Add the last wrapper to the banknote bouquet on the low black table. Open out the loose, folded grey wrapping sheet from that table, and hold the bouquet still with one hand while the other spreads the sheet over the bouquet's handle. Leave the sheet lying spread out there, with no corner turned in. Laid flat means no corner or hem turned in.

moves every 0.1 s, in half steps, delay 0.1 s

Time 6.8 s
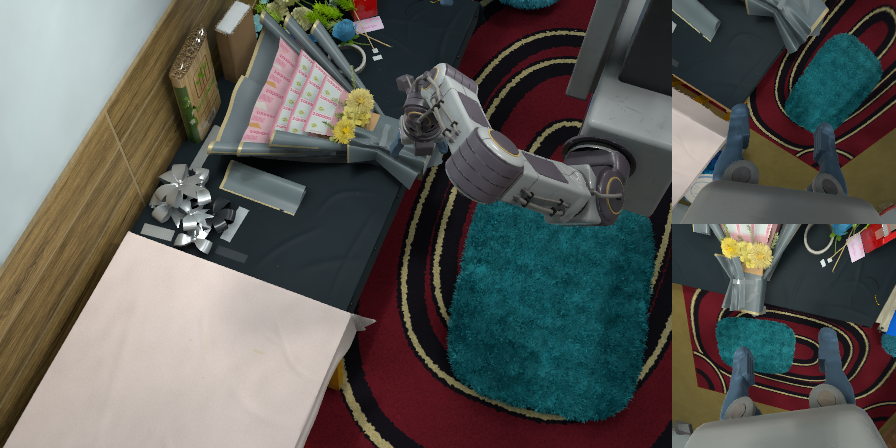C562 R545838565481598491493508599072e611763574 L529844474500599515600499505072e545763415

hold
B500503499
B500511497
B501522494
B502533491
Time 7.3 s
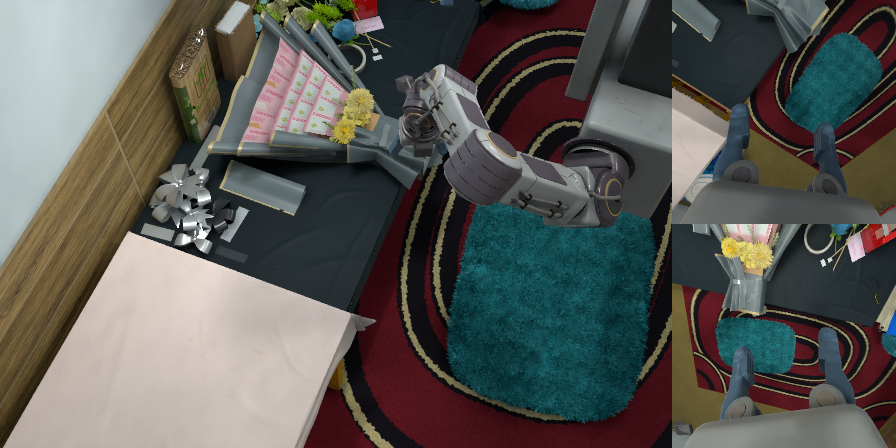C562 R544838562481598491494508599072e611763570 L528845472500599516600499504072e542763412

B502542489
B502551486
B503558484
B503564482
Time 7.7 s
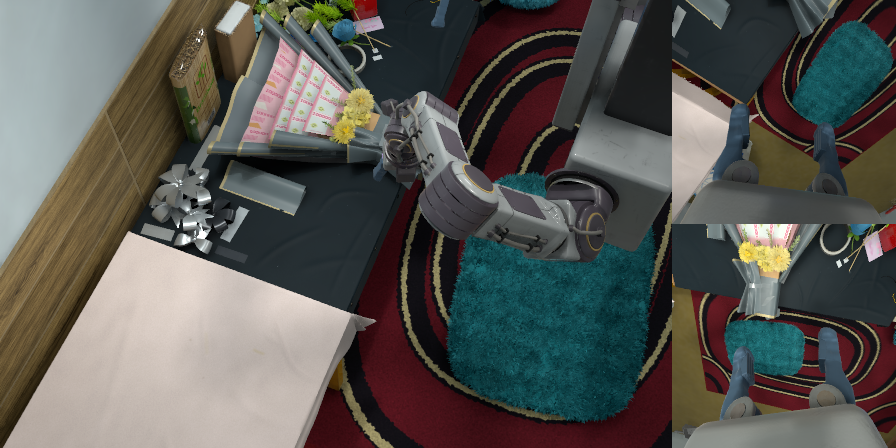C562 R539838546481598492497508600072e605763552 L519845457501599515600499501072e531763396

B503567482
B504568481
B504568481
B503567482
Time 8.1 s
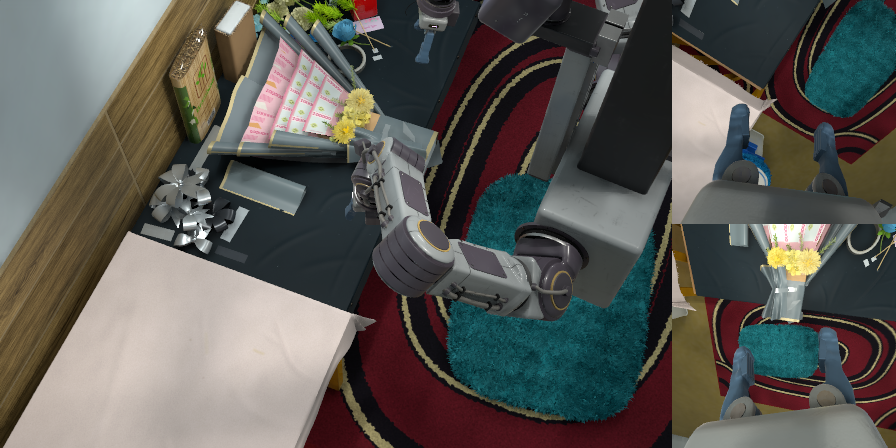C562 R531838527481598493502508600072e599763533 L507845438502599515600499496072e519763381

B503563483
B503557484
B503550486
B502542489
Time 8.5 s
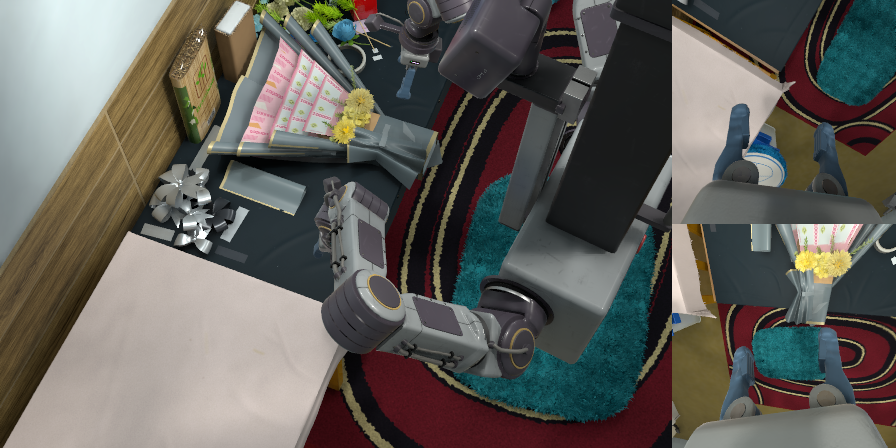C562 R522838507480598493507508599072e591763510 L494844420502599515600499491072e502763362

B501532491
B501521494
B500510497
hold
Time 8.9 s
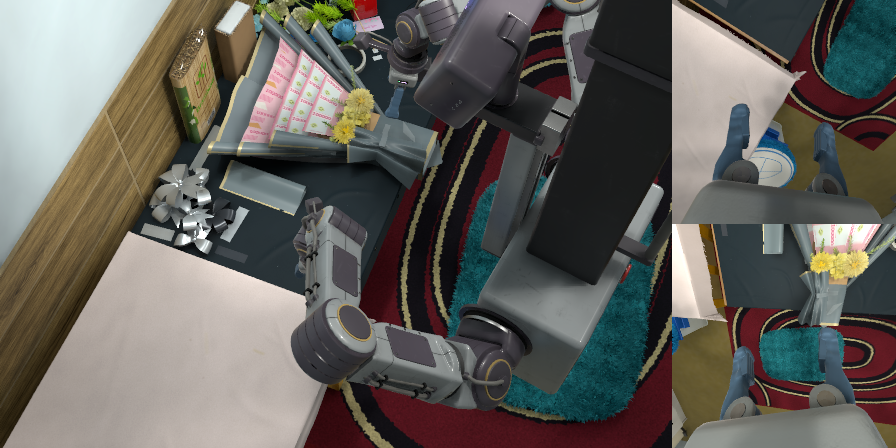C562 R518838498480598494509508599072e586763497 L487844412503599515599499488072e493763352

hold
hold
hold
hold
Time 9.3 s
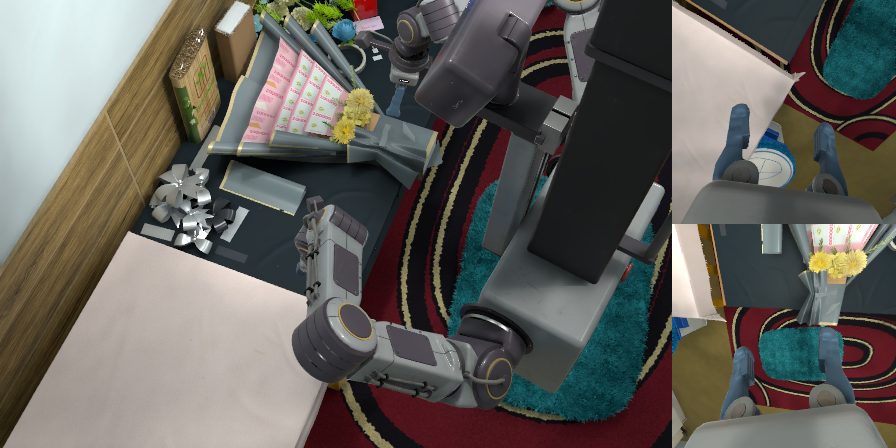C562 R518838499480598494509508599072e586763497 L488845413503599515599499488072e493763352

hold
hold
hold
L490502502500506502500
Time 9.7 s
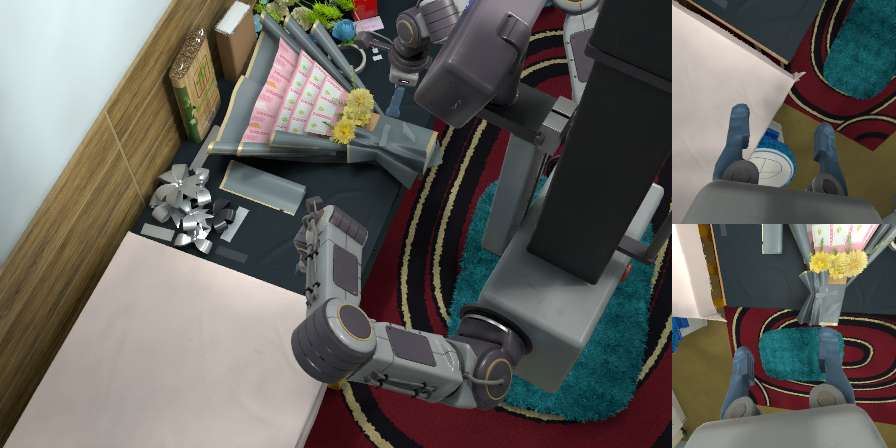C562 R518838499480598494509508599072e586763497 L488844413503599515599499488072e493763351

L470506505499518506500e506492517
L440510508497534513500e512486532
L405508508495550522500e521478546
L369498502493564532500e526476558
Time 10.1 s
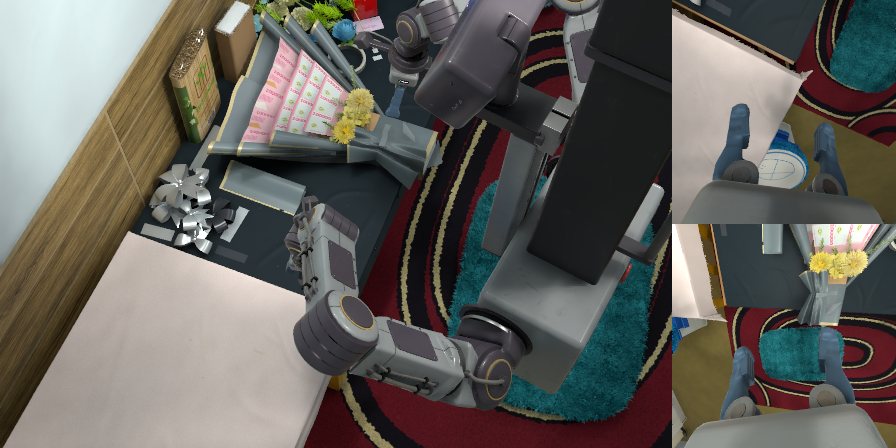C562 R518838499480598494509508599072e586763497 L482846413500599514597503476072e494762354

L340482494489576542500e533474562
L324458484483584551500e537474563
L326436477476584557500e539478561
L344420475474576555500e537482553
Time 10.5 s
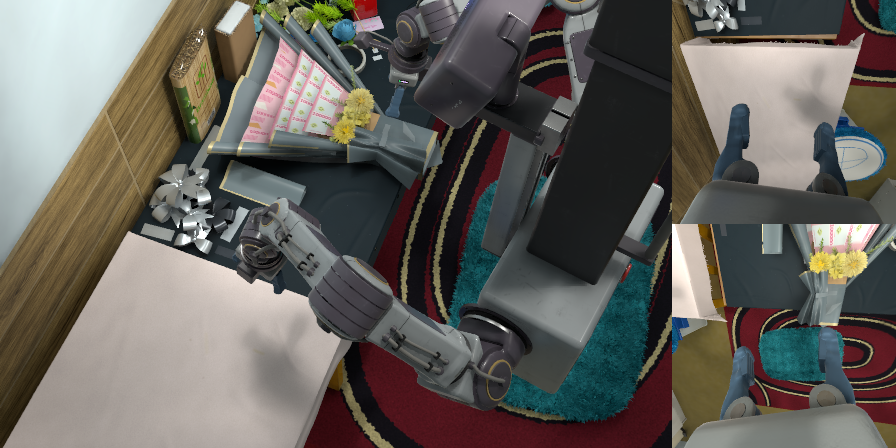C562 R518838499480598494509508599072e586763497 L456842412483598511575520436072e498758364

L378420477474562547500e532486542
L418438484479542534500e523490528
L457464492488522519500e514494515
hold
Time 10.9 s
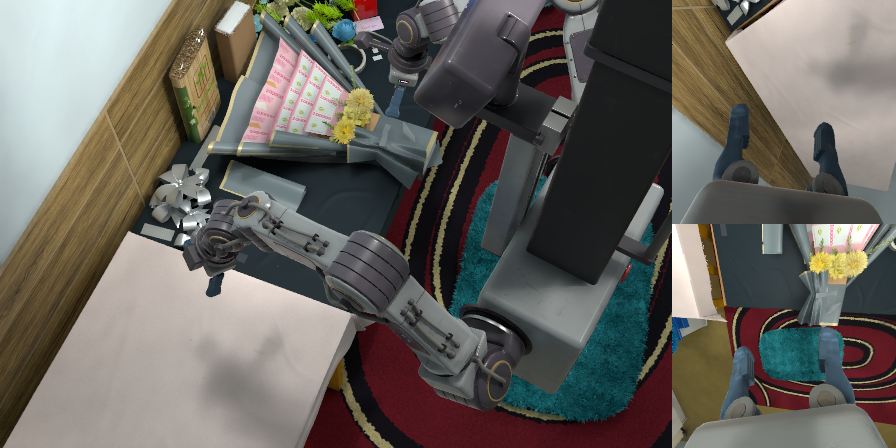C562 R518838499480598494509508599072e586763497 L436830409462592507542525413072e504756371

L496496499
hold
hold
R498500500500498500500
R491506498503492503500
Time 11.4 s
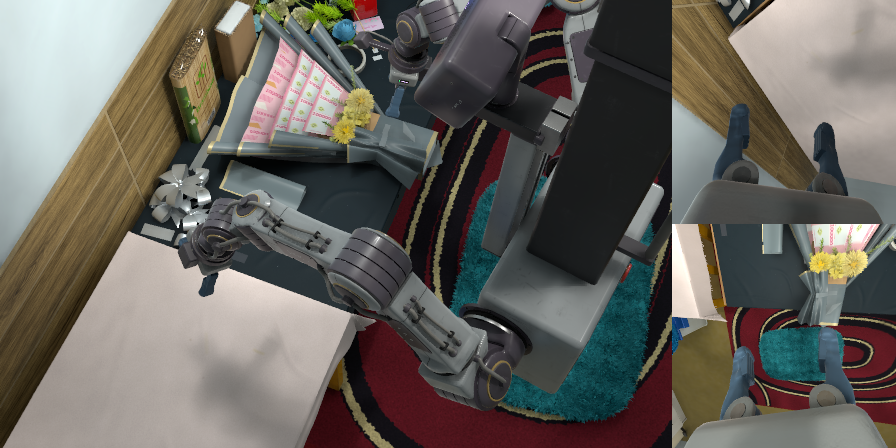C562 R518838499480598494509508599072e586763497 L435829409460591507540525412072e504755372

R474518496509476512500
R455534492516458523500
R432546483524438533500
R413554471531424544500e470538519
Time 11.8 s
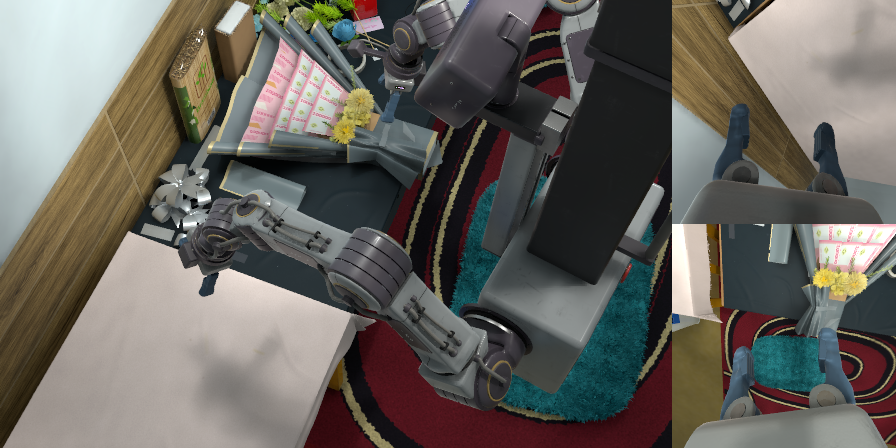C562 R513841498473596496493502600072e584764497 L435829409460591507540525412072e504755372

R399558456540412556500e465548525
R394552441546410567500e464558529
R395542428555414578500e461564528
R404526422560428582500e461574528
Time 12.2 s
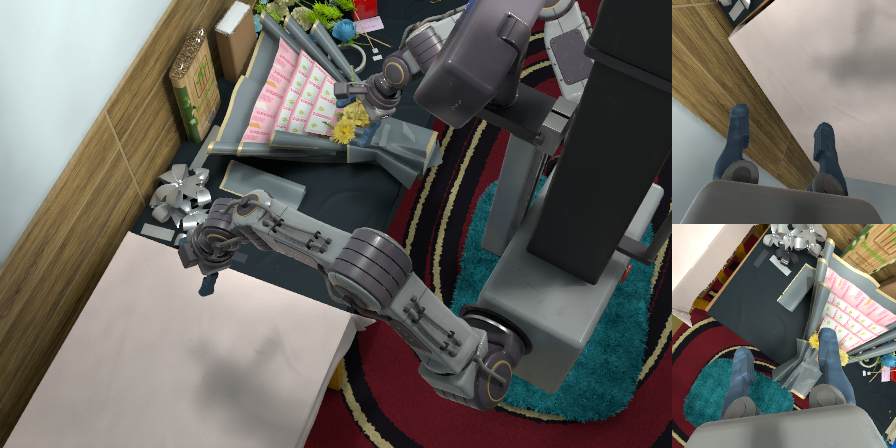C562 R494852489441581497447465577072e575773502 L435829409460591507540525412072e504755372

R422512428563446584500e462578523
R445498441565468577500e469584524
R471494464565490567500e469586517
R497494486563510551500e475586514
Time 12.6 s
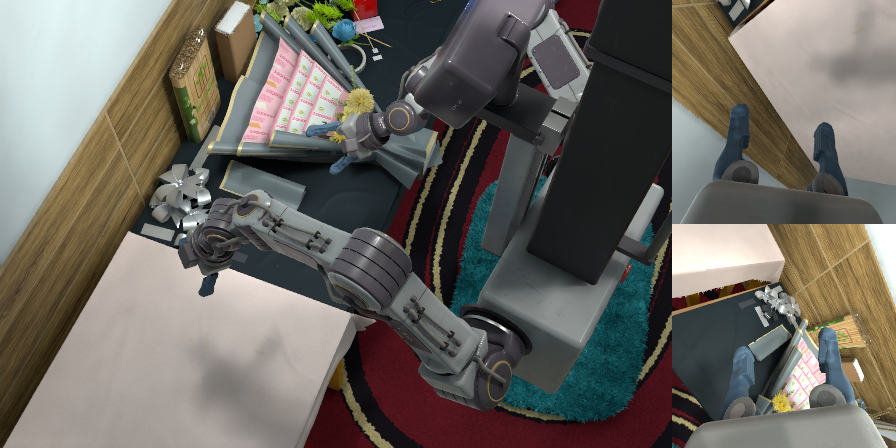C562 R483853479414552500454423545072e570783504 L435829409460591507540525412072e504755372

R520502506557526534500e480582513
R538510520549536517500e486578511
R548520530542540503500e489568505
R552524529534538494500e485556499
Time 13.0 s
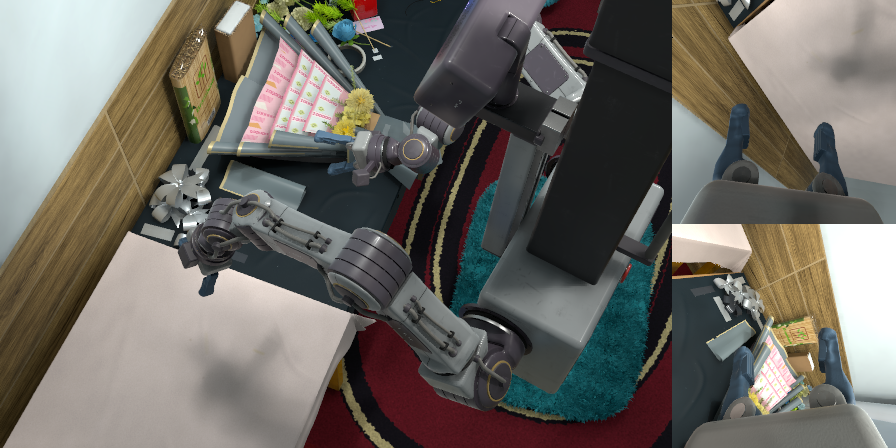C562 R486853479408531526474406521072e567796507 L435829409460591507540525412072e504755372

R547524524524532490500
R535520517516522490500
hold
R507504504503506497500
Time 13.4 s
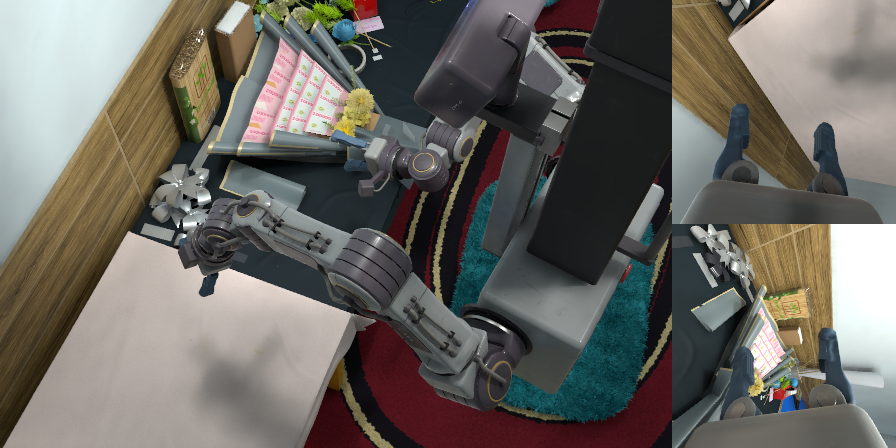C562 R493857483416530545472405512072e566804507 L435829409460591507540525412072e504755372

hold
hold
hold
R500502502
R500508502e500510500 L500508500e500508500
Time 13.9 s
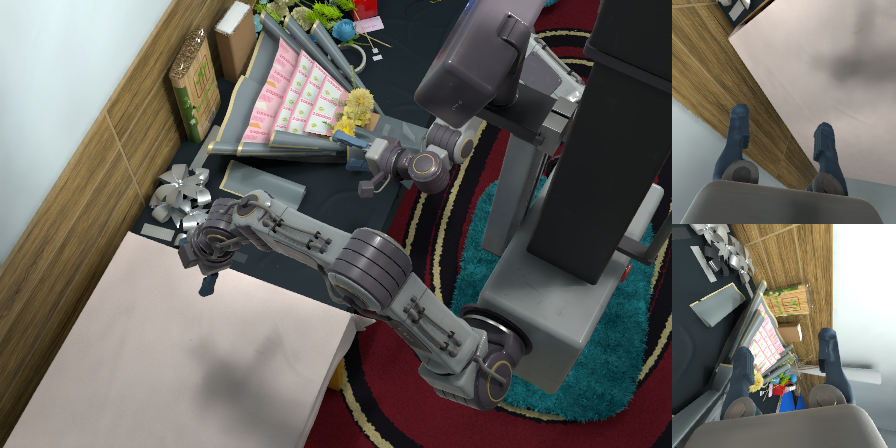C562 R494857484417531547472405512072e566805507 L435829409460591507540525412072e504755372

R500520500e500524500 L500520500e500520500
R500536500e500540500 L500536500e500536500
R500550500e498546499 L500548500e500546500
R500562500e490548494 L500560500e496554501
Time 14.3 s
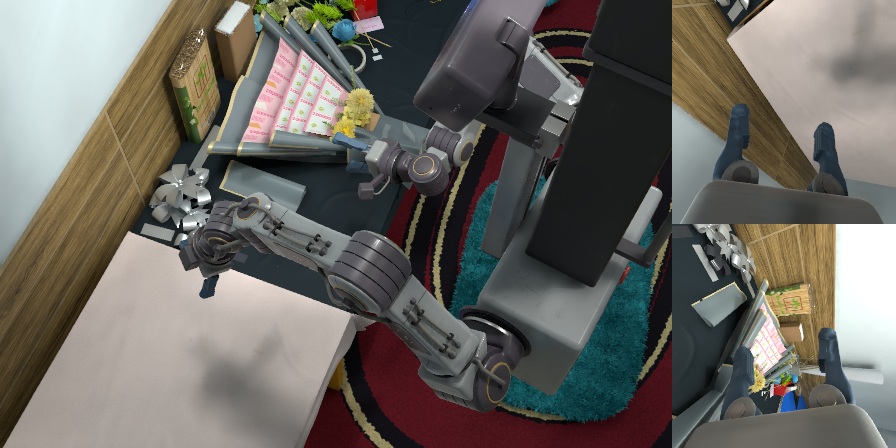C562 R494860484417531547472405512072e565808507 L435832409460591507540525412072e504758372

R500564500e488548493 L500566500e496556501
R500560500e493550496 L500562500e496556501
R500556500e500554500 L500556500e500554500
R502554500e502556501 L502554500e500554500
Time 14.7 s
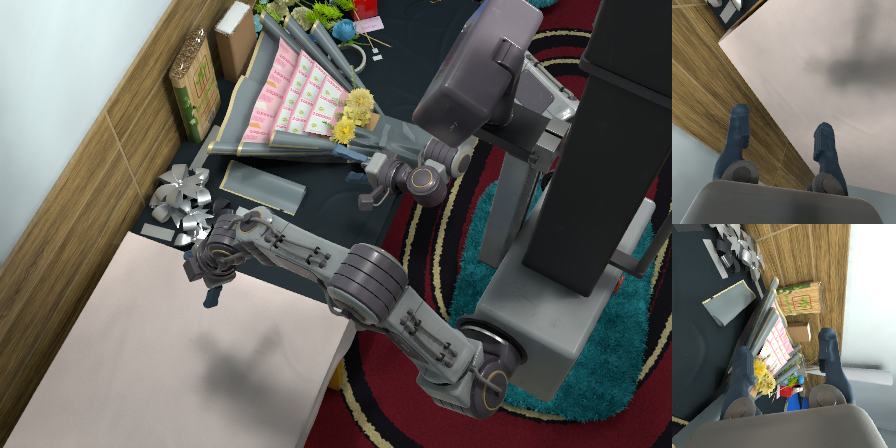C562 R494872484417531547472405512072e564819506 L435844409460591507540525412072e504770372

R502554500e502558501 L502554500e502554500
R500556500e500556500 L500556500e500556500
R500556500e500556500 L500556500e500554500
R500554500e500556502 L500554500e500554500
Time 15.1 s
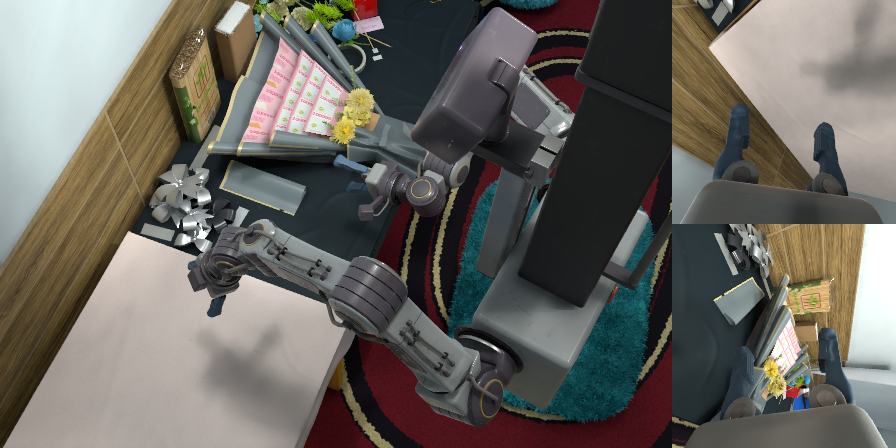C562 R494880484417531547472405512072e564826506 L435852409460591507540525412072e504777372

R500552500e502556501 L500554500e500554500
R500552500e502556501 L500552500e500554500
R500554500e500554500 L500554500e500554500
R500556500e500554500 L500554500e500554500
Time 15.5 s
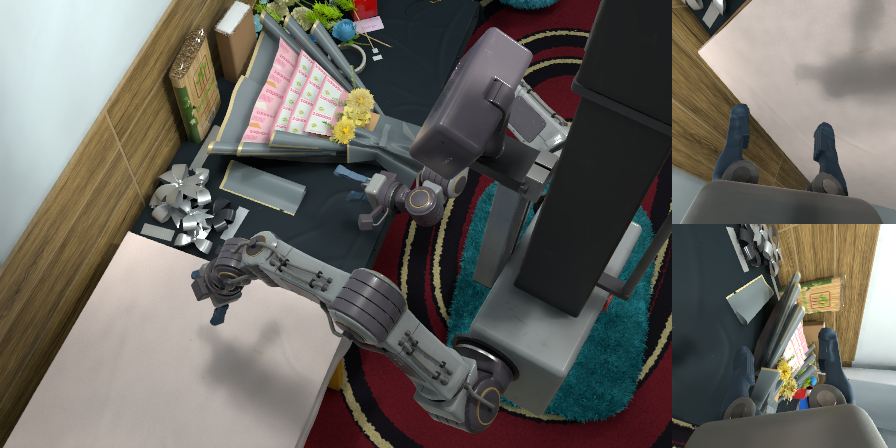C562 R494890484417531547472405512072e564835506 L435862409460591507540525412072e504786372

R500550500e505556503 L500550500e502552500
R500538500e512556507 L500538500e504548499
R500522500e512540507 L500522500
R500510500e507520504
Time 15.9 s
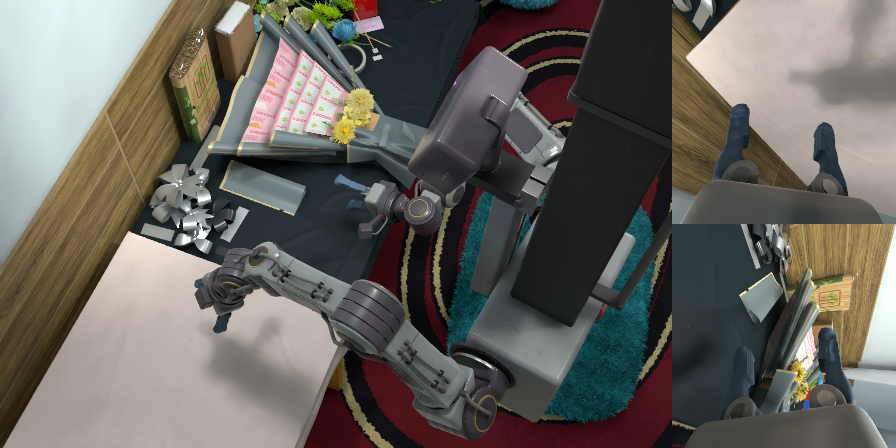C562 R494898484417531547472405512072e565845506 L435870409460591507540525412072e504795372

Re500502500
hold
hold
hold
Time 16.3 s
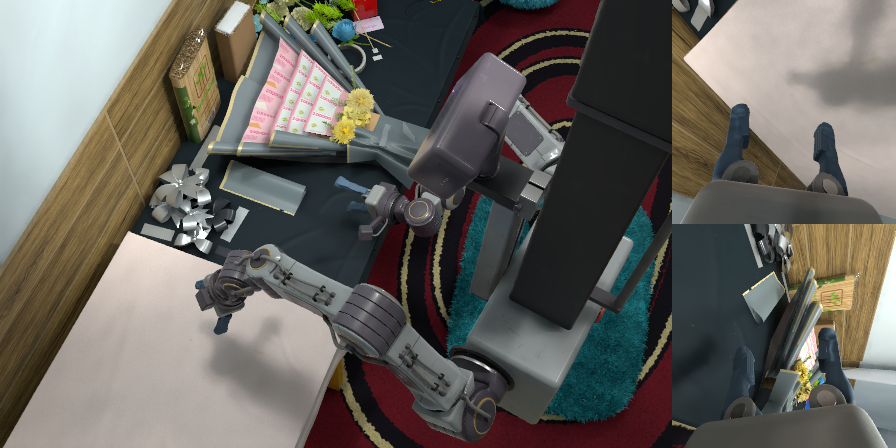C562 R494899484417531547472405512072e566847507 L435871409460591507540525412072e505797372

R500502500500500500493
R497508505
R490516511501500504482
R485526516503500505500
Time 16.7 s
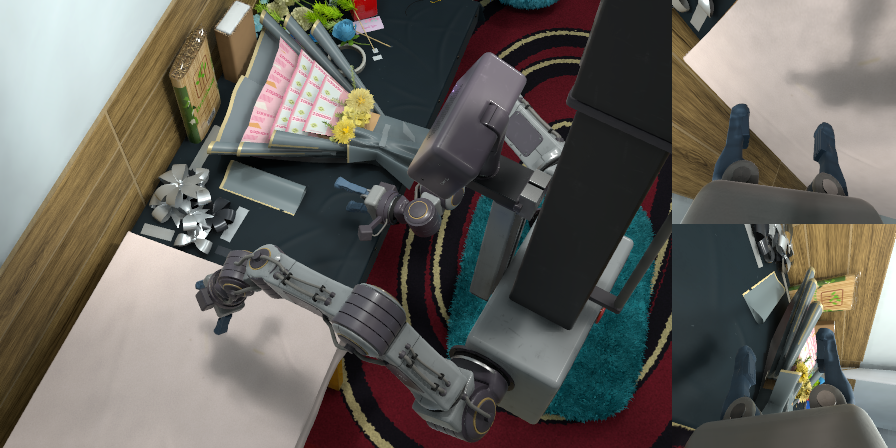C562 R494900484417531547472405512064e565847507 L435871409460591507540525412072e504797372

R480532519504500507483
R476536522504500507500
R477536524504500507482
R477534524504500507500
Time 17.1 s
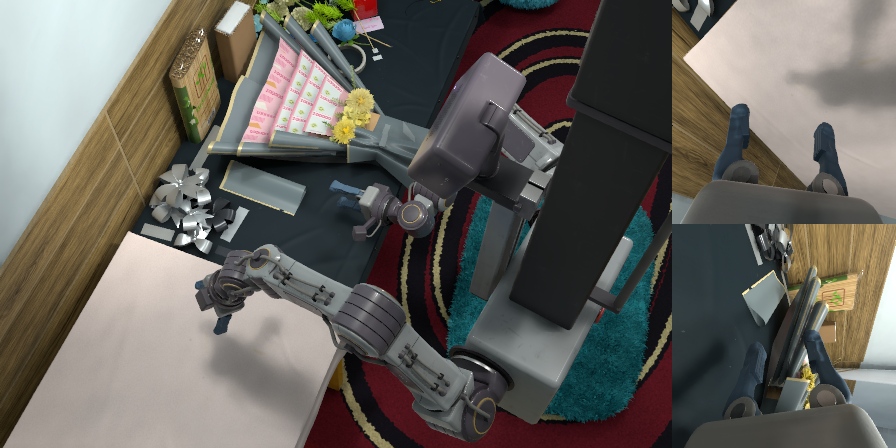C562 R490905487416526547476403510041e559845502 L435871409460591507540525412072e505797372

R474534522504500507492
R473532525
R471530525501500504500
R467524524
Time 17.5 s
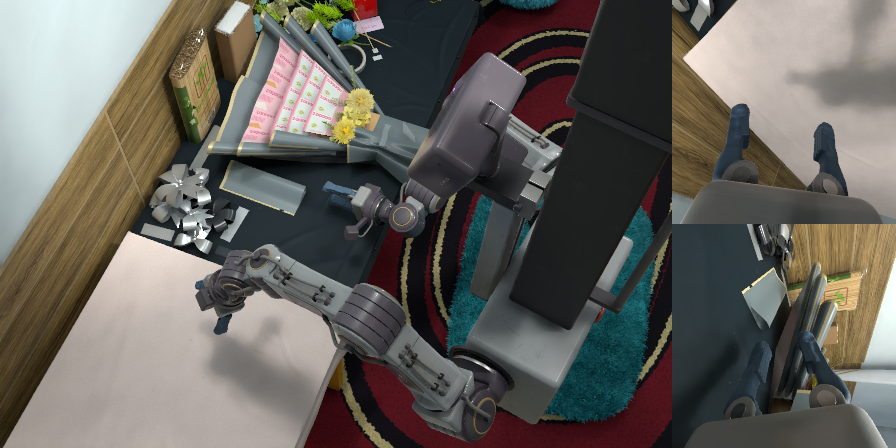C562 R485912492415521548480402508030e555850499 L435871409460591507540525412072e505797372

R467522524
R468518522
R475514518
R484508512
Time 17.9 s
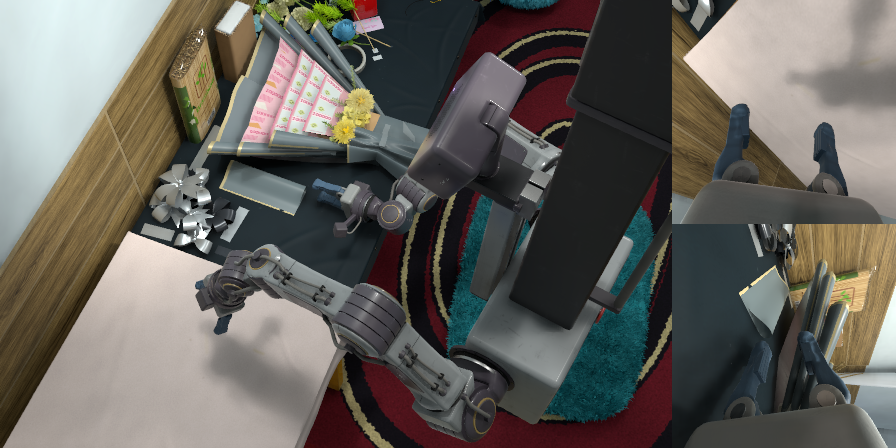C562 R479915496415521548481402508030e556855499 L435871409460591507540525412072e505797372

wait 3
R500500500
hold
hold
R496502499
R494504499
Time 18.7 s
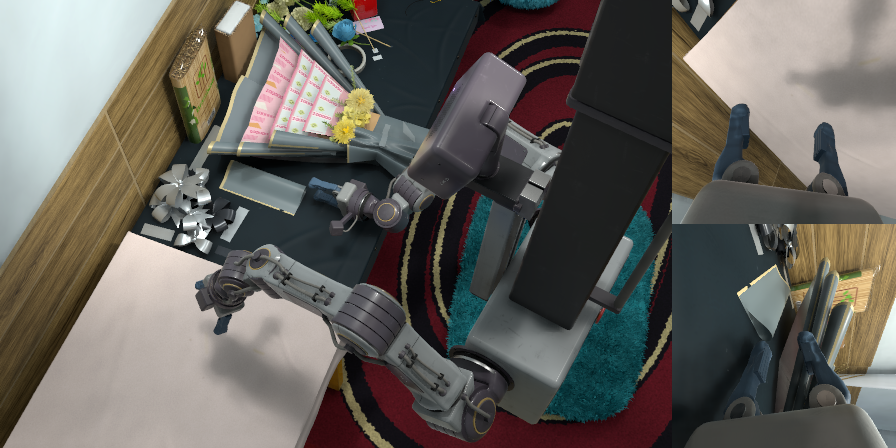C562 R478915497415521548481402508030e556856499 L435871409460591507540525412072e504797372

R489506498
R489508498
R491510498
R496512499
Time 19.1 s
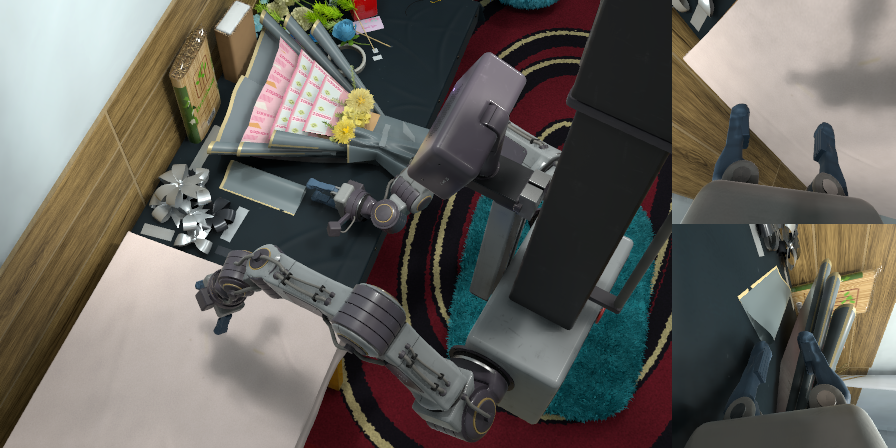C562 R477916496415521548481402508030e555857499 L435871409460591507540525412072e504797372

R498514499
R498514500
R500516500
R500516500
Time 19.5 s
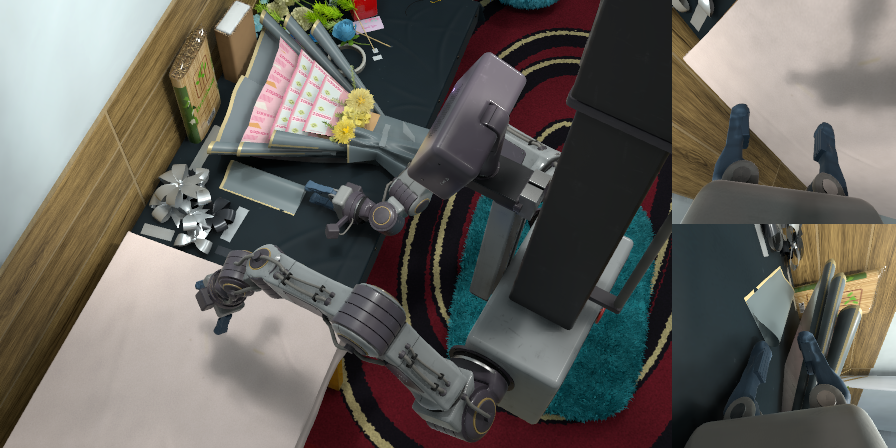C562 R476919496415521548481402508030e555859498 L435871409460591507540525412072e505797372

R500500500
R500498500
hold
hold
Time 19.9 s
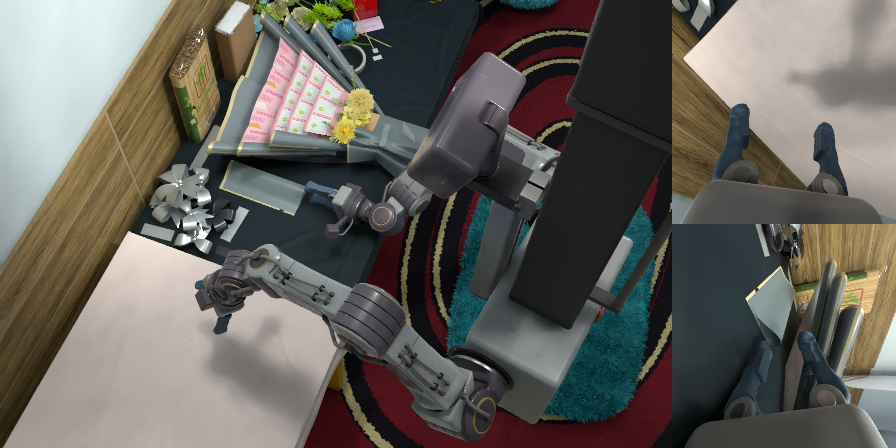C562 R476918496415521548481402508030e555859498 L435871409460591507540525412072e504797372

hold
hold
R498498500
R495498503500502500500
R489496505
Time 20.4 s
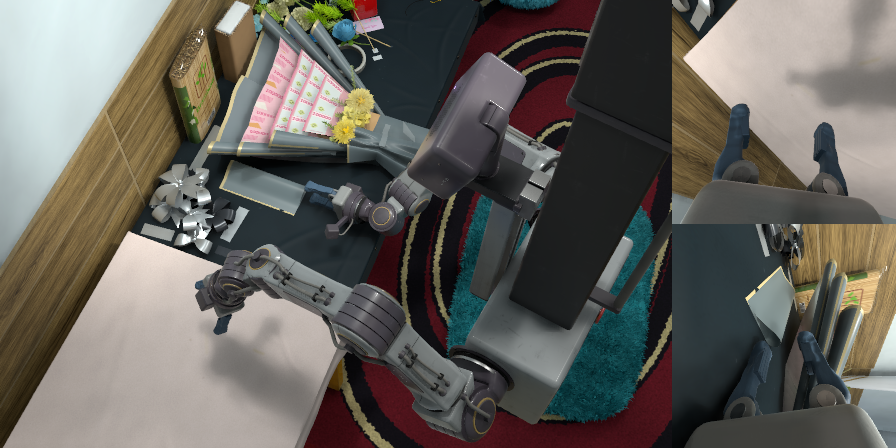C562 R476918496415521548481402508030e555859498 L435871409460591507540525412072e504797372

R483496508
R481496508
R479498509
R479500509
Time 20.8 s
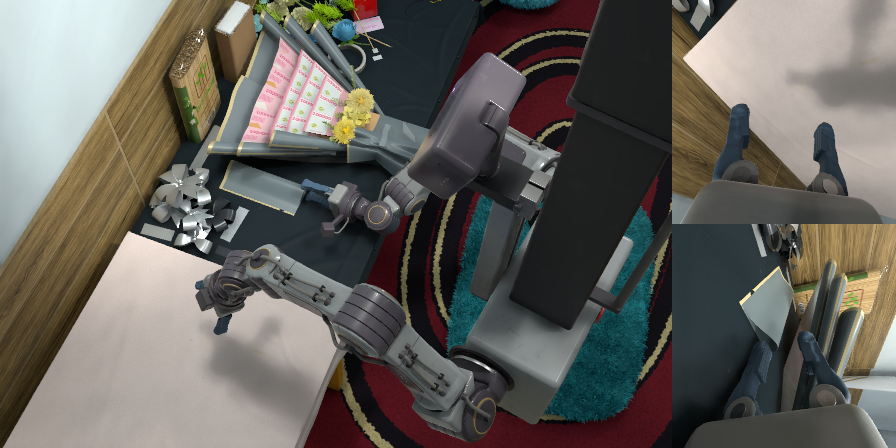C562 R474918497415521548481402508030e555860498 L435871409460591507540525412072e504797372

R479500507
R479500507
R479500507
R479500505
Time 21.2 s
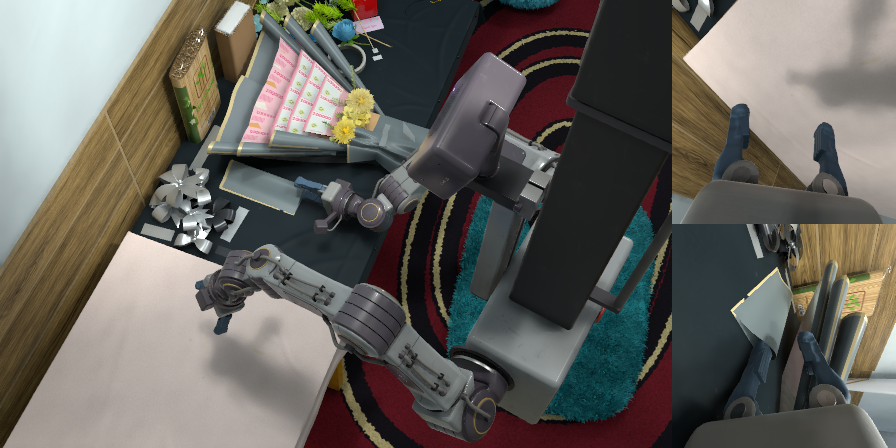C562 R470918499415521549481402508030e555861497 L435871409460591507540525412072e505797372

R479500505
R481500505
R484500504
hold
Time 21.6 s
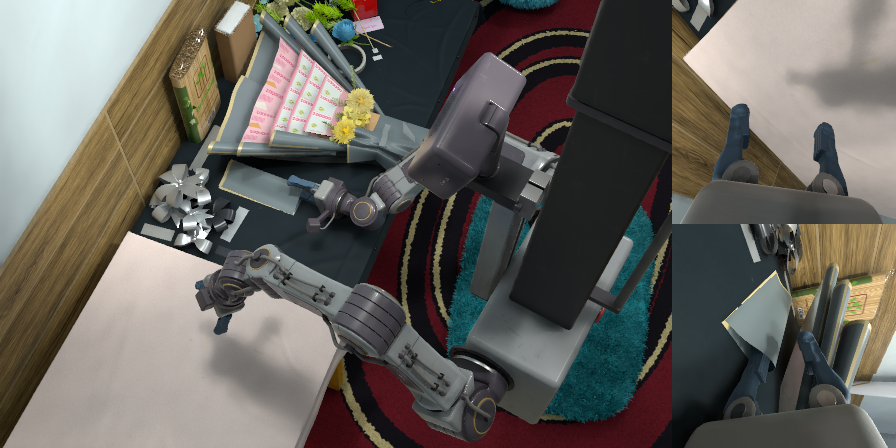C562 R466918500415521548481402508030e554863496 L435871409460591507540525412072e505797372

hold
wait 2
R500500500500500500488
hold
hold
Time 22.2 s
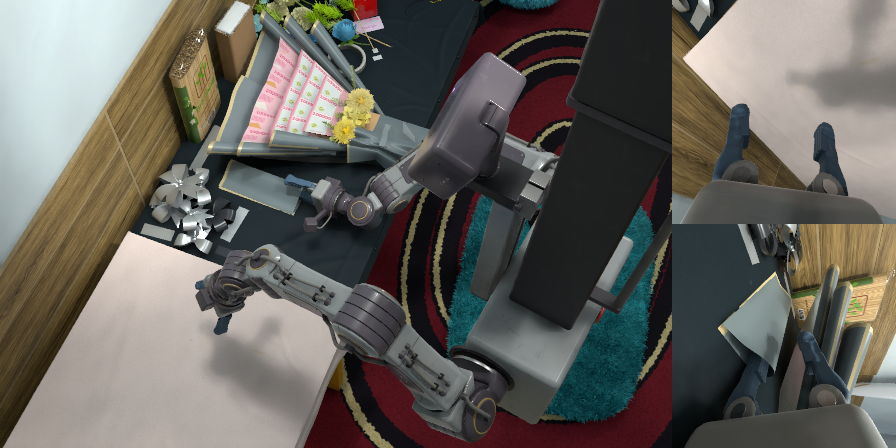C562 R465918500415521548481402508030e553863495 L435871409460591507540525412072e504797372

hold
hold
hold
R500500500500500500490
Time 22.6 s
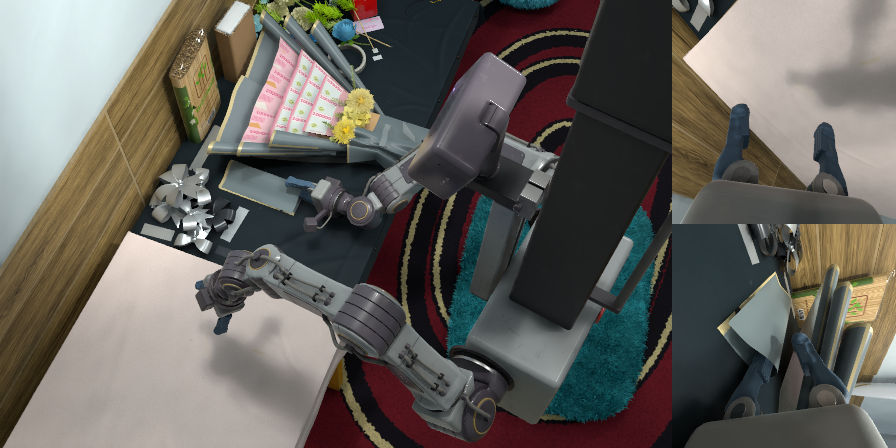C562 R465918500415521548481402508018e553863495 L435871409460591507540525412072e504797372

hold
hold
hold
R500500500500500500493
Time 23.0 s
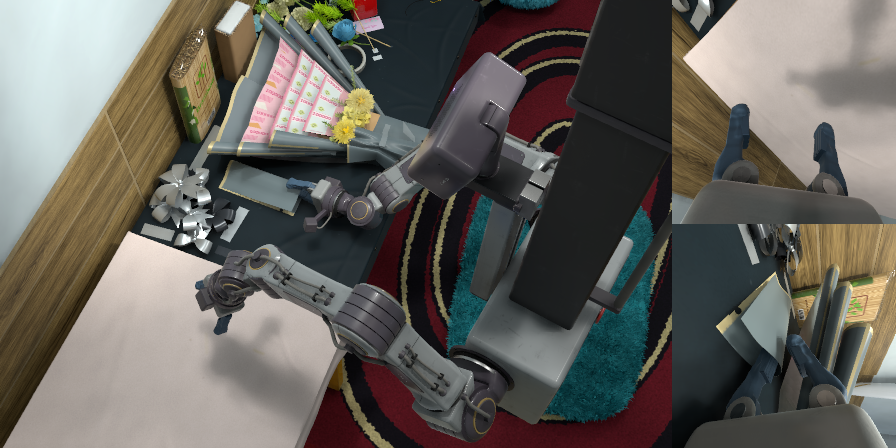C562 R465918500415521548481402508007e553863495 L435871409460591507540525412072e504797372

hold
hold
hold
hold
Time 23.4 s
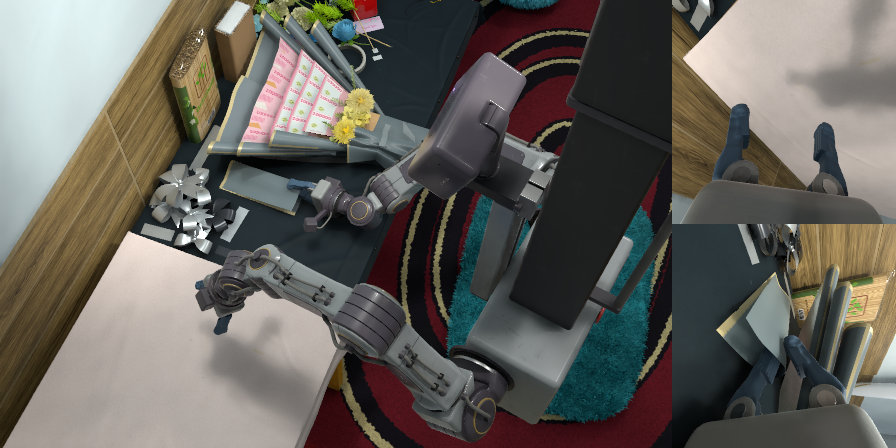C562 R465918500415521548481402508001e553863495 L435871409460591507540525412072e504797372

hold
hold
hold
Re505510503
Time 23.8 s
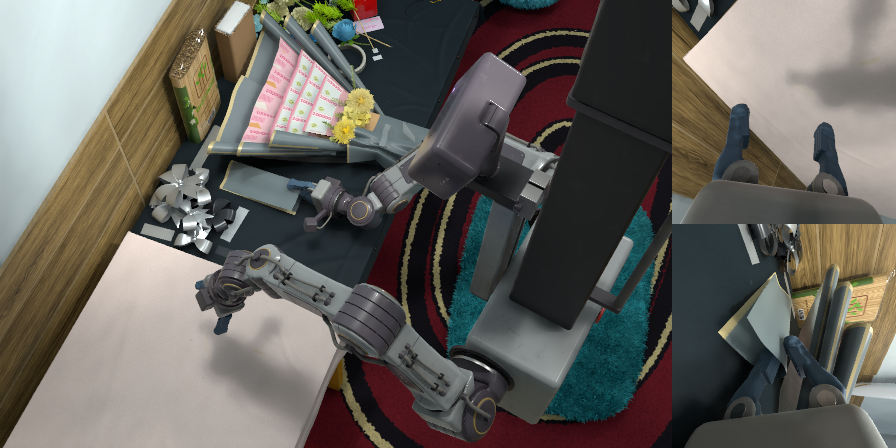C562 R465918500415521548481402508001e553863495 L435871409460591507540525412072e504797372

Re518530508
Re527548510
Re533558509
Re533560502
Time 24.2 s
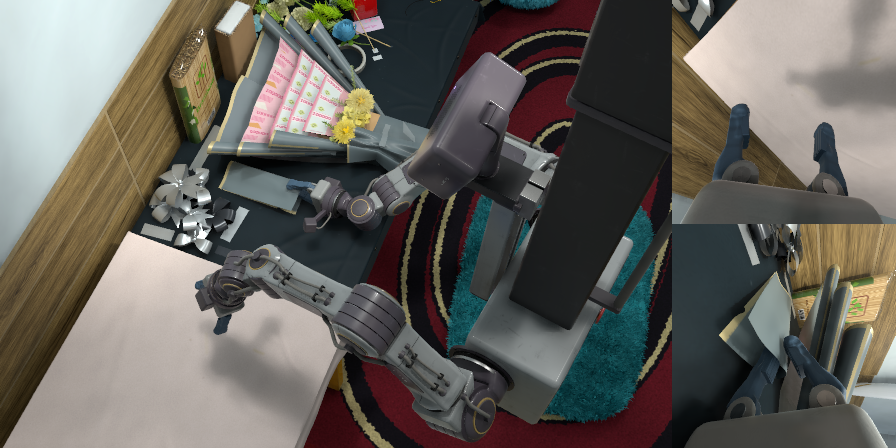C562 R465918500415521549480402509001e557869497 L435871409460591507540525412072e504797372

R500500500e534562496
Re533564490
R502500500e530558489
R511500495e525540494
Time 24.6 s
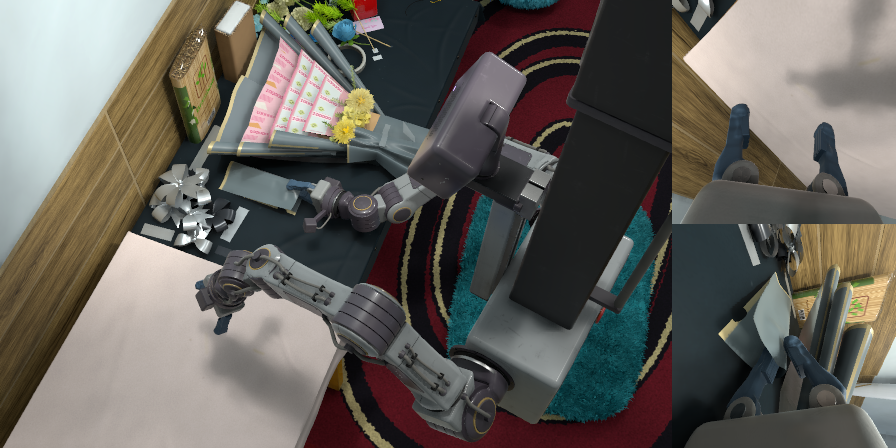C562 R465918500415521548480402509001e561877496 L435871409460591507540525412072e504797372

R520498489499502502500
R528496479496502501500
R532496472494502501500
R539496466492504502500
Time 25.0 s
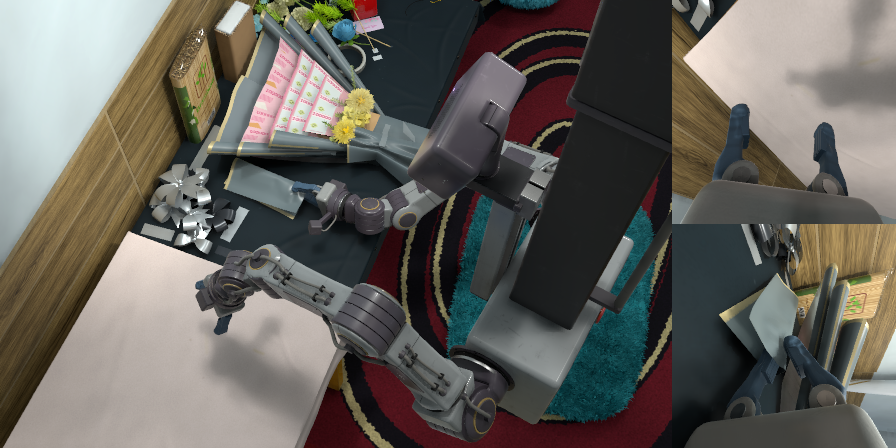C562 R468917498415522549481402510001e565882496 L435871409460591507540525412072e504797372

R542496461489504505500
R545494455487504505500
R546492452485502508500
R548490450483502508500
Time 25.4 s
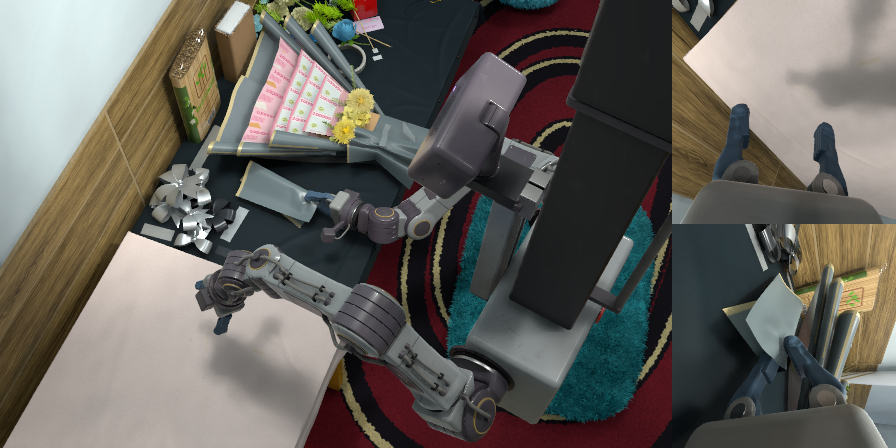C562 R476916491416523549483403517001e567882498 L435871409460591507540525412072e504797372

R546486452481502508500
R541480457476504512500e501508498
R535470463470504513500e504506499
R526462471467502516500
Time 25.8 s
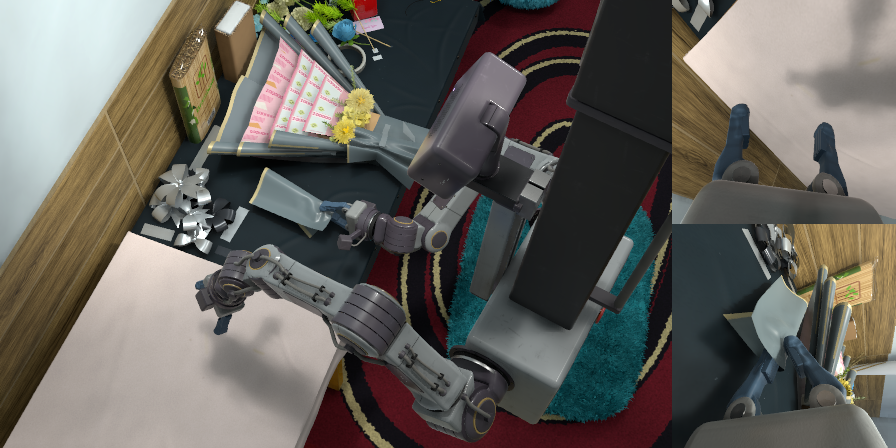C562 R484913483415524547489405528001e568882498 L435871409460591507540525412072e504797372

R517452477463502519500
R512448483462502521500
R511444485460502522500
R511444485460500522500
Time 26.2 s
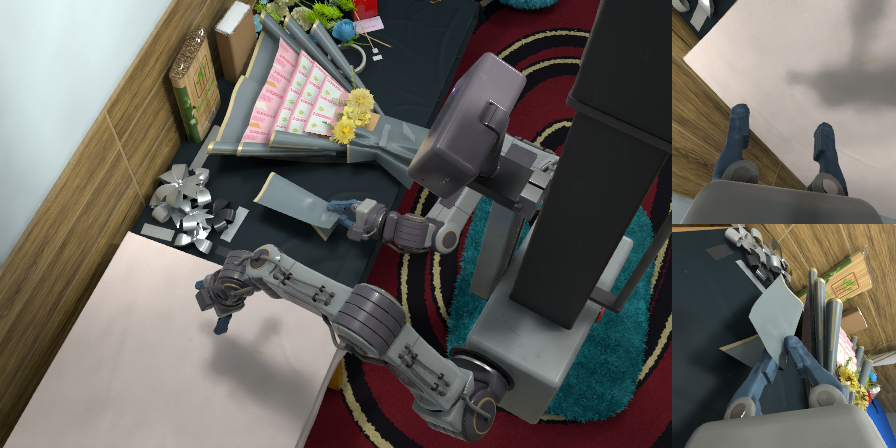C562 R487906479413525543499413549001e570882499 L435871409460591507540525412072e504797372

R511442485462500521500
R513440485466498520500
R513434487474494519500
R515428486487486515500
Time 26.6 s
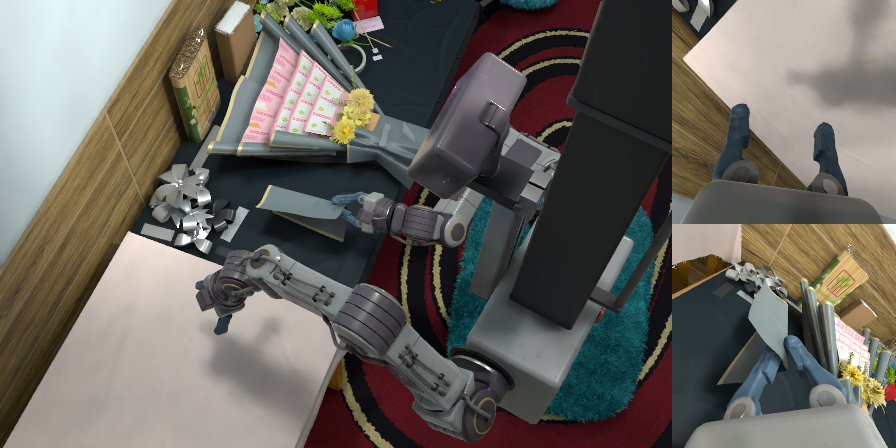C562 R490894476409523536509427568001e573879503 L435871409460591507540525412072e504797372

R515422486501480514500
R518422488507478513500
R520420487509476514500
R520420487509476514500
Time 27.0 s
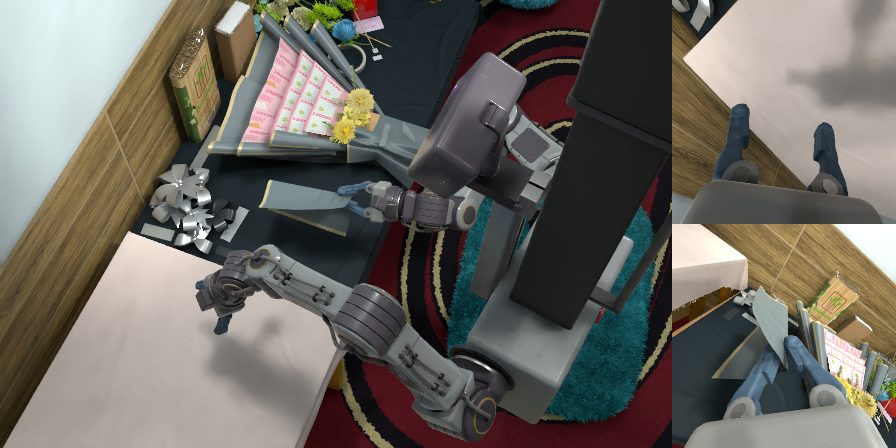C562 R492883474405516527507427568001e576874507 L435871409460591507540525412072e504797372

R520422487511476512500
R518432488509478510500
R514448491508482506500
R509470494
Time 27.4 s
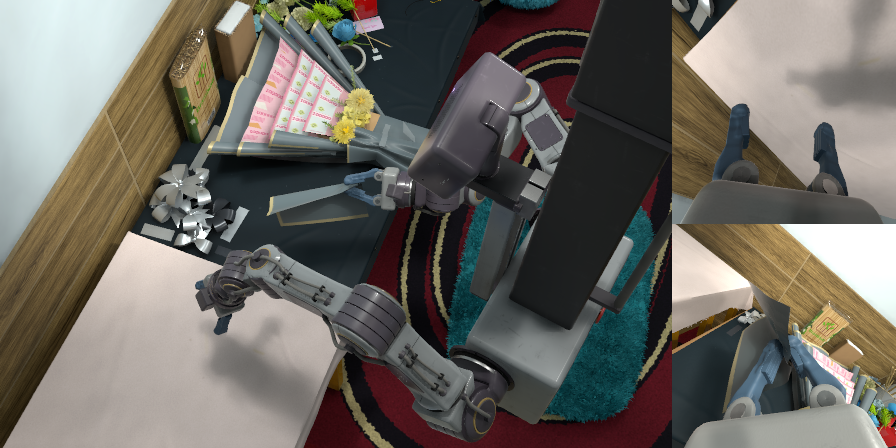C562 R495870472401508515504424565001e585864513 L435871409460591507540525412072e504797372

R503486495502494501500
hold
hold
hold
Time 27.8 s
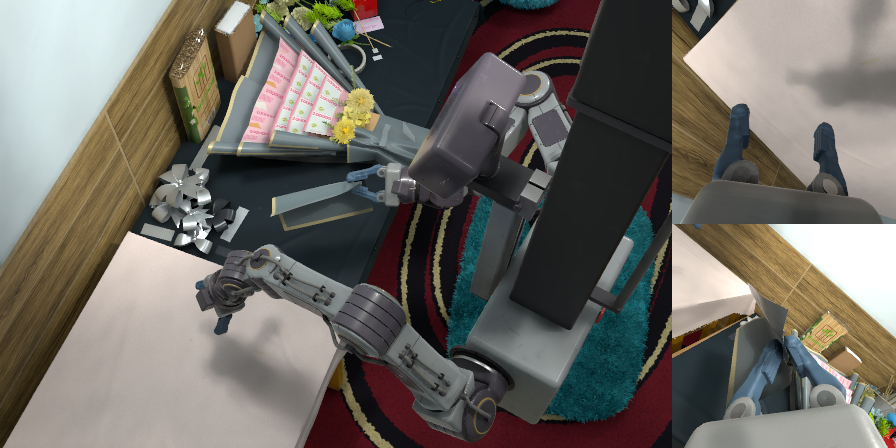C562 R496867471401507511502423564001e588860514 L435871409460591507540525412072e504797372

hold
hold
hold
hold
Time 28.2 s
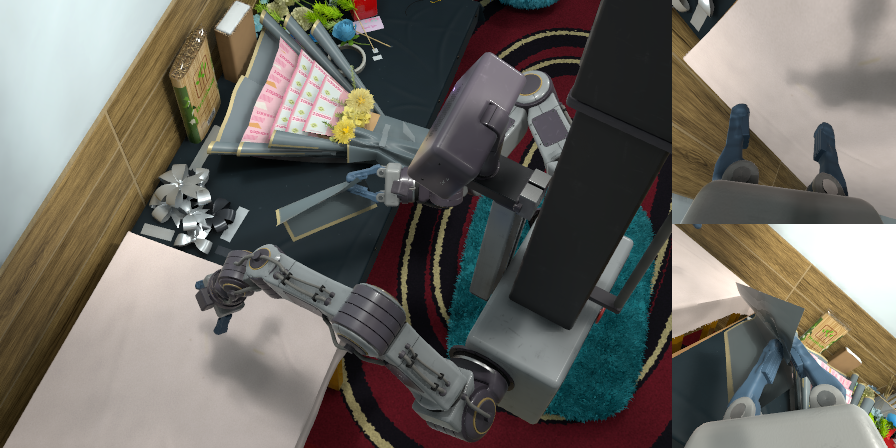C562 R496867471401507511502423564001e588860514 L435871409460591507540525412072e504797372

hold
hold
hold
hold
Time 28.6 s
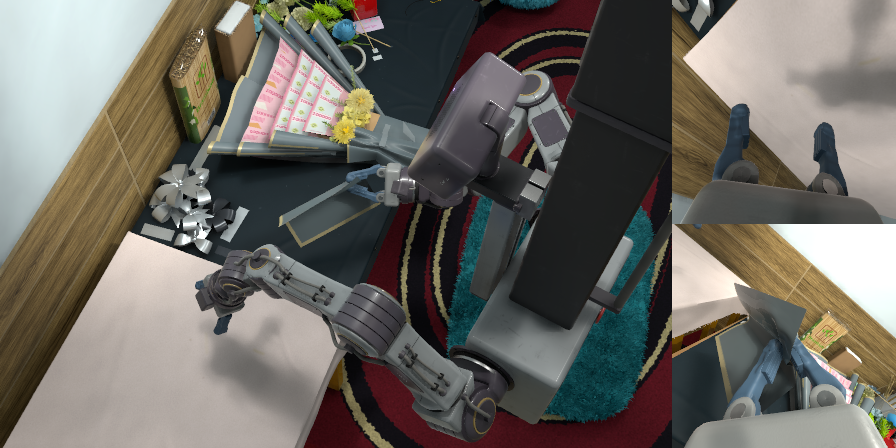C562 R496867471401507511502423564001e588860514 L435871409460591507540525412072e504797372

hold
hold
hold
hold
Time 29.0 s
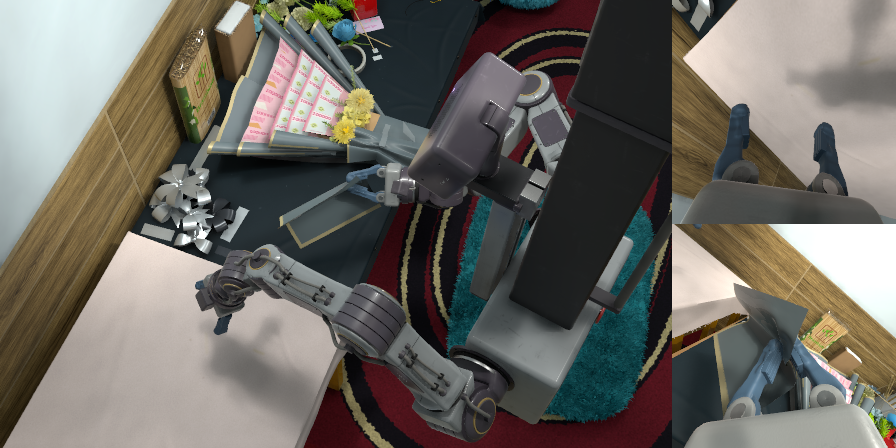C562 R496867471401507511502423564001e588860514 L435871409460591507540525412072e504797372

hold
hold
hold
hold
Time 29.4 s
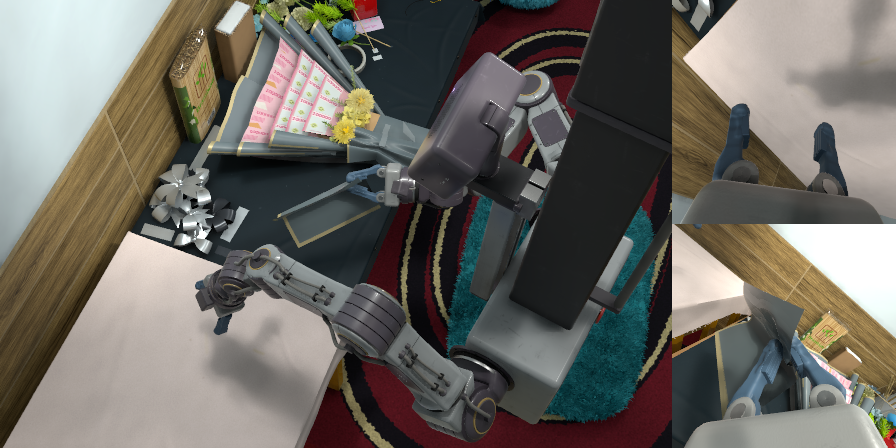C562 R496867471401507511502423564001e588860514 L435871409460591507540525412072e504797372

hold
hold
hold
hold
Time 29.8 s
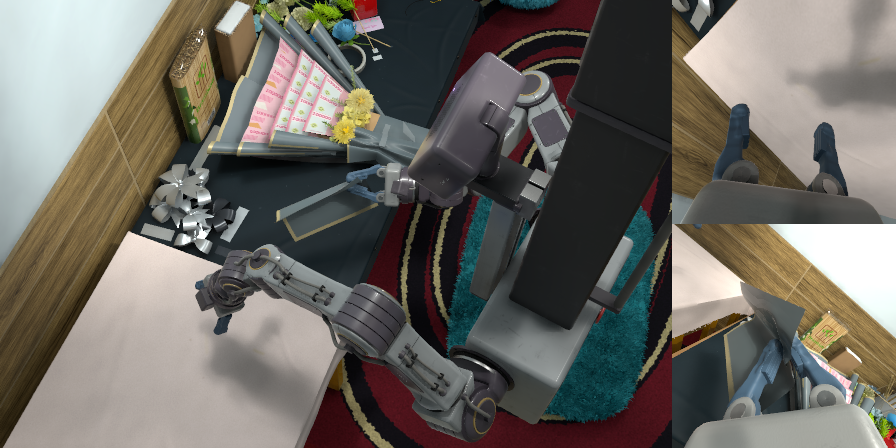C562 R496867471401507511502423564001e588860514 L435871409460591507540525412072e504797372

hold
hold
hold
hold
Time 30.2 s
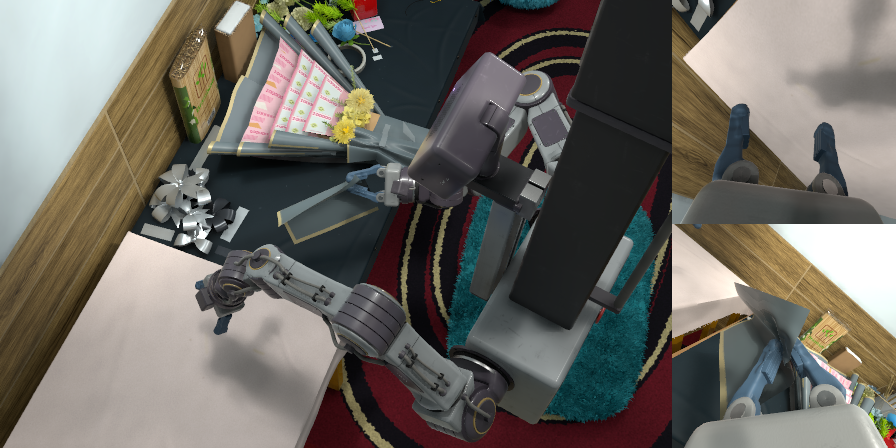C562 R496867471401507511502423564001e588860514 L435871409460591507540525412072e504797372

hold
hold
hold
hold
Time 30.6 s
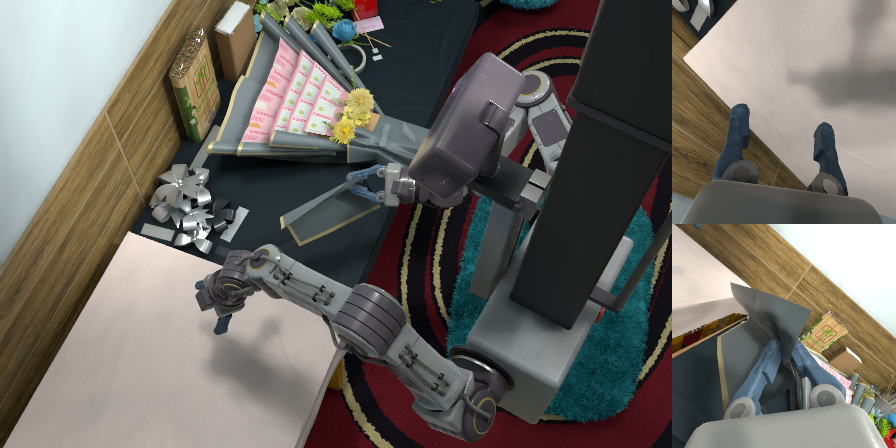C562 R496867471401507511502423564001e588860514 L435871409460591507540525412072e504797372

hold
hold
hold
hold
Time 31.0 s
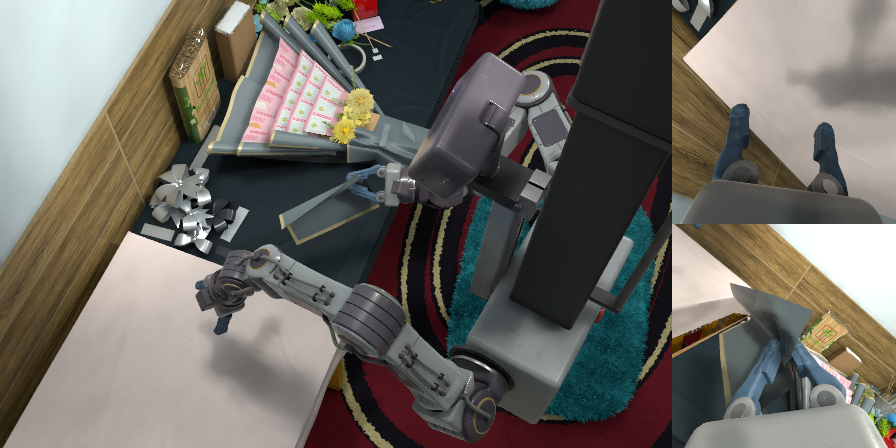C562 R496867471401507511502423564001e588860514 L435871409460591507540525412072e504797372

hold
hold
hold
hold
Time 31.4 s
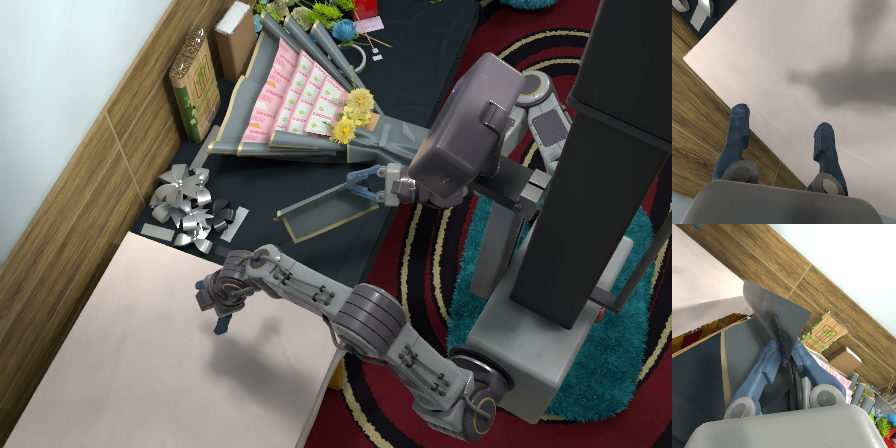C562 R496867471401507511502423564001e588860514 L435871409460591507540525412072e504797372

hold
hold
hold
hold
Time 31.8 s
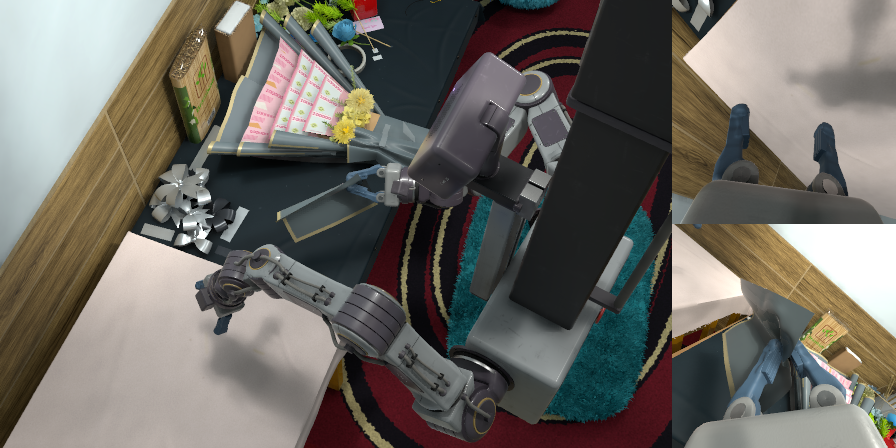C562 R496867471401507511502423564001e588860514 L435871409460591507540525412072e504797372

hold
hold
hold
hold
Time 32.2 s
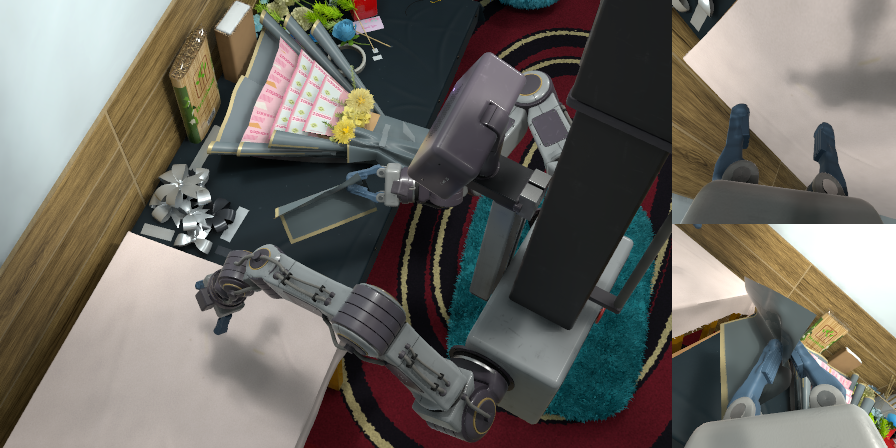C562 R496867471401507511502423564001e588860514 L435871409460591507540525412072e504797372

hold
hold
hold
hold
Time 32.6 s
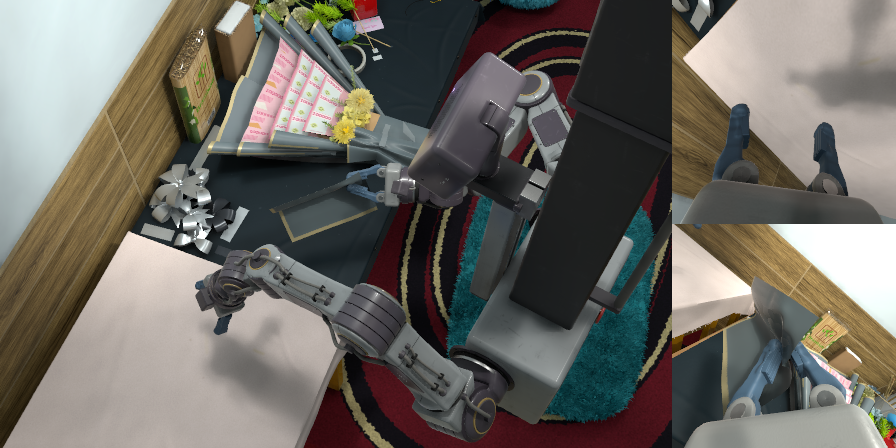C562 R496867471401507511502423564001e588860514 L435871409460591507540525412072e504797372

hold
hold
hold
hold
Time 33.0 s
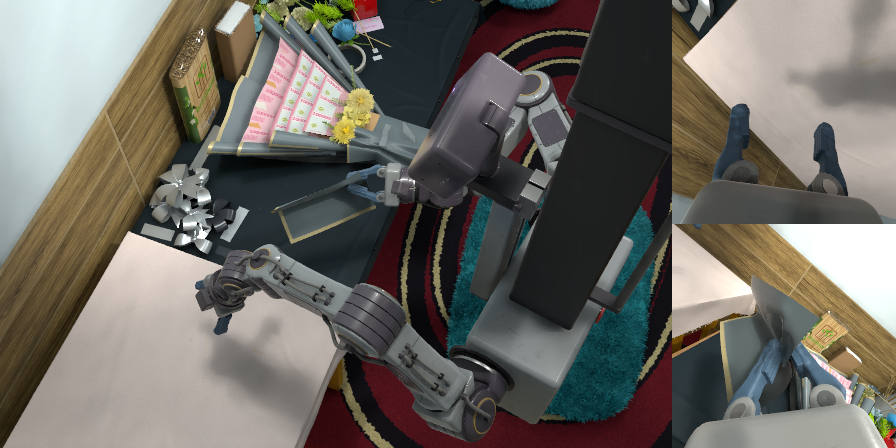C562 R496867471401507511502423564001e588860514 L435871409460591507540525412072e504797372

hold
hold
hold
hold
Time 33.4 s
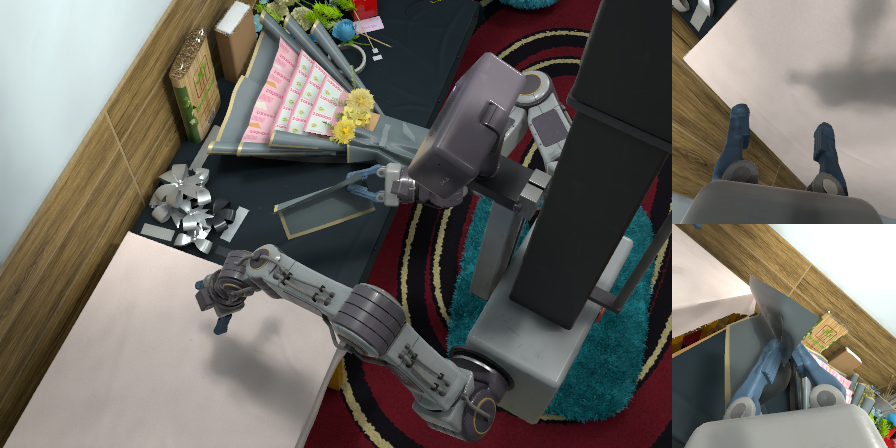C562 R496867471401507511502423564001e588860514 L435871409460591507540525412072e504797372

hold
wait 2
B501496496
B503486486
B506472473
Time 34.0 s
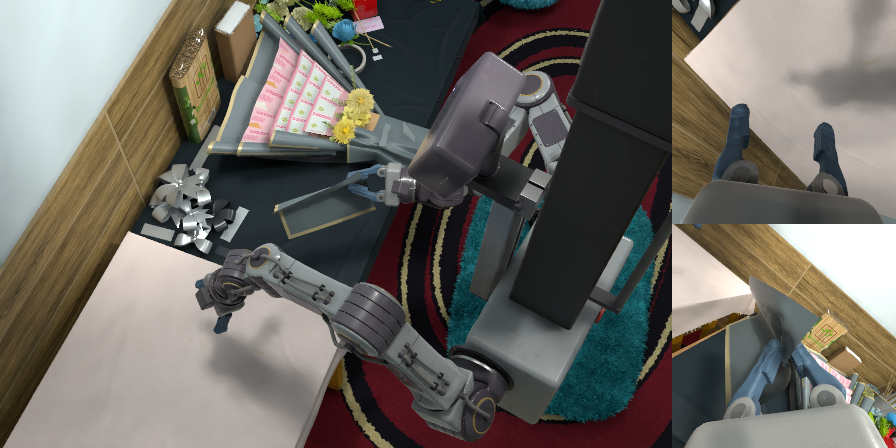C562 R497867472401507512503423564001e589860515 L435871410460591507540524412072e505797373

R505500513 B508458460
B509447450
B510441443
B511439441
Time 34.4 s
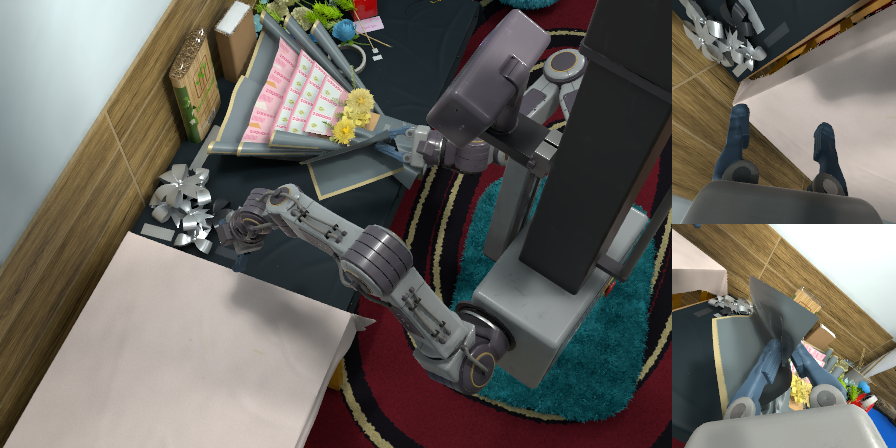C562 R517867505404507526512423563001e615860533 L447871452462591513526525407072e511797405

B511440442
B510445447
B508454455
B506465466
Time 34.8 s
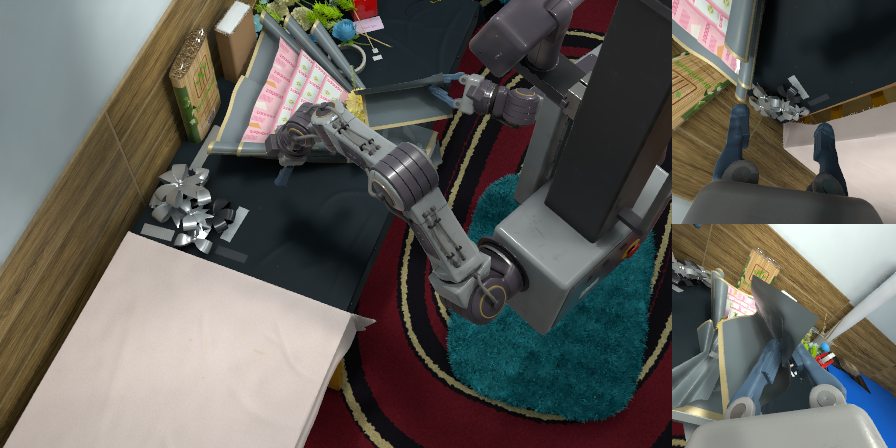C562 R542867533408507540520423560001e639860545 L465871491464591519513525404072e519797431

B504479479
hold
hold
hold
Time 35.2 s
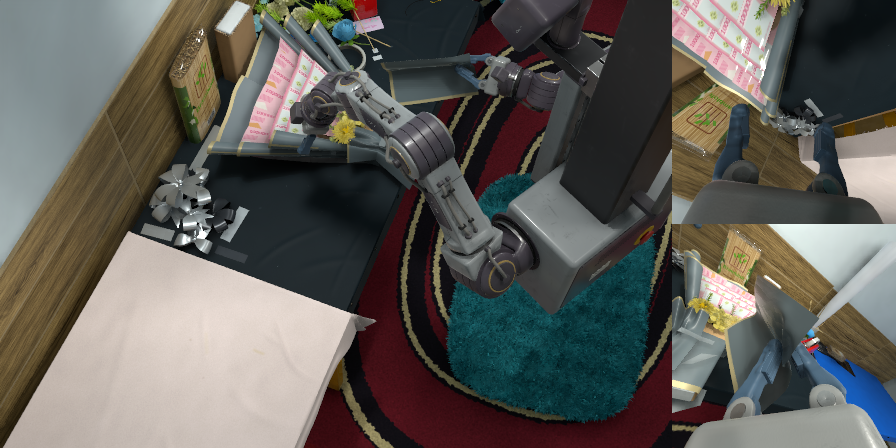C562 R552867542411507544523423559001e653860550 L473871504465591520508525403072e526797445

hold
hold
hold
hold
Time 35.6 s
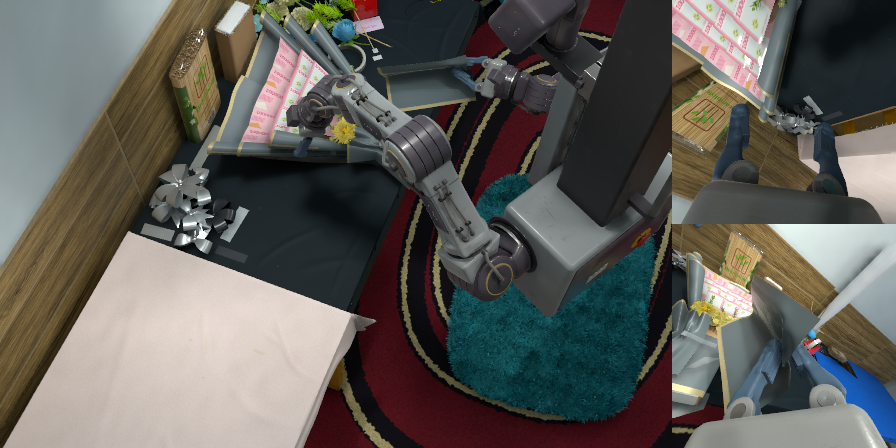C562 R551867541411507544524423559001e652860550 L472871503465591520508525403072e525797444

hold
hold
hold
hold
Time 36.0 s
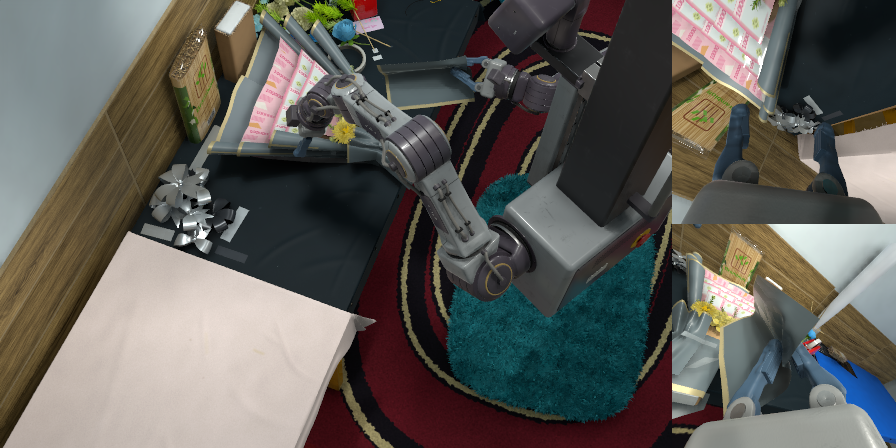C562 R551867541411507544524423559001e652860550 L472871503465591520508525403072e525797445

hold
hold
hold
hold
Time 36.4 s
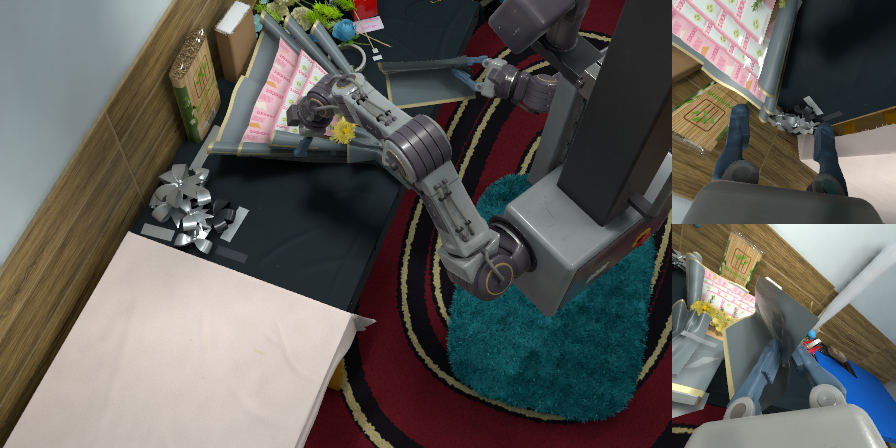C562 R551867541411507544524423559001e652860550 L472871503465591520508525403072e525797445

hold
hold
hold
hold
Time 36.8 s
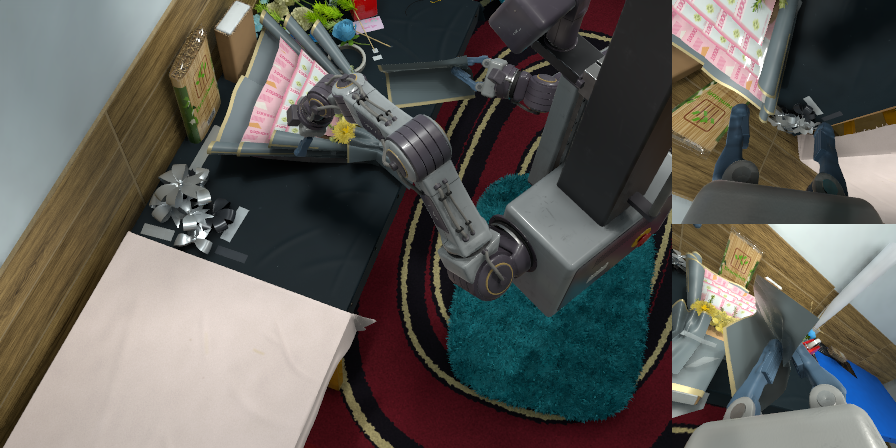C562 R551867541411507544524423559001e652860550 L472871503465591520508525403072e525797445

hold
hold
hold
hold
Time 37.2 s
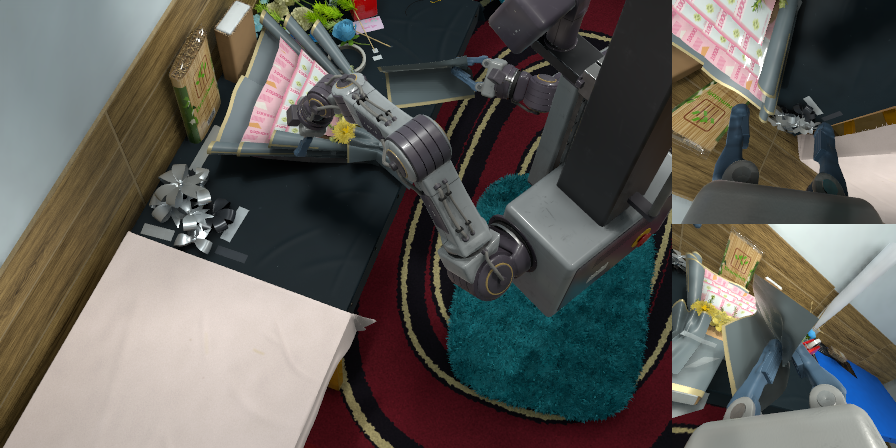C562 R551867541411507544524423559001e652860550 L472871503465591520508525403072e525797445

hold
hold
hold
hold
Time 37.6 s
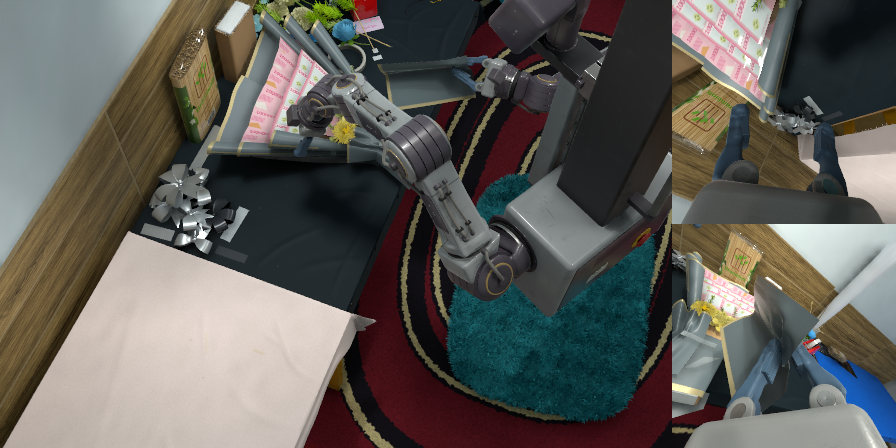C562 R551867541411507544524423559001e652860550 L472871503465591520508525403072e525797445

hold
hold
hold
hold
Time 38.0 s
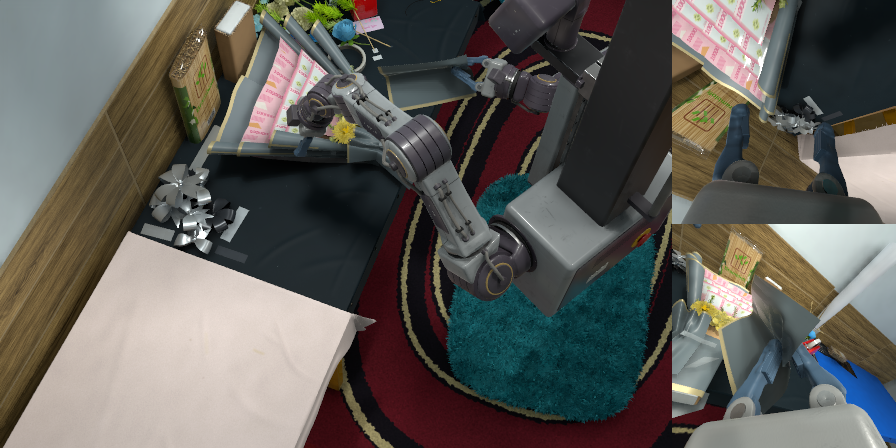C562 R551867541411507544524423559001e652860550 L472871503465591520508525403072e525797445

hold
hold
hold
hold
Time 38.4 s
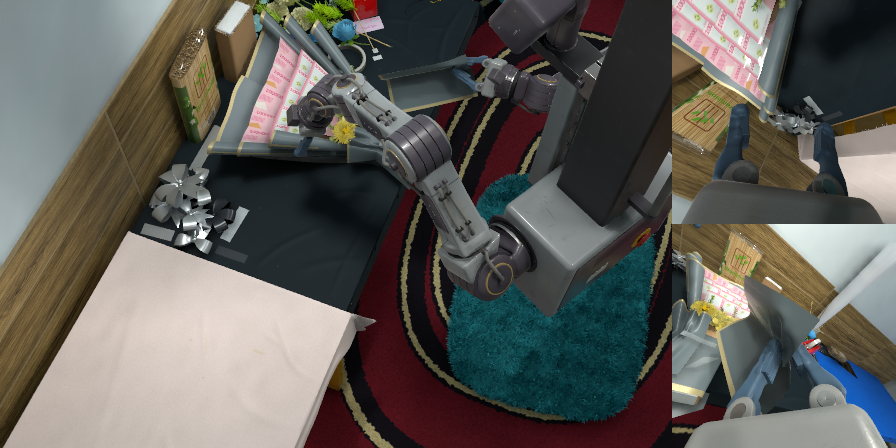C562 R551867541411507544524423559001e652860550 L472871503465591520508525403072e525797445

hold
hold
R500508502508500498500 L494520512500500500496
R503518503518500496500 L487542526500500500491
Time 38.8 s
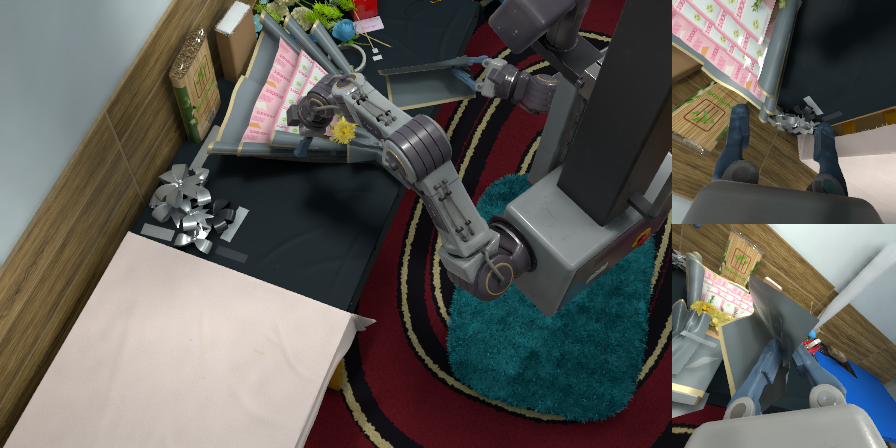C562 R551867541411507544524423559001e652860550 L472871503465591520508525403072e525797445

R504528507527500494500 L481568541
R504534509535500492500 L477582553500500500487
R506538509539502491500 L475588553
R506542507541502490500 L474586549
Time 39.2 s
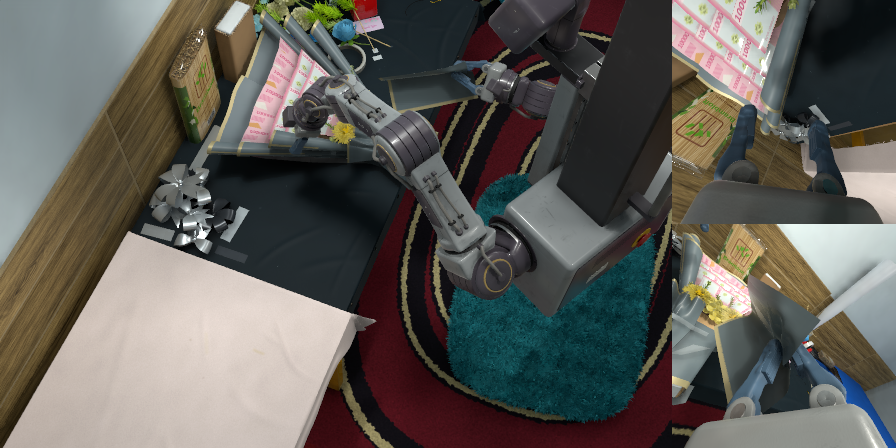C562 R552872542411503545520414546001e652865549 L469883510465592520508524403058e521804451

R505544505536502494500 L478574536
R503546503530502495500 L481560525
R502548500522502499500 L483548516
R501548498517502502500 L484542510
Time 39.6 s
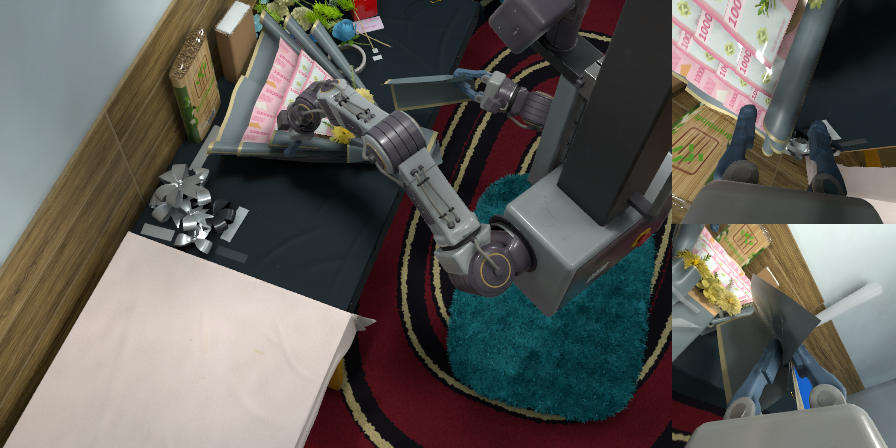C562 R553880543411497546517405526001e649873547 L465896516465592520508524403058e517817460

R499550494513500503500 L485536508
R499548494511502504500 L487530505500500502490
R499544494511502502500 L493520504
R501534496509502502500
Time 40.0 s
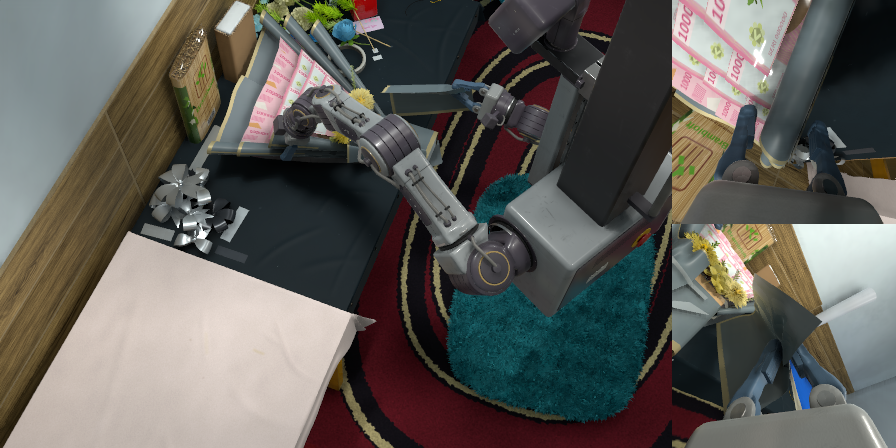C562 R552888542412492546519404520001e648877545 L463901517465591520508524403057e515821462

R500522498
R500510498
hold
L500500500500500500492
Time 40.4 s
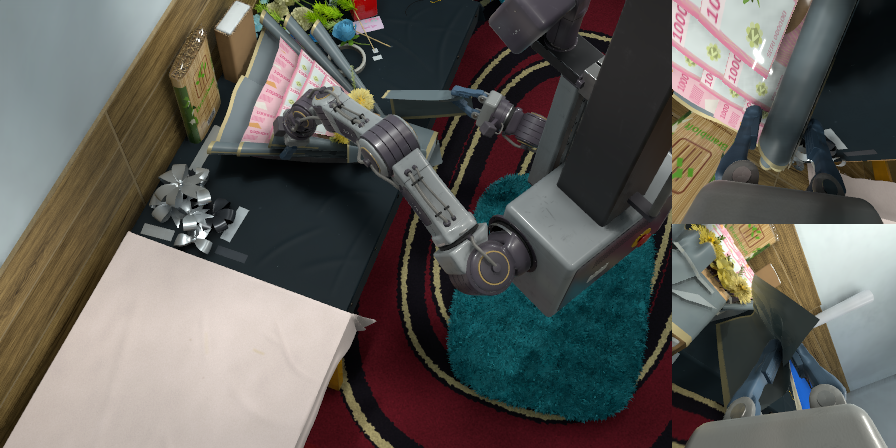C562 R552891541412490546519403516001e646880544 L463901517464591520508524403048e515822462

hold
L500500500
hold
L500500500500500500493
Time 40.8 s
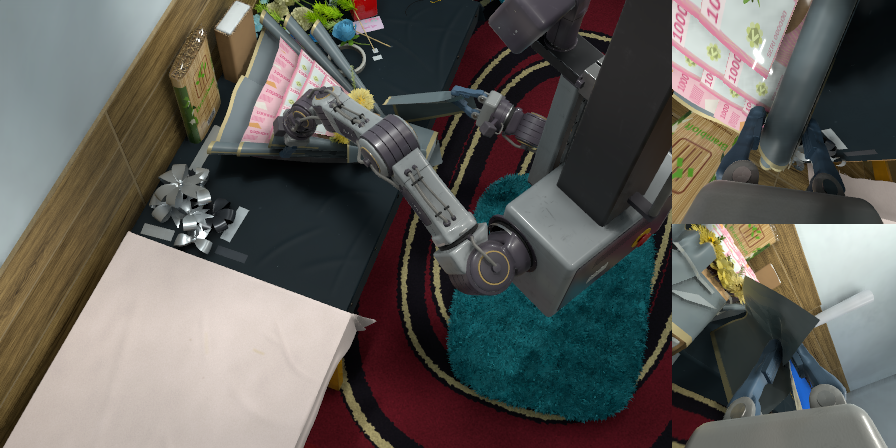C562 R552891541412490546519403517001e646881544 L463901517464591520508524403040e515822462

hold
hold
L500500500500500500494
hold
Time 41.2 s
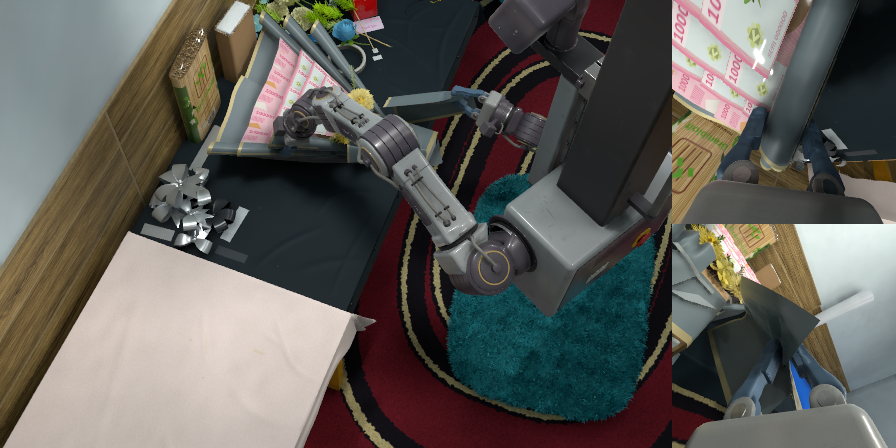C562 R552891541412490546519403517001e646880544 L463901517464591520508524403036e515822462

hold
hold
hold
hold
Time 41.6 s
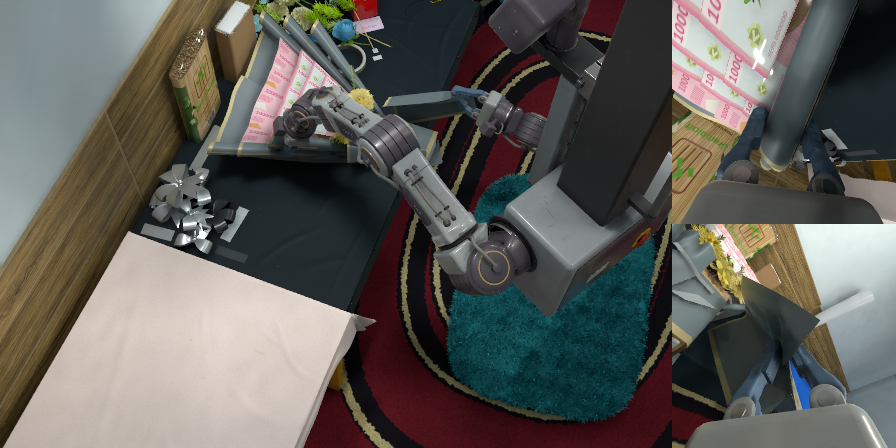C562 R552891541412490546519403517001e646880544 L463901517464591520508524403035e515822462

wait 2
R496504493498498500500
R492506485499498502500
R488508474497498503500e490530484
R486510468495498505500e490540476
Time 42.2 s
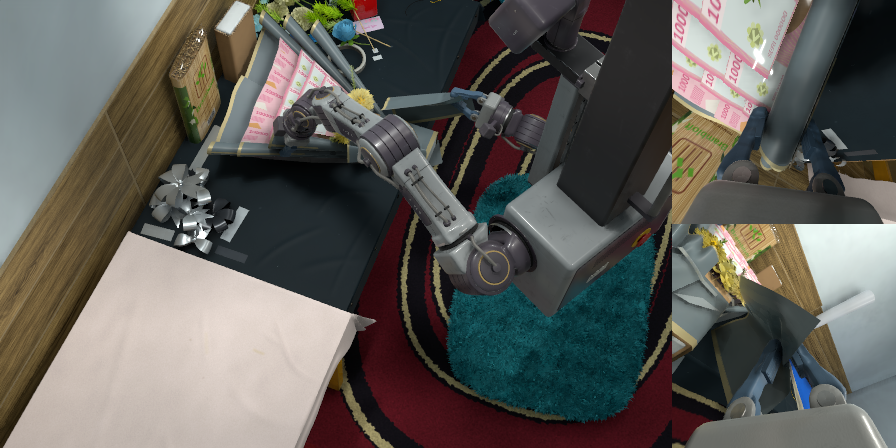C562 R552892540412490546520404517001e645881543 L463901517464591520508524403035e515822462

R486514464493498506500e489544472
R486516466492498508500e489542472
R487520472482496512500e495540470
R491522479474494519500e498534474
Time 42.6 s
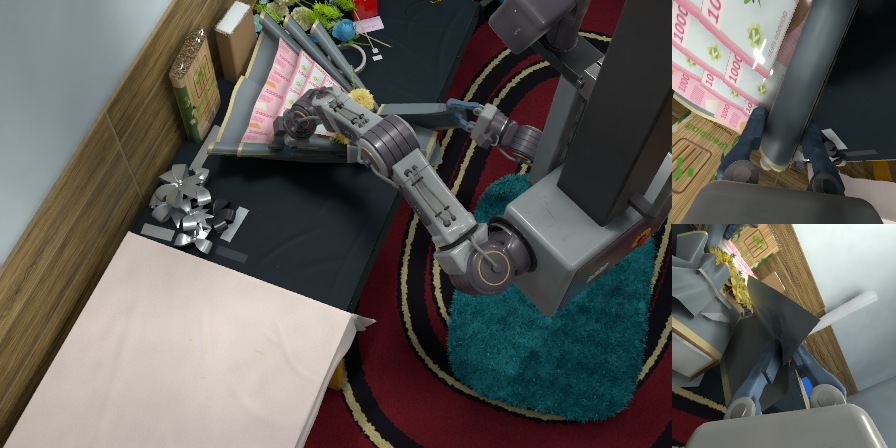C562 R549894534411489545523405522001e644888539 L463901517464591520508524403035e515822462

R494524483468494522500e499526478
R494524485466494522500
R493522479471494517500
R490518476480496511500
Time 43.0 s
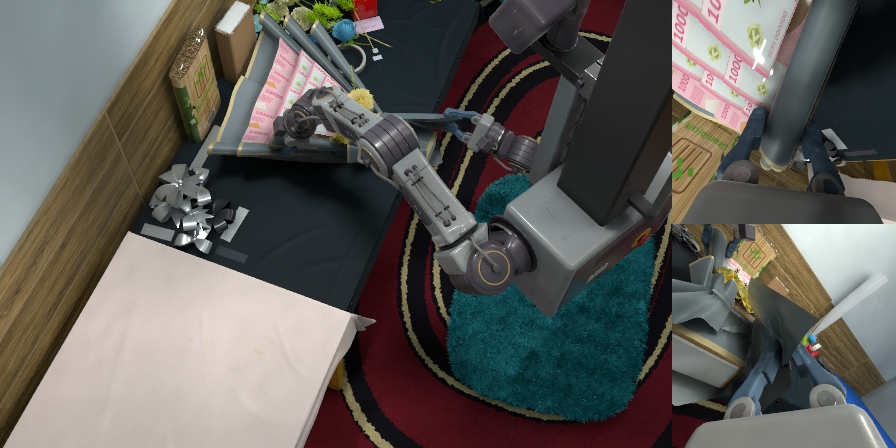C562 R548898531411486544533414539001e643893535 L463901517464591520508524403035e515822462

R486512468490498502500
R486506464495500497500e486526475
R485506462501500494500e491528469
R486506464502500491500e491526471
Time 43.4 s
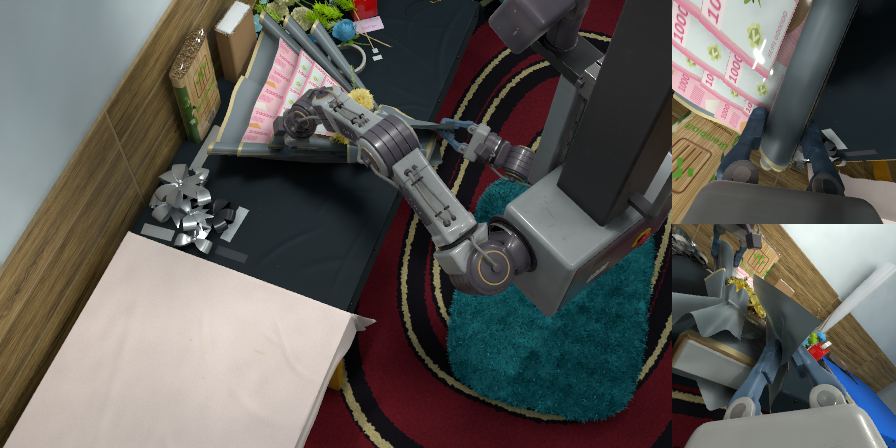C562 R546900526411487544534418545001e640896532 L463901517464591520508524403035e515822462

R486508468504500489500
R487510470505500486500
R485510473507500486500
R485512473507502486500
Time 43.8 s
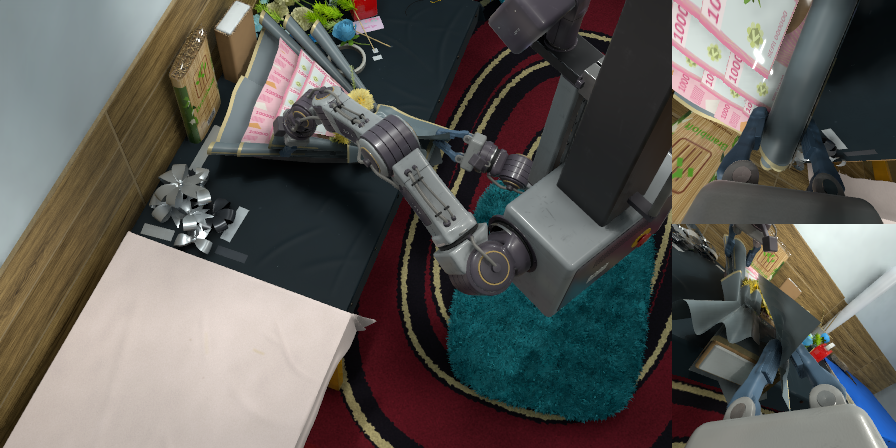C562 R543902520411492544529415543001e638900527 L463901517464591520508524403035e515822462

R488510476505502486500
R492510481504502489500e493514479
R495506489e501510485
Re502506491
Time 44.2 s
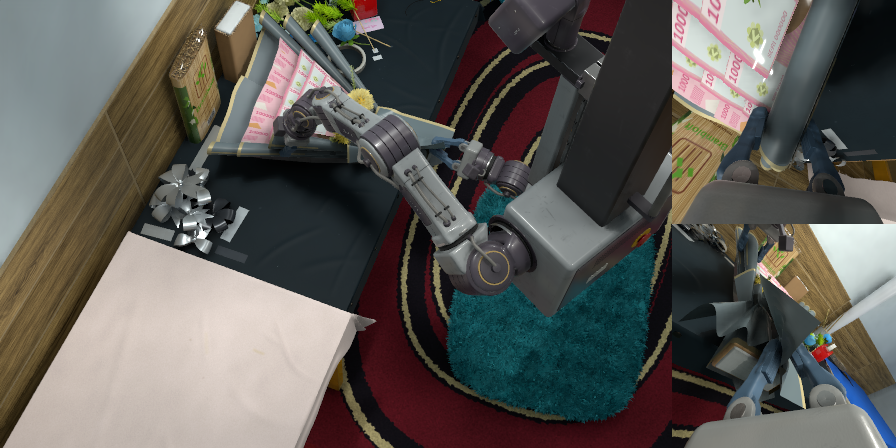C562 R541903516411497545523411540001e635902524 L463901517464591520508524403035e515822462

hold
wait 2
R502504501496500493500
R504510501494500483500
R507514503492500473500
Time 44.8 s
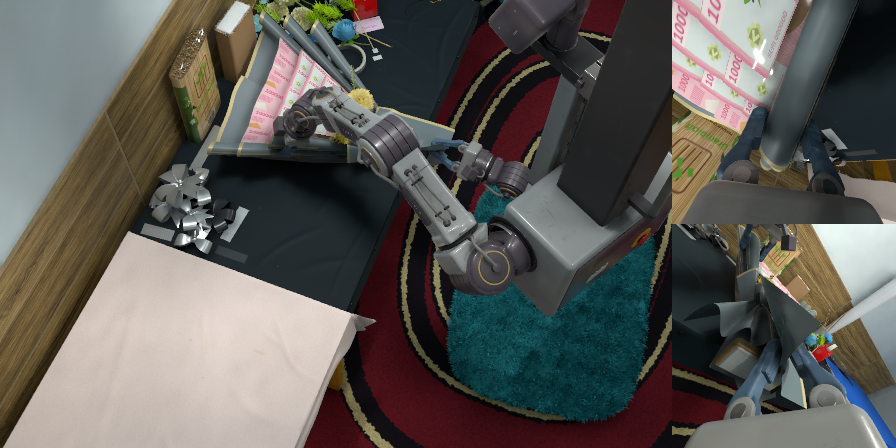C562 R541904516411498545522411540001e636903523 L463901517464591520508524403035e515822462

R507516503493500471500
R504506501508500480500
R500496498525500492500e501510485
R497490495537500500500e504518474
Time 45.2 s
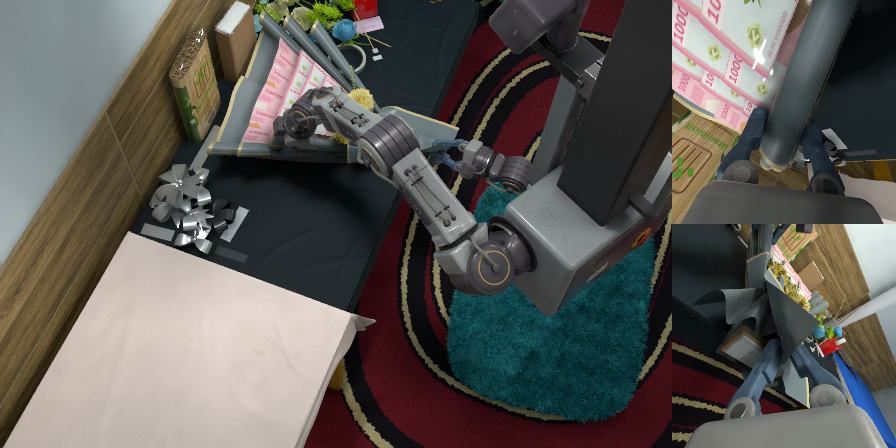C562 R542906516412513545509410543001e636902525 L463901517464591520508524403035e515822462

R497486495542502505500e502518475
R497484495543500506500e498510484
R497484495543500506500e501508485
R497486497538500505500e505510485
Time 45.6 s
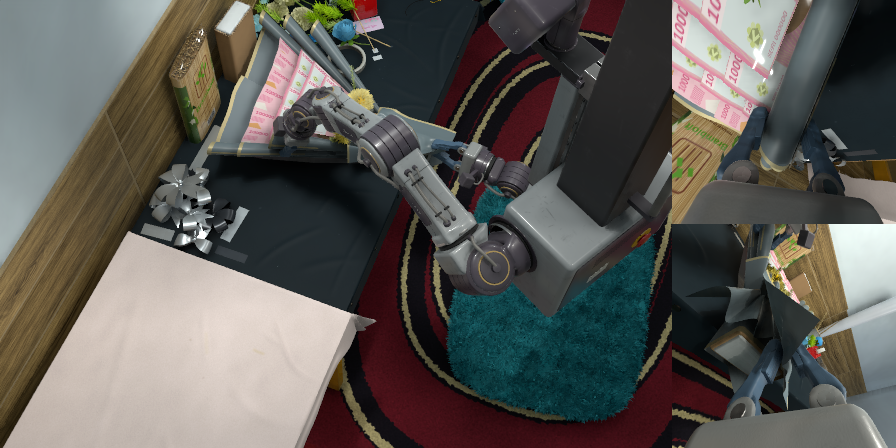C562 R542904516412501547510403521001e636905521 L463901517464591520508524403035e515822462

R497490497532500505500e505508486
R499494496519500504500
hold
hold
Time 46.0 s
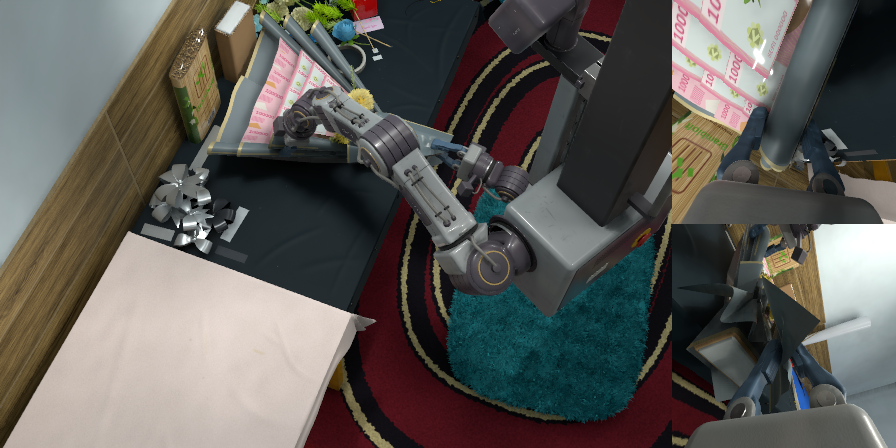C562 R541902515412490546513401502001e637906519 L463901517464591520508524403035e515822462

hold
hold
hold
hold
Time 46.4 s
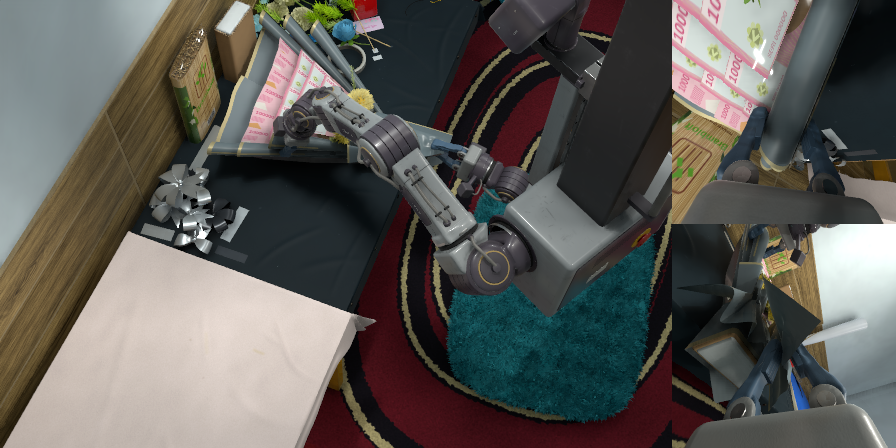C562 R541902515412489546513401501001e637906519 L463901517464591520508524403035e515822462

hold
hold
R500500500507500494514
R498498499512502491515
R498498499515502486500
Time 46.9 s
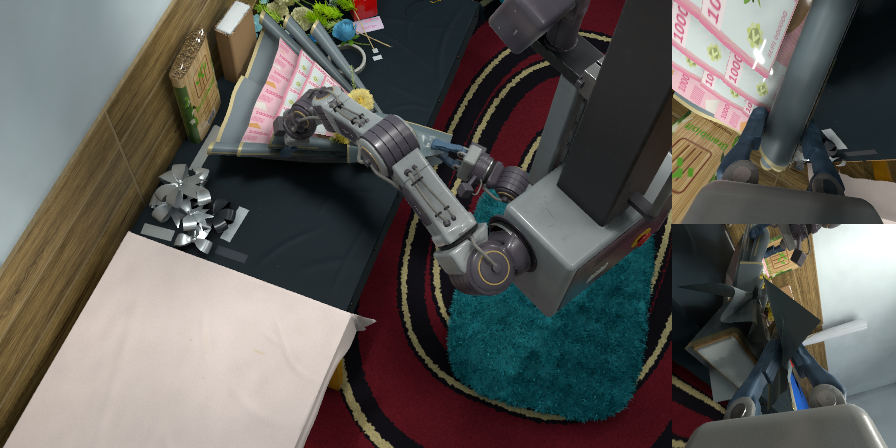C562 R541902515412489546511401499003e637906519 L463901517464591520508524403035e515822462

R497498497515502486514
R500498498
R500498500507500494504
hold
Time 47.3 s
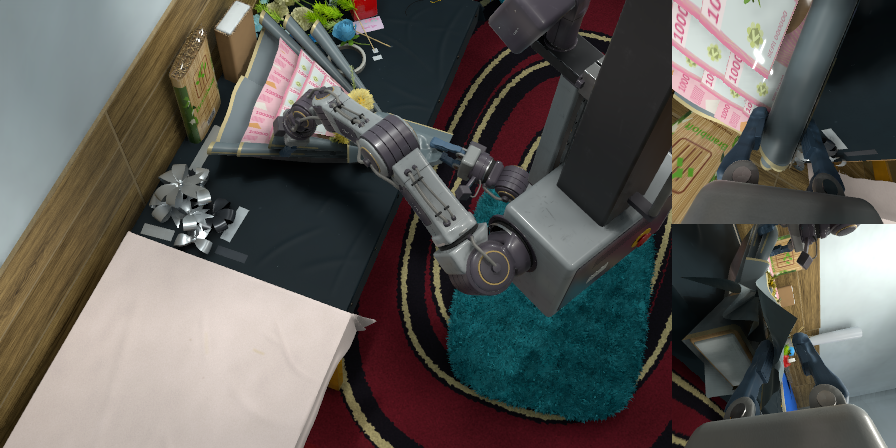C562 R541901514412492546505400491021e636906519 L463901517464591520508524403035e515822462

R500500500
hold
hold
R502504500
R504508499498500500506
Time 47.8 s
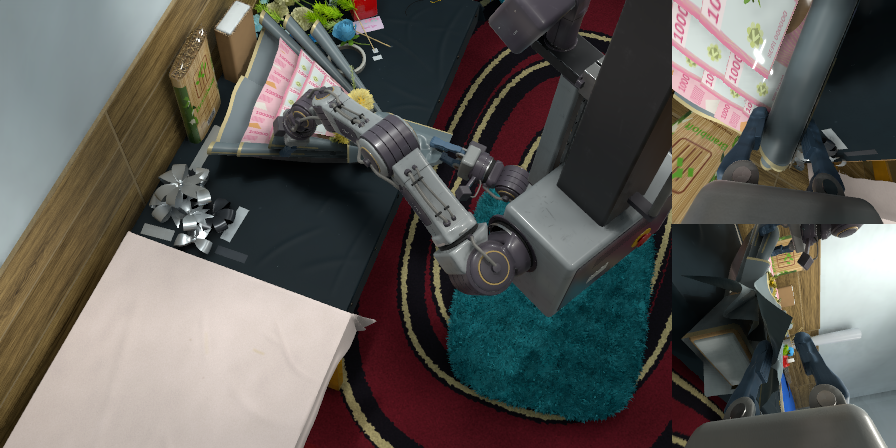C562 R541901514411492546504401490024e636905520 L463901517464591520508524403035e515822462

R508512498
R514514497
R523512495e526508488
R535508492e539512483
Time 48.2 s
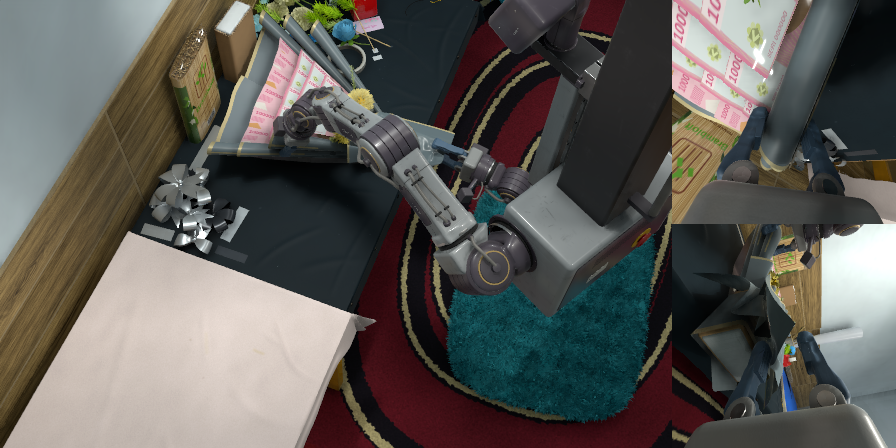C562 R542903514411492546504400491030e637906519 L463901517464591520508524403035e515822462

R543504492e546510485
R549500491e546502493
R544492496497500495500
R536486504491498488506
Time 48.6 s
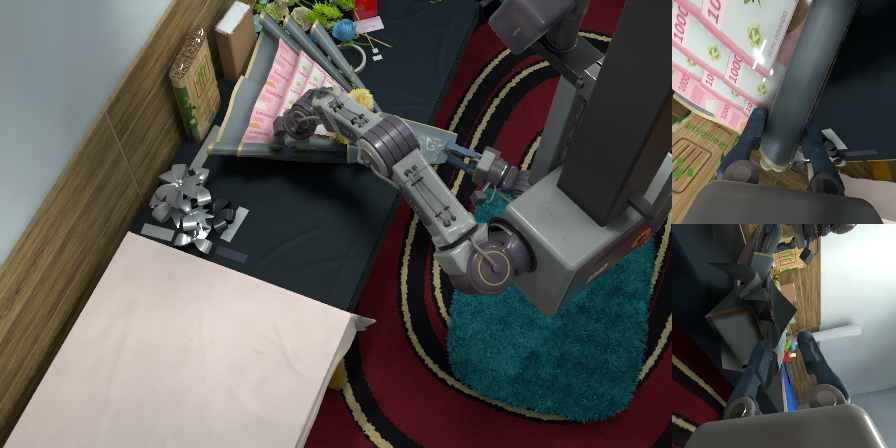C562 R550904512411493546504400491030e644907517 L463901517464591520508524403035e515822462

R522480513484496477500
R511476520481494470510
R503472522478494466500
R501470522475492465509
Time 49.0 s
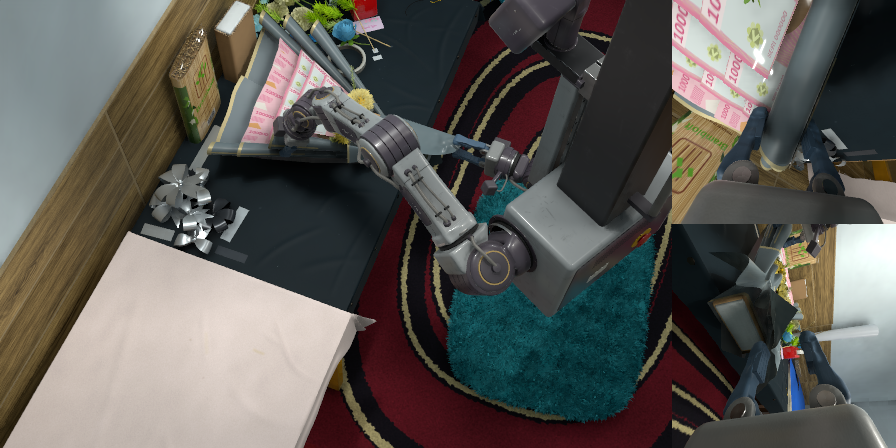C562 R554901514410509544490400500038e648904521 L463901517464591520508524403035e515822462

R501470522475492465500
R503472522475492465500e491460549
R502480516484496475500e504486518
Re519518475
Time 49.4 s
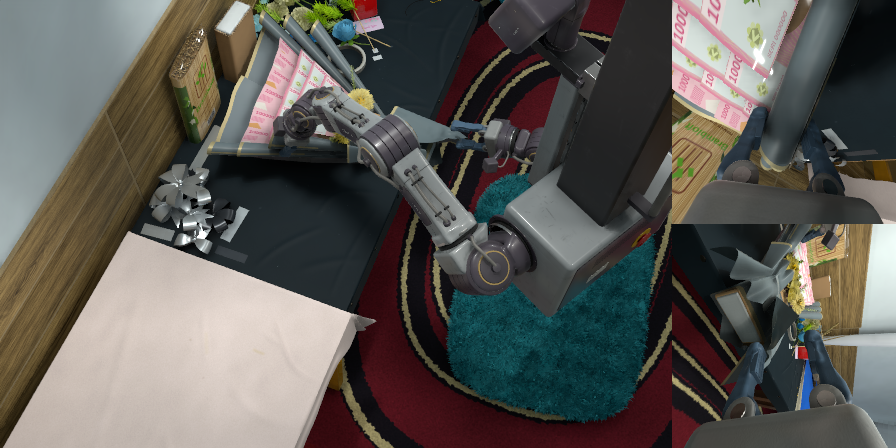C562 R554896518413533536470406513043e646899528 L463901517464591520508524403035e515822462

Re524544437
R501500498e526554418
R501500498500500500500e523552406
Re519548397
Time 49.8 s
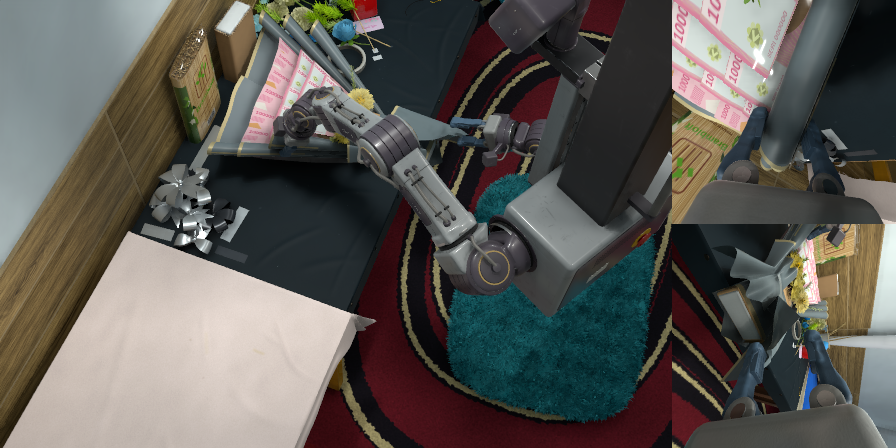C562 R554895519414537535466407515043e649904521 L463901517464591520508524403035e515822462

Re511544389
Re505538382
R500498502498500499504e494530388
R500492508494498491500e477520419
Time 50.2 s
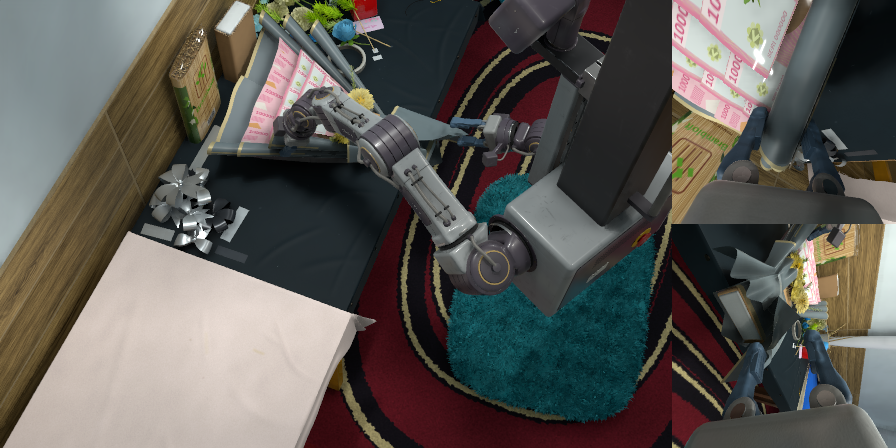C562 R554895518414537535466407515043e651913498 L463901517464591520508524403035e515822462

R502484518490500482500e424516395
R505482519484498475506e393508402
R503482514482494475500e396500450 L498500500500502498506
R502486508485494481500e430496508 L498500499
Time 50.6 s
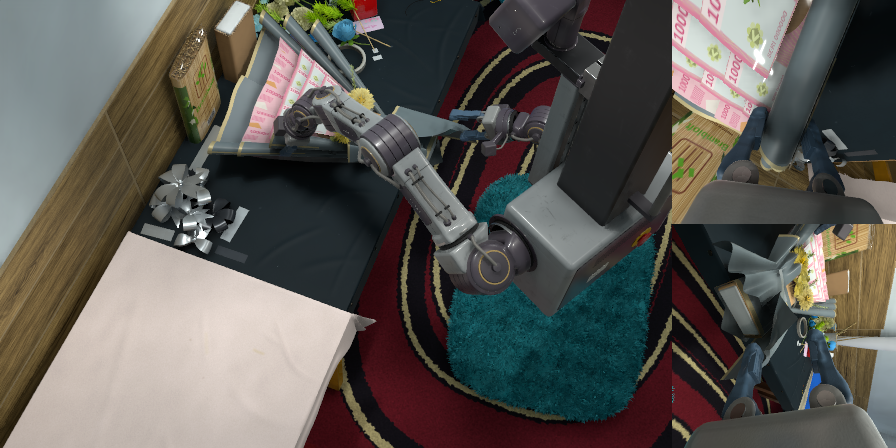C562 R554892521418548532457412521050e642915486 L463901517464591520508524403035e515822462

hold
L503500503500500500500
hold
hold
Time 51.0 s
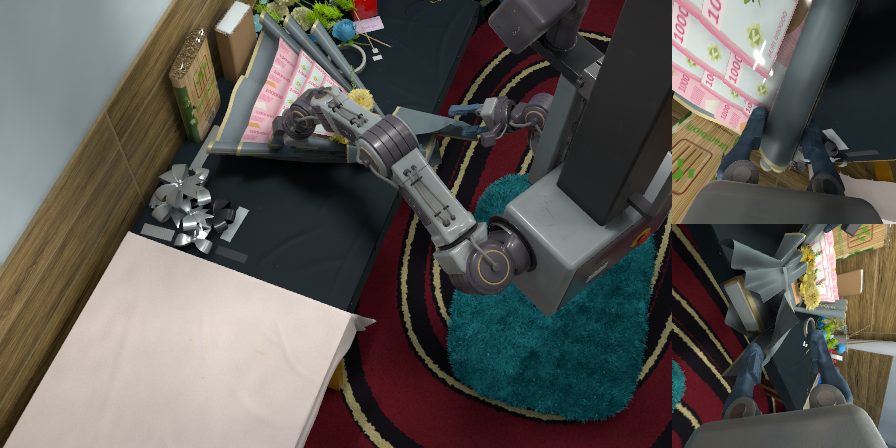C562 R554891522421554527451416524050e633914486 L462901518465591520507524403035e515822462

hold
hold
hold
hold
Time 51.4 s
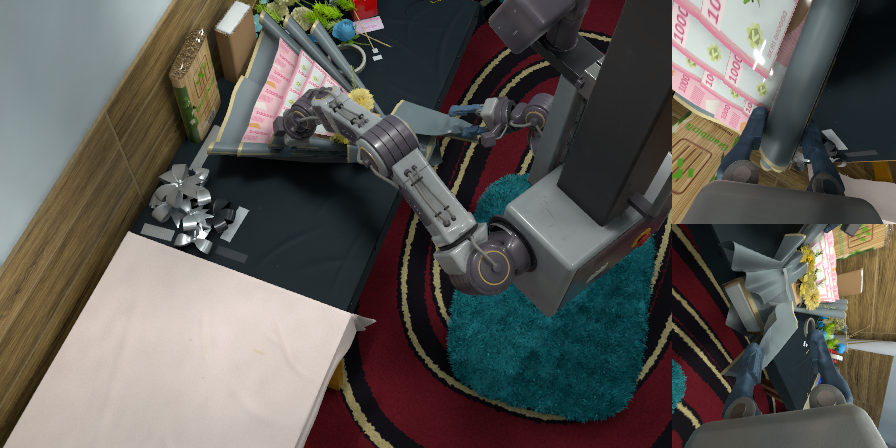C562 R554891522421554527451416524050e633914487 L463902517465591520508525403035e515822462

hold
hold
hold
hold
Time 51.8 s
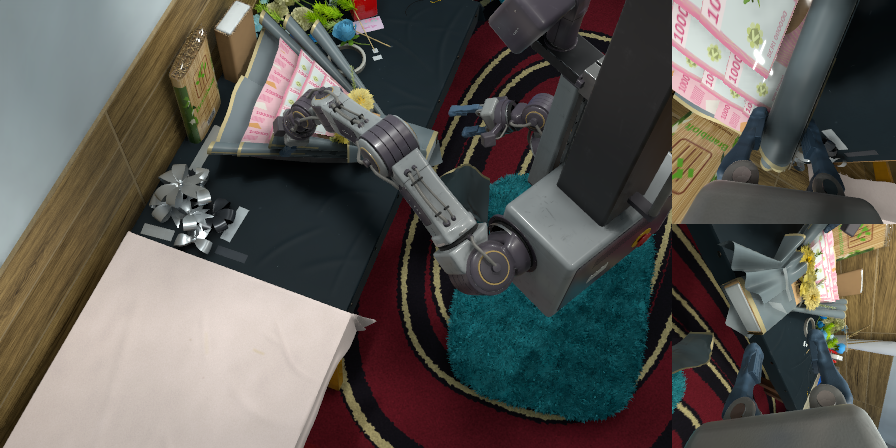C562 R554891522421554527451416524050e633914487 L463902517465591520508525403035e515822462

hold
hold
hold
hold
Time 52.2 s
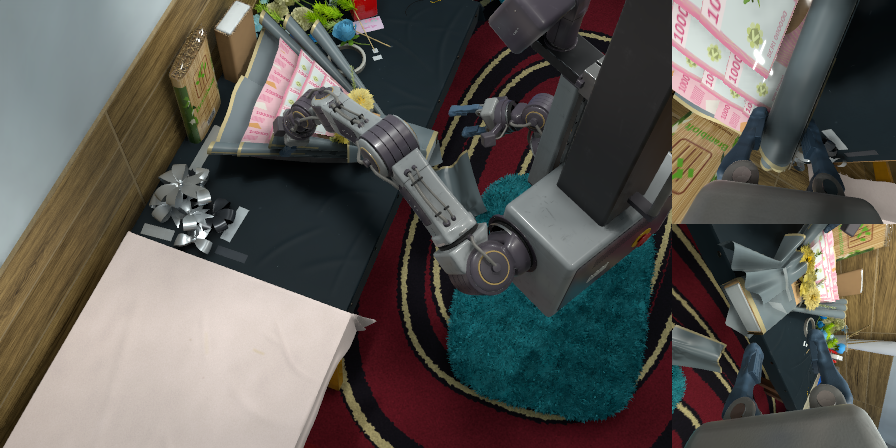C562 R554891522421554527451416524050e633914487 L463902517465591520508525403035e515822462

hold
hold
hold
hold
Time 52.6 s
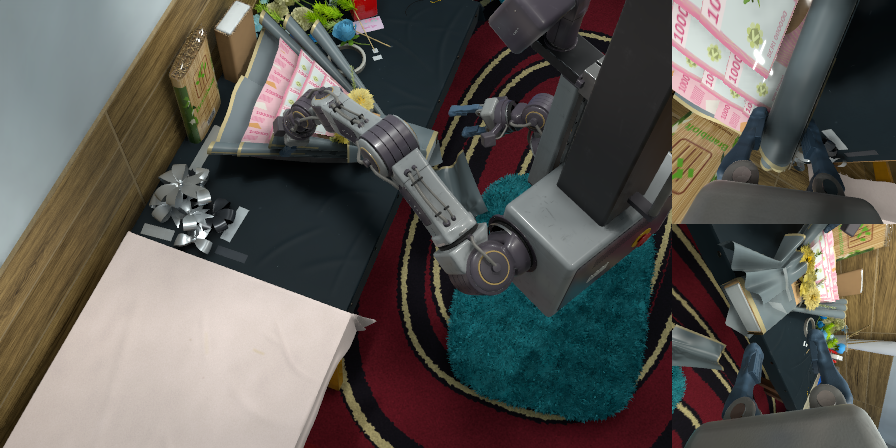C562 R554891522421554527451416524050e633914487 L463902517465591520508525403035e515822462

hold
hold
hold
hold
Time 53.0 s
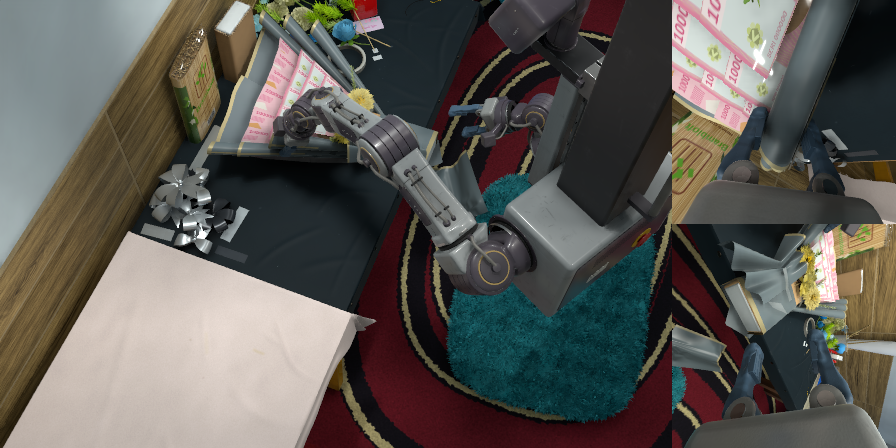C562 R554891522421554527451416524050e633914487 L463902517465591520508525403035e515822462

hold
hold
hold
hold
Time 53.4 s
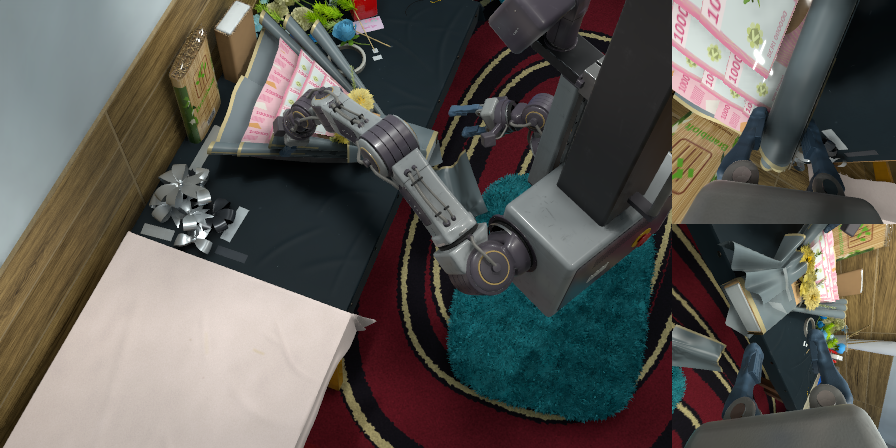C562 R554891522421554527451416524050e633914487 L463902517465591520508525403035e515822462

hold
hold
hold
hold
hold
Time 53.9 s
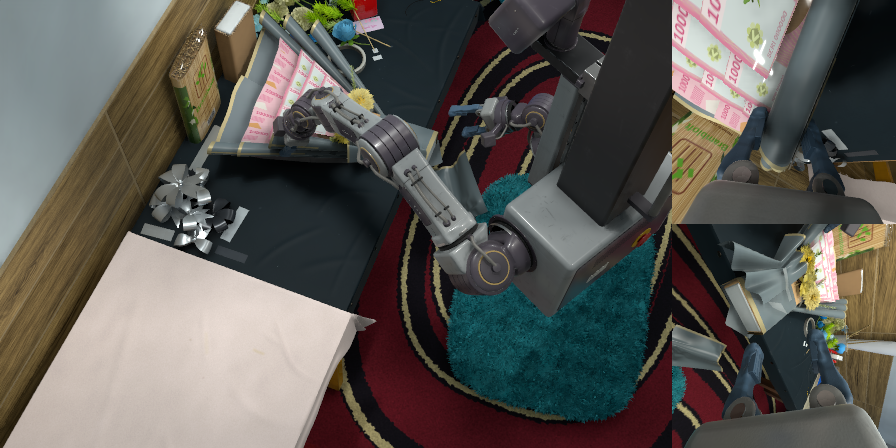C562 R554891522421554527451416524050e633914487 L463902517465591520508525403035e515822462

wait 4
R498496500
R494488501501502504500
R486478501502504510500
R478466501502506516500
R471454499503506522500e495496542
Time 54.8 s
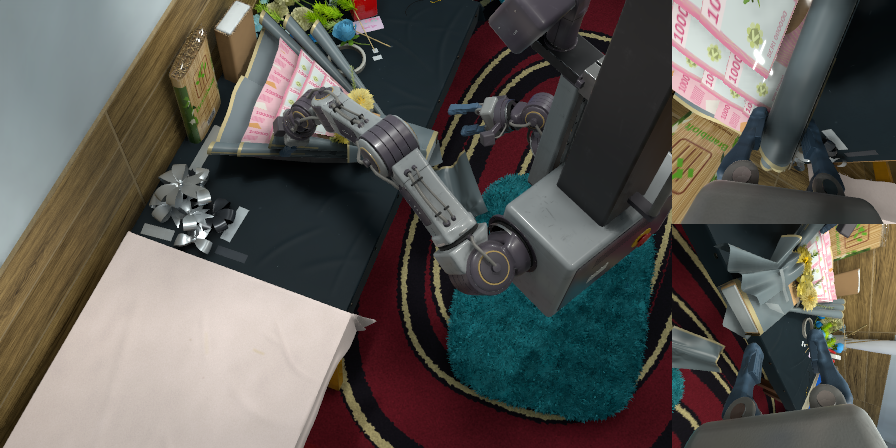C562 R553889522420553528453415524050e633914489 L463902517465591520508525403035e515822462

R466444496502506526500e494494553
R463434490503506532500e494490563
R459426481500502537500e494486569
R456422469497498542500e493478578
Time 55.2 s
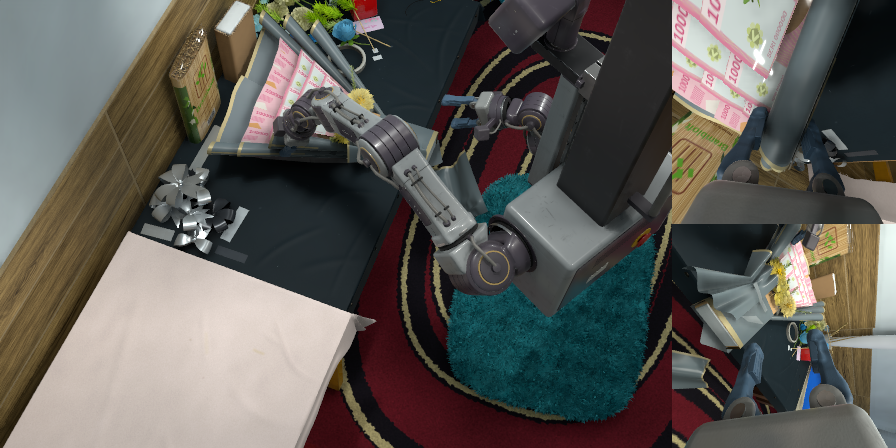C562 R548880522415541533466409524050e632913498 L463902517465591520508525403035e515822462

R455422457494490545500e494470581
R459428446490484545500e498464589
R462440435487476542500e501454594
R467456428480470536500e504444596
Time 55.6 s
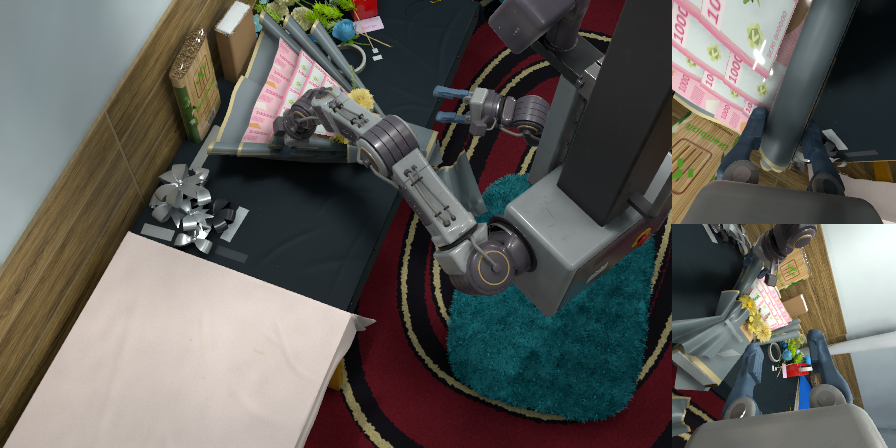C562 R541867516406519530489404526050e631908513 L463902517465591520508525403035e515822462

R473474426476464528500e509432599
R481496428469458517500e515420599
R490518439464456504500e521410598
R500540455458458489500e528400592
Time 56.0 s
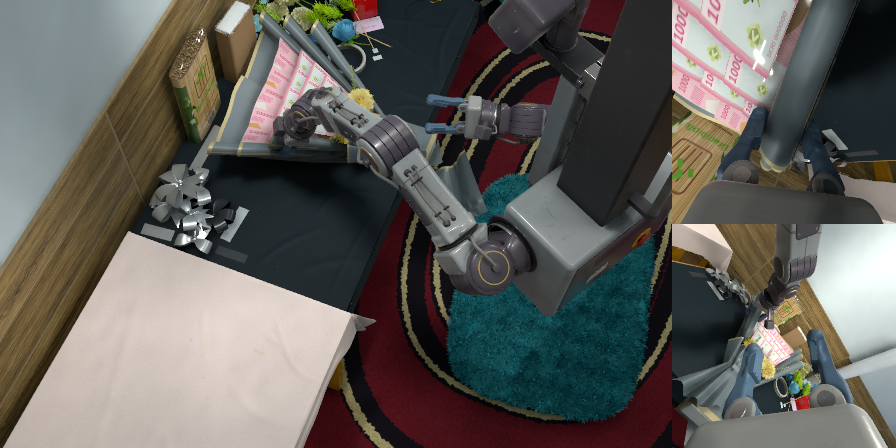C562 R535861503400503507500408540050e632894533 L463902517465591520508525403035e515822462

R509558477453464474500e534392584
R520572499448474461500e540388573
R531580526443486450500e545386561
R542584550439500440500e551386550
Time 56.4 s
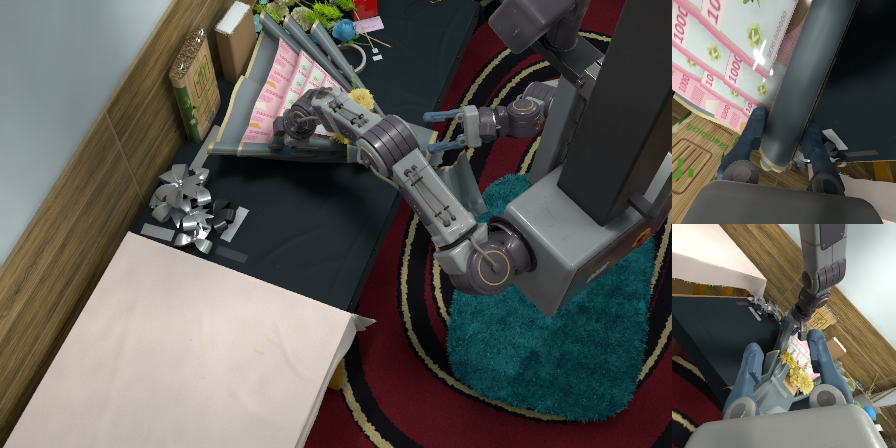C562 R536869499402513487482421559050e636881543 L463902517465591520508524403035e515822462

R552580572437514435500e554390539
R564572588435528433500e559398525
R573562600435540433500e561404515
R580550605434552437500e563414504
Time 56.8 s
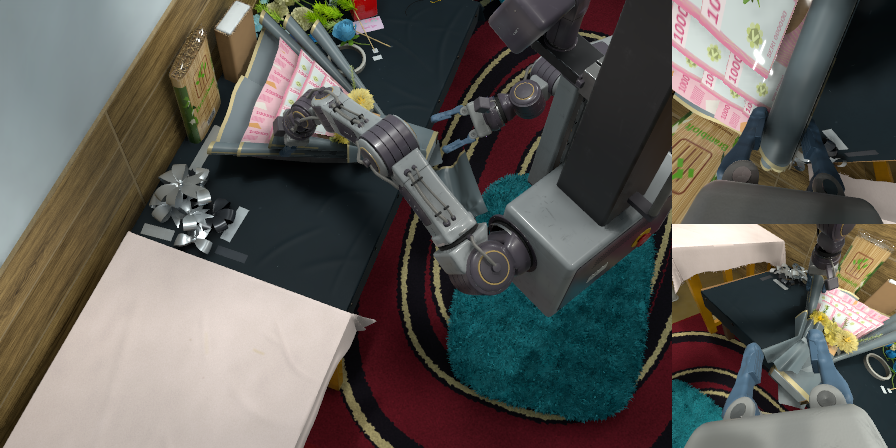C562 R544882509410540482464457583050e645864550 L463902517465591520507524403035e515822462

R586538603435562441500e561422498
R589526598438568447500e559436490 Le500500500
R589518590440570452500e556446487 Le500500500
R587510580443570458500e552458484
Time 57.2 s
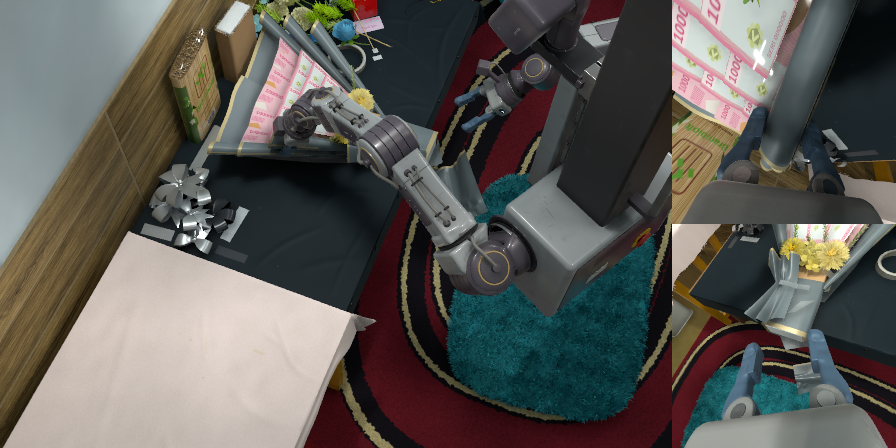C562 R558890526423563489488502599050e656850550 L463902517465591520508525403035e515822462

R581506567449570465500e547462483
R575502556454566470500e539470483
R566500544460558477500e537478483
R555498534465550482500
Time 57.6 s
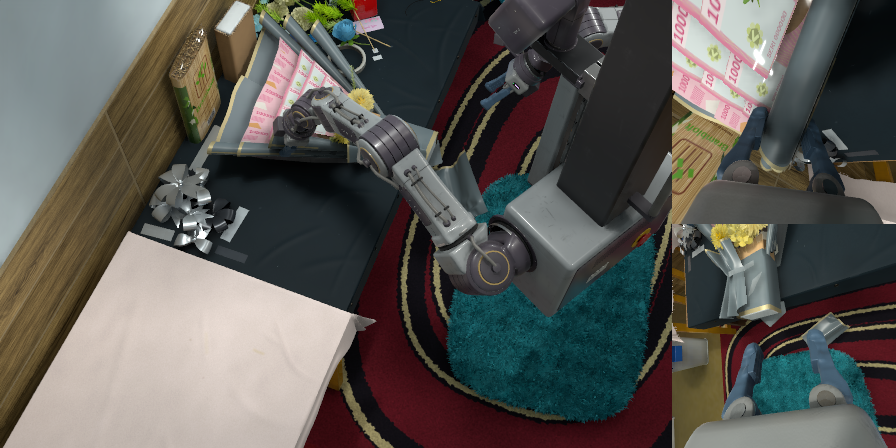C562 R572891539435576495531532590050e665844547 L463902517465591520508524403035e515822462

R545498524472540486500
R533498517479530489500
R521500511486520493500
hold
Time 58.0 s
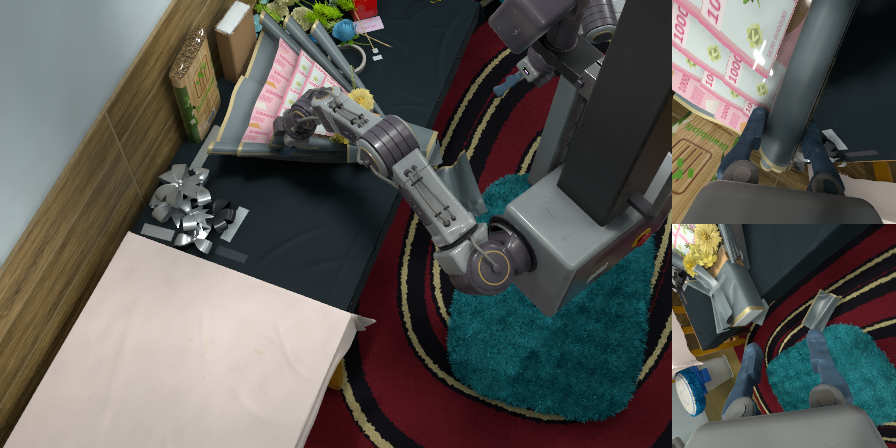C562 R581891544441581497555543571050e670842544 L463902517465591520508524403035e515822462

R504500501
hold
hold
hold
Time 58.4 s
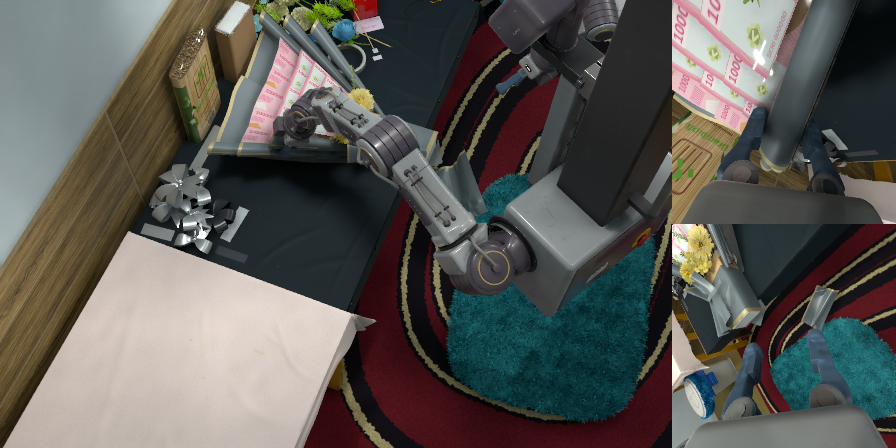C562 R582890544442582497559544568050e671842544 L463902517465591520508524403035e515822462

R502522501493506497500
R503546503486510495500
R505574505475516491500
R507592504471520488497
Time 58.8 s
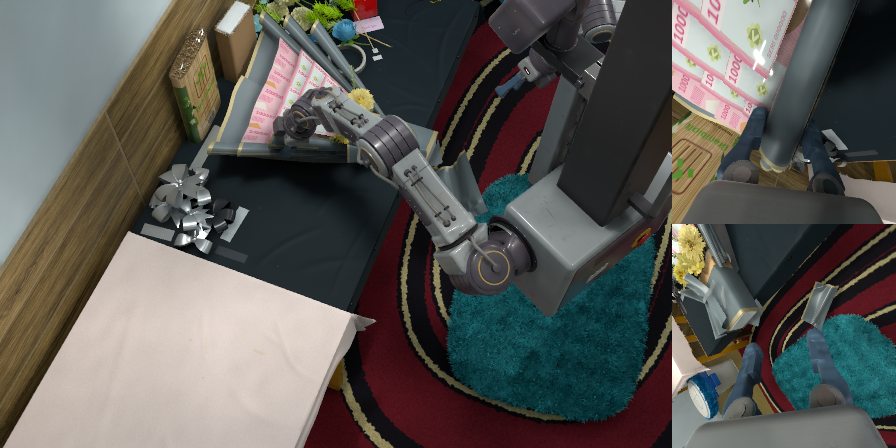C562 R582897545444583494563547562050e670844545 L463902517465591520508524403035e515822462

R510602506466524487500
R512606506466524487500
R512608506467526489500
R511608504467524489500
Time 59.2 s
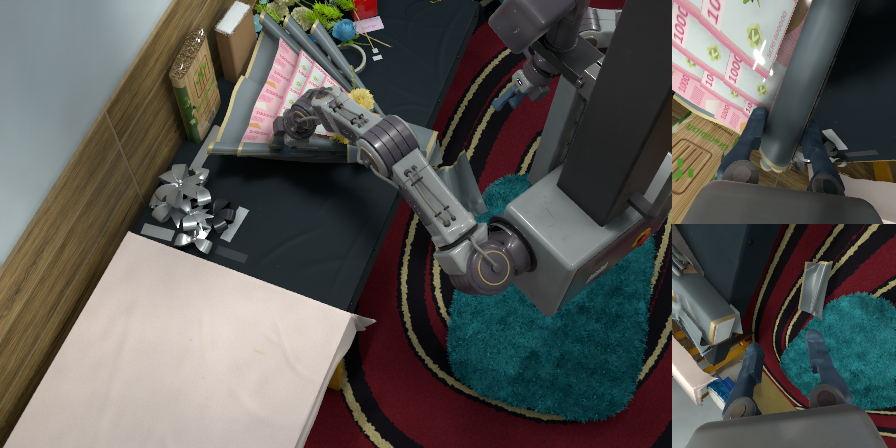C562 R584912545449585485573552545047e668848546 L463902517465591520508524403035e515822462

R509608504467524489500
R509606504466524487500
R505606505471522490500
R503604503475518491500
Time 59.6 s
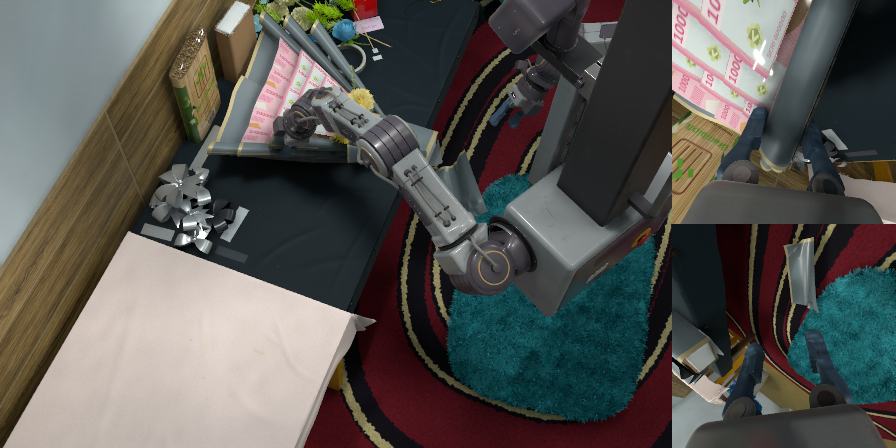C562 R585931546452584475581553523047e663854548 L463902517465591520508524403035e515822462

R500602502
R499598502493506497500
R496596501
R494596501
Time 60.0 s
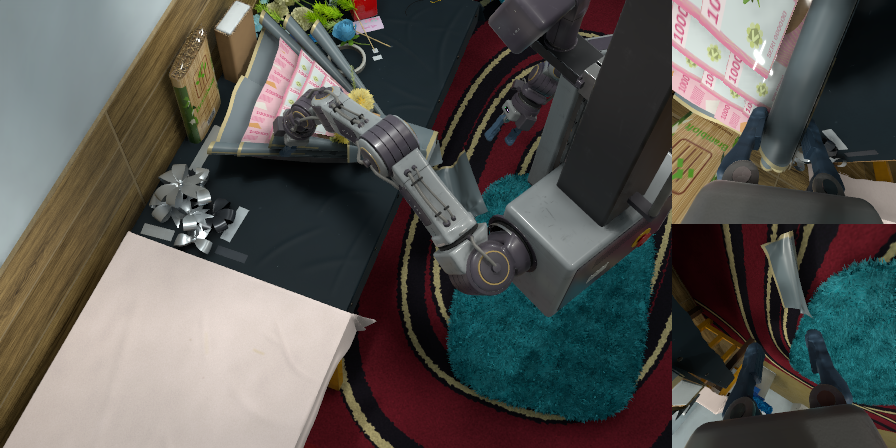C562 R585948547453583470584553513047e656862549 L463902517465591520508524403035e515822462

R492596500
R493594497
R494582499
R496566499
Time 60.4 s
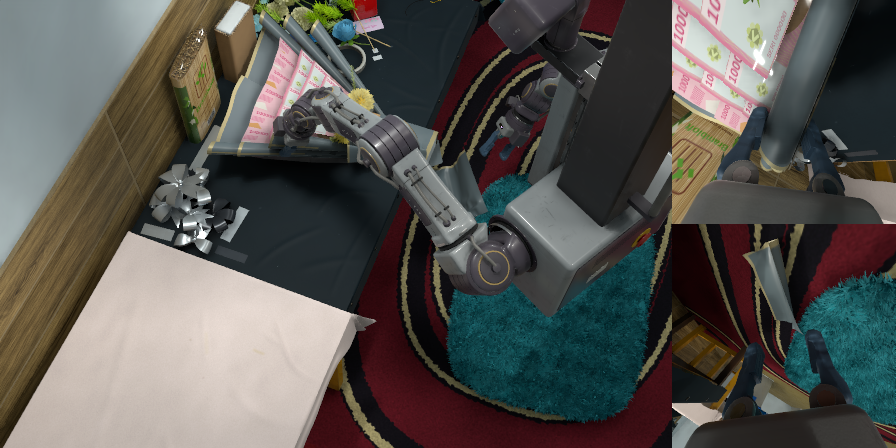C562 R584964546453583470584552513047e648871548 L463902517465591520508524403035e515822462

R496542501
hold
hold
hold
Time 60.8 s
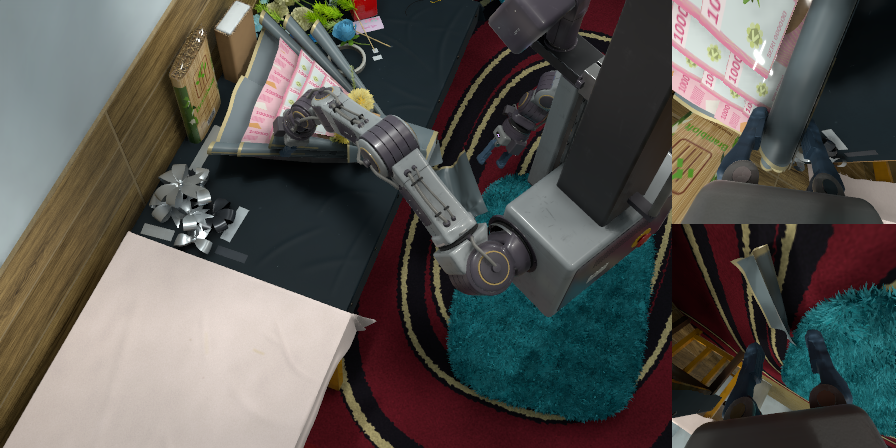C562 R583971546452583471584553513047e643877546 L463902517465591520508524403035e515822462

hold
R493508497501498498497
R487518497501494496495
R478530493503490493500
R473538492504490491500
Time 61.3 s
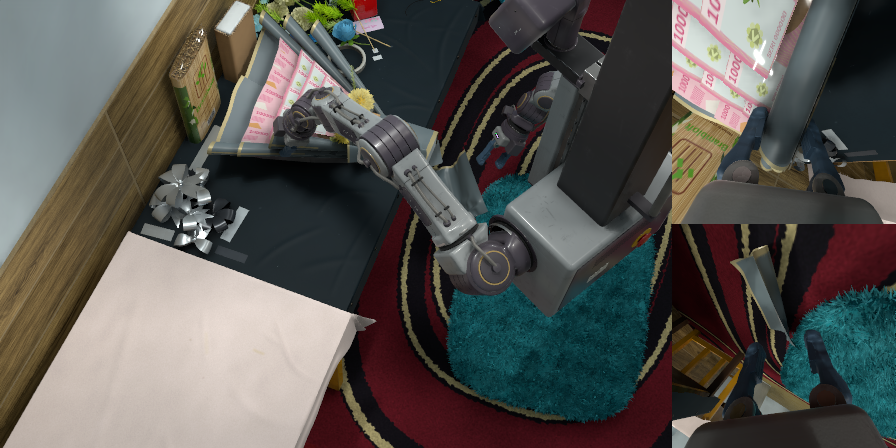C562 R582972546454584471584552514042e642878545 L463902517465591520508524403035e515822462

R471540490504490489500
R473538490504492491500
R477534491503494493500
R484532491
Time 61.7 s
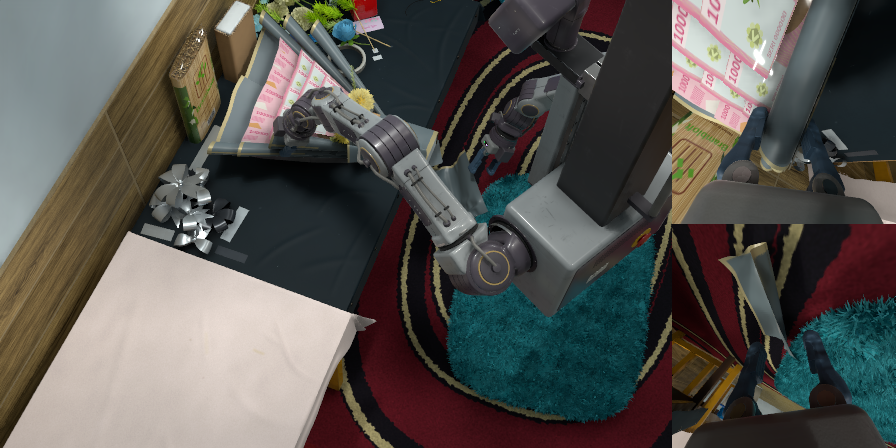C562 R578979545460586469586547520042e632882542 L463902517465591520508524403035e515822462

R486530491
R488528491
R488530491
R488528491
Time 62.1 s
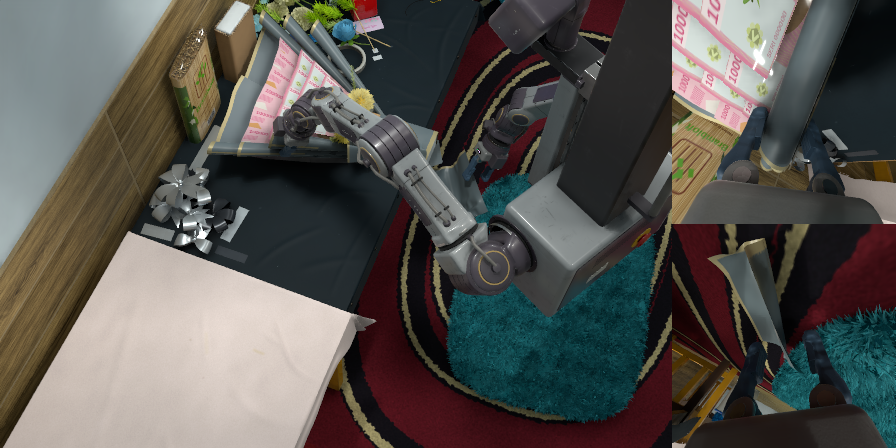C562 R575984543462587469586546521042e626887538 L463902517465591520508524403035e515822462

R488524491
R490520492
hold
hold
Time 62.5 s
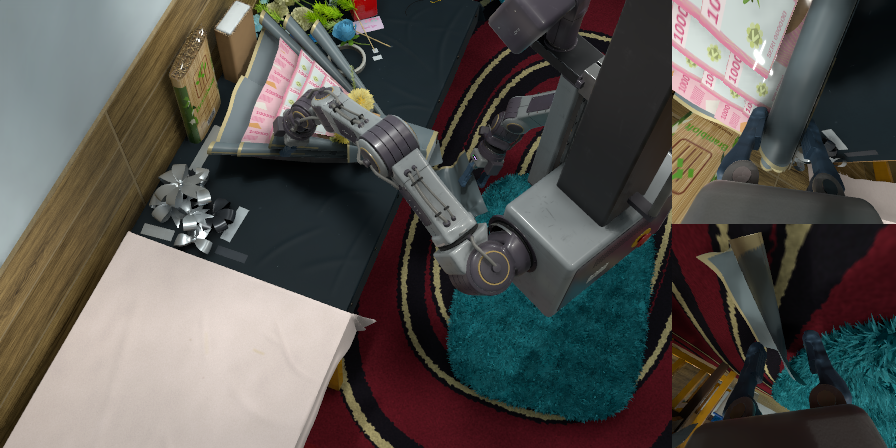C562 R573988541462587469586546521042e621891533 L463902517465591520508525403035e515822462

hold
hold
R500500500500500500484
hold
hold
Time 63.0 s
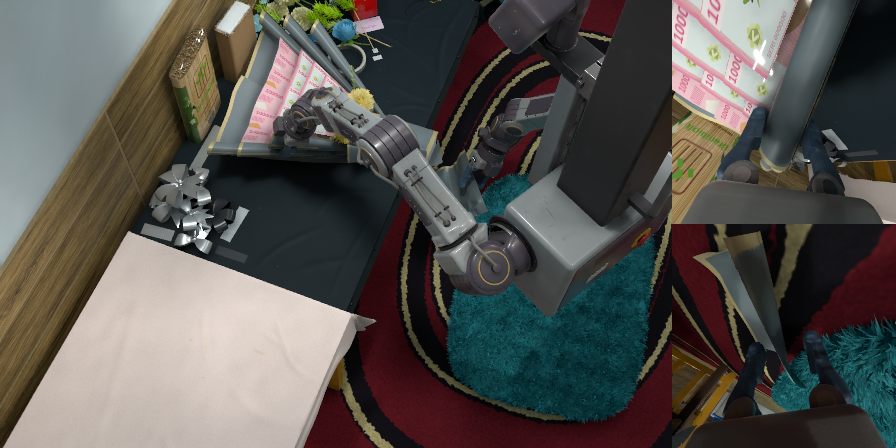C562 R573989541462587469586545521042e621891532 L463902517465591520508524403035e515822462

hold
hold
hold
R500500500500500500485
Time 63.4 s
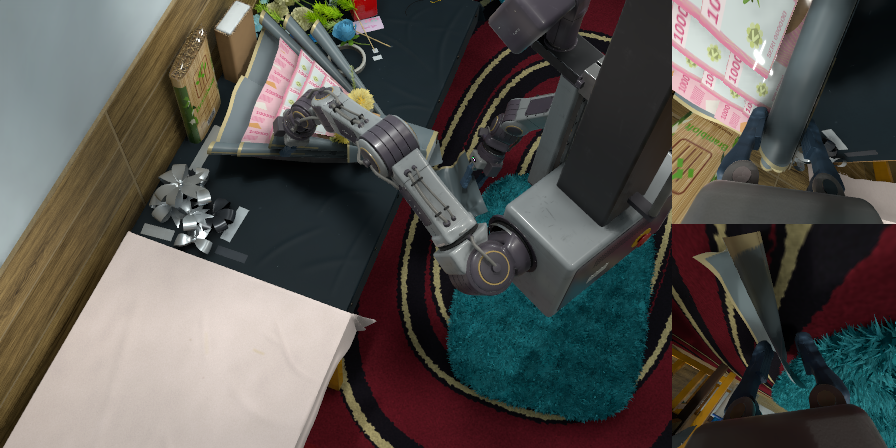C562 R573989541462587469586545521026e621891532 L463902517465591520508524403035e515822462

hold
hold
hold
R500500500500500500489
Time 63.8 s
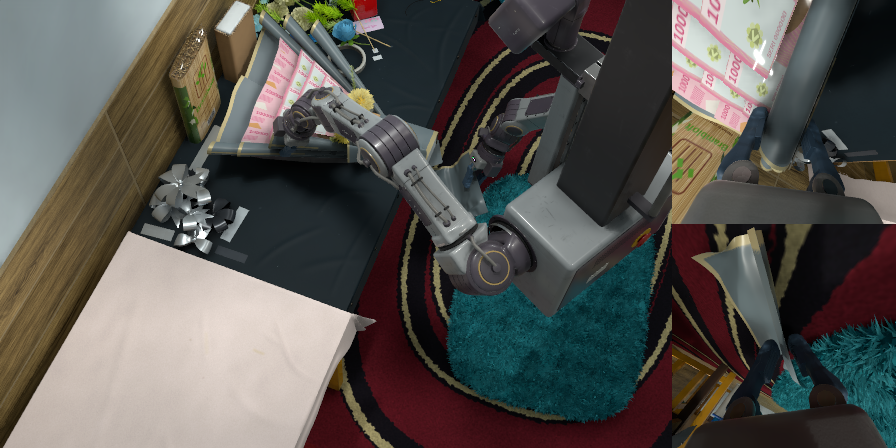C562 R573989541462587469586545522011e621891532 L463902517465591520508524403035e515822462

hold
hold
hold
hold
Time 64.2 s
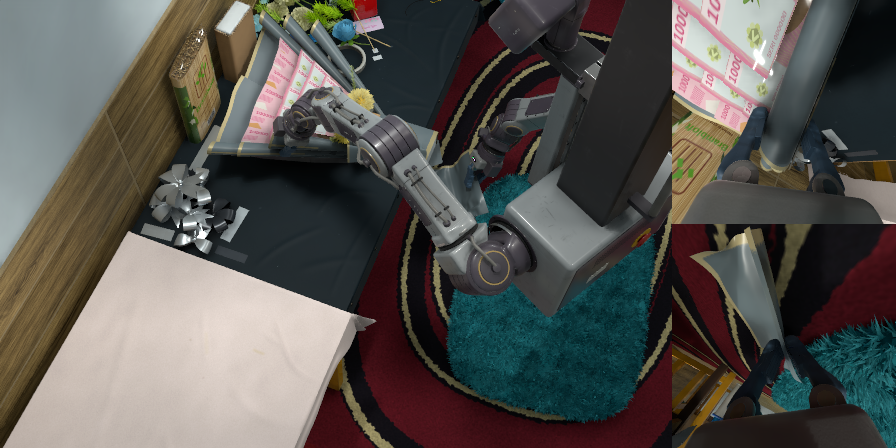C562 R573989541462587469586545521001e621891532 L463902517465591520508524403035e515822462

hold
hold
hold
R500498500
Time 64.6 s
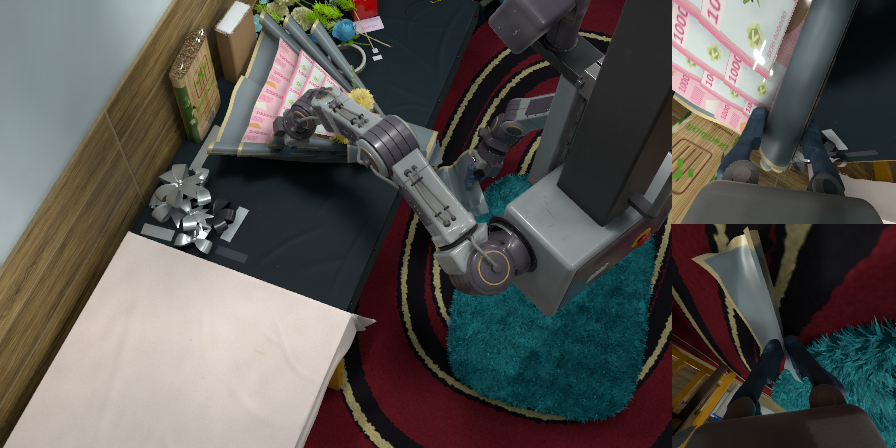C562 R573989541462587469586545522001e621891532 L463902517465591520508524403035e515822462

R500490502
R502478501
R507464503
R509450504
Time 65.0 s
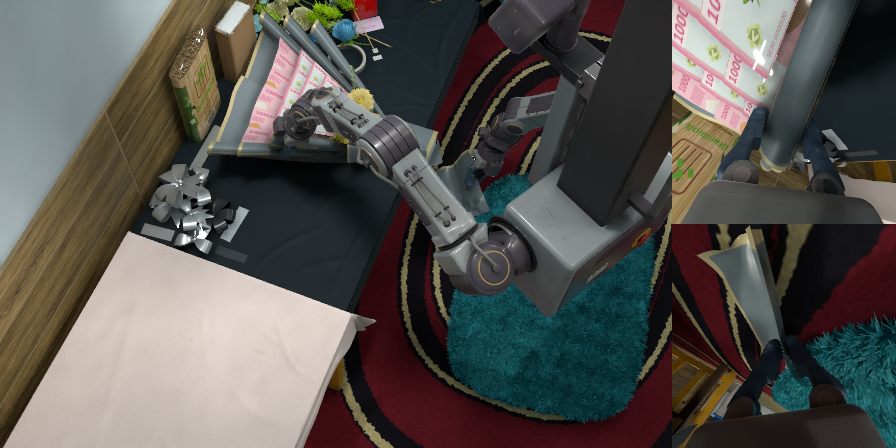C562 R573988541462587470587545521001e622890534 L463902517465591520508525403035e515822462

R511438504500500498500
R513426503499502496500
R515412505500504492500
R520400506502506489500
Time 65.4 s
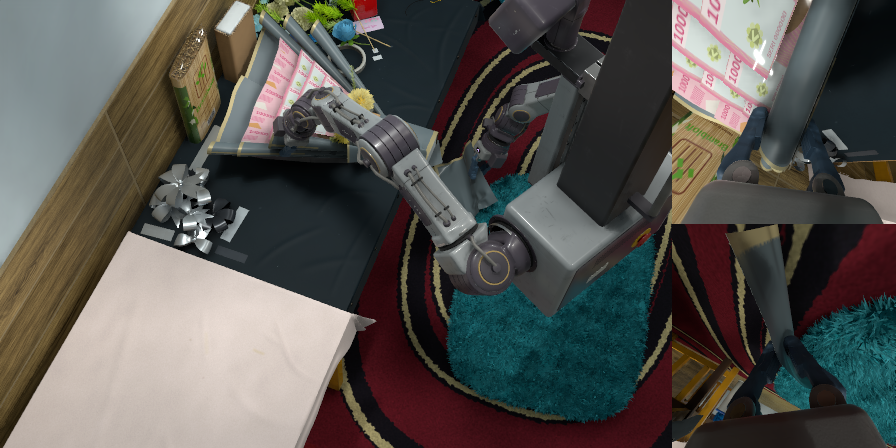C562 R575978542462588470587545521001e630882542 L463902517465591520508524403035e515822462

R520392506501508487500
R522392505501508487500
R522392505501508487500
R522394505501508485500
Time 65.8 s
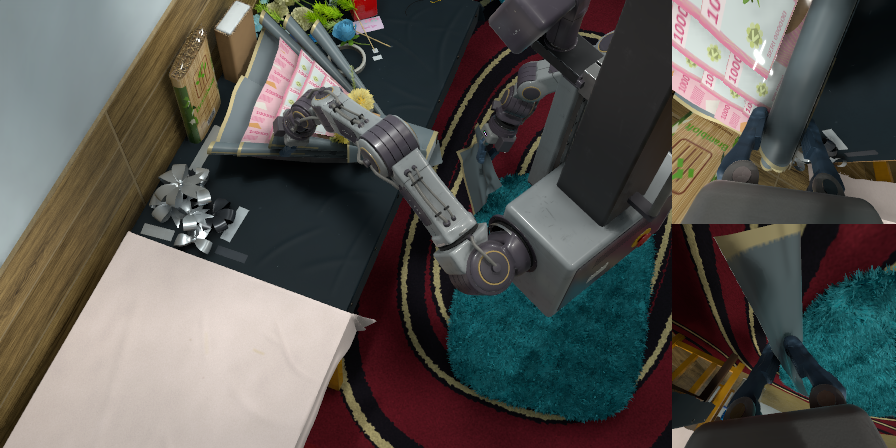C562 R578961543467590473590539518001e639869549 L463902517465591520507525403035e515822462

R518406506499506488500
R515422505500506490500
R511452502
R504476501
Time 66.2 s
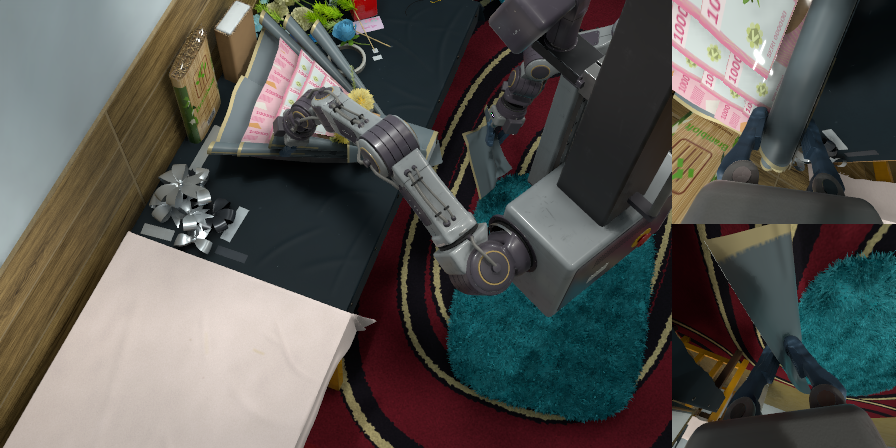C562 R581944544471593476593533514001e645859551 L463902517465591520507525403035e515822462

hold
hold
R500500500
R500500500500500498500
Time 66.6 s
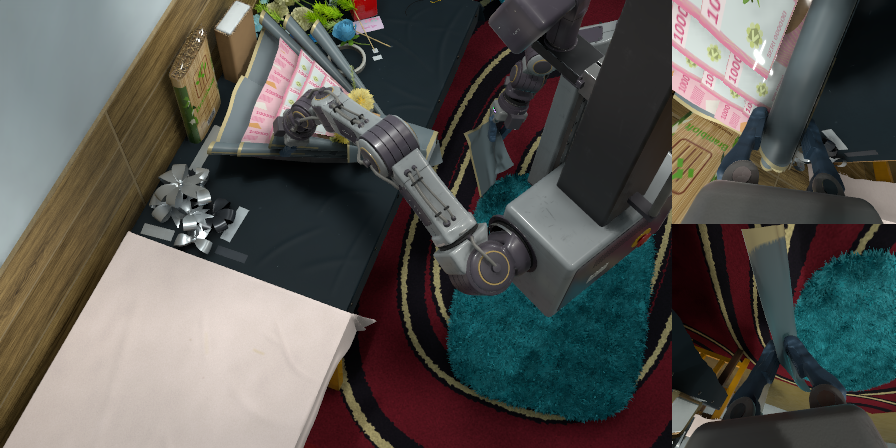C562 R582941544472593476594531513001e645857551 L463902517465591520508525403035e515822462

hold
R500500500
hold
hold
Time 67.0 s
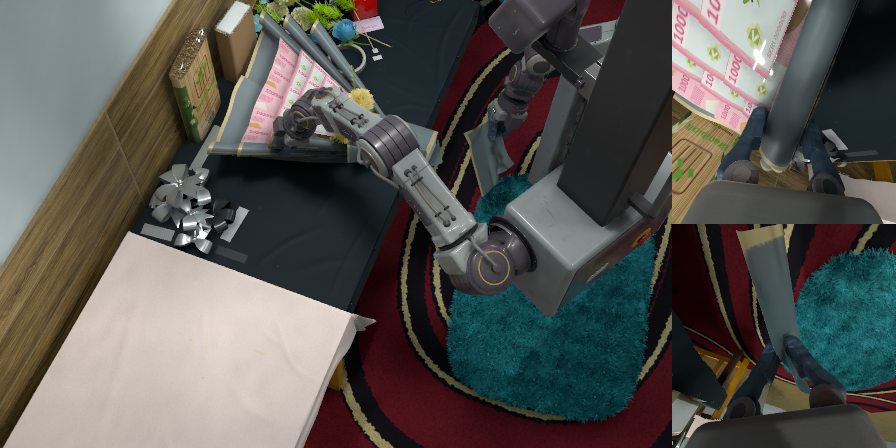C562 R582941544473593476594531513001e645857551 L463902517465591520508525403035e515822462

hold
hold
hold
hold
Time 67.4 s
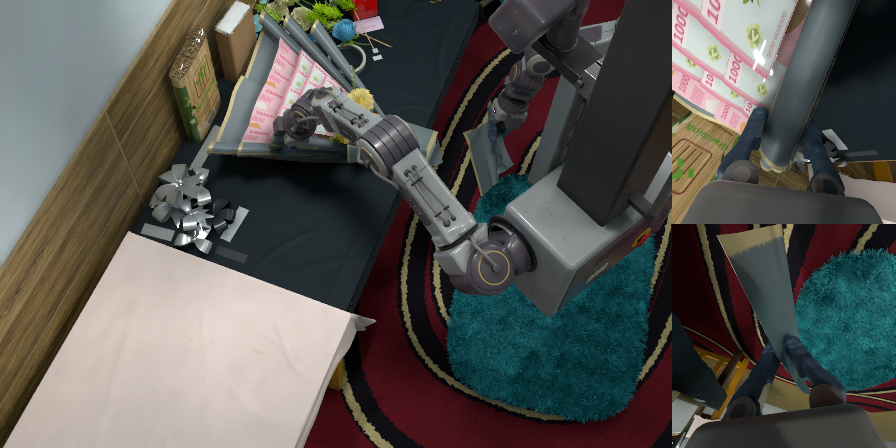C562 R582941544473593476594531513001e645857551 L463902517465591520508525403035e515822462

hold
hold
hold
hold
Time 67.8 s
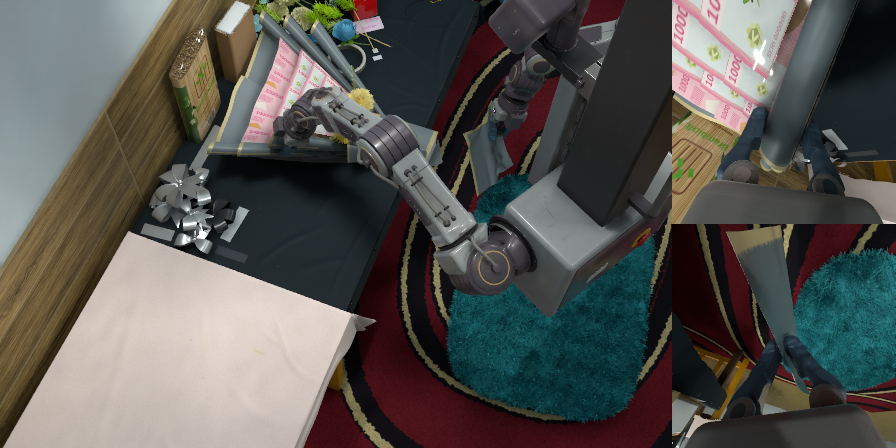C562 R582941544473593475594531513001e645857551 L463902517465591520508525403035e515822462

hold
hold
hold
hold
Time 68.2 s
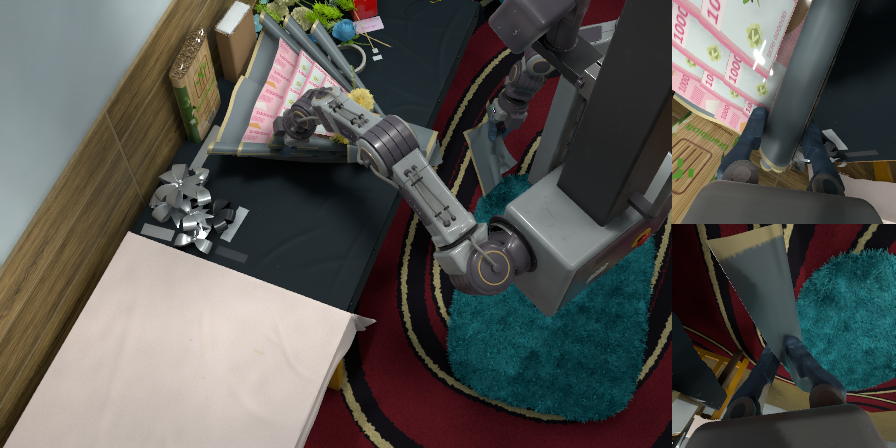C562 R582941544473593475594531513001e645857551 L463902517465591520508525403035e515822462

hold
hold
hold
hold
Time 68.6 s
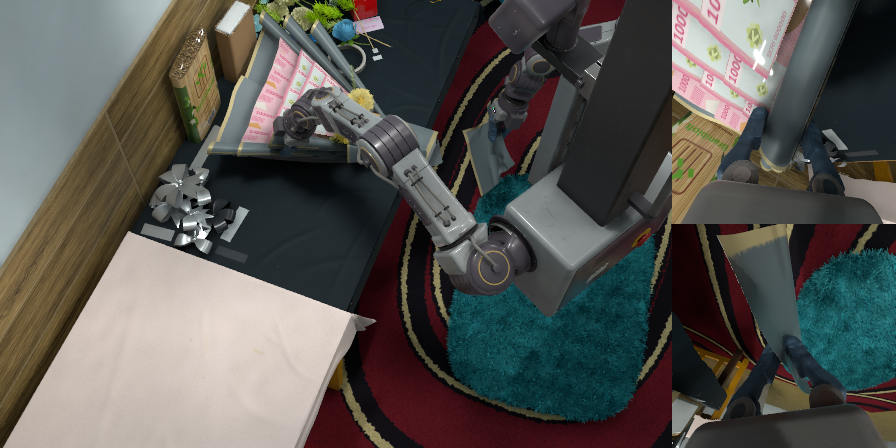C562 R582941544473593475594531513001e645857551 L463902517465591520508525403035e515822462

hold
hold
hold
hold
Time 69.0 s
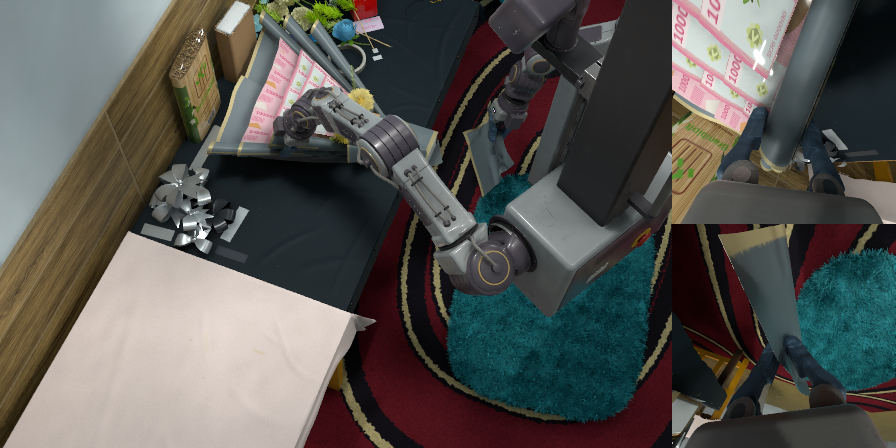C562 R582941544473593476594531513001e645857551 L463902517465591520508525403035e515822462

hold
hold
hold
hold
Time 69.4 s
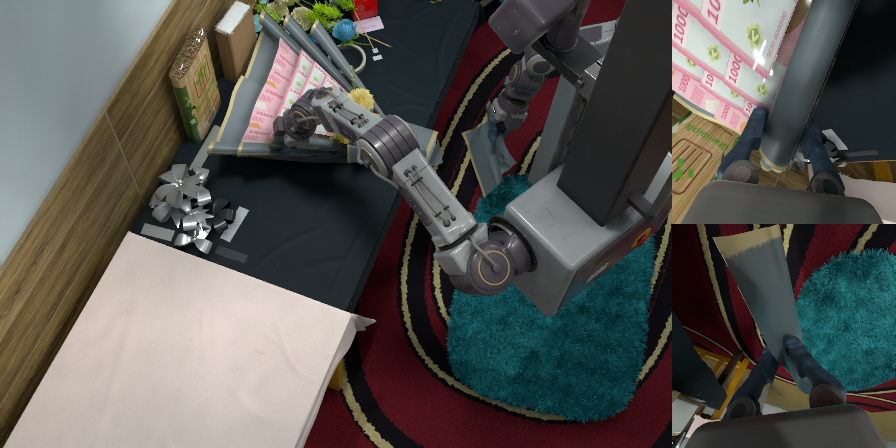C562 R582941544473593475594531513001e645857551 L463902517465591520508525403035e515822462

hold
hold
hold
hold
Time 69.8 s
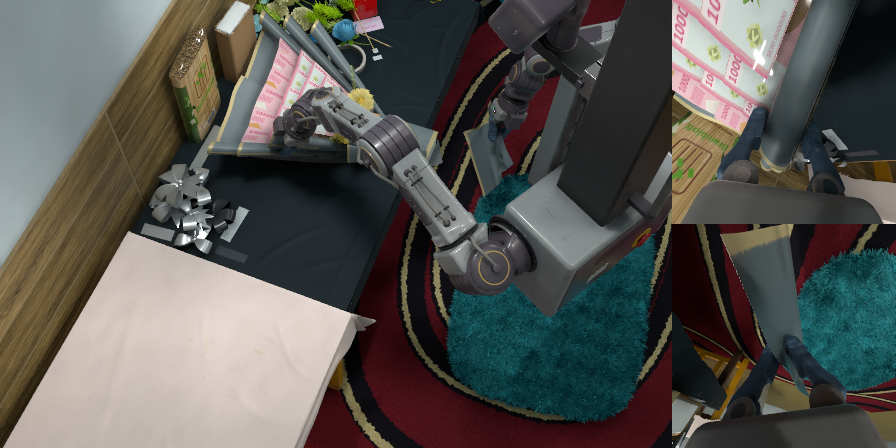C562 R582941544473593475594531513001e645857551 L463902517465591520508525403035e515822462

hold
hold
hold
hold
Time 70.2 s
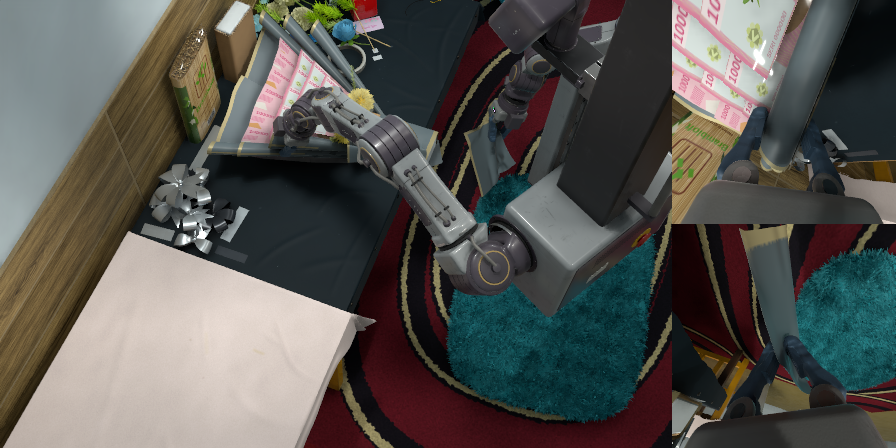C562 R582941544473593476594531513001e645857551 L463902517465591520508525403035e515822462

hold
hold
hold
hold
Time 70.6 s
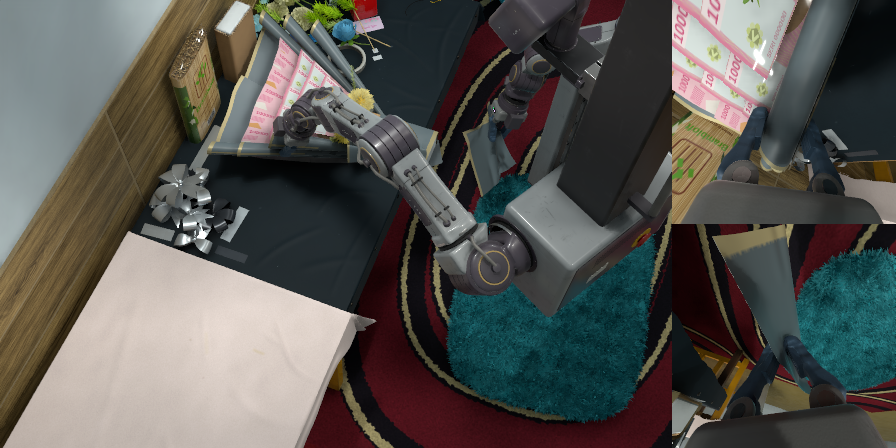C562 R582941544473593476594531513001e645857551 L463902517465591520508525403035e515822462

hold
hold
hold
hold
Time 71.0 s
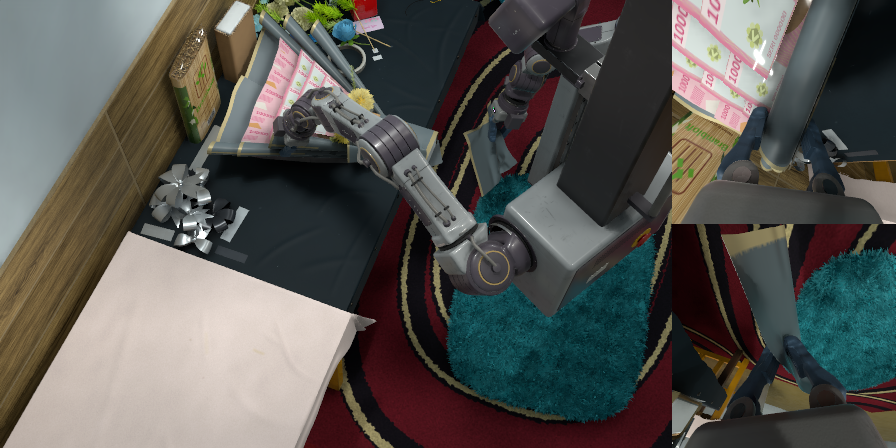C562 R582941544473593475594531513001e645857551 L463902517465591520508525403035e515822462

hold
hold
hold
hold
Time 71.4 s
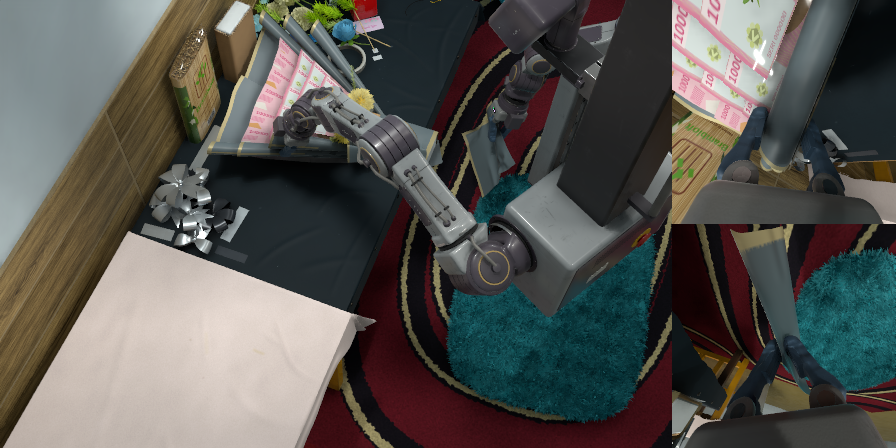C562 R582941544473593476594531513001e645857551 L463902517465591520508525403035e515822462

hold
hold
hold
hold
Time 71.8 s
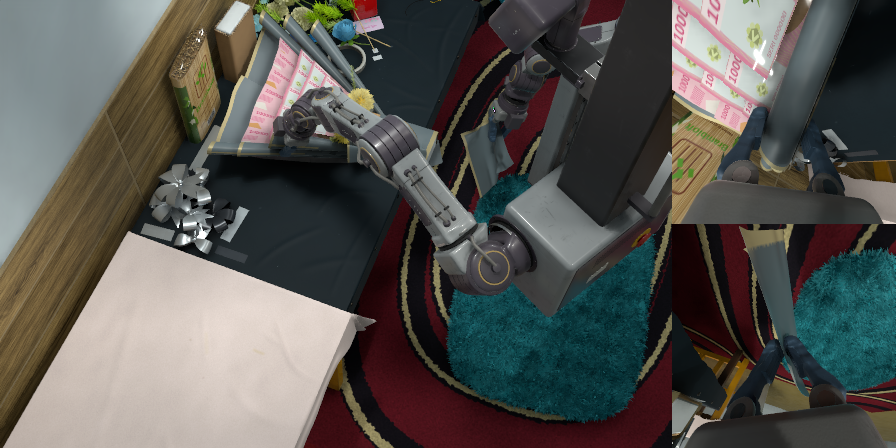C562 R582941544473593476594531513001e645857551 L463902517465591520508525403035e515822462

hold
hold
hold
hold
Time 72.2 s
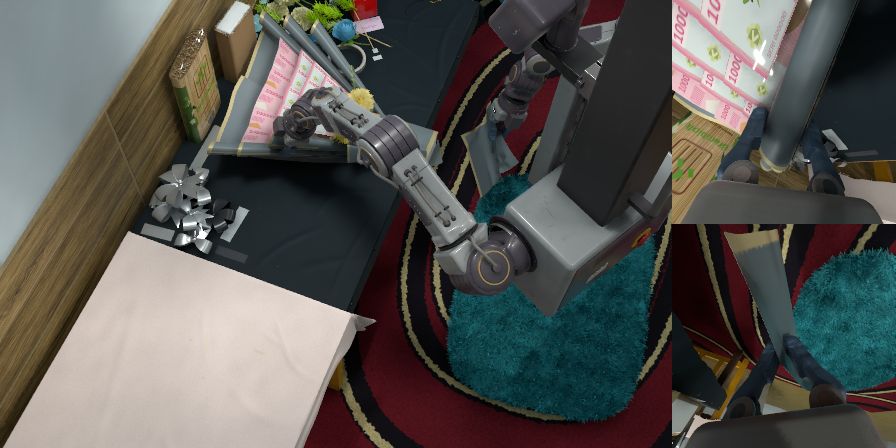C562 R582941544473593476594531513001e645857551 L463902517465591520508525403035e515822462

hold
hold
hold
hold
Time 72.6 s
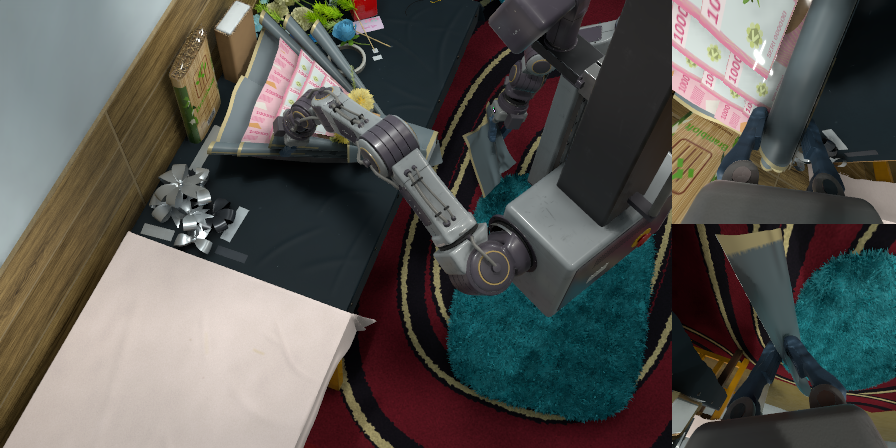C562 R582941544473593475594531513001e645857551 L463902517465591520508525403035e515822462

hold
hold
hold
hold
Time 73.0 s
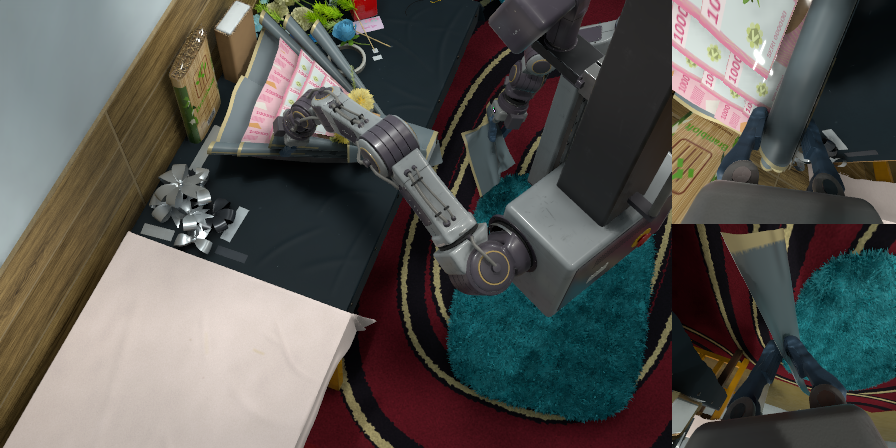C562 R582941544473593476594531513001e645857551 L463902517465591520508525403035e515822462

hold
hold
hold
hold
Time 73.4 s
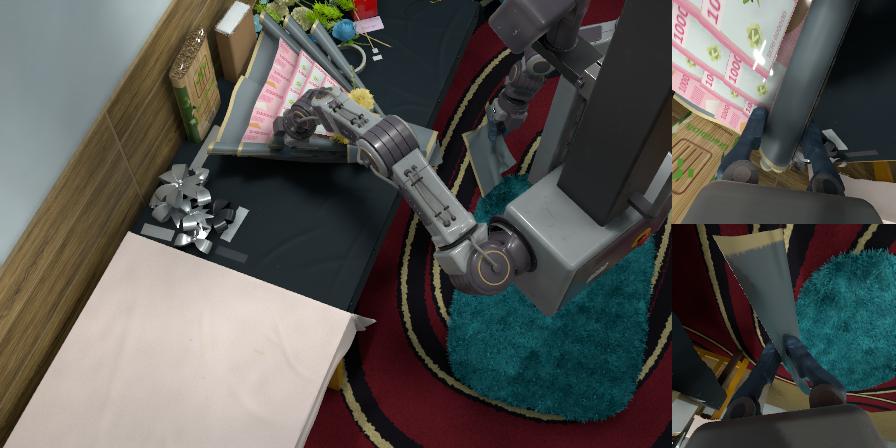C562 R582941544473593476594531513001e645857551 L463902517465591520508525403035e515822462

hold
hold
hold
hold
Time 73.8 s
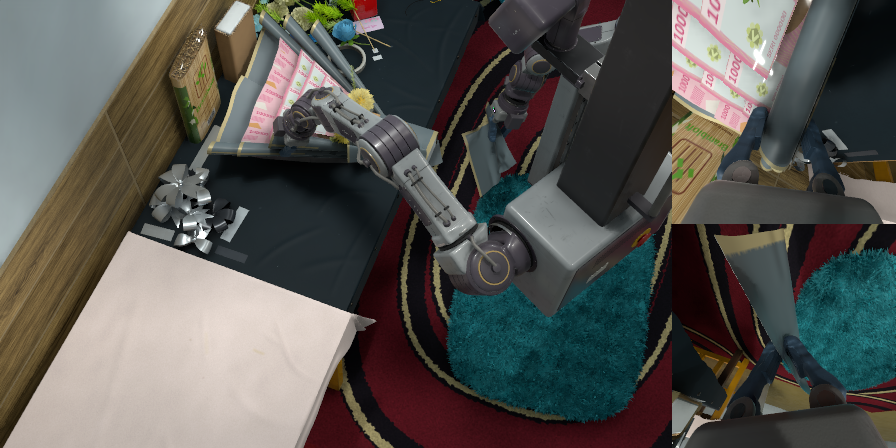C562 R582941544473593476594531513001e645857551 L463902517465591520508525403035e515822462

hold
hold
hold
hold
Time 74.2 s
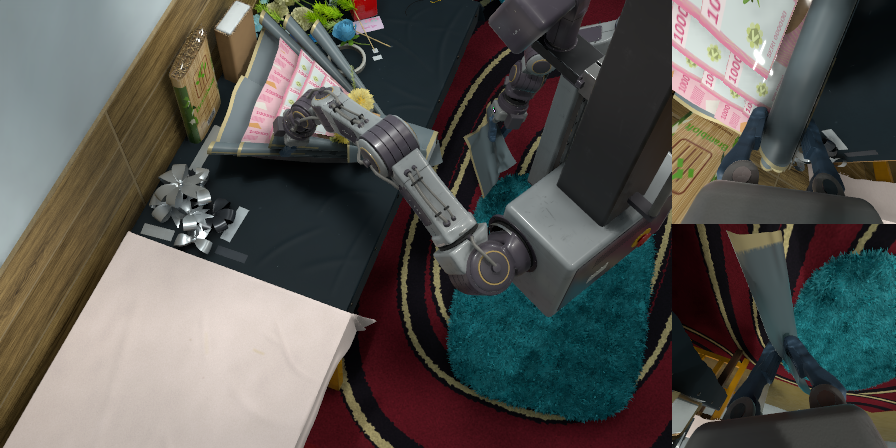C562 R582941544473593476594531513001e645857551 L463902517465591520508525403035e515822462

hold
hold
hold
hold
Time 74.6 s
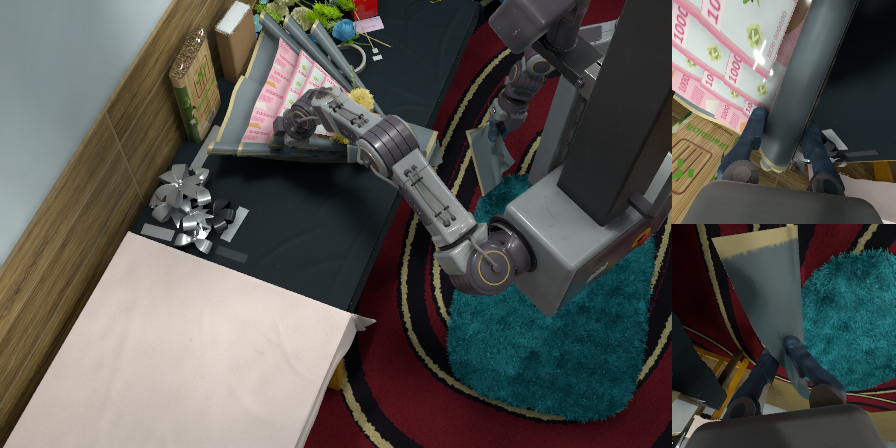C562 R582941544473593476594531513001e645857551 L463902517465591520508525403035e515822462

hold
hold
hold
hold
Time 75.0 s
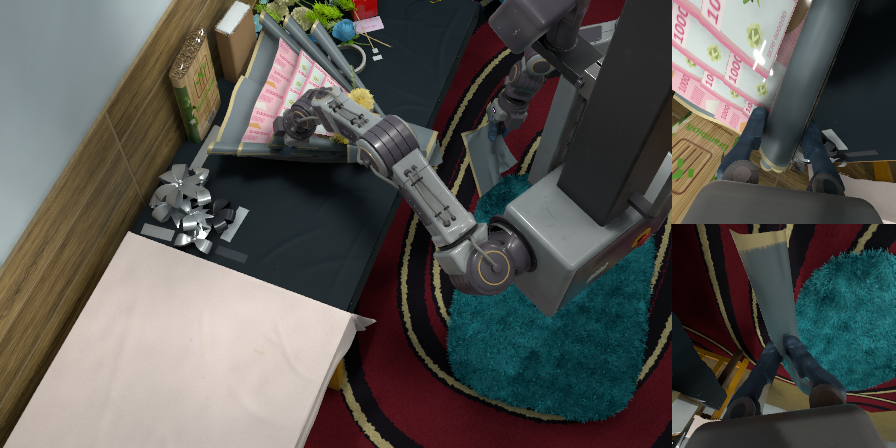C562 R582941544473593476594531513001e645857551 L463902517465591520508525403035e515822462

hold
hold
hold
hold
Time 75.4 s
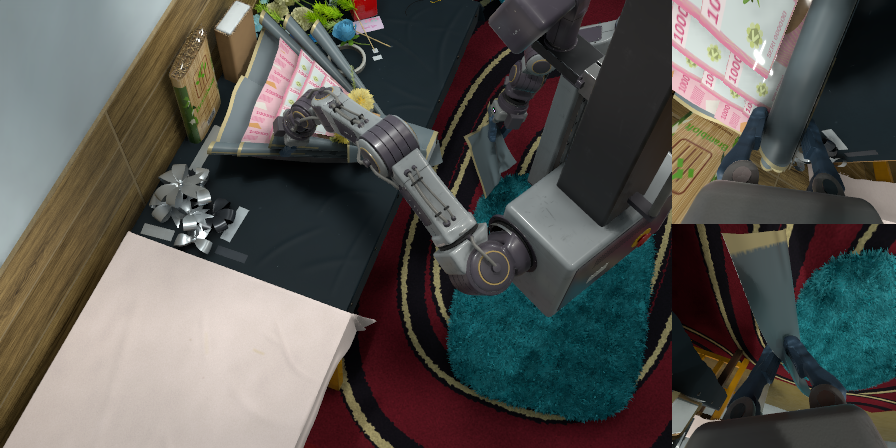C562 R582941544473593476594531513001e645857551 L463902517465591520508525403035e515822462

hold
hold
hold
hold
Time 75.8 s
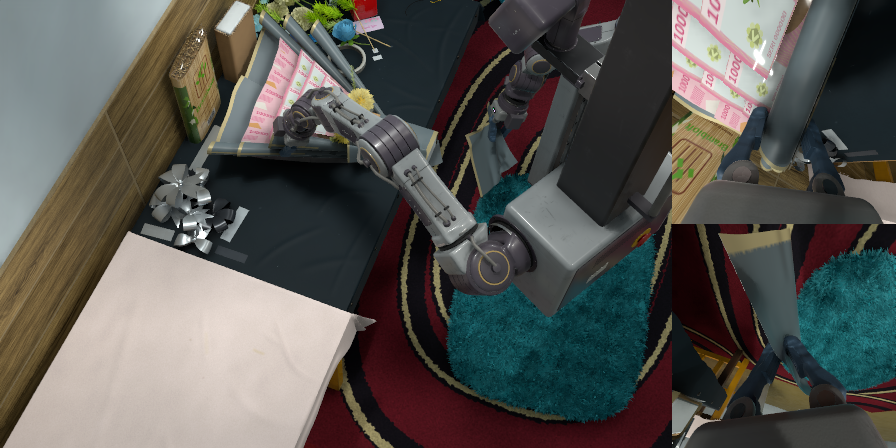C562 R582941544473593476594531513001e645857551 L463902517465591520508525403035e515822462

hold
hold
hold
hold
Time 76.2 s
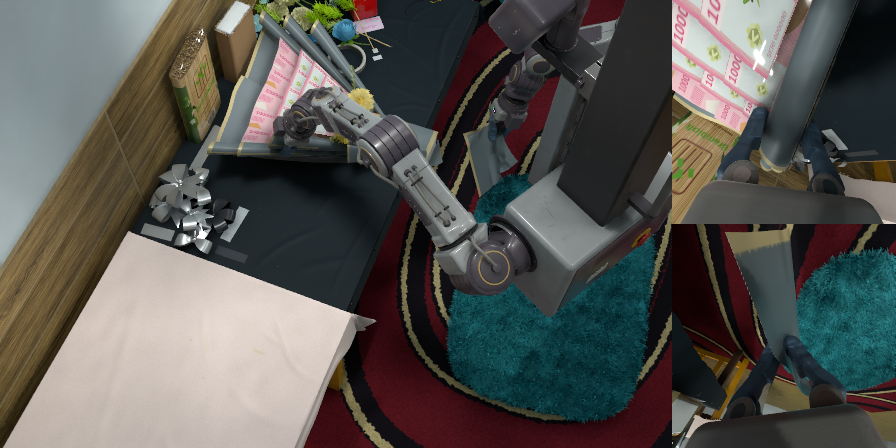C562 R582941544473593476594531513001e645857551 L463902517465591520508525403035e515822462

hold
hold
hold
hold
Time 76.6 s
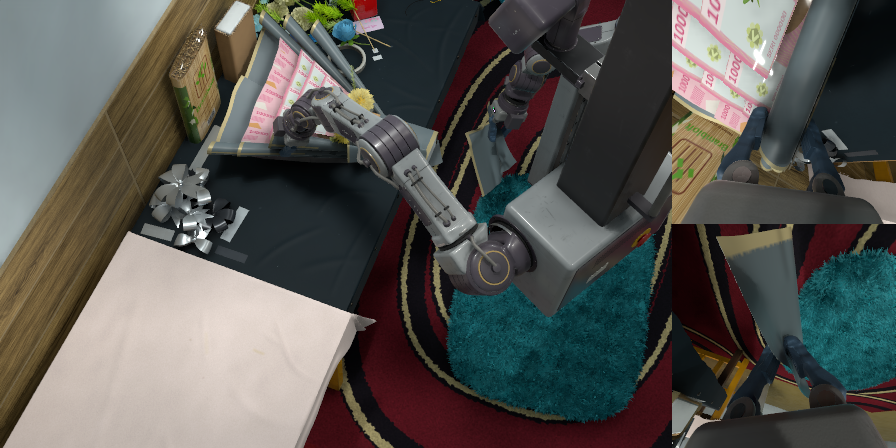C562 R582941544473593476594531513001e645857551 L463902517465591520508525403035e515822462

hold
hold
hold
hold
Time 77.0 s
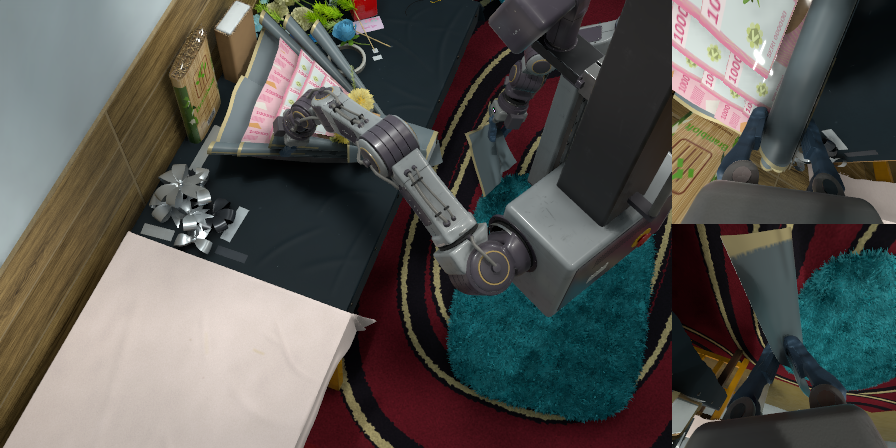C562 R582941544473593476594531513001e645857551 L463902517465591520508525403035e515822462

hold
hold
hold
hold
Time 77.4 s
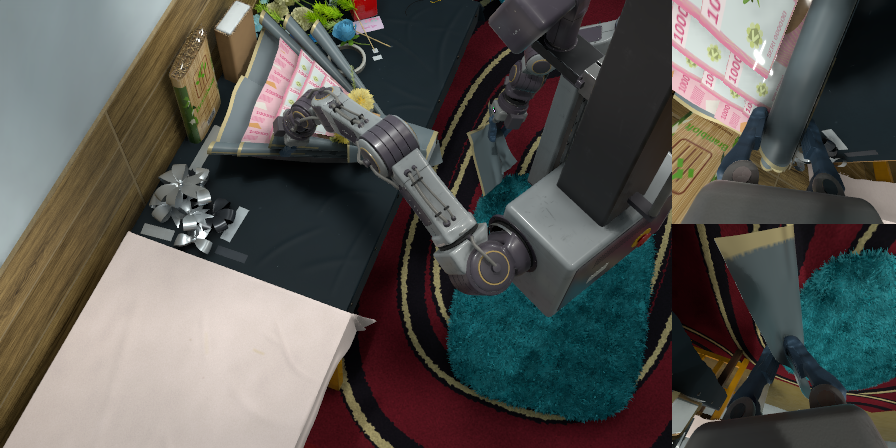C562 R582941544473593476594531513001e645857551 L463902517465591520508525403035e515822462

hold
hold
hold
hold
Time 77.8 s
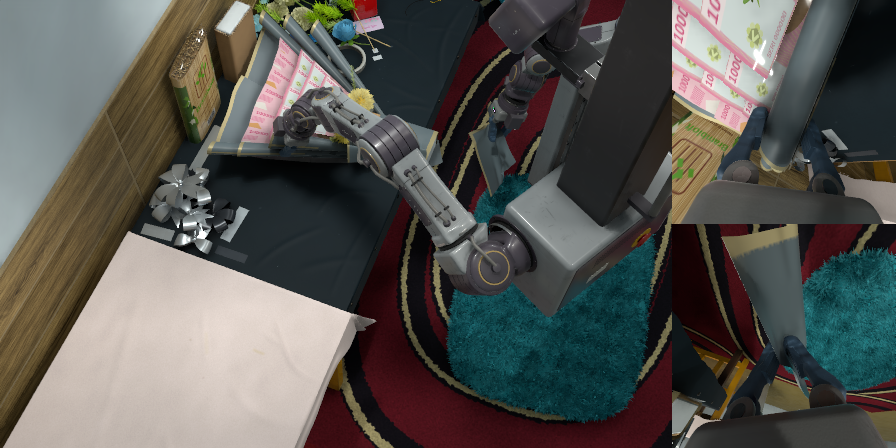C562 R582941544473593476594531513001e645857551 L463902517465591520508525403035e515822462

hold
hold
hold
hold
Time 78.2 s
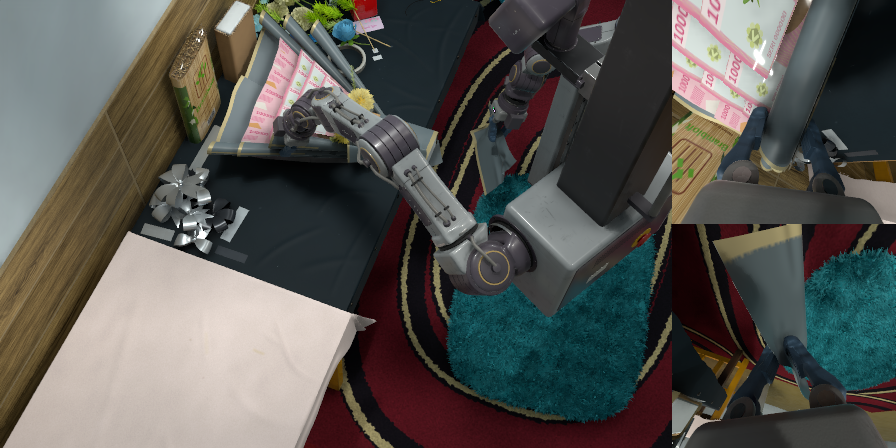C562 R582941544473593475594531513001e645857551 L463902517465591520508525403035e515822462

hold
hold
hold
hold
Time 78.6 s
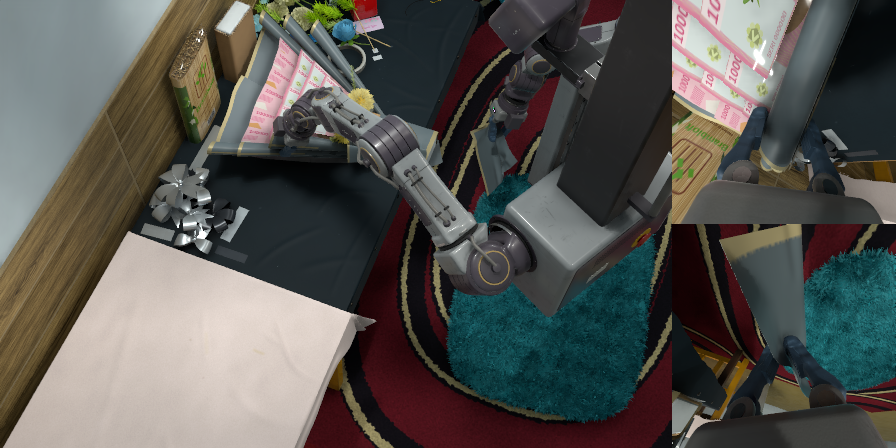C562 R582941544473593476594531513001e645857551 L463902517465591520508525403035e515822462

hold
hold
hold
hold
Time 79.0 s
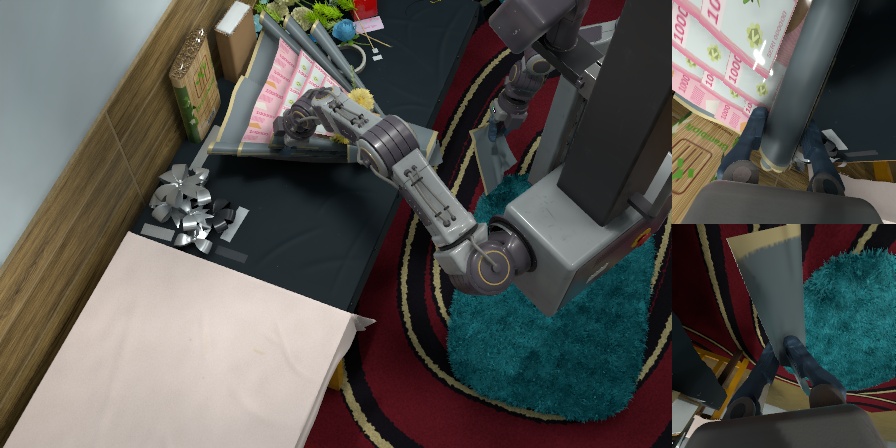C562 R582941544473593476594531513001e645857551 L463902517465591520508525403035e515822462

hold
hold
hold
hold
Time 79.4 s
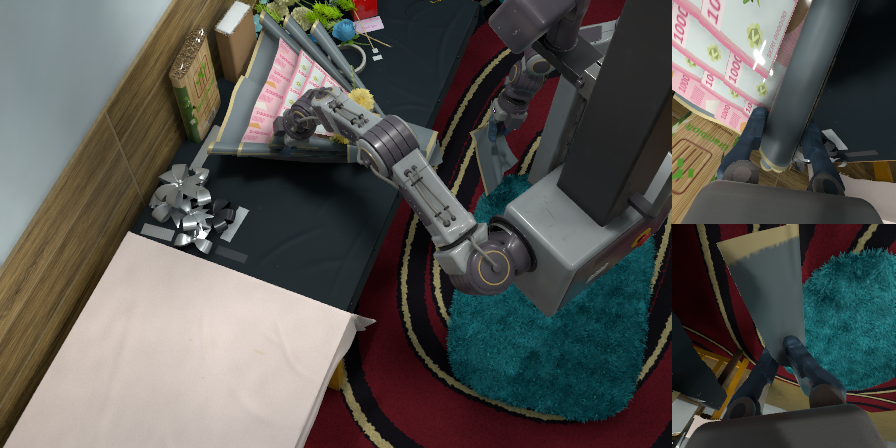C562 R582941544473593475594531513001e645857551 L463902517465591520508525403035e515822462

hold
hold
hold
hold
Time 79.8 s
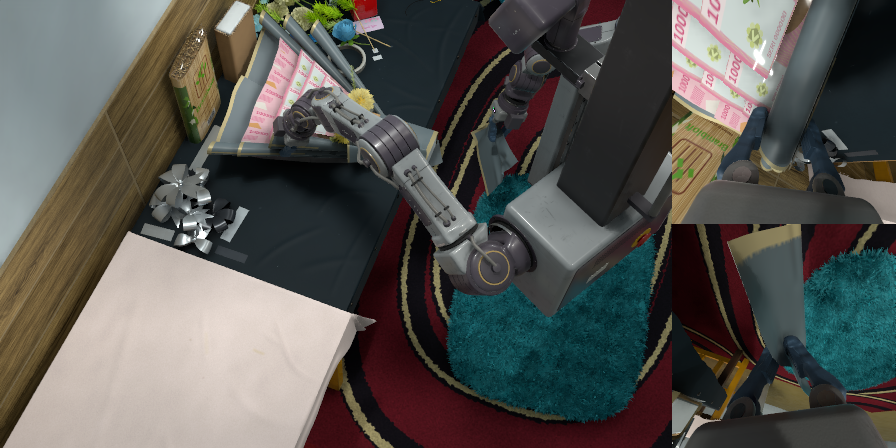C562 R582941544473593475594531513001e645857551 L463902517465591520508525403035e515822462

hold
hold
hold
hold
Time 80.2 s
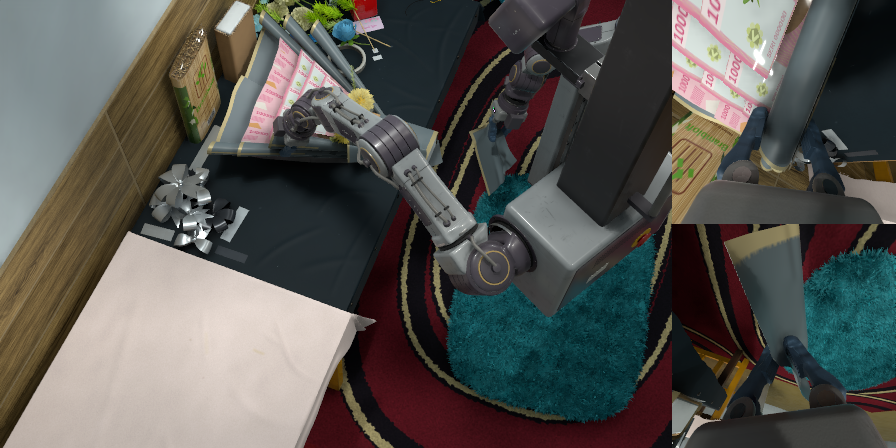C562 R582941544473593475594531513001e645857551 L463902517465591520508525403035e515822462

hold
hold
hold
hold
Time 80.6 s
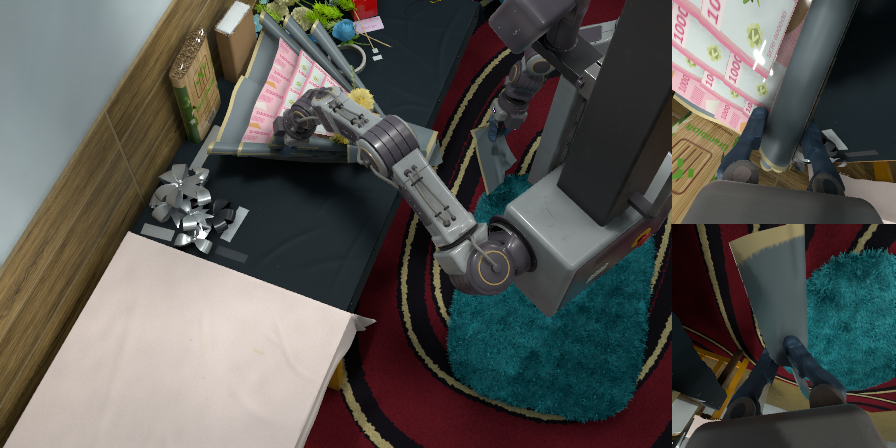C562 R582941544473593475594531513001e645857551 L463902517465591520508525403035e515822462

hold
hold
hold
hold
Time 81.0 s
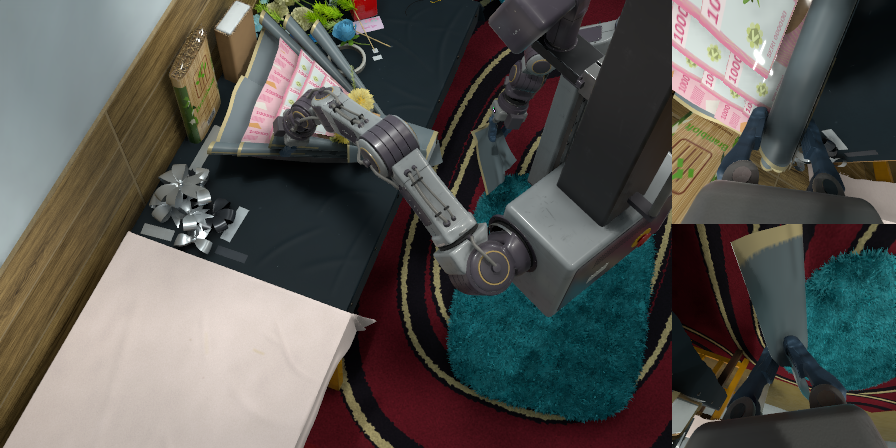C562 R582941544473593475594531513001e645857551 L463902517465591520508525403035e515822462

hold
hold
hold
hold
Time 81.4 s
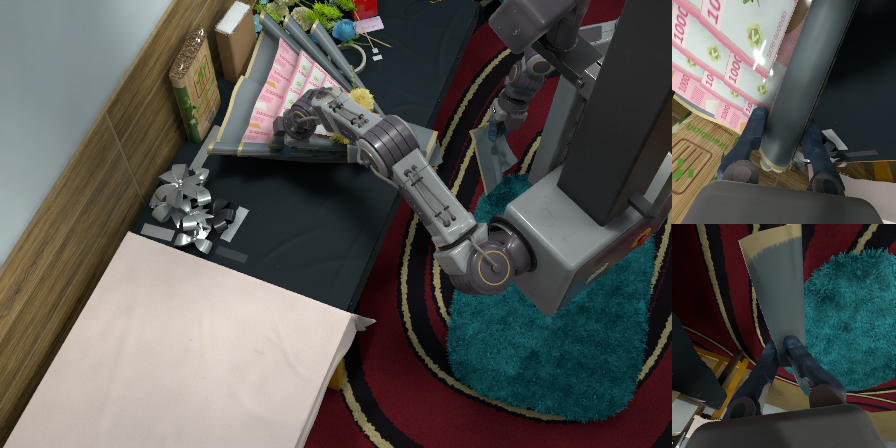C562 R582941544473593475594531513001e645857551 L463902517465591520508525403035e515822462

hold
hold
hold
hold
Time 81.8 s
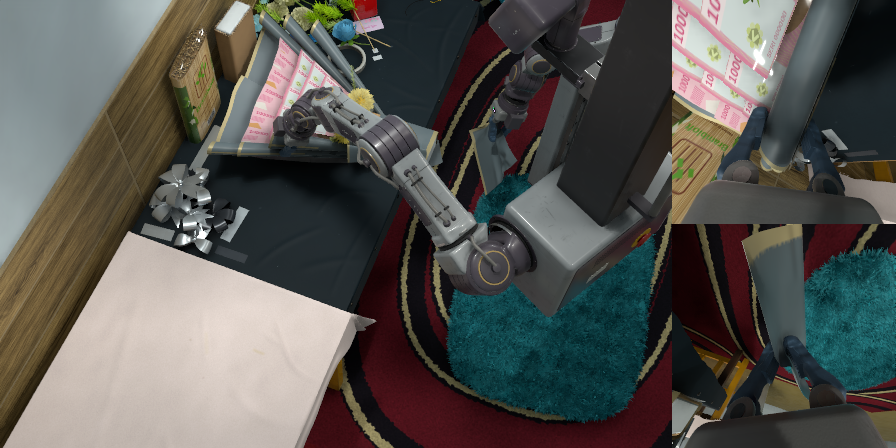C562 R582941544473593475594531513001e645857551 L463902517465591520508525403035e515822462

hold
hold
hold
hold
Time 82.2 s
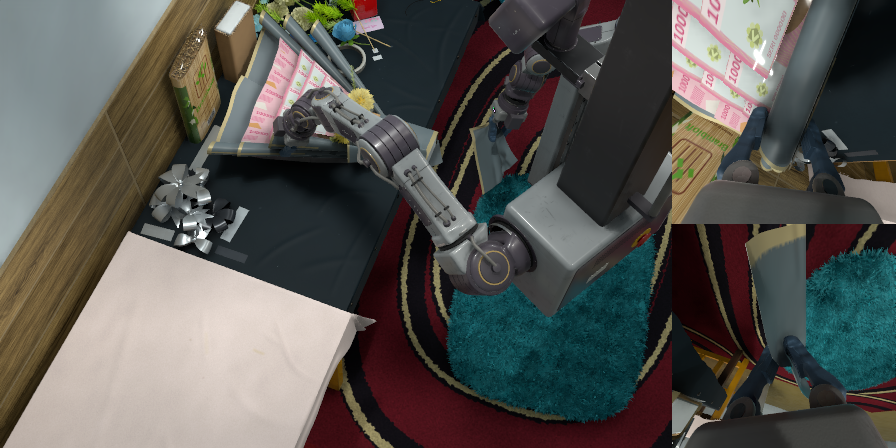C562 R582941544473593475594531513001e645857551 L463902517465591520508525403035e515822462

hold
hold
hold
hold
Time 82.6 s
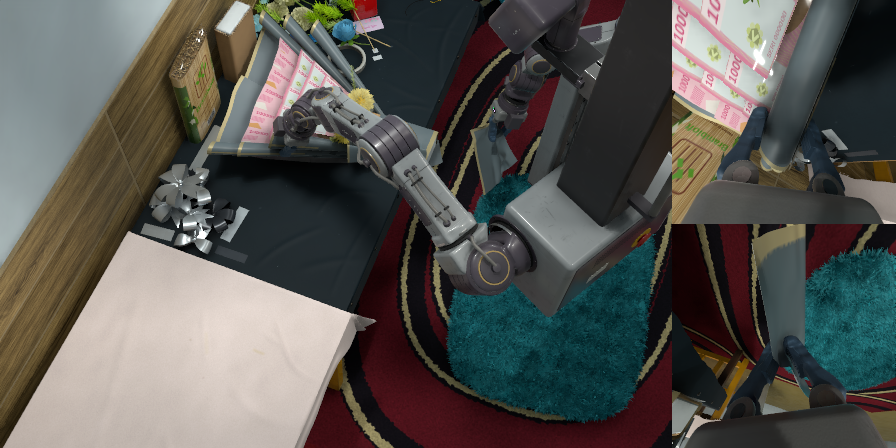C562 R582941544473593475594531513001e645857551 L463902517465591520508525403035e515822462

hold
hold
hold
hold
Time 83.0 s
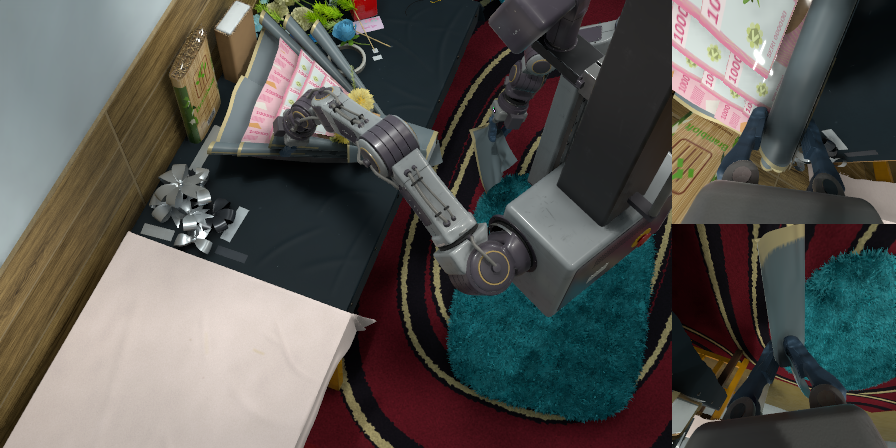C562 R582941544473593475594531513001e645857551 L463902517465591520508525403035e515822462

hold
hold
hold
hold
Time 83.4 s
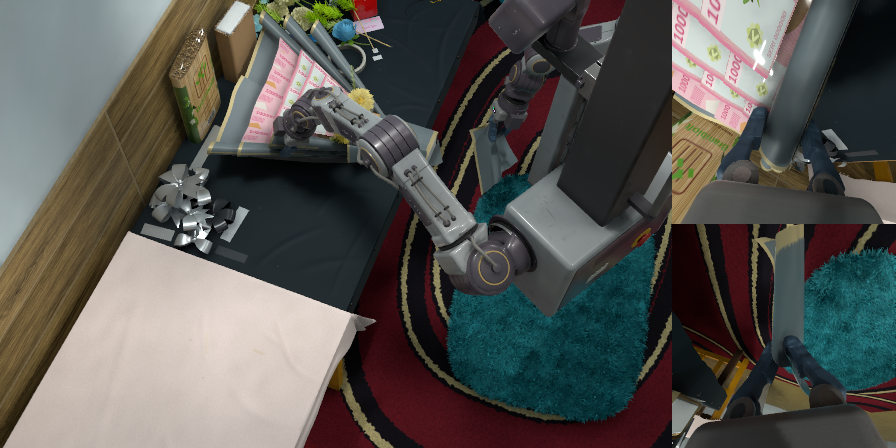C562 R582941544473593475594531513001e645857551 L463902517465591520508525403035e515822462

hold
hold
R500490500503492503500e506502501
R502480500506482507500
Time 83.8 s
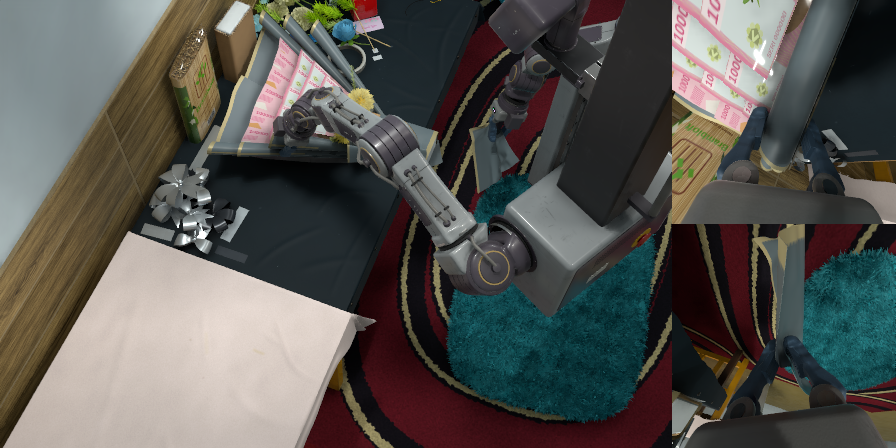C562 R582941544473593475594531513001e645857551 L463902517465591520508525403035e515822462

R504466501509470510500
R506458501511462512500
R506454501513458511500
R508454500513456513500
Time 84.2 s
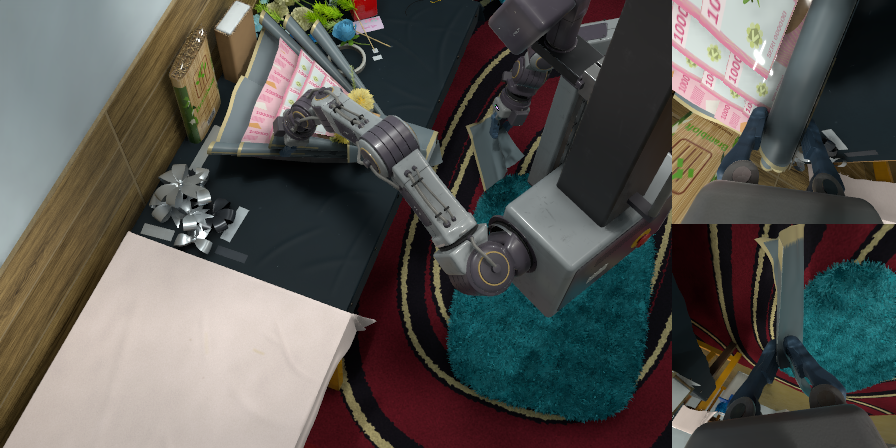C562 R583936544472593476590534528001e648855551 L463902517465591520508525403035e515822462

R508452500513456513500
R508452500513456513500
R506452501513458513500
R506452501513458513500
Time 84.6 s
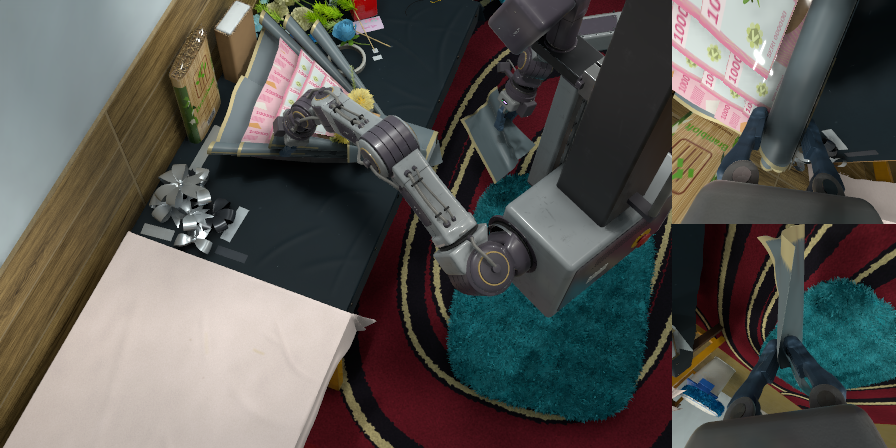C562 R584928544471593476576537553001e651850551 L463902517465591520508525403035e515822462

R506452501513458513500
R506452499513456511500
R506454501513456511500
R506454501513456513500
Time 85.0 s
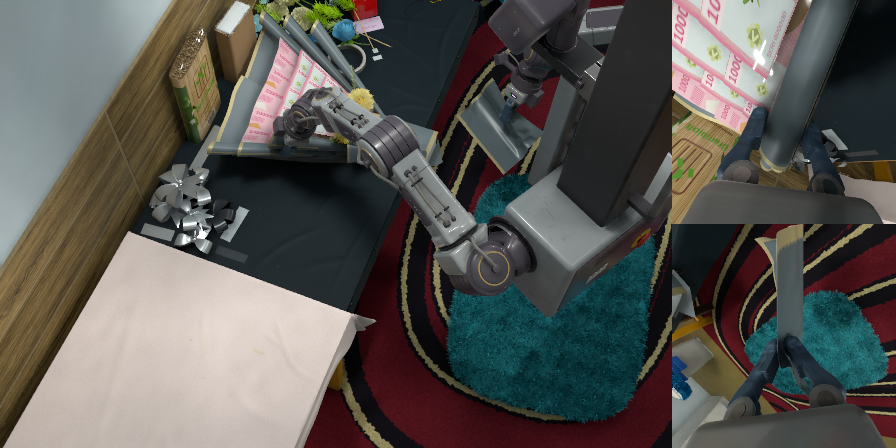C562 R585919544470592476555537575001e655844550 L463902517465591520508525403035e515822462

R506454501513456513500
R506452499513458513500
R504452499513458511500
R503452497513458511500
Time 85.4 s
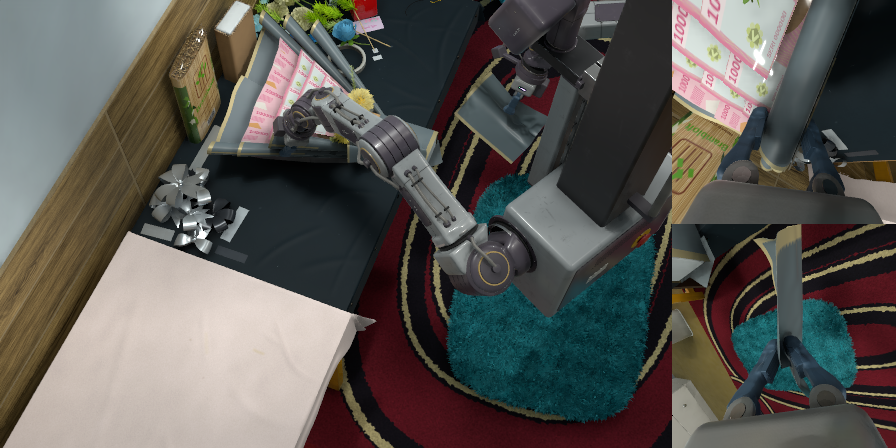C562 R586912544469592476534534588001e657841549 L463902517465591520508525403035e515822462

R501454498511456514500
R500454498511456514500
R497456497514458515500
R495456497514458515500e507488496
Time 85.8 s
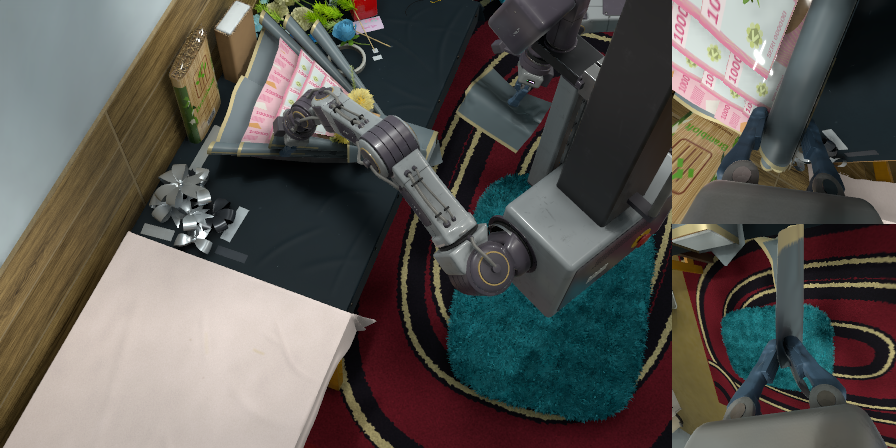C562 R587904544468591475508529595001e659838548 L463902517465591520508525403035e515822462

R493460496515460519500e516496496
R491462498516462523500
R491464496517464527500
R491464496515466527500
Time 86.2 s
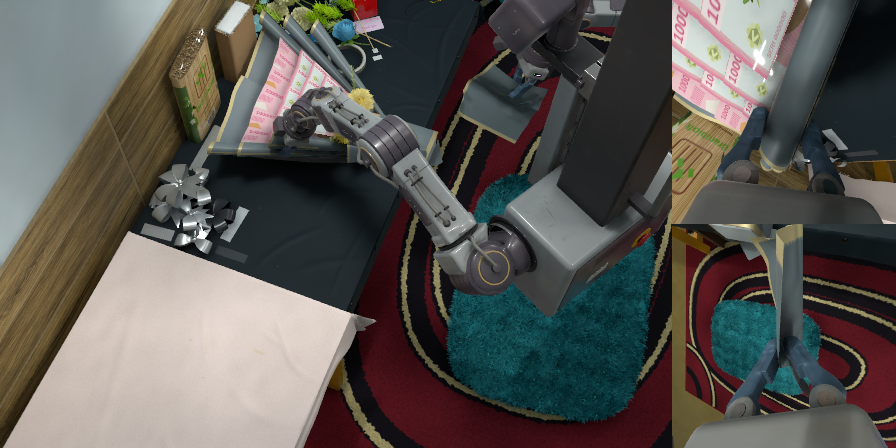C562 R586896543464590475482520596001e661836547 L463902517465591520507525403035e515822462

R488464494515466527500
R489466496515466527500
R486466495515466527500
R486466495515466527500
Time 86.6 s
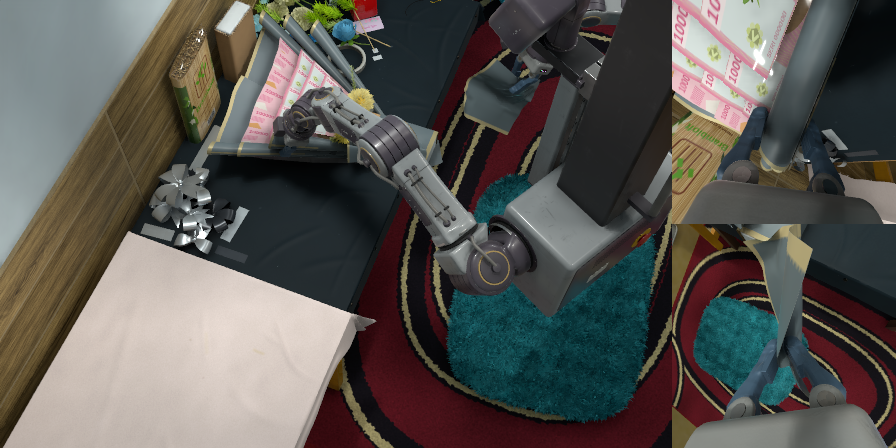C562 R584890542455586475461506592001e666836545 L463902517465591520508525403035e515822462

R484464493517466527500
R484464493517464529500
R484464493517464529500
R484466493515464527500
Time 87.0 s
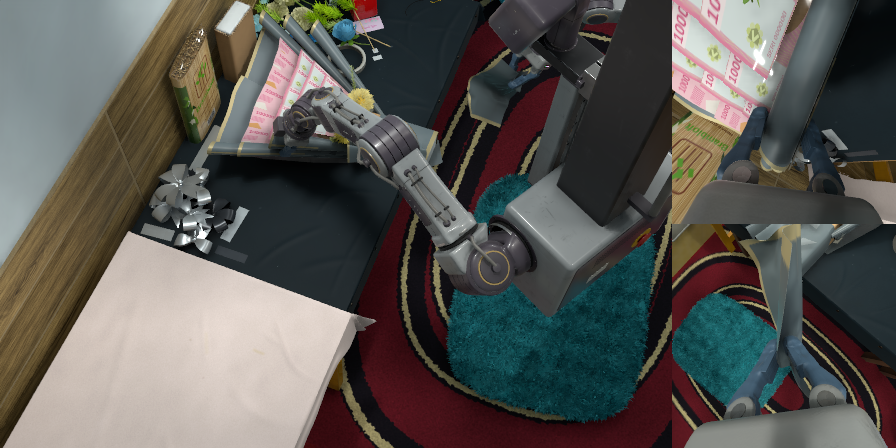C562 R582884541447580473443490581001e668836544 L463902517465591520508525403035e515822462

R484466493515466527500
R484466493515466527500
R484466491515466527500
R484464491515466529500
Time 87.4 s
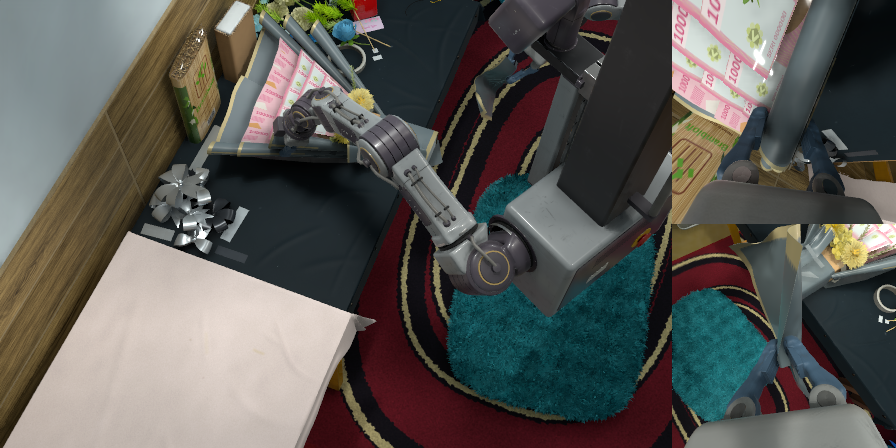C562 R579878540440574468430472566001e670836544 L463902517465591520508525403035e515822462

R484466491515464529500
R484466493517464529500
R484468491517464527500
R484470491517466527500
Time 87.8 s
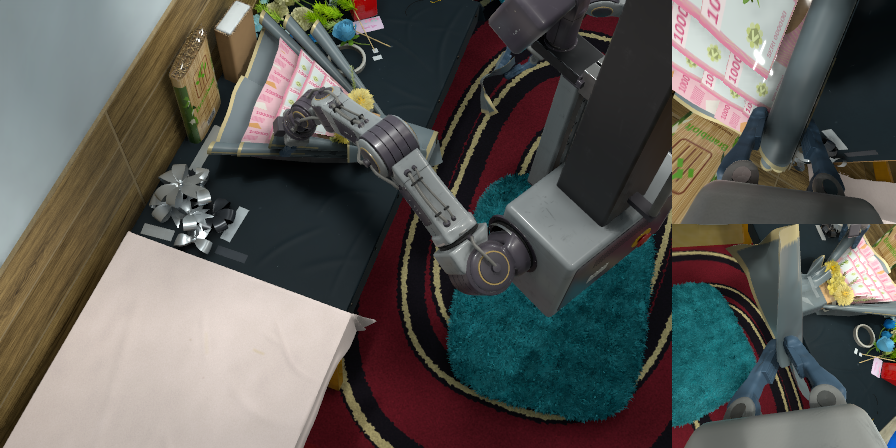C562 R576872539436566462425455548001e670836544 L463902517465591520508525403035e515822462

R481472490515466527500
R482474492515466527500
R479478490515466527500
R479480490515466527500
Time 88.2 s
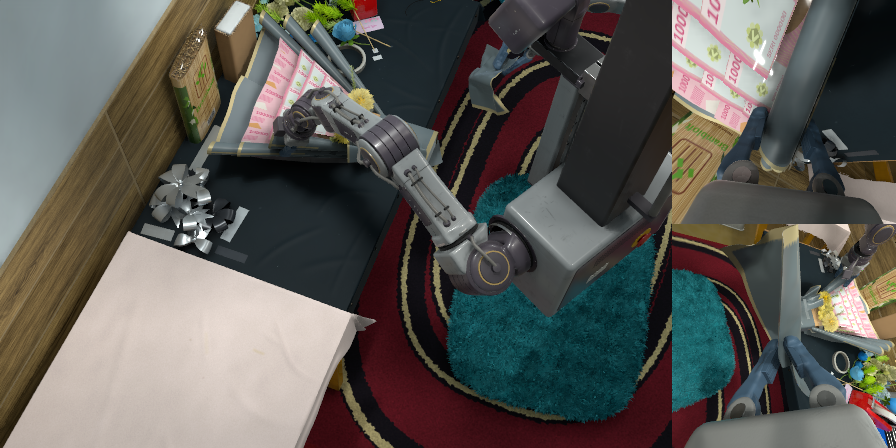C562 R573867537434560454425439527001e668835544 L463902517465591520508525403035e515822462

R477482489515466529500
R470482486513466530500
R454486480512468532500
R439490475508470535500
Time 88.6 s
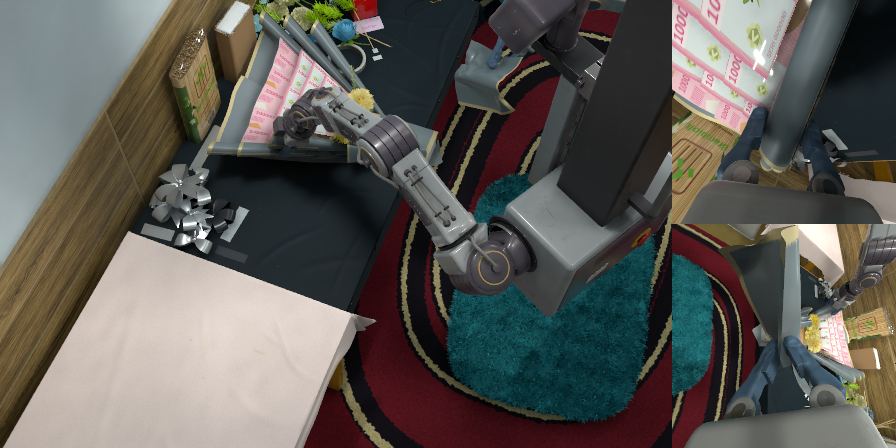C562 R569864535435553446433426506001e664835546 L463902517465591520508525403035e515822462

R425500470504472536500
R421510469502474536500e431528522
R419518468502474534500
R419522468502476534500
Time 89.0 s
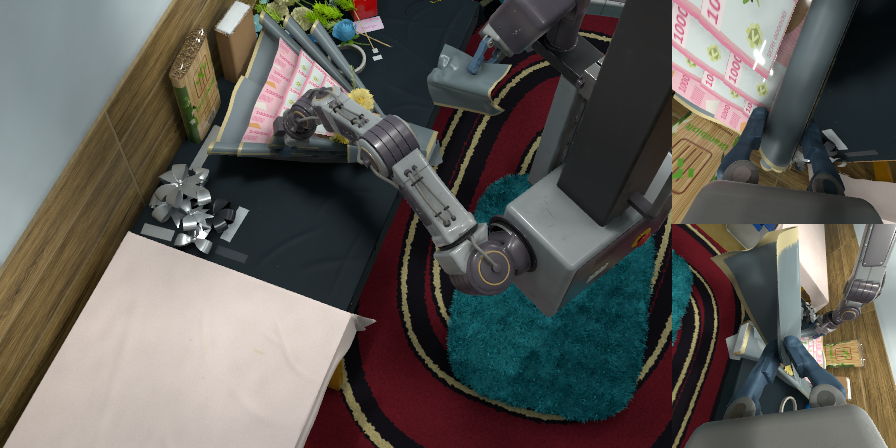C562 R558863530436543436450414493001e654836549 L463902517465591520508525403035e515822462

R418522466502476534500
R418524466502476534500
R419524468502476534500
R420524467501478533500
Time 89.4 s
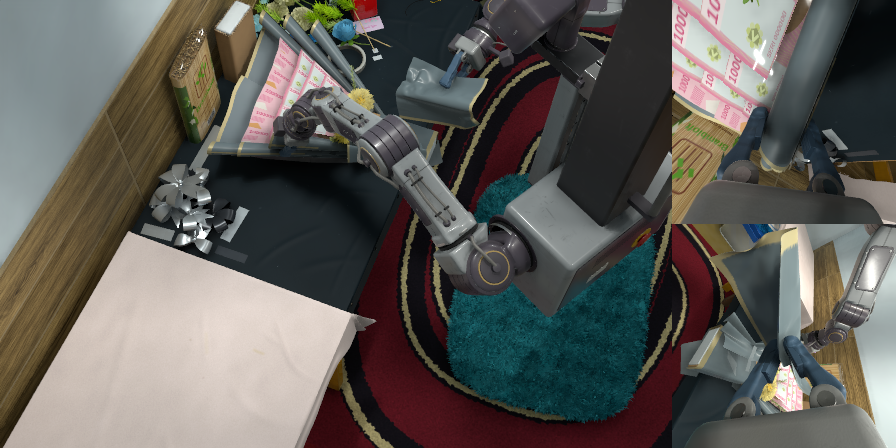C562 R544867525439531427470406485001e640841551 L463902517465591520508525403035e515822462

R428522472502480528500
R441518477502484524500
R464512486
R482508492500496508500
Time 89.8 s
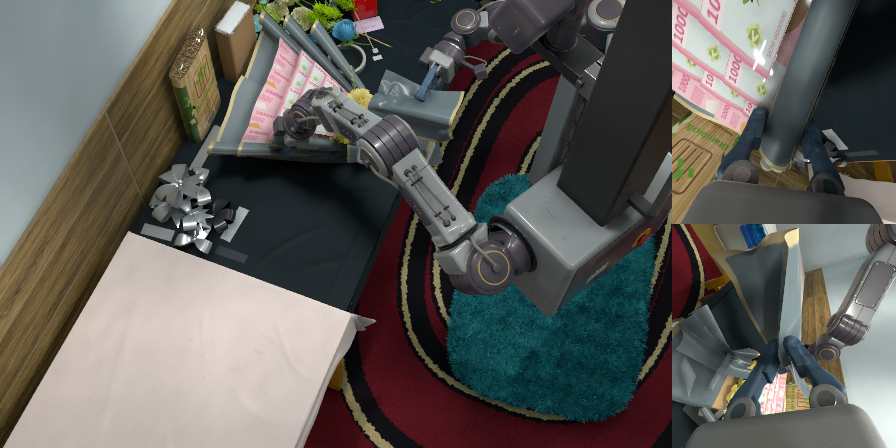C562 R531871520445522420489402481001e624847549 L463902517465591520507525403035e515822462

hold
hold
R500500500
hold
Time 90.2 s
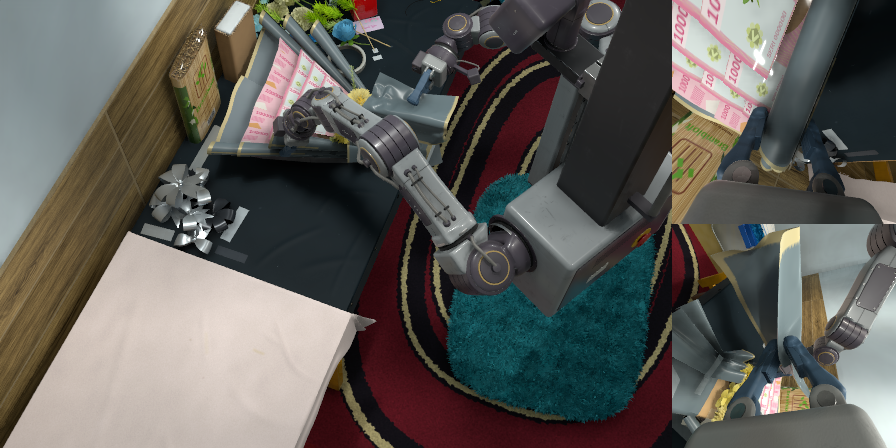C562 R529872519446520419493402481001e622848549 L463902517465591520508525403035e515822462

hold
hold
hold
hold
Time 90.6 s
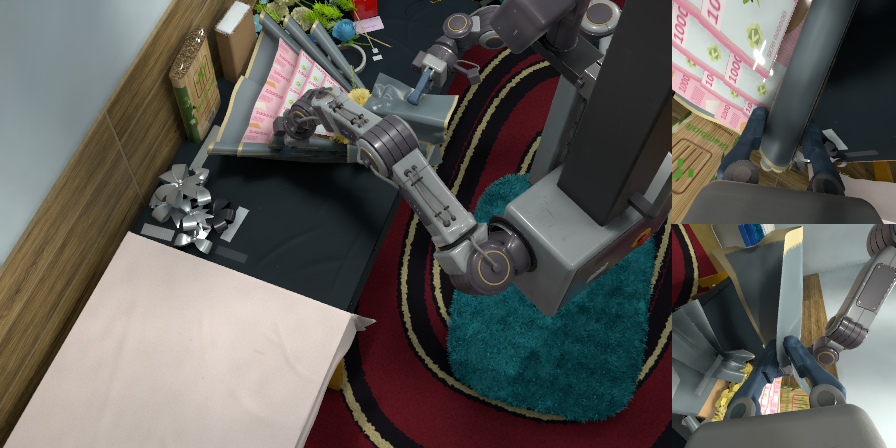C562 R529872519445520419492402481001e622848549 L463902517465591520508525403035e515822462

hold
hold
hold
hold
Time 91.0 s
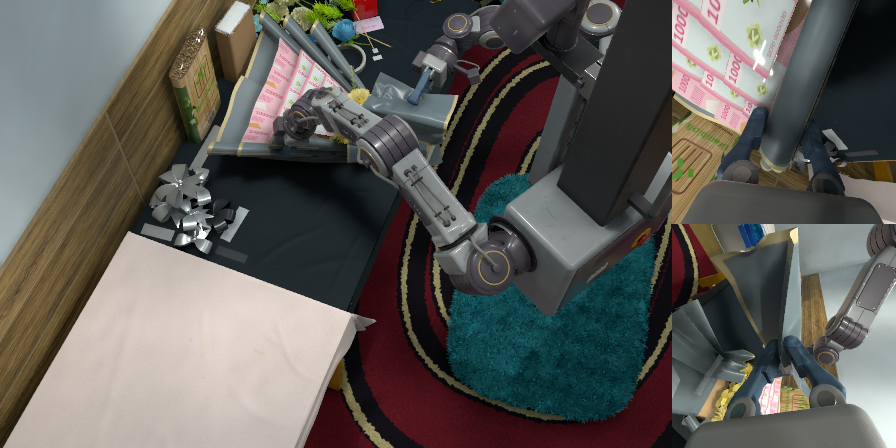C562 R529872519445520419492402481001e622848549 L463902517465591520508525403035e515822462

hold
hold
hold
hold
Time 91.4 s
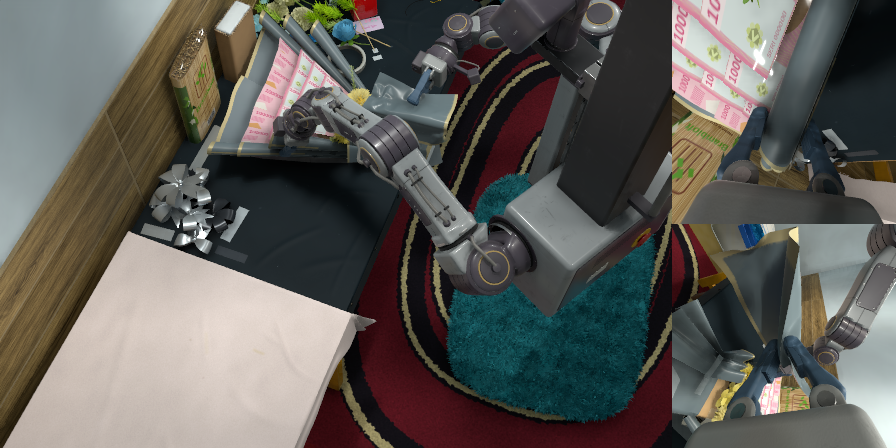C562 R529872519445520419492402481001e622848549 L463902517465591520508525403035e515822462

hold
hold
hold
hold
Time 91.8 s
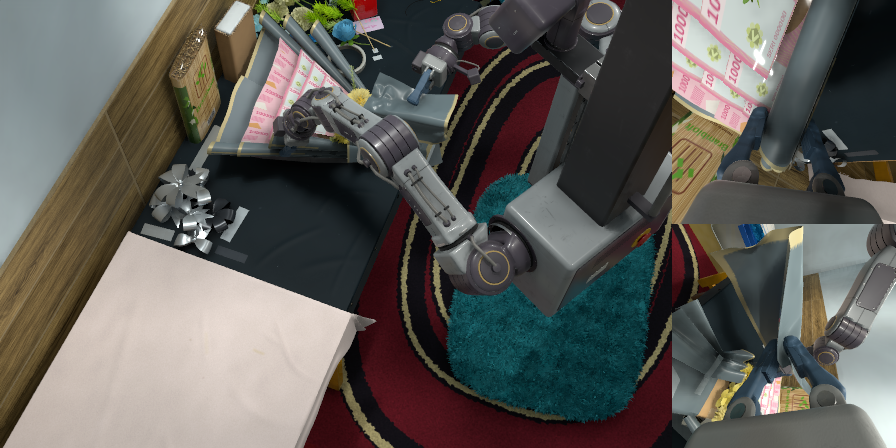C562 R529872519445520419492402481001e622848549 L463902517465591520508525403035e515822462

hold
hold
hold
hold
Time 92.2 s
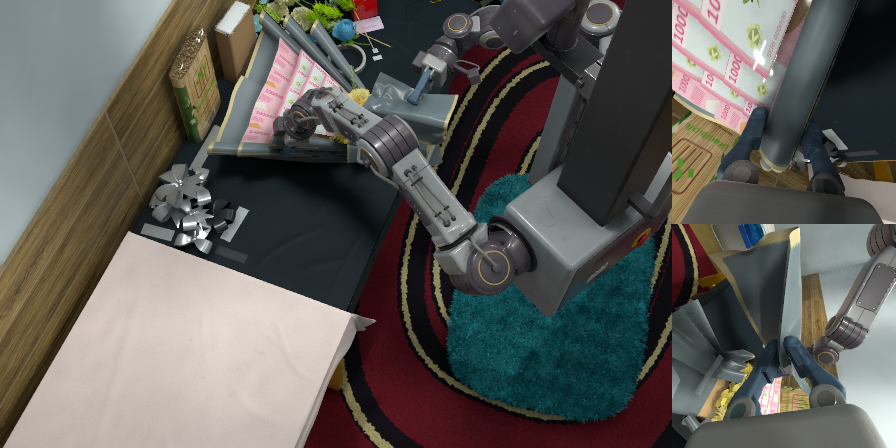C562 R529872519445520419492402481001e622848549 L463902517465591520508525403035e515822462

hold
hold
hold
hold
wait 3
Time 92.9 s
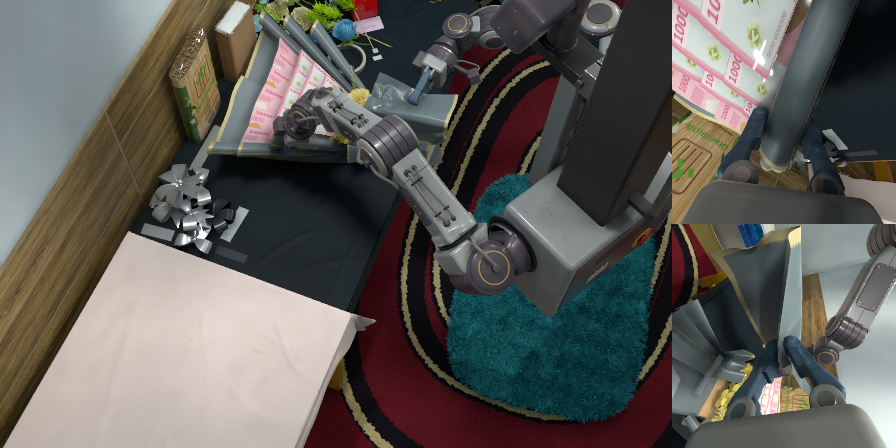C562 R529872519445520419492402481001e622848549 L463902517465591520508525403035e515822462

hold
hold
hold
hold
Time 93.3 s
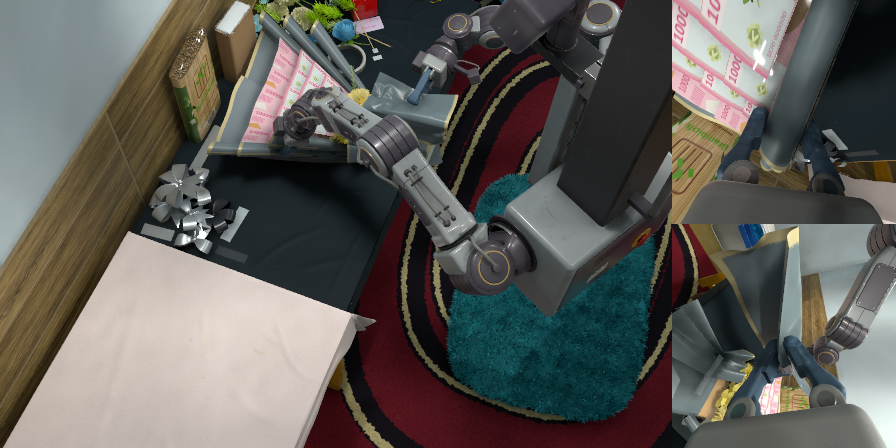C562 R529872519445520419492402481001e622848549 L463902517465591520508525403035e515822462

hold
hold
hold
hold
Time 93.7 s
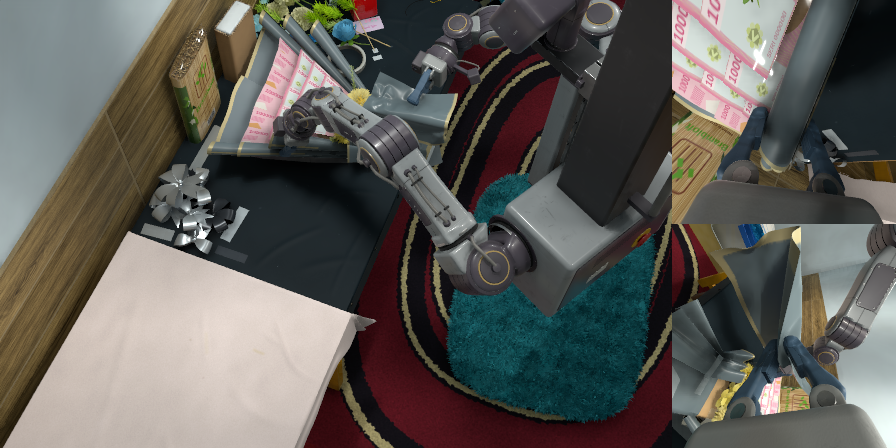C562 R529872519445520419492402481001e622848549 L463902517465591520508525403035e515822462

hold
hold
hold
hold
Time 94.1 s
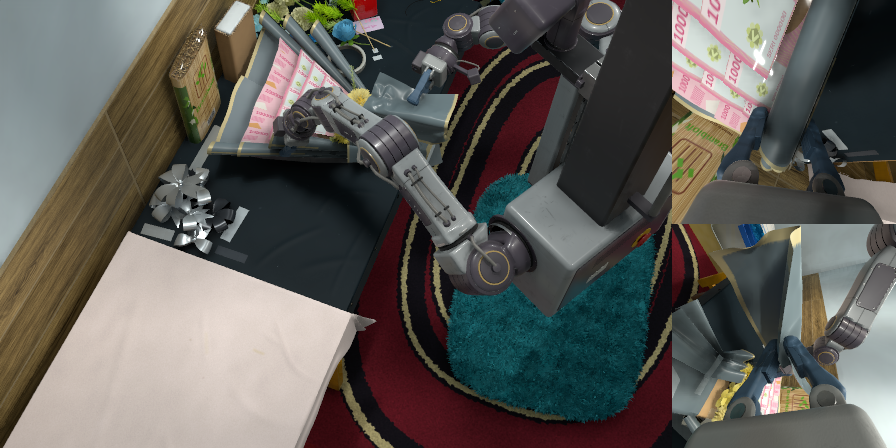C562 R529872519445520419492402481001e622848549 L463902517465591520508525403035e515822462

hold
hold
hold
hold
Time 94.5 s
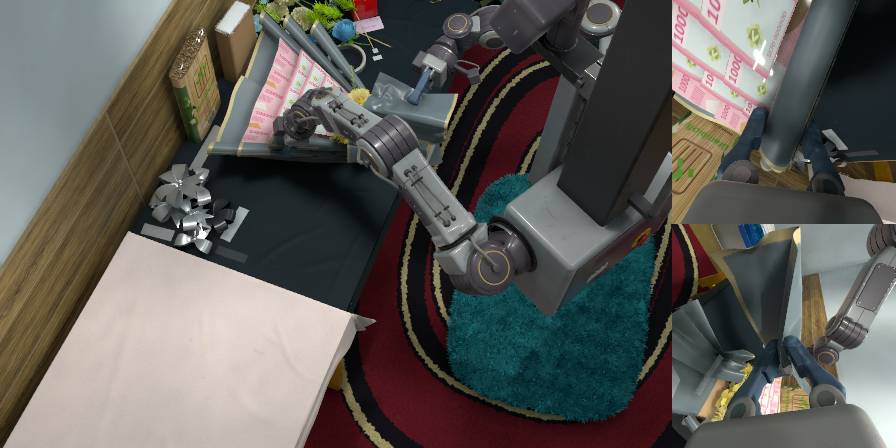C562 R529872519445520419492402481001e622848549 L463902517465591520508525403035e515822462

hold
hold
hold
hold
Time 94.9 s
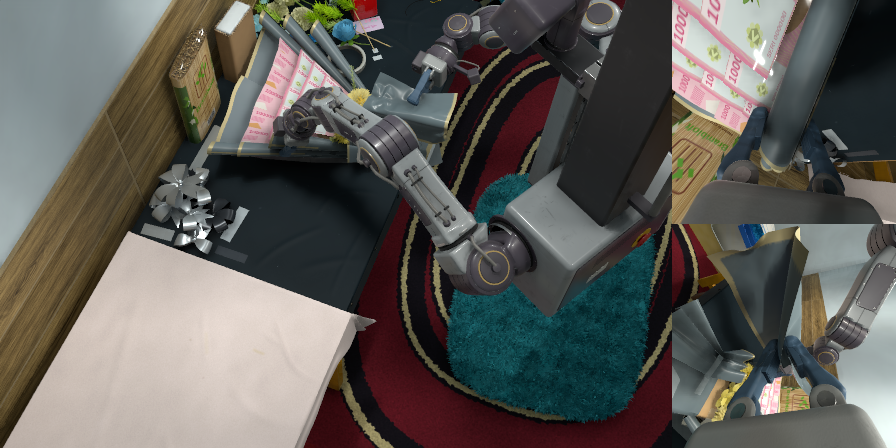C562 R529872519445520419492402481001e622848549 L463902517465591520508525403035e515822462

hold
hold
hold
hold
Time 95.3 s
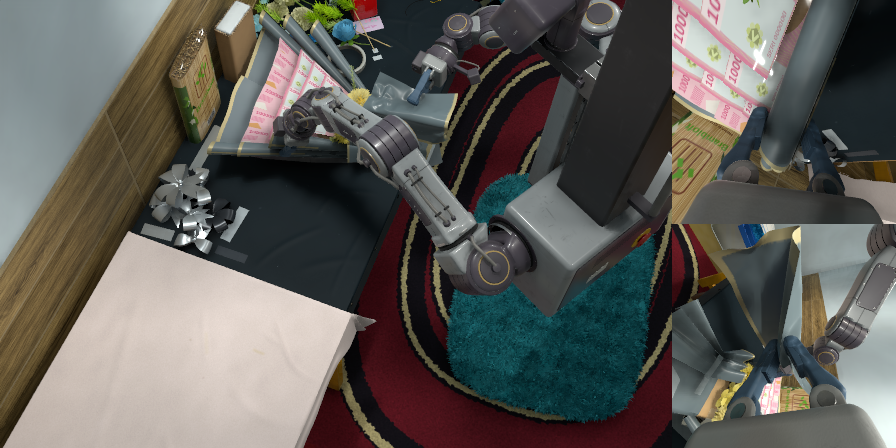C562 R529872519445520419492402481001e622848549 L463902517465591520508525403035e515822462

hold
hold
hold
hold
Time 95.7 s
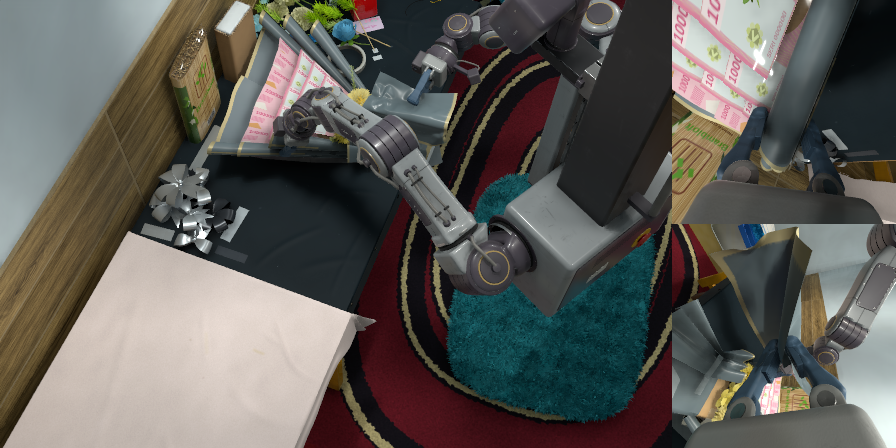C562 R529872519445520419492402481001e622848549 L463902517465591520508525403035e515822462

hold
hold
R495506487494500501500
R489514472487500505500
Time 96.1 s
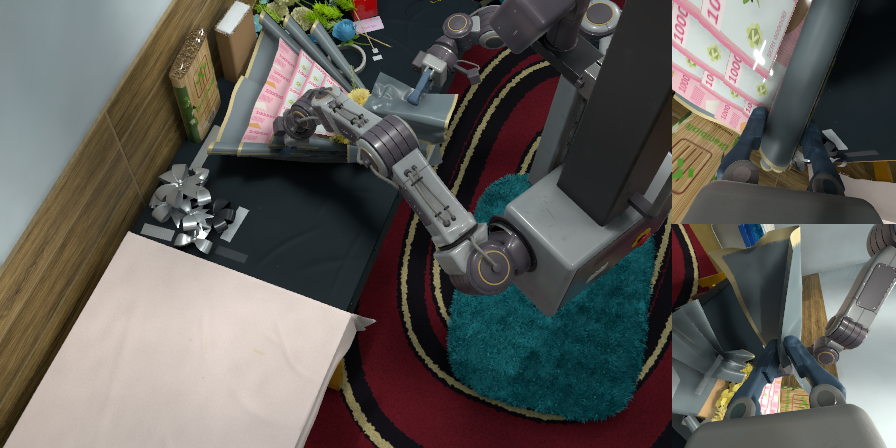C562 R529872519445520419493402481001e622848549 L463902517465591520508525403035e515822462

R483526453479500509500
R479532445474500510500
R480542449476500510500
R483548461479500507500
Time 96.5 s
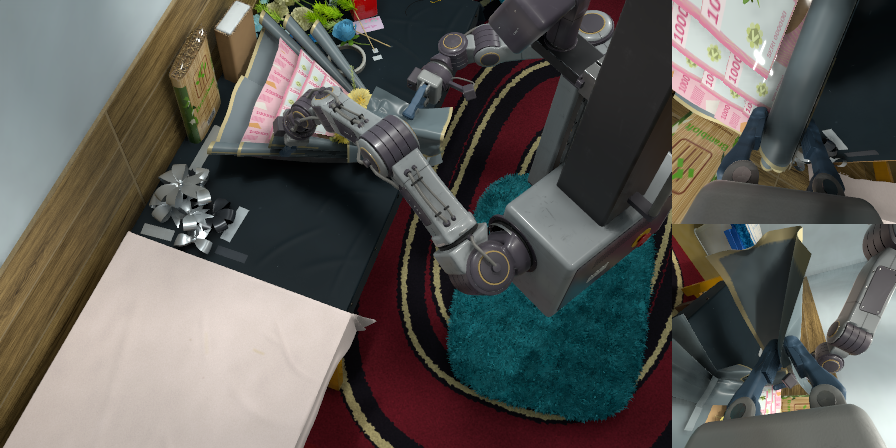C562 R526876511445508417497400493001e620855548 L463902517465591520508525403035e515822462

R489554480
R494554493
R499552506
R503550514
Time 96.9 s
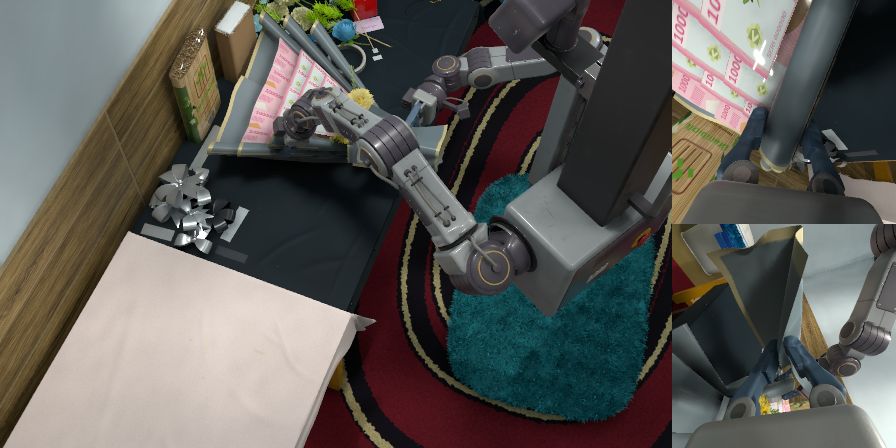C562 R524885508445501416499400500001e616864545 L463902517465591520508525403035e515822462

R505544521504502499500
R506538527508502498500
R509532531510500498500
R510528535511500495500
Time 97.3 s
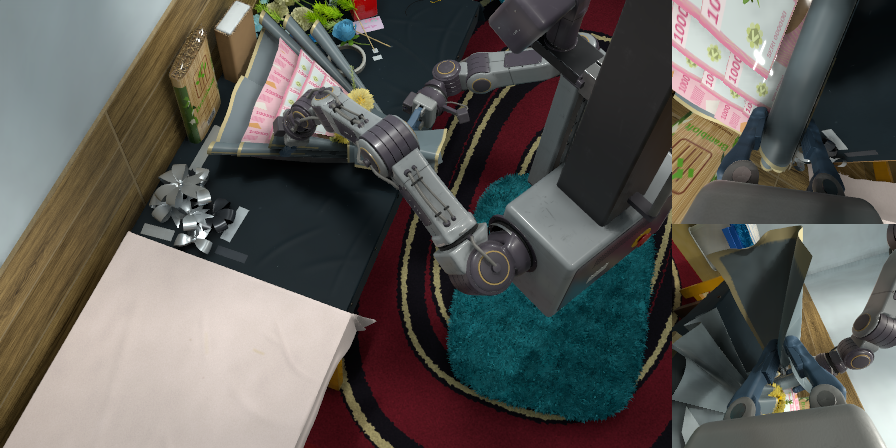C562 R525892511445503417499400497001e616867544 L463902517465591520508525403035e515822462

R510526535509500496500
R510524535509500496500
R510524535509500496500
R512522532509500496500
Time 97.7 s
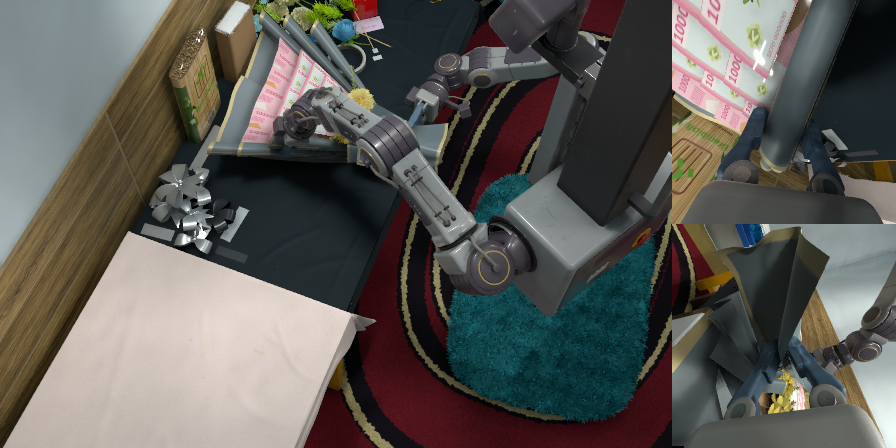C562 R527897517445509417497400492001e616867544 L463902517465591520508525403035e515822462

R512522532509500496500
R512520532509500496500
R512520532509500496500
R512520532510500498500
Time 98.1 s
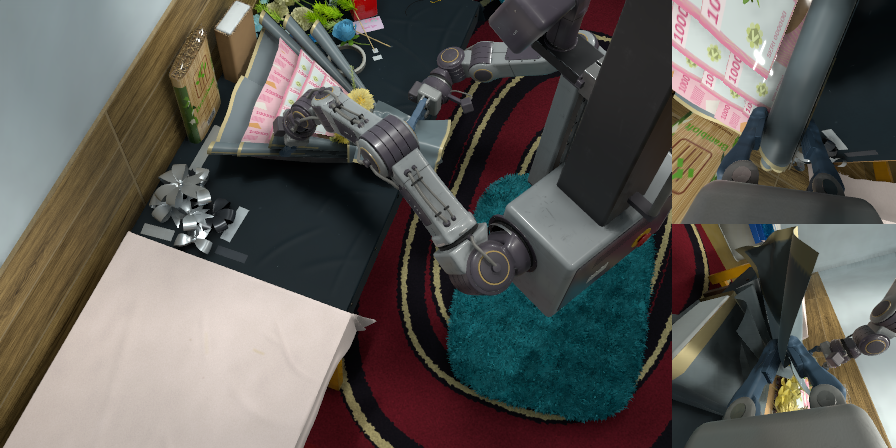C562 R529900523445515418494401486001e615866544 L463902517465591520508525403035e515822462

R512520532510500498500
R511520530507500496500
R509518531505502497500
R511518528505502497500
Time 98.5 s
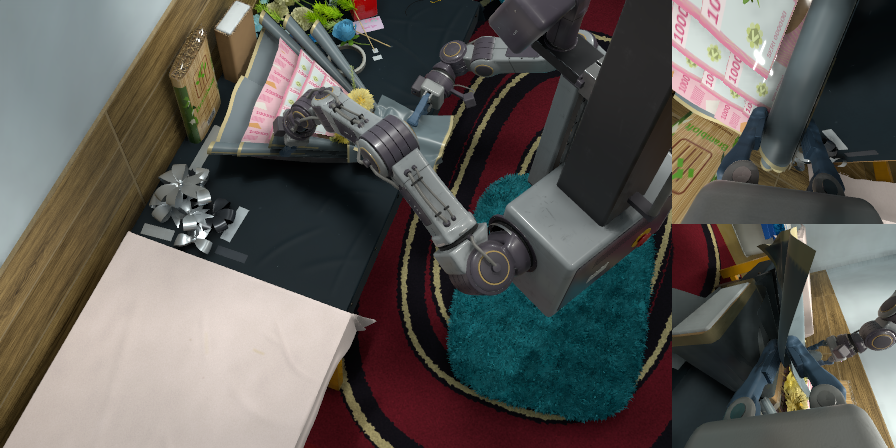C562 R531904528445519419493402481001e615866544 L463902517465591520508525403035e515822462

R511518528
R510516526504502499500
R508516527504504499500
R510516524504504499500
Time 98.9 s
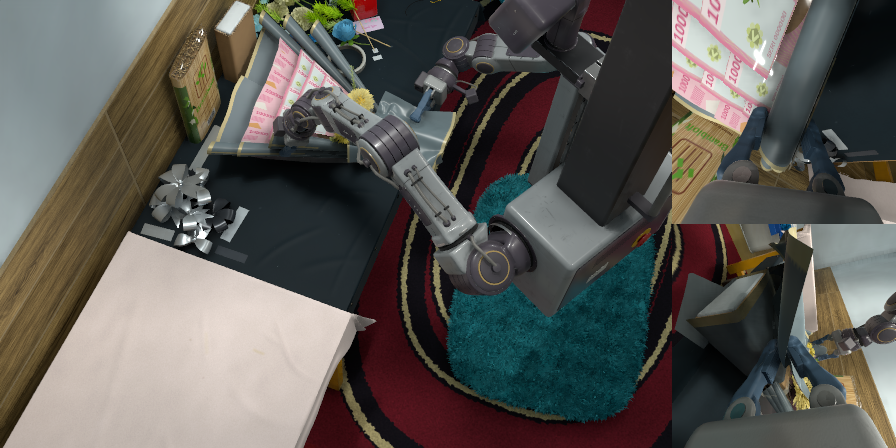C562 R533907534444522420491403479001e615867543 L463902517465591521508525403035e515822462

R509514522
R506512519502502500500
R503508512
R501504506
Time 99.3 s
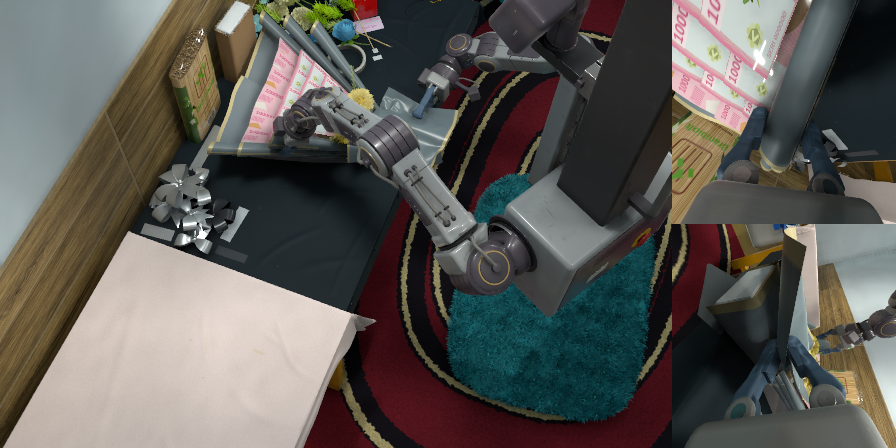C562 R534909537443523421491403478001e615868543 L463902517465591520508525403035e515822462

hold
hold
hold
hold
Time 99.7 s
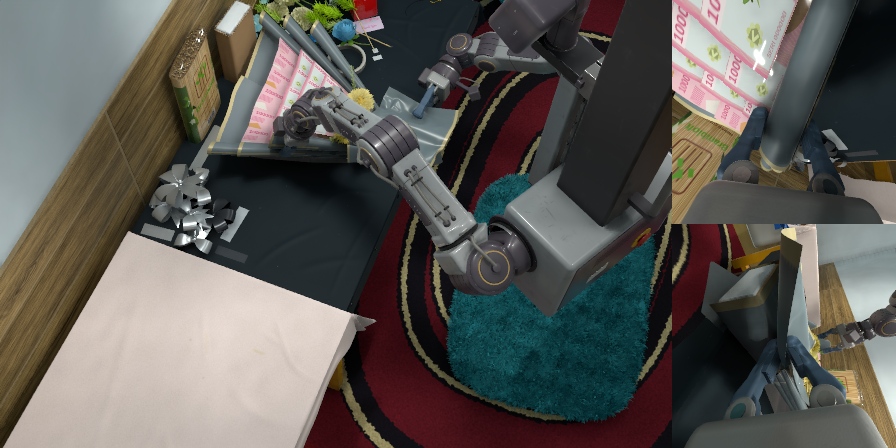C562 R534909537443524421491403478001e614868543 L463902517465591521508525403035e515822462

hold
hold
hold
hold
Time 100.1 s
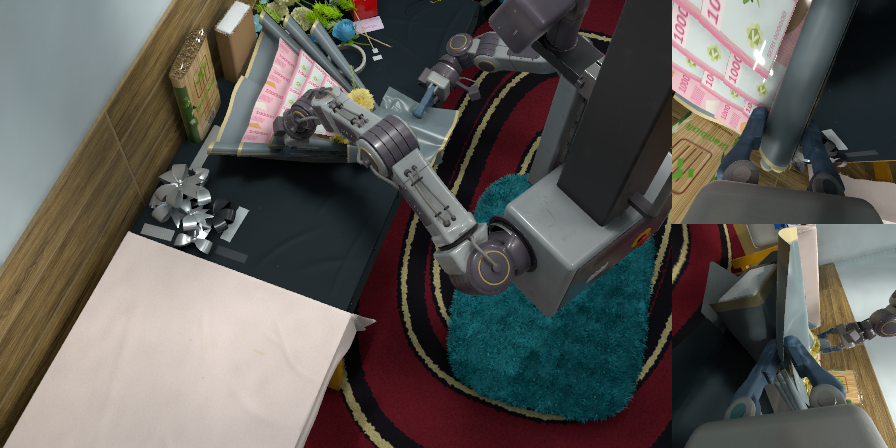C562 R534909537443524421491403478001e614868543 L463902517465591521508525403035e515822462

hold
hold
hold
hold
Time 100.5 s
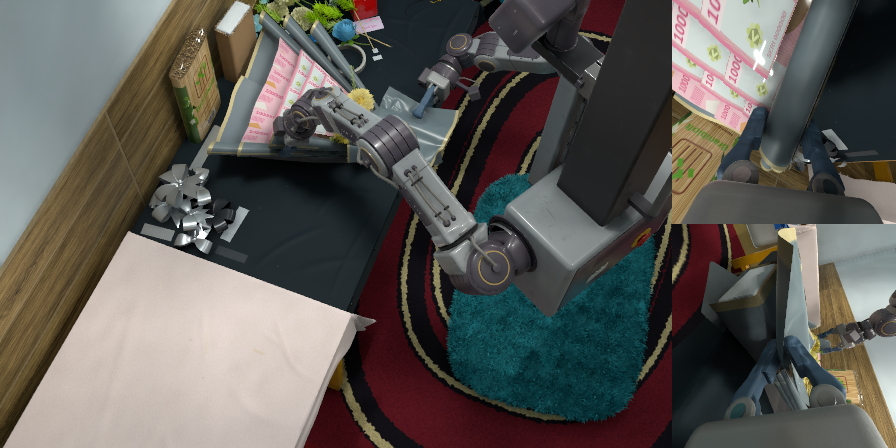C562 R534909537443524421491403478001e614868543 L463902517465591521508525403035e515822462

hold
hold
hold
hold
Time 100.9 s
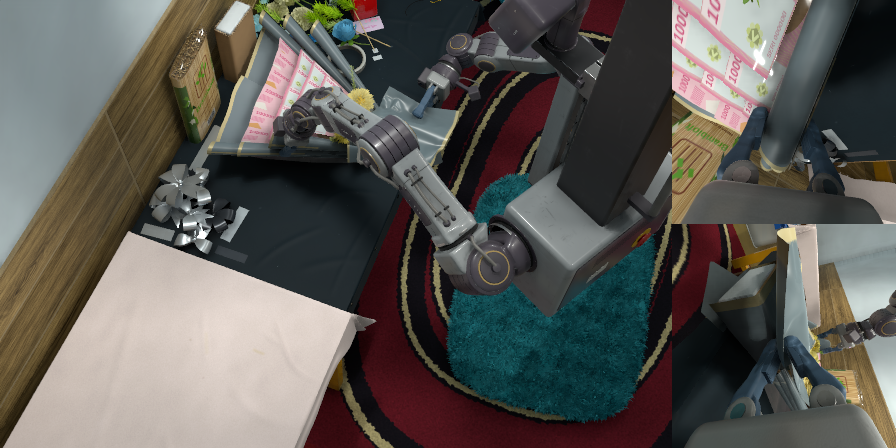C562 R534909537443524421491403478001e614868543 L463902517465591521508525403035e515822462

hold
hold
hold
hold
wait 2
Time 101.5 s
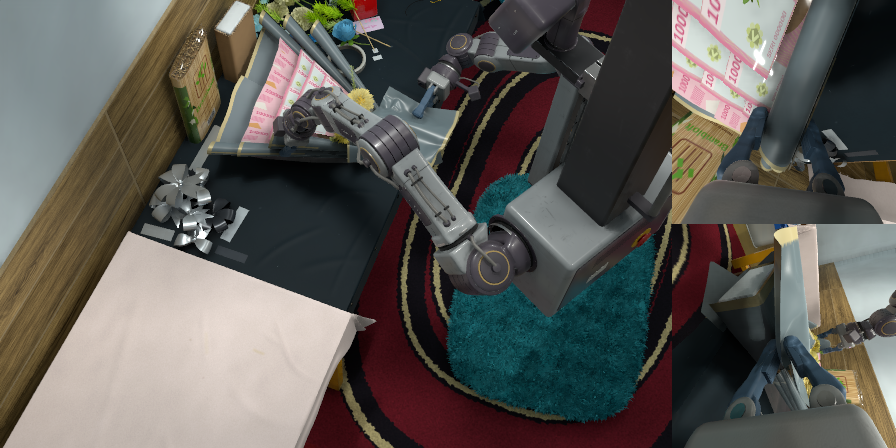C562 R534909537443524421491403478001e614868543 L463902517465591521508525403035e515822462

hold
hold
hold
hold
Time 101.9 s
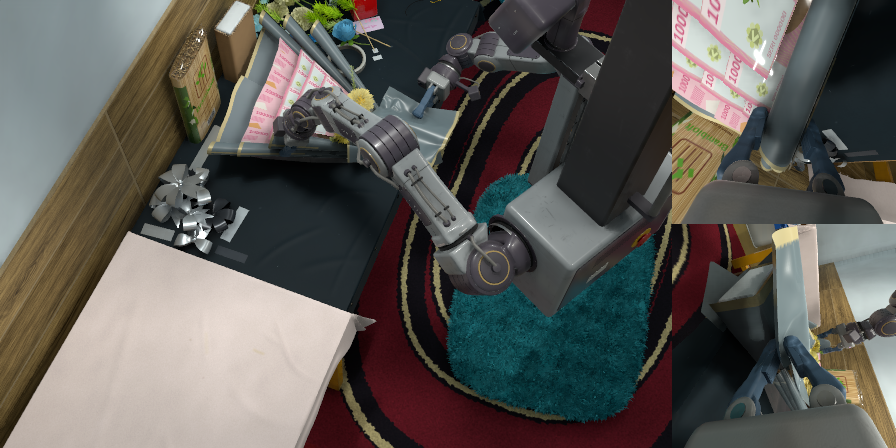C562 R534909537443524421491403478001e614868543 L463902517465591521508525403035e515822462

hold
hold
hold
hold
hold
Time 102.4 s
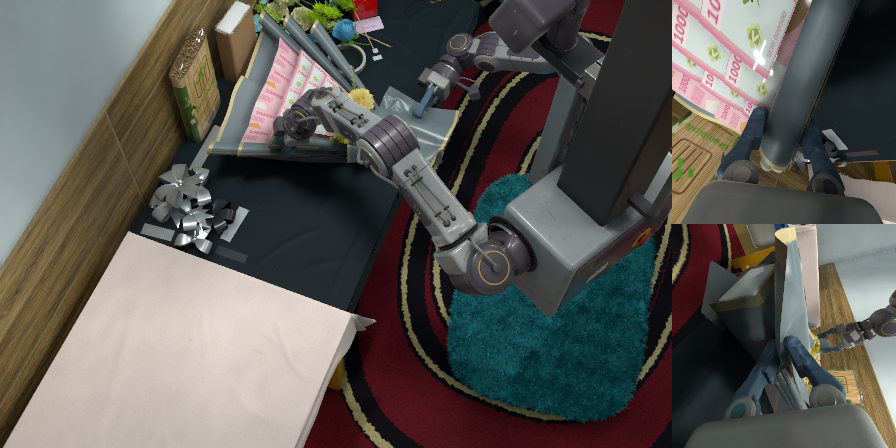C562 R534909537443524421491403478001e614868543 L463902517465591521508525403035e515822462

hold
hold
hold
hold
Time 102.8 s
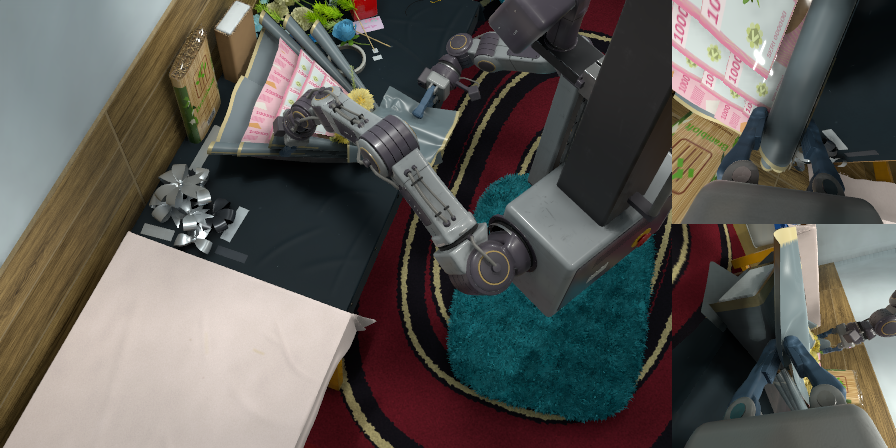C562 R534909537443524421491403478001e614868543 L463902517465591521508525403035e515822462

hold
hold
hold
hold
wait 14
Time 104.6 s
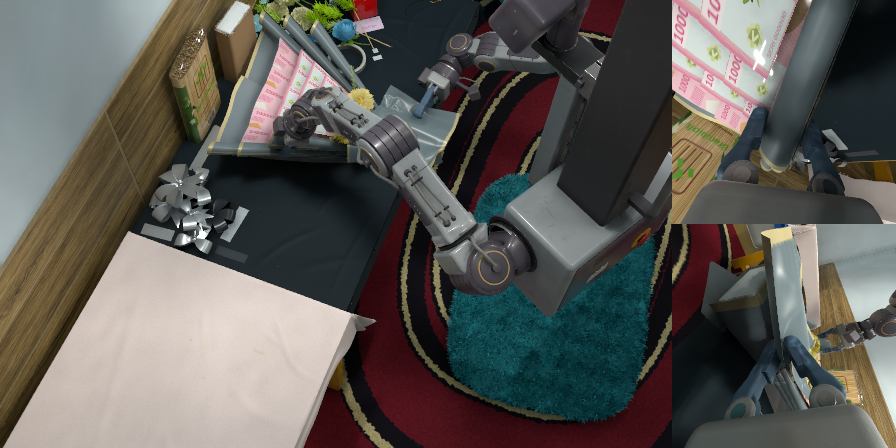C562 R534909537443524421491403478001e614868543 L463902517465591521508525403035e515822462

hold
hold
hold
hold
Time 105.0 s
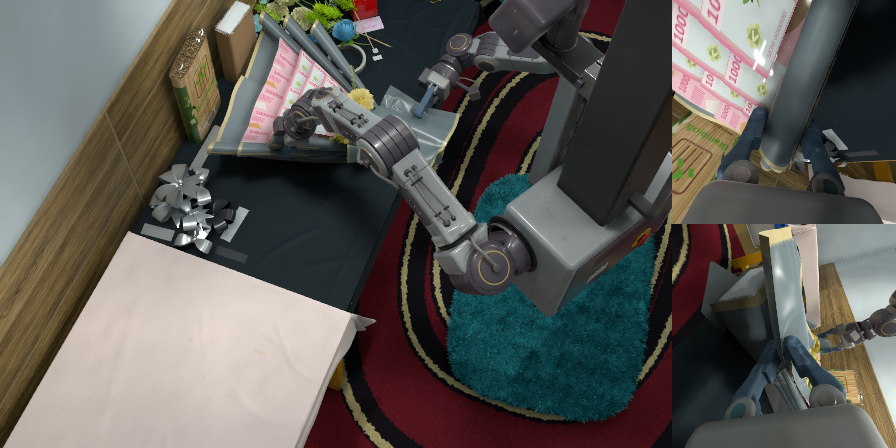C562 R534909537443524421491403478001e614868543 L463902517465591521507525403035e515822462

hold
hold
hold
hold
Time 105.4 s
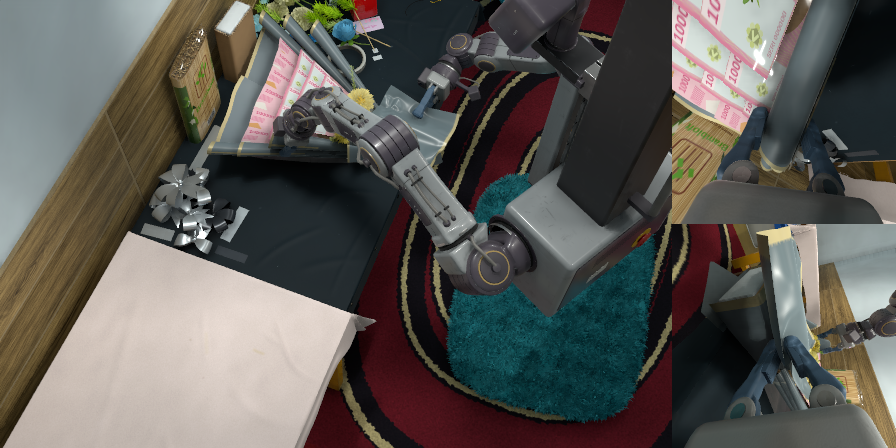C562 R534909537443524421491403478001e614868543 L463902517465591521507525403035e515822462

hold
hold
hold
hold
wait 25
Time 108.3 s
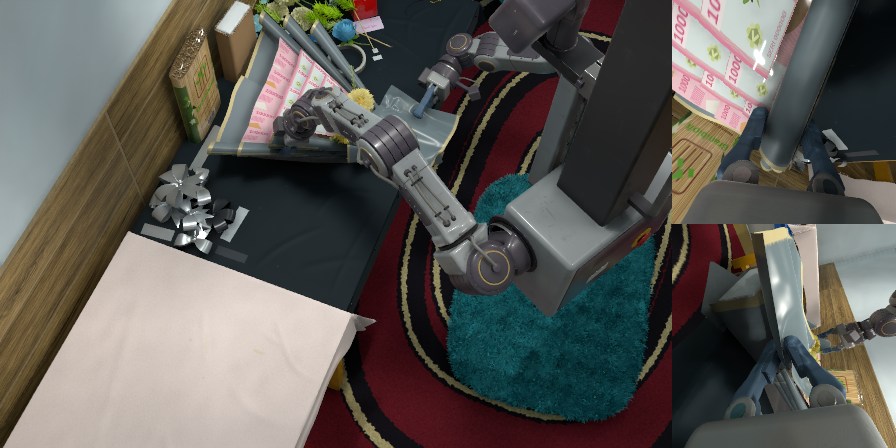C562 R534909537443524421491403478001e614868543 L463902517465591521508525403035e515822462

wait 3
R498500499498500500500 L500500500500500500514
R497500497496498501500 L500498500500500500518
R495500495494496501500 L500496500
R495500495492494502500 L503490497500500500520
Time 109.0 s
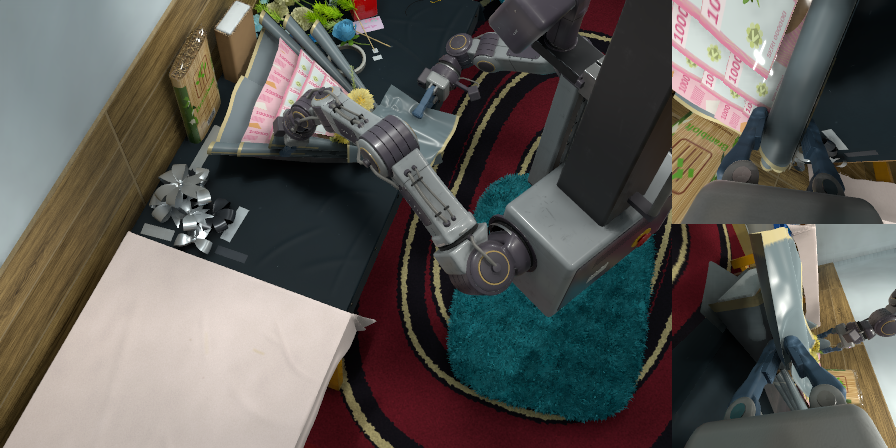C562 R534909537443523421491403479001e614869542 L463902517465591521508525403036e515822462

R495502495492494502500 L511470493
R497502495492494502500 L522448489500500500510
L532434486500498498500
L542436488499496496500
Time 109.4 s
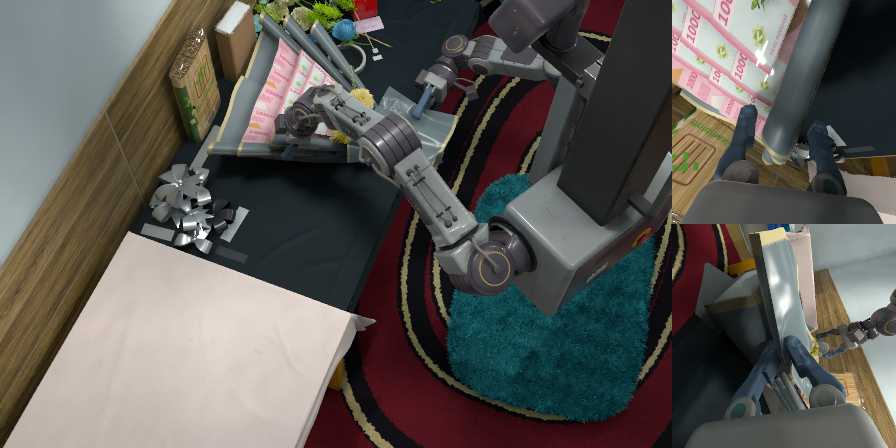C562 R533909536446519418493402482001e610872539 L464897516465591521507525403060e516818461

L551450496502486489500
L558466503504474483500
L564482510507466476500
L567492513506462474503
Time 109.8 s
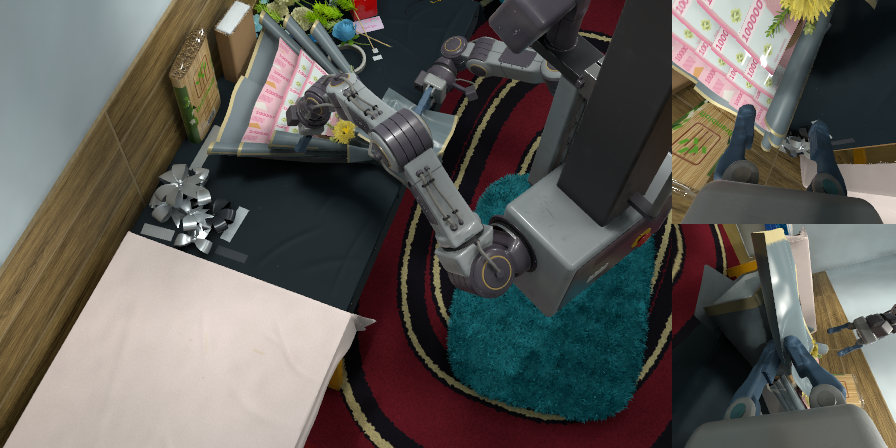C562 R533909536447518417493402484001e609872538 L472888515468593520515525405060e520810457

L569498515508462471500
L572500516508462471500
L572498516508462473500
L572498516506464474500
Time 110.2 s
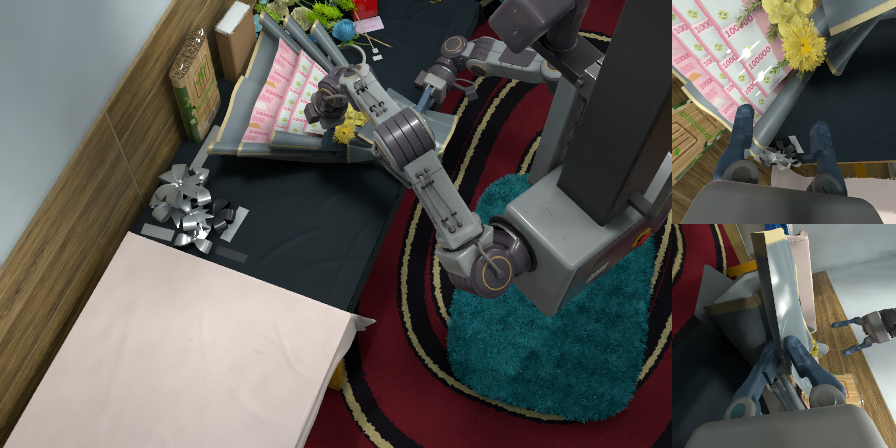C562 R533909536447518417493402483001e609872538 L484887517478596518540525412063e521809456

L572498516506464474500
L572498516508464473500
L572498516508462471500
L572498516508462471500
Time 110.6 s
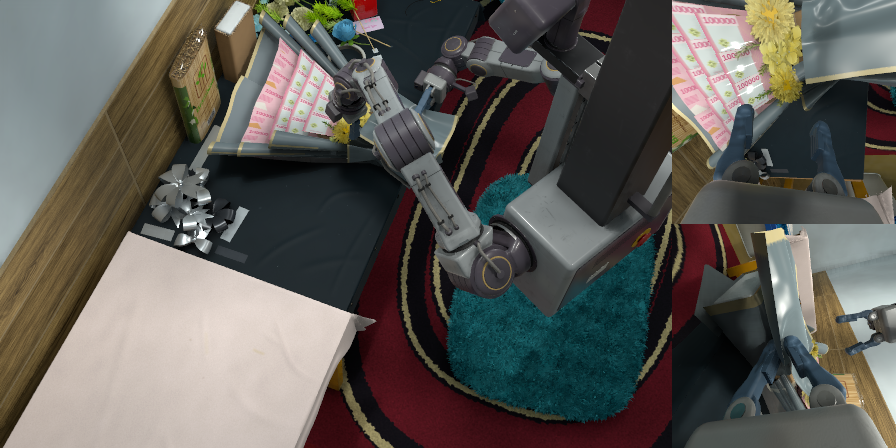C562 R533909536447518417493402483001e609872538 L496887520489598518562521424063e520809456

L570498517508462471500
L570498517508464473503
L570498517506464474500
L570500519506464474500
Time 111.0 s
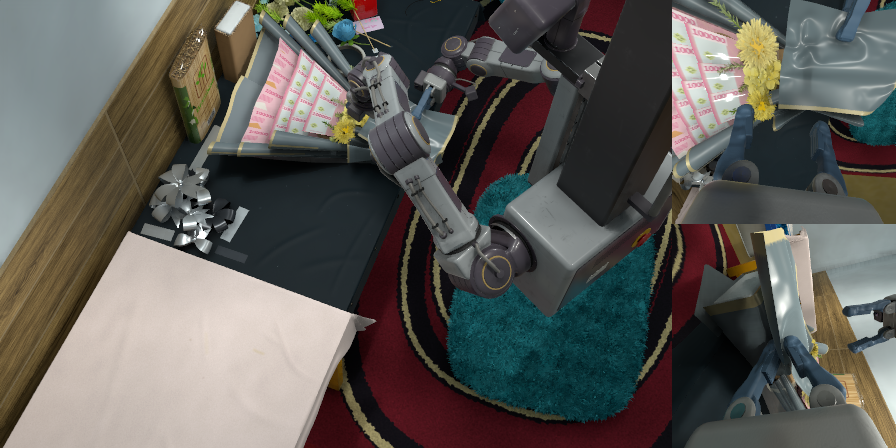C562 R533909536446518417493402483001e609872538 L508886523500598522580513441063e518809455

L567506515507466476500
L563516514507470478500
L556528510505480485500
L547540508
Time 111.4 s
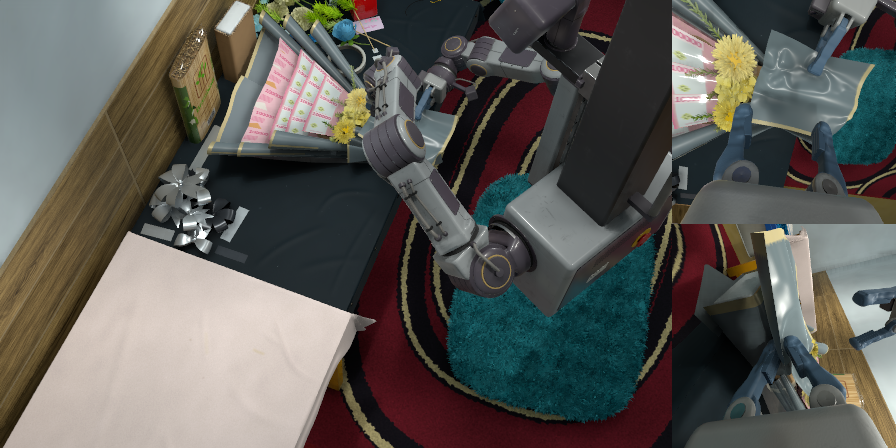C562 R533909536446518417493402483001e609872538 L520887526509596526591503459066e516811454

L540550505
L532554505
L521548501
L512540499
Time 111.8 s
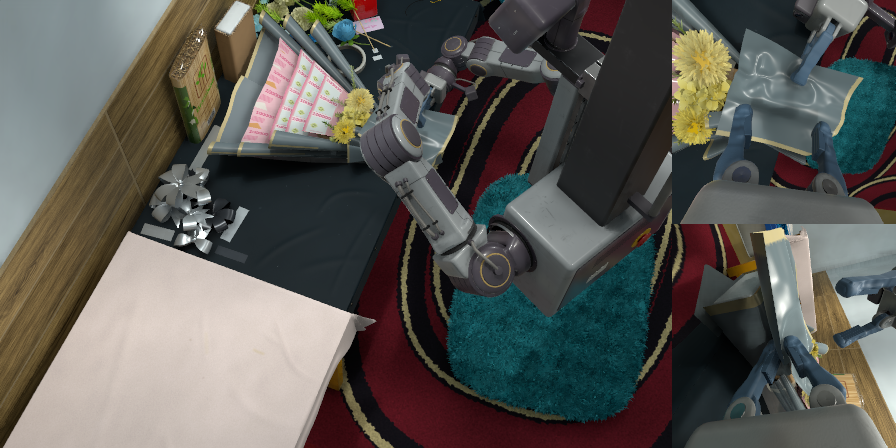C562 R533909536446518417493402483001e609872538 L527896527511595528593500463066e516816458

L506530499
L504528499
L502528501
L500528500
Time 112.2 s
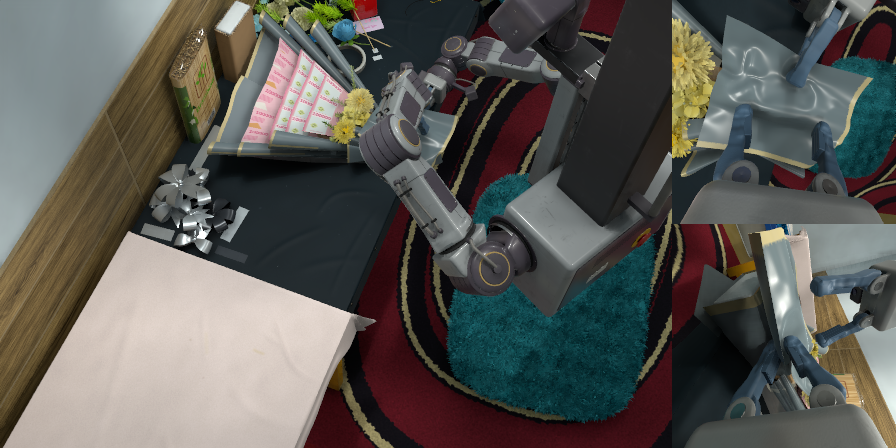C562 R533909536446518417493402483001e609872538 L529901527511595528593500463066e515818460

L500528500
L500526500
L500524500
L500520500
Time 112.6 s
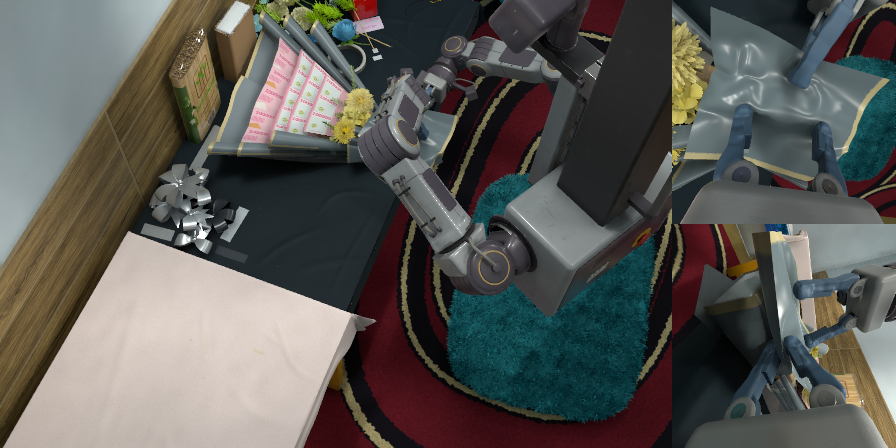C562 R533909536446518417493402483001e609872538 L529906527511595528593500463067e515821461

hold
hold
L500502500
hold
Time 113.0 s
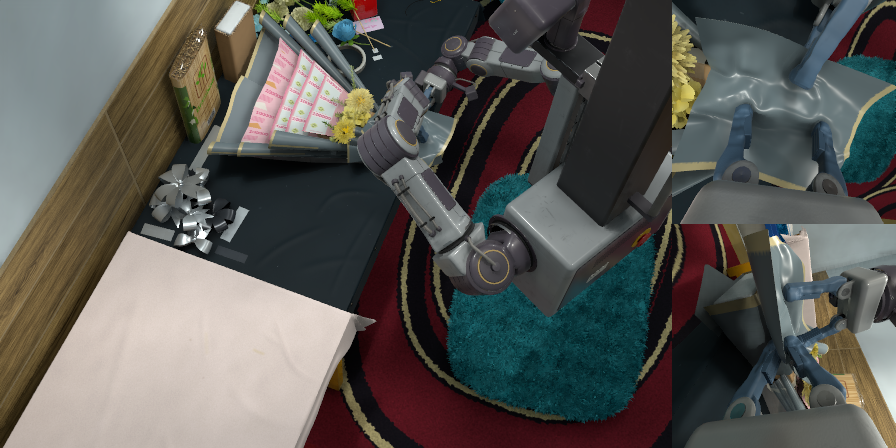C562 R533909536446518417493402483001e609872538 L529908527511595528593500463066e514822462

hold
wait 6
L500490500
L500480498
L500468498
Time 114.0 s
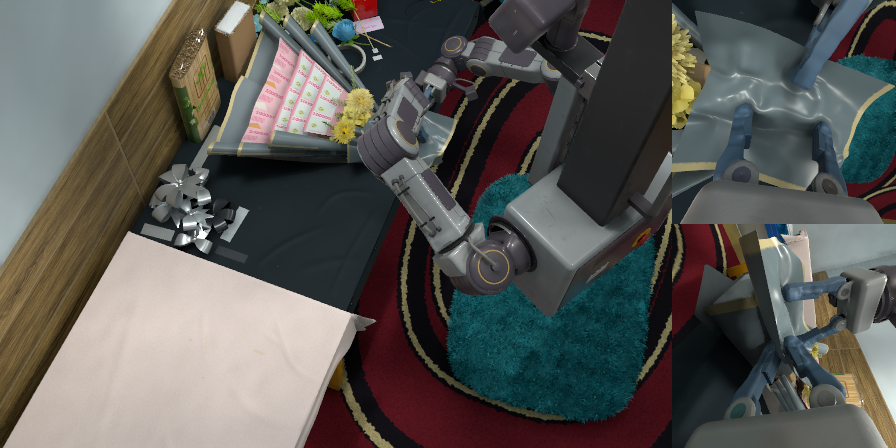C562 R533909536447518417493402483001e609872538 L529908527511595528593500463066e514822462

L500462498500498500500
L498456499
L495452497
L487442497
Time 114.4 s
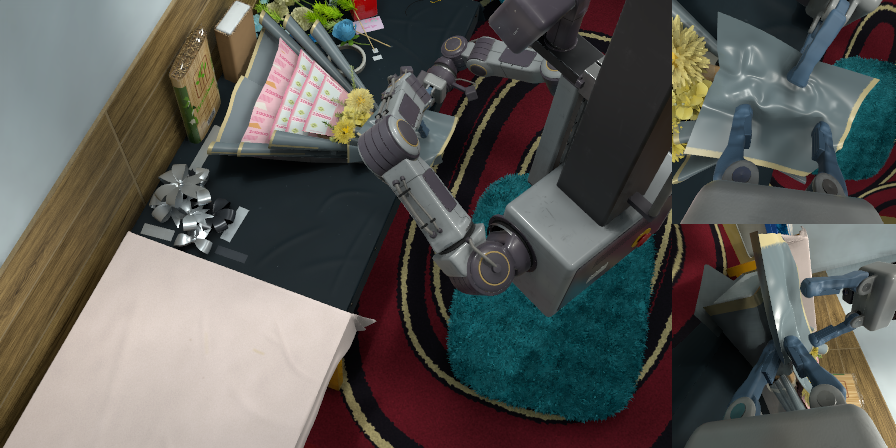C562 R533909536446518417493402483001e609872538 L529902527511595528593500464066e515818460

L478432495
L466434494499506504500
L455444492498512509497
L445462492495522515500
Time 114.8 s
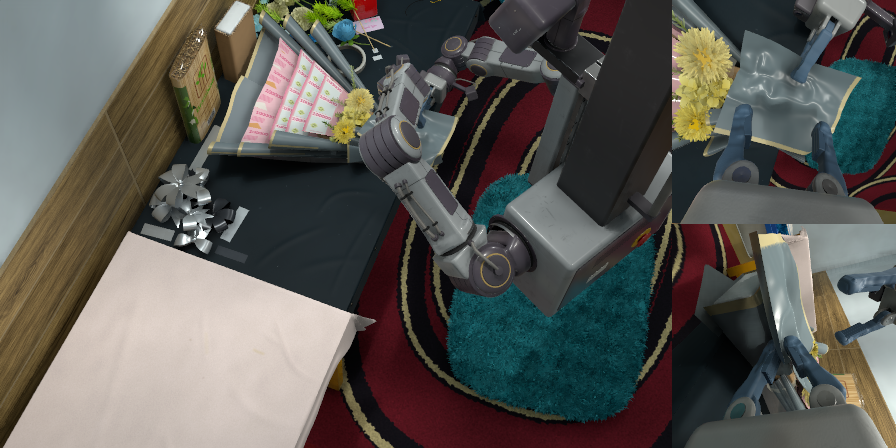C562 R533909536446518417493402483001e609872538 L524890526510595528593501462066e515812454

L439476492494530520500
L434486491491536525500
L432492489492538527500
L438496490493534524500
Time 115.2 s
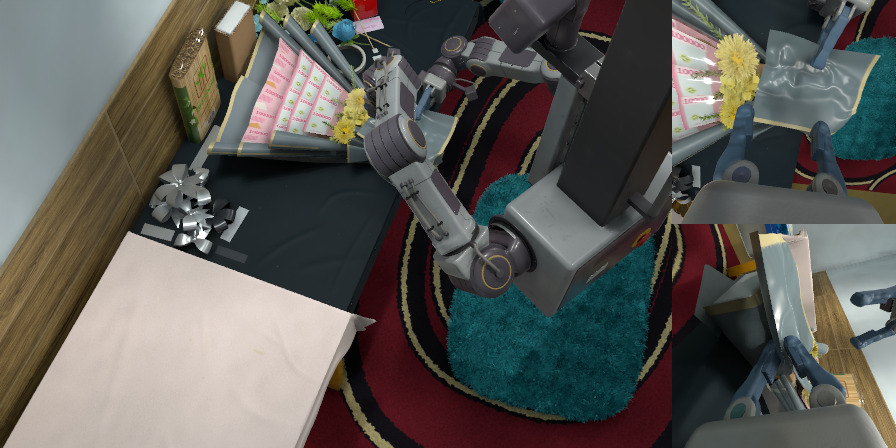C562 R533909536446518417493402483001e609872538 L515886524505597524586508449063e517810454

L449496491494526520500
L468498495497516513500
hold
L496500499
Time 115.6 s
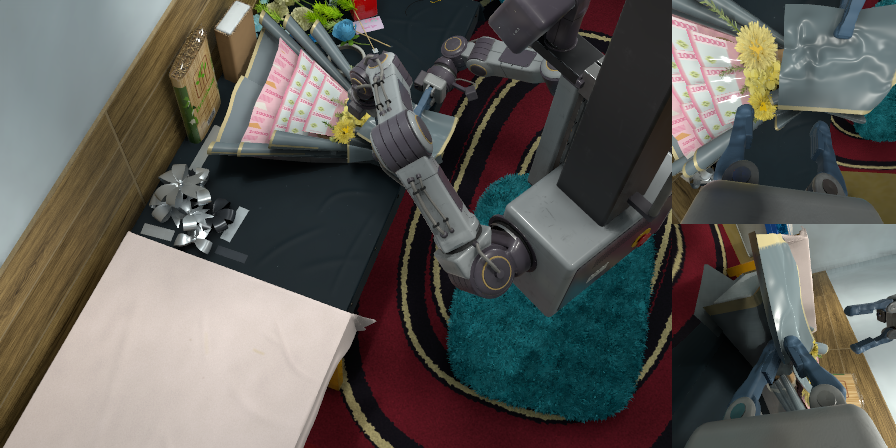C562 R533909536446518417493402483001e609872538 L506885523497598520574516435063e520809455

hold
hold
hold
hold
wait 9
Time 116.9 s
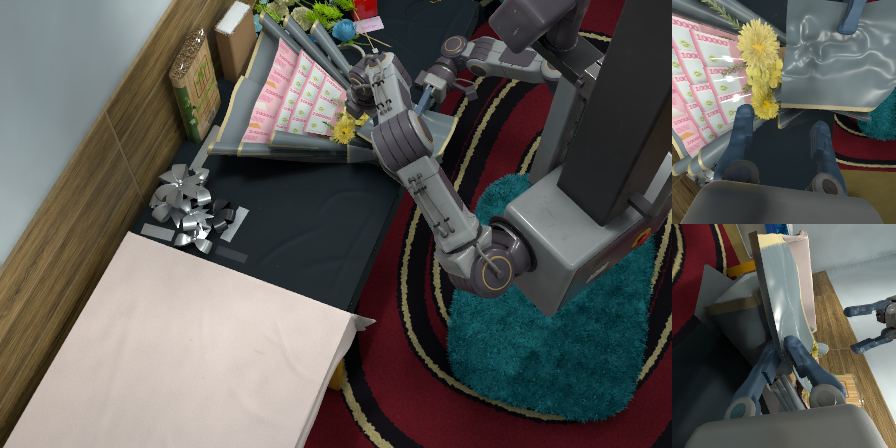C562 R533909536446518417493402483001e609872538 L506885523496598520573517434063e520808455

hold
hold
hold
hold
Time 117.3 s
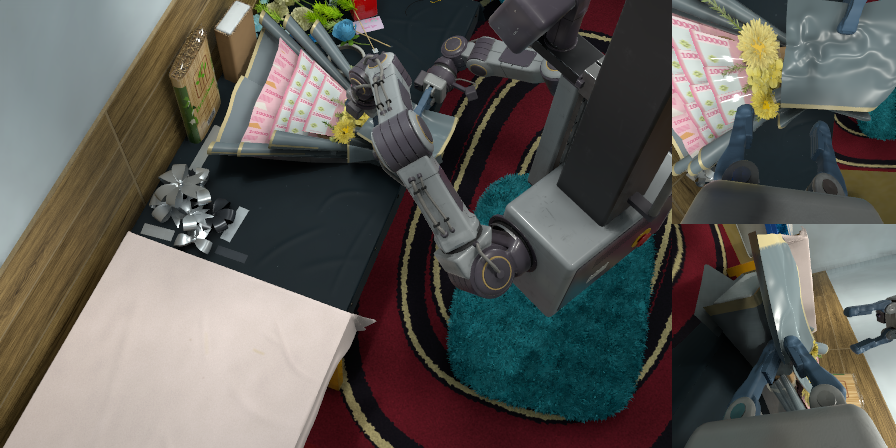C562 R533909536446518417493402483001e609872538 L506885523496598520573517434063e520808455

hold
hold
hold
hold
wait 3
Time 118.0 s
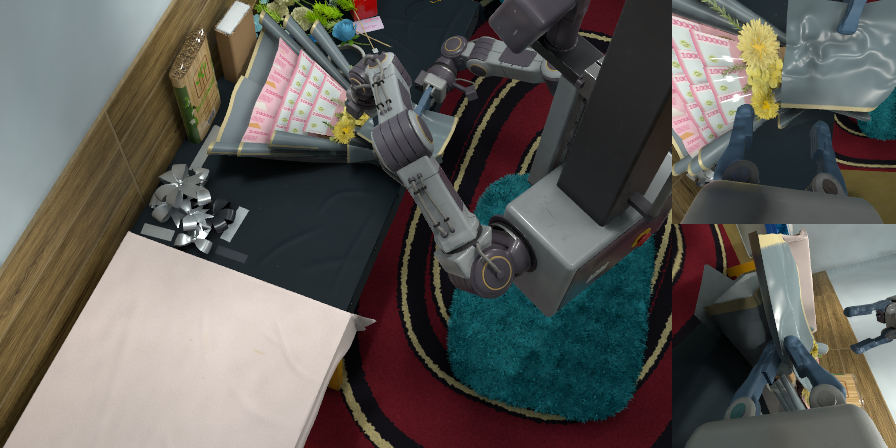C562 R533909536446518417493402483001e609872538 L506885523496598520573517434063e520808455

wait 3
L485500497499508504500
L470502493496516511497
L450502487494526518500
L439502484493532522500
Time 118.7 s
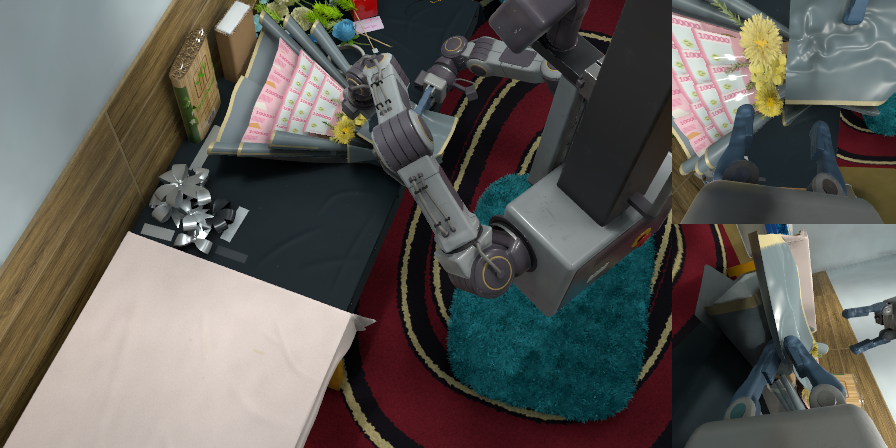C562 R533909536446518417493402483001e609872538 L503886522494598520569518430061e520808455

L430502483493534524500
L428502482494536526500
L428502482494536526500
L426502482492536527500
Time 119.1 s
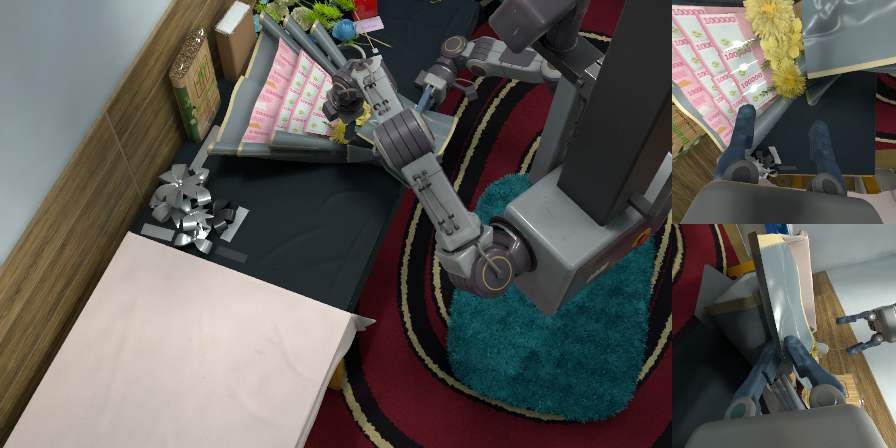C562 R533909536446518417493402483001e609872538 L491886519484597518550524417060e521808456

L427502484492536527500
L427502484492536527497
L428504484494536526497
L430506483493534524500
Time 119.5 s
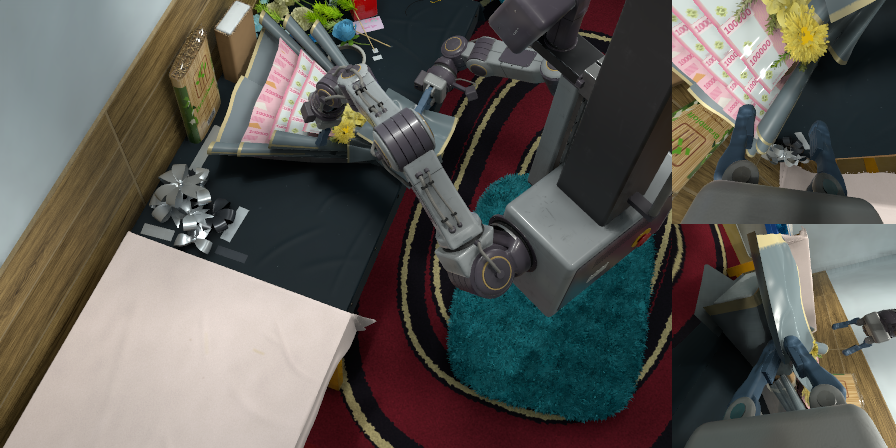C562 R533909536446518417493402483001e609872538 L478886516473595518527526407060e520809456

L440512489495528522500
L452520495495520515500
L466528502498512509500
L475536506
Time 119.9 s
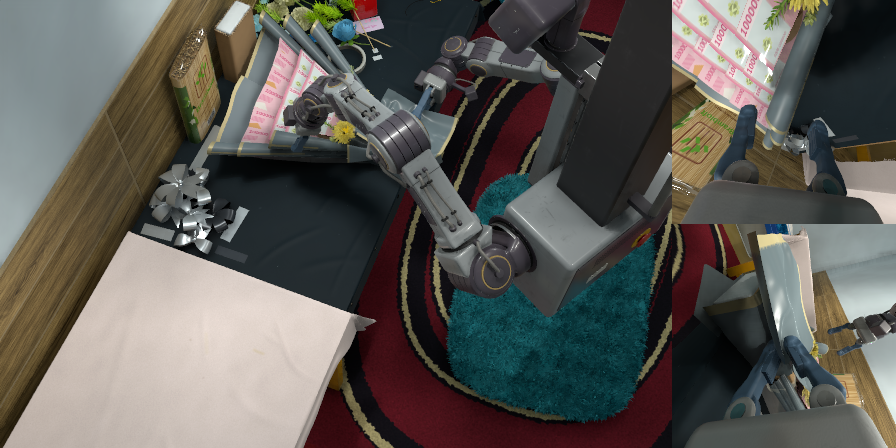C562 R533909536446518417493402483001e609872538 L468889515466592520509525403057e519811457

L481538506500502502500
L483540508
L485540508
L486538509
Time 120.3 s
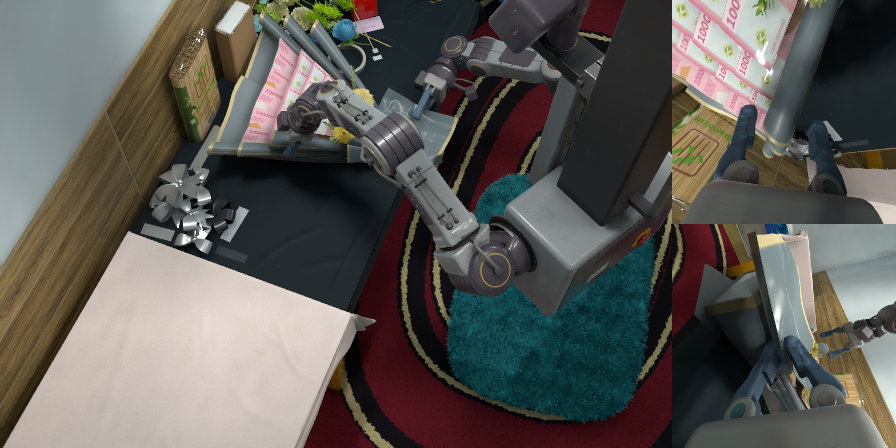C562 R533909536446518417493402483001e609872538 L465895516465591520507524403057e516816459

L487534507
L489528507
hold
hold
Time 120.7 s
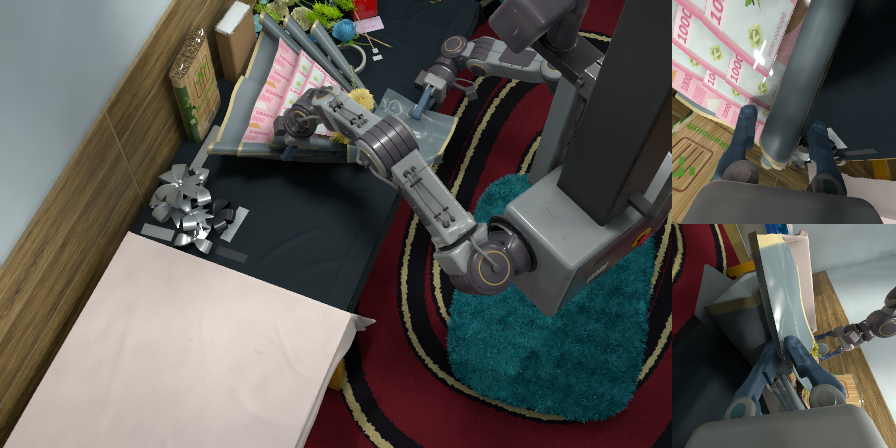C562 R533909536446518417493402483001e609872538 L463901517465591520507525403057e515821461

L500502500
L500502500500500500491
hold
hold
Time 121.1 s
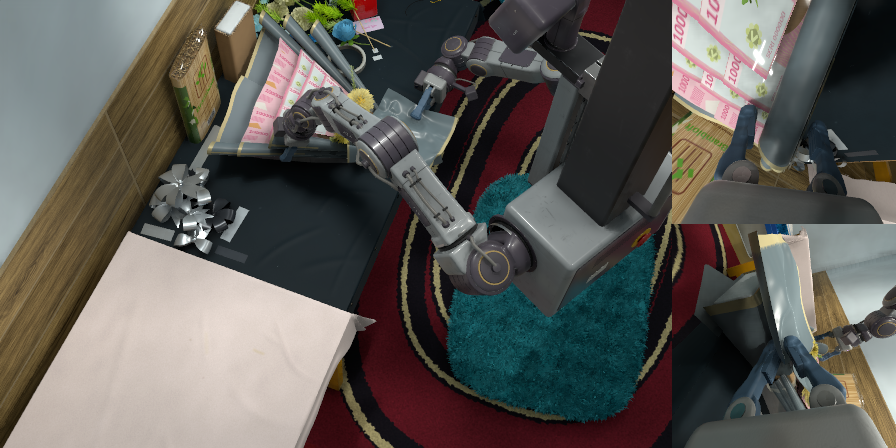C562 R533909536446518417493402483001e609872538 L463902517465591521507525403057e514822462

hold
L500498500500500500492
hold
hold
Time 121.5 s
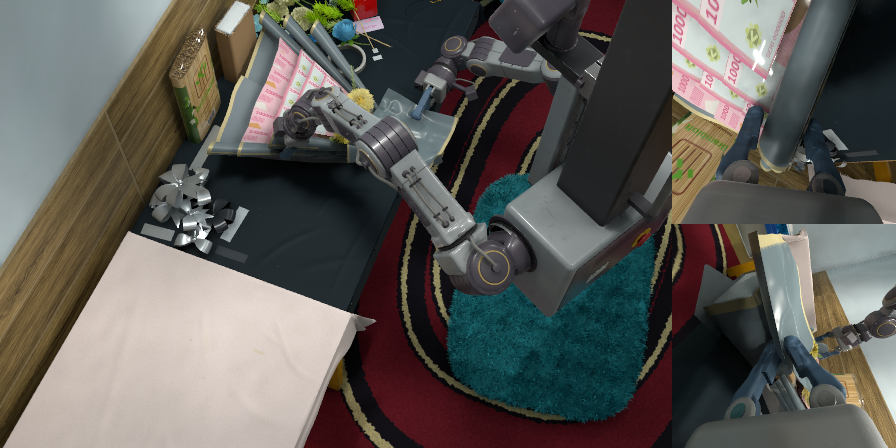C562 R533909536446518417493402483001e609872538 L463902517465591520507525403041e514822462

hold
L500500500500500500493
hold
hold
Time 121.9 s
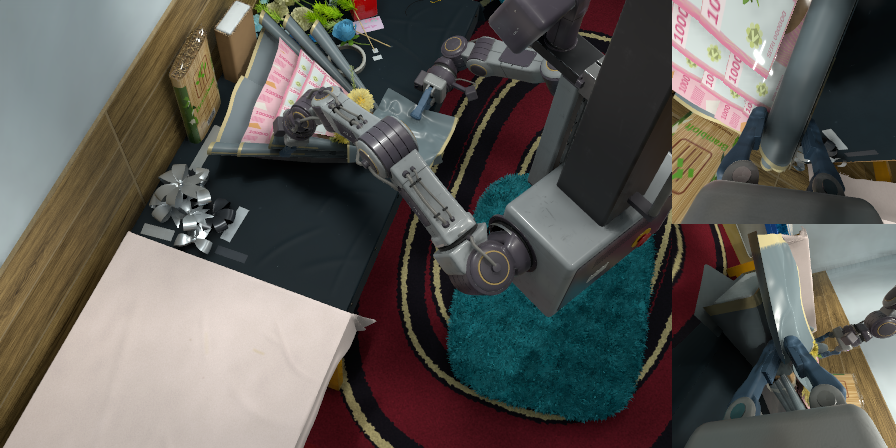C562 R533909536446518417493402483001e609872538 L463902517465591520507525403036e514822462

L500500500500500500495
hold
hold
hold
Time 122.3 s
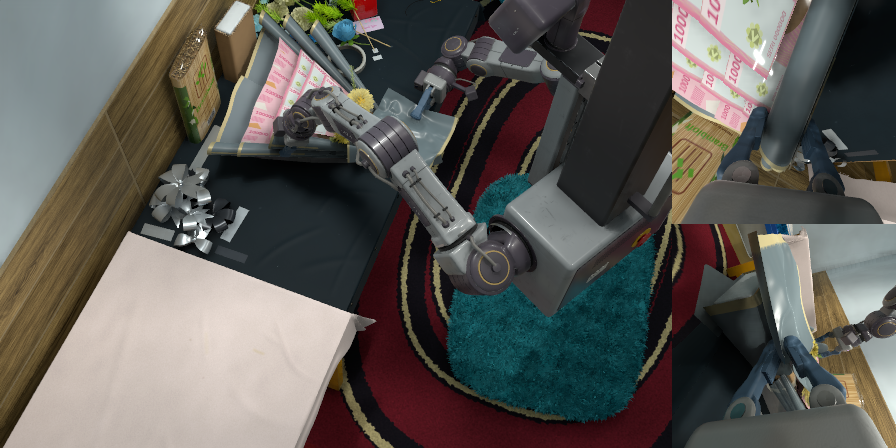C562 R533909536446518417493402483001e609872538 L463902517465591521507525403035e514822462

hold
hold
hold
R500500500500500500514
R500500500500500500511
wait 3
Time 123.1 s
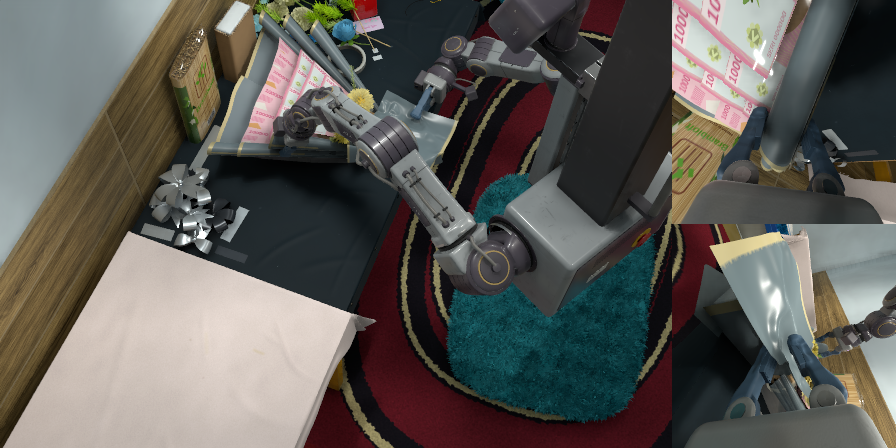C562 R533909536446518417493402483012e609872538 L463902517465591521507525403035e514822462

hold
R500500500500500500510
hold
hold
hold
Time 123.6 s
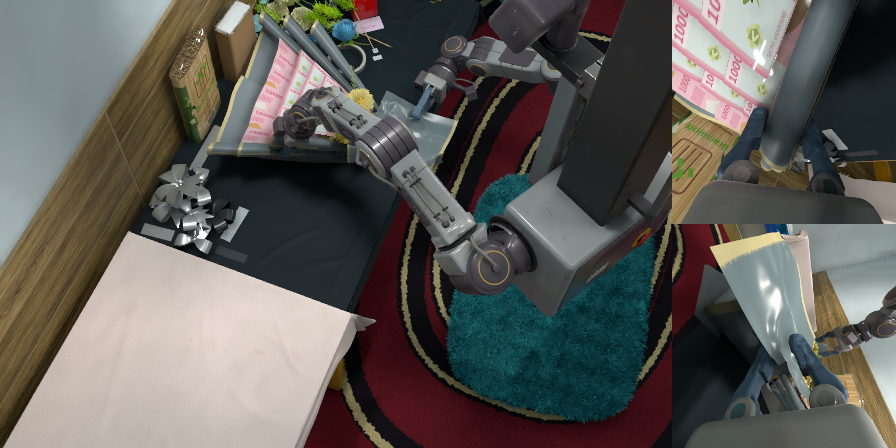C562 R533909536446518417493402483014e609872538 L463902517465591521507525403035e514822462

hold
hold
R500500500500500500512
R500500502
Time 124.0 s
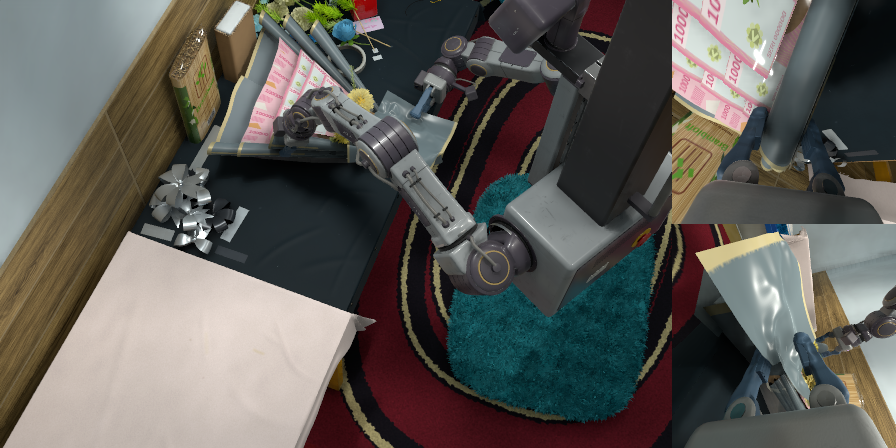C562 R533909536446518417493402483022e609872538 L463902517465591521507525403035e514822462

R501500504500500502520
hold
R501500504500500500517
R503500503
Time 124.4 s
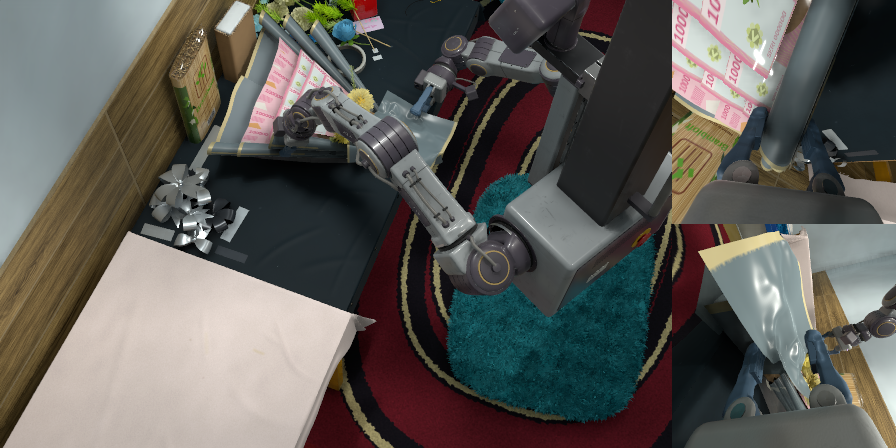C562 R533909537446518417494402483046e608872538 L463902517465591521507525403035e514822462

R503500503500500500516
hold
hold
hold
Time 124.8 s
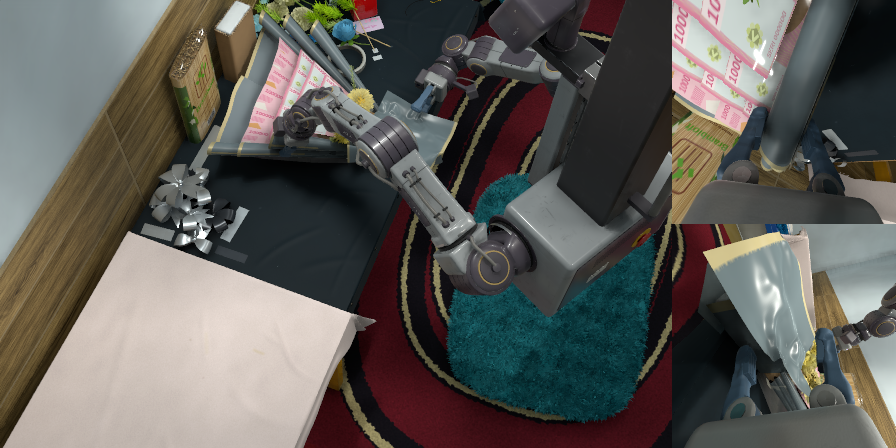C562 R534909537446518417494402483066e608873538 L463902517465591521507525403035e514822462

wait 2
R504500507500504500500
R508498517501508498500
R517496527503514497500
R520496534503516497500
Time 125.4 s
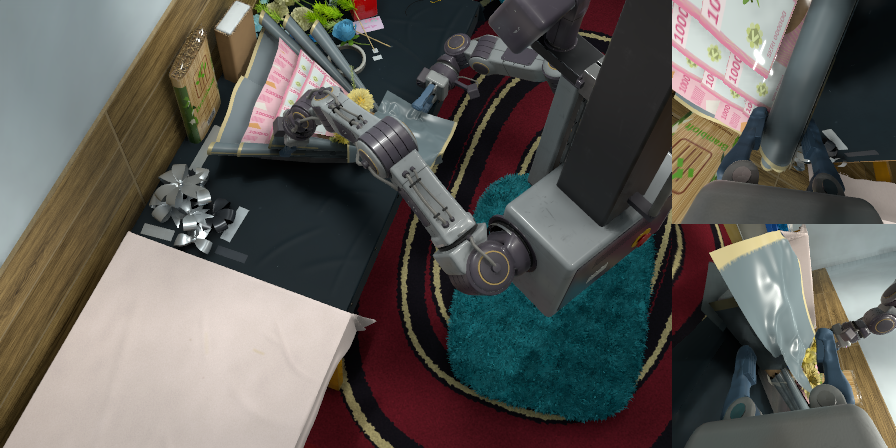C562 R534909539444518419493402483066e610872539 L463902517465591521507525403035e514822462

R525496537504518499500
R526496539504520499500 L500500500500500500515
R528490541507524496500 L500500500500500500506
R534484539510526491500 L500500500500500500518
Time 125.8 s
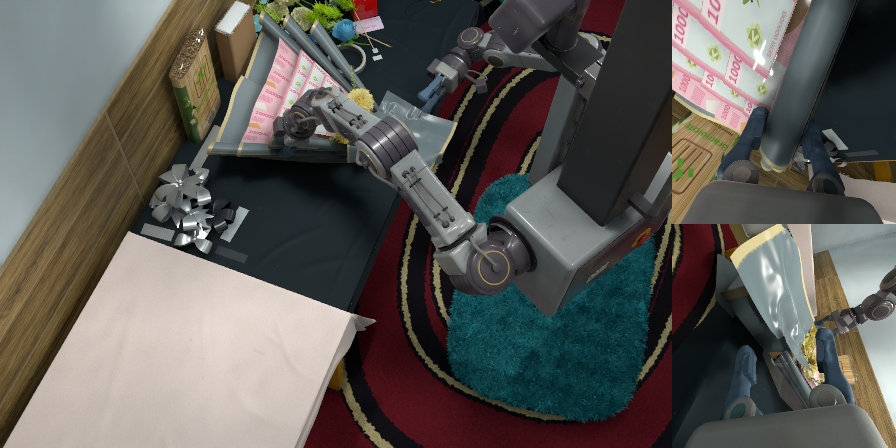C562 R538909545436521426490402482066e619869544 L463902517465591521507525403035e514822462

R540474540516530488500
R546466539519534485500 L502498500500500500517
R549454532523534482500e600420522 L507486496
R551446523522532479500e595416513 L513468493
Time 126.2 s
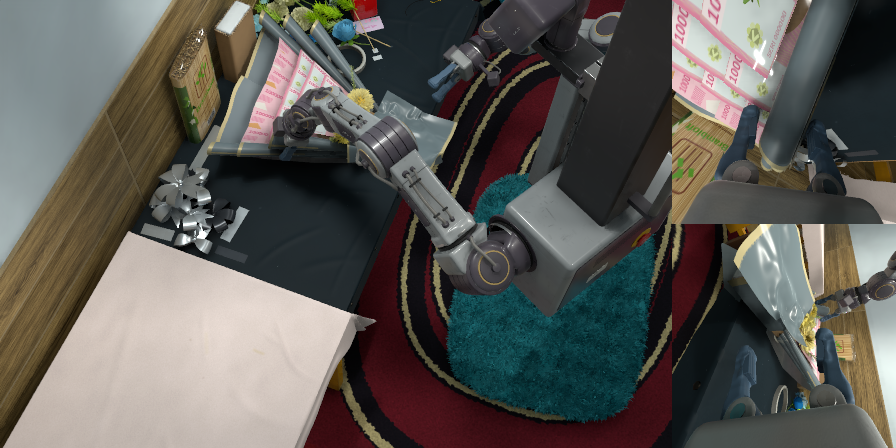C562 R545904552425532442479405475066e633860550 L463901517465591521507525403057e514822462

R550436513523530474500 L520448487
R550428505522528472500 L524434480
R549424501524528470500 L531424464
R547424499522526472500 L534422445e533418447
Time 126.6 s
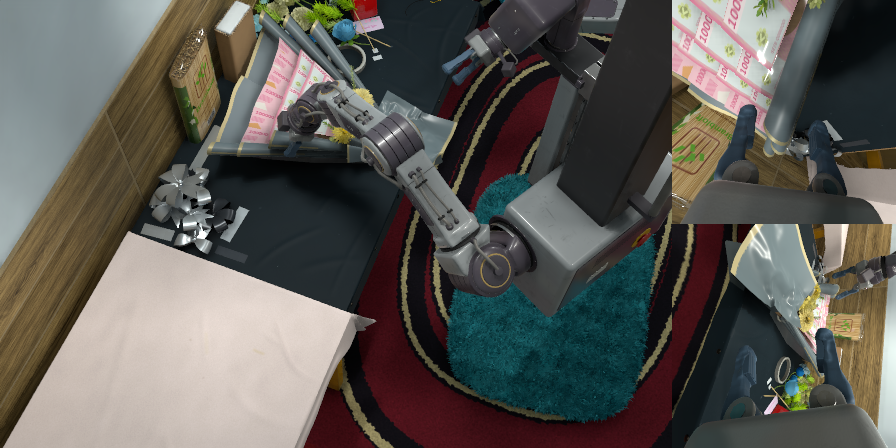C562 R554893554422549462461413469066e648845551 L466893515465591521507525403058e516815459

R541434499521524475500 L537420422e535412428
R534446498515520478500 L537422405
R520466499511512485500 L539424394
R510482500 L537426395
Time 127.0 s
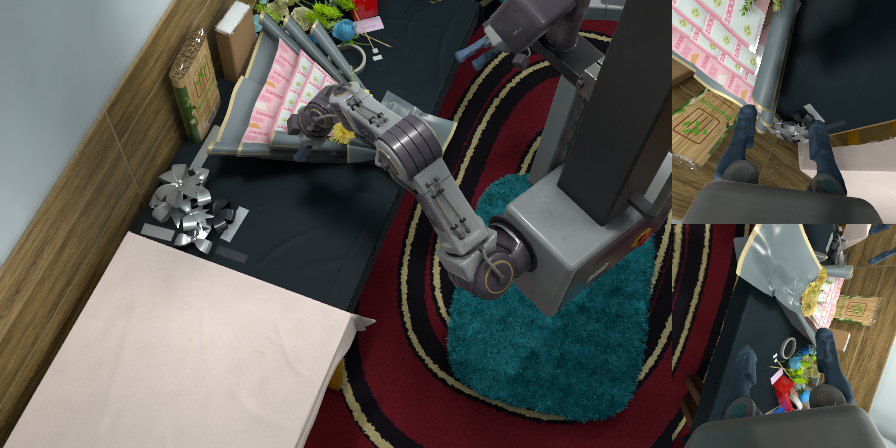C562 R561882554426564479444424467066e658834548 L472879502464591521507525404058e522801447

L533436404
L527448422
L519468450
R498500500 L509484475
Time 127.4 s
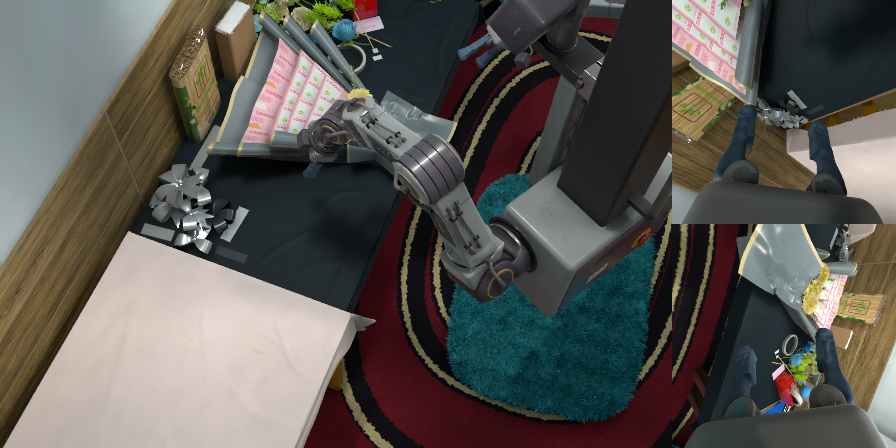C562 R562881554427565481443426466066e659832547 L478868486464591521507525404058e529791431

hold
hold
hold
hold
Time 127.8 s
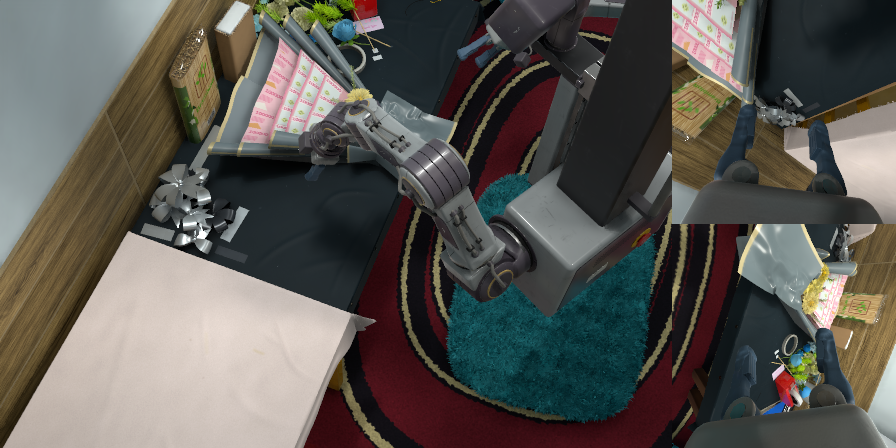C562 R561881554427565481442426466066e659832547 L478867485465591521507525403058e530789428

hold
hold
hold
hold
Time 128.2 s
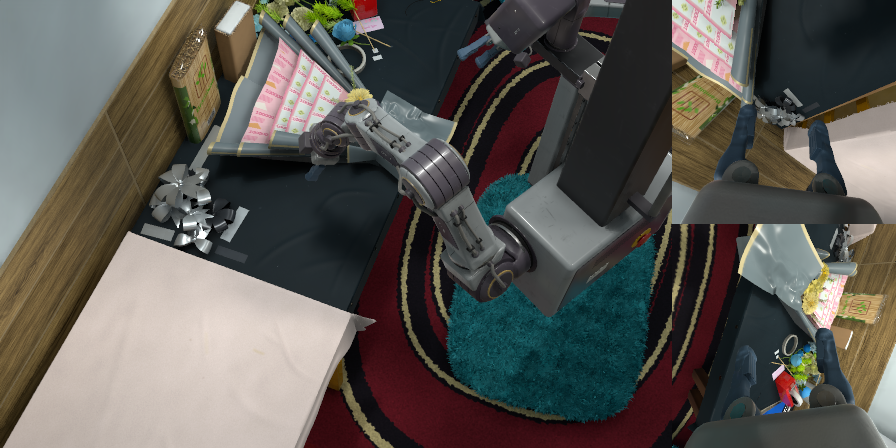C562 R561881554427565481442426466066e659832547 L478867485465591521507525403058e530789428

hold
hold
hold
hold
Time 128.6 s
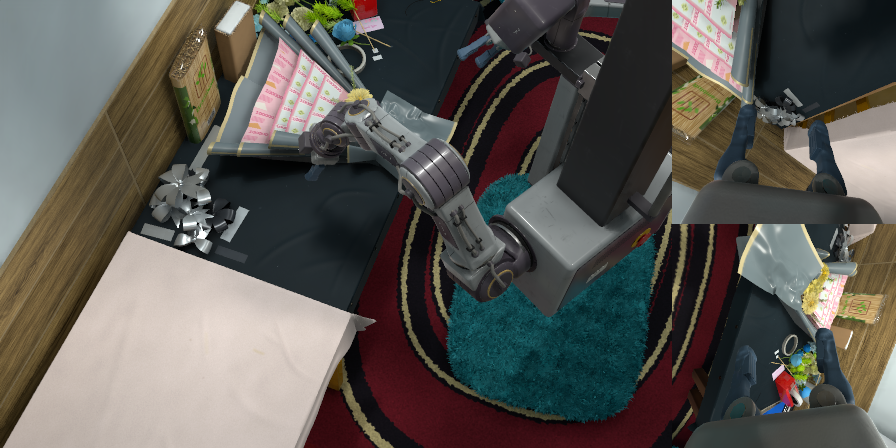C562 R561881554427565481442426466066e659832547 L478867485465591521507525403058e530789428

done
